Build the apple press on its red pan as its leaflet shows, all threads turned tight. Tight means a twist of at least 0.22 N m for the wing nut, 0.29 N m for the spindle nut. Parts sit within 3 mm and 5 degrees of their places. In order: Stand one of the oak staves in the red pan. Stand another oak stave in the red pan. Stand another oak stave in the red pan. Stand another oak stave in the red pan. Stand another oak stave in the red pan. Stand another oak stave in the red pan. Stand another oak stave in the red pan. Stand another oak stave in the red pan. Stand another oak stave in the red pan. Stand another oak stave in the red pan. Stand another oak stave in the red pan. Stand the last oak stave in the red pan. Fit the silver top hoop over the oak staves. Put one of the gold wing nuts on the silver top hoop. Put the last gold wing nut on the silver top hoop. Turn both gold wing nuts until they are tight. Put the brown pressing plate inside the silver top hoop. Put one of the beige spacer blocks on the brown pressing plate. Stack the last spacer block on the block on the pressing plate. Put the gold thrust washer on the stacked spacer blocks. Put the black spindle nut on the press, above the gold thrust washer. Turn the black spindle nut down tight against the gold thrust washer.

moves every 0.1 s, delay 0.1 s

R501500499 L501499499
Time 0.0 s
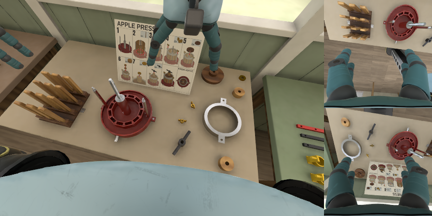C562 R513550307500600500401500512111t519434631i519566631m481566631r481434631e575488263 L410550309500600500599500489112t519566631i519434631m481434631r481566631e383516240

B500504503
B499514512
B498527523
R495499498 B497539533
L492502498 B496548540
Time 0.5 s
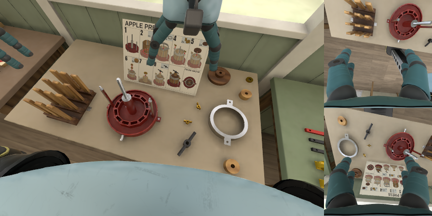C562 R512550307499600500401499511111t519434631i519566631m481566631r481434631e575488262 L409549309499600500599501489112t519566631i519434631m481434631r481566631e383516242

B495552544
B495551544
B495546539
B496536531
B498523520
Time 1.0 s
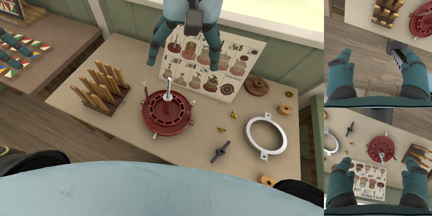C562 R513550307501600500401501512111t519434631i519566631m481566631r481434631e579488261 L410550309501600500599499489112t519566631i519434631m481434631r481566631e387516241

B499510509
hold
hold
hold
hold
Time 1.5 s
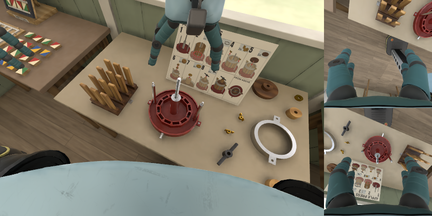C562 R513550307500600500401500512111t519434631i519566631m481566631r481434631e574488263 L410550309500600500599500488112t519566631i519434631m481434631r481566631e382516240

R498498499500499500500t500501500i500499500m500499500r500501500 L497499499t500499500i500501500m500501500r500499500
R506491500500495500500t500512500i500488500m500488500r500512500 L504492501500497500500t500488500i500512500m500512500r500488500e507487500
R518483501500488500500 L512485503500495500500e514476501
R533479502500478500500t500511500i500489500m500489500r500511500 L521484507500491500500t500489500i500511500m500511500r500489500e518471504
R547481502500468500500t500510499i500490499m500490499r500510499 L525489509500488500500t500489500i500511500m500511500r500489500
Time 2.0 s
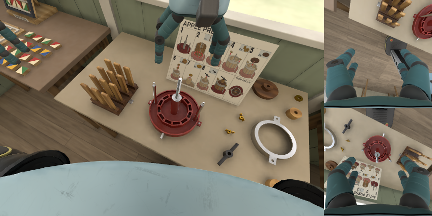C562 R516546308500600500400500503094t519445631i519556632m481556632r481444632e578489262 L412547310500600499600500492095t519555631i519444631m481444631r481556631e386513240

R560494502500459500500t500511500i500489500m500489500r500510500 L525498510501485500500t500489500i500511500m500511500r500489500
R569508501500452500500t500511500i500489500m500489500r500511500 L524506510501484500500t500489500i500511500m500511500r500489500
R571521499500446499500t500512500i500489500m500489500r500511500 L523513508501485500500t500489500i500511500m500511500r500489500e506492511
R568528497501442499500t500512500i500489500m500489500r500511500 L522517507500486500500t500489500i500511500m500511500r500489500e504495512
R557527497501439499500t500512500i500489500m500489500r500511500 L520520506500487499500t500489500i500511500m500511500r500489500e504496511
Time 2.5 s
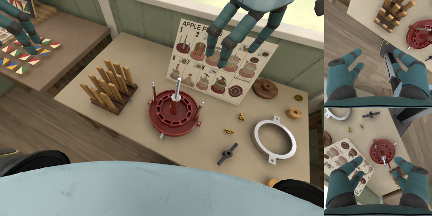C562 R544548309499600500424499436060t519463631i519540631m481540631r481460631e603501259 L422549315499600500599501515061t519538631i519460631m481460632r481540632e391504245

R548524497501438499500t500505500i500489500m500489500r500511500 L517522506501487499500t500488500i500511500m500511500r500489500e505494510
R550525498500442499500t500505500i500495500m500495500r500505500 L515523505501487499500t500488500i500512500m500512500r500488500e506494509
R560530498500449498500i500495500m500495500r500505500 L514524505501488500500t500487500i500512500m500512500r500488500
R570535498500460499500t500505499i500495499m500495499r500505499 L514524504500488500500t500494499i500513499m500513499r500487499
R574537499500469499500t500511497i500484496m500484496r500516496e532545469 L515524504501487500500t500495499i500506499m500506499r500494499e503498513
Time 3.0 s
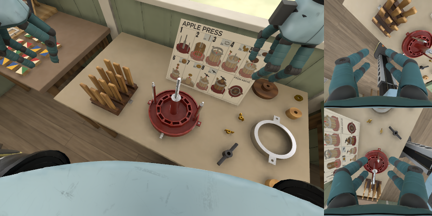C562 R565559308499600500488500401043t519471631i519531631m481531632r481469632e616514255 L428558317500600500595500532030t519521632i519475632m481475632r481525632e394501249

R568534499500478499500t500501500i500498500m500498500r500502500 L514524504501486500500t500499499e502500513
R558530499500484498500t500497501 L513525503501485500500t500494499i500507498m500507498r500493498e499503515
R543523498500489498500 L511525503500483499500t500499500i500503500m500503500r500497500e499504516
R530518499500493498500 L510524503500482499500t500494498i500511497m500511497r500489497e501502515
R517511499i500502500m500502500 L510522504501481499500t500501501i500499501m500499501r500501501e505499513
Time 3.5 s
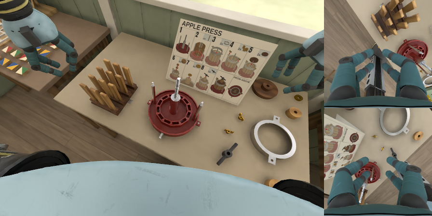C562 R589572308499600500516500401038t519472631i519527631m481527631r481473631e626531244 L434569319500600500586500552018t519517630i519483630m481483630r481517630e394501254

L509520503501480500500t500502501i500498501m500498501r500502501e504499513
L509519502501480500500e502502514
L508521502500480500500e502502515
L509523503500481499500e501504516
L509525504501483500500e501506518
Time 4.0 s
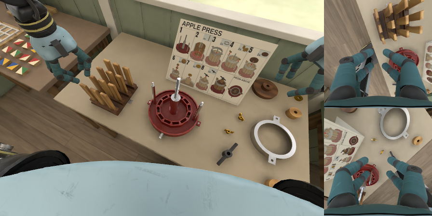C562 R593574308500600500518500402040t519472631i519528631m481528631r481472631e627534242 L438579321500600500565500576020t519518631i519482631m481482631r481518631e396502262

L510526503501486500500
L509527503501488500500
L509527503500490499500e504505519
L508527503500491499500e501510520
L507527502501492499500e501510519
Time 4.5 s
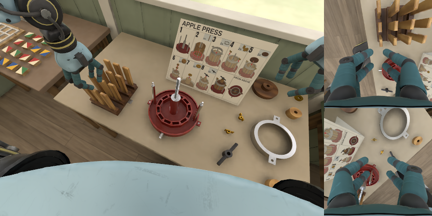C562 R593574308500600500518500402040t519472631i519528631m481528631r481472631e627534242 L442589323500600500551500586020t519518631i519482631m481482631r481518631e397503268

L506527502501494500500e503508519
L504526501501496500500e502510518
L503524500e498513516
L502516500e496512510
L500508499500499499500
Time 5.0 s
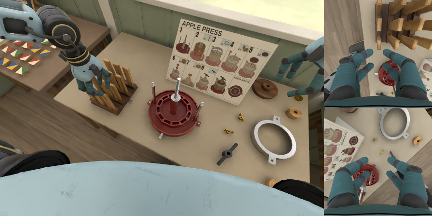C562 R593574308500600500518500402040t519472631i519528631m481528631r481472631e627534241 L444601324499600500545500589020t519518631i519482631m481482631r481518631e398507276

L500502499
hold
hold
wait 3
R499499498 L499499498
hold
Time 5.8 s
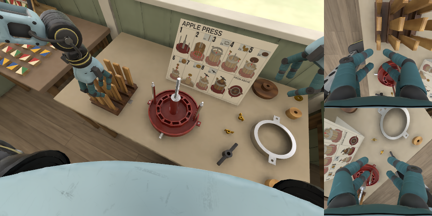C562 R593574308500600500518500402040t519472631i519528631m481528631r481472631e627534241 L445602324500600500544500590020t519518631i519482631m481482631r481518631e397509277

hold
hold
hold
L499510499
L499520500
L499531500
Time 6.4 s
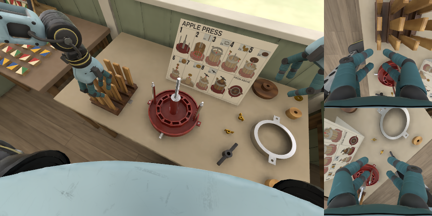C562 R593574308500600500518500402040t519472631i519528631m481528631r481472631e627534241 L444603324500600500544500590020t519518631i519482631m481482631r481518631e397510278

L499535500
L500532499501500500500e503513517
L500525499e498516512
L500514499e496514507
L499506499
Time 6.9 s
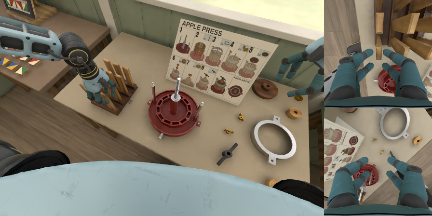C562 R593574308500600500518500402040t519472631i519528631m481528631r481472631e627534241 L444615324500600500544500590020t519518631i519482631m481482631r481518631e399513284

L499501499
hold
hold
L500486499
L499472499
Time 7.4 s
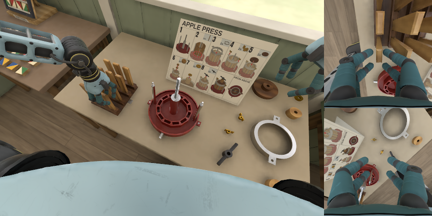C562 R593574308500600500518500402040t519472631i519528631m481528631r481472631e627534241 L444617324500600501544499590020t519518631i519482631m481482631r481518631e398515285

L500454499
L499447498
L500450498
L500461498
L500477499
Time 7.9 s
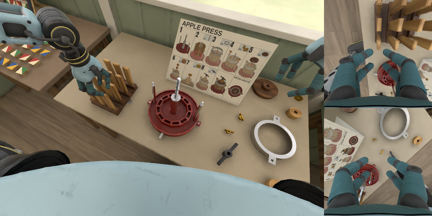C562 R593573308500600500518500402040t519472631i519528631m481528631r481472631e627534242 L444599324500600501544499590020t519518631i519482631m481482631r481518631e394511276

L500489500
hold
hold
hold
hold
L497499499
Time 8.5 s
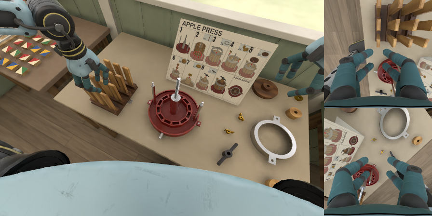C562 R593574308500600500518500402040t519472631i519528631m481528631r481472631e627534241 L444594324500600501544499590020t519518631i519482631m481482631r481518631e394510274

L492497500501498500500
L484495501501495500500
L476493501502492500500
L469491500502489500500
L464491499503487500500
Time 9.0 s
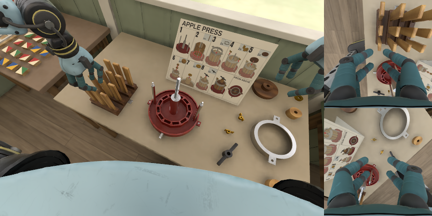C562 R593574308500600500518500402040t519472631i519528631m481528631r481472631e627534241 L439593325500600502539498592020t519518631i519482631m481482631r481518631e391512271

L462492496502486498500
L463495494502486497500
L467499491501486495500e479529471
L475504490500488494500e480536475
L485509490498491493500e482544484
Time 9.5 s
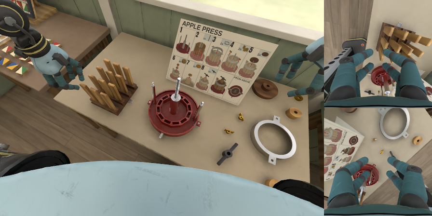C562 R593574308500600500518500402040t519472631i519528631m481528631r481472631e627534242 L424591323505600505519494598020t519518631i519482631m481482631r481518631e382520258

L497512491497495493500e485549493
R500499499 L508514494496499493500e489550503
L519513497496503494500e493550514
L527511499497507496500e498545523
L533508501498510498500e502540529
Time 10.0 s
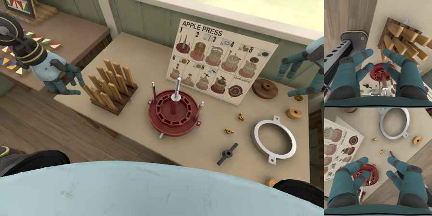C562 R593573308500600500518500402040t519472631i519528631m481528631r481472631e627534242 L426596321516599502514496599020t519518631i519482631m481482631r481518631e376539255

Re499498500 L534504503499512501500e507531533
L533501504499513503500e510522537
L530497505501513506500e512511538
L526495504501513508500e513503536
L521494504502512509500e512498531
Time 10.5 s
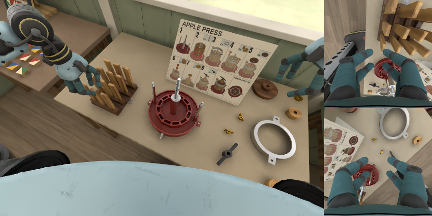C562 R593574308500600500518500402040t519472631i519528631m481528631r481472631e627533241 L439597323512599497532499595020t519518631i519482631m481482631r481518631e379552268

L516493503502510508500e512497526
L511494503503508507500e510495520
L507495502502505506500e506494514
L504496501502503504500e505496509
hold
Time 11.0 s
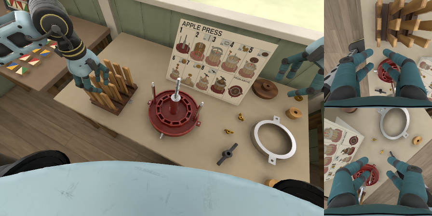C562 R593573308500600500518500402040t519472631i519528631m481528631r481472631e627533241 L445595324500600500544500590020t519518631i519482631m481482631r481518631e384550279

hold
hold
L500514499
L500529499
L500546498
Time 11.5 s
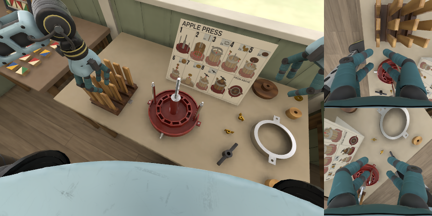C562 R593573308500600500518500402040t519472631i519528631m481528631r481472631e627533241 L445598325500600500544500590020t519518631i519482631m481482631r481518631e384551279

L500552498
L500548498
L500538498
L499522499
L499510499
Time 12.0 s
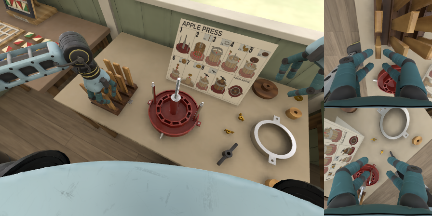C562 R593573308500600500518500402040t519472631i519528631m481528631r481472631e627533241 L445616324500600500544501590020t519518631i519482631m481482631r481518631e384555279

hold
hold
hold
L500500499t500495500i500505500m500505500r500495500
L501501499
Lt500495500
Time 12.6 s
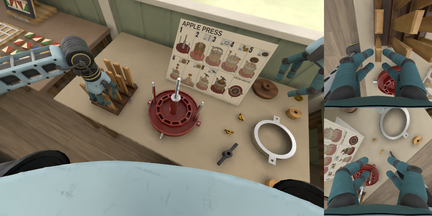C562 R593573308500600500518500402040t519472631i519528631m481528631r481472631e627533241 L445617324500600500544500590016t519516631i519484631m481484631r481516631e384555279

Lt500495500i500505500m500505500r500495500
Lt500494498i500509497m500509497r500491497
Lt500483492i500526487m500525487r500475487
Lt500475485i500537474m500535475r500465475
L499498499t500479487i500533478m500526482r500474482
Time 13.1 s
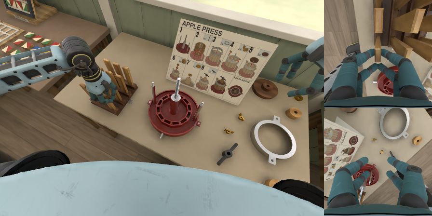C562 R593573308500600500518500402040t519472631i519528631m481528631r481472631e627533241 L445618324500600500544500590006t519511630i519488631m481495628r481505628e384556279

L499488499t500480489i500531481m500524485r500476485
L501476499t500481490i500530482m500522486r500478486
L506464498500501500500
L515458496500502499500r500477486
L530460494500503499500e513491522
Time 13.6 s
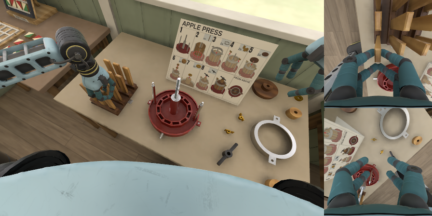C562 R593573308500600500518500402040t519472631i519528631m481528631r481472631e627533241 L446609324500600500544500590005t519510630i519489631m481495628r481505628e384554279

L546464491500505500500
L560473489499507500500
L569480486499511500500
L574487483499520500500
L575491480500528500500t500482491r500478486
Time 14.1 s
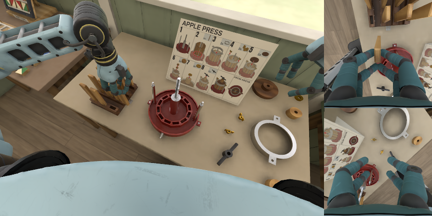C562 R593573308500600500518500402040t519472631i519528631m481528631r481472631e627533241 L468596320500600500553500585005t519510630i519489631m481495628r481505628e394552293

L574498478500530499500
L570505476500526499500
L559514478500519499500
L546520481500513499500
L529523487500508498500
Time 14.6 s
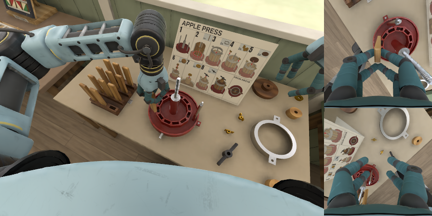C562 R592573308500600500518500402040t519472631i519528631m481528631r481472631e627533241 L499599311499600500581501559005t519510630i519489631m481495628r481505628e423554311

L516522492
L506516496500502498500
hold
hold
hold
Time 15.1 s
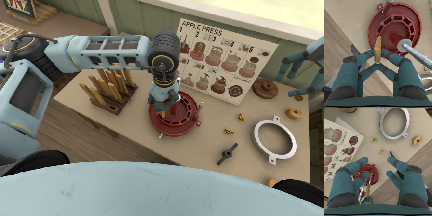C562 R592573308500600500518500402040t519472631i519528631m481528631r481472631e627533241 L503605309500600499583500555005t519510630i519489631m481495628r481505628e427557311

hold
L498501499501500500500
L496502498
L495504498
L495505498
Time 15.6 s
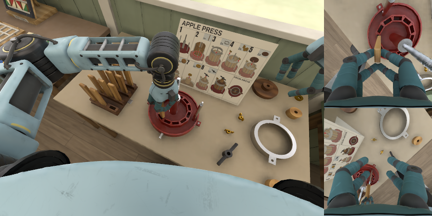C562 R592573308500600500518500402040t519472631i519528631m481528631r481472631e627533241 L503605309500600500583500555005t519510630i519489631m481495628r481505628e427557311

L496506498
L498507499
L499507499
L499507499
L500506499
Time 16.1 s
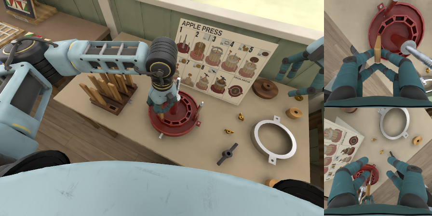C562 R592573308500600500518500402040t519472631i519528631m481528631r481472631e627533241 L502608309500600500583500555005t519510630i519489631m481495628r481505628e426558311

L500506500
L500506500
L500507500
L500507500
L500507500
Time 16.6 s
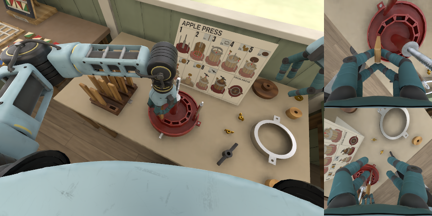C562 R592573308500600500518500402040t519472631i519528631m481528631r481472631e627533241 L502611309500600500583500555005t519510630i519489631m481495628r481505628e426559311

L500507500
L501507499
L501506499
L500505499t500483492m500521487r500479487
hold
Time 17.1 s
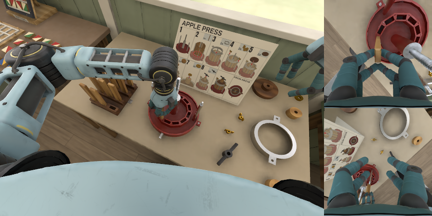C562 R592573308500600500518500402040t519472631i519528631m481528631r481472631e627533241 L503614309500600500583500555005t519510630i519489631m481495628r481505628e427561310

L499501500
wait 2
L499500499
Lt500489495i500520490m500514492r500486492
Lt500497499i500505498m500503498r500497498
L499499499t500502500i500498500m500498500r500502500
L499498499t500503500i500496500m500497500r500503500
L499494500t500504500i500496500m500496500r500504500
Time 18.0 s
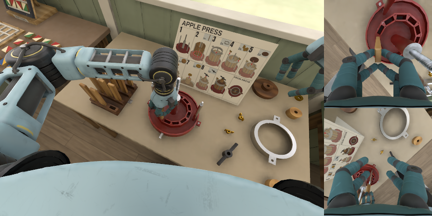C562 R592573308500600500518500402040t519472631i519528631m481528631r481472631e627533241 L503614309500600500583500555010t519513630i519487631m481493628r481507629e427561311

L498483500
L494471501500499500500i500498500m500495501r500505501
L484464503t500502500i500498500m500494502r500506502
L471465506500497500500m500494502r500506502
L454472512500495500500t500502501m500495502r500505502
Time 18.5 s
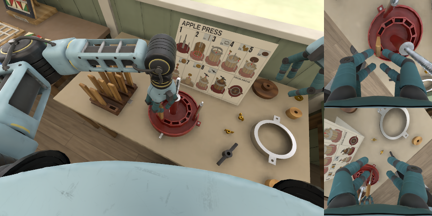C562 R592573308500600500518500402040t519472631i519528631m481528631r481472631e627533241 L500605310500600500583499556017t519516630i519483631m481487629r481513630e425558311

L440479516499492500500r500504501e445487477
L430487519499487501500m500498501
L425492521499482501500m500498500
L423499521500479501500
L423503522500477501500m500499500
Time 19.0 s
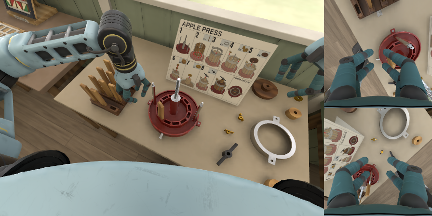C562 R593574308500600500518500402040t519472631i519528631m481528631r481472631e627534241 L475599317501600500572499569020t519518631i519482631m481483631r481518631e404553301

L423507522500480501500
L425511522500482501500
L428517521500485501500
L436524518500487501500
L450531513500491501500
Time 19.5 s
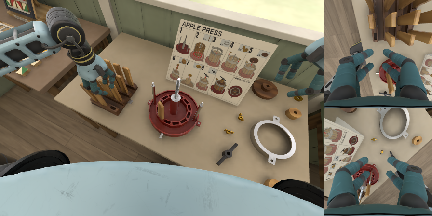C562 R593574308500600500518500402040t519472631i519528631m481528631r481472631e627534241 L442604328501600500550500587020t519518631i519482631m481482631r481518631e383552278

L466535509500494501500
L481535504
L492530501501498501500
L497519499
L499509499
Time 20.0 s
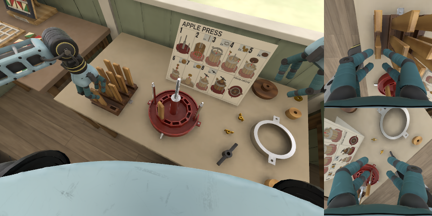C562 R593574308500600500518500402040t519472631i519528631m481528631r481472631e627534241 L433616330501600499545500589020t519518631i519482631m481482631r481518631e381554274

hold
hold
L500500499t500497500i500502500m500502500r500498500
L500501499t500494500i500504500m500505500r500495500
Li500504500
Lt500494499i500504500m500505500r500495500
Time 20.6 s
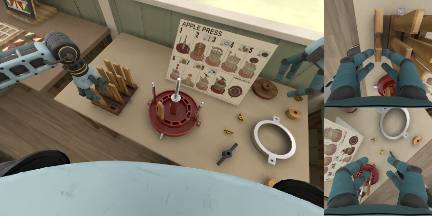C562 R593574308500600500518500402040t519472631i519528631m481528631r481472631e627534241 L433618330500600500544500590012t519513631i519485631m481485631r481514631e381554274

Lt500496500i500504500m500505500r500495500
Lt500499500i500501500m500501500r500499500
Lt500490495i500515493m500514493r500486493
L500497499t500482490i500527485m500525485r500475485
L500487499t500481490i500528484m500525485r500475485
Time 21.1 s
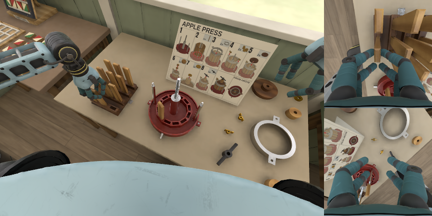C562 R593574308500600500518500402040t519472631i519528631m481528631r481472631e627534241 L433618330500600500544500590007t519510631i519487631m481493629r481506629e381554274

L501473499t500483492m500519489r500481489
L506459498m500519489r500481489
L515452496
L530454492i500527485
L545460489e516494530
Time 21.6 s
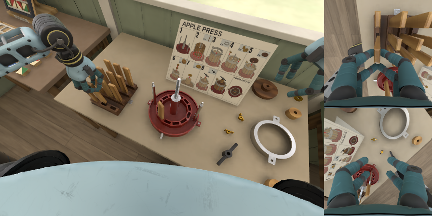C562 R593574308500600500518500402040t519472631i519528631m481528631r481472631e627534241 L437603330500600501544499590006t519509630i519488630m481495628r481505628e382552276

L561468486e525495541
L571474482e532495547
L576479475
L576483468t500484492i500526486m500518490r500482490
L574487462
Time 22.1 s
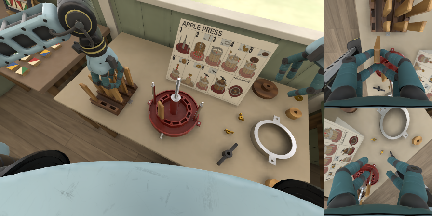C562 R592573308500600500518500402040t519472631i519528631m481528631r481472631e627533241 L465591321500600501544500590006t519509630i519488630m481495628r481505628e395550294

L574491458
L573496456
L572502457
L567510463e566498527
L560518471
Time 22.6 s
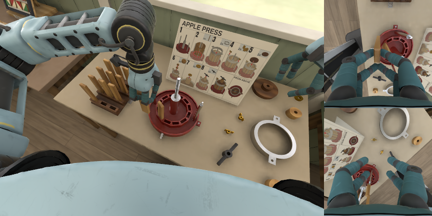C562 R592573308500600500518500402040t519472631i519528631m481528631r481472631e627533241 L493589306499600501544500590006t519509630i519488630m481495628r481505628e415549308

L547528483
L535535493t500485493
L521535501
L511529504
L504518503
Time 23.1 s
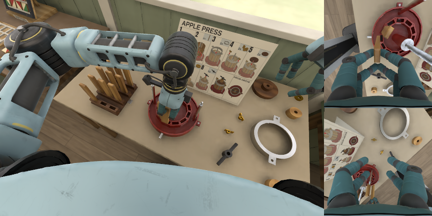C562 R592573308500600500518500402040t519472631i519528631m481528631r481472631e627533241 L510602301499600500544500590006t519510630i519488630m481495628r481505628e435553313

L501509501
hold
hold
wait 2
L499501501
L500502503
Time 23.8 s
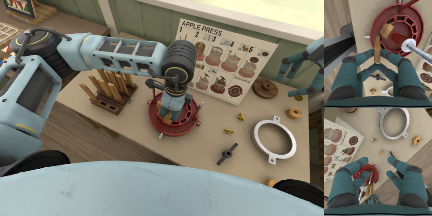C562 R592573308500600500518500402040t519472631i519528631m481528631r481472631e627533241 L511605302500600500544500590006t519510630i519488630m481495628r481505628e435554313

L501503504
L501504504
L500504504
L500505502
L499506500
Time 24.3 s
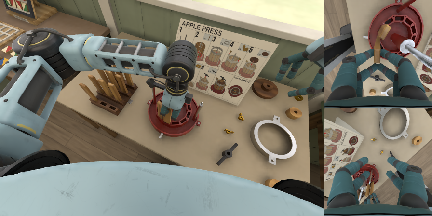C562 R592573308500600500518500402040t519472631i519528631m481528631r481472631e627533241 L511606304500600500544500590006t519510630i519488630m481495628r481505628e435555313

L499507499
L499507499
L499507500
L499507500
L499507500
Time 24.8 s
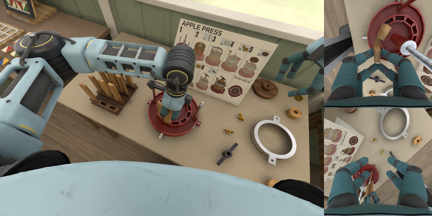C562 R592573308500600500518500402040t519472631i519528631m481528631r481472631e627533241 L512610304500600500544500590006t519510630i519488630m481495628r481505628e435556313

L499506500
L500506500
L500506500
L500507500
L499507500
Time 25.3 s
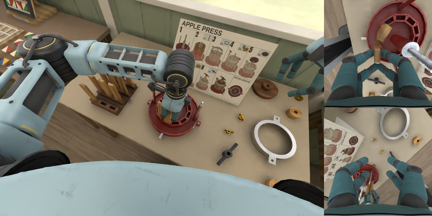C562 R592573308500600500518500402040t519472631i519528631m481528631r481472631e627533241 L512612305500600500544500590006t519510630i519488630m481495628r481505628e436557313

L499506500t500486493i500525486m500517490r500483490
L499504500
hold
hold
Lt500485493i500526486m500518490r500482490
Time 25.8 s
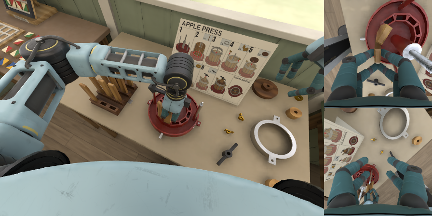C562 R592573308500600500518500402040t519472631i519528631m481528631r481472631e627533241 L512615305500600500544500590006t519510630i519488630m481494628r481505628e436558313

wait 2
Lt500492497i500514494m500510495r500490495
L499499499t500500499i500499500m500500499r500500499
L499498499t500502500i500498500m500498500r500502500
L499496499t500504500i500496500m500496500r500504500
L498485499500501500500t500511500i500490500m500489501r500512501
L494474500500503500500t500517500i500484500m500483502r500518502
L485467502500508500500t500513500i500489500m500484502r500517502
L473467506500514500500i500494500m500488501
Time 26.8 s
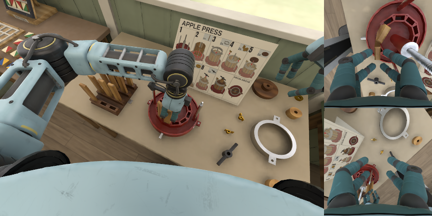C562 R592573308500600500518500402040t519472631i519528631m481528631r481472631e627533241 L511611305500600500545500589027t519521631i519478631m481485629r481516629e435556313

L455473512500523500500m500493501r500506501
L439479519500529500500
L428487523500533501500r500502500
L424492525500534501500
L423496526500534501500r500501500
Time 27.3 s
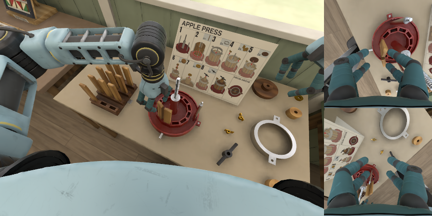C562 R592573308500600500518500402040t519472631i519528631m481528631r481472631e627533241 L490599312501600500575499567040t519528631i519472631m481473631r481527631e410551305

L423499526500533501500
L422500524500533501500
L422501522500532501500
L421502520500533501500
L421503519500533501500
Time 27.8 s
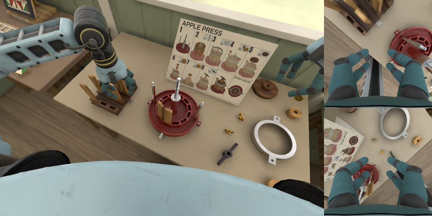C562 R593573308500600500518500402040t519472631i519528631m481528631r481472631e627533241 L461599322501600500596499529040t519528631i519472631m481472631r481528631e391551290

L420505518501533501500
L421508517501534501500
L425512517501533501500
L433518517500532501500
L448527514500526501500
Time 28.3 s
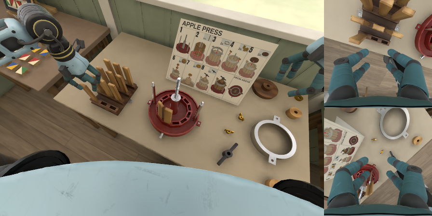C562 R593573308500600500518500402040t519472631i519528631m481528631r481472631e627533241 L429601330501600500598499481040t519528631i519472631m481472631r481528631e380550271

L464534510500519501500
L480535505501511501500
L491532502
L497521500
hold
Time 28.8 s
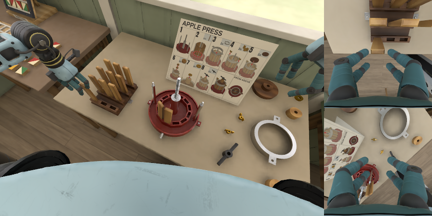C562 R593573308500600500518500402040t519472631i519528631m481528631r481472631e627533241 L414614334501600499590499456040t519528631i519472631m481472631r481528631e379551267

L500503499
hold
hold
hold
L500500499t500489500i500511500m500511500r500489500
hold
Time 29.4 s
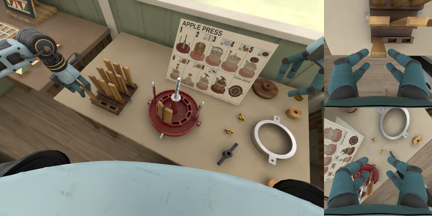C562 R593573308500600500518500402040t519472631i519528631m481528631r481472631e627533241 L414617334500600500590499456039t519528631i519473631m481473631r481528631e379551267

L501500499t500498500i500504499m500505499r500496499
L501500499t500489496i500519493m500519493r500481493
Lt500477489i500535481m500533482r500467482
Lt500470484i500543472m500539473r500460473
Li500542473m500527480r500473480
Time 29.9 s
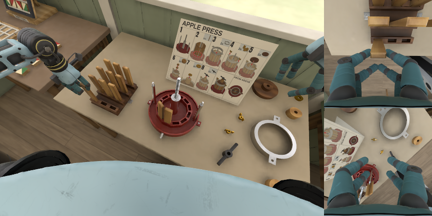C562 R593573308500600500518500402040t519472631i519528631m481528631r481472631e627533241 L414617334500600500590500456023t519520630i519480630m481495625r481505625e379551267

Lt500470485i500543472m500526481r500474481
Lt500471486
L500497499
L500486499
L502473499
L509462496500498500500
L519457492500495500500t500472486i500543473m500525482r500475482
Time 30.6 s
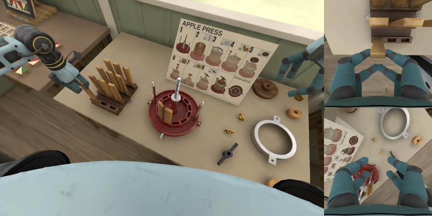C562 R593573308500600500518500402040t519472631i519528631m481528631r481472631e627533241 L414614334500600500590500456023t519519629i519480630m481495625r481505625e379551267

L537459487500490500500e503494511
L554464483499485500500e506495520
L569474480499478500500e512496532
L577483479499471500500
L582490482499461500500
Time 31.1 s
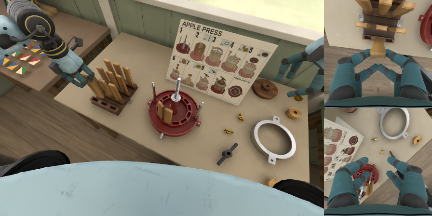C562 R593574308500600500518500402040t519472631i519528631m481528631r481472631e627533241 L430598330500600500596500471023t519519629i519480630m481495625r481505625e380549272

L584494485500452500500
L585495488500449499500
L585494489500450499500e552497557
L585493489500453499500
L584494491500456499500
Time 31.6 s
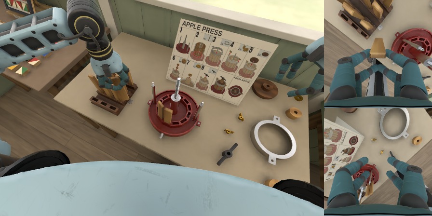C562 R593573308500600500518500402040t519472631i519528631m481528631r481472631e627533241 L465595324499600500594501534023t519519629i519480630m481495625r481505625e395549294

L579499497500460499500
L572507504500463499500
L559517513501467499500
L545525518501472499500
L528528517501481499500
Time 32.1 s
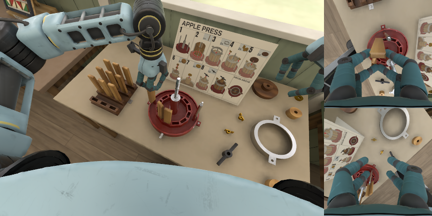C562 R592573308500600500518500402040t519472631i519528631m481528631r481472631e627533241 L497595324499600499560501580023t519519629i519480630m481495625r481505625e422548311

L515526512501489498500
L505518506t500473487i500542473m500525483r500475483
hold
hold
hold
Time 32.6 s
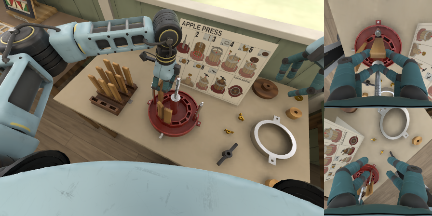C562 R592573308500600500518500402040t519472631i519528631m481528631r481472631e627533241 L504605329500600500545500589023t519519629i519480630m481495625r481505625e430552312

hold
L498500499
L496502498500499500500t500473488i500541474m500524483r500476483
L495503498
L494504498
L495505498t500474488m500523484r500477484
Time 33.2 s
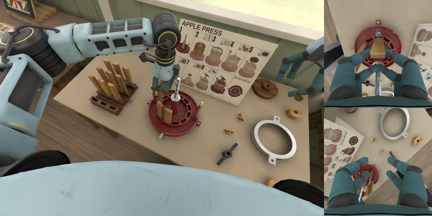C562 R592573308500600500518500402040t519472631i519528631m481528631r481472631e627533241 L504605329500600500544500590023t519519629i519480630m481495626r481505626e429553312

L496506499i500540475
L498507499t500475489m500523485r500477485
L499507499i500540476m500522485
L499507499
L500506500
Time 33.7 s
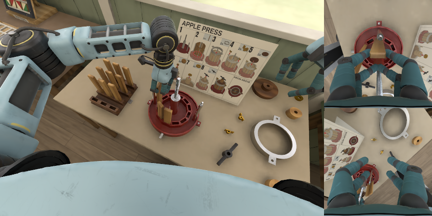C562 R592573308500600500518500402040t519472631i519528631m481528631r481472631e627533241 L503608329500600500544500590023t519519630i519480630m481495626r481505626e428554312

L500506500
L500506500i500539476r500478485
L500507500
L499507500
L499507500
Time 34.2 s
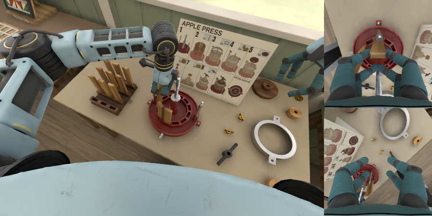C562 R592573308500600500518500402040t519472631i519528631m481528631r481472631e627533241 L503611329500600500544500590023t519519630i519480630m481495626r481505626e429555312

L499507500
L500507500
L500506500
hold
L500501500
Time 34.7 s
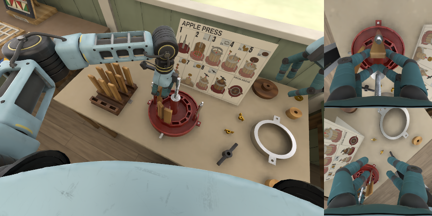C562 R592573308500600500518500402040t519472631i519528631m481528631r481472631e627533241 L504614329500600500544500590023t519519630i519480630m481495626r481505626e429557312

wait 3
Lt500483494i500529486m500516491r500484491
L499499499t500495499i500509498m500505498r500495498
Lt500501500i500499500m500499500r500501500
L499496500t500503500i500496500m500497500r500503500
L497485500t500505500i500495500m500494501r500506501
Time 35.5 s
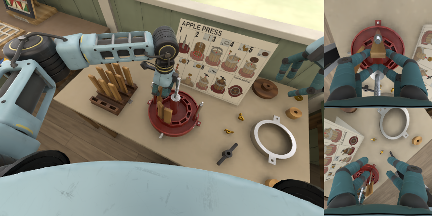C562 R592573308500600500518500402040t519472631i519528631m481528631r481472631e627533241 L504614330500600500544500590027t519521630i519478631m481493627r481507627e429557312

L494472500t500509500i500492500m500485503r500515503
L485464502t500506501i500494501m500483504r500516504
L472464505t500502501i500497500m500485503r500515503
L454470508
L438479511m500495501r500506501
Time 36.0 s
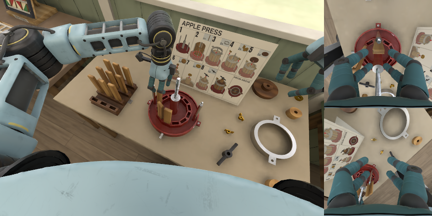C562 R592573308500600500518500402040t519472631i519528631m481528631r481472631e627533241 L500604331500600500544500590041t519529631i519471631m481478630r481522630e425552311

L426490510m500497501
L421500509
L420510507
L423519506m500499500
L434527504e461503465
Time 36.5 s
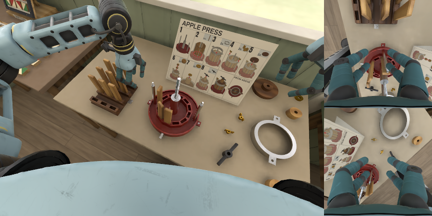C562 R593573308500600500518500402040t519472631i519528631m481528631r481472631e627533241 L471600335501600500544499590040t519528631i519472631m481473631r481528631e403551300

L449532502
L469532501
L484529500
L495520499
L498510499
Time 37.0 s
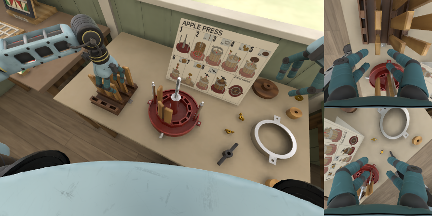C562 R593573308500600500518500402040t519472631i519528631m481528631r481472631e627533241 L452612337501600500544500590040t519528631i519472631m481472631r481528631e391553289

hold
hold
hold
hold
L500501500t500495500i500505500m500505500r500495500
L500502500
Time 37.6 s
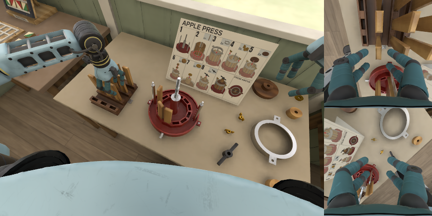C562 R593573308500600500518500402040t519472631i519528631m481528631r481472631e627533241 L451615337500600500544500590040t519528631i519472631m481472631r481528631e391553289

L500503499t500495500m500505500
L500503499t500495500i500504500m500505500r500495500
L500503499t500495500i500504500m500505500r500496500
L500503499t500495500i500504500m500505500r500496500
L499503499t500495500i500504500m500505500r500496500
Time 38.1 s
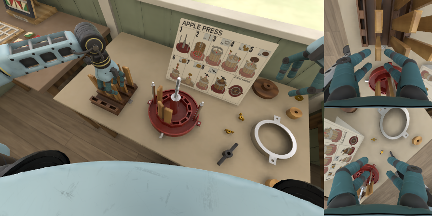C562 R593573308500600500518500402040t519472631i519528631m481528631r481472631e627533241 L451616337500600500544500590026t519520631i519478631m481479631r481521631e391554289

L499503499t500495500i500504500m500505500r500496500
Lt500495500i500504500m500505500r500496500
L500500499t500495500i500504500m500505500r500496500
Lt500496500i500504500m500505500r500496500
Li500504500m500504500r500496500
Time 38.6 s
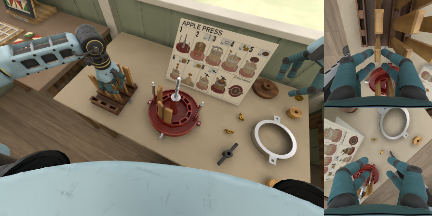C562 R593573308500600500518500402040t519472631i519528631m481528631r481472631e627533241 L451617337500600500544500590013t519513631i519483631m481486631r481516631e391554289

Li500504500r500496500
Lt500495498i500506498m500506497r500494498
Lt500486493i500519491m500519490r500482491
L500498499t500480489i500528484m500527483r500474484
L500488499t500483492i500525487m500520489r500481489
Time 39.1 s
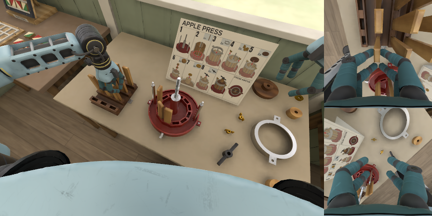C562 R593573308500600500518500402040t519472631i519528631m481528631r481472631e627533241 L451617337500600500544500590007t519509630i519487631m481495628r481507628e391554289

L501475499m500517490r500483490
L506462500500499500500t500485493i500523488r500483491
L514455502500497500500m500517491r500484491
L529456505500492500500t500486493i500522489m500516491r500484492
L544462509500486500500m500515492r500485492
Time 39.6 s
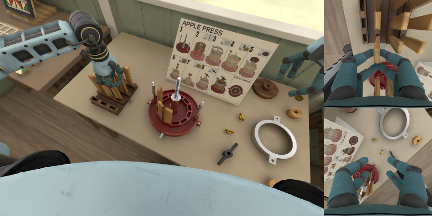C562 R593573308500600500518500402040t519472631i519528631m481528631r481472631e627533241 L454604337500600500542500591006t519509630i519487630m481496628r481506628e394550292

L557472512500474500500i500521490
L564480515500463500500t500487494m500514492r500486492
L570487515500455500500
L574491513500454500500i500520490m500514493r500486493e564491532
L575498509501458500500m500513493e567493527
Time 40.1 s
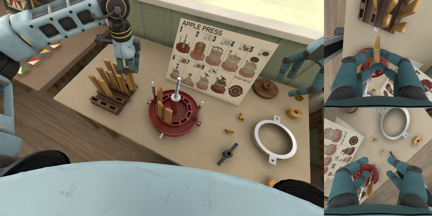C562 R592573308500600500518500402040t519472631i519528631m481528631r481472631e627533241 L476594342500600500505500600006t519509630i519487630m481496628r481507628e410548305

L571505505501463500500r500487493
L560516500501469499500t500488494i500520491
L546524497501475499500
L528527495501482499500
L515524496501488499500
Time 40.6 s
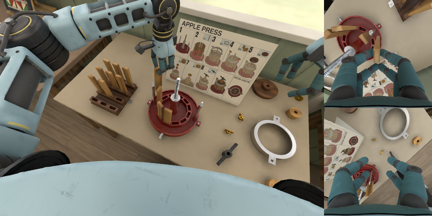C562 R592574308500600500518500402040t519472631i519528631m481528631r481472631e627533241 L504598345499600499454500589006t519509630i519487631m481496628r481507628e434548313

L505517496
hold
L499502499
hold
hold
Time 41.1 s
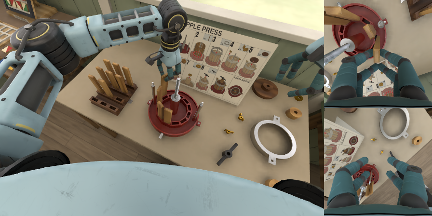C562 R592573308500600500518500402040t519472631i519528631m481528631r481472631e627533241 L508605344500600500445500583006t519509630i519487631m481496628r481507628e438551313

hold
L499500498
L500501496
L502502495
L503503494
L503503493i500521490r500486493
L503503493
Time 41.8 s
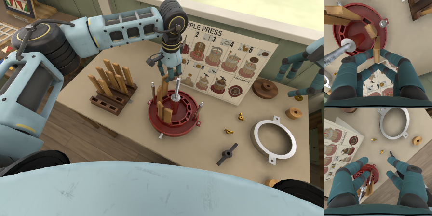C562 R592573308500600500518500402040t519472631i519528631m481528631r481472631e627533241 L509605343500600500445500583006t519509630i519487631m481496628r481507628e438552313

L501504495
L500505497
L499506498
L499506499
L499506499
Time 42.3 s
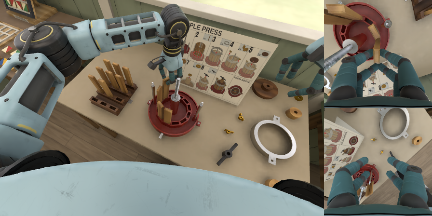C562 R592573308500600500518500402040t519472631i519528631m481528631r481472631e627533241 L510608341500600500445500583006t519509630i519487631m481496628r481507628e438553313

L498507500
L498507500
L497507500
L497506500
L497506500
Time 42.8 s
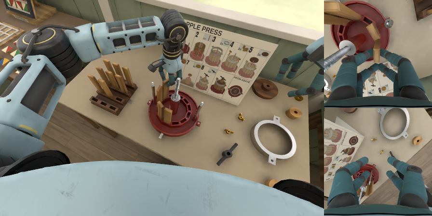C562 R592573308500600500518500402040t519472631i519528631m481528631r481472631e627533241 L510611341500600500445500583006t519509630i519487631m481496628r481507628e438554313

L498506500
L498507500
L498507500
L498506500
hold
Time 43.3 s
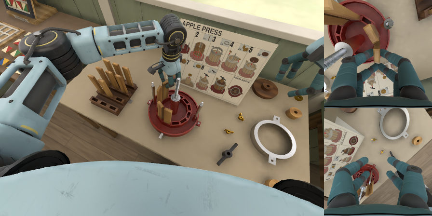C562 R592573308500600500518500402040t519472631i519528631m481528631r481472631e627533241 L509614342500600500445500583006t519509630i519487631m481496628r481507628e438555313

hold
L498500499501500500500
hold
hold
Lt500489496i500519491r500487494
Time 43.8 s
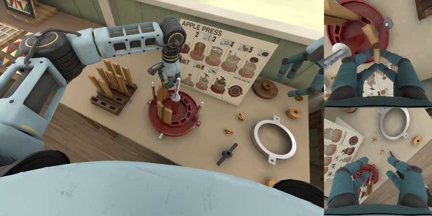C562 R592573308500600500518500402040t519472631i519528631m481528631r481472631e627533241 L509615342500600500445500583006t519509630i519487630m481496628r481507628e438556313

L499499500t500495498i500509496m500506497r500494497
Lt500501500i500499500m500499500r500501500
L499496499t500502500i500497500m500497500r500503500
L498484499t500504500i500496500m500496500r500504500
L496471498500502500500t500507500i500494500m500492501r500506501
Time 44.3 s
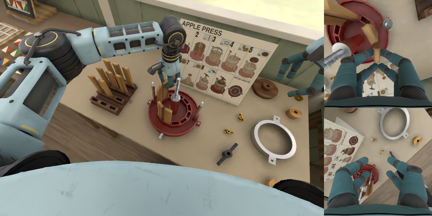C562 R592573308500600500518500402040t519472631i519528631m481528631r481472631e627533241 L509614342500600500445500583011t519511631i519484631m481494629r481509629e438555313

L488463498500505500500m500491502r500507501
L478464497500509500500i500500501m500492502r500506502
L461470498500515500500i500502500m500494501
L446479498499521500500i500502500m500496501r500503501
L432488499499527500500
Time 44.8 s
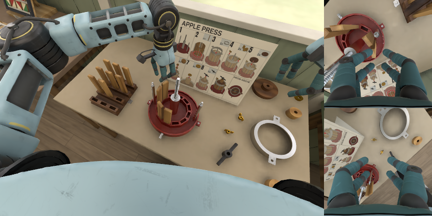C562 R592574308500600500518500402040t519472631i519528631m481528631r481472631e627533241 L500601342500600501455499589020t519518631i519481631m481484630r481516631e431550313

L425496499499530500500
L421501499499532500500
L421505498500533501500
L421507498500535501500
L422509497500535501500
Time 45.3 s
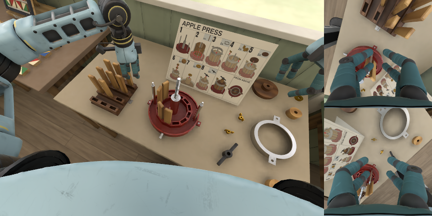C562 R593573308500600500518500402040t519472631i519528631m481528631r481472631e627534241 L470600342501600501498499600020t519518631i519482631m481482631r481518631e406550303

L426513499499534501500
L433519501499530501500
L449527502500523501500
L464533502500515501500
L481534501
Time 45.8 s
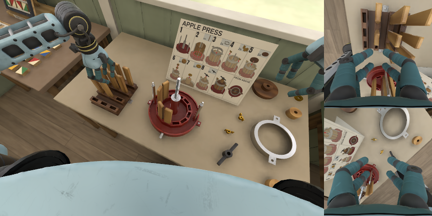C562 R593573308500600500518500402040t519472631i519528631m481528631r481472631e627533241 L442607342501600500540500592020t519518631i519482631m481482631r481518631e390551288

L491530500
L497520499
hold
hold
hold
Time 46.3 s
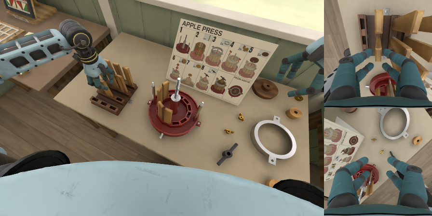C562 R593573308500600500518500402040t519472631i519528631m481528631r481472631e627533241 L439617343500600500544500590020t519518631i519482631m481482631r481518631e388554285

hold
L500500499t500496500i500505500m500505500r500495500
L500501499
Lt500496500
Lt500496500i500505500m500505500r500495500
Lt500496500i500504500
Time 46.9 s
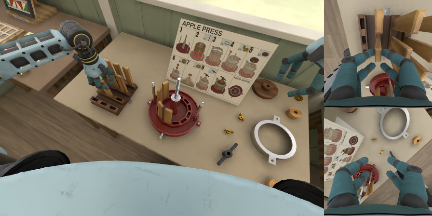C562 R593573308500600500518500402040t519472631i519528631m481528631r481472631e627533241 L439617343500600500544500590011t519513631i519486631m481487631r481513631e388554285

Lt500492497i500513495m500513495r500487495
Lt500482490i500528483m500527484r500473484
L500498499t500477486i500536475m500532477r500468477
L500487499t500480489i500531480m500525483r500475483
L501472499i500531481e499490500
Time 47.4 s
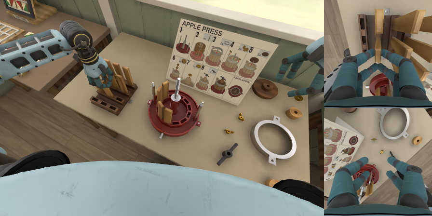C562 R593573308500600500518500402040t519472631i519528631m481528631r481472631e627533241 L439617343500600500544500590005t519511630i519489630m481495628r481505628e388554285

L508454498i500532480m500525483r500475483e502486504
L517442496500499500500t500480490e505482509
L531435494500497500500
L542434493500495500500
L555438493499493500500
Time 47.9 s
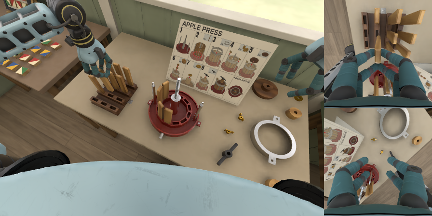C562 R593574308500600500518500402040t519472631i519528631m481528631r481472631e627533241 L445597342500600501542499591005t519511630i519489630m481495628r481505628e389549287

L563447495499491500500
L570462500499489500500
L573478505500487500500
L575497511500486500500t500481490i500531481m500524484r500476484
L577512516500485500500
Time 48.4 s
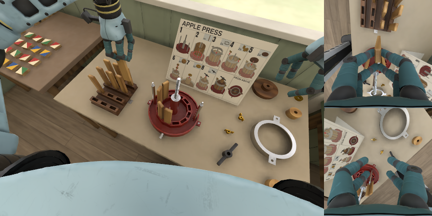C562 R592573308500600500518500402040t519472631i519528631m481528631r481472631e627533241 L472579342500600500528500596005t519511630i519489630m481495628r481505628e406542302

L578523519500485499500
L578529518501485499500
L575533513502486499500
L569535505502486499500
L556537495502487499500
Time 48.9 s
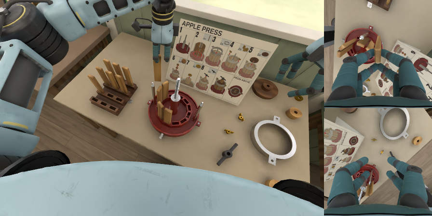C562 R592574308500600500518500402040t519472631i519528631m481528631r481472631e627533241 L505589349499600499507501600005t519511630i519489630m481495628r481505628e435543313

L541537488502489499500
L523535486501493499500
L510530490501496499500
L503520494
L500510497501499499500
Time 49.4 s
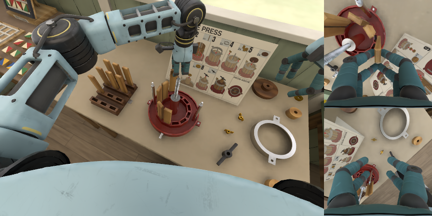C562 R592573308500600500518500402040t519472631i519528631m481528631r481472631e627533241 L519603345499600499494500600005t519511630i519489630m481495628r481505628e449549313

hold
hold
hold
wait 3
L499500497
L499501495i500532480m500525484
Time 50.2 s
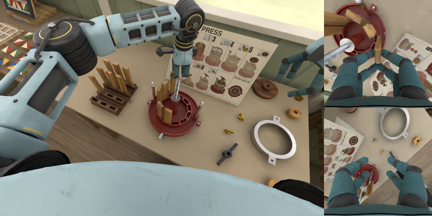C562 R592574308500600500518500402040t519472631i519528631m481528631r481472631e627533241 L519605345500600500494500600005t519511630i519489630m481495628r481505628e449551313

L499502493
L499502492
L499502492
L499502492
L499503493
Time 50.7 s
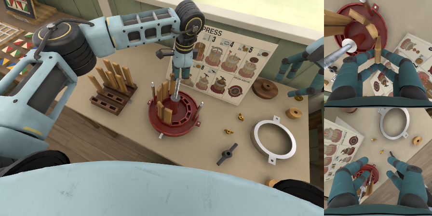C562 R592574308500600500518500402040t519472631i519528631m481528631r481472631e627533241 L519606343500600500494500600005t519511630i519489630m481495628r481505628e448551313

L499504495
L499505497
L499506499
L499507499
L499507500
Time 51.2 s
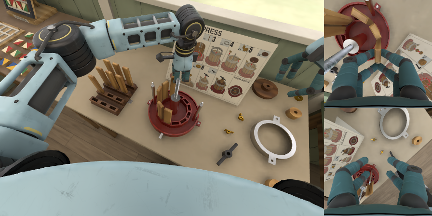C562 R592574308500600500518500402040t519472631i519528631m481528631r481472631e627533241 L519608341500600500494500600005t519511630i519489630m481495628r481505628e448552313

L498506500
L498506501
L498506501
L498506501
L499506500
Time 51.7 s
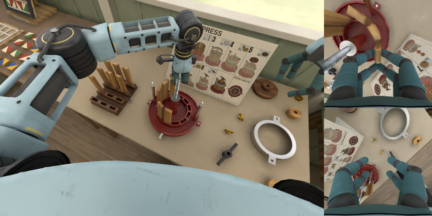C562 R592574308500600500518500402040t519472631i519528631m481528631r481472631e627533241 L519611342500600500494500600005t519511630i519489630m481495628r481505628e448553313

L498507500
L498507501
L498507501
hold
L499502500
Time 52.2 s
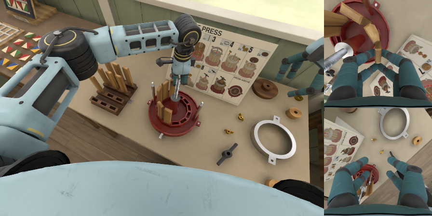C562 R592574308500600500518500402040t519472631i519528631m481528631r481472631e627533241 L519614343500600500494500600005t519511630i519489630m481495628r481505628e448555313

hold
L499500499
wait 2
Lt500487494i500523487m500518490r500482490
L499499500t500496498i500507497m500505497r500495497
L499498500t500501500i500499500m500499500r500501500
L499496499t500503500i500497500m500497500r500503500
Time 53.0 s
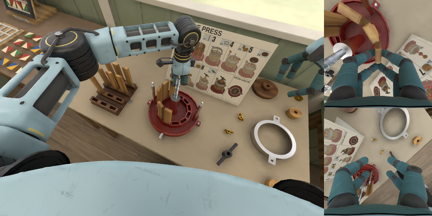C562 R592574308500600500518500402040t519472631i519528631m481528631r481472631e627533241 L519615343500600500494500600007t519512630i519488630m481494629r481506629e448555313

L497484499t500505500i500495500m500494500r500506500
L493472500500501500500t500517501i500484500m500482502r500518502
L481463503500504500500t500514501m500482502r500518502
L466463507500509500500i500489501m500485502r500515502
L446469512500516500500i500496500
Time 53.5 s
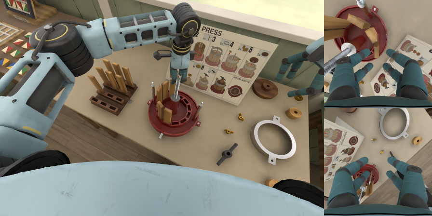C562 R592574308500600500518500402040t519472631i519528631m481528631r481472631e627533241 L516606343500600500496500600036t519527631i519474631m481478631r481522630e446552314

L431476516499522500500m500496500
L421485517499530500500r500502500
L418491515499538500500e439494484
L423496510500548501500m500499500r500501500
L431498506500557501500
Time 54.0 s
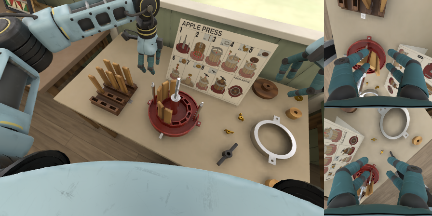C562 R592573308500600500518500402040t519472631i519528631m481528631r481472631e627533241 L487598350501600500535499594040t519528631i519472631m481473631r481527631e424548311

L440500501500562501500
L444501500499564501500
L439502499500564501500
L432503498500562501500
L423504495500557500500
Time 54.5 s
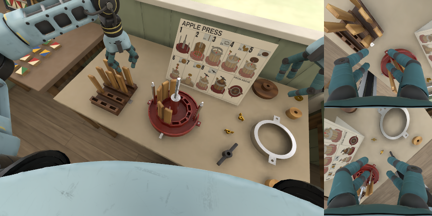C562 R592573308500600500518500402040t519472631i519528631m481528631r481472631e627533241 L458598351500600500598500522040t519528631i519472631m481472631r481528631e401548299

L419507492500550500500
L419513490500541501500
L425520489500533501500
L440529490500524501500
L457536491499517501500
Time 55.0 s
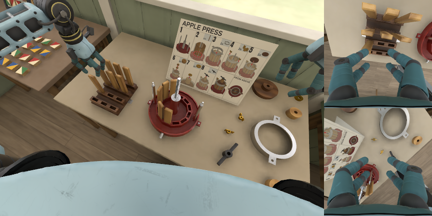C562 R593573308500600500518500402040t519472631i519528631m481528631r481472631e627533241 L429603348501600500594499466040t519528631i519472631m481472631r481528631e388549285

L476538494
L489534497500504501500
L497523499
L500511499
hold
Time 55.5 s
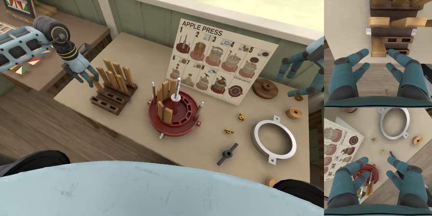C562 R593573308500600500518500402040t519472631i519528631m481528631r481472631e627533241 L420617347500600499590500456040t519528631i519472631m481472631r481528631e384553280

hold
hold
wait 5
L501500499t500488500i500511500m500511500r500489500
L501501499t500492498i500512497m500511497r500488497
Lt500497500i500504500m500503500r500496500
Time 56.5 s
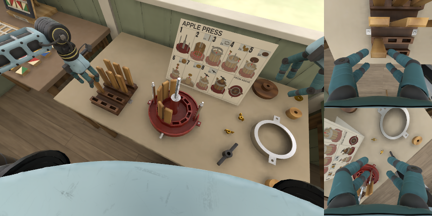C562 R593573308500600500518500402040t519472631i519528631m481528631r481472631e627533241 L420617347500600500590500456036t519526631i519474631m481474631r481526631e384553280

Lt500501500i500499500m500504500r500496500
Lt500501501
Lm500503501
Lt500494499i500510498m500508498r500492498
L500497499t500480493i500528488m500525488r500475488
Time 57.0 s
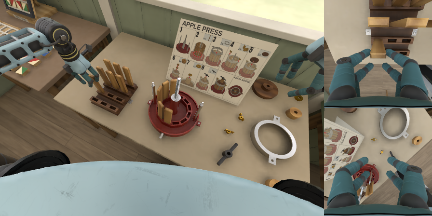C562 R593573308500600500518500402040t519472631i519528631m481528631r481472631e627533241 L420617347500600500590500456030t519523631i519477631m481482631r481518631e384553280

L500487499t500470485i500542475m500538475r500462475
L501474498t500470484i500542473m500533476r500467476e499491500
L507461496500502500500t500472486i500541475m500525483r500475482
L517454493500505499500t500475488i500539477m500523485r500477484
L533454487500511500500t500476489i500538478m500522486r500478485
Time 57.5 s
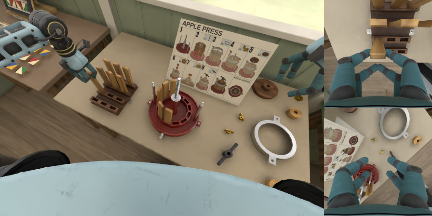C562 R593573308500600500518500402040t519472631i519528631m481528631r481472631e627533241 L422609346500600500589500455023t519519630i519480631m481495626r481505626e384550279

L548458481500516500500i500537479r500478486
L561465477499523500500t500477490i500537480m500521487r500479487
L569470474499529500500i500536480
L573471472499535500500i500536481m500520488
L573470471499540500500t500478491i500535481r500480488e529488534
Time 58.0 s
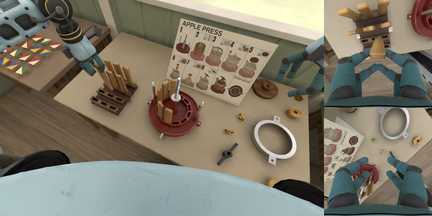C562 R593573308500600500518500402040t519472631i519528631m481528631r481472631e627533241 L444593338500600500572501431023t519519630i519480631m481495626r481505626e389547287

L572469470499541499500m500519488r500481488e534485535
L571469469499540499500t500479491i500534482m500519488
L571469467499537499500t500479492i500534483m500518489r500482489
L571470467500535499500i500533483m500518490
L572471468500532499500
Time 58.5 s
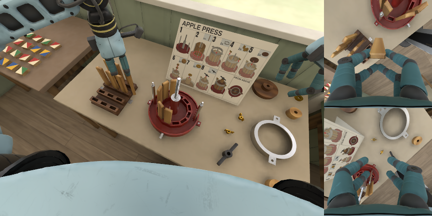C562 R592573308500600500518500402040t519472631i519528631m481528631r481472631e627533241 L474580326499600500524500403023t519519630i519480631m481494626r481505626e406540302

L573473470499530499500t500480492i500533484m500517490r500483490e561475526
L575476475499529499500i500532484e567470520
L576480481499528499500t500481493i500531485m500516491r500484491e571474515
L572489489500526499500e568484510
L565500496500522499500m500515491r500485491
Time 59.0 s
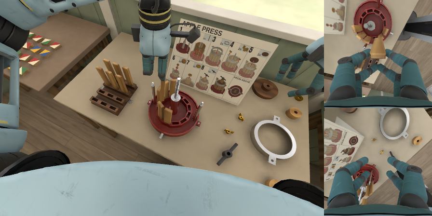C562 R592573308500600500518500402040t519472631i519528631m481528631r481472631e627533241 L505569316499600500481499402024t519520630i519480631m481494627r481505627e433530311

L553518501500518499500
L542536504500514499500
L530555505501511498500t500482493i500530486m500515492r500485492
L521567504501508498500
L513567502
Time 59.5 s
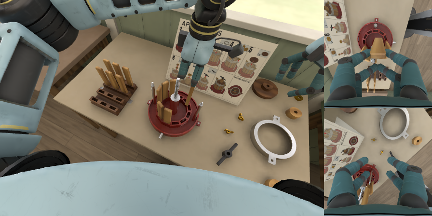C562 R592573308500600500518500402040t519472631i519528631m481528631r481472631e627533241 L524581317499600500459499409024t519520630i519480631m481494627r481505627e449536312

L507560501
L503547500500501499500
L500535499
L499520499i500529486m500514492r500486492
Lt500482494
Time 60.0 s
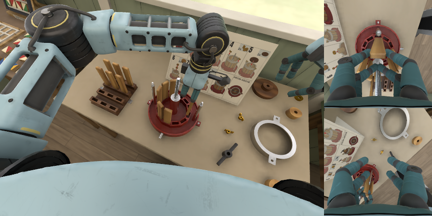C562 R592573308500600500518500402040t519472631i519528631m481528631r481472631e627533241 L527602318499600499456499410024t519520630i519480631m481494627r481505627e451545313

L499502499
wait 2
Lt500483494i500528487m500513493r500487493
hold
L498499499t500484494i500527488m500512494r500488494
Lm500511494r500489494
Li500526489
hold
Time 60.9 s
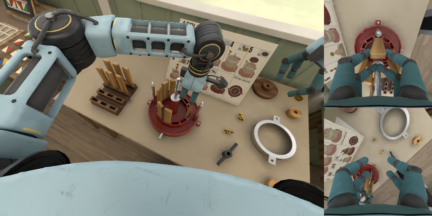C562 R592573308500600500518500402040t519472631i519528631m481528631r481472631e627533241 L527605318500600500456499410024t519520631i519480631m481494627r481505627e451546313

hold
L499501498
L500503498
L501505498500499499500
L502506499
L501506499
L500506499
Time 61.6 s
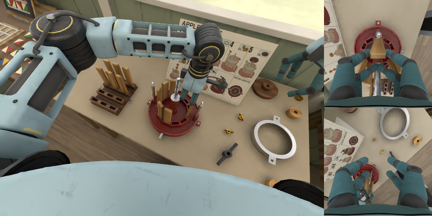C562 R592573308500600500518500402040t519472631i519528631m481528631r481472631e627533241 L528606317500600500457500410024t519520631i519480631m481494627r481505627e451547313

L499506499
L499507499
L498507499
L498507498t500485495
L498506498
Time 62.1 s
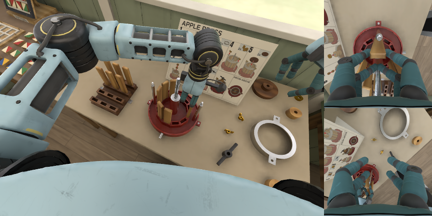C562 R592573308500600500518500402040t519472631i519528631m481528631r481472631e627533241 L528610317500600500457500410024t519520631i519480631m481494627r481505627e451548313

L499506498
L499506498
L499507498
L498507499
L498507499
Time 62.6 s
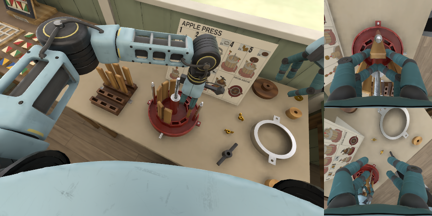C562 R592573308500600500518500402040t519472631i519528631m481528631r481472631e627533241 L528612317500600500457500410024t519520631i519480631m481494627r481505627e452549313

L498506499i500525489m500510495r500490495
L499504498
hold
hold
hold
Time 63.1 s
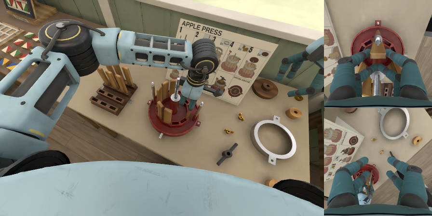C562 R592573308500600500518500402040t519472631i519528631m481528631r481472631e627533241 L528615317500600500457500410024t519520631i519480631m481494627r481505627e452550313

Lt500488496i500521492m500508496r500492496
L499499499t500495499i500508498m500503499r500497499
Lt500501500i500499500m500499500r500501500
L499496499t500503500i500497500m500497500r500503500
L498483499t500505500i500495500m500495500r500505500
L498466500501499500500t500509500i500491500m500485502r500516502
L496446503501495500500t500506500i500493500m500484503r500517503
L493433506500490501500t500502500i500497500m500485503r500515503
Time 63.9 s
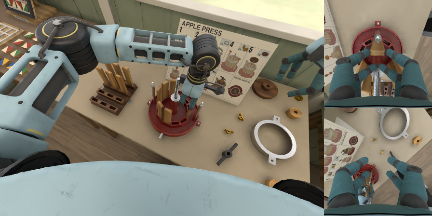C562 R592573308500600500518500402040t519472631i519528631m481528631r481472631e627533241 L528610317500600500457500410035t519526631i519474631m481488628r481511628e451548313

L487430512500480501500r500509502
L479436518499470500500i500501500m500495501r500505501
L469452524500458500500r500503500
L460467528500450500500m500498500r500502500
L452484530500443501500
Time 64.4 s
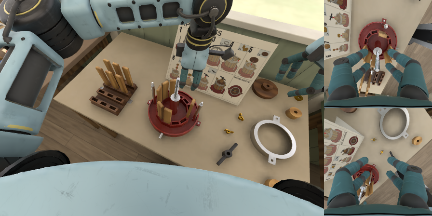C562 R592573308500600500518500402040t519472631i519528631m481528631r481472631e627533241 L522584323501600500487500401041t519528631i519471631m481473631r481527631e446536313

L447495530500440501500
L445506528500438500500e456499494
L444512525500438500500
L445516522500438500500
L447519520500438501500
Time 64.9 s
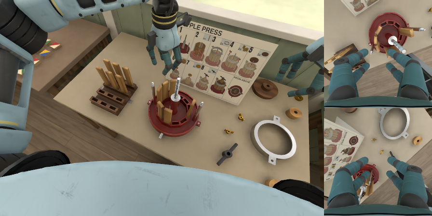C562 R592574308500600500518500402040t519472631i519528631m481528631r481472631e627533241 L499582336501600500574500433040t519528631i519471631m481472631r481528631e425535310

L451521517500437501500
L453522515500437501500
L455523513500437500500
L456525512500438500500e471507486
L454528511500438500500
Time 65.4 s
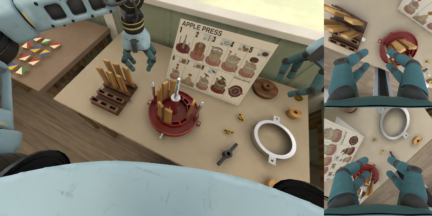C562 R592574308500600500518500402040t519472631i519528631m481528631r481472631e627534241 L480591343500600500600500509040t519528631i519471631m481472631r481528631e413539306

L452533510500439501500
L453539509500443501500
L457544508500451501500
L469542505500467500500
L483536502500483500500
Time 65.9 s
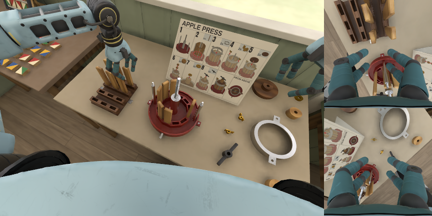C562 R593573308500600500518500402040t519472631i519528631m481528631r481472631e627533241 L461605348500600500558500582040t519528631i519471631m481472631r481528631e402544300

L494522500501494500500
hold
L499502499
hold
hold
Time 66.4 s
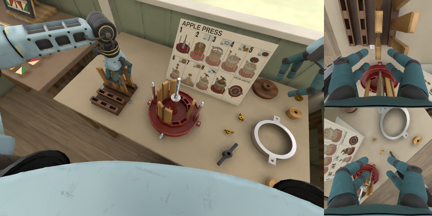C562 R592573308500600500518500402040t519472631i519528631m481528631r481472631e627533241 L457615349500600500544500590040t519528631i519471631m481472631r481528631e400547298

hold
L500501499t500495500i500505500m500504500r500495500
L500502499
L500503499t500495500i500505500m500505500
L500502499t500495500i500505500m500504500r500496500
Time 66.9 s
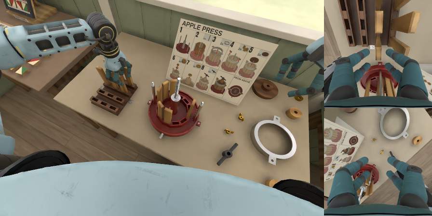C562 R592573308500600500518500402040t519472631i519528631m481528631r481472631e627533241 L457615349500600500544500590032t519524631i519475631m481475631r481524631e400547298

L500503499t500495500i500505500m500504500r500496500
L500503499t500495500i500505500m500504500r500496500
L500503499t500495500i500505500m500504500r500496500
L500503499t500495500i500505500m500504500r500496500
Lt500495500i500505500m500504500r500496500
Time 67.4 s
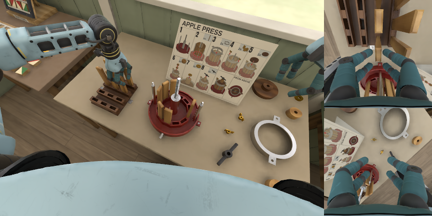C562 R593573308500600500518500402040t519472631i519528631m481528631r481472631e627533241 L457617349500600500544500590017t519516631i519483631m481481631r481518631e400548299

Lt500495500i500505500m500504500r500496500
Lt500496500i500505500m500504500r500496500
L499499499t500497500i500505500m500499500r500496500
Lt500500499i500500499r500496500
Lt500489495i500516493m500515494r500486494
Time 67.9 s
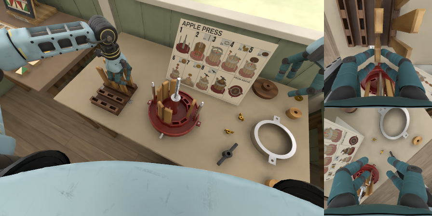C562 R592573308500600500518500402040t519472631i519528631m481528631r481472631e627533241 L457617349500600500544500590009t519512632i519487632m481484631r481513631e400548299

Lt500479489i500530482m500530484r500473484
L499498499t500474485i500537475m500536477r500468477
L500488499t500476486i500536476m500526482r500476482
L501475499t500478488i500534478m500525485r500477485
L506463499i500533479m500523486r500478486
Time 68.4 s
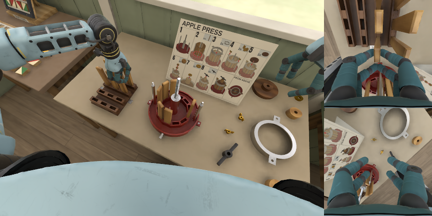C562 R593573308500600500518500402040t519472631i519528631m481528631r481472631e627533241 L457615349500600500544500590005t519509630i519488631m481494627r481504627e400548298

L513457500t500479489r500479486e509482506
L529458501t500480489i500532480m500522486r500479486
L544463503t500480490i500532481m500521487r500480487
L559472504t500481490i500531481
L569479506
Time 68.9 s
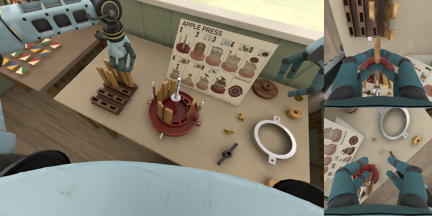C562 R593573308500600500518500402040t519472631i519528631m481528631r481472631e627533241 L468599350500600500544500590005t519509630i519488631m481494627r481504627e405541302

L575484507500500500500i500531482m500520488r500481488
L577487507
L578489505
L577491501
L576494496
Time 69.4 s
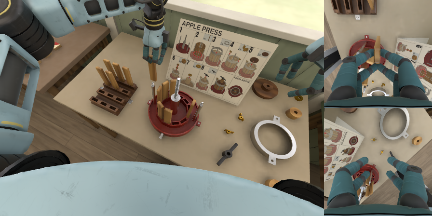C562 R592573308500600500518500402040t519472631i519528631m481528631r481472631e627533241 L502593353499600499544501590005t519509630i519488631m481494627r481504627e437538313

L573498491
L562506484
L547513478
L530522473
L517527472
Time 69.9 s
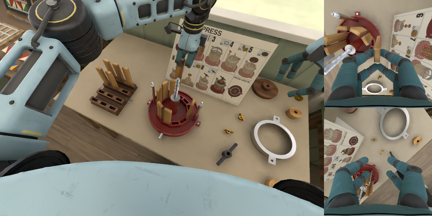C562 R592574308500600500518500402040t519472631i519528631m481528631r481472631e626533241 L526595348499600499544501590005t519509630i519488631m481494627r481504627e457539312

L507528478
L502524485
L500516492
hold
hold
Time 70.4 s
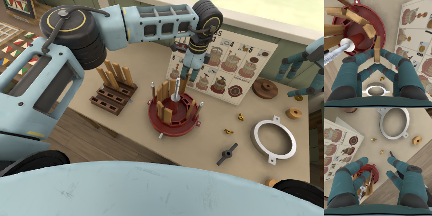C562 R592574308500600500518500402040t519472631i519528631m481528631r481472631e627533241 L530605340500600500544500590005t519509630i519488631m481494627r481504627e458544312

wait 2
L498500498
L497501496t500482491
L496502494
L495502493
L495502493
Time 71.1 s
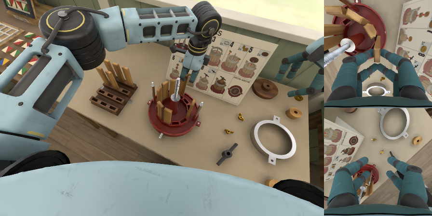C562 R592574308500600500518500402040t519472631i519528631m481528631r481472631e627533241 L529605340500600500544500590005t519510630i519488631m481494627r481504627e457544312

L495502493
L496502493
L497504495
L498505497
L498506499
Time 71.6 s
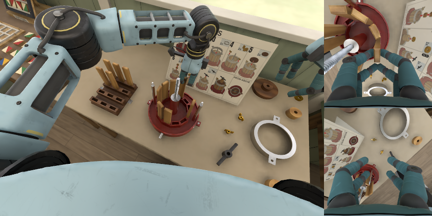C562 R592573308500600500518500402040t519472631i519528631m481528631r481472631e627533241 L528607337500600500544500590005t519510630i519488631m481494627r481504627e455544312

L499506499
L499506500
L500506500
L499507500
L499507500
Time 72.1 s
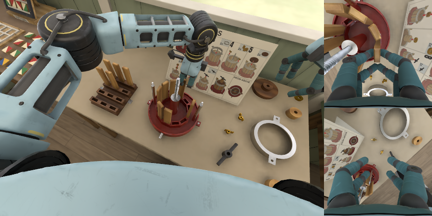C562 R592573308500600500518500402040t519472631i519528631m481528631r481472631e627533241 L528609337500600500544500590005t519510630i519488631m481494627r481504627e455546312

L499507500
L500506501
L500506501
L500506501
L499506501
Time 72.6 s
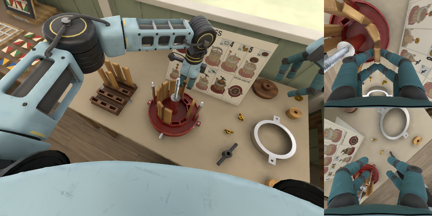C562 R592573308500600500518500402040t519472631i519528631m481528631r481472631e627533241 L528613338500600500544500590005t519510630i519488631m481494627r481504627e456547312

L499505500
L499503500
hold
hold
hold
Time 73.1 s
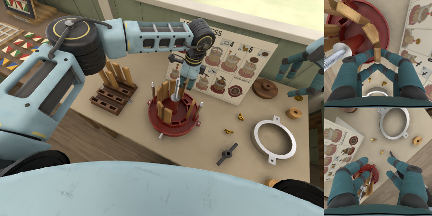C562 R592573308500600500518500402040t519472631i519528631m481528631r481472631e627533241 L528615338500600500544500590006t519510630i519488631m481494628r481504627e457549312

Lt500489496i500519491m500512494r500489494
Lt500498499i500503499m500502499r500498499
L499498499t500502500i500498500m500498500r500502500
L498496499t500503500i500496500m500496500r500503500
L498484500t500504500i500496500r500504500
L495472501
L489464505t500503500m500497501r500505501
L479464510t500503500m500495502r500506502
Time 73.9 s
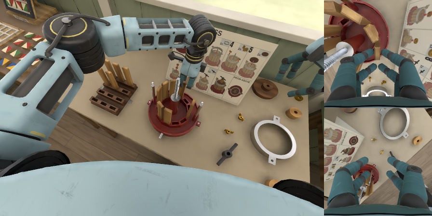C562 R592574308500600500518500402040t519472631i519528631m481528631r481472631e627533241 L528611339500600500544500590015t519515631i519483631m481490628r481509628e456547312

L463470518m500494503r500507503e472483502
L448478523m500495502
L435487525m500496502r500504502
L428494522
L423499515
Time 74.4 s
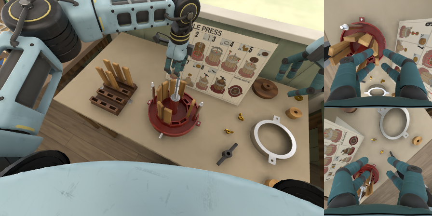C562 R592573308500600500518500402040t519472631i519528631m481528631r481472631e627533241 L512599346501600500544499590019t519517631i519483631m481484631r481516631e442540313

L421501508m500499500r500501500
L420501503r500501500
L420502502
L420504504
L421507506
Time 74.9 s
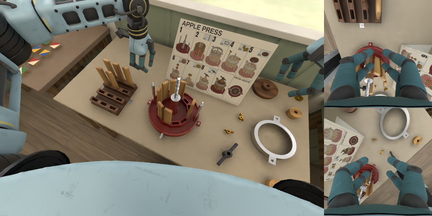C562 R592573308500600500518500402040t519472631i519528631m481528631r481472631e627534241 L480599351501600501544499590019t519517631i519483631m481482631r481518631e416540308

L424514508e460506475
L431521507e467508477
L445529506e477511483
L461535504e486513489
L478535502e495511496
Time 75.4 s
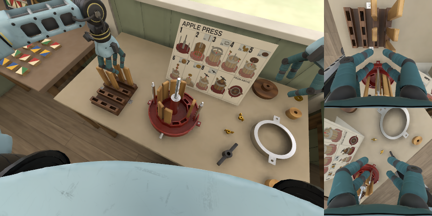C562 R593574308500600500518500402040t519472631i519528631m481528631r481472631e627534241 L450606354501600500544500590019t519517631i519483631m481482631r481518631e399544297

L490531500
L497520499
hold
hold
hold
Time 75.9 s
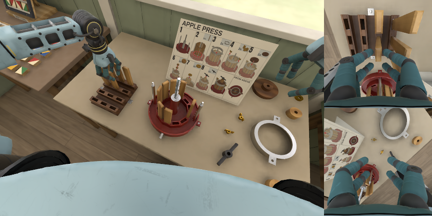C562 R593573308500600500518500402040t519472631i519528631m481528631r481472631e627533241 L445617355500600500544500590019t519517631i519482631m481482631r481518631e397547296

hold
hold
hold
L501499500
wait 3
L499501498t500496500i500505500m500505500r500495500
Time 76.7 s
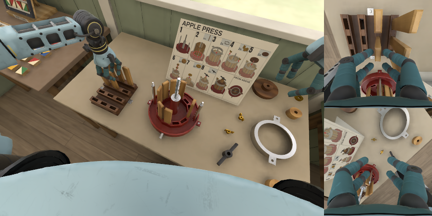C562 R593573308500600500518500402040t519472631i519528631m481528631r481472631e627533241 L445617355500600500544500590019t519517631i519482631m481482631r481518631e398547296

hold
Lt500496500i500505500m500505500r500495500
L500500499t500496500i500505500m500505500r500495500
Lt500498500i500502500m500502500r500498500
Lt500490495i500517492m500517492r500483492
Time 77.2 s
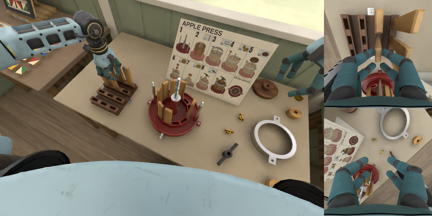C562 R593573308500600500518500402040t519472631i519528631m481528631r481472631e627533241 L445617355500600500544500590010t519513631i519487631m481488631r481512631e398547296

Lt500480489i500532480m500530481r500470481
L500498499t500477486i500535475m500532477r500468477
L500486499t500480489i500533478m500526482r500474482
L501472499t500479489i500533478m500527482r500473482
L508458497i500534477m500528481r500472481
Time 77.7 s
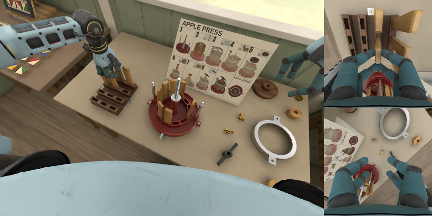C562 R593573308500600500518500402040t519472631i519528631m481528631r481472631e627533241 L445615355500600500544500590005t519511629i519489630m481495628r481505628e398547296

L518450494500501500500t500478488i500535476m500528480r500472480
L537449491500503500500
L554454488500505500500t500479489i500534477m500527481r500473481
L569465488499507500500
L578474491499509500500e549484529
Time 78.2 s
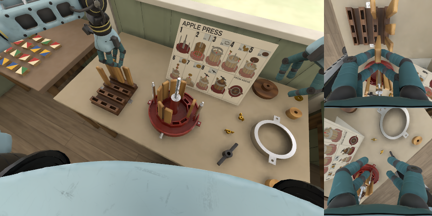C562 R593573308500600500518500402040t519472631i519528631m481528631r481472631e627533241 L458596352500600501548499588005t519511629i519489630m481495628r481505628e401541298

L582482500499512500500
L584487508500515500500
L584491508500516499500
L585494502501515499500
L584496492501513499500
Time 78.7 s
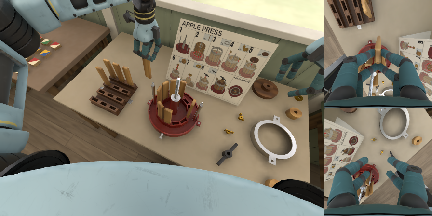C562 R592573308500600500518500402040t519472631i519528631m481528631r481472631e627533241 L493589353499600499563501577005t519511629i519489630m481495628r481505628e426536310

L583498483501512499500
L581500475501511499500
L577505469501511499500
L564512466501510499500
L549520465501509499500
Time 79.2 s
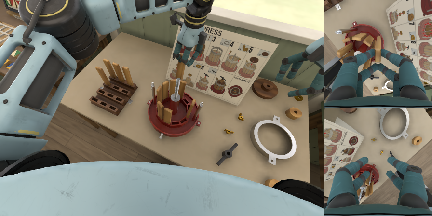C562 R592573308500600500518500402040t519472631i519528631m481528631r481472631e627533241 L527589345499600499576502565005t519511629i519489630m481495628r481505628e456537311

L528529466501508499500t500480490i500533478m500526482r500474482
L511535469501508499500
L499533476500506499500
L495527484500504499500
L495517491
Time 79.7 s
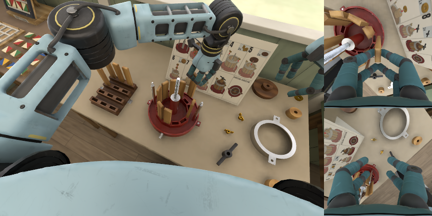C562 R592573308500600500518500402040t519472631i519528631m481528631r481472631e627533241 L537601333499600500583500556005t519511629i519489630m481495628r481505628e464542310

hold
hold
hold
hold
hold
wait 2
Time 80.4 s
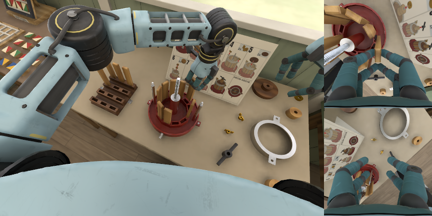C562 R592573308500600500518500402040t519472631i519528631m481528631r481472631e627533241 L536605331500600500583500556005t519511629i519489630m481495628r481505628e463543311

L498499499
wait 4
L497500498
L495501496
L493502495
L493502495
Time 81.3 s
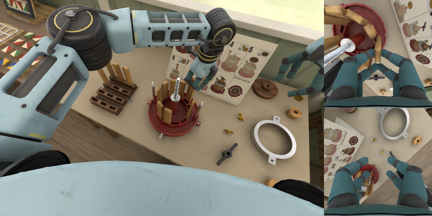C562 R592573308500600500518500402040t519472631i519528631m481528631r481472631e627533241 L536605331500600500583500556005t519511629i519489630m481495628r481505628e462543311

L493502495
L493502495
L495503495
L496505497
L498506498
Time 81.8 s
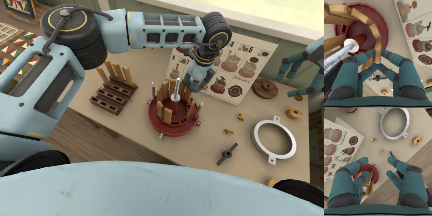C562 R592573308500600500518500402040t519472631i519528631m481528631r481472631e627533241 L533606329500600500583500555005t519511629i519489630m481495628r481505628e459544312

L498507499
L499507499
L499507499
L500506500
L500506500
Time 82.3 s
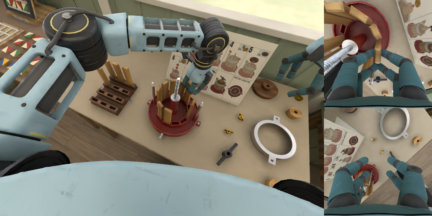C562 R592573308500600500518500402040t519472631i519528631m481528631r481472631e627533241 L533610329500600500583500556005t519511629i519489630m481495628r481505628e459545312

L500506500
L500506500
L499506500
L499507500
L500507500
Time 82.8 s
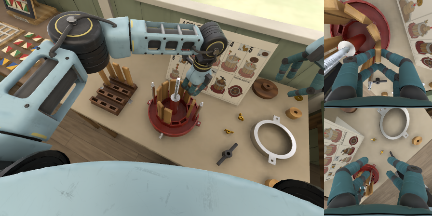C562 R592573308500600500518500402040t519472631i519528631m481528631r481472631e627533241 L533612330500600500583500556005t519511629i519489630m481495628r481505628e460546312

L500506500
L500504499
hold
hold
Lt500484493i500528484m500521487r500479487
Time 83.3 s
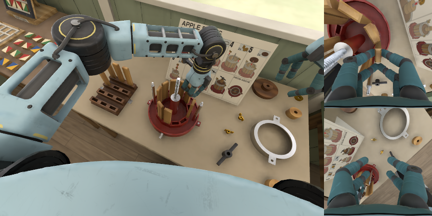C562 R592573308500600500518500402040t519472631i519528631m481528631r481472631e627533241 L534615330500600500583500556005t519511630i519489630m481495628r481505628e460548312

L499499500t500494498i500511495m500509496r500491496
Lt500501500i500499500m500499500r500501500
L499496500t500503500i500497500m500497500r500503500
L498483500t500504500i500496500m500496500r500504500
L497469503
L492462512500499499500t500501500m500497500r500503500
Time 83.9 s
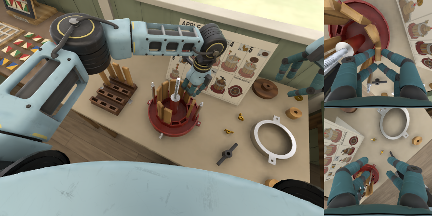C562 R592573308500600500518500402040t519472631i519528631m481528631r481472631e627533241 L534612330500600500583500556013t519515630i519486631m481491629r481509629e460547311

L485464522500497500500t500501500i500498500m500494501r500506501
L471474535500493500500t500501501i500498501m500493502r500507502
L456483544500491500500t500502501m500494502r500506502
L439492543500489500500i500498500m500496501r500504501
L427497537500489500500m500497501r500503501
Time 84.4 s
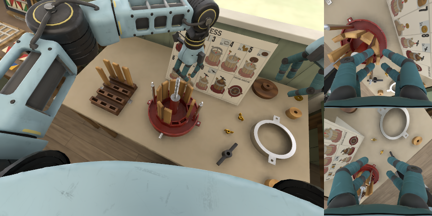C562 R592573308500600500518500402040t519472631i519528631m481528631r481472631e626533241 L521600345500600500578500563018t519517631i519483631m481484631r481516631e450541313

L419500528500489500500
L416500521500489500500e436496494
L415500515500489501500
L414500512500489501500
L414501510500490501500
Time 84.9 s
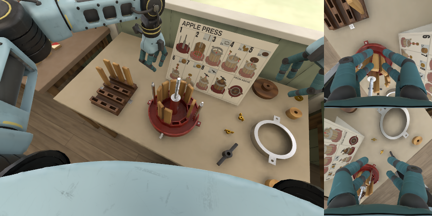C562 R592573308500600500518500402040t519472631i519528631m481528631r481472631e627533241 L490600354501600500568499574019t519517631i519482631m481482631r481518631e429540312

L413501509499490501500
L413502508499489501500
L414504508499488501500
L417509508500488501500
L423515508500489501500
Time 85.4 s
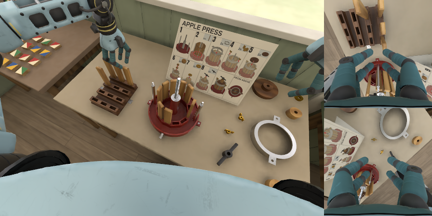C562 R593573308500600500518500402040t519472631i519528631m481528631r481472631e627534241 L454601358501600500555500584019t519517631i519482631m481482631r481518631e405541302

L438525506500490501500
L455533505500492501500
L475537503e496509496
L488534501
L497523499
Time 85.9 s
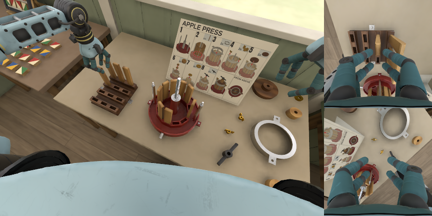C562 R593573308500600500518500402040t519472631i519528631m481528631r481472631e627533241 L433614361500600500544500590019t519517631i519482631m481482631r481518631e396546295

hold
hold
hold
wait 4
L501499499
hold
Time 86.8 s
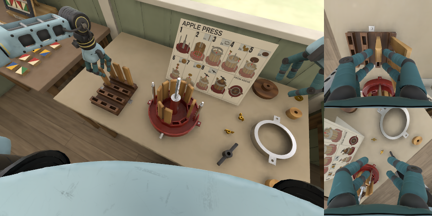C562 R593573308500600500518500402040t519472631i519528631m481528631r481472631e627533241 L432617361500600500544500590019t519517631i519482631m481482631r481518631e396547295

hold
hold
L500501499t500495500i500504500m500505500r500495500
L499501499
L499501499t500495500i500504500m500505500r500495500
Lt500496500i500504500m500505500r500495500
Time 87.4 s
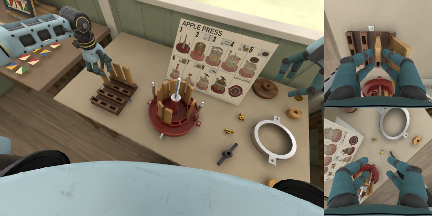C562 R593573308500600500518500402040t519472631i519528631m481528631r481472631e627533241 L433617361500600500544500590012t519513631i519485631m481486631r481514631e396547295

Lt500497500i500504500
Lt500499500i500501500m500501500r500498500
Lt500491495i500514493m500514493r500486493
L500498499t500483491i500526486m500524486r500476486
L500487499m500523486r500477486
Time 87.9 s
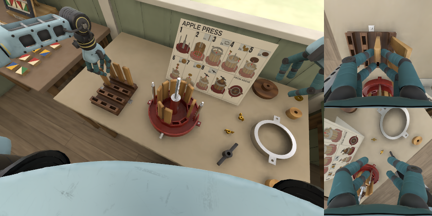C562 R593573308500600500518500402040t519472631i519528631m481528631r481472631e627533241 L433617361500600500544500590008t519511631i519487631m481491630r481509630e396547295

L501474498m500519489r500481489
L506459495500499500500t500484492i500525486m500520488r500481488
L514450489500498500500i500526486r500480488
L527447480500496500500
L540448472500494500500
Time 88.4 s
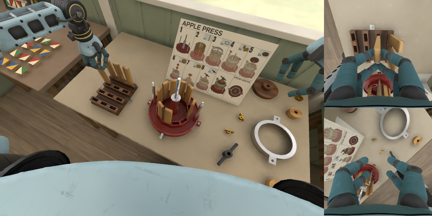C562 R593573308500600500518500402040t519472631i519528631m481528631r481472631e627533241 L434606360500600500544500590006t519510630i519488630m481495628r481505628e395544294

L552454466499492500500
L560458464499490500500e514481510
L565463463499489500500e521480515
L568466463499488499500e527479518
L569471462499488499500e531480519
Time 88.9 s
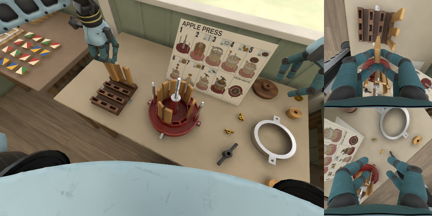C562 R593574308500600500518500402040t519472631i519528631m481528631r481472631e627533241 L455587347499600501533499594006t519510630i519488630m481495628r481505628e398537296

L569474460499489499500
L568478457499490499500
L568482454499491499500
L567485453499491499500
L567487451499491499500
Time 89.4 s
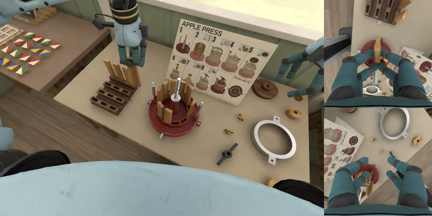C562 R592574308500600500518500402040t519472631i519528631m481528631r481472631e627533241 L484576331500600501517499598006t519510630i519488630m481495628r481505628e413529303

L566489449499491499500
L565492449499491499500e557481506
L559496453499491499500
L550502459499491499500
L536513469500492499500
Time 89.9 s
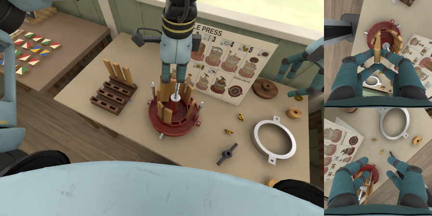C562 R592574308500600500518500402040t519472631i519528631m481528631r481472631e627533241 L511572311499600501504500600006t519510630i519488630m481495628r481505628e435520307

L523526479500493499500
L512546488500495499500
L505561494499496499500
L501565497
L499559498
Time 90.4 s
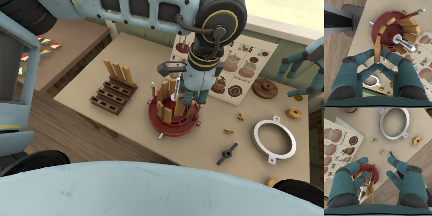C562 R592573308500600500518500402040t519472631i519528631m481528631r481472631e627533241 L522585303499600500495500600006t519510630i519488630m481495628r481505628e446523309

L499546498500499499500
L498534497
L498519498
hold
hold
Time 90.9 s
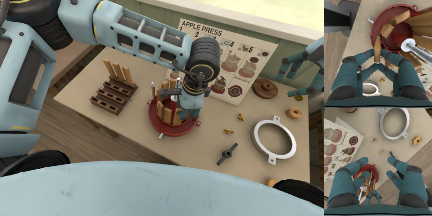C562 R592573308500600500518500402040t519472631i519528631m481528631r481472631e627533241 L522604302500600500493500600006t519510630i519488630m481495628r481505628e448531311

L499500499
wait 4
L498499499
hold
hold
hold
L499500500
L498501501
L498503503
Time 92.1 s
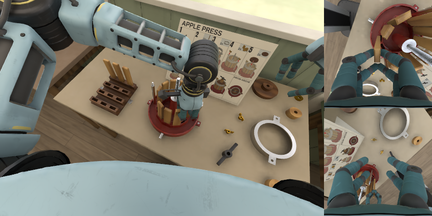C562 R592573308500600500518500402040t519472631i519528631m481528631r481472631e627533241 L522605302500600500493500600006t519510630i519488630m481495628r481505628e448531312

L498504504
L498504505
L498504504500501500500
L498505502
L499506500
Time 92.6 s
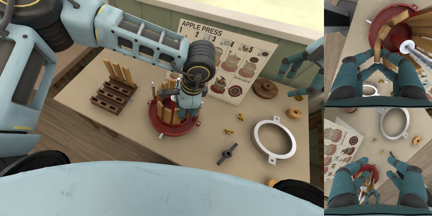C562 R592573308500600500518500402040t519472631i519528631m481528631r481472631e627533241 L521607304500600500494500600006t519510630i519488630m481495628r481505628e448532312

L499507499
L499507499
L499507500
L499506500
L499506500
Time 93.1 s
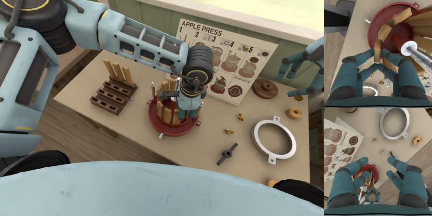C562 R592573308500600500518500402040t519472631i519528631m481528631r481472631e627533241 L521610305500600500494500600006t519510630i519488630m481495628r481505628e448534312

L498506500
L498507500
L498507501
L499507501
L499506501t500485493i500527485
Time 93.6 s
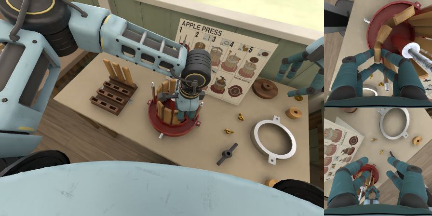C562 R592573308500600500518500402040t519472631i519528631m481528631r481472631e627533241 L521613305500600500494500600006t519510630i519488630m481495628r481505628e448535312

L499506501
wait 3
Lt500488495i500520490m500515492r500485492
Lt500496499i500507498m500505498r500495498
L499499499t500501500i500499500m500499500r500501500
L499496499t500503500i500497500m500497500r500503500
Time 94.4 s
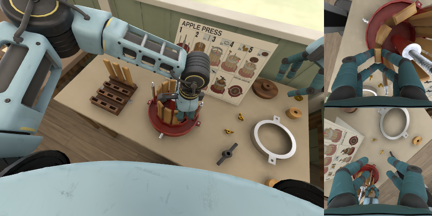C562 R592573308500600500518500402040t519472631i519528631m481528631r481472631e627533241 L521614306500600500494500600008t519511631i519487631m481494629r481506629e449536313

L498483498t500505500i500495500m500495500r500505500
L495469498
L486457495501502500500i500498500m500495500r500505500
L475454493500505500500t500502500m500495501r500506501
L462459496500509500500m500494501r500506501
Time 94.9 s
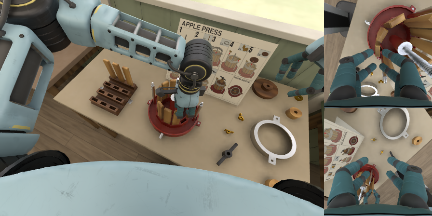C562 R592573308500600500518500402040t519472631i519528631m481528631r481472631e627533241 L518602304500600500496500600017t519516631i519483631m481488629r481512629e443530311

L452468503500512500500m500495502r500505502
L445479518500514500500t500501500i500499500
L443488533499515501500r500502501
L443496548499515501500
L445503558500514501500m500499500e458511487
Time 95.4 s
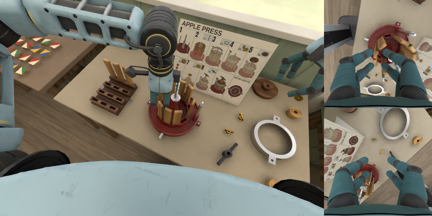C562 R592573308500600500518500402040t519472631i519528631m481528631r481472631e627533241 L497593313501600500516500599019t519518631i519482631m481483631r481517631e421529307

L448508564500513501500
L450512566501512501500
L451514567501511501500
L452517567501511501500
L454522565501511501500
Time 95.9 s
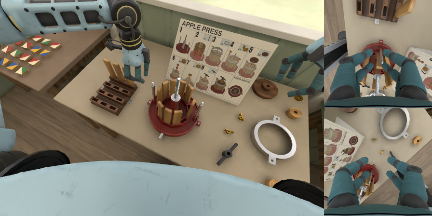C562 R592573308500600500518500402040t519472631i519528631m481528631r481472631e627533241 L479597338501600499531500595020t519518631i519482631m481482631r481517631e411534304

L458526561501510501500
L466533549502508501500
L475537534502506501500
L485538518502504500500
L492534508
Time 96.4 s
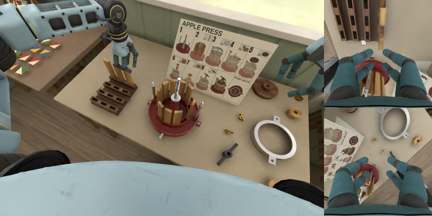C562 R592573308500600500518500402040t519472631i519528631m481528631r481472631e627533241 L464611360500600499543501590020t519518631i519482631m481482631r481517631e411543305

L497523502501501500500
hold
hold
hold
L499500499
hold
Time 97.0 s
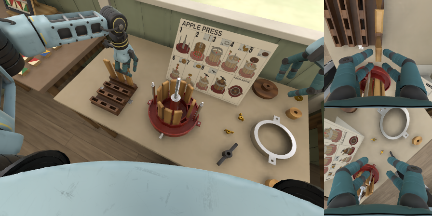C562 R592573308500600500518500402040t519472631i519528631m481528631r481472631e627533241 L463617361500600500544500590020t519518631i519482631m481482631r481517631e412545306

Lt500496500i500504500m500504500r500496500
L500501499
Li500504500m500504500r500495500
L500501499t500496500i500504500m500504500r500495500
Lt500496500i500504500m500504500r500496500
Li500504500m500504500
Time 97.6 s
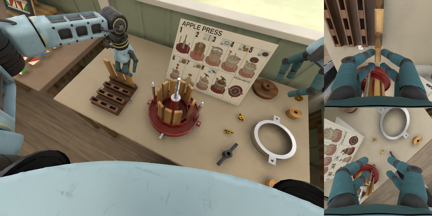C562 R592573308500600500518500402040t519472631i519528631m481528631r481472631e627533241 L463617361500600500544500590010t519513631i519486631m481487631r481512631e412545306

Lt500495498i500509497m500508497r500492497
Lt500485492i500524487m500523487r500477487
L499493499t500478487i500534477m500531478r500468478e501494500
L500481499t500481489i500530481m500524484r500476483
L502467496501501500500t500481491i500530482m500523486r500476485
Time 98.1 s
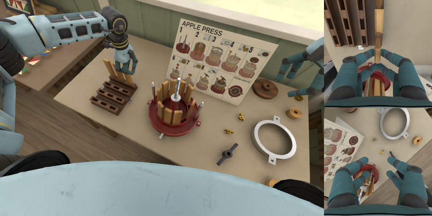C562 R592573308500600500518500402040t519472631i519528631m481528631r481472631e627533241 L463617361500600500544500590005t519510630i519488630m481495628r481505628e412545306

L505457489500502500500
L511454477500506500500t500481490i500531481m500524485r500475484
L519457463500510500500
L524466453500519500500i500530482m500523485r500477485
L527477450499531500500t500482491i500529483m500523486
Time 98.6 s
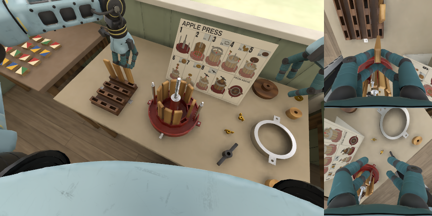C562 R592573308500600500518500402040t519472631i519528631m481528631r481472631e627533241 L468600353500600501551499586005t519510630i519489630m481494628r481504628e409538304

L527486450499541500500
L529491450499548500500i500528483m500522486r500478486e504493501
L534496448499547500500i500528484m500522487
L540501444499543500500t500483492
L541510447499536500500r500479487
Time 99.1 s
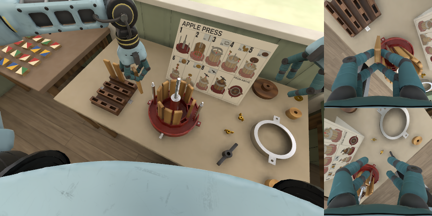C562 R593574308500600500518500402040t519472631i519528631m481528631r481472631e627533241 L482595330500600501593500537006t519510630i519488630m481494628r481504628e410534304

L539519456499530500500
L530525469499522500500
L520526481499514499500
L510521490i500527485m500521488
L504512495500503499500
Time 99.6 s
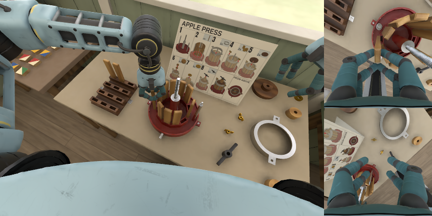C562 R592574308500600500518500402040t519472631i519528631m481528631r481472631e627533241 L494603318500600500600500508006t519510630i519489630m481494628r481504628e418536308

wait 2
Lt500484492m500520488r500480488
L499500499
Lt500485493i500526485m500499500r500501500
Lt500485494m500487502r500512502
Lm500485504r500515504
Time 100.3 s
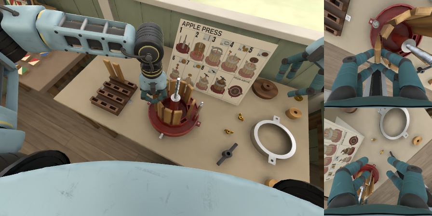C562 R592574308500600500518500402040t519472631i519528631m481528631r481472631e627534241 L495605317500600500600500506006t519510630i519488630m481494629r481505629e419538309

Lm500484503r500515503
Lt500485493m500485502r500515502
Lm500486501r500514501
Lm500486500r500514500
Lm500487499r500514499
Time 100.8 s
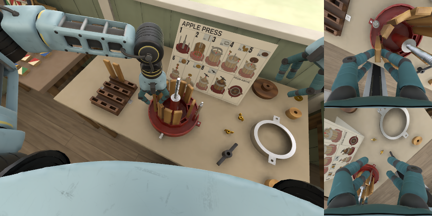C562 R592574308500600500518500402040t519472631i519528631m481528631r481472631e627534241 L495605317500600500600500506006t519511630i519489630m481473632r481525632e419538309

hold
hold
hold
hold
L500500499
L502501499
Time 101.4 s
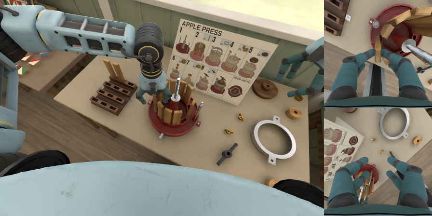C562 R592574308500600500518500402040t519472631i519528631m481528631r481472631e627534241 L495605317500600500600500506006t519511630i519489630m481461631r481539631e419538309

L504502499
L505503499
L506503500
L505504500
L503505499
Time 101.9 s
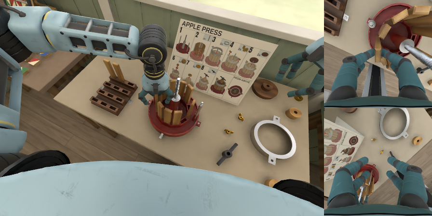C562 R592574308500600500518500402040t519472631i519528631m481528631r481472631e627534241 L497606317500600500600500506006t519511630i519489630m481461631r481539631e421538309

L501506499
L499506499
L498506499
L498507499
L499507499
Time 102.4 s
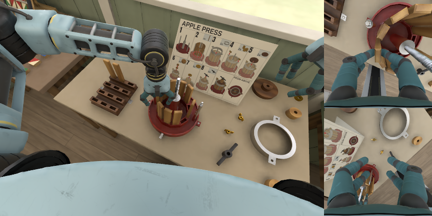C562 R592574308500600500518500402040t519472631i519528631m481528631r481472631e627534241 L497609317500600500600500506006t519511630i519489630m481461631r481539631e423539310

L499507499
L499507499
L499507500
L499507500
L499506499
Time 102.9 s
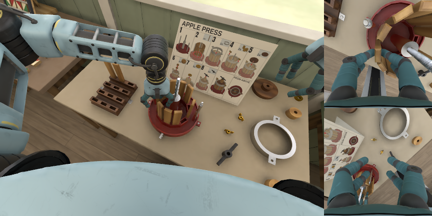C562 R592574308500600500518500402040t519472631i519528631m481528631r481472631e627534241 L498613317500600500600500506006t519511630i519489630m481461631r481539631e423541310

L499506499
L499506499
L499505499
L499503499
hold
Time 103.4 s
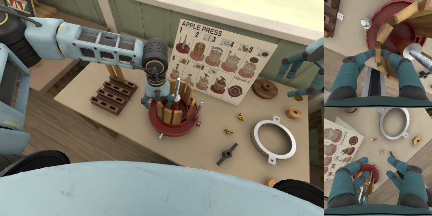C562 R592574308500600500518500402040t519472631i519528631m481528631r481472631e627534241 L498615317500600500600500506006t519511630i519489630m481461631r481539631e423542310

hold
L499500499t500491496i500516492m500498500r500503500
Lt500498499i500503499m500499500r500501500
L499499499t500502500i500498500m500498500r500502500
L499496499t500504500i500496500m500497500r500503500
L498485500499499500500t500510500i500491500m500495500r500505500
L496472503500498500500t500517500i500484500m500498500r500501500e497485497
L489464511500494500500t500513501i500488501m500503500r500497500
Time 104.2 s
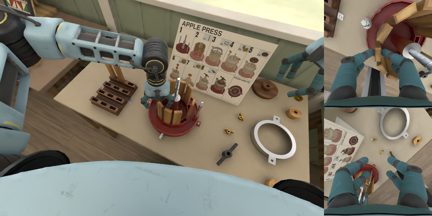C562 R592574308500600500518500402040t519472631i519528631m481528631r481472631e627533241 L498613317500600500600500506015t519515631i519484631m481458631r481542631e423542310

L481463521500488500500t500507500i500492500m500507499r500493499
L468469535500479500500m500509500r500491500
L457478547500472500500i500499500m500510500r500490500
L449487555500466500500m500510500r500491500
L445496557500464500500
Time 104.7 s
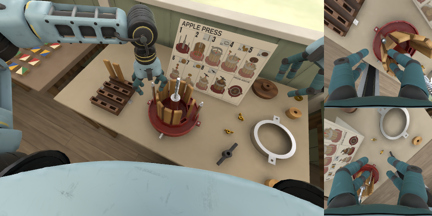C562 R592574308500600500518500402040t519472631i519528631m481528631r481472631e627533241 L489600328500600500596500527040t519528631i519472631m481464631r481535631e415536307

L443502557500462500500r500496500
L442508556500462501500
L442513555500463501500
L443519553501466501500e498508500
L452526546501472501500
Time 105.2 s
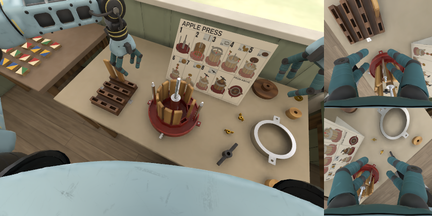C562 R592574308500600500518500402040t519472631i519528631m481528631r481472631e627534241 L466600352501600499569500573040t519528631i519472631m481471631r481528631e407539303

L462531537502479501500
L477532523501487501500
L488530511
L496521503
hold
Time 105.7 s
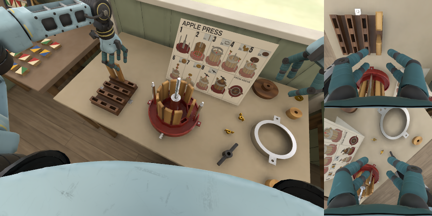C562 R593573308500600500518500402040t519472631i519528631m481528631r481472631e627533241 L451612367501600499545501590040t519528631i519472631m481472631r481528631e409543304

hold
hold
hold
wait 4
L501501499t500496500i500505500m500505500r500495500
L501502499
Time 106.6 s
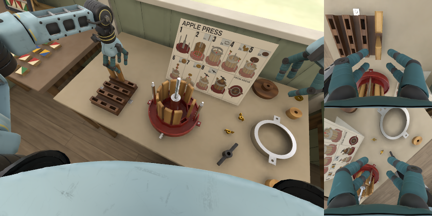C562 R592573308500600500518500402040t519472631i519528631m481528631r481472631e627533241 L451615367500600500544500590040t519528631i519472631m481472631r481528631e409544304

L501503499t500496500i500505500m500505500r500495500
Lt500496500i500505500m500505500r500495500
L499503499t500496500i500505500m500505500r500495500
L499503499t500496500i500505500m500505500r500495500
L499504498t500496500i500505500m500505500r500495500
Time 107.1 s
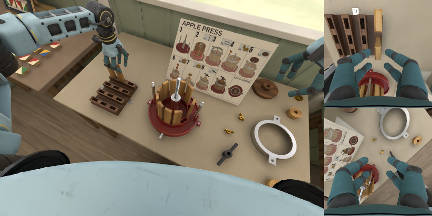C562 R592573308500600500518500402040t519472631i519528631m481528631r481472631e627533241 L451616367500600500544500590025t519521631i519480631m481479631r481520631e409545305

Lt500496500i500505500m500505500r500495500
Lt500496500i500505500m500505500r500495500
L500500499t500496500i500505500m500505500r500495500
Lt500496500i500505500m500505500r500495500
Lt500496500i500504500m500505500r500496500
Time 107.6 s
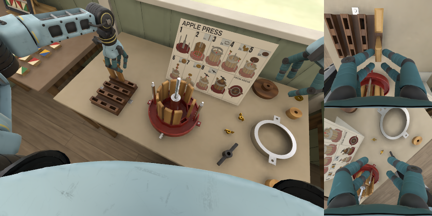C562 R592573308500600500518500402040t519472631i519528631m481528631r481472631e627533241 L451617367500600500544500590014t519516631i519486631m481485631r481514631e409545305

Lt500496500i500503500r500497500
Lt500496499i500509497m500508497r500492497
Lt500486493i500525487m500522488r500477488
L499498499t500478487i500535476m500532478r500468477
L499487499t500481489i500530480m500524483r500475483
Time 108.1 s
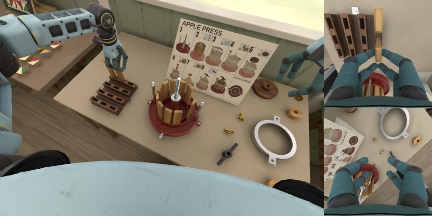C562 R592573308500600500518500402040t519472631i519528631m481528631r481472631e627533241 L451617367500600500544500590007t519512631i519489631m481494629r481506629e410545305

L500473498t500481491i500529482m500523485r500477485
L506456495501498500500r500477485
L513445490501496500500t500480490i500531480m500525483r500475483
L525438482500491500500
L535437474499487500500
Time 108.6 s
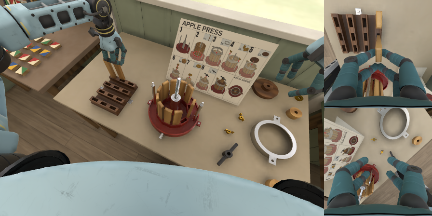C562 R593573308500600500518500402040t519472631i519528631m481528631r481472631e627533241 L453605366500600501543499590005t519512630i519490631m481495629r481505629e408541303

L544437470499483500500i500530481m500525484r500475484e514471502
L547437470499480500500e519468502
L548436471499478500500
L548436471499477500500
L550440469499476500500
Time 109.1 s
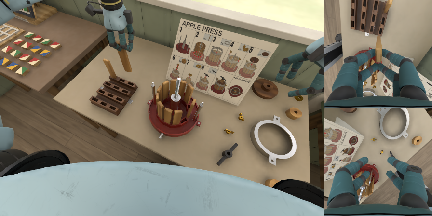C562 R592573308500600500518500402040t519472631i519528631m481528631r481472631e627533241 L470579355500600501520499598005t519512630i519490631m481495629r481505629e413528303

L553445465499477500500
L557452461499478500500
L560459457499480500500
L562467453500481500500t500481491i500530482m500524485
L563474450500482499500
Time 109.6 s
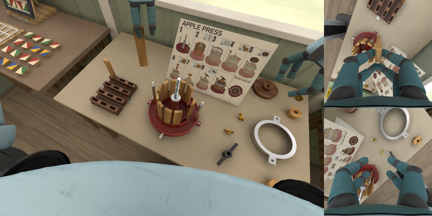C562 R592573308500600500518500402040t519472631i519528631m481528631r481472631e627533241 L493556341500600501487499599005t519512630i519490631m481495629r481505629e427516304

L564482448500482499500
L563490448499482499500e548482491
L557502451499483499500i500529482r500476485
L548514457499484499500
L536532465499486499500
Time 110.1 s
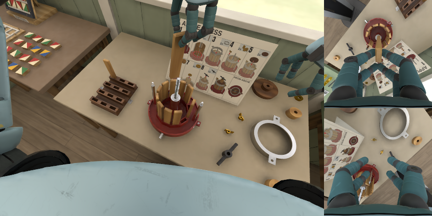C562 R592574308500600500518500402040t519472631i519528631m481528631r481472631e627533241 L519550321499600501462499593006t519512630i519490631m481495629r481505629e446508301

L526549473499488499500
L517565480500490499500t500482491m500523485r500477485
L510575486500493499500
L506581490500495499500
L503581494
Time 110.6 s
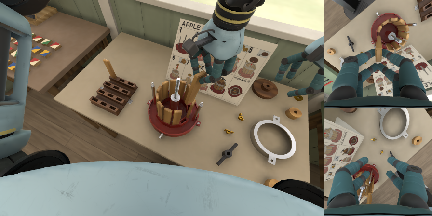C562 R592574308500600500518500402040t519472631i519528631m481528631r481472631e627533241 L531570310499600501447499585006t519512630i519490631m481495629r481505629e455512302

L501574496500498499500
L499563497
L499548497
L498535498
L499521498500500499500
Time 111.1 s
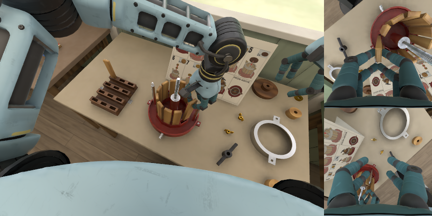C562 R592574308500600500518500402040t519472631i519528631m481528631r481472631e627533241 L532600308499600500444499583006t519512630i519490631m481495629r481505629e459522307

hold
hold
hold
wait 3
L498499500
hold
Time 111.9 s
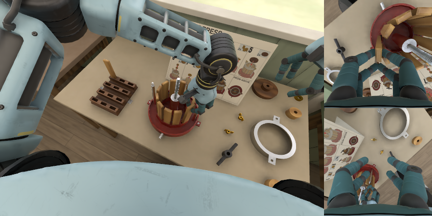C562 R592574308500600500518500402040t519472631i519528631m481528631r481472631e627533241 L532605308500600500445500583006t519512630i519490631m481495629r481505629e459524307

hold
L498499499
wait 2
Lt500483493m500503499r500496498
Lm500488502r500512502
Lm500485504r500514504
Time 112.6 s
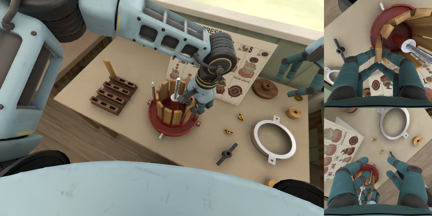C562 R592574308500600500518500402040t519472631i519528631m481528631r481472631e627533241 L531605308500600500444500583006t519512630i519490631m481493629r481507629e459524307

Lm500485503r500514503
Lt500482492m500485502r500514502
Lm500487501r500513501
Lm500487500r500513500
Lm500487499r500513499
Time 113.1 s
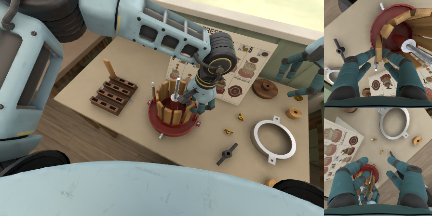C562 R592574308500600500518500402040t519472631i519528631m481528631r481472631e627533241 L531605308500600500444500583006t519512630i519490631m481472633r481527633e459524307

hold
hold
hold
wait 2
L498501501
L497502502
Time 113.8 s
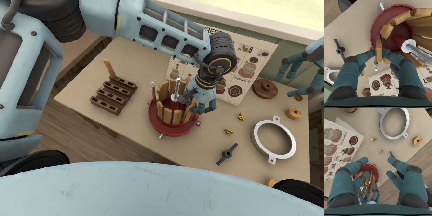C562 R592574308500600500518500402040t519472631i519528631m481528631r481472631e627533241 L531605308500600500445500583006t519512630i519490631m481462632r481536632e459524307

L496504504
L496504504
L497505503
L498505501
L499506500
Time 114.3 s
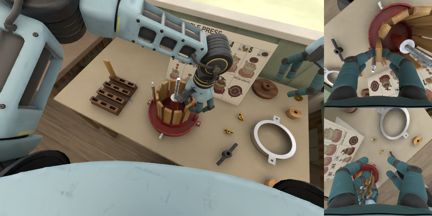C562 R592574308500600500518500402040t519472631i519528631m481528631r481472631e627533241 L531607310500600500444500583006t519512630i519490631m481462632r481536632e459525308

L499506500
L499506500
L498506499
L498507499
L498507499
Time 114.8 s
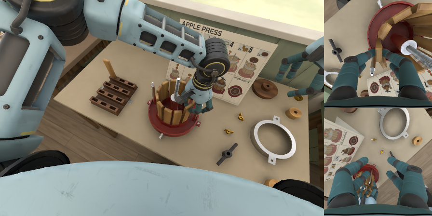C562 R592574308500600500518500402040t519472631i519528631m481528631r481472631e627533241 L530610310500600500444500583006t519512630i519490631m481462632r481536632e459527308

L499507499
L499507499
L499507499
L498507499
L498506500
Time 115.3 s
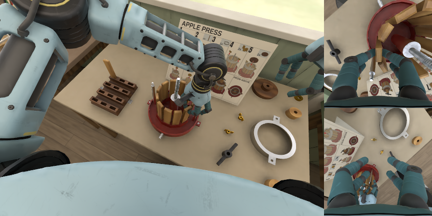C562 R592574308500600500518500402040t519472631i519528631m481528631r481472631e627533241 L530613310500600500445500583006t519512630i519490631m481462632r481536632e460528309

L498505499
L499503499
hold
L499500499
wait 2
Lt500488496i500520490m500497500r500504500
L499499499t500497499i500505498m500499500r500501500
Lt500502500i500498500m500499500r500501500
L499496499t500503500i500496500m500497500r500502500
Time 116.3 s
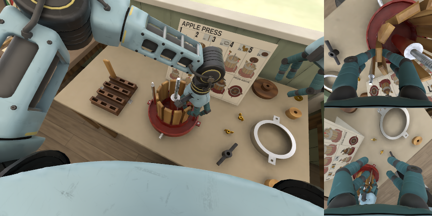C562 R592574308500600500518500402040t519472631i519528631m481528631r481472631e627533241 L530615310500600500444500583007t519513631i519490631m481461632r481538632e460529309

L498482499t500509500i500492500m500495500r500505500
L496465497500501500500t500515500i500482500m500498500r500502500
L489447492500504500500t500512500i500485500m500502500r500498500
L480437486500507500500i500490500m500506500r500493500
L467439486500510500500m500509499r500491499
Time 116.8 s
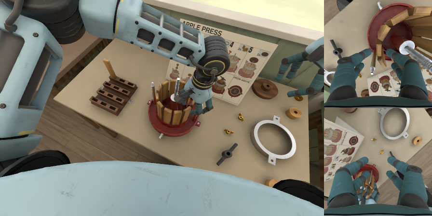C562 R592574308500600500518500402040t519472631i519528631m481528631r481472631e627533241 L529605309500600500446500584035t519526631i519475631m481458632r481540632e457524308

L457449491500512500500m500510499r500490499
L446464503499514501500m500509500
L439478516499515501500r500495500
L433491530499516501500
L431501540500516501500e439512491
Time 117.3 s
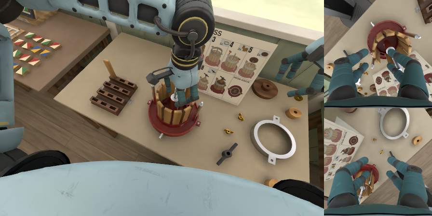C562 R592574308500600500518500402040t519472631i519528631m481528631r481472631e627533241 L512585309501600501461500592040t519528631i519472631m481470631r481529631e436516305

L431508547500516501500
L432512550500516501500
L434515552500516501500
L435516554500517502500
L436515555501521502500
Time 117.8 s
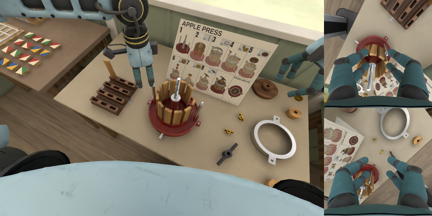C562 R593574308500600500518500402040t519472631i519528631m481528631r481472631e627534241 L484588328501600500483501599040t519528631i519472631m481472631r481528631e412523301

L436514556501525502500
L438515557501528501500
L440518558501530501500e495515501
L442526558501527501500
L446533556502523501500
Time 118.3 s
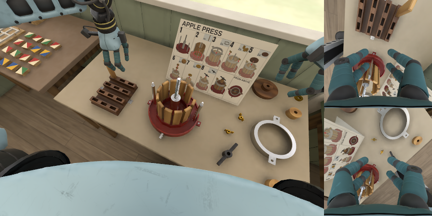C562 R593574308500600500518500402040t519472631i519528631m481528631r481472631e627534241 L459594352501600499519501598040t519528631i519472631m481472631r481528631e404532299

L452539550502517501500
L460542542502513501500
L473540527
L484533514502504501500
L493521505
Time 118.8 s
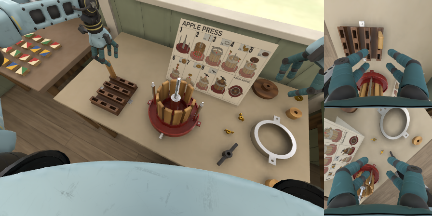C562 R593573308500600500518500402040t519472631i519528631m481528631r481472631e627533241 L440609372501600499543501590040t519528631i519472631m481472631r481528631e408540303

L497510501
L499503499501500500500
hold
hold
hold
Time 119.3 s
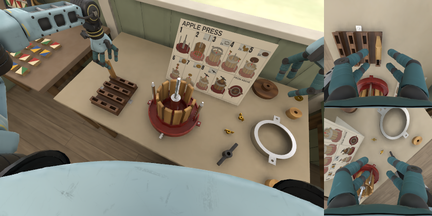C562 R592573308500600500518500402040t519472631i519528631m481528631r481472631e627533241 L438615373500600500544500590040t519528631i519472631m481472631r481528631e409543304

hold
hold
L501499499
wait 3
L499501499t500495500i500505500m500506500r500495500
L499503499
Li500505500m500506500r500495500
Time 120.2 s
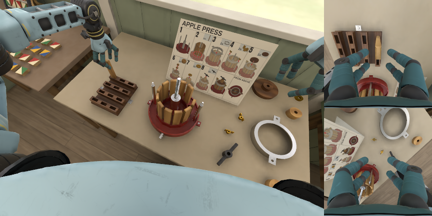C562 R592573308500600500518500402040t519472631i519528631m481528631r481472631e627533241 L439615373500600500544500590036t519526631i519474631m481474631r481526631e409543304

L500503498t500496500i500505500m500506500r500495500
L500502498t500496500i500505500m500506500r500495500
L500503498t500496500i500505500m500506500r500495500
L499503499t500496500i500505500m500506500r500495500
L499503499t500496500i500505500m500506500r500495500
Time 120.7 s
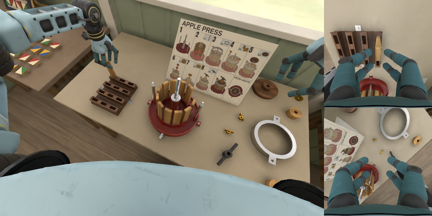C562 R592573308500600500518500402040t519472631i519528631m481528631r481472631e627533241 L439617373500600500544500590023t519520631i519481631m481482631r481519631e409543304

Lt500496500i500505500m500506500r500495500
Lt500496500i500505500m500505500r500495500
Lt500496500i500505500r500495500
Lt500496500i500505500r500496500
Lt500496500
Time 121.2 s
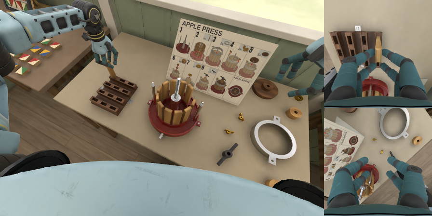C562 R592573308500600500518500402040t519472631i519528631m481528631r481472631e627533241 L439617373500600500544500590011t519514631i519487631m481489631r481512631e409544304

Lt500496498i500508496m500509496r500493497
L500500499t500487494i500522489m500522489r500481490
L500498499t500481490i500530481m500529482r500473483
L500487499t500483491i500527484m500523485r500478486
L501474498t500483492m500522486r500478487
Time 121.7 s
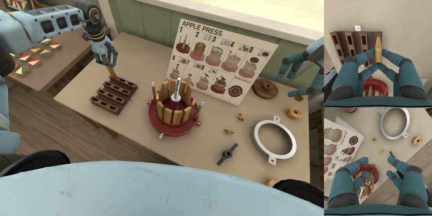C562 R593573308500600500518500402040t519472631i519528631m481528631r481472631e627533241 L439617373500600500544500590006t519512630i519490631m481496629r481506629e409544304

L507460493500502500500
L515452486500503500500t500483492i500527484m500523486r500477487
L530450476500506500500e497475494
L543452467500509500500e500474495
L555457461499513500500
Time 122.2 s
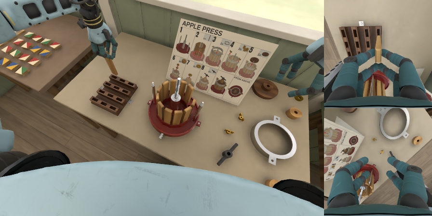C562 R593573308500600500518500402040t519472631i519528631m481528631r481472631e627533241 L445600369500600501548499588006t519512630i519490631m481496629r481506629e407537302

L562462460499516500500i500526485m500522486r500478487
L567465463499520500500t500484492m500521486r500479487
L570466468499522500500t500484493m500521487
L572467472499524500500i500525486r500479488
L573470472499524500500
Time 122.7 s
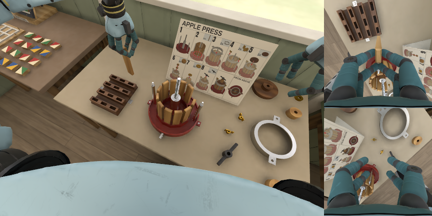C562 R592573308500600500518500402040t519472631i519528631m481528631r481472631e627533241 L475583353499600501571500570006t519512630i519490631m481496629r481506629e415527304

L574473470499522499500e547484511
L573476467499520499500
L572479463500518499500t500485493m500520488r500480488
L572482461500517499500
L571485459500517499500
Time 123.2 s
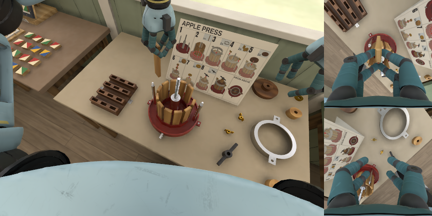C562 R592573308500600500518500402040t519472631i519528631m481528631r481472631e627533241 L502574341499600500588501548006t519512630i519490631m481496629r481506629e431522307

L570490458499516499500
L567497458500517499500
L561505460500517499500
L548517467500516499500
L534529476500515499500
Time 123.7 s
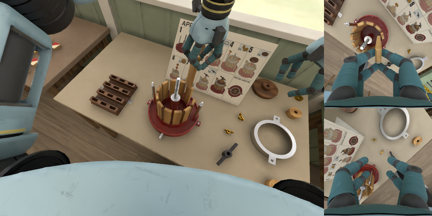C562 R592573308500600500518500402040t519472631i519528631m481528631r481472631e627533241 L531572324499600500597501525006t519512630i519490631m481496629r481506629e454520307

L519547487500513499500e517519503
L507561494500512499500e508525507
L500565498500509499500e503526508
L497560499500506499500
L497547499
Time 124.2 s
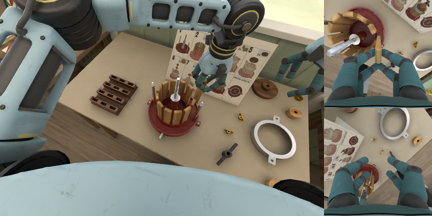C562 R592574308500600500518500402040t519472631i519528631m481528631r481472631e627533241 L538593320499600500600501508006t519512630i519490631m481496629r481506629e463528308

L497534499
L498519499
hold
hold
L499500499
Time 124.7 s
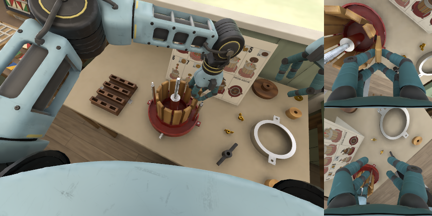C562 R592574308500600500518500402040t519472631i519528631m481528631r481472631e627533241 L538605320500600500600500506006t519512630i519490631m481496629r481506629e463534309

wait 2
Lt500486494m500490501r500511501
Lm500488502r500514503
Lm500487503r500515503
Lm500485503r500516503
Li500524487m500486502r500514501
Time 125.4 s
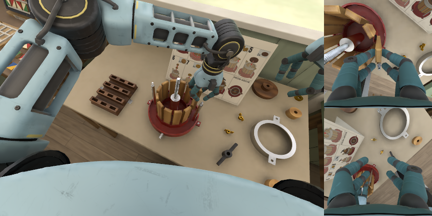C562 R592574308500600500518500402040t519472631i519528631m481528631r481472631e627533241 L538605320500600500600500507006t519512630i519490631m481484632r481521632e463534309

Lm500487501r500514500
Lm500487500r500513499
Lm500487499r500513498
hold
hold
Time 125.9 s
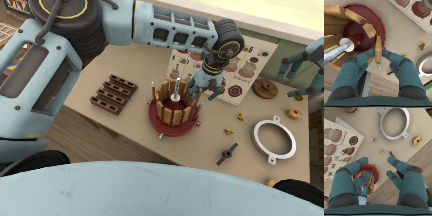C562 R592574308500600500518500402040t519472631i519528631m481528631r481472631e627533241 L538605320500600500600500507006t519512630i519490631m481467632r481538631e463534309

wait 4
L498499499
hold
hold
hold
L497500499
L495501499
L493502499
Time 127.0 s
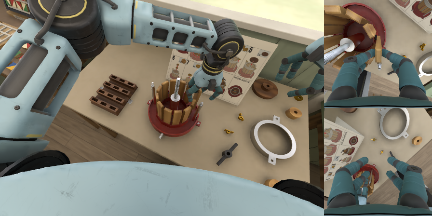C562 R592574308500600500518500402040t519472631i519528631m481528631r481472631e627533241 L537605320500600500600500507006t519512630i519490631m481463632r481542631e463534309

L492503500
L492503499
L493503499
L495504499
L496505499
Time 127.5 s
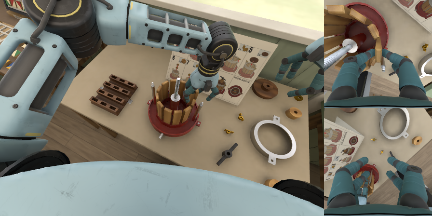C562 R592574308500600500518500402040t519472631i519528631m481528631r481472631e627533241 L535607320500600500600500507006t519512630i519490631m481463632r481542631e460534310

L498506499
L498506499
L499507499
L499507499
L499507499
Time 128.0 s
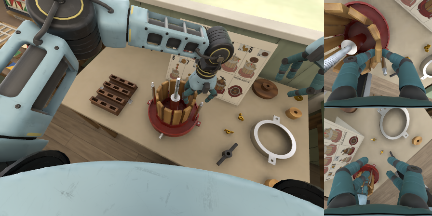C562 R592574308500600500518500402040t519472631i519528631m481528631r481472631e627533241 L534610320500600500600500507006t519512630i519490631m481463632r481542631e460536310

L499506499
L499506499
L499506499
L498507499
L498507499
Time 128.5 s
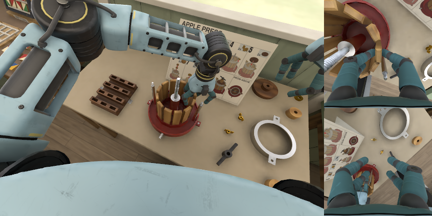C562 R592574308500600500518500402040t519472631i519528631m481528631r481472631e627533241 L534612320500600500600500507006t519512630i519490631m481463632r481542631e461537310

L498507499
L499505499
L499503499
hold
hold
R505491499499500500500t500505500i500495500m500495500r500506500 L499500500t500492497i500514494m500497500
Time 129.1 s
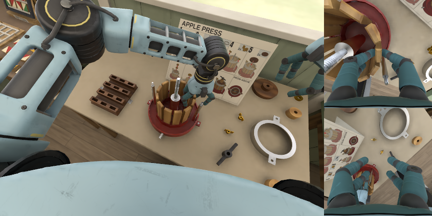C562 R592574308500600500518500402040t519472631i519528631m481528631r481472631e627533241 L534615320500600500600500507006t519512630i519490631m481463632r481542631e461538311

R513485500498500500500 L499499500t500499500i500501500m500499500
R525487500495501500500t500505500i500495500m500495500r500505500 Lt500502500i500498500m500498500r500502500
R534499501493502499500t500503499i500496499m500496499r500504499 L499496499t500504500i500496500m500497500r500505500
R539522501490503499500t500508498i500488497m500488497r500512497 L500485499t500511500i500490499m500496500
R541543501488503498500t500501500i500499500m500499500r500500499 L500469501500499499500t500515500i500483499m500500499r500500501
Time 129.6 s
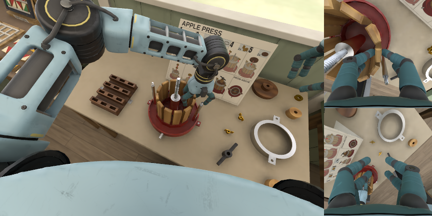C562 R601571308500600494517494402028t519478631i519522631m481522631r481479631e627534241 L534614320500600500600500507013t519515630i519487631m481460632r481544631e461538311

R539561501487504498500r500498501 L501451505500496500500t500511500i500486500m500504499r500495500
R535572500486504497500 L500439509500492500500i500492500m500508499r500491500
R530578500484504497500r500497501 L493436512500488500500m500509500r500490500
R526582501483505496500e493514535 L482439513500485500500m500510500r500490500
R523583501484504496500 L465448513500483500500m500507500r500490500
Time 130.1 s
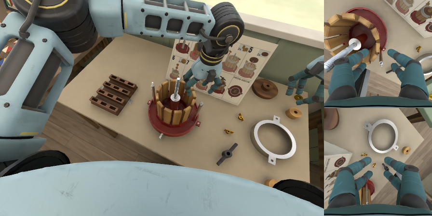C562 R615594309500597476512476404026t519478631i519521631m481521631r481479631e626537246 L534595323500600500599500514039t519528631i519472631m481465631r481538631e459530309

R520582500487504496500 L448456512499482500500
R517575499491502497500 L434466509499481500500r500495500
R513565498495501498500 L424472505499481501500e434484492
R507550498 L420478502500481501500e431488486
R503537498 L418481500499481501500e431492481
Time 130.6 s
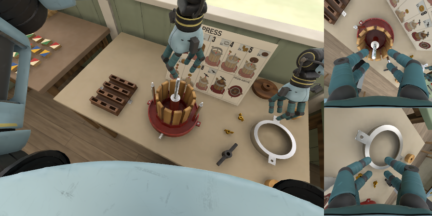C562 R624627308502590456506456410027t519478631i519522631m481522631r481478631e621546262 L514577327501600501592498539039t519528631i519472631m481472631r481529631e438521307

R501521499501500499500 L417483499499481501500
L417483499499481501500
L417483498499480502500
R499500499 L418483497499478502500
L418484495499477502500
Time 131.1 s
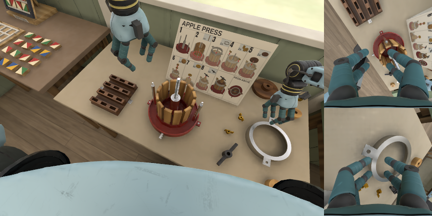C562 R626637308502590456505456410027t519478631i519522631m481522631r481478631e620549266 L480569328502600501578498563039t519528631i519472631m481472631r481528631e409520297

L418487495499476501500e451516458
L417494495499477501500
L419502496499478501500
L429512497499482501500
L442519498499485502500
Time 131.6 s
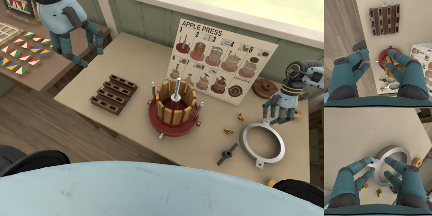C562 R626637308502590456505456410027t519478631i519522631m481522631r481478631e620549266 L446565327502600501553498585039t519528631i519472631m481472631r481528631e387528279

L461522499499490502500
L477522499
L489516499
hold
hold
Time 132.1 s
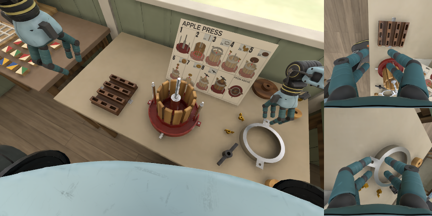C562 R626637308502590456505456410027t519478631i519522631m481522631r481478631e620549266 L430573327501600500540500591039t519528631i519472631m481472631r481528631e381537271

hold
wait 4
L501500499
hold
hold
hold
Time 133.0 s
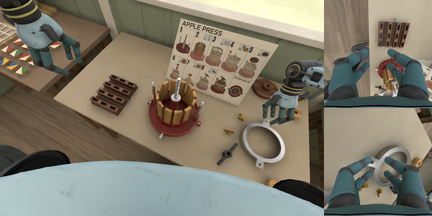C562 R626637308502590456505456410027t519478631i519522631m481522631r481478631e620549266 L430574327500600500541500591039t519528631i519472631m481472631r481528631e381537271

R500492497502487509500
R501486495504473519500
R502483493506459528500
R503485491508453532500
R504489490510450533500
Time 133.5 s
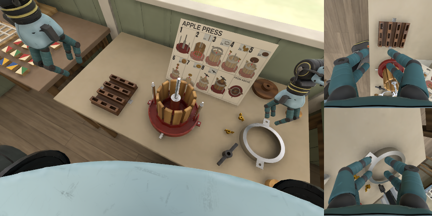C562 R626633307496592460542466416027t519478631i519522631m481522631r481478631e623549261 L430574327500600500541500591039t519528631i519472631m481472631r481528631e381537271

R504492490511449533500
R504494489513448532500
R504495488515447531500
R504497486518448530500
R505500484520448529500
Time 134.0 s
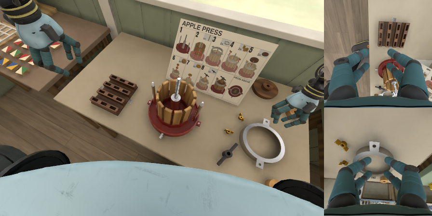C562 R627630303479592468595511470027t519478631i519522631m481522631r481478631e626550252 L430574327500600500540500591039t519528631i519472631m481472631r481528631e381537271

R506505481522449528500
R507510480522451526500
R505516483518462520500
R503519488512475513500
R501514494506487506500 L499500499
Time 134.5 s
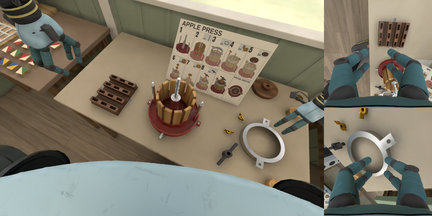C562 R629634297464590475580543541027t519478631i519522631m481522631r481478631e628552244 L430574327500600500540500591039t519528631i519472631m481472631r481528631e381537271

hold
hold
hold
hold
R500513499
R500525499
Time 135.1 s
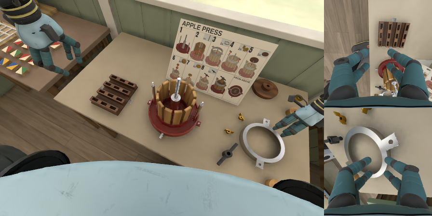C562 R630636296463590476575544549027t519478631i519522631m481522631r481478631e628553244 L429574327500600500540500591039t519528631i519472631m481472631r481528631e381537271

R499532499
R499528500
R499518500501500500500
Re498499506
hold
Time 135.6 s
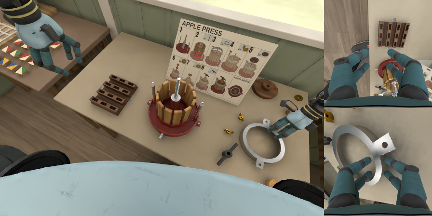C562 R630647296463589475575545548027t519478631i519522631m481522631r481478631e627556249 L429574327500600500541500591039t519528631i519472631m481472631r481528631e380537271

hold
hold
hold
R500500499t500511500i500489500m500489500r500511500
Rt500504499i500494499m500494499r500506498
R500500499t500504500i500496500m500496500r500504500
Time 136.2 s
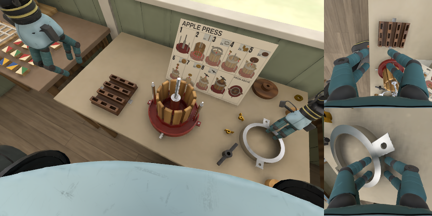C562 R630648296463590476575544549024t519480631i519520631m481520631r481480631e627555250 L429574327500600500540500591039t519528631i519472631m481472631r481528631e381537271

Ri500501500m500502500r500505500
Rt500504499i500494498m500494498r500505499
Rt500510496i500485494m500485494r500514494
Rt500515493i500476489m500475489r500520489
Rt500515493i500476489m500476489r500521489
hold
R500497499i500479490m500478490
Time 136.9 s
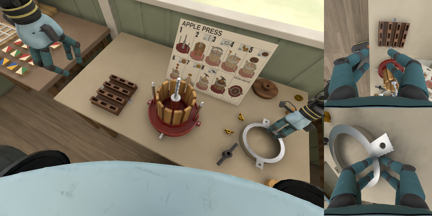C562 R630648296463590476575544549013t518485630i519514630m481515630r481487630e626556250 L429574327500600500540500591039t519528631i519472631m481472631r481528631e380537271

R500492499
R500485499
R499476499
R498470499
R499468499
R499472500
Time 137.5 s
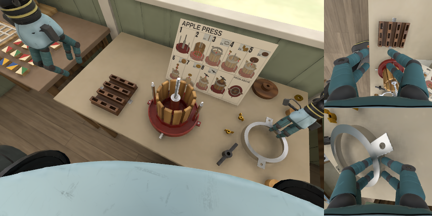C562 R630641296464590477576543549013t518485630i519515630m481515630r481486630e628553245 L429574327500600500540500591039t519528631i519472631m481472631r481528631e380537271

R499481499
R499490499
hold
hold
B500501499
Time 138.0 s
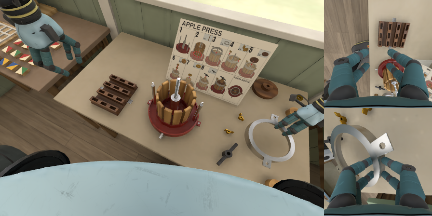C562 R630635296464590477576543549013t518485630i519515630m481515630r481486630e628552243 L429574327500600500540500591039t519528631i519472631m481472631r481528631e380537271

B499506491
B496516475
B494528457
B493538443
Rm500479491r500522489 B492544434
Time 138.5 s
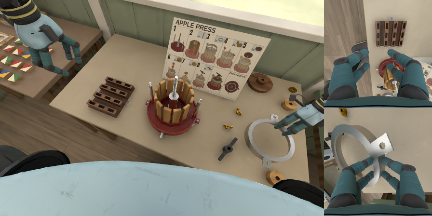C562 R629636296463590477576543549013t518485630i519515630m481515630r481486630e628552246 L429574327500600500540500591039t519528631i519472631m481472631r481528631e380537268

R497497500499500501500 B491547431
B492545433
B493539441
B495530453
R502499499499500502500 B496519470
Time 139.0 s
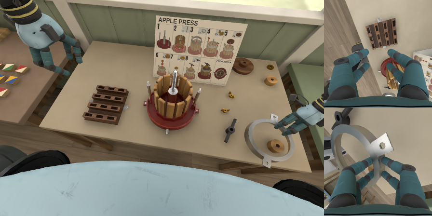C562 R630635296464590476576543549013t518485630i519515630m481515630r481486631e629552244 L430574327500600500541500591039t519528631i519472631m481472631r481528631e382537271

R502499498
hold
hold
hold
hold
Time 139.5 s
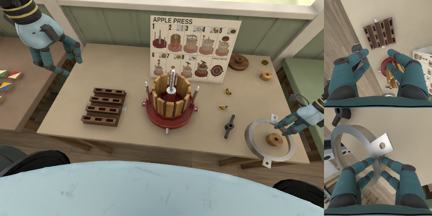C562 R630636296463590476575544549013t518485630i519515630m481515630r481486631e627552244 L429574327500600500541500591039t519528631i519472631m481472631r481528631e380537271

hold
R494491500
R490486501499502501500
R482478503500503500500
R474472504500505500500i499479491r499523488
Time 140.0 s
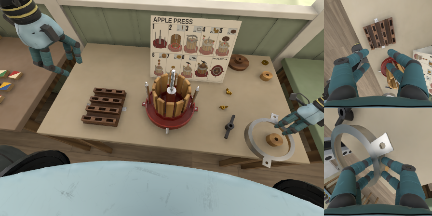C562 R628633296463590476576544548013t518485630i519515630m481515630r481486631e628552243 L429574327500600500540500591039t519528631i519472631m481472631r481528631e380537271

R465464506500507499500
R457457508500510500500
R451452510500513499500
R447450511500516499500
R446451511500521499500
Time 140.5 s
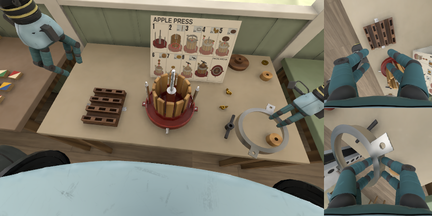C562 R610615301463592484584540536013t518485630i519515630m481515630r481486631e629549234 L429574327500600500541500591039t519528631i519472631m481472631r481528631e380537271

R446453511500527499500
R448455512501532500500
R448455513501533501500
R448454513501531503500
R447452514501527504500
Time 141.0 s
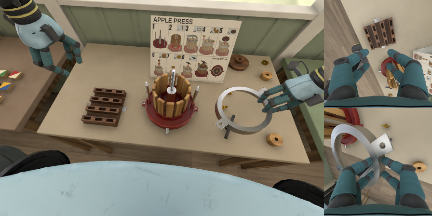C562 R588597307463593501593537498013t518485630i519515630m481515630r481486631e629548232 L429574327500600500541500591039t519528631i519472631m481472631r481528631e381537271

R446452514501523504500
R445453515501520504500
R442456514501518504500e495481532
R439461514501517505500e492478537
R436470514501517505500e489477540
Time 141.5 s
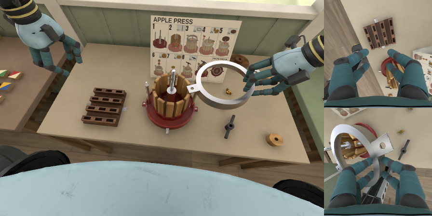C562 R567580313463592513588539473013t518485630i519515630m481515630r481486631e629544240 L429574327500600500541500591039t519528631i519472631m481472631r481528631e381537271

R433481513502518506500e485479542
R432497512502517506500e483482542
R434512510502516506500e480485542
R441531508502514506500
R450543505502512506500i499479491m499479491r499523487
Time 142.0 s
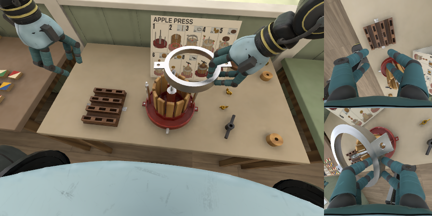C562 R540577319463590523577543453013t518485630i519515630m481515630r481486631e623534259 L430574327500600500540500591039t519528631i519472631m481472631r481528631e381537271

R465551502502508505500
R478551500
R490543499
R497533498
R500519498
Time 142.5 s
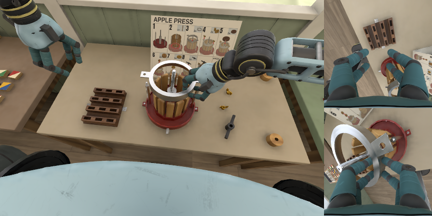C562 R527597320462589527571546446013t518485630i519515630m481515630r481487630e616537271 L430574327500600500541500591039t519528631i519472631m481472631r481528631e381537270

R501509499
hold
R501499499
hold
hold
R501498498502501501500
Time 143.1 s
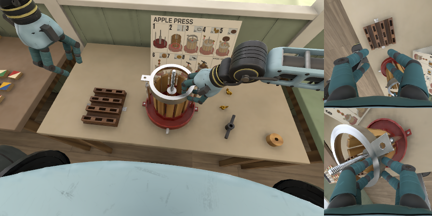C562 R528601320462588527571547447013t518485630i519515630m481515630r481487630e616540272 L429574327500600500540500591039t519528631i519472631m481472631r481528631e381537270

Ri499480491m499479491r499523487
R502500499501500501500
R502502500500498500500
R503505500i499480491m499479491r499523487e498498501
R502505500i499480491m499479491r499524486e497500502
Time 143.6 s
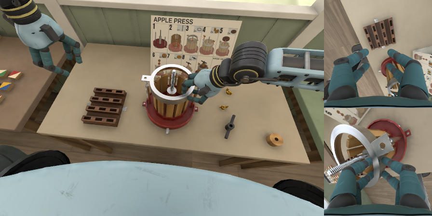C562 R528602320463589527571546447013t518485630i519515630m481515630r481487630e616540272 L429574327500600500540500591039t519528631i519472631m481472631r481528631e381537270

R501505499i499480491m499479491r499523486
R500505499i499480491m499479491r499524486
R501505498i499480491m499479491r499523487
R501505498i499480491m499479491r499523487
R501505498i499480491m499479491r499523487
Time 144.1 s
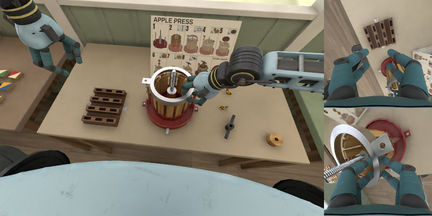C562 R528605321463589527572546447013t518485630i519515630m481515630r481487630e616540272 L429574327500600500541500591039t519528631i519472631m481472631r481528631e381537270

R500505499i499480491m499479491r499523487
R500506499t501515494i499480491m499479491r499523487
R501506499i499480491m499479491r499523486
R501506498i499480492m499479492r499523487
R501505499i499480491m499479491r499523486
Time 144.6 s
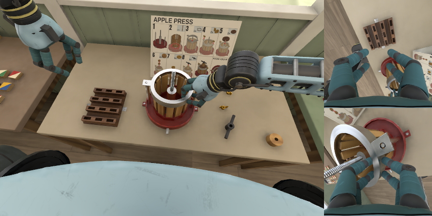C562 R528609321463589527572546447013t519485630i519515630m481515630r481487630e615542273 L429574327500600500540500591039t519528631i519472631m481472631r481528631e381537270

R500505499i499480491m499479491r499524486
R500505498i499479491m499479491r499524487
R500504498i499479491m499479491r499524487
Ri499479491m499479491r499524487
Ri499479491m499479491r499524487
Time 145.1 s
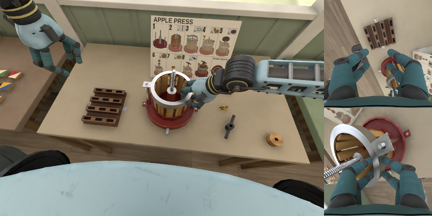C562 R528611321463589527572546447013t519485630i519515630m481515630r481487630e615543273 L429574327500600500541500591039t519528631i519472631m481472631r481528631e381537270

Ri499479491m499479491r499524487
Ri499479491m499479491r499524487
Ri499479491m499479491r499524486
R501499499501500500500t500510495i499485494m499485494r499517491
Rt500503499i500496499m500496499r500505498
R500498499t500499500i500501500m500501500r500499500
Rt500497500i500504500m500504500r500497500
R500497498t500495500i500505500m500505500r500495500
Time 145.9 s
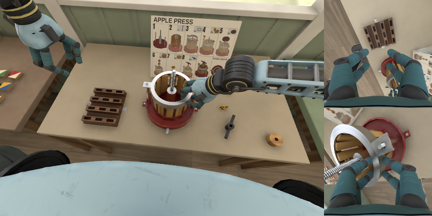C562 R528611321463589527572546448017t518484631i519517631m481517631r481485631e615543274 L429574327500600500540500591039t519528631i519472631m481472631r481528631e381537270

Rt500496500
R501495499i500502500m500502500
R503486500499501500500m500501500r500497500
R508477500497503500500t500499500i500501500m500501500
R519473502494508499500r500498500
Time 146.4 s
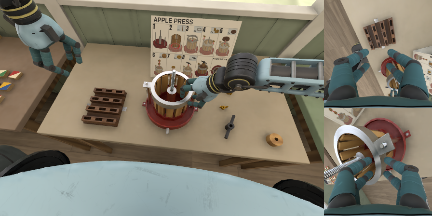C562 R529607321463589527571546446025t518479631i519521631m481521631r481480631e616542272 L430574327500600500540500591039t519528631i519472631m481472631r481528631e381537270

R531475503490515498500t500499500e507486486
R546487505485524496500
R556500506480532494500
R562517507477540491500
R564530508477545488500
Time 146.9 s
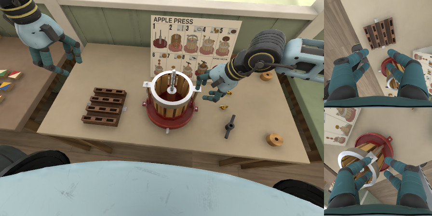C562 R547603323476596517549527417027t518478631i519522631m481522631r481479631e620538266 L429574327500600500540500591039t519528631i519472631m481472631r481528631e381537271

R563540510480543487500
R562545511484537487500
R559550512489528489500
R554552511493521491500e497513507
R542552508496514494500e496515508
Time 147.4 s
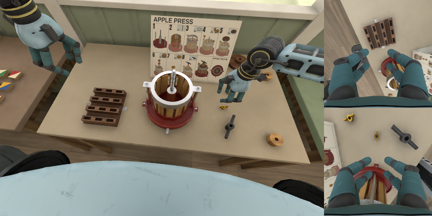C562 R573622328496600501503502400027t518478631i519522631m481522631r481479631e619543268 L429574327500600500540500591039t519528631i519472631m481472631r481528631e381537270

R529547505498508496500e494513510
R516539502499504497500
R508529501
R503517499
hold
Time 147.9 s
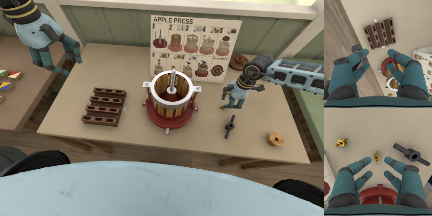C562 R581637329500600499496499400027t518478631i519522631m481522631r481479631e617547271 L429574327500600500540500591039t519528631i519472631m481472631r481528631e381537270

hold
R500500499501500500500
hold
Rm500499500
R501505500t500504500i500496500m500496500r500504500
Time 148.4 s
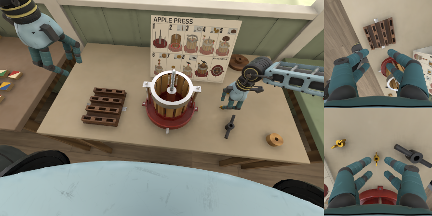C562 R581638329500600500496500400027t518478631i519522631m481522631r481479631e617548271 L429574327500600500540500591039t519528631i519472631m481472631r481528631e381537271

R501512502
R501519502500499500500t500504500m500496500
R501521502t500501500i500499500m500498500r500501500
R501519501t500507497i500489496m500488496r500512496
R501516500t501500500i500499500m500499500r500501500
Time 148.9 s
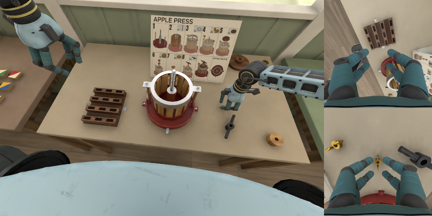C562 R581645330500600499496499400017t518483630i519517630m481516630r481484630e615551274 L429574327500600500540500591039t519528631i519472631m481472631r481528631e381537270

R500511499t500507498i500489497m500489497r500511497
Rt500498501i500503501m500502501r500498501
Rt500505499i500492498m500492498r500508498
Rt500497502i500505502m500506502r500494502
hold
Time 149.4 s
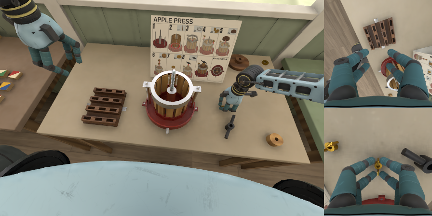C562 R581648330500600499496499400006t519487629i519510629m481509629r481490629e614553274 L429574327500600500540500591039t519528631i519472631m481472631r481528631e381537270

Rm500507502
hold
Rt500501500i500500501m500500501r500500501
Rt500505499i500496500m500496500r500504500
Rt500505500m500495500
Rt500505500i500495500m500495500r500505500
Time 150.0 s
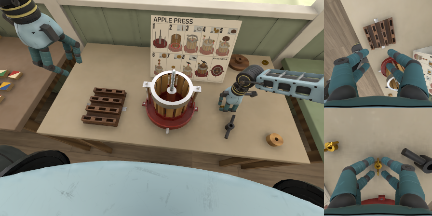C562 R581648330500600500496500400012t519486631i519515631m481515631r481485631e614552274 L429574327500600500540500591039t519528631i519472631m481472631r481528631e381537270

Rt500504500i500496500m500495500r500505500
Rt500505500i500496500m500495500
Rt500505500i500495500m500495500r500505500
Rt500499500i500500501m500499500r500502500
Rt500511493i500481490m500482490r500518490
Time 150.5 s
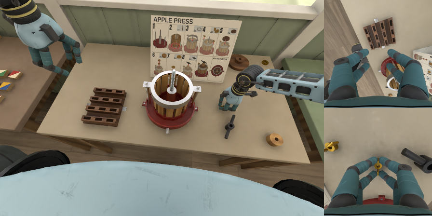C562 R581648330500600500496500400001t519492631i519510631m481509632r481491631e614552274 L429574327500600500540500591039t519528631i519472631m481472631r481528631e381537270

Rt500522485i500466476m500467476r500533476
Rt500529480i500459465m500459465r500540466
R500500499
Rt500527482
R499492499r500538468
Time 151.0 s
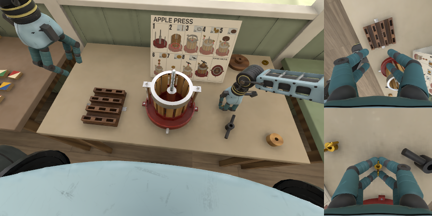C562 R581648330500600500496500400000t519494629i519507630m481507630r481493630e614552274 L429574327500600500540500591039t519528631i519472631m481472631r481528631e381537270

R497479500t500526482
R488463503500498500500
R476451507500495500500
R464444511500493500500
R455441514500491500500e482477520
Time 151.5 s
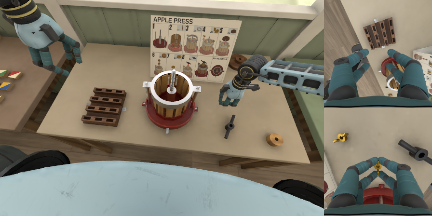C562 R576636332500600500499500400000t519494629i519507630m481506630r481493630e615549274 L429574327500600500540500591039t519528631i519472631m481472631r481528631e381537271

R449441516500489500500e476475524
R446442517500486500500
R445444517500482500500
R443444516499477500500
R443444513500473500500
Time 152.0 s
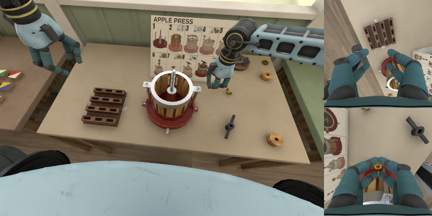C562 R555611339500600500519500402000t519494629i519507630m481506630r481493630e606539282 L429574327500600500540500591039t519528631i519472631m481472631r481528631e381537270

R442444509500470501500
R442445504500471501500
R441446499500473501500
R438452495500476500500
R434460492500478500500
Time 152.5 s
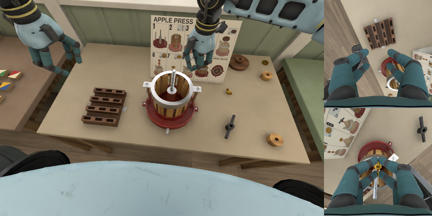C562 R530588342500600500557500418000t519494629i519507630m481506630r481493630e589531291 L430574327500600500541500591039t519528631i519472631m481472631r481528631e381537270

R432475490500480500500
R431491489500481501500t500526483
R433511488501483501500e446505509
R435528487501485501500e447512507
R445539488501489501500
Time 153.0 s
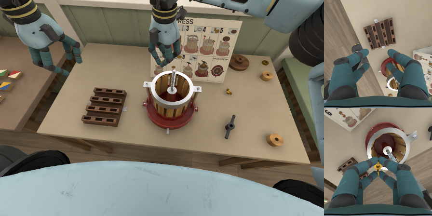C562 R498584338501600499579499439000t519494629i519507630m481506630r481493630e563529297 L430574327500600500541500591039t519528631i519472631m481472631r481528631e381537270

R458544490501492501500
R474541493501495501500
R487534496
R496523498
hold
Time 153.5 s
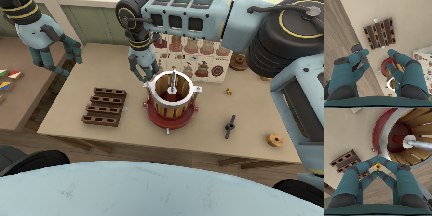C562 R486599336501600499584499445000t519494629i519507630m481506630r481493630e553535298 L430574327500600500540500591039t519528631i519472631m481472631r481528631e381537270

hold
Rt499525484i500460465
hold
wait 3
R502500499
R503500499
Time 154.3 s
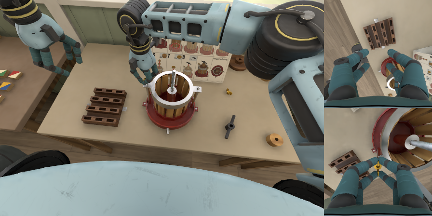C562 R486601336500600500584500445000t518494629i519507630m481507630r481493630e553537299 L430574327500600500540500591039t519528631i519472631m481472631r481528631e381537270

hold
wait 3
R501499498
R501499497
R501501497
R501503497
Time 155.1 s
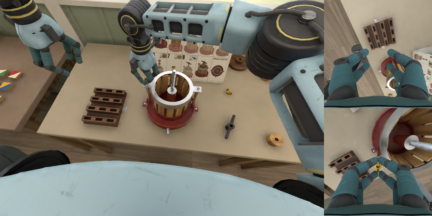C562 R487601336500600500584500445000t518494629i519507630m481507630r481493630e553537299 L430574327500600500540500591039t519528631i519472631m481472631r481528631e381537270

R501506498
R501507498
R501499499
R501499499
hold
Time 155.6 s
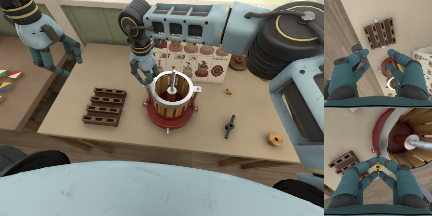C562 R487602336500600500584500445000t518494629i519507630m481506630r481493630e553537299 L430574327500600500540500591039t519528631i519472631m481472631r481528631e381537271

hold
Rt501525485i500460464m500460465
hold
hold
R501499498499500499500
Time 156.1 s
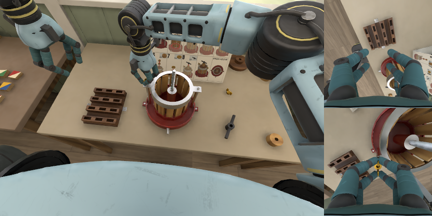C562 R487601336500600500584500445000t519494630i519507630m481506630r481493630e553537299 L430574327500600500541500591039t519528631i519472631m481472631r481528631e381537271

R500498498499500496500
R500500498499500496500
R500502498
R501505498500500499500
R502506498
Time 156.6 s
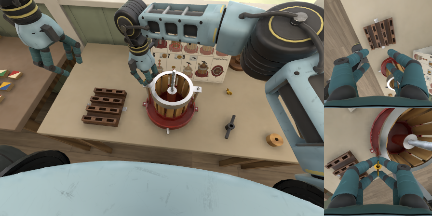C562 R486602335504600499584496445000t519494630i519507630m481506630r481493630e551537298 L430574327500600500540500591039t519528631i519472631m481472631r481528631e381537270

R501507499
hold
hold
hold
R501500499500524500500
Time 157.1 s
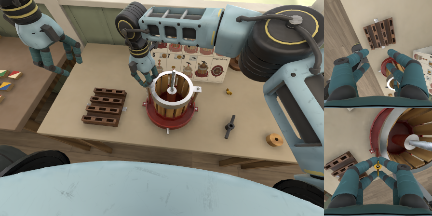C562 R486604335504600498584496445000t519494630i519507630m481506630r481493630e550538298 L430574327500600500540500591039t519528631i519472631m481472631r481528631e381537270

R501500499500548500500
R501500499500568500500
R501500499501573500500
R501500499500574499500
R501500499500574499500
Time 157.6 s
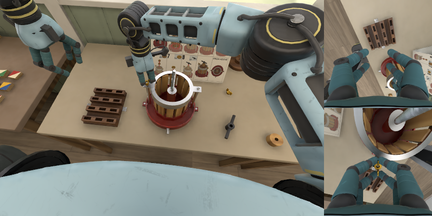C562 R486604335501600496513496401000t519494630i519507630m481506630r481493630e551537298 L430574327500600500540500591039t519528631i519472631m481472631r481528631e381537270

R501500499500575500500
R501500499500575500500
R501500499500575500500
R502500498499574500500
R501500498500574500500e501486497
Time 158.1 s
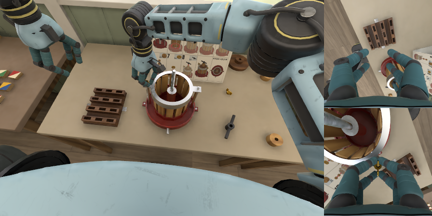C562 R486604336497600496425495435000t519494630i519507630m481506630r481493630e552535298 L430574327500600500541500591039t519528631i519472631m481472631r481528631e381537270

R501500498499570500500
R501500498499550500500
R501500498499527500500
hold
hold
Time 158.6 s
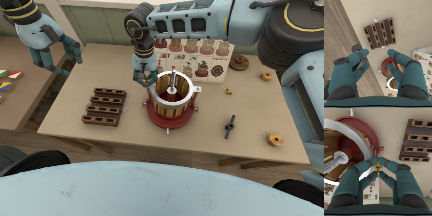C562 R487604335495600499400495505000t519494630i519507630m481506630r481493630e553530297 L430574327500600500540500591039t519528631i519472631m481472631r481528631e381537270

hold
Rt499519489i500467475m500467475r500531478
R501497499t500507497i500487494m500487494r500512495
R502487500t500499500i500501500m500501500r500499500
R504475502t500497500i500503500m500503500r500497500
R512466508500499500500t500495499i500505499m500505499r500496499
R522466515500497499500t500490500i500510499m500511499r500490499
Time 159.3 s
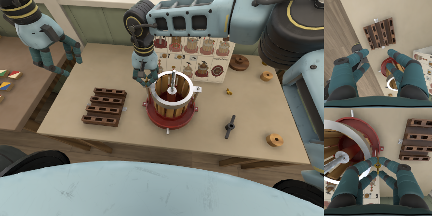C562 R487599336495600499400495505001t519491630i519509631m481509631r481491630e554527296 L430574327500600500540500591039t519528631i519472631m481472631r481528631e381537270

R538476523500495499500t500491501i500509500m500510500r500491500
R551486528501493499500m500507501r500493501
R564500525501491499500i500503501
R571509519501490499500
R575518509500490499500t500499500
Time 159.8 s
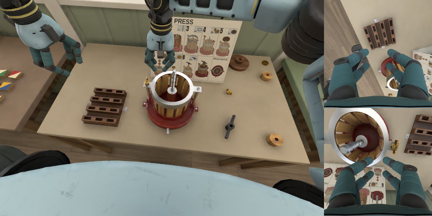C562 R503592345496600499400496498020t519482631i519518631m481519631r481482631e564526296 L430574327500600500540500591039t519528631i519472631m481472631r481528631e381537270

R576522504500490498500
R576526501500490498500
R575528501501490498500
R575530503501490498500
R574530504500490499500
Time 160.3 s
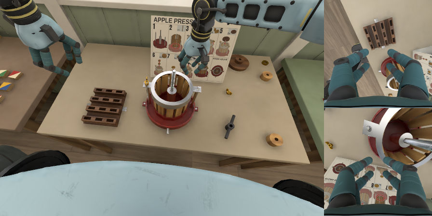C562 R534601348498600500402497483022t519481631i519519631m481519631r481481631e586529293 L430574327500600500540500591039t519528631i519472631m481472631r481528631e381537270

R573531505500491499500
R573533506500491499500
R572535506501492498500
R571537505500493498500
R569539504501494498500
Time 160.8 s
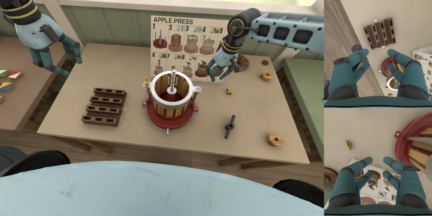C562 R568616351499600500405499468022t519481631i519519631m481519631r481481631e602539285 L429574327500600500540500591039t519528631i519472631m481472631r481528631e381537270

R565540503501495499500e512522493
R555540502501496499500e506521497
R543537501
R527532500501498499500
R515526500
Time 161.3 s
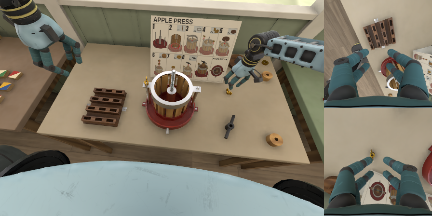C562 R590632353499600499407499462022t519481631i519519631m481519631r481481631e605546284 L429574327500600500540500591039t519528631i519472631m481472631r481528631e381537270

R506516499
hold
hold
hold
hold
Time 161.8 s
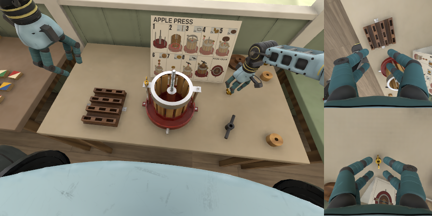C562 R594639353500600500408500461022t519481631i519519631m481519631r481481631e605550284 L429574327500600500540500591039t519528631i519472631m481472631r481528631e381537270

hold
hold
R498500500
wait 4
R499507500500497500500t500502500i500496499m500496499r500503499
R499515501500494500500t500510497i500484494m500484494r500515495
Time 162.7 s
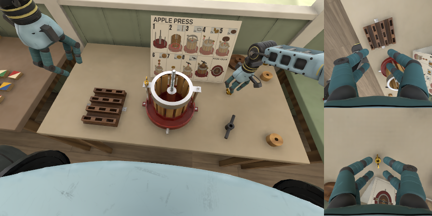C562 R594639353500600500408500461022t519481631i519519631m481519631r481481631e605550284 L429574327500600500541500591039t519528631i519472631m481472631r481528631e381537270

R499520501500493500500t500503499i500494498m500494498r500505498
R499520501500495500500t500511496i500483493m500483493r500517493
R500517500t500497502i500506503m500506503r500494503
R500514499
R500509499i500511505m500510504
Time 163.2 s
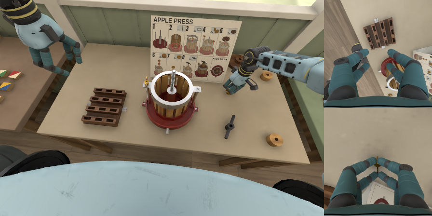C562 R593646354500600500411500455000t519490628i519506627m481507627r481493627e602555286 L429574327500600500540500591039t519528631i519472631m481472631r481528631e381537270

Ri500506502
hold
Ri500501500m500501500
hold
hold
R501499498t500505500i500495500m500495500r500505500 L507490500500493500500t500489500i500511500m500511500r500489500
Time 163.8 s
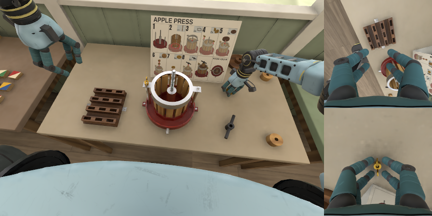C562 R593649354500600500411500455015t519484631i519516631m481516631r481484631e601557287 L429574327500600500541500591039t519528631i519472631m481472631r481528631e381537270

R502500498 L515481501500485500500t500497500i500506499m500506499r500494499
Rt500505500i500495500r500505500 L529478504500472500500t500497500i500503500m500503500r500497500
Rt500505500i500495500m500495500r500505500 L542484506500460500500t500496500i500504500m500504500r500495500
Rt500505500i500495500m500495500r500505500 L555497509500449500500t500496501r500496501
Rt500505500i500495500m500495500r500505500 L562509510500441500500t500496500r500496500e531474535
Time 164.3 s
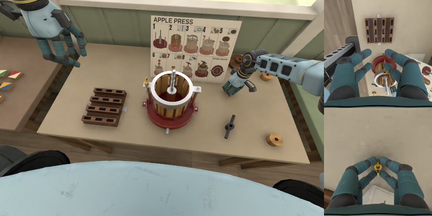C562 R594649354500600500411500455003t519491631i519510631m481510631r481490631e601557287 L439568328500600500507500600025t519521631i519479631m481479631r481521631e385532276

Rt500501500i500499500m500495500r500505500 L560517509500436499500t500498499i500504499m500504499r500496499e533477533
Rt500511494i500482491m500483491r500517491 L554521507501433499500t500491497i500513496m500514496r500486495
Rt500522486i500467477m500468478r500532478 L548523506501433499500t500497499i500503499m500504499r500495499
Rt500529479i500458464m500459464r500541464 L547526505501434499500t500493498i500510496m500510496r500489496
Rm500460465 L552532506500441499500t500503502i500495502m500494502r500506502
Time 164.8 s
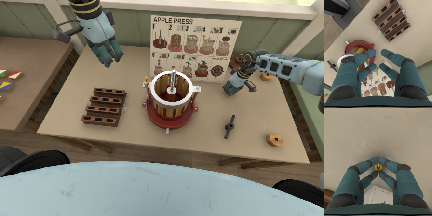C562 R594649354500600500411500455000t519494630i519508631m481507631r481494631e601557286 L463575332499600500424499565009t519514629i519488629m481488629r481511629e398523289

R499497499500499500500t500527481 L556537506501450499500e545494530
R498485498500496500500 L552539505501464499500i500493503m500493503r500508503e544498528
R495472497500490500500 L542538503501476499500t500502501e537503522
R488459493500473500500 L527533501501486498500t500501500
R480454489500455500500 L514527500
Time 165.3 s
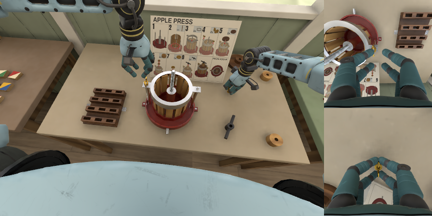C562 R593644353500600500414500449000t519495630i519508631m481507631r481494631e602554285 L483590335498600499400499510017t519516631i519484631m481483631r481516631e415521301

R476457488500440500500 L504517499
R476464488499434500500 L500509499
R479473489499431500500e503487497 L499503499500500500500
R482478491499431500500
R484482492499431500500
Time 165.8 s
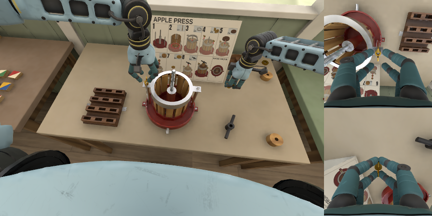C562 R584628349500600500484501401000t519495630i519508631m481507631r481494631e608545282 L486596335500600500400500506017t519517631i519483631m481483631r481517631e418523304

R485483492500431500500
R484482491500431500500
R482480491500431501500t500526482
R479477490499431500500e499491500
R475473489499431500500e499489499
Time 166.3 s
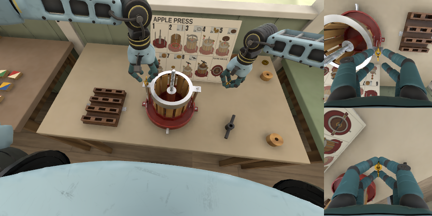C562 R576619346500600500582500442000t519495630i519508631m481507631r481494631e609542280 L486596335499600500400499506017t519517631i519483631m481483631r481517631e418523304

R471468486500431500500e498486500
R468465484500432500500
R464462483500432500500
R462462482499432500500
R459463482499431500500
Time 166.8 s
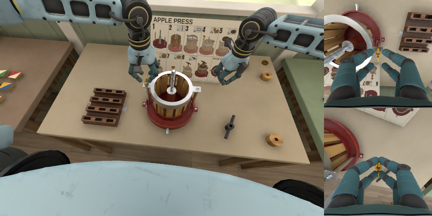C562 R564607340500600501596500529000t519495630i519508631m481507631r481494631e609537279 L486597335499600500400499506017t519517631i519483631m481483631r481517631e419523304

R458466481499431500500e488488508
R458474481499431500500e487490509
R458483480499431500500e485493511
R460495482499432500500e484499513
R463506483499436500500e485504513
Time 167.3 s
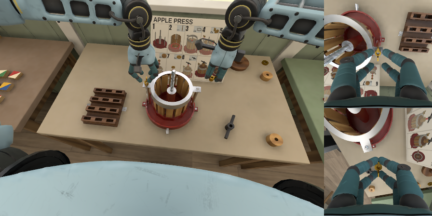C562 R547595333501600500526500597000t519495630i519508631m481507631r481494631e605532282 L486596335499600500400499506017t519517631i519483631m481483631r481517631e419523304

R473515487499452501500
R483518492500469501500t499525483m500460465
R493514495500485501500
hold
R500502498
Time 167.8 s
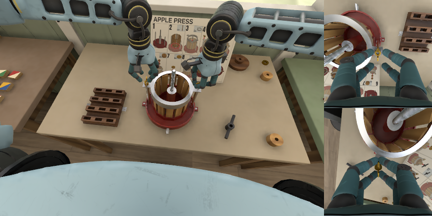C562 R538601329500600500470500595000t518495630i519508631m481507631r481494631e600534286 L486596335500600500400500506017t519517631i519483631m481483631r481517631e419523304

R500500499
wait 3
R499500498
R499501498
R499504498
R499505499
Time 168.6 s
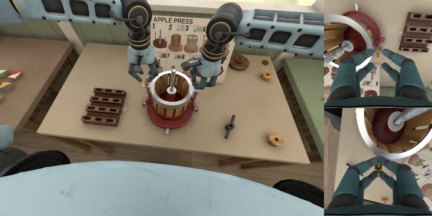C562 R538601329500600500470500595000t518495630i519508631m481507631r481494631e600535286 L486596335500600500400500506017t519517631i519483631m481483631r481517631e419523304

R499507499
R500508499
R500499499
hold
Rt500527481i500460466m500461466
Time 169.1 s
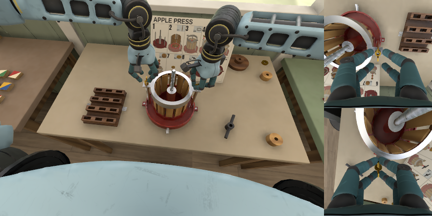C562 R538602329500600500470500595000t518494630i519507631m481507631r481494631e600535287 L486596335500600500400500506017t519517631i519483631m481483631r481517631e419523304

hold
hold
hold
R500500499501500500500
R500499499504500500500
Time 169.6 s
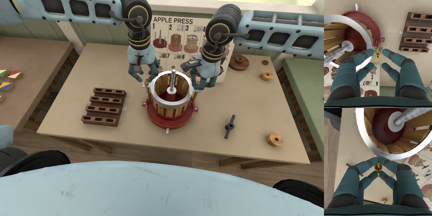C562 R538602329500600500470500595000t518495630i519507631m481507631r481494631e600535286 L486596335500600500400500506017t519517631i519483631m481483631r481517631e419523304

R500499499506500501500
R500501499
R500504498
R500506498
R500507499
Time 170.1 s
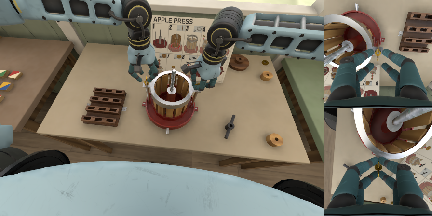C562 R538602329499600505470495595000t518495630i519507631m481507631r481494631e602535285 L486596335500600500400500506017t519517631i519483631m481483631r481517631e419523304

R499505499
hold
R499500498
hold
hold
R499500498500521500500
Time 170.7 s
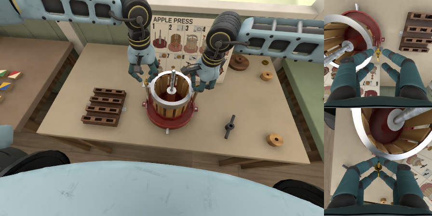C562 R538604329499600505470495595000t518495630i519508631m481507631r481494631e602536285 L486596335499600500400500506017t519517631i519483631m481483631r481517631e419523304

R499500499500543500500
R498500499500560500500
R499500500500565500500e491494505
R499500500500567500500
R499500500500567500500
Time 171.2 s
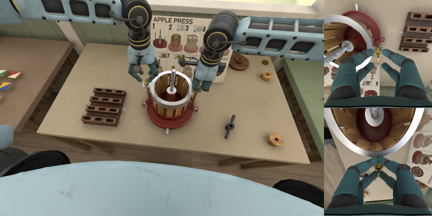C562 R538604329502600505525495597000t518495630i519508631m481507631r481494631e600535286 L486596335499600500400499506017t519517631i519483631m481483631r481517631e419523304

R500500500501566500500
R500500500501566500500
R500500500500566499500e494496503
R501500500500566500500
R501500500500566500500
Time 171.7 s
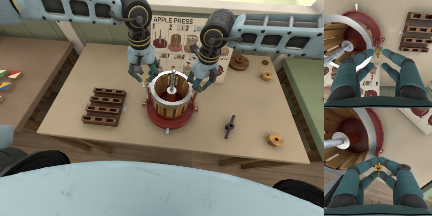C562 R538604329505600501594495533000t518495630i519508631m481507631r481494631e598534287 L486596335500600500400500506017t519517631i519483631m481483631r481517631e419523304

R502500500500566500500
R502500500500566499500e497496501
R502500499500562499500
R502500499500544499500
R501500499500524500500
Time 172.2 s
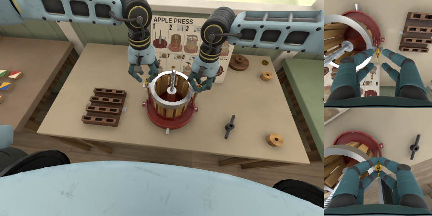C562 R538604330504600496581495442000t518495630i519507631m481507631r481494631e597532288 L486596335500600500400500506017t519517631i519483631m481483631r481517631e419523304

R501500499500508500500
hold
hold
R501496499t500521487i500467476m500467476r500532476 L500506499500491500500t500501500i500499500m500499500r500502500
R501492499500498500500t500508496i500487494m500487494r500512494 L501511499500484500500
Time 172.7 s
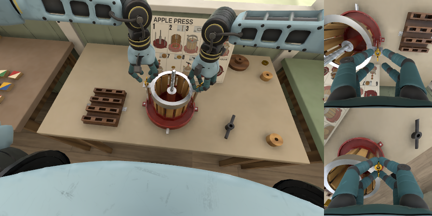C562 R538604330503600495567495426000t518495630i519507631m481507631r481494631e597532288 L486596335500600500400500506017t519517631i519483631m481483631r481517631e419523304

R501486499500493500500t500499500i500501500m500501500r500499500 L501514499500484500500t500501500r500501500
R501481499500484501500t500497500i500503500m500503500r500497500 L501512499i500499500m500499500
R500482498500464502500t500495500i500505500m500505500r500496500 L500510498
R500491497499445503500t500490500i500508499m500509499r500491499 L500509498
R500498498499432503500t500492501i500507500m500508500e502506500 L499509498
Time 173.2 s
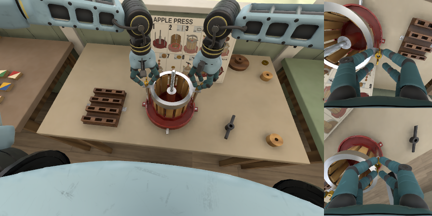C562 R538600330503600496579495439003t519491630i519511631m481510631r481490631e597531287 L486601335500600499401500490020t519518631i519482631m481482631r481518631e419524304

R500501499499427503500m500505500r500494500 L499509500
R500500499499426503500t500498501
R500499499500425503500 L500502499
R500499498500425503500e503507500
R500500498500425503500
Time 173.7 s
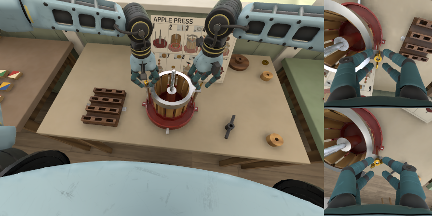C562 R539599329502600497593499537018t519483631i519517631m481517631r481483631e599533286 L486604335500600499401500490020t519518631i519482631m481482631r481518631e420525305

R500500498500425503500
R500500499500425502500e502506500
R499500499500425502500
R499500499500425501500
R500500498500426501500
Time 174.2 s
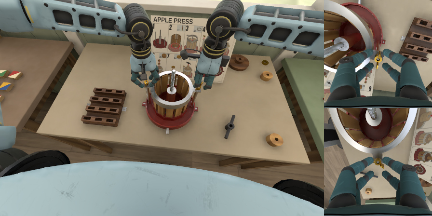C562 R538599329501600499509501600018t519483631i519517631m481517631r481482631e600536286 L486604335500600499401500490020t519518631i519482631m481482631r481518631e420526305

R500501498501430501500e501504500
R500506498501450501500
R500512499
R500514499500491500500
R500513499
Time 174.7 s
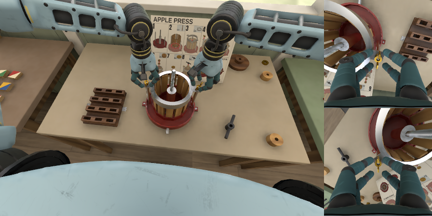C562 R538601329500600500430500571018t519483631i519517631m481517631r481482631e601538286 L486604335500600499401500490020t519518631i519482631m481482631r481518631e420526305

hold
hold
hold
R500500498
hold
hold
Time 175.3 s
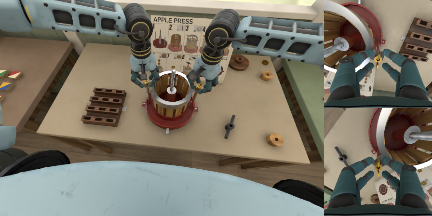C562 R538604329500600500429500570018t519483631i519517631m481517631r481482631e601539286 L486604335500600499401500490020t519518631i519482631m481482631r481518631e420526305

hold
Rt500505500i500495500m500496500r500505500 Lt500495500i500505500m500505500r500495500
hold
Rt500505500i500495500m500495500r500505500 Lt500495500m500505500r500495500
Rt500505500i500495500m500495500r500505500 Lt500495500i500505500m500505500r500495500
Rt500505500i500495500m500495500r500505500 Lt500495500i500505500m500505500r500495500
Rt500505500i500495500m500495500r500505500 Lt500501500m500505500r500495500
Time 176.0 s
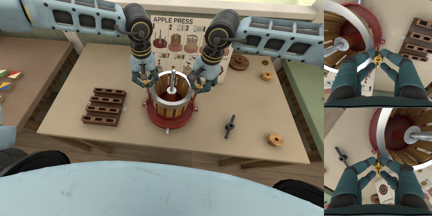C562 R538604329500600500429500570007t519489631i519512631m481512631r481488631e601539286 L486604335500600499401500490010t519513631i519487631m481487631r481513631e420526305

Rt500505500i500499500m500495500r500505500 L500500499t500501500i500505500m500500499r500495500
Rm500495500r500503500 Li500505500m500499500r500495500
Rt500506497i500489495m500491496r500510495 Li500505500r500495500
Rt500517490i500471483m500474484r500526484 Lt500493497i500508496m500510496r500491496
Rt500526481i500459468m500461468r500538469 Lt500482491i500524485m500527485r500475484
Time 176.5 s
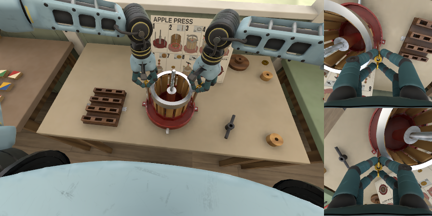C562 R538604329500600500429500570001t519494632i519511631m481509632r481492632e601539286 L486604335500600499401500490003t519513631i519493631m481488631r481507632e420526305

Rt500528480i500458465m500460465r500540466 Lt500473483i500536470m500540471r500463469
R500499499500504500500t500527480 L500499499500504500500t500472481i500538466m500541466r500461465
R500499499500524500500t500526481 L500499499500523500500t500473483i500537467m500540467r500462466
R500499499500548500500 L500498499500546500500
R500499499500566500500 L500498499500564500500
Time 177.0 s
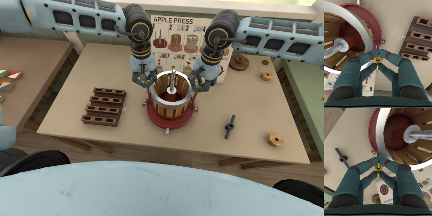C562 R538605329500600500434500575000t519495630i519508631m481507631r481494630e601540286 L486605335500600500400500497000t519509629i519495630m481492630r481505630e420526305

R500499499500573500500e499495500 L500498499500570500500
R500499499500575500500 L500499499500572500500
R501499499500576500500 L500499499500572500500e499505501
R501499499500576500500 L500498499500572500500
R501499499500576500500 L500498499500572500500
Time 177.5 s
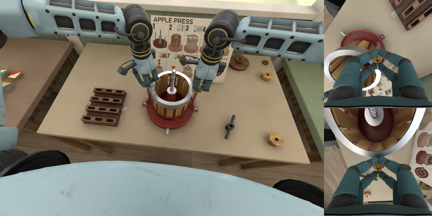C562 R538605329500600500530500596000t519495630i519508631m481507630r481494630e601538286 L486605335500600500442500581000t518509629i519495630m481491630r481505630e418530306

R501499499501575500500e500494499 L500499499500572500500
R501499499501575500500 L500499499501573500500
R501499498500575500500 L500499499501573500500
R501499498500575500500 L500499499501573500500
R501499498500575500500e498494500 L500498499500572500500e500504501
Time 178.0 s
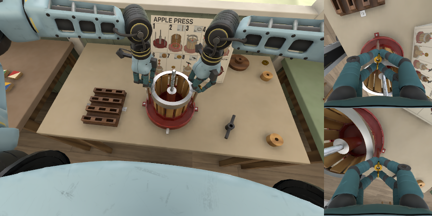C562 R538605329500600500599500517000t519495630i519508630m481507630r481493630e601536286 L486605335500600500542500591000t518509629i519495630m481492630r481505630e417532306

R501499498500575500500 L500499499500572500500
R501499498500576500500 L500499499500572500500
R501499498500576500500i500460467 L500499499501572500500
R501499498500575499500 L500499499501572500500
R500499498500575499500e496492501 L500499499500572500500e500504501
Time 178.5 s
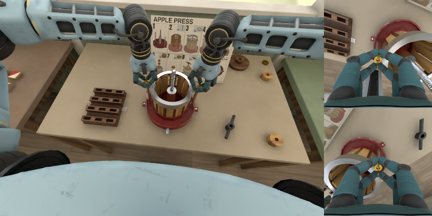C562 R538605329499600500559500419000t519495630i519508630m481507630r481493630e600534286 L486605335500600500600500507000t518509629i519495630m481492630r481505630e417535306

R500499498500575500500 L500499499500573500500
R500499498500575500500 L500499499500573500500
R500499498500575500500 L500499499500572499500
R500499498500575500500e496492500 L500499499500572499500
R500499498500576500500 L500499499500572499500e502502501
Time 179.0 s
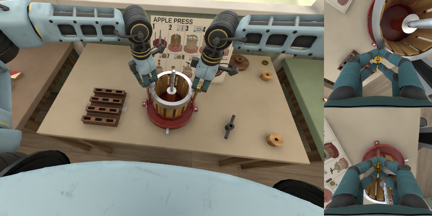C562 R538605329500600500455500411000t519495630i519508630m481507630r481493630e599532286 L486605335500600500555500417000t518509629i519496630m481492630r481505630e416537307

R500499498500576500500 L500499499500572500500
R500499498499576500500 L500499499500572500500t500475484r500462465
R500499498500573500500 L500499499500570500500
R500499499500560500500 L500499499500558500500
R499499498500545500500e491485500 L500499499500544500500
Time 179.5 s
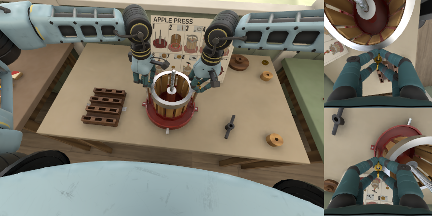C562 R538605329500600500400500500000t519495630i519508630m481507630r481494630e598528286 L486605335500600500455500411000t518509629i519496630m481492630r481505630e416538307

R497500497499533500500e468451496 L500499499500533500500
R498499497499529500500e446429490 L500498499500529500500
R500499498500529500500e434429486 L500498499500528500500
R500498499501523500500e449454488 L500498499500521499500
hold
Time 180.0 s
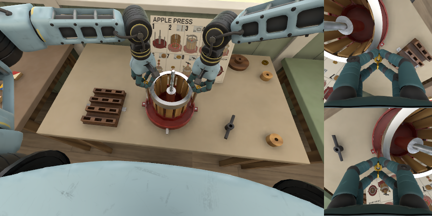C562 R538605329500600499415500553000t518494630i519507630m481506630r481493630e584509283 L486605335499600500415499448000t518509629i519496630m481492630r481505630e415539307

L500498499
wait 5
R500498498
hold
hold
R500494498t500517490i500473483m500473482r500527482 L500494499t500484492i500525483m500527483r500473482
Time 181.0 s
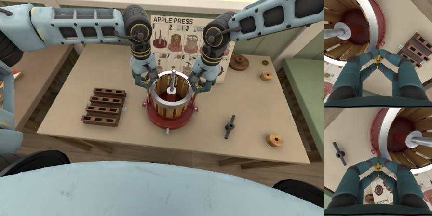C562 R538605329500600500422500562000t519494630i519507630m481506630r481493630e577504281 L486605335500600500410500456000t518509629i519496630m481492630r481505630e416540307

R500489498500499500500t500503499i500495498m500495498r500505498 L500490499500499500500t500497499i500505498m500505498r500495498
R500484499500494500500t500498500i500502500m500502500r500498500 L500484499500493500500t500502500i500498500m500498500r500502500
R500479499500484500500t500496500i500503500m500503500r500496500 L500480498500484500500t500503500i500496500m500496500r500503500
R500483498500465500500t500492499i500507499m500508499r500493499 L500483498500465500500t500505500i500491500m500494500r500509500
R500493498500445500500t500491500i500508499m500509500r500493499e522517505 L500493498500446500500t500506501i500490501m500494500r500510500e502492500
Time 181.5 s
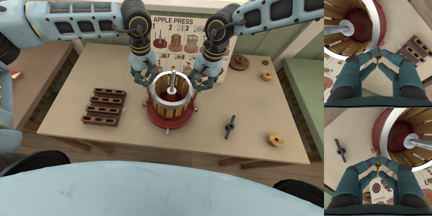C562 R538600329500600500416500554003t519491630i519511631m481509631r481489631e579503280 L486600335500600500415500447003t518512630i519493630m481488631r481508631e415538307

R500500499500432500500i500506500m500507500r500494500e536535511 L500499500500433501500t500503501r500508500
R501501500500427500500t500497501i500503500e539541512 L500500500500428501500t500501501
R502500500500427500500 L501500499500427500500m500499500
R502499499501426500500 L500499498500427500500
R500499498501426500500 L499499498500427500500t500501500i500499500
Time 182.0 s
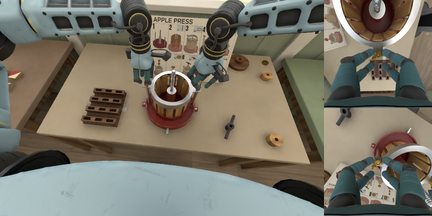C562 R538600329500600500409500459017t519483631i519517631m481517631r481483631e591514282 L486600335500600500496500400016t518516631i519484631m481483631r481517631e416535306

R499499498500426500500 L499499499500427500500
R499499499500426500500 L500500499500427500500e501494499
R500500500500426500500 L500500499500427500500
R500500499500425500500 L500499499500427500500
R500500499500426500500e505511502 L500499499501427500500
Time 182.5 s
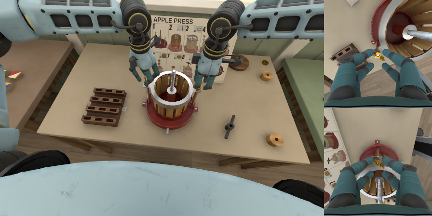C562 R538599329500600500494500400017t519483631i519517631m481517631r481483631e596521284 L486600335500600499586499449018t518517631i519483631m481483631r481517631e416533306

R500499499500425500500 L500499499501427501500
R500500499500426500500 L500499498500427501500e505492500
R500499499500426501500 L500499499500427500500
R500500499500426501500e504509501 L500500499500426500500
R500499499500426501500 L500499499500427500500
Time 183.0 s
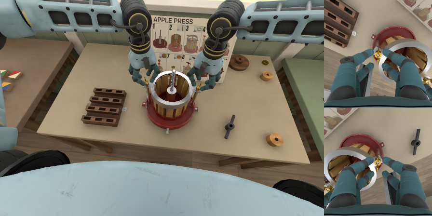C562 R538599329500600499586500449017t519483631i519517631m481517631r481483631e598525285 L486600335500600500586500551018t518517631i519483631m481483631r481517631e417530306

R500500498501425500500 L500499499500427500500e505491499
R500499498501425500500 L500499499500427500500
R500499499500425500500 L500499499500427500500
R500500499500426500500e501507502 L500499499500427500500
R500500499500426500500 L500499499500427500500
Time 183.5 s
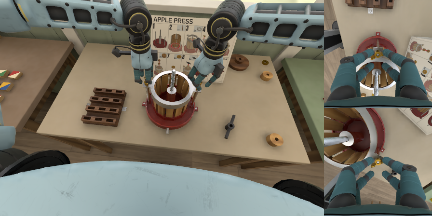C562 R538599329500600500585500553017t519483631i519517631m481517631r481483631e599529285 L486599335500600500496500600018t518517631i519483631m481483631r481517631e418527305

R500500499500426501500 L500500499500426500500
R500499499500426500500 L500500499500426500500e506489498
R500499499500426500500 L500499498500427500500
R500499499500428500500e501506501 L500499498500429500500
R500500499500438500500 L499499499499439500500
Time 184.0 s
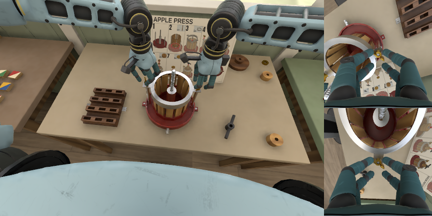C562 R538599329500600500483500598017t519483631i519517631m481517631r481483631e600533285 L486599335500600500406500535018t518517631i519483631m481483631r481517631e420522304

R500500499500450500500 L500499499500451500500
R499500499500459500500 L499500499500460500500
R500500499500464500500 L501501497500466500500e518474492
R500505498500474500500 L500506499500475500500e523469491
R500511498 L500510500500486500500e522476494
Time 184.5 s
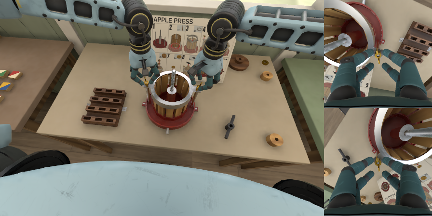C562 R538599329500600500430500572017t519483631i519517631m481517631r481483631e601534285 L486600335500600499402500478018t518517631i519483631m481483631r481517631e422518303

R501515498 L499512500e513493500
R500514499 L499512500e507501502
L499509499
R499504499 L499504499
hold
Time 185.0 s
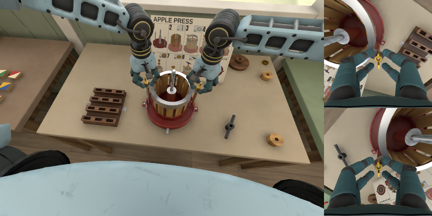C562 R538604329500600500425500566017t519483631i519517631m481517631r481483631e601537286 L486604335500600499405499470018t518517631i519483631m481483631r481517631e428512301

hold
R500499499
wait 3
R500500499
hold
hold
Rt500505500i500496500m500496500r500504500 Lt500495500i500505500m500505500r500495500
hold
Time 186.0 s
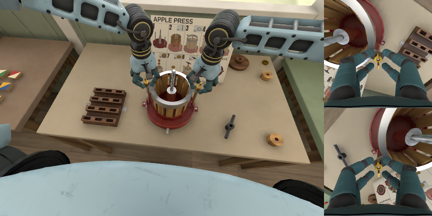C562 R538604329500600500425500566017t519483631i519517631m481517631r481483631e600537286 L486604335500600499405500470018t518517631i519483631m481483631r481517631e428512301

Rr500504500 Lt500495500i500505500
Rt500505500i500496500m500496500r500504500 Lt500495500i500505500m500505500r500495500
Rt500505500i500496500m500496500r500504500 Lt500495500i500505500m500505500r500495500
Ri500496500r500504500 Lt500495500i500505500
Rt500505500i500496500m500496500r500504500 Lt500495500i500503500m500505500r500501500
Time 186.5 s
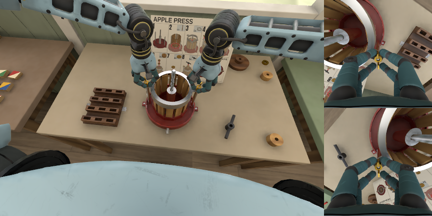C562 R538605329500600500425500566005t519491631i519512631m481512631r481488631e601537286 L486604335500600499405500470004t518510631i519490631m481490631r481511631e428512301

Rt500499500i500496500m500501500r500504500 Lt500499500i500500499m500505500r500501500
Rt500499500i500498500r500504500 Lt500490495i500516492m500514493r500484492
Rt500502499i500499500m500499500r500501500 Lt500479487i500532479m500529480r500468480
Rt500513494i500484492m500483492r500515492 Lt500470478i500542464m500539465r500458465
Rt500524487i500468479m500467480r500530479 Lt500472480i500541466m500538467r500459467
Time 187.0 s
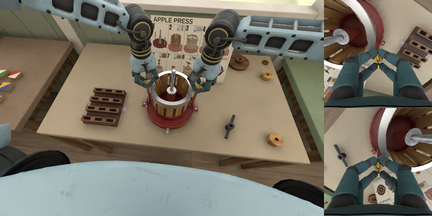C562 R538604329500600500425500566002t519491631i519510631m481512631r481492631e601537286 L486605335500600499405500470000t518506631i519492631m481494631r481509630e428512301

Rt500530479i500459465m500459466r500540465
Ri500460466m500460468r500538467
R500499499500510500500t500528480m500461468 L500499499500511500500i500541466
R499499499500532500500e497495501 L500499499500534500500
R499499499500553500500 L500499499500556500500
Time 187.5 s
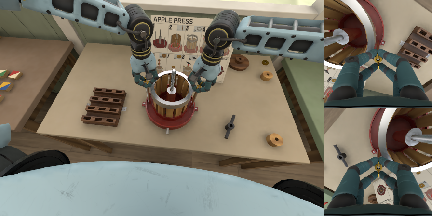C562 R538605329500600500429500570000t519495630i519508630m481508630r481495630e600537286 L486605335500600500403499476000t518506630i519492630m481495630r481508630e428513302

R500499499500566500500 L500499499500569500500
R500499499500570500500 L500499499500574500500
R500499499500571500500e498493500 L500499499500575500500
R500499500500571500500 L500499499500575500500
R500499500500571500500 L500499499500575500500
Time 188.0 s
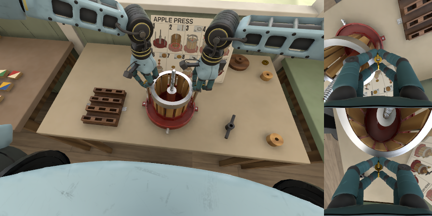C562 R538605329500600500506500600000t519495630i519508630m481508630r481495630e600535286 L486605335500600500421500561000t518506630i519492630m481495630r481508630e424518303

R501499499500571500500 L500499499500575500500e494511503
R501499499500571500500 L500499499500574500500
R501499499500571500500 L500499499500574500500
R501499499500571500500e497493500 L500499499500574500500
R501499499500571499500 L500499499500575500500
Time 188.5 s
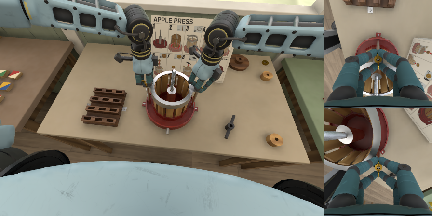C562 R538605329500600499593501536000t519495630i519508630m481508630r481495630e599532286 L486605335500600500528500596000t518505630i519492630m481495630r481508630e421524305

R501499499500571499500 L500499499500575500500e497509502
R501499498500571500500 L500499499500575500500
R502499498500571500500 L500499499500575500500
R502499498500571500500e496492500 L500499499500575499500
R501499498500571499500 L500499499500575499500
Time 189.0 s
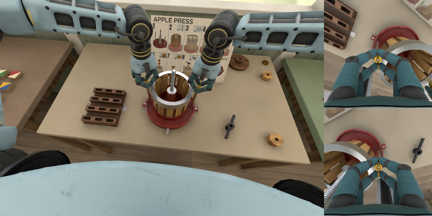C562 R538605329499600500584501446000t519495630i519508630m481508630r481495630e598530286 L486605335500600500596501530000t518505630i519492630m481495630r481508630e419528305

R501499498500571499500 L500499499500575499500e497507501
R501499498500571500500 L500499499500575500500
R501499497500571500500 L500499499500575500500
R501499497500571500500e495492500 L500499499500574500500
R500499497499571500500 L500499499500574499500
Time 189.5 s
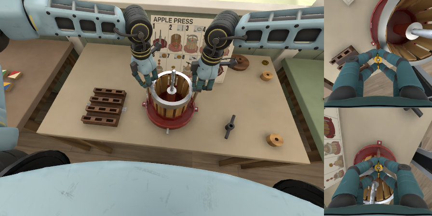C562 R538605329500600500497500400000t519495630i519508630m481508630r481495630e597526285 L486605335500600500570500428000t518506630i519493630m481495630r481508630e418531306

R500499497500571500500 L500499499500575499500e500504501
R500499497500571500500e492489500 L500499499500575500500
R500499498500571500500 L500499499500575500500
R500499498499571500500 L500499499500575500500t500473481m500538466
R499499498500570500500 L500499499500575500500
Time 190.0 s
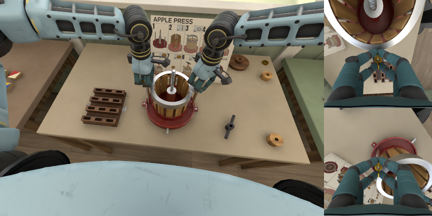C562 R538605329500600500408500462000t519495630i519508630m481508630r481495630e594521285 L486605335500600500458500409000t518506630i519493630m481495630r481508630e417534306

R499499498500568500500e490488499 L500499499500564500500
R498499498500561500500e483480498 L500499499500541500500
R497500496499555500500e453454492
R499499498500541500500e444449489
R500499499500525500500
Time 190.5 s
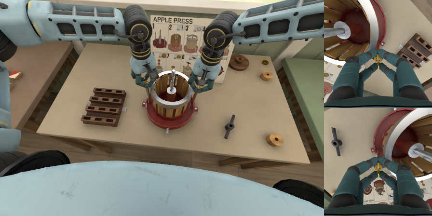C562 R538605329500600500410500544000t518495630i519508630m481508630r481495630e588513284 L486605335500600500410499456000t519506630i519493630m481495630r481508630e416536307

R500499499501511500500
hold
R500499499
hold
hold
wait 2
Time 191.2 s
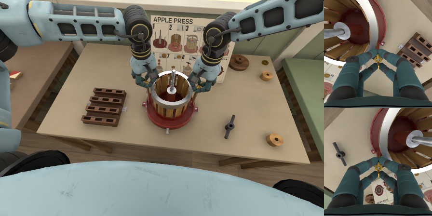C562 R538605329500600500422500563000t519495630i519508630m481508630r481495630e577504281 L486605335500600500410500456000t519506630i519493630m481495630r481508630e416536307

hold
R500495499t500520488i500469479m500470480r500529480 L500494499t500480488i500531479m500529479r500470480
R500490499500499500500t500506497i500490495m500490495r500509495 L500490499500499500500t500494497i500510495m500510495r500490495
R500485499500493500500t500499500i500501500m500501500r500499500 L500484499500493500500t500501500i500499500m500499500r500501500
R500480499500484500500t500497500i500503500m500503500r500497500 L500479498500484500500t500503500i500497500m500497500r500503500
R499482498500464500500t500494500i500505500m500506500r500495500 L500482498500464500500t500505500i500495500m500494500r500505500e501489498
R499491498500445500500t500490500i500508499m500509500r500492499e520515504 L500491498500445500500t500508500i500491500m500491500r500509500e502491499
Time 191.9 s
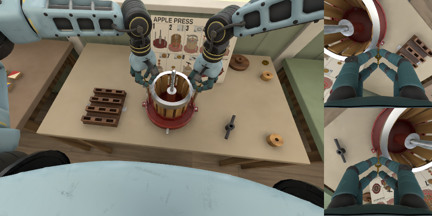C562 R538601329500600500416500554002t519492630i519511631m481510630r481491631e579503280 L486601335500600500415500447002t519509631i519491631m481492631r481510631e416534306

R499499499500431500500t500492500i500506500m500506500r500493500e535534511 L500498500500431500500i500493500r500506500e503492499
R501501501500427500500t500495500m500504500e538540511 L500500500500427500500
R502500501500426500500m500501501 L500500499500425500500r500501500
R502499499501426500500t500500501 L500500498500425500500
R500499498501425500500 L500499498500425500500e503493499
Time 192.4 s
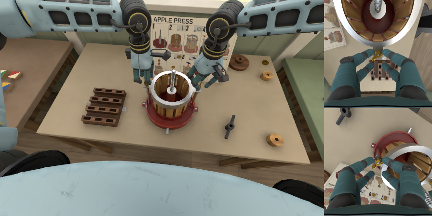C562 R538600329500600500409500458017t519483630i519517631m481517631r481484631e591514282 L486600335500600499498499400018t519517631i519483631m481483631r481517631e416531305

R499499498500425500500 L499499498500425500500
R500500499500425500500 L500499499500425501500
R500500499500425500500 L500499499500425501500e505491499
R500500499500425500500 L501500499500425500500
R500500499500425500500e504510503 L500500499501425500500
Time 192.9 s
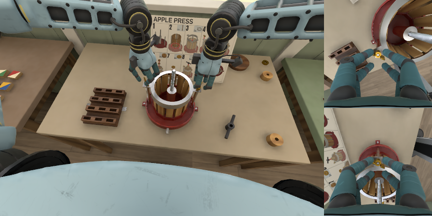C562 R538600329500600500496500400017t519483631i519517631m481517631r481484631e596521284 L486599335500600499588500453018t519517631i519483631m481483631r481517631e418527305

R500499499500425500500 L500499498500425500500
R500500498500425500500 L499499499500425500500
R500500499501425500500 L500499499500425500500e506489498
R500500499500425501500 L500500499500425501500
R500499499500425500500e503509501 L500499499500425501500
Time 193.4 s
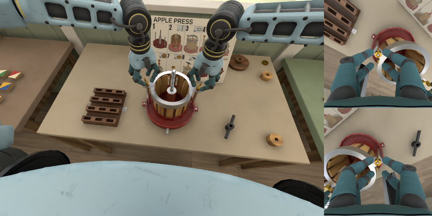C562 R538600329500600500587500451017t519483631i519517631m481517631r481484631e598526285 L486600335501600500582500558018t519517631i519483631m481483631r481517631e419524304

R500499498500425500500 L500499499500425500500
R500499499500425500500 L500499499500426500500e508488497
R499500499500425501500 L500499499500426500500
R500500499500426500500e502507501 L500500499500425501500
R500500499500426500500 L500499499500425501500
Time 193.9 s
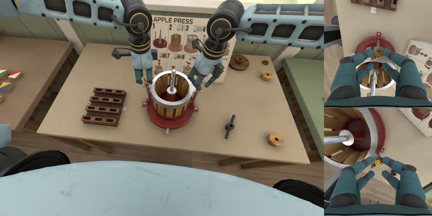C562 R538600329500600500583500556017t519483631i519517631m481517631r481484631e599529285 L486600335500600500486500599018t519517631i519483631m481483631r481517631e422518303

R500499499500425500500 L500499499500425500500e505495499
R500499499500425500500 L500499499500425500500
R500500499500425500500 L499500499500425500500
R500500499500425500500e501506501 L499500499500425500500
R500500499500427500500 L500499499500427500500
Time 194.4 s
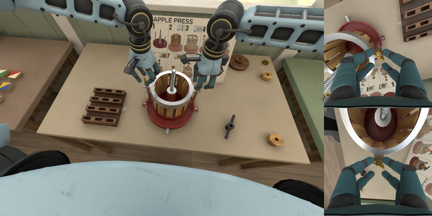C562 R538600329500600500489500599017t519483631i519517631m481517631r481484631e600533285 L486600335500600500405500533018t519517631i519483631m481483631r481517631e424514301

R500500498500431500500 L501500497500432500500e531469486
R500505498500449500500 L500505498500450500500e538467485
R500511499500471500500 L499510500501471500500e534476489
R501514499 L499513500e519494498
R499513499 L499513500e509502503
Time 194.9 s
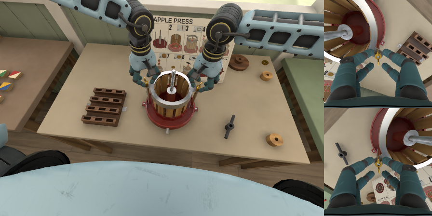C562 R538602329500600500422500563017t519483631i519517631m481517631r481484631e600535286 L486602335500600500410500457018t519517631i519483631m481483631r481517631e435504297

R498508499
R498504499 L499504499
hold
hold
hold
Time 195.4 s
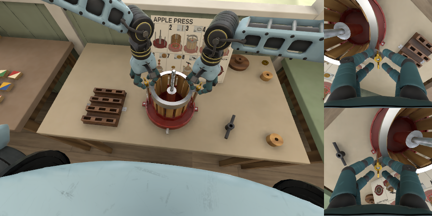C562 R538605329500600500422500562017t519483631i519517631m481517631r481484631e600537286 L486605335500600500410500457018t519517631i519483631m481483631r481517631e437504297

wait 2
Rt500504500i500498501m500496500r500502501 Lt500497500i500503500m500503500r500497500
Rt500506500i500496501m500495500r500504501 Lt500495500i500504500m500505500r500496500
Rt500506500m500495500
Rt500506500i500494500m500495500r500505500 Lt500495500i500504500m500505500r500496500
Rt500506500i500494500m500495500r500506500 Lt500495500i500504500m500505500r500496500
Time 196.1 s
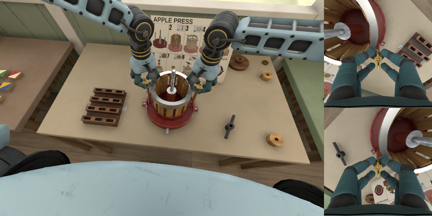C562 R538605329500600500422500562009t519488631i519514632m481513631r481486631e600537286 L486605335500600500410500457011t519513631i519486631m481486631r481514631e437504297

Rt500506500i500494500m500495500r500506500 Lt500495500i500504500m500505500r500496500
Rt500501500i500494500m500494500r500506500 Lt500495500i500504500m500505500r500496500
Rt500505498i500494498m500494498r500505498 Lt500495500i500504500m500505500r500501500
R500500499t500517490i500476486m500477486r500522487 Lt500497499i500505498m500505498r500495498
Rt500527482i500463472m500464472r500536473 Lt500486491i500523487m500522487r500477487
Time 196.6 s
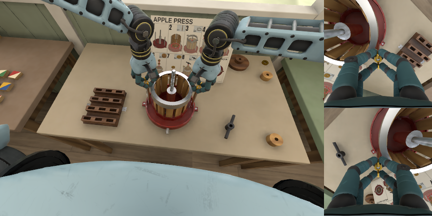C562 R538605329500600500422500562001t519492632i519509632m481509632r481492632e600536286 L486605335500600500410500457001t519507632i519490631m481492631r481511631e437504297

Rt500531478i500459464m500459464r500540465 Lt500476483i500536473m500535473r500463474
Rt500529479m500460466r500539466 Lt500472479i500540466m500539466r500460467
R500498499500502500500 L500498499500502500500t500473481i500539467m500538467r500461468
R500498499500519500500 L500498499500519500500
R500499499500542500500 L500498499500542500500t500474482
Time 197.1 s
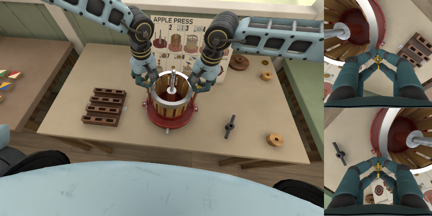C562 R538605329500600500422500563000t519494630i519507631m481507631r481494630e600537286 L486605335500600500410500457000t519505629i519492630m481495630r481508630e437504297

R500499499500560500500e498495500 L500499498500560500500e474524514
R500499499500569500500 L500499498499569500500e463539519
R500499499500571500500 L500498499499571500500e461547519
R500499499500572500500 L500498499500571500500
R501499499500571500500 L500498499500571500500
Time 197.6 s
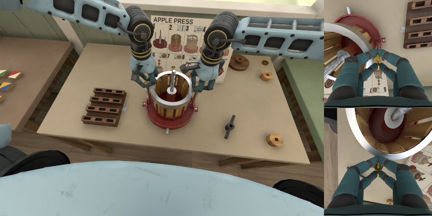C562 R538606329500600500489500599000t519494630i519507631m481507631r481494630e600535286 L486605335500600499406500534000t519505630i519492630m481495630r481508630e427515302

R501499499500571500500 L500498499500571500500
R501499499500571500500e499493499 L500498499500571500500
R501499499501572500500 L500498499500571500500
R501499499501572500500 L500498499500571500500
R501499498500572500500 L500498499500571500500
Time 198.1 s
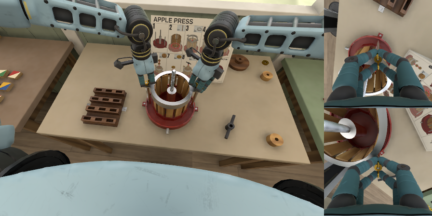C562 R538605329500600500586500550000t519494630i519507631m481507631r481494630e599532286 L486605335500600500492500600000t519505629i519492630m481495630r481508630e421524305

R501499498500571500500e497493500 L500498499500571500500
R501499498500571500500 L500498499500572500500
R501499498500571500500 L500498499500572500500
R501499498500572500500 L500498499501572500500e497507501
R501499498500572500500e495491500 L500498499501571500500
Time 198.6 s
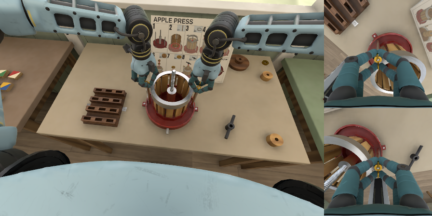C562 R538606329500600500592500460000t519494630i519507631m481507631r481494630e599530286 L486605335500600499576501565000t519505629i519492630m481495630r481508630e419528305

R501499498500572500500 L500498499500571499500
R501499498500571500500 L500498499500571500500
R500499498500571500500 L500498499500571500500e497507501
R500499498500571499500 L500499499501571500500
R500499498500572500500 L500499499500572499500
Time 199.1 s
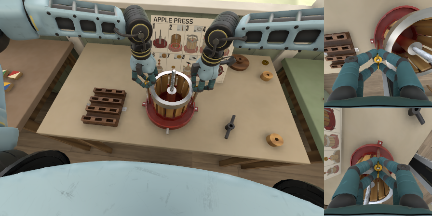C562 R538605329500600500501500400000t519494630i519507631m481507631r481494630e597526285 L486605335500600500591500458000t519505630i519492630m481495630r481508630e418531306

R500499498500572500500e493489500 L500498499500572499500e499505501
R500499498500572500500 L500498499500572500500
R500499498500571500500t500528481 L500498499500571500500
R500499498500571500500 L500499499500571500500
R500499498500571500500 L500499499500571499500
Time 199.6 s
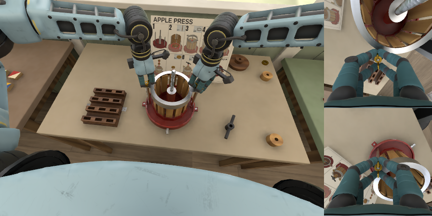C562 R538606329500600500414500450000t519494630i519507631m481507631r481494630e594521285 L486606335500600500508500400000t519505630i519492630m481495630r481508630e417534306

R500499499500571500500e490488499 L500498499500571500500e500504501
R500499499500566500500 L500499499500566500500
R498500497499559500500e472470496 L500498499500560500500
R499499497499551500500e446450490 L500499499499552500500
R500499499500536500500e446453489 L500498499499535500500
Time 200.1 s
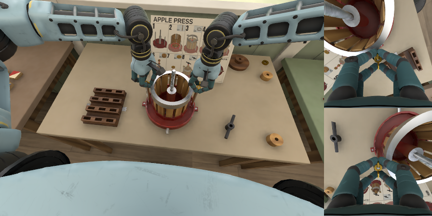C562 R538606329500600500409500542000t518494630i519507631m481507631r481494630e585511283 L486605335499600500423500437000t519505630i519492630m481495630r481508630e416536307

L500498499500518500500
hold
L500498499500501500500t499475483i500539467
hold
hold
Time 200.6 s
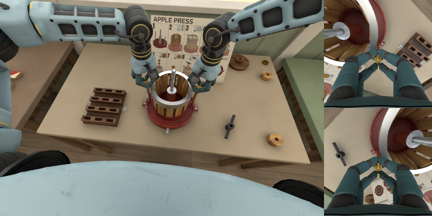C562 R538605329500600500422500563000t519494630i519507631m481507631r481494630e577504281 L486605335499600500410499456000t519505630i519492630m481495630r481508630e416536307

R500494499t500515492i500476486m500477486r500522487 L500494499t500486492i500523486m500522486r500478487
R500490499500499500500t499500500i500499500m500501500r500501500 L500490499500499500500t501500500i500500499m500501500r500501500
R500484499500494500500t500498500i500502500m500502500r500498500 L500484499500494500500t500502500i500498500m500498500r500502500
R500480499501484500500t500496500i500504500m500504500r500496500 L500480499500484500500t500504500i500496500m500496500r500504500
R500484498500464500500t500491500i500508499m500509500r500492499 L500485498500464500500t500507500i500492501m500491500r500507500
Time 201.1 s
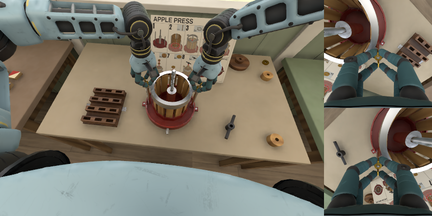C562 R538603329500600500420500560002t518492631i519510632m481509631r481490632e577503280 L486602335500600500412499453002t519509630i519490630m481492631r481510630e416535306

R500493498500445500500t500491500i500508499m500508500r500492499e523516505 L500493498500445500500t500508500i500493500m500491499e502492499
R500499499499431500500t500494500i500506499r500494500e537534511 L500498499500432500500t500506501i500495501m500493501r500504501e502492499
R501500500500427500500i500502500e539541512 L501500500500427500500
R502500500500426500500 L501500499500425500500
R502500499501426500500 L500499498500425500500r500501500
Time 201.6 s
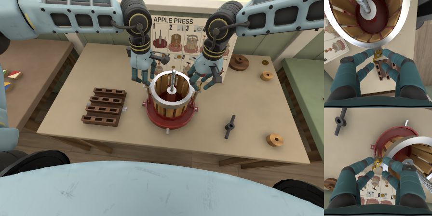C562 R538600329500600499402500479018t518483631i519517631m481517631r481483631e588511282 L486600335500600499476499403017t519517631i519483631m481483631r481517631e417532306

R500500499501425500500 L499499498500425500500e503492499
R499500498500425500500 L499499498500425500500
R499499499500425500500 L500499499500425500500
R500499499500425500500 L500499499500425501500
R500500499500425500500e504511503 L500500499500425501500
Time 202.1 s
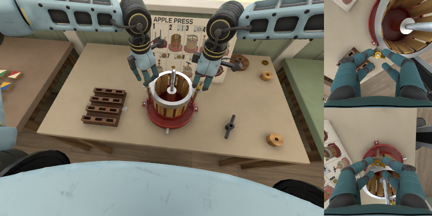C562 R538600329500600500474500403017t518483631i519517631m481517631r481483631e595520284 L486600335500600499576499435017t519517631i519483631m481483632r481517631e417529305

R500500499500425500500 L500499499501425501500
R500499499500425500500 L500499499501425500500e505489498
R500499498500425500500 L500499499501425500500
R500499499500425500500 L500499499500425500500
R500500499500425501500e504510502 L500499499500425500500
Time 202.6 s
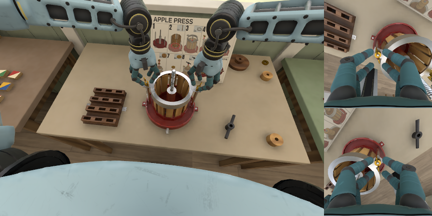C562 R538600329500600500574500433017t518483631i519517631m481517631r481483631e597524285 L486600335500600500592500538017t519517631i519483631m481483632r481517631e418525305

R500500499500425501500 L500500499500425500500
R500500499500425501500 L500500499500425500500
R500500498501425500500 L500500498500425501500e508487497
R500499499501425500500 L500499498500425500500
R500499499500425500500e501506501 L500499499500425501500
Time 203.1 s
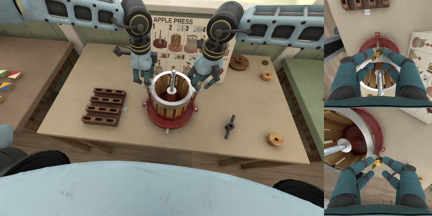C562 R538600329500600500593500536017t518483631i519517631m481517631r481483631e599529285 L486600335500600500508500600017t519517631i519483631m481483632r481517631e420521304

R500499499500425500500 L500499499500425500500
R500500499500425500500 L499499499500425500500
R500500499500425500500 L500499499500425500500e506494499
R500500499500425500500 L500499499500425500500
R500499499500426500500e501506501 L500500499500426500500
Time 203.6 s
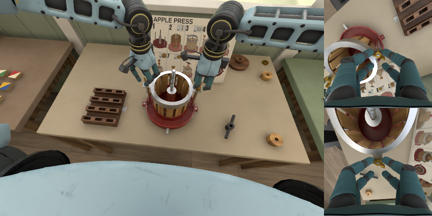C562 R538600329500600500499500600017t518483631i519517631m481517631r481483631e600533286 L486600335500600500409500542017t519517631i519483631m481483632r481517631e424515302

R500499499500430500500 L499500499500430500500
R500500498500435500500 L501500497499435500500e527471488
R499503498500449500500 L500503498500449500500e542461482
R500509499500469500500 L500508500501469500500
R501514499 L499511501e525487494
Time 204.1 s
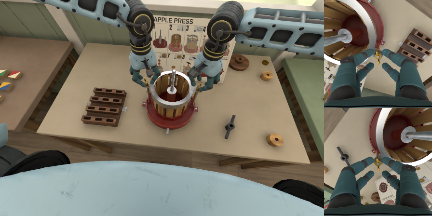C562 R538601329500600500426500567017t518483631i519517631m481517631r481483631e601534285 L486601335500600499407499462017t519517631i519483631m481483632r481517631e431507298

R500514499 L499513500500496500500
R498510500 L498510500
R498505499 L498506499500500500500
hold
R500500498 L500500498
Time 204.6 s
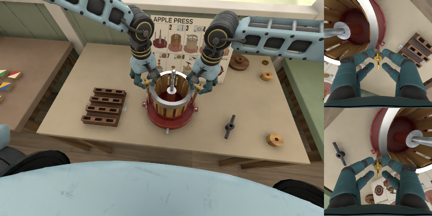C562 R538605329500600500422500563017t518483631i519517631m481517631r481483631e600537286 L486605335500600499410499456017t519517631i519483631m481483632r481517631e438504297

hold
hold
hold
hold
Rt500505500i500495500m500495500r500505500 Lt500495500i500505500m500506500r500495500
hold
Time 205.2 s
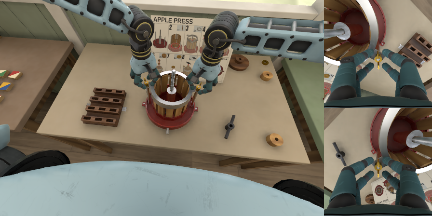C562 R538605329500600500422500563016t518484631i519516631m481517631r481483631e600537286 L486605335500600499410500456016t519516631i519484631m481484632r481517631e438504297

Rt500505500i500495500m500495500r500505500 Lt500495500i500505500m500506499
Rt500505500i500495500m500495500r500505500 Lt500495500i500505500m500506499r500495500
Rt500505500i500495500m500495500r500505500 Lt500495500i500505500m500506500r500495500
Rt500505500i500495500m500495500r500505500 Lt500495500i500505500m500505500r500495500
Rt500505500i500495500m500495500r500505500 Lt500495500i500503500m500505500r500499500
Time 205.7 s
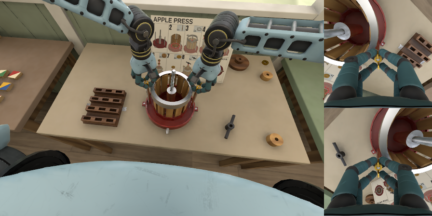C562 R538605329500600500422500563001t518492631i519510632m481510631r481491631e600537286 L486605335500600499410500456002t519508631i519490632m481492631r481510631e438504297

Rt500501500i500498500m500499500r500503500 Lt500489495i500517492m500516492r500483492
Rt500512494i500481490m500482491r500517491 Lt500479486i500533477m500531478r500468478
Rt500522486i500466476m500467477r500532477 Lt500472478i500542463m500540464r500459465
Rt500529478i500458463m500458464r500540464 Lt500473480i500541465r500460467
Rt500528480i500459465m500460465r500539466 Lm500538466
R500499499500513500500 L499498499500513500500
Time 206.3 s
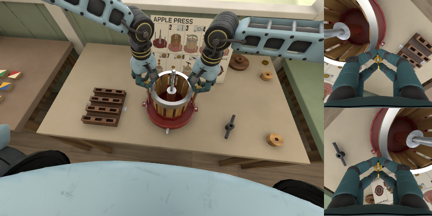C562 R538606329500600500422500563000t518494630i519507631m481507631r481494630e600537286 L486605335500600500410500456000t519506630i519493631m481495630r481508630e438504297

R500499499500535500500t500527481r500538467e497495501 L500498499500536500500
R500499499500557500500 L500499498500557500500e477521512
R500499499500569500500 L500499498499569500500e463538519
R500499499500573500500 L500499499499573500500e458548520
R500499499500574500500 L500498499500573500500
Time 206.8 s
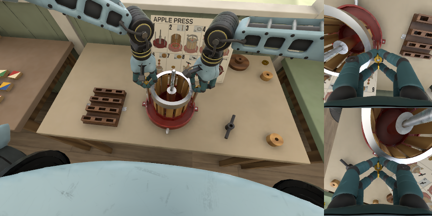C562 R538606329500600500464500593000t518494630i519507631m481507631r481494630e600535286 L486605335499600500400499508000t519506630i519493631m481495630r481508630e431509300

R500499499500574500500 L500499499500573499500
R501499499500573500500 L500499499500573500500
R501499499500573500500 L500499499500574500500
R501499499500573500500e497492500 L500499499500574500500
R501499499500574500500 L500499499500573500500
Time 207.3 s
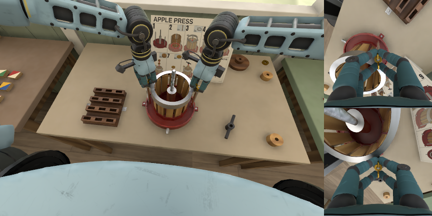C562 R538606329500600500565500576000t518494630i519507631m481507630r481494630e600534286 L486605335500600500460500592000t519506630i519493631m481495630r481508630e422522304

R501499499500574500500 L500499499500573500500
R501499499500573500500 L500499499500573500500
R501499498500573500500 L500499499500574500500e498508502
R501499498500573500500 L500499499500574500500t499474482
R501499498500574500500e496491500 L500498499500574500500
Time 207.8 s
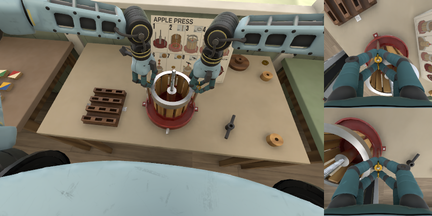C562 R538606329500600500598500479000t518494630i519507631m481507630r481494630e599531286 L486606335500600499561500579000t519506630i519493631m481495630r481508630e419527305

R501499498500574500500 L500499499501573500500
R501499498500573500500 L500499499501573500500
R501499498500566500500 L500499498500573499500
R501499498500554500500 L500499498500574499500
R500499498500543500500e495493500 L500499498500567500500e499506501
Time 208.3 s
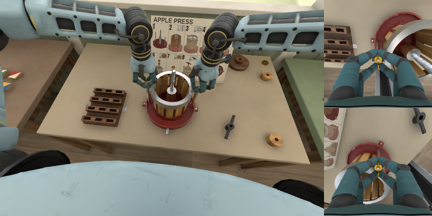C562 R538606329499600500529500404000t518494630i519507631m481507630r481494630e598528285 L486606335500600500599500483000t518506630i519493631m481495630r481508630e418531306

R500499498500537499500 L500499498500555500500
R500499498500535499500 L500498498500543500500
R500499498500534500500 L500498498500536500500
R500499498500534500500 L500498498500534500500
R500499498500534500500 L500498498500534500500
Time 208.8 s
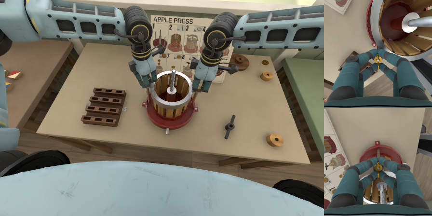C562 R538606329500600500467500406000t518494630i519507631m481507630r481494630e596525285 L486606335500600500553500415000t518506630i519493631m481495630r481508630e417533306

R500499498500534500500 L500498498500534499500
R500498498500534500500 L500498498500534499500e499501500
R500498498500534500500 L500498499500534500500
R500498498500534500500 L500498499500534500500
R500499498500528500500 L500498498500534500500
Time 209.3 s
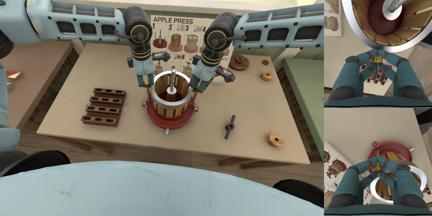C562 R538606329500600500430500429000t518494630i519507631m481507631r481494630e595523285 L486606335500600500511500401000t518506630i519493631m481495630r481508630e417533306

R500499498500518500500 L499498499500534500500
L499498499500528500500t500475483i500540465r500460467
L499498499500518500500
hold
hold
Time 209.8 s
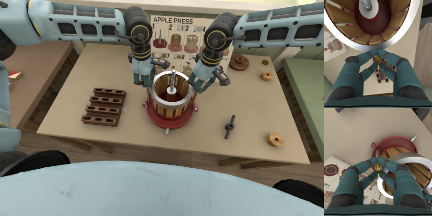C562 R538606329500600500414500448000t518493630i519506630m481508631r481495630e595522285 L486606335500600500468500405000t519506630i519492631m481495630r481508630e417535306

hold
R500498498500495500500t501522487i500469477m500467476r500530478 L499498499500495500500t500480488i500533476m500530477r500467477
R500495498500491500500t500508496i500488494m500487494r500511494 L499495498500490500500t500493497i500513494m500512494r500488494
R500483498500494500500t500499500i500501500m500501500r500499500 L498484498500488500500t500501500i500499500m500499500r500501500
R500470498500501500500t500496500i500503500m500504500r500497500e500486493 L494470497500487500500t500503500i500496500m500497500r500504500e495486494
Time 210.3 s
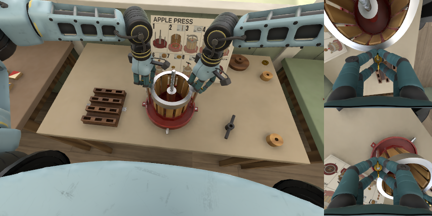C562 R538606329500600500418500443000t518493630i519508631m481508631r481493630e595523285 L486606335500600500472500404000t519507630i519492631m481494631r481509630e416535306

R500461498501506500500t500494500i500503499m500505500r500496500e499483491 L483455495500477500500t500504499i500494500m500497499r500506500e484480488
R500465498501507499500t500482500i500517499m500517499r500482500 L471450493500464500500t500516500i500482500m500482499r500518500e476479481
R499479499500505499500t500478501i500524500m500522500r500476501 L463455493500451500500t500518500i500482500m500480500e470483477
L460461495500443500500t500514501i500486500e471486476
R500498500i500512500r500488500 L461469496499439500500t500507500m500492500r500506500e473490477
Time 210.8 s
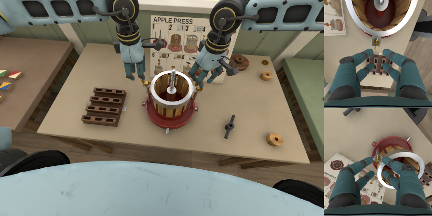C562 R538594329500600501414500448028t518477631i519521631m481522631r481479631e595517283 L478590334500600500509500400026t519521631i519479631m481480631r481522631e409528301

Rt500496500 L463473496499438500500e476491477
L465476496499438501500t500501500
L465478495499438501500
L464478495499438501500
L462478495500438501500
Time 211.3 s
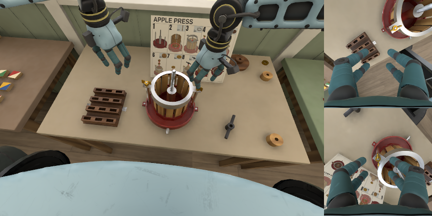C562 R538593329500600500414500449049t518467631i519533631m481533631r481468631e595517282 L463578333501600500583499444040t519528631i519472631m481473631r481528631e398524291

L459477494500438501500
L458478493500438501500e480503475
L457482492499438501500e480505474
L457488492499438501500e482508476
L459498492499439501500e482513477
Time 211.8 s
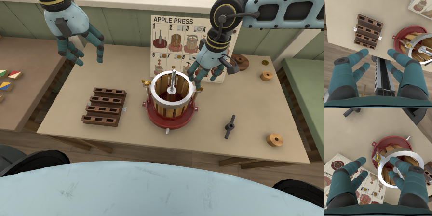C562 R538593329500600500414500449049t518467631i519533631m481533631r481467631e595517282 L446569331501600501596499529040t519528631i519472631m481472631r481528631e389526280

L462508492500441501500e483517478
L470515493500451501500
L479517495500464501500
L488512497499479501500
hold
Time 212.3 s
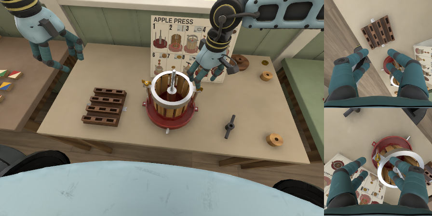C562 R539593329501600500414500449049t518467631i519533631m481533631r481467631e595517282 L430573328500600501545499589040t519528631i519472631m481472631r481528631e382534270

hold
hold
hold
hold
hold
L502500498
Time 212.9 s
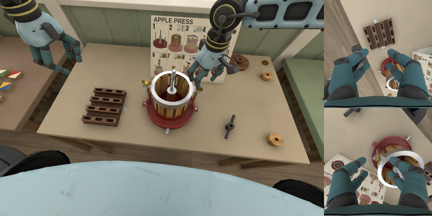C562 R539593329501600500414500449049t518467631i519533631m481533631r481467631e595517282 L429574328500600500540500591040t519528631i519472631m481472631r481528631e382534270

hold
hold
hold
hold
B502497502
B507490510
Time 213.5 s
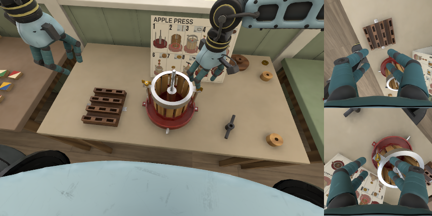C562 R539593329501600500414500449049t518467631i519533631m481533631r481467631e595517282 L430574328500600500540500591040t519528631i519472631m481472631r481528631e382534270

B515479521
R504501501500500501500 B523468532
B531459540
B536453547
B539449552
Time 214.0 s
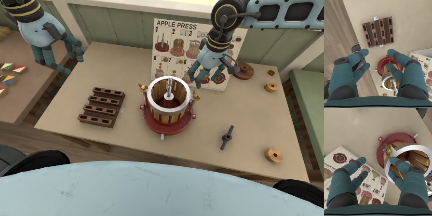C562 R539593330500600500414500449049t518467631i519533631m481533631r481467631e595517280 L430574328500600500540500591040t519528631i519472631m481472631r481528631e381534272

B540447553
B539448552
B536453548
B531459542
R499499498 B525467532
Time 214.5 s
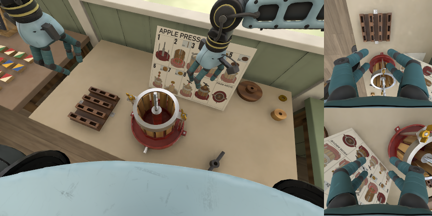C562 R538594329500600500414500449049t518467631i519533631m481533631r481467631e593517279 L429574328500600500540500591040t519528631i519472631m481472631r481528631e379534271

B517477522
B508489511
R497498497
hold
hold
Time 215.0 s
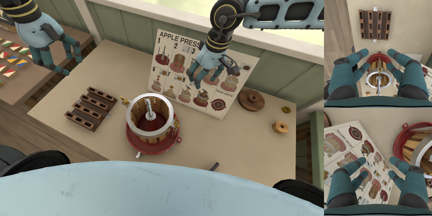C562 R538593329500600500414500449049t518467631i519533631m481533631r481467631e595517282 L429574327500600500540500591040t519528631i519472631m481472631r481528631e381534270

hold
L503500501500500500500
L503499500
hold
hold
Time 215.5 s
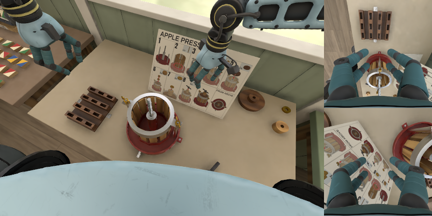C562 R539593329500600500414500449049t518467631i519533631m481533631r481467631e595517282 L430574328500600500540500591040t519528631i519472631m481472631r481528631e381534270

hold
hold
hold
R510498498
R520495495
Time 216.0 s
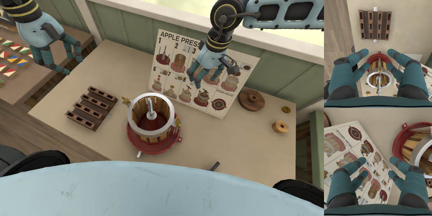C562 R539593329500600500414500449049t518467631i519533631m481533631r481467631e596517282 L430574328500600500540500591040t519528631i519472631m481472631r481528631e381534270

R537494492
R552494490
R566495489500499500500
R574497489e545520461
R577500489e543525458
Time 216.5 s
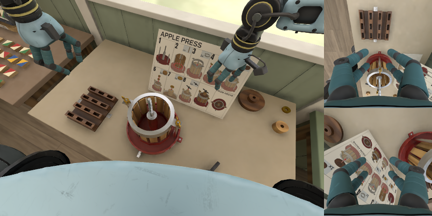C562 R557591326499600500414500448049t518467631i519533631m481533631r481467631e607519273 L430574328500600500540500591040t519528631i519472631m481472631r481528631e381534270

R577505490499499499500e538531460
R573512494499498499500e530532466
R568521498500497499500e521529474
R562531507e513526486
R558540515500498499500e506523498
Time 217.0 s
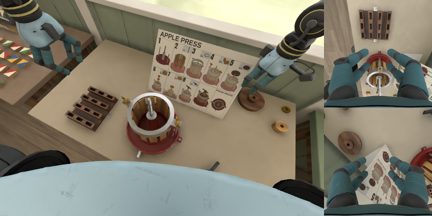C562 R588596324499600500416499446049t518467631i519533631m481533631r481467631e622531257 L430574328500600500540500591040t519528631i519472631m481472631r481528631e381534271

R555546522500498499500
R554549526
R552551528
R548552527501499498500
R540549523
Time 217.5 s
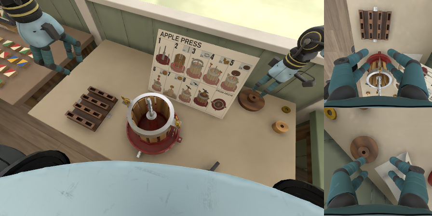C562 R612618335498600499417498444049t518467631i519533631m481533631r481467631e622541262 L430574328500600500540500591040t519528631i519472631m481472631r481528631e381534270

R531544517
R519535511
R511527506
R504517502
hold
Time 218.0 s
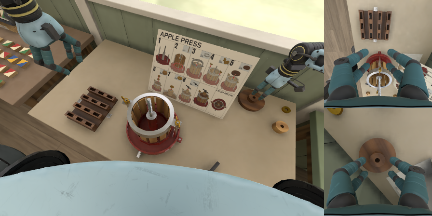C562 R621632340499600499417499444049t518467631i519533631m481533631r481467631e618547270 L430574328500600500540500591040t519528631i519472631m481472631r481528631e381534270

hold
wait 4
R499499500
hold
hold
hold
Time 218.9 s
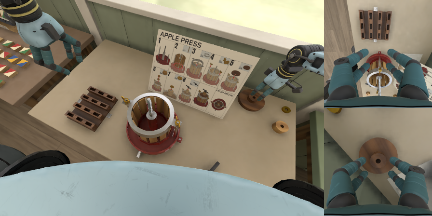C562 R621633340500600500417500444049t518467631i519533631m481533631r481467631e618548270 L430574328500600500540500591040t519528631i519472631m481472631r481528631e381534270

R499508500
R498517501
R498523501
R498522500
R500519500
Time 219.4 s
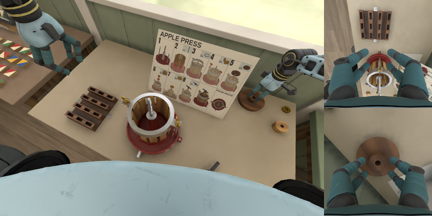C562 R621639341500600500417500444049t518467631i519533631m481533631r481467631e616551272 L430574328500600500540500591040t519528631i519472631m481472631r481528631e381534270

R500515499
R500510499
hold
hold
hold
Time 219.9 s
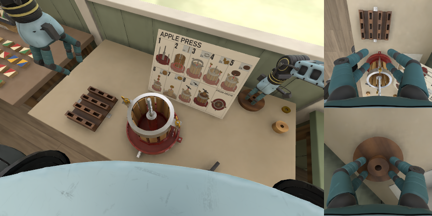C562 R620644341500600500417500444049t518467631i519533631m481533631r481467631e615553273 L430574328500600500540500591040t519528631i519472631m481472631r481528631e381534270

Rt500506500i500494500m500494500r500506500
R500500498t500502500i500497500m500497500r500503500
Rt500508499i500487498m500487498r500513498
Rt500505500i500495500m500495500r500505500
Rt500505500i500495500m500496500r500505500
Rt500504501i500502501m500502501r500499501
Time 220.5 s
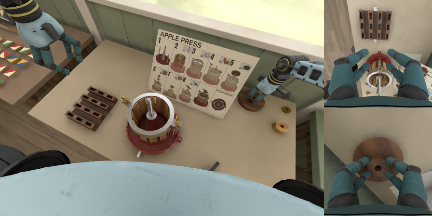C562 R620644341500600500417500444034t518474631i519525631m481525630r481475631e615553273 L430574328500600500540500591040t519528631i519472631m481472631r481528631e381534270

Rt500502499i500496499m500496499r500504499
R500498499t500509497i500486496m500486496r500515495
R499487497t500513495i500479493m500479493r500522492
R496474493
R489457483500499500500t500510497r500519494
R481446473t500511497i500481493m500481493r500520493
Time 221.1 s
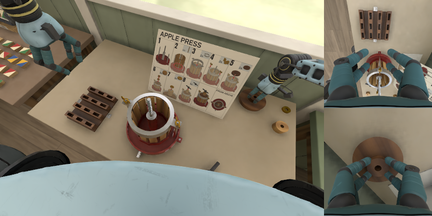C562 R620641340500600500417500444026t519479630i519522630m481522630r481478630e616551271 L430574328500600500540500591040t519528631i519472631m481472631r481528631e381534270

R473439463500498501500t500513496i500478492m500478492r500522492
R468437458500498501500t500514495i500475490m500476490r500525490
R464438456499497501500t499515494i500474489m500475489r500526489
R460439457499497500500
R454441461499496500500t499515495
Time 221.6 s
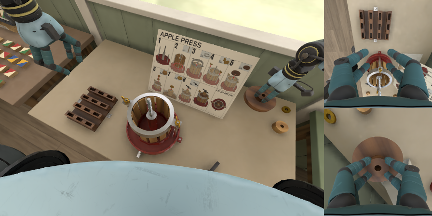C562 R608614325500600501419501441025t519479630i519521630m481521630r481478630e627542250 L430574328500600500540500591040t519528631i519472631m481472631r481528631e381534271

R448444466499496500500
R440449474498495501500
R433454482498495501500
R427459489498494501500
R424463492499495501500e480470540
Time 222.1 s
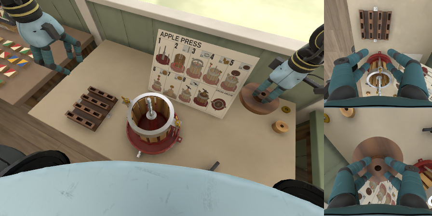C562 R584593314500600501423501436025t519479630i519521630m481521630r481479630e626537251 L430574328500600500540500591040t519528631i519472631m481472631r481528631e381534271

R422466493499495501500e474465543
R421468492499496501500
R421469490499496501500
R421470489500496501500
R420471488500496501500
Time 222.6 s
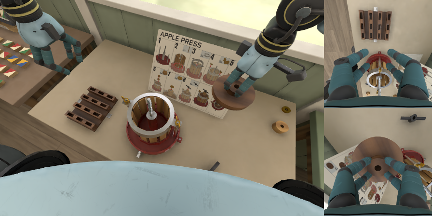C562 R555580311501600500427501432025t519479630i519521630m481521630r481479630e616525265 L430574328500600500540500591040t519528631i519472631m481472631r481528631e381534270

R420473487500496501500
R419475487499496502500e441472533
R419478486499496502500
R419484487500496502500
R420493487500496502500
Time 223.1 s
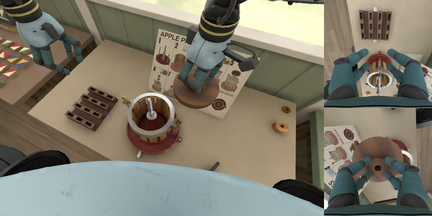C562 R522569307501600500430501428025t519479630i519521630m481521630r481479630e594513280 L430574328500600500540500591040t519528631i519472631m481472631r481528631e382534270

R430505490500496501500
R443516492500496501500
R462522495
R478522497501498502500
R491515498
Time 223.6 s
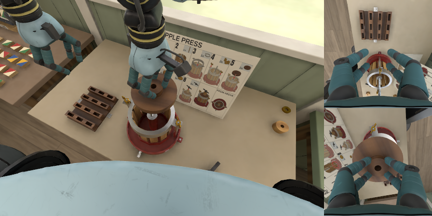C562 R495571303501600500434501425025t519479630i519521630m481521630r481479630e570510288 L430574328500600500540500591040t519528631i519472631m481472631r481528631e382534270

Rt499514495i501474488m501475489r501525489
Ri501474488m501475489r501525489
Ri501474488m501475489r501525489
Ri501474489m501475489r501525489
Ri501474489m501475489r501525490
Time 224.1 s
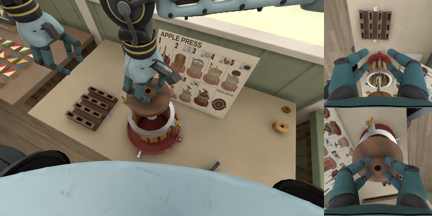C562 R492575303500600500435500424025t519479630i519521630m481521630r481478630e567512289 L430574328500600500540500591040t519528631i519472631m481472631r481528631e382534270

Ri501474489m501475489r501525490
Ri501474489m501475489r501525490
R502500498i501474489m501475489r501526490
Ri502474489m502475489r502526490
Ri502474488m502475488r502526489
Ri502474488m502475488r502526489
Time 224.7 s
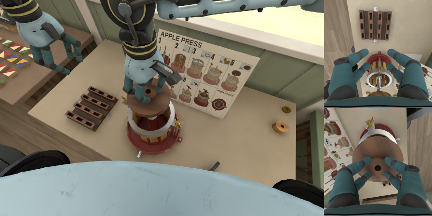C562 R492576303500600500435500424025t519479630i519521630m481521630r481478630e567512289 L430574328500600500540500591040t519528631i519472631m481472631r481528631e382534270

Ri502474489m502475489r502526489
Ri502475489m502475489r502526489
Ri502475489m502475489r502526489
R501500499i502475489m502475489r502526489
R501502500i502474489m502475489r502526489
R500504500500500501500i502474489m502475489r502526489
R500505500i502474489m502475489r502526489
R501506499i502475489m502475489r502526489
R501506498i502474489m502475489r502526489
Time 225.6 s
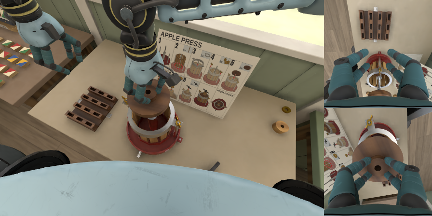C562 R492577304499600500435500424025t519479630i519521630m481521630r481478630e567513290 L430574328500600500540500591040t519528631i519472631m481472631r481528631e382534270

R501506498i502474489m502475489r502526489
R501505498i502474489m502475489r502526489
Ri502474489m502475489r502526489
Ri502474489m502475489r502526489
Ri502474489m502475489r502526489
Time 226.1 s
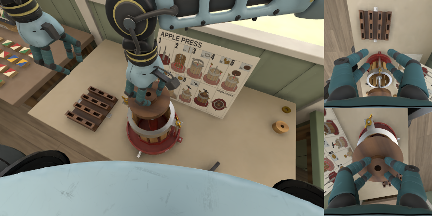C562 R492580303499600500435500424025t519479630i519521630m481521630r481478630e567513290 L430574328500600500540500591040t519528631i519472631m481472631r481528631e382534270

Rt499514496i502474489m502475489r502526489
Ri502474489m502475489r502526489
R501502499i502474489m502475489r502526489
R501512499i502475489m502476489r502525489
R501523499t499513496i502476490m502476490r502525490
R501532499i503476490m503477490r503524490
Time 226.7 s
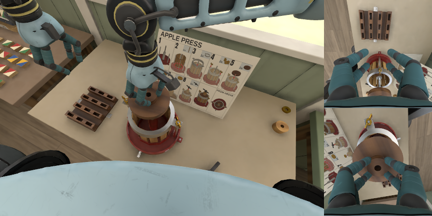C562 R492581304499600500435500424025t519479630i519521630m481521630r481478630e567514291 L430574328500600500540500591040t519528631i519472631m481472631r481528631e382534270

R501535499i503477490m503477490r503524490
R501535499t499512496i503477490m503478490r503523490
R501535498i503477491m503478491r503523491
R501535498i503477491m503478491r503523491
R501534498i503477490m503478490r503524490
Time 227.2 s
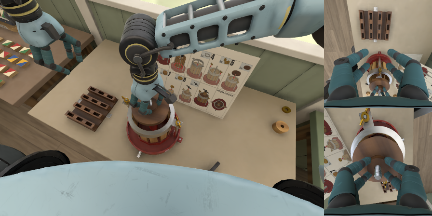C562 R492595304499600500435500424026t519479630i519521630m481521630r481478630e565519294 L430574328500600500540500591040t519528631i519472631m481472631r481528631e382534270

R501527499i503477490m503478490r503524490
R501518499i503477490m503478490r503523490
Ri503477490m503478490r503524490
Ri503477490m503477490r503524490
Rt498513496i503477490m503477490r503524490
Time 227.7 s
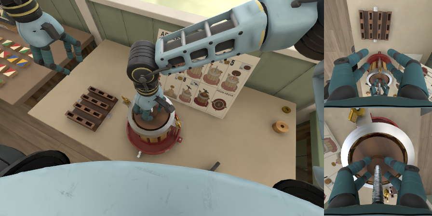C562 R492606303499600500435500424026t519479630i519521630m481521630r481478630e564523295 L430574328500600500540500591040t519528631i519472631m481472631r481528631e382534270

R501500499i503477490m503477490r503524490
Ri503477490m503477490r503524490
Rt499511496i503479491m503479491r503522491
Rt500505499i501490497m501490497r501510497
Rt500499500i500501500m500501500r500499500
R501499499t500498500i500503500m500503500r500498500
R502498499t500496500i500504500m500504500r500496500
R502487499t500487500i500513500m500513500r500487500
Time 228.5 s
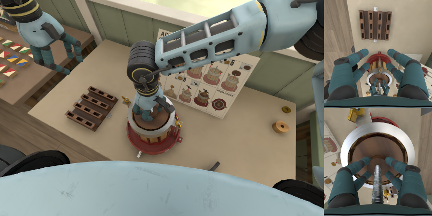C562 R492606304499600500435500424031t519476630i519524630m481524630r481476631e564523296 L430574328500600500540500591040t519528631i519472631m481472631r481528631e382534271

R501473498t500485500i500515500m500515500r500485500
R504454498t500490500i500511500r500489500
R508440497i500505500m500505500r500496500
R518440497t500500501i500501501m500501501
R528449497m500499501
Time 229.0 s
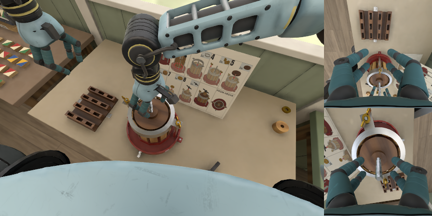C562 R494591303499600501435500424057t519463630i519537630m481537630r481463631e567518293 L430574328500600500540500591040t519528631i519472631m481472631r481528631e382534270

R544469498
R558486500
R570504504
R577517507
R580526510e561520473
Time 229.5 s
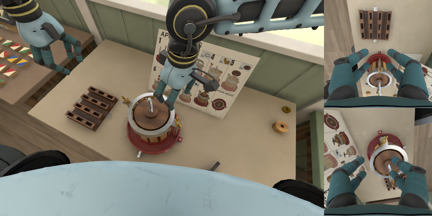C562 R518582304498600501435499424057t519463631i519537631m481537631r481463631e592516284 L430574328500600500540500591040t519528631i519472631m481472631r481528631e382534271

R581531511e559523468
R580533511
R580534511500499498500
R581533509
R582532506
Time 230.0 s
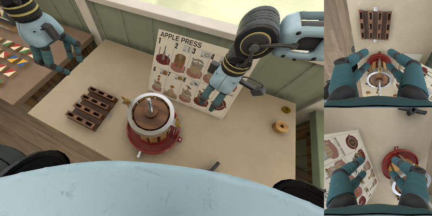C562 R547595309498600500436499424057t519463631i519537631m481536631r481463631e611525272 L430574328500600500540500591040t519528631i519472631m481472631r481528631e381534270

R583529500
R583526495
R583525490
R583525486
R582528486
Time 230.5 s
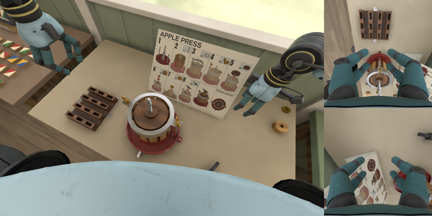C562 R582606309498600501436499423057t519463631i519537631m481536631r481463631e626539250 L430574328500600500540500591040t519528631i519472631m481472631r481528631e381534270

R581531486499500498500
R580535488
R579538489
R578540490
R576541491
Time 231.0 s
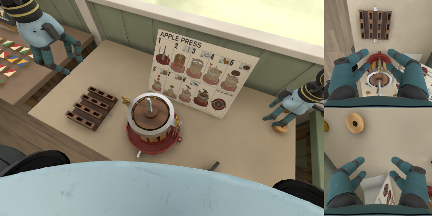C562 R615620305498600500436499423057t519463631i519537631m481536631r481463631e629549232 L430574328500600500540500591040t519528631i519472631m481472631r481528631e381534271

R569539492
R559535493
R543529495
R528523497
R515516498
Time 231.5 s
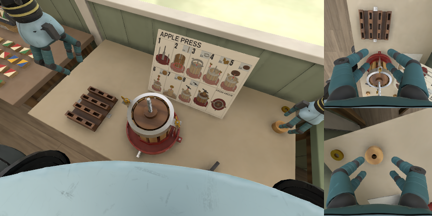C562 R640635302498600499436499423057t519463631i519537631m481536631r481463631e629550232 L430574328500600500540500591040t519528631i519472631m481472631r481528631e381534271

hold
hold
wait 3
R499499499
R498499499
hold
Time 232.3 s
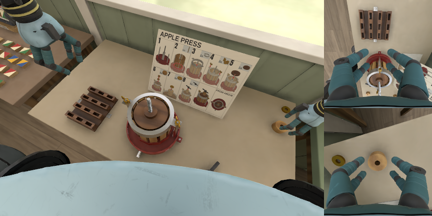C562 R643638302500600500436500423057t519463631i519537631m481536631r481463631e629550234 L430574328500600500540500591040t519528631i519472631m481472631r481528631e381534271

R498499500
hold
hold
hold
R499508500
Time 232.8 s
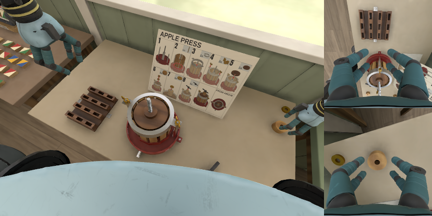C562 R642638302500600500436500423057t519463631i519537631m481536631r481463631e629550234 L430574328500600500540500591040t519528631i519472631m481472631r481528631e381534271

R499517501
R499523502
R500523501
R499519501e498506511
R499515500
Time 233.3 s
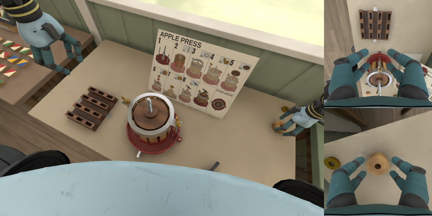C562 R642646303500600499436499423057t519463631i519537631m481536631r481463631e629551239 L430574328500600500540500591040t519528631i519472631m481472631r481528631e381534271

R499509499
hold
R500501499
hold
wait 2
Rt500512500i500488500m500488500r500512501
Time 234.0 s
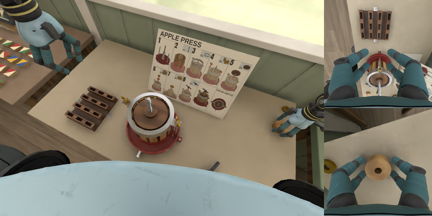C562 R642648303500600500436500423057t519463631i519537631m481536631r481463631e629552240 L430573328500600500540500591040t519528631i519472631m481472631r481528631e381534271

R499500499
Rt500505500i500496500m500496500r500504500
Rt500506498i500490498m500490498r500510498
Rt500512496i500480494m500481494r500520494
Rt500519493i500470489m500471489r500530489
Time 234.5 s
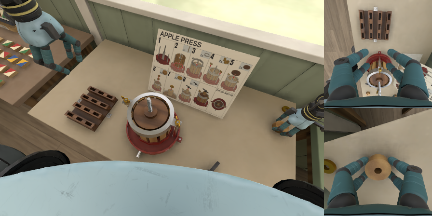C562 R642649303500600500436500423037t519474631i519527631m481527631r481473631e629552240 L430573328500600500540500591040t519528631i519472631m481472631r481528631e381534271

Rm500472489
R499497499t499516495i500475491m500475491r500525491
R497488499t499514496i500477492m500477492r500522492
R492477500t499513496i500478492m500478492
R477465502t499512497i500479493m500479493r500520493
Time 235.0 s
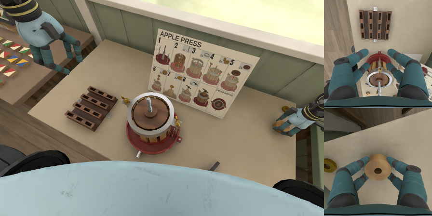C562 R642647303500600500436500423032t520476630i519525630m481525630r481476630e629552240 L430573328500600500540500591040t519528631i519472631m481472631r481528631e381534271

R460458504i500480493r500519494
R444453506i500481494m500480493r500518494
R435452507i500482494
R429453507t498511497m500481494
R427454507i500483495r500517495
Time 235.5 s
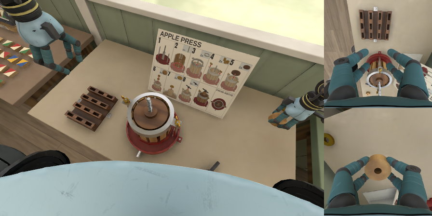C562 R623629306501600500436501423032t520475630i519524630m481525630r481476630e629550233 L430573328500600500540500591040t519528631i519472631m481472631r481528631e381534271

R426456506
R425457505
R424458505i500484495r500516495
R423458504i500485495m500481494e493483541
R423459503t499510497m500482494r500515495e488478548
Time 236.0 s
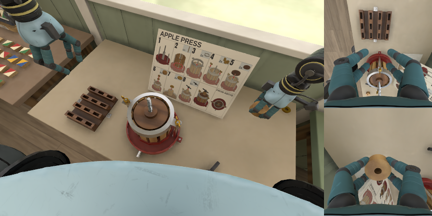C562 R589609309501600501436501423031t519475630i519523630m481525630r481477630e628546244 L430573328500600500540500591040t519528631i519472631m481472631r481528631e381534271

R423460502i501486496e484476551
R422461500e478473553
R422461499e472473554
R423460497
R423459495
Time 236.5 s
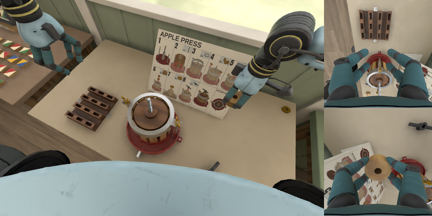C562 R560594310501600500436501423031t519475630i519523630m481525630r481477630e622537261 L430574328500600500540500591040t519528631i519472631m481472631r481528631e381534271

R423459492
R422461490
R421466489e442471540
R419472489e435473536
R417480489
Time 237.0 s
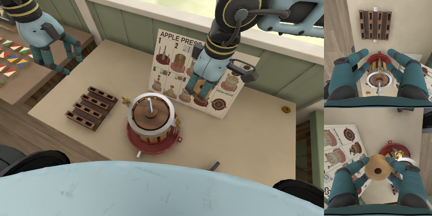C562 R528578307501600500436501423031t519475630i519522630m481525630r481477630e602525281 L430574328500600500540500591040t519528631i519472631m481472631r481528631e381534270

R417489490
R424499490
R437508492
R457516493t499510498i501489496r501513496
R475519495
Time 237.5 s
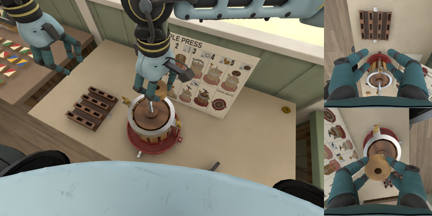C562 R497576304501600500436501423030t519475630i519522630m481525630r481478630e574519292 L430574328500600500540500591040t519528631i519472631m481472631r481528631e382534270

R490515497
R497508498
Ri501489497m501483495
hold
hold
Rt499509498
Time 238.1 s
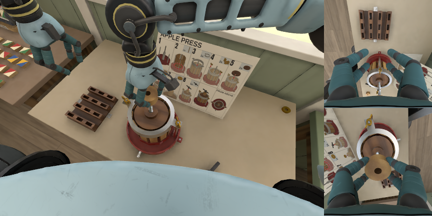C562 R492581303500600500436500423032t519475630i519523630m481525631r481476630e568521294 L430574328500600500540500591040t519528631i519472631m481472631r481528631e382534270

hold
hold
R503500499
Ri501485495r501516495
hold
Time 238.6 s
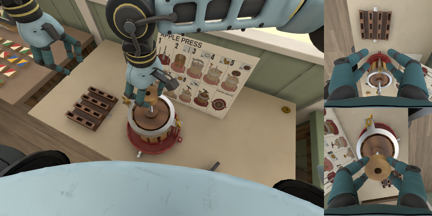C562 R492581303500600500436500423033t519475630i519525631m481525631r481475630e568521294 L430574328500600500540500591040t519528631i519472631m481472631r481528631e382534270

Rt499510497i501484495m501482494r501517495
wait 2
R501500499
R500502499i501483495m501481494r501518495
R500504499t499511497
R500506499r501518494
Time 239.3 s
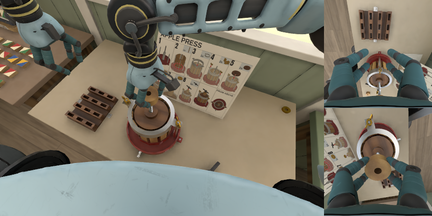C562 R492582303500600500436500423033t519475630i519525631m481525631r481475630e568521294 L430574328500600500540500591040t519528631i519472631m481472631r481528631e382534270

R501507499r501518494
R501507499i501483495m501481494r501518495
R501507498
R501505498
hold
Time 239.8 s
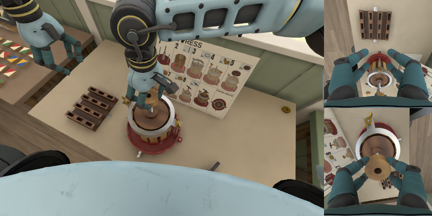C562 R492585303500600500436500423033t520475630i519525631m481525631r481475630e568522295 L430574328500600500540500591040t519528631i519472631m481472631r481528631e382534270

hold
hold
R501509499
R501519499
R501528499
R501531499t499510498i501484495m501482494r501518495
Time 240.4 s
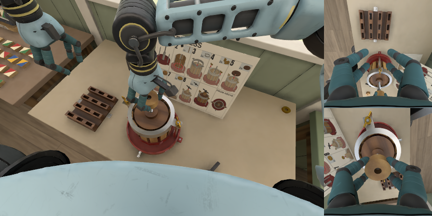C562 R492587303500600500436500423033t520475630i519525631m481525631r481475630e568523295 L430574328500600500540500591040t519528631i519472631m481472631r481528631e382534271

R501532499500500501500
R501531498
R501524499i501484495m501482494r501517495
R501516498t499509497i501485495m501483494r501517495
R501508499i501485496m501483495r501516496
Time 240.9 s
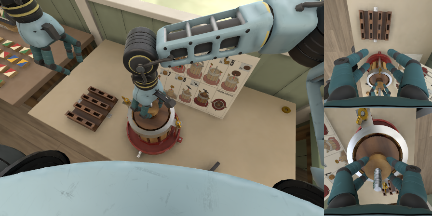C562 R492601303499600499436499423033t520475631i519525631m481525630r481475631e567529297 L430574328500600500540500591040t519528631i519472631m481472631r481528631e382534270

Ri501486496m501484495r501516496
R501501499i501486496m501484495r501516495
Rt498510497i501484495m501482494r501518494
Ri501483494m501481493r501519494
Rt498511497i501483494m501481493r501519494
R501500499t499506499i501491498m501490498r501510498
R501499499t501500500i500500501m500500501r500499500
Rt500498500i500502500m500502500r500498500
R501498499t500496500i500504500m500504500r500496500
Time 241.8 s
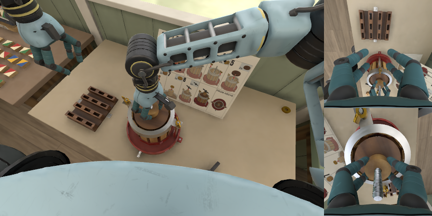C562 R492603304499600500436499423035t520474630i519526631m481526631r481473631e567530297 L430574328500600500540500591040t519528631i519472631m481472631r481528631e382534271

R501492499t499490500i500510500m500510500r500491500
R501480499t499489500i500511500m500511500r500490500
R501466498t499492500i500508500m500508500r500492500
R501454499t499497500i500503500m500503500r500497500
R501449499
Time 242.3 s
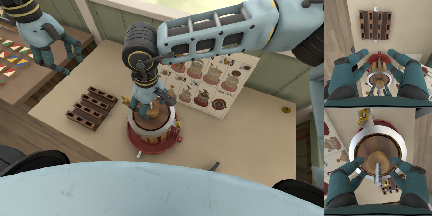C562 R492593303499600500436499423058t519463630i519537631m481537631r481463631e568526296 L430574328500600500540500591040t519528631i519472631m481472631r481528631e382534270

R501450499
R501458498
R500467498
R500478499
hold
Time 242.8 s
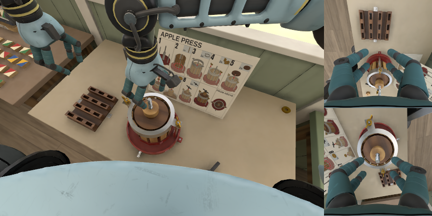C562 R492577303499600500436499423057t518463630i519537631m481536631r481463631e569520294 L430574328500600500540500591040t519528631i519472631m481472631r481528631e382534270

hold
hold
hold
B498502497
B491509488
R501499498 B480520474
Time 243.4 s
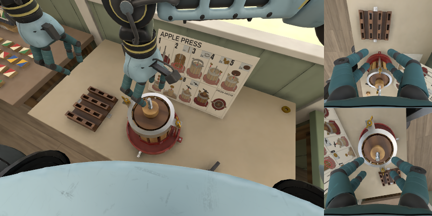C562 R492576303499600499436499423057t518463630i519537631m481536631r481463631e568519293 L430574328500600500540500591040t519528631i519472631m481472631r481528631e382534270

B470531461
B463539451
B459544444
B457547441
B457546442
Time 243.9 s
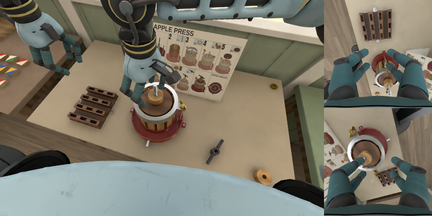C562 R492575303499600500436499423057t518463630i519537631m481536631r481463631e569519297 L430574328500600500540500591040t519528631i519472631m481472631r481528631e383534270

B460542446
B466536453
B474528464
B484517478
hold
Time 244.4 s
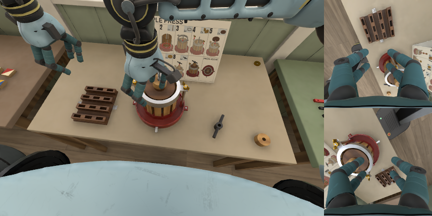C562 R492575304500600500436500423057t518463630i519537631m481536631r481463631e570519296 L430574328500600500540500591040t519528631i519472631m481472631r481528631e384534272

hold
hold
hold
hold
hold
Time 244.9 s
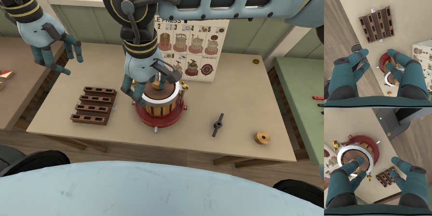C562 R492575303499600499436499423057t518463630i519537631m481536631r481463631e568519293 L430574328500600500540500591040t519528631i519472631m481472631r481528631e381534270

hold
hold
hold
hold
hold
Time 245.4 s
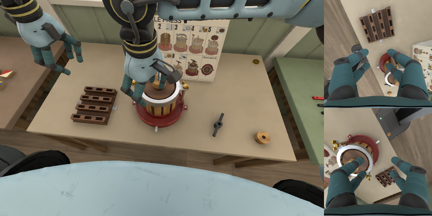C562 R492575304499600499436499423057t518463630i519537631m481536631r481463631e568519293 L430574328500600500540500591040t519528631i519472631m481472631r481528631e382534270

R510501500
R522505502
R542511506
R558517509
R570522511
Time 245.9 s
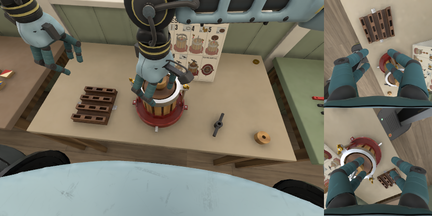C562 R501578305499600500436499423057t518463630i519537631m481536631r481463631e575520293 L430574328500600500540500591040t519528631i519472631m481472631r481528631e382534271

R576526511
R578528511500499499500
R579530510
R580531509
R580533506
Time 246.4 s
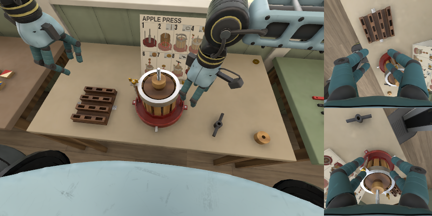C562 R532589310498600500437499423057t518463630i519537631m481536631r481463631e601528284 L430574328500600500540500591040t519528631i519472631m481472631r481528631e381534270

R580533502500499499500
R579534497500498499500e542522448
R579532493
R579530488500498498500
R579529483
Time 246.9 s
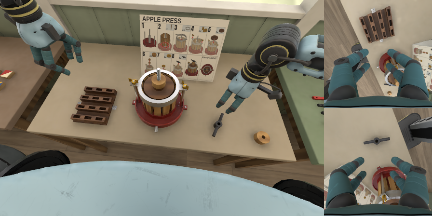C562 R565603311498600500438499422057t518463630i519537631m481536631r481463631e621539263 L430574328500600500540500591040t519528631i519472631m481472631r481528631e381534270

R577531478
R574534472
R570537467
R566541463500499498500
R561543462
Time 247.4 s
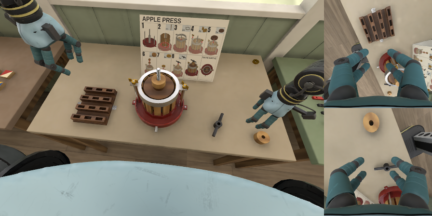C562 R596617301499600500439499421057t518463630i519537631m481536631r481463631e629548235 L430574328500600500540500591040t519528631i519472631m481472631r481528631e381534271

R552544465e495510457
R542541471e495509470
R527536481
R516529489
R507518495
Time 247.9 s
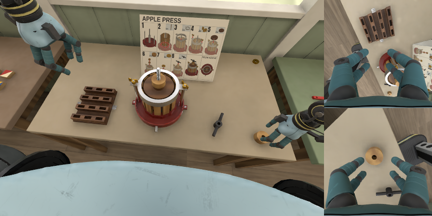C562 R614634289499600500439499420057t518463630i519537631m481536631r481463631e628553219 L430574328500600500540500591040t519528631i519472631m481472631r481528631e381534271

hold
R500502499
hold
hold
hold
hold
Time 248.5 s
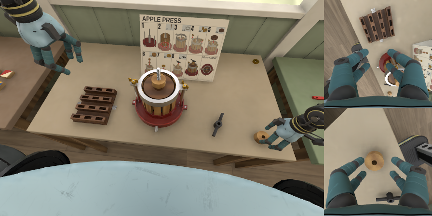C562 R615638288500600500439500420057t518463630i519537631m481536631r481463631e628553219 L430574328500600500540500591040t519528631i519472631m481472631r481528631e381534271

hold
R498499500
hold
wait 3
R502508503
R503516506
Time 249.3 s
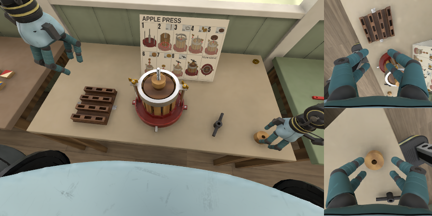C562 R615638288500600500439500420057t518463630i519537631m481536631r481463631e628552220 L430574328500600500540500591040t519528631i519472631m481472631r481528631e381534271

R503522507
R502522504
R501519502501500500500
R500516499
R500510499
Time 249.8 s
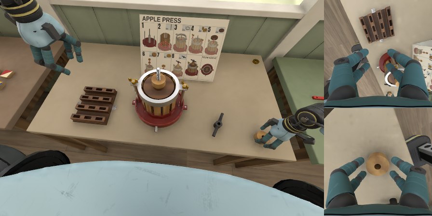C562 R616646290500600499439499420057t518463630i519537631m481536631r481463631e629552226 L430574328500600500540500591040t519528631i519472631m481472631r481528631e381534271

R500505499
hold
hold
hold
R500500499t500506500i500494500m500494500r500506500
Rt500512500i500488500m500488500r500512500
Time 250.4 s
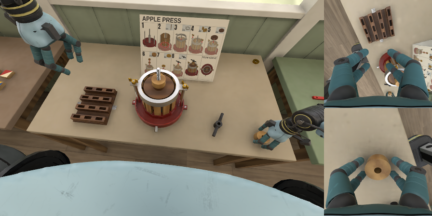C562 R616649290500600500439500420057t518463630i519537631m481536631r481463631e629552227 L430574328500600500540500591040t519528631i519472631m481472631r481528631e381534271

Rt500506500i500495500m500495500r500505500
Rt500505500i500491499m500491499r500509499
Rt500511497i500481495m500481495r500519495
Rt500519495i500471490m500471490r500529490
Rt500518495i500473490m500473490r500528490
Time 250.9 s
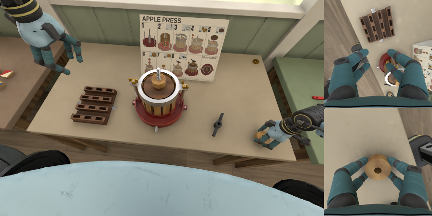C562 R616649290500600500439500420037t518472630i519526631m481526631r481473631e629552227 L430574328500600500540500591040t519528631i519472631m481472631r481528631e381534271

R499498500m500475490r500526490
R497489500i500474490
R493477502i500475491m500476491r500525491
R481464508t499515496
R466456515
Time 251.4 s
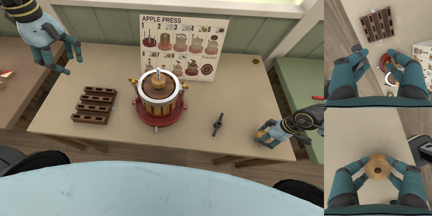C562 R615646291500600500439500420034t519475630i519525631m481524630r481475630e629552226 L430574328500600500540500591040t519528631i519472631m481472631r481528631e381534271

R452453522
R443453525t499514496i500476491m500477491r500524491
R438454527
R435456527
R434457526
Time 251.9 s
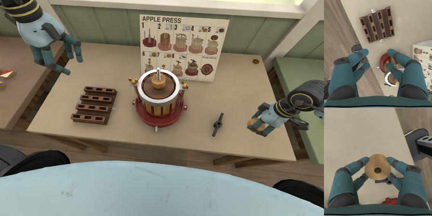C562 R597627299500600500439501421034t519475630i519525630m481524630r481475630e629550234 L430574328500600500540500591040t519528631i519472631m481472631r481528631e381534271

R433458524
R432458523e481480562
R431458522e475476562
R431458521
R432458521
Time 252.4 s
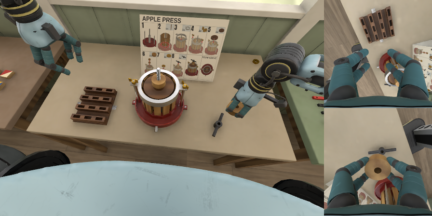C562 R569609310501600500439501420034t519475630i519525630m481524630r481475630e624543258 L430574328500600500540500591040t519528631i519472631m481472631r481528631e381534271

R432457521
R433456522
R433455522
R434455522
R434457523
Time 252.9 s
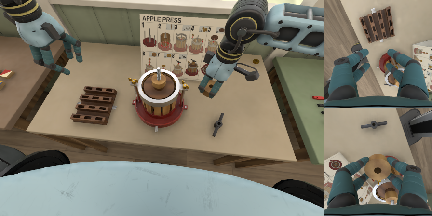C562 R541591320501600500439500420034t519475630i519525630m481524630r481475630e606533281 L430573328500600500540500591040t519528631i519472631m481472631r481528631e381534270

R433459523e437478529
R434466523
R435475522
R443491519
R452506515i501476491m501477492r501524492
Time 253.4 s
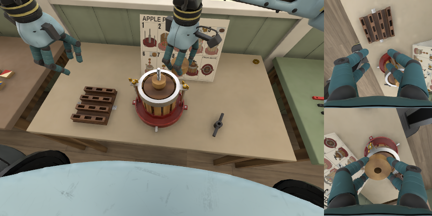C562 R511575331501600499440500420034t519475630i519525630m481524630r481475630e575525295 L430574328500600500540500591040t519528631i519472631m481472631r481528631e382534270

R468516510
R481519506i501476491m501478492r501524492
R492514503i501476491m501478492r501524491
hold
Ri501476491m501478492r501524491
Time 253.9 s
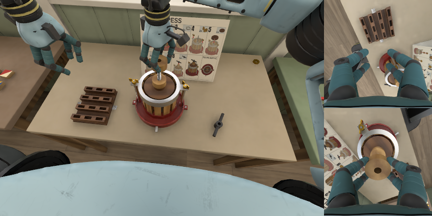C562 R499580335501600499439500420034t519475630i519525630m481524630r481475630e566528297 L430574328500600500540500591040t519528631i519472631m481472631r481528631e382534270

Ri501476491m501478492r501524491
Ri501476491m501478492r501524491
Ri501476491m501478492r501524491
R501499498i501476491m501478492r501524491
Ri501476491m501478492r501524491
R501501498i501476491m502478492r501524491
R500503499i502476491m502478492r502524491
R500505499i502476491m502478492r502524491
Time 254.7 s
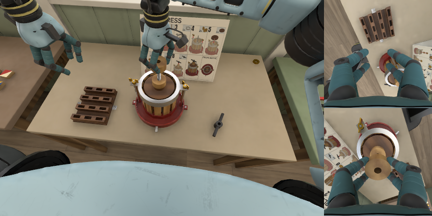C562 R499581335500600500439500420034t519475630i519525630m481524630r481475630e566528297 L430574328500600500540500591040t519528631i519472631m481472631r481528631e382534270

R501506499i502476491m502478492r502524491
R501506498i502476491m502478492r502524491
R502506498i502476491m502478492r502524491
R501506498i502476491m502478492r502524491
Ri502476491m502478492r502524491
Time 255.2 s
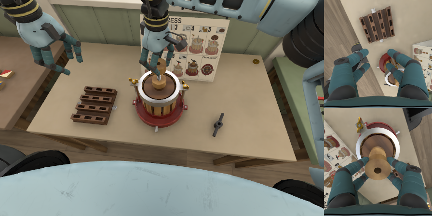C562 R499583335500600500439500420034t519475630i519525630m481524630r481475630e566529297 L430574328500600500540500591040t519528631i519472631m481472631r481528631e382534270

R500502499i502476491m502478492r502524491
Ri502476491m502478492r502524491
Ri502476491m502478492r502524491
Ri502476491m502478492r502524491
Ri502476491m502478492r502524491
R500507499i502476491m502478492r502524491
R500516499i502476491m502478492r502524491
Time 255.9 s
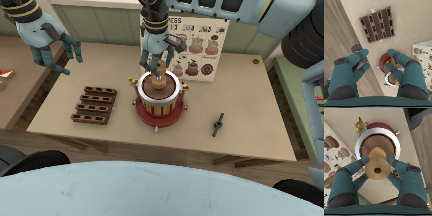C562 R499584335500600500439500420034t519475630i519525630m481524630r481475630e565529297 L430574328500600500540500591040t519528631i519472631m481472631r481528631e382534270

R501524499i502476491m502478492r502524491
R501527499i502476491m502478492r502524491
R501524499i502476491m502478492r502524491
R500518499i502476491m502478492r502524491
R500510499i502476491m502478492r502524491
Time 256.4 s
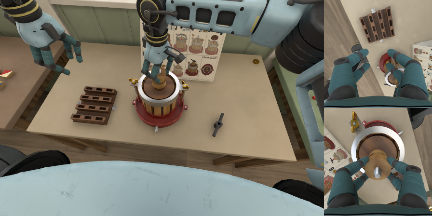C562 R499594335500600500439500420034t519475630i519525630m481524630r481475630e566533298 L430574328500600500540500591040t519528631i519472631m481472631r481528631e382534270

Ri502476491m502478492r502524491
Ri502476491m502478492r502524491
Ri502476491m502478492r502524491
Ri502476491m502478492r502524491
Ri503476491m503478492r503524491
Rt499509498i502484495m502485496r502516495
Rt500502499i500496499m500496499r500504499
R500499499t500498500i500502500m500502500r500498500
R500498499t500497500i500503500m500504500r500497500
R501494499t500494500i500507500m500508500r500493500
R501484499t499492500i500508500m500509500r500492500
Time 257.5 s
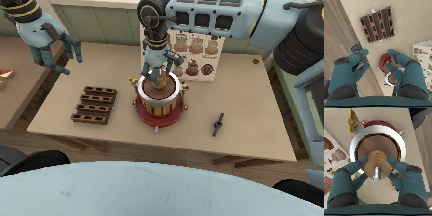C562 R498596335500600500439500420039t520472630i519528631m481527631r481473630e566534299 L430574328500600500540500591040t519528631i519472631m481472631r481528631e382534270

R501472498t499492500i500508500m500507500
R501464498t499497501i500504501r500497501
R501461498i500501501m500501501
R501466499i500499500
R501474499t500501500
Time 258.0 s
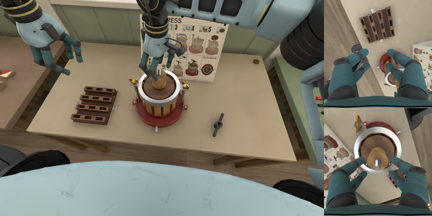C562 R499583335500600500439500420055t518465631i519536631m481535631r481465631e566529297 L430574328500600500540500591040t519528631i519472631m481472631r481528631e382534270

R501485499
hold
hold
hold
hold
hold
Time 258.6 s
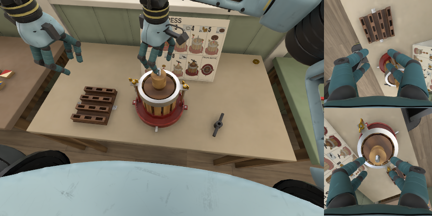C562 R499578335500600500439500420053t518465631i519534631m481535632r481466631e565527297 L430574328500600500540500591040t519528631i519472631m481472631r481528631e382534270

R502500498
hold
R503500498
hold
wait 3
B502496505
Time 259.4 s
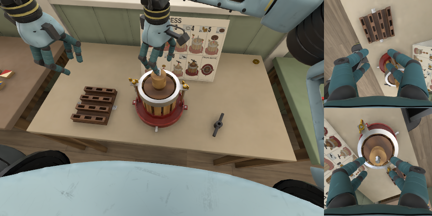C562 R499579335500600500439500420053t518465631i519534631m481535632r481466631e566527297 L430574328500600500540500591040t519528631i519472631m481472631r481528631e382534270

B507488516
B514477532
R504500500 B520466547
B526457559
B531450568
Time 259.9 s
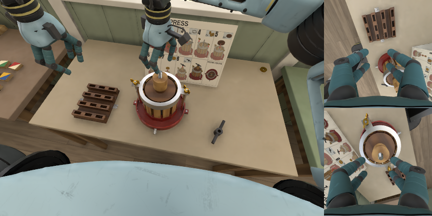C562 R500579335500600500439500420053t518465631i519534631m481535632r481466631e567527295 L431574328500600500540500591040t519528631i519472631m481472631r481528631e382534273

B534446574
B535445577
B535446576
B533449572
B529454564
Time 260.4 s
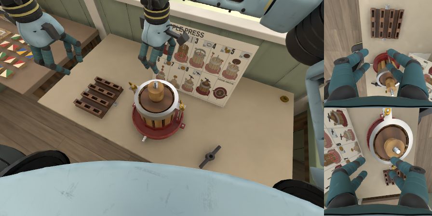C562 R499579335500600500439500420053t518465631i519534631m481535632r481466631e564527294 L430574328500600500540500591040t519528631i519472631m481472631r481528631e380534273

B523461553
B517471539
B510482524
hold
hold
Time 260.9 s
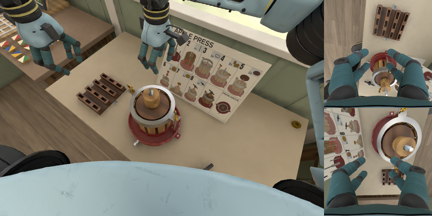C562 R499579334500600500440500420053t518465631i519534631m481535632r481466631e565527296 L429574327500600500540500591040t519528631i519472631m481472631r481528631e380534269

hold
hold
hold
hold
hold
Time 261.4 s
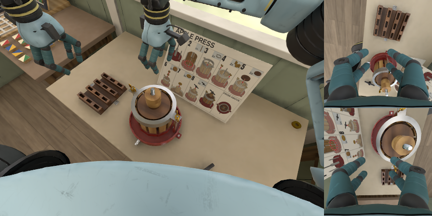C562 R499579335500600500439500420053t518465631i519534631m481535632r481466631e566527297 L430574328500600500540500591040t519528631i519472631m481472631r481528631e382534270

hold
hold
hold
hold
R511500496t500502500i500498500m500497499r500502499
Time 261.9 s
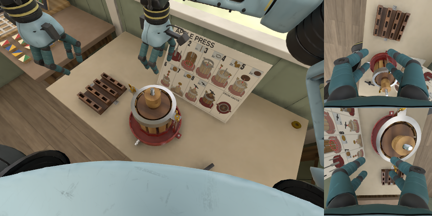C562 R499579335500600500439500420053t518465631i519534631m481535632r481466631e566527297 L430574328500600500540500591040t519528631i519472631m481472631r481528631e382534270

R523501492t500505500i500495500m500495499r500505499
R541504487m500495500r500505500
R556508483t500505500i500495500m500495500r500505500
R569511479t500505500i500495500m500495500r500504500
R576514477t500505500i500495500m500495500r500505500
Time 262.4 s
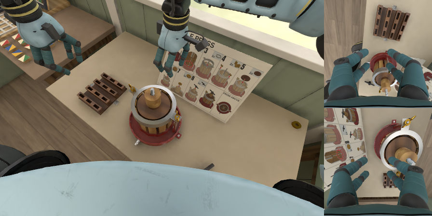C562 R513580331500600501439501420042t518471631i519530631m481529631r481471631e578527295 L430574328500600500540500591040t519528631i519472631m481472631r481528631e382534270

R579515476500499499500t500502499m500496499
R579516475t500508498i500486497m500486497r500514497
R579517475t500503499i500495499m500495499r500504499
R579518475t500508499i500488497m500488497r500512497
R579520476499499499500t500497502i500506502m500506502r500495502
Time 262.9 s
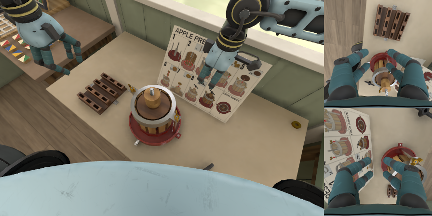C562 R545587321500600502440501420025t518478630i519519630m481519629r481480630e607532280 L430574328500600500540500591040t519528631i519472631m481472631r481528631e381534270

R579522477i500506502r500494502e543518441
R578524478i500508502r500492502
R578525480500498498500t500498500
R579525483
R579524486m500501500
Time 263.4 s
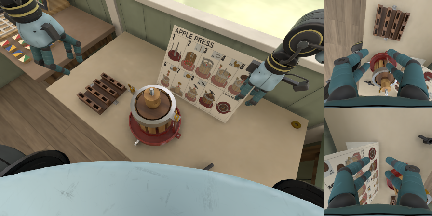C562 R577597313500600502442501419033t518475631i519525631m481524631r481476631e625541255 L430574328500600500540500591040t519528631i519472631m481472631r481528631e381534270

R580524489500499498500
R581523490
R581524491501499498500
R580525491
R579528493501499498500
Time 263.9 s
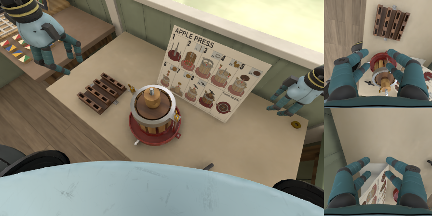C562 R611607308500600502443502418033t518475631i519525631m481525631r481475631e629548234 L430574328500600500540500591040t519528631i519472631m481472631r481528631e381534271

R578531493
R577535494
R576538495
R573541495501499498500
R569542496
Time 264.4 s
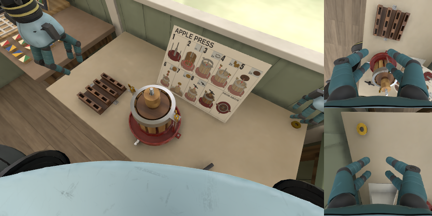C562 R643622306500600502444502417033t518475631i519525631m481525631r481475631e629550231 L430574328500600500540500591040t519528631i519472631m481472631r481528631e381534271

R560539496
R549534497e497504530 Le501499501
R534528498
R521521499
R510512499
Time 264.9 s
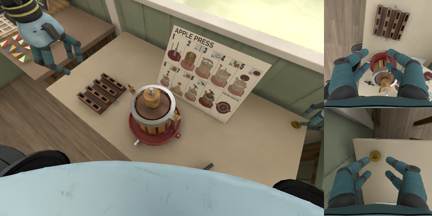C562 R665638305501600502444502417033t518475631i519525631m481525631r481475631e628552243 L430574328500600500540500591040t519528631i519472631m481472631r481528631e381534270

R504505500
hold
hold
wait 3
R498499499
hold
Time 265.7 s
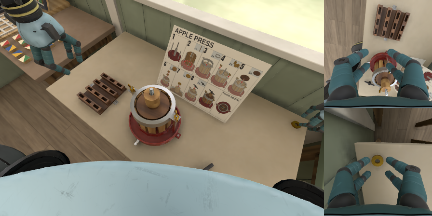C562 R666639305502600503444504417033t518475631i519525631m481525631r481475631e628552245 L430574328500600500540500591040t519528631i519472631m481472631r481528631e381534271

R498499500
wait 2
R499499499
hold
R499500499
R499507501
R498516503
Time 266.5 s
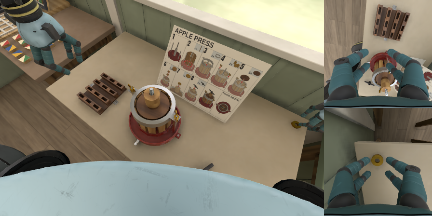C562 R666639306502600503444504417033t518475631i519525631m481525631r481475631e628552244 L430574328500600500540500591040t519528631i519472631m481472631r481528631e381534271

R498522504
R499523502
R499520501
R499516499
R499510499
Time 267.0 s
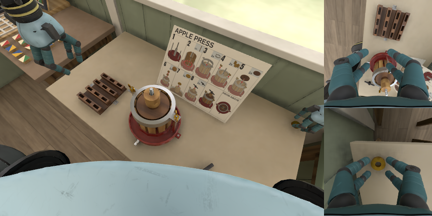C562 R665648307502600503444503417033t518475631i519525631m481525631r481475631e626555250 L430574328500600500540500591040t519528631i519472631m481472631r481528631e381534270

hold
hold
hold
hold
Rt500510500i500489500m500489500r500511500
R500502500t500512500i500488500m500488500r500512500
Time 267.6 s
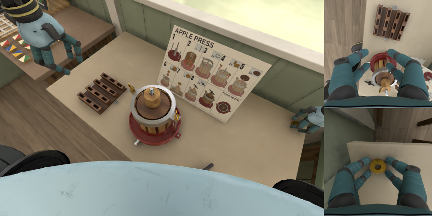C562 R665650307502600503444503417033t518475631i519525631m481525631r481475631e626557251 L430574328500600500540500591040t519528631i519472631m481472631r481528631e381534271

Rt500506500i500493500m500493500r500506500
Rt500504498i500493497m500492497r500507497
Rt500509495i500484492m500483492r500516492
Rt500516492i500475487m500473487r500525487
hold
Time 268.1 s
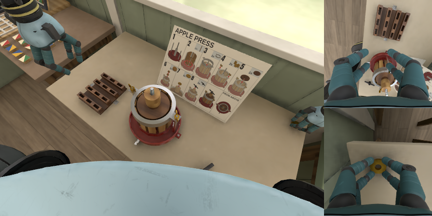C562 R666650307502600503444503417013t519485630i519514630m481516630r481486630e626557252 L430574328500600500540500591040t519528631i519472631m481472631r481528631e381534271

Rt500514494i500480491m500475488r500519491
Ri500480490m500479490r500521489
R500500499
R498492499
R493480499
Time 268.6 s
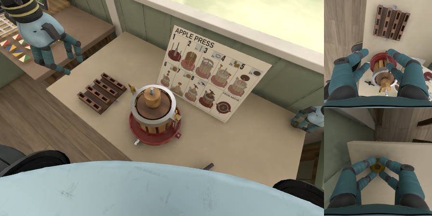C562 R666650307502600503444504417005t520489628i519510628m481510628r481489628e626557252 L430574328500600500540500591040t519528631i519472631m481472631r481528631e382534271

R479467499
R462458499
R445454500
R435454501
R430455502
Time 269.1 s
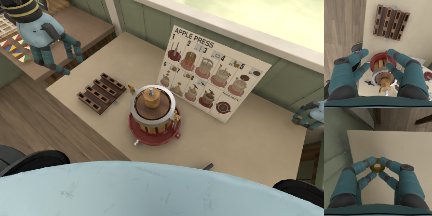C562 R655638307503600503444504417004t520489628i519510628m481509628r481489629e629551240 L430574328500600500540500591040t519528631i519472631m481472631r481528631e381534271

R428457502
R427459501
R426460502
R426461502
R426461503
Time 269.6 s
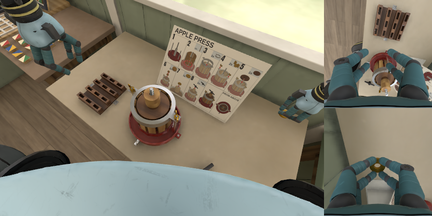C562 R622618309503600504444505417004t520489628i519510628m481509628r481489629e629549232 L430574328500600500540500591040t519528631i519472631m481472631r481528631e381534271

R426462503
R425463503e497487531 Le500500500
R425463503e495482537
R424464503
R424464502
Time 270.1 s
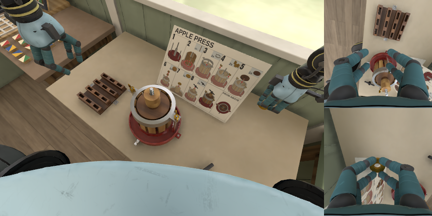C562 R594604310503600504444505417004t520489628i519510628m481509628r481489629e629546241 L430574328500600500540500591040t519528631i519472631m481472631r481528631e381534271

R424465501
R424465501
R423466500
R423467500e462470554
R422468499
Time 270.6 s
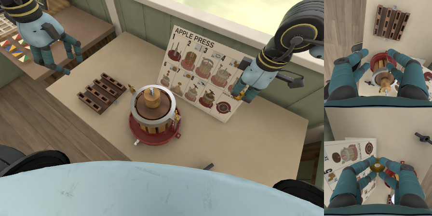C562 R563589312503600503444505417004t520489628i519510628m481509628r481489629e621536262 L430574328500600500540500591040t519528631i519472631m481472631r481528631e381534271

R422469499
R421471499
R420474499
R420477499
R419484499
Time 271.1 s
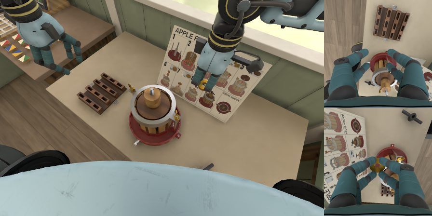C562 R530577312503600503444504417004t520489628i519510628m481509629r481489629e600524283 L430574328500600500540500591040t519528631i519472631m481472631r481528631e382534270

R421493499
R431506500
R444516501e449502513
R463521501
R479520500
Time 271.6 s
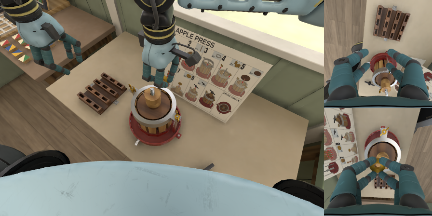C562 R500575313503600502444504417004t520489628i519510628m481509629r481489629e573520293 L430574328500600500540500591040t519528631i519472631m481472631r481528631e382534270

R490514499
hold
hold
hold
hold
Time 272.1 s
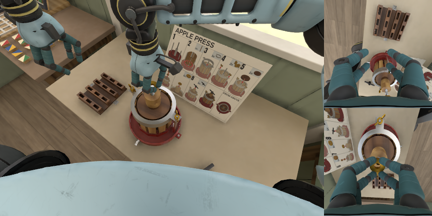C562 R494581313502600503444504417004t520489628i519510628m481509629r481489629e567522295 L430574328500600500540500591040t519528631i519472631m481472631r481528631e382534270

hold
R502499499
R503499498
hold
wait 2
R501500499
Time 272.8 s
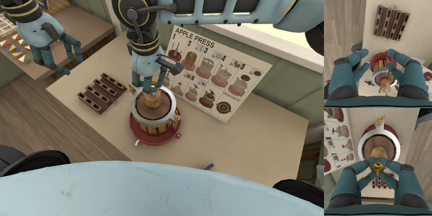C562 R494581313502600503444504417004t520489628i519510628m481509629r481489629e568522295 L430574328500600500540500591040t519528631i519472631m481472631r481528631e382534270

R500501499500500501500
R500503499
R500505499
R500506499500500501500
R500506498
R501507498
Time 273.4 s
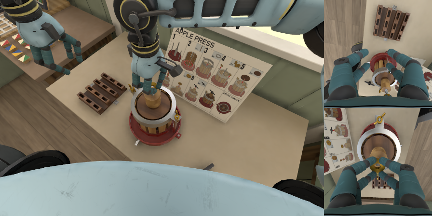C562 R494583313501600503444503417004t520489628i519510628m481509629r481489629e568522295 L430574328500600500540500591040t519528631i519472631m481472631r481528631e382534270

R501507498
R501507498
R501507499
R501507499
R501506499
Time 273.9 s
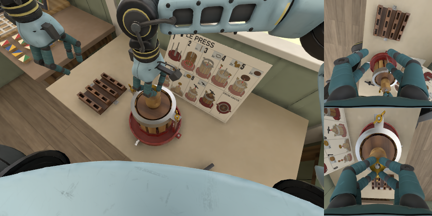C562 R494586313501600503444503417004t520489628i519510628m481509629r481489629e568524295 L430574328500600500540500591040t519528631i519472631m481472631r481528631e382534270

R501506499
R501506498
R501507498
R501506498
R501504499
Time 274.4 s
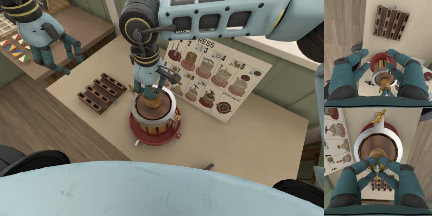C562 R494589313501600503444503417004t520489628i519510628m481509629r481489629e568525296 L430574328500600500540500591040t519528631i519472631m481472631r481528631e382534270

hold
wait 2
Rt498511495m500482489r500521489
R501499499t498505498i500489494m500490494r500513494
R501498499t498492501i500505500m500506500r500496500
R502496499t499484503i500517503m500518503r500484503
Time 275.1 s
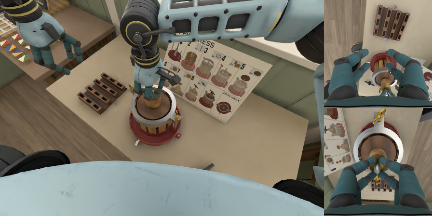C562 R494590313501600503444503417004t520489628i519510628m481509628r481489629e568525296 L430574328500600500540500591040t519528631i519472631m481472631r481528631e382534270

R503487499t499482503i500519503m500521503r500482502
R508477499500499500500t500488502m500516503r500485502
R521470499500497500500i500507501m500507501
R537468499500494500500t500499500m500502500r500498500
R555473498499491500500
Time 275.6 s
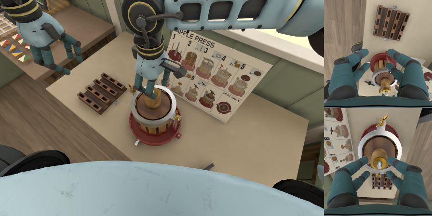C562 R497582313501600503446503416040t519471631i519528631m481528631r481472631e571523295 L430574328500600500540500591040t519528631i519472631m481472631r481528631e382534270

R568479498499488500500
R576486497499484499500
R579492497499480499500
R580496496498472498500
R580499495498466498500
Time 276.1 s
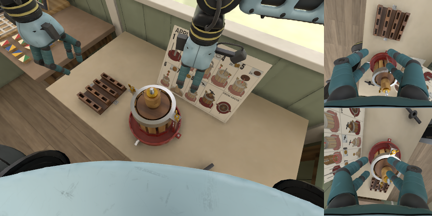C562 R529575313499600502469502405040t519471631i519528631m481528631r481472631e600525283 L430574328500600500540500591040t519528631i519472631m481472631r481528631e381534270

R580499494498466498500
R580498494499471499500e548518451
R581498494499479499500
R581497494499485499500
R580498493499489498500
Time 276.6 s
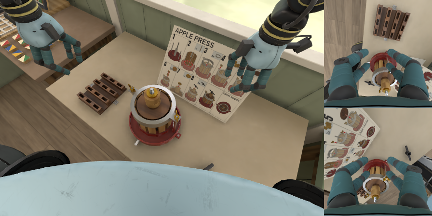C562 R562574311499600501508501400040t519471631i519528631m481528631r481472631e621534262 L430574328500600500540500591040t519528631i519472631m481472631r481528631e381534270

R577498493499492498500
R568498494499494498500
R557499495499495499500
R543500496
R531501496500497499500
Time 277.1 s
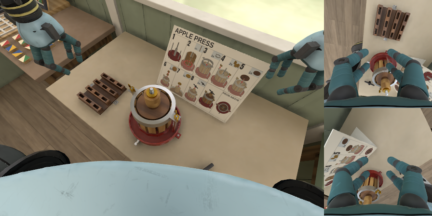C562 R588573309499600500517500401040t519471631i519528631m481528631r481472631e627539248 L430574328500600500540500591040t519528631i519472631m481472631r481528631e381534271

R518501497
R509500498
hold
hold
hold
hold
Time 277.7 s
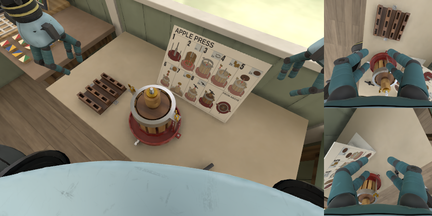C562 R594574308500600500519500402040t519471631i519528631m481528631r481472631e628541243 L430574328500600500540500591040t519528631i519472631m481472631r481528631e381534271

hold
R499500499
R498500499
hold
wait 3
B492498496
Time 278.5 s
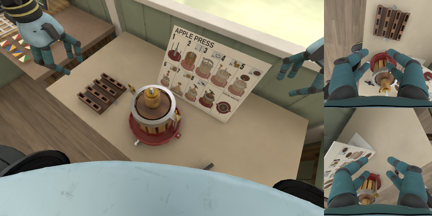C562 R594574308500600500519500402040t519471631i519528631m481528631r481472631e628541244 L430574328500600500540500591040t519528631i519472631m481472631r481528631e381534271

B479495490
B464491483
B453489477
B444487473
B439486471
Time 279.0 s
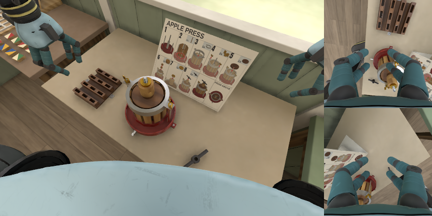C562 R594573307500600500519500402040t519471631i519528631m481528631r481472631e628541246 L430573327500600500540500591040t519528631i519472631m481472631r481528631e380534271

B439486471
B443487473
B452489477
B465491483
B480495490
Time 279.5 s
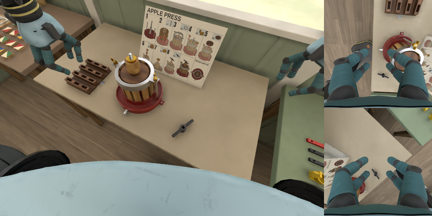C562 R594574309500600500519500402040t519471631i519528631m481528631r481472631e627541248 L430573329500600500540500591040t519528631i519472631m481472631r481528631e380534273

hold
hold
hold
hold
hold
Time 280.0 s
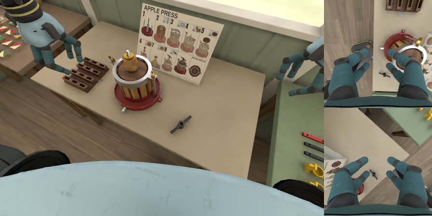C562 R594574308500600499519500402040t519471631i519528631m481528631r481472631e628541243 L430574328500600500540500591040t519528631i519472631m481472631r481528631e382534270

hold
hold
hold
hold
hold
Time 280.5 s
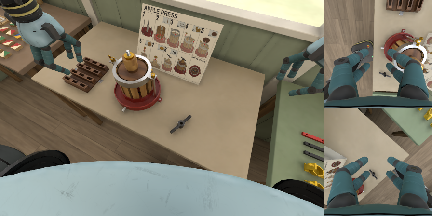C562 R594574309500600500519500402040t519471631i519528631m481528631r481472631e628541244 L430574328500600500540500591040t519528631i519472631m481472631r481528631e381534271

hold
L509504496500502500500t500496500i500505500m500504500r500496500
L519510495500504500500r500495500
L535522492500508500500t500496500i500505500m500504500
L547532489500512500500t500499500i500501500m500501500r500499500
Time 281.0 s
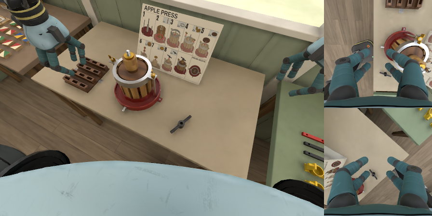C562 R594574308500600500519500402040t519471631i519528631m481528631r481472631e628541244 L433576327500600500543500590033t519525631i519476631m481475631r481524631e382533272

L558540486500516500500t500493498i500512497m500511497r500489497
L564544484500520499500t500498500i500502500m500502500r500498500e525486535
L567546483500524499500t500493498i500512497m500511497r500489497e532486541
L568546483500529498500t500502501i500496501m500497501r500503501e541489545
L567544482500538498500t500502501i500496501e545495546
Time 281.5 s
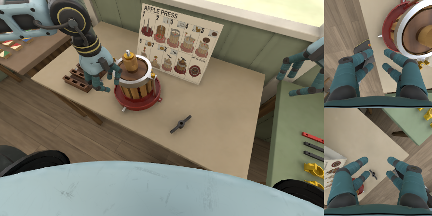C562 R594574308500600500519500402040t519471631i519528631m481528631r481472631e628541244 L458593322498600500565501576019t519519630i519484630m481483629r481517629e390528284

L563540483500548498500m500495502e549501544
L554532485500556498500r500503501e544505536
L545525487500561498500e539509529
L542522489500564498500e536509524
L544523489500564498500e541513524
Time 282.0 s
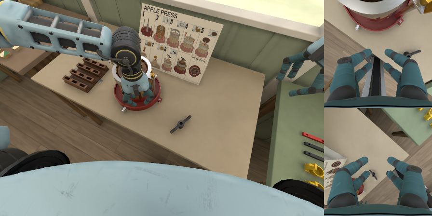C562 R594574308500600500519500402040t519471631i519528631m481528631r481472631e628541243 L484609315498600499600502503027t519522631i519479631m481479631r481521631e413529304

L553528487500559498500e553516525
L562533484500553498500e563519523
L569537481501544498500e573523519
L569539480501536498500
L561538482501526498500
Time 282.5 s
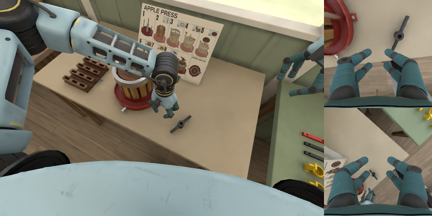C562 R594574308500600500519500402040t519471631i519528631m481528631r481472631e628541243 L509623309499600499575501434027t519522631i519478631m481478631r481521631e440536313

L549537485501519498500
L532532490501511498500
L518527494501506498500
L507517497501503499500
hold
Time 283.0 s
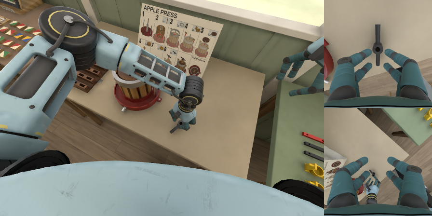C562 R593574308500600500519500402040t519471631i519528631m481528631r481472631e627541244 L523635305499600500563500422027t519522631i519478631m481478631r481521631e454545313

L500502499
hold
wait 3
L497500500
hold
hold
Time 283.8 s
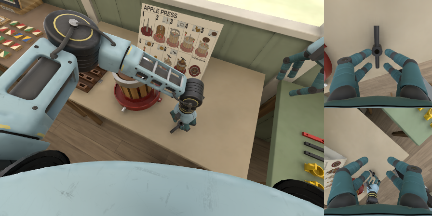C562 R594574308500600500519500402040t519471631i519528631m481528631r481472631e628541244 L523636305500600500562500421027t519522631i519478631m481478631r481521631e455547313

hold
hold
L500509501500499500500
L501518502500498500500
L501523503
L501522502500498499500
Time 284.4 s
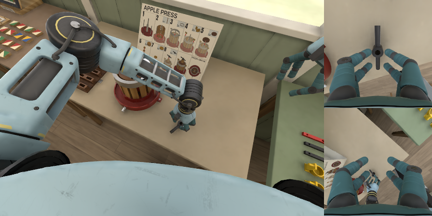C562 R594574308500600500519500402040t519471631i519528631m481528631r481472631e628541244 L523639306500600500563500422027t519522631i519478631m481478631r481521631e456548313

L500519501500499499500
L499516500
L499510499
hold
hold
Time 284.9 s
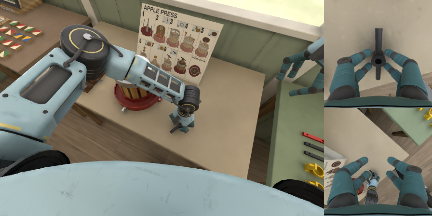C562 R594574308500600500519500402040t519471631i519528631m481528631r481472631e628541244 L524647306500600500564500423027t519522631i519478631m481478631r481521631e458553312

hold
L499500499t500494500i500506500m500506500r500495500
L499501499t500495499i500504499m500504499r500496499
Lt500487496i500519493m500519493r500481493
Lt500496500i500504500m500505500r500496500
Lt500498501i500502501r500498501
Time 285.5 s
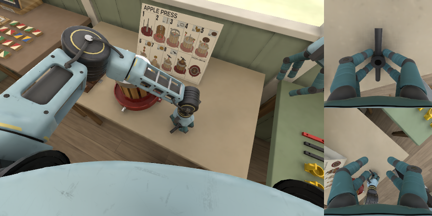C562 R594574308500600500519500402040t519471631i519528631m481528631r481472631e628541244 L524648306500600500564500423015t519515630i519485630m481485630r481516630e458554312

Lt500495498i500509497m500509497r500491497
Lt500483491i500527485m500527484r500473485
L498498499t500480489i500531481m500531480r500469481
L497485500500499500500
L494470503500497500500t500480488i500532478m500532478r500468478
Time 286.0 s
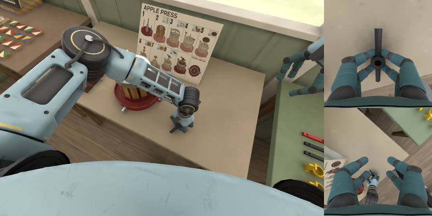C562 R594574308500600500519500402040t519471631i519528631m481528631r481472631e627541244 L524648306500600500564500423007t519512629i519488629m481489629r481512629e458554312

L487453511500492500500t500477486i500535474m500535474r500465474
L479442519500486500500t500476485i500537472m500537472r500463472
L470436528500479500500t500477486r500464473
L465434533500472500500
L463435536500465500500e457463494
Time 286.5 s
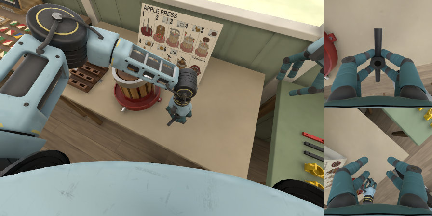C562 R593574308500600500519500402040t519471631i519528631m481528631r481472631e627541244 L518630312501600500574500433006t519511628i519489629m481489629r481511629e447543313

L462435538499461501500
L461436538499460501500
L459437539499463501500
L458438539500467501500
L456439539500470501500
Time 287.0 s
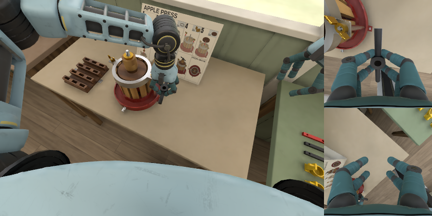C562 R594574308500600500519500402040t519471631i519528631m481528631r481472631e628541243 L500601330501600500599499484006t519511628i519489629m481489629r481511629e427527308

L454440538500472500500
L452443539500473500500
L451452539500472500500
L452463539500472501500e489490491
L456481536500473501500
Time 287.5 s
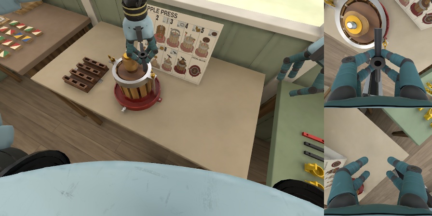C562 R594574308500600500519500402040t519471631i519528631m481528631r481472631e628541243 L481578346501600500597499525006t519511628i519489629m481489629r481511629e417522303

L462497531500476501500
L473510522501481501500
L482515514501487501500
L490512506
hold
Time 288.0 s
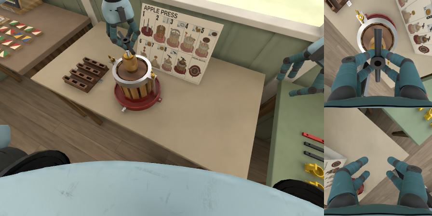C562 R594574308500600500519500402040t519471631i519528631m481528631r481472631e628541243 L469578357500600500586500551006t519511628i519489629m481489629r481511629e415523302

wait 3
Lt500478488
hold
L500498499
hold
hold
L500499498
hold
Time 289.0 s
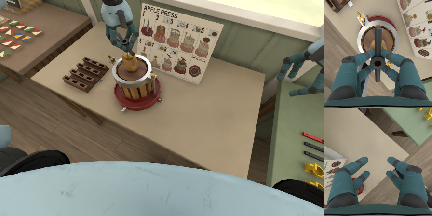C562 R594574308500600500519500402040t519471631i519528631m481528631r481472631e628541243 L468580358500600500585500553006t519511628i519489629m481489629r481511629e415524302

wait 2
L499500499
L499502499499500500500
L499504499
L499506499
L499506499500500501500
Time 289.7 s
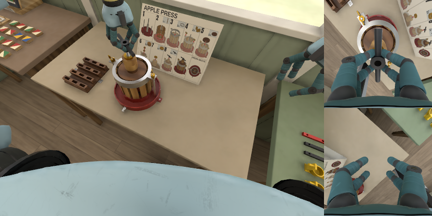C562 R594574308500600500519500402040t519471631i519528631m481528631r481472631e628541243 L468581358500600499585501553006t519511628i519489629m481489629r481511629e415524303

L499506498
L500506498
L500506498
L499505499
hold
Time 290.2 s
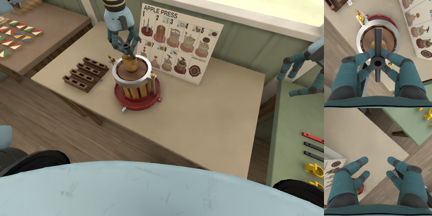C562 R594574308500600500519500402040t519471631i519528631m481528631r481472631e628541243 L469584358499600499585502553006t519511628i519489629m481489629r481511629e415525303

hold
L499500499500524500500
L499500499500549500500
L499500499500568499500e498505501
L499500499500574499500
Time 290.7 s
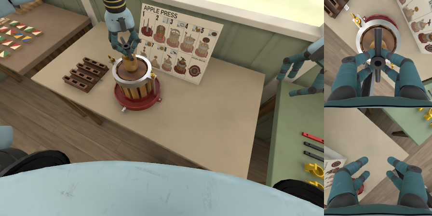C562 R594574308500600500519500402040t519471631i519528631m481528631r481472631e628541243 L468584358498600499594502533006t519511628i519489629m481489629r481511629e415526304

L499500499500575499500
L499500498500575500500
L499500498500575500500
L499500498500575500500e499505501
L499500498500575500500
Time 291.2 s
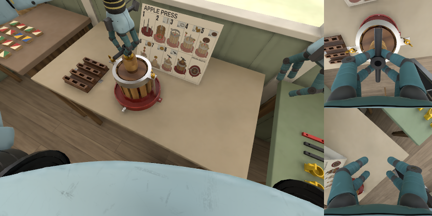C562 R594574308500600500519500402040t519471631i519528631m481528631r481472631e628541243 L469585358499600501573501432006t519511628i519489629m481489629r481511629e414529304

L499500498500571500500
L499500498500551500500
hold
L499500498500509500500
hold
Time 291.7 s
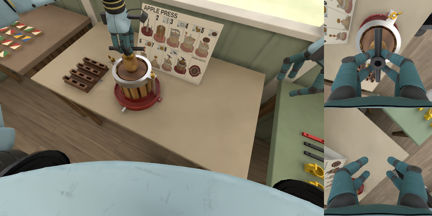C562 R594574308500600500519500402040t519471631i519528631m481528631r481472631e628541243 L468584358500600501494501400006t519511628i519489629m481489629r481511629e413531304

hold
hold
L499499499500500500500
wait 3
L499500498t500486494i500525485m500525485r500475486
Lt500498499i500505498m500505498r500495498
Lt500502500i500498500m500498500r500502500
Lt500502500i500498500m500498500r500502500
L499501498
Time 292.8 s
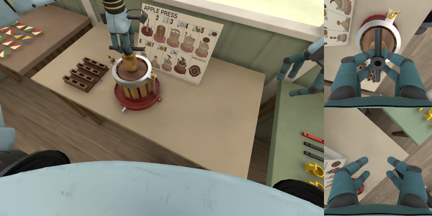C562 R594574308500600500519500402040t519471631i519528631m481528631r481472631e628541243 L468584358500600501492501400010t519513629i519487629m481487629r481513629e413531304

Lr500501500
L499498498
L499493499
L499487499
L499481499
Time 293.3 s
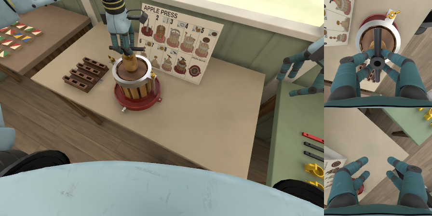C562 R594574308500600500519500402040t519471631i519528631m481528631r481472631e628541243 L468584357500600501492501400012t519514629i519485629m481485630r481514629e413531304

L500480498
L500486498
Lt500501500i500499500m500498500r500501500
Lt500503501i500497501m500496501r500503501
Lt500504502i500496502r500504502
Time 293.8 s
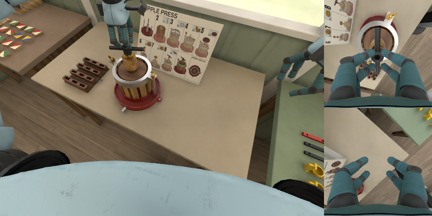C562 R594574308500600500519500402040t519471631i519528631m481528631r481472631e628541243 L469578357500600501492501400012t519514629i519486629m481486629r481515629e413529304

Lt500504502i500496502m500496502
Lt500500501i500501501m500501501r500499501
L496499493t500497501i500504501m500503501r500496501
L491498485499500500500t500496500i500505500m500504500r500495500
L488498478t500496500i500505500m500505500r500495500
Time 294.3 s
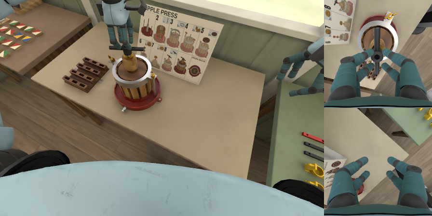C562 R594574308500600500519500402040t519471631i519528631m481528631r481472631e628541243 L468578357500600501492501400015t519516631i519485631m481484631r481516631e413529303

L486498475499501499500t500495500i500505500m500505500r500495500
L485502478t500495500i500504500m500505500
L485507482499501500500t500495498i500509497m500508497r500491497
L486513490t500498500i500501500m500502500r500499500
L488517498
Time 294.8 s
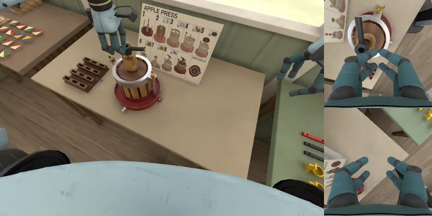C562 R594574308500600500519500402040t519471631i519528631m481528631r481472631e628541244 L463579348500600501491501400000t519509630i519492630m481492630r481508630e405530299

L489514506
L488508512
L486502518
L486500525
L492500533
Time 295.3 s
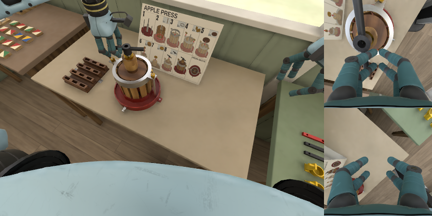C562 R594574308500600500519500402040t519471631i519528631m481528631r481472631e628541244 L458583352500600500491500400002t519509631i519491631m481491631r481510631e403532298

L500501539e528498518
L513501540i500496501
L524501536i500495502
L535500525
L542499513i500496501
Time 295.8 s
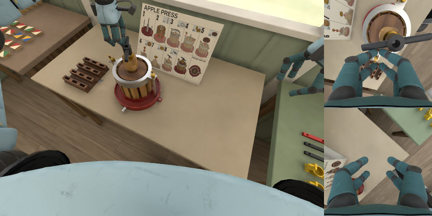C562 R594574308500600500519500402040t519471631i519528631m481528631r481472631e628541243 L461583368500600499491499400002t519509631i519491631m481491631r481510631e414532305

L545499499i500498500
L544500487i500501500
L537500475t500501500
L528500465
L515500458
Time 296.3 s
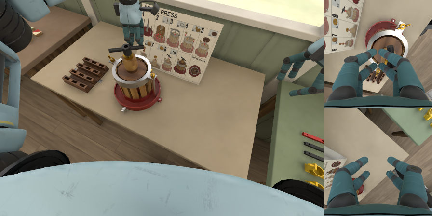C562 R594574308500600500519500402040t519471631i519528631m481528631r481472631e628541243 L478583365499600500491500400003t519509631i519490632m481491631r481509631e426532309

L503500454
L488500456e469495487
L477500460r500504501
L466500470
L458500480r500504501
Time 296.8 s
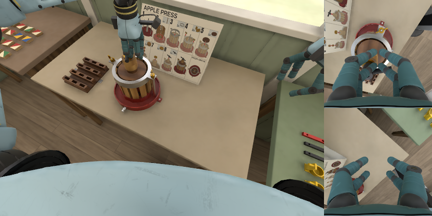C562 R594574308500600500519500402040t519471631i519528631m481528631r481472631e628541243 L475584347500600501491501400003t519510631i519490632m481491631r481509631e412530303

L454500494r500503501
L454501507r500500501
L459501520r500499500
L467501531
L479500538
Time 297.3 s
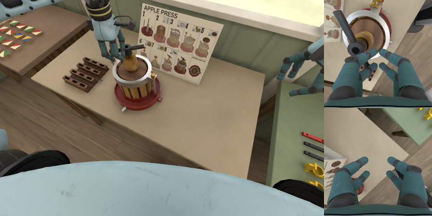C562 R594574308500600500519500402040t519471631i519528631m481528631r481472631e628541244 L460584349500600500491500400003t519510631i519490632m481492631r481510631e403532298

L492500542m500498501e524500517
L506500542e534497521
L518501539i500496501
L530501531m500500499
L538500521i500496501m500501500
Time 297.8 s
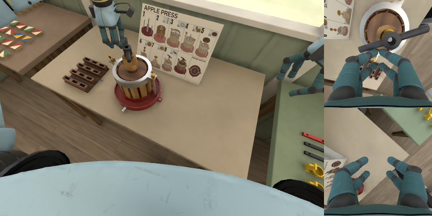C562 R594574308500600500519500402040t519471631i519528631m481528631r481472631e628541243 L459584366500600499491499400001t519510631i519492631m481490631r481510631e412532304

L543499507i500496501
L545499495i500499500
L541500481i500501500
L535500470
L523500461
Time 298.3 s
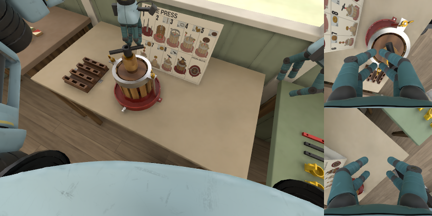C562 R594574308500600500519500402040t519471631i519528631m481528631r481472631e628541243 L476584367499600500491500400004t519509631i519490631m481491631r481509631e426532309

L511500456m500499500
L496500455
L483500457e466496485
L471500464r500504502
L462501473r500504502
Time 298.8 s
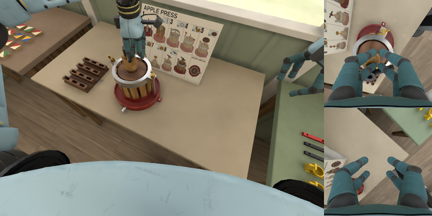C562 R594574308500600500519500402040t519471631i519528631m481528631r481472631e628541243 L478584350500600501491501400003t519510631i519490631m481490631r481507630e417530306

L457500487r500504502
L454501499r500502500
L456500513m500501500r500500499
L461501524r500499499
L472501535
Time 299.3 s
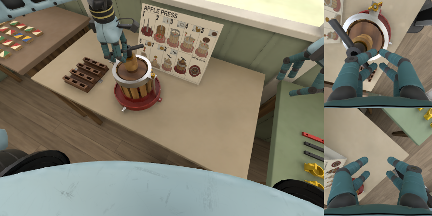C562 R594574308500600500519500402040t519471631i519528631m481528631r481472631e628541244 L460584349500600500491500400003t519510631i519490631m481492631r481510631e402532298

L484501541
L499500543m500498500
L511500542i500496501e537498522
L524500535
L534500527i500495501
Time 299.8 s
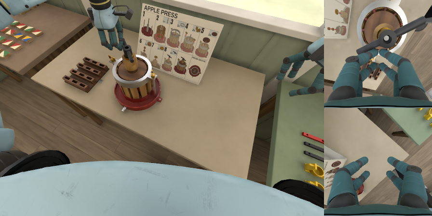C562 R594574308500600500519500402040t519471631i519528631m481528631r481472631e628541243 L459585366500600499491499400002t519510631i519492631m481490631r481510631e414533305

L541500514
L545500502
L543499488i500501500
L539500477
L529500466
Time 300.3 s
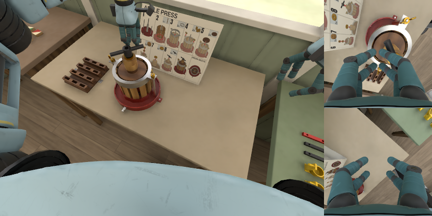C562 R594574308500600500519500402040t519471631i519528631m481528631r481472631e628541243 L475585368499600500491499400004t519509631i519489631m481490631r481510631e425533309

L518500459
L504499455
L491500455e470494487
L481500462r500504502
L476500472r500504502
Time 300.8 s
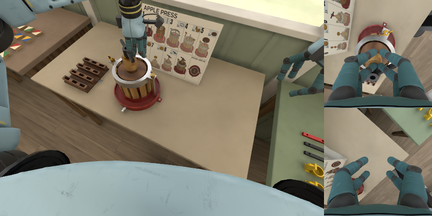C562 R594574308500600500519500402040t519471631i519528631m481528631r481472631e628541243 L480585352500600501491501400003t519510631i519490631m481490631r481507630e419531307

L480500484r500504502
hold
Lr500501500
L498500499r500499499
hold
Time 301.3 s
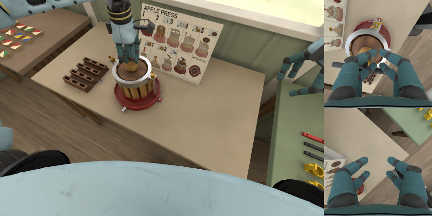C562 R594574308500600500519500402040t519471631i519528631m481528631r481472631e628541243 L474585346500600500491500400003t519510631i519490631m481490631r481511632e411530303

hold
hold
hold
L498500499m500501501
L497500499
hold
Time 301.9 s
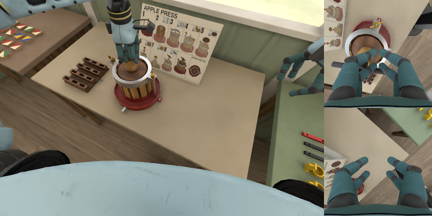C562 R594574308500600500519500402040t519471631i519528631m481528631r481472631e628541243 L474585346500600500491500400003t519510631i519490631m481490631r481510631e410530303

hold
hold
L491500497
L482500496m500500499
L470500497
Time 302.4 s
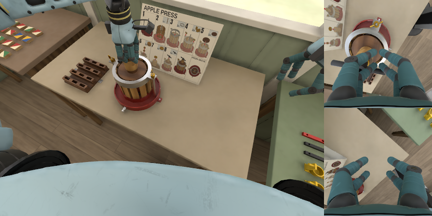C562 R594574308500600500519500402040t519471631i519528631m481528631r481472631e628541243 L473585346500600500491500400003t519510631i519490631m481491632r481510631e410530302

L463500501
L461501511m500498500
L464501520
L473501530m500497501
L483500536
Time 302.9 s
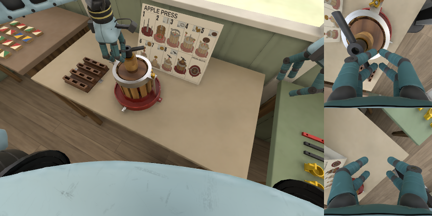C562 R594574308500600500519500402040t519471631i519528631m481528631r481472631e628541244 L460585349500600500491500400003t519510631i519490631m481492630r481510631e402533298

L496500539m500497501
L506500540i500497501m500499500
L517501536e538497521
L526500530i500496501m500501500e541499521
L535500520e540498517
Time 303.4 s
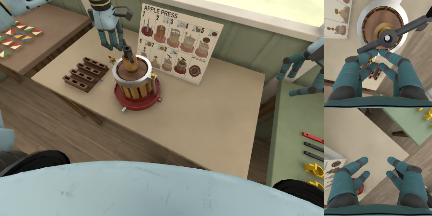C562 R594574308500600500519500402040t519471631i519528631m481528631r481472631e628541244 L458586365500600499491499400001t519510631i519493630m481490631r481510631e412533304

L540499510i500496501
L542499498i500498501
L540499487i500500501
L535500476i500501500
L527500469
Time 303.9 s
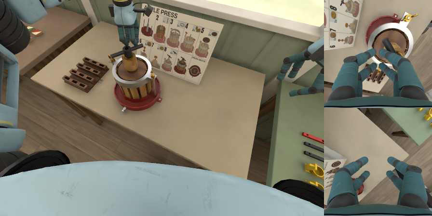C562 R594574308500600500519500402040t519471631i519528631m481528631r481472631e628541243 L473586369500600499491499400004t519509631i519489632m481490631r481510631e425532309

L518500464
L509500464
L502500465i500501500
L497500468r500504502
L493500473r500505502
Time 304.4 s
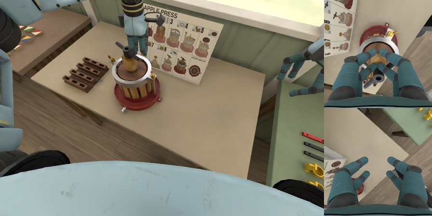C562 R594574308500600500519500402040t519471631i519528631m481528631r481472631e628541243 L481586354500600501491501400003t519510631i519490631m481490631r481507630e419531307

L489500478r500505502
L486500483
L485500486
L486500489r500505502
L487500491
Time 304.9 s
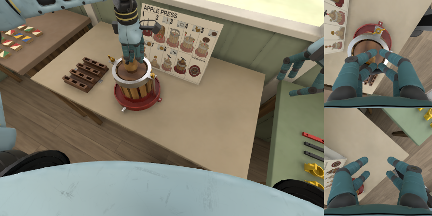C562 R594574308500600500519500402040t519471631i519528631m481528631r481472631e628541243 L478586347500600501491501400003t519510631i519491631m481490631r481508630e413531304

L487500492
L488500494r500509503
L490500495r500510504
Lr500511504
hold
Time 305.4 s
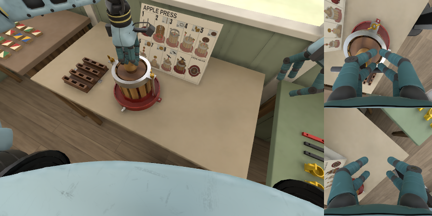C562 R593574308500600500519500402040t519471631i519528631m481528631r481472631e627541243 L474586344500600500490500400003t519510631i519491631m481488632r481508631e408531302

Lm500504499
hold
Lm500505498r500503500
L498500502t500512500i500488500m500493498r500515499
L505499506t500518500i500481500m500484498r500523497e513496506
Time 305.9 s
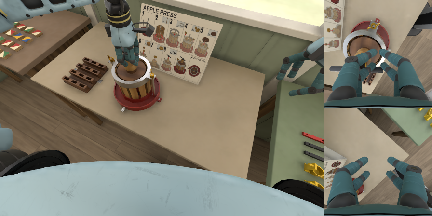C562 R593574308500600500519500402040t519471631i519528631m481528631r481472631e627541243 L474586344500600500490500400003t519510631i519490631m481487632r481515633e408531302

L508492507m500481498r500523497
L506479506t500509500m500480499r500507499
L499465503r500497500
L488451501m500490500r500493500
L476443500m500500501r500495500
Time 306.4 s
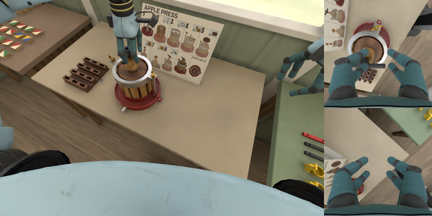C562 R594574308500600500519500402040t519471631i519528631m481528631r481472631e628541243 L476578346500600500491500400039t519528631i519472631m481467629r481532631e413528303

L464440500m500505502
L456446500e485485484
L452455500e482488483
L452471499m500502500
L456487499
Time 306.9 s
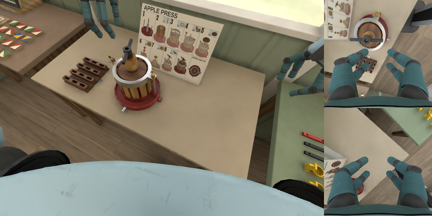C562 R594574308500600500519500402040t519471631i519528631m481528631r481472631e628541243 L461556347501600500491500400040t519528631i519472631m481471631r481528631e407522297

L465503499m500501500
L475513500
L486514500
L494509499
L498504499
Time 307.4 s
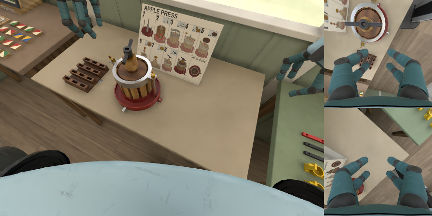C562 R594574308500600500519500402040t519471631i519528631m481528631r481472631e628541243 L449558347500600500491500400040t519528631i519472631m481472631r481528631e400525293

L499501498500500500500
hold
hold
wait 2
L501499499
hold
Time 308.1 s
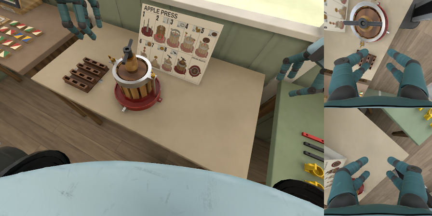C562 R594574308500600500519500402040t519471631i519528631m481528631r481472631e628541243 L449559347500600500491500400040t519528631i519472631m481472631r481528631e399525292

hold
hold
hold
hold
hold
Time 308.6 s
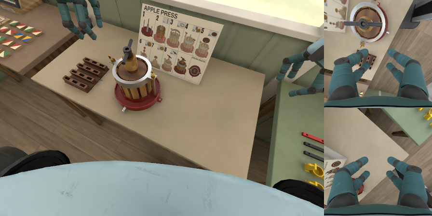C562 R594574308500600500519500402040t519471631i519528631m481528631r481472631e628541243 L449559347500600500491500400040t519528631i519472631m481472631r481528631e399525292

hold
hold
hold
hold
hold
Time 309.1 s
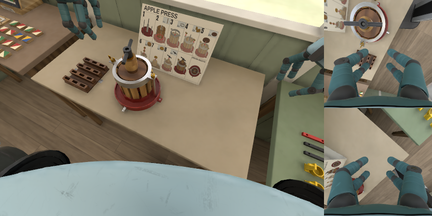C562 R594574308500600500519500402040t519471631i519528631m481528631r481472631e628541243 L449559347500600500491500400040t519528631i519472631m481472631r481528631e399525292

done
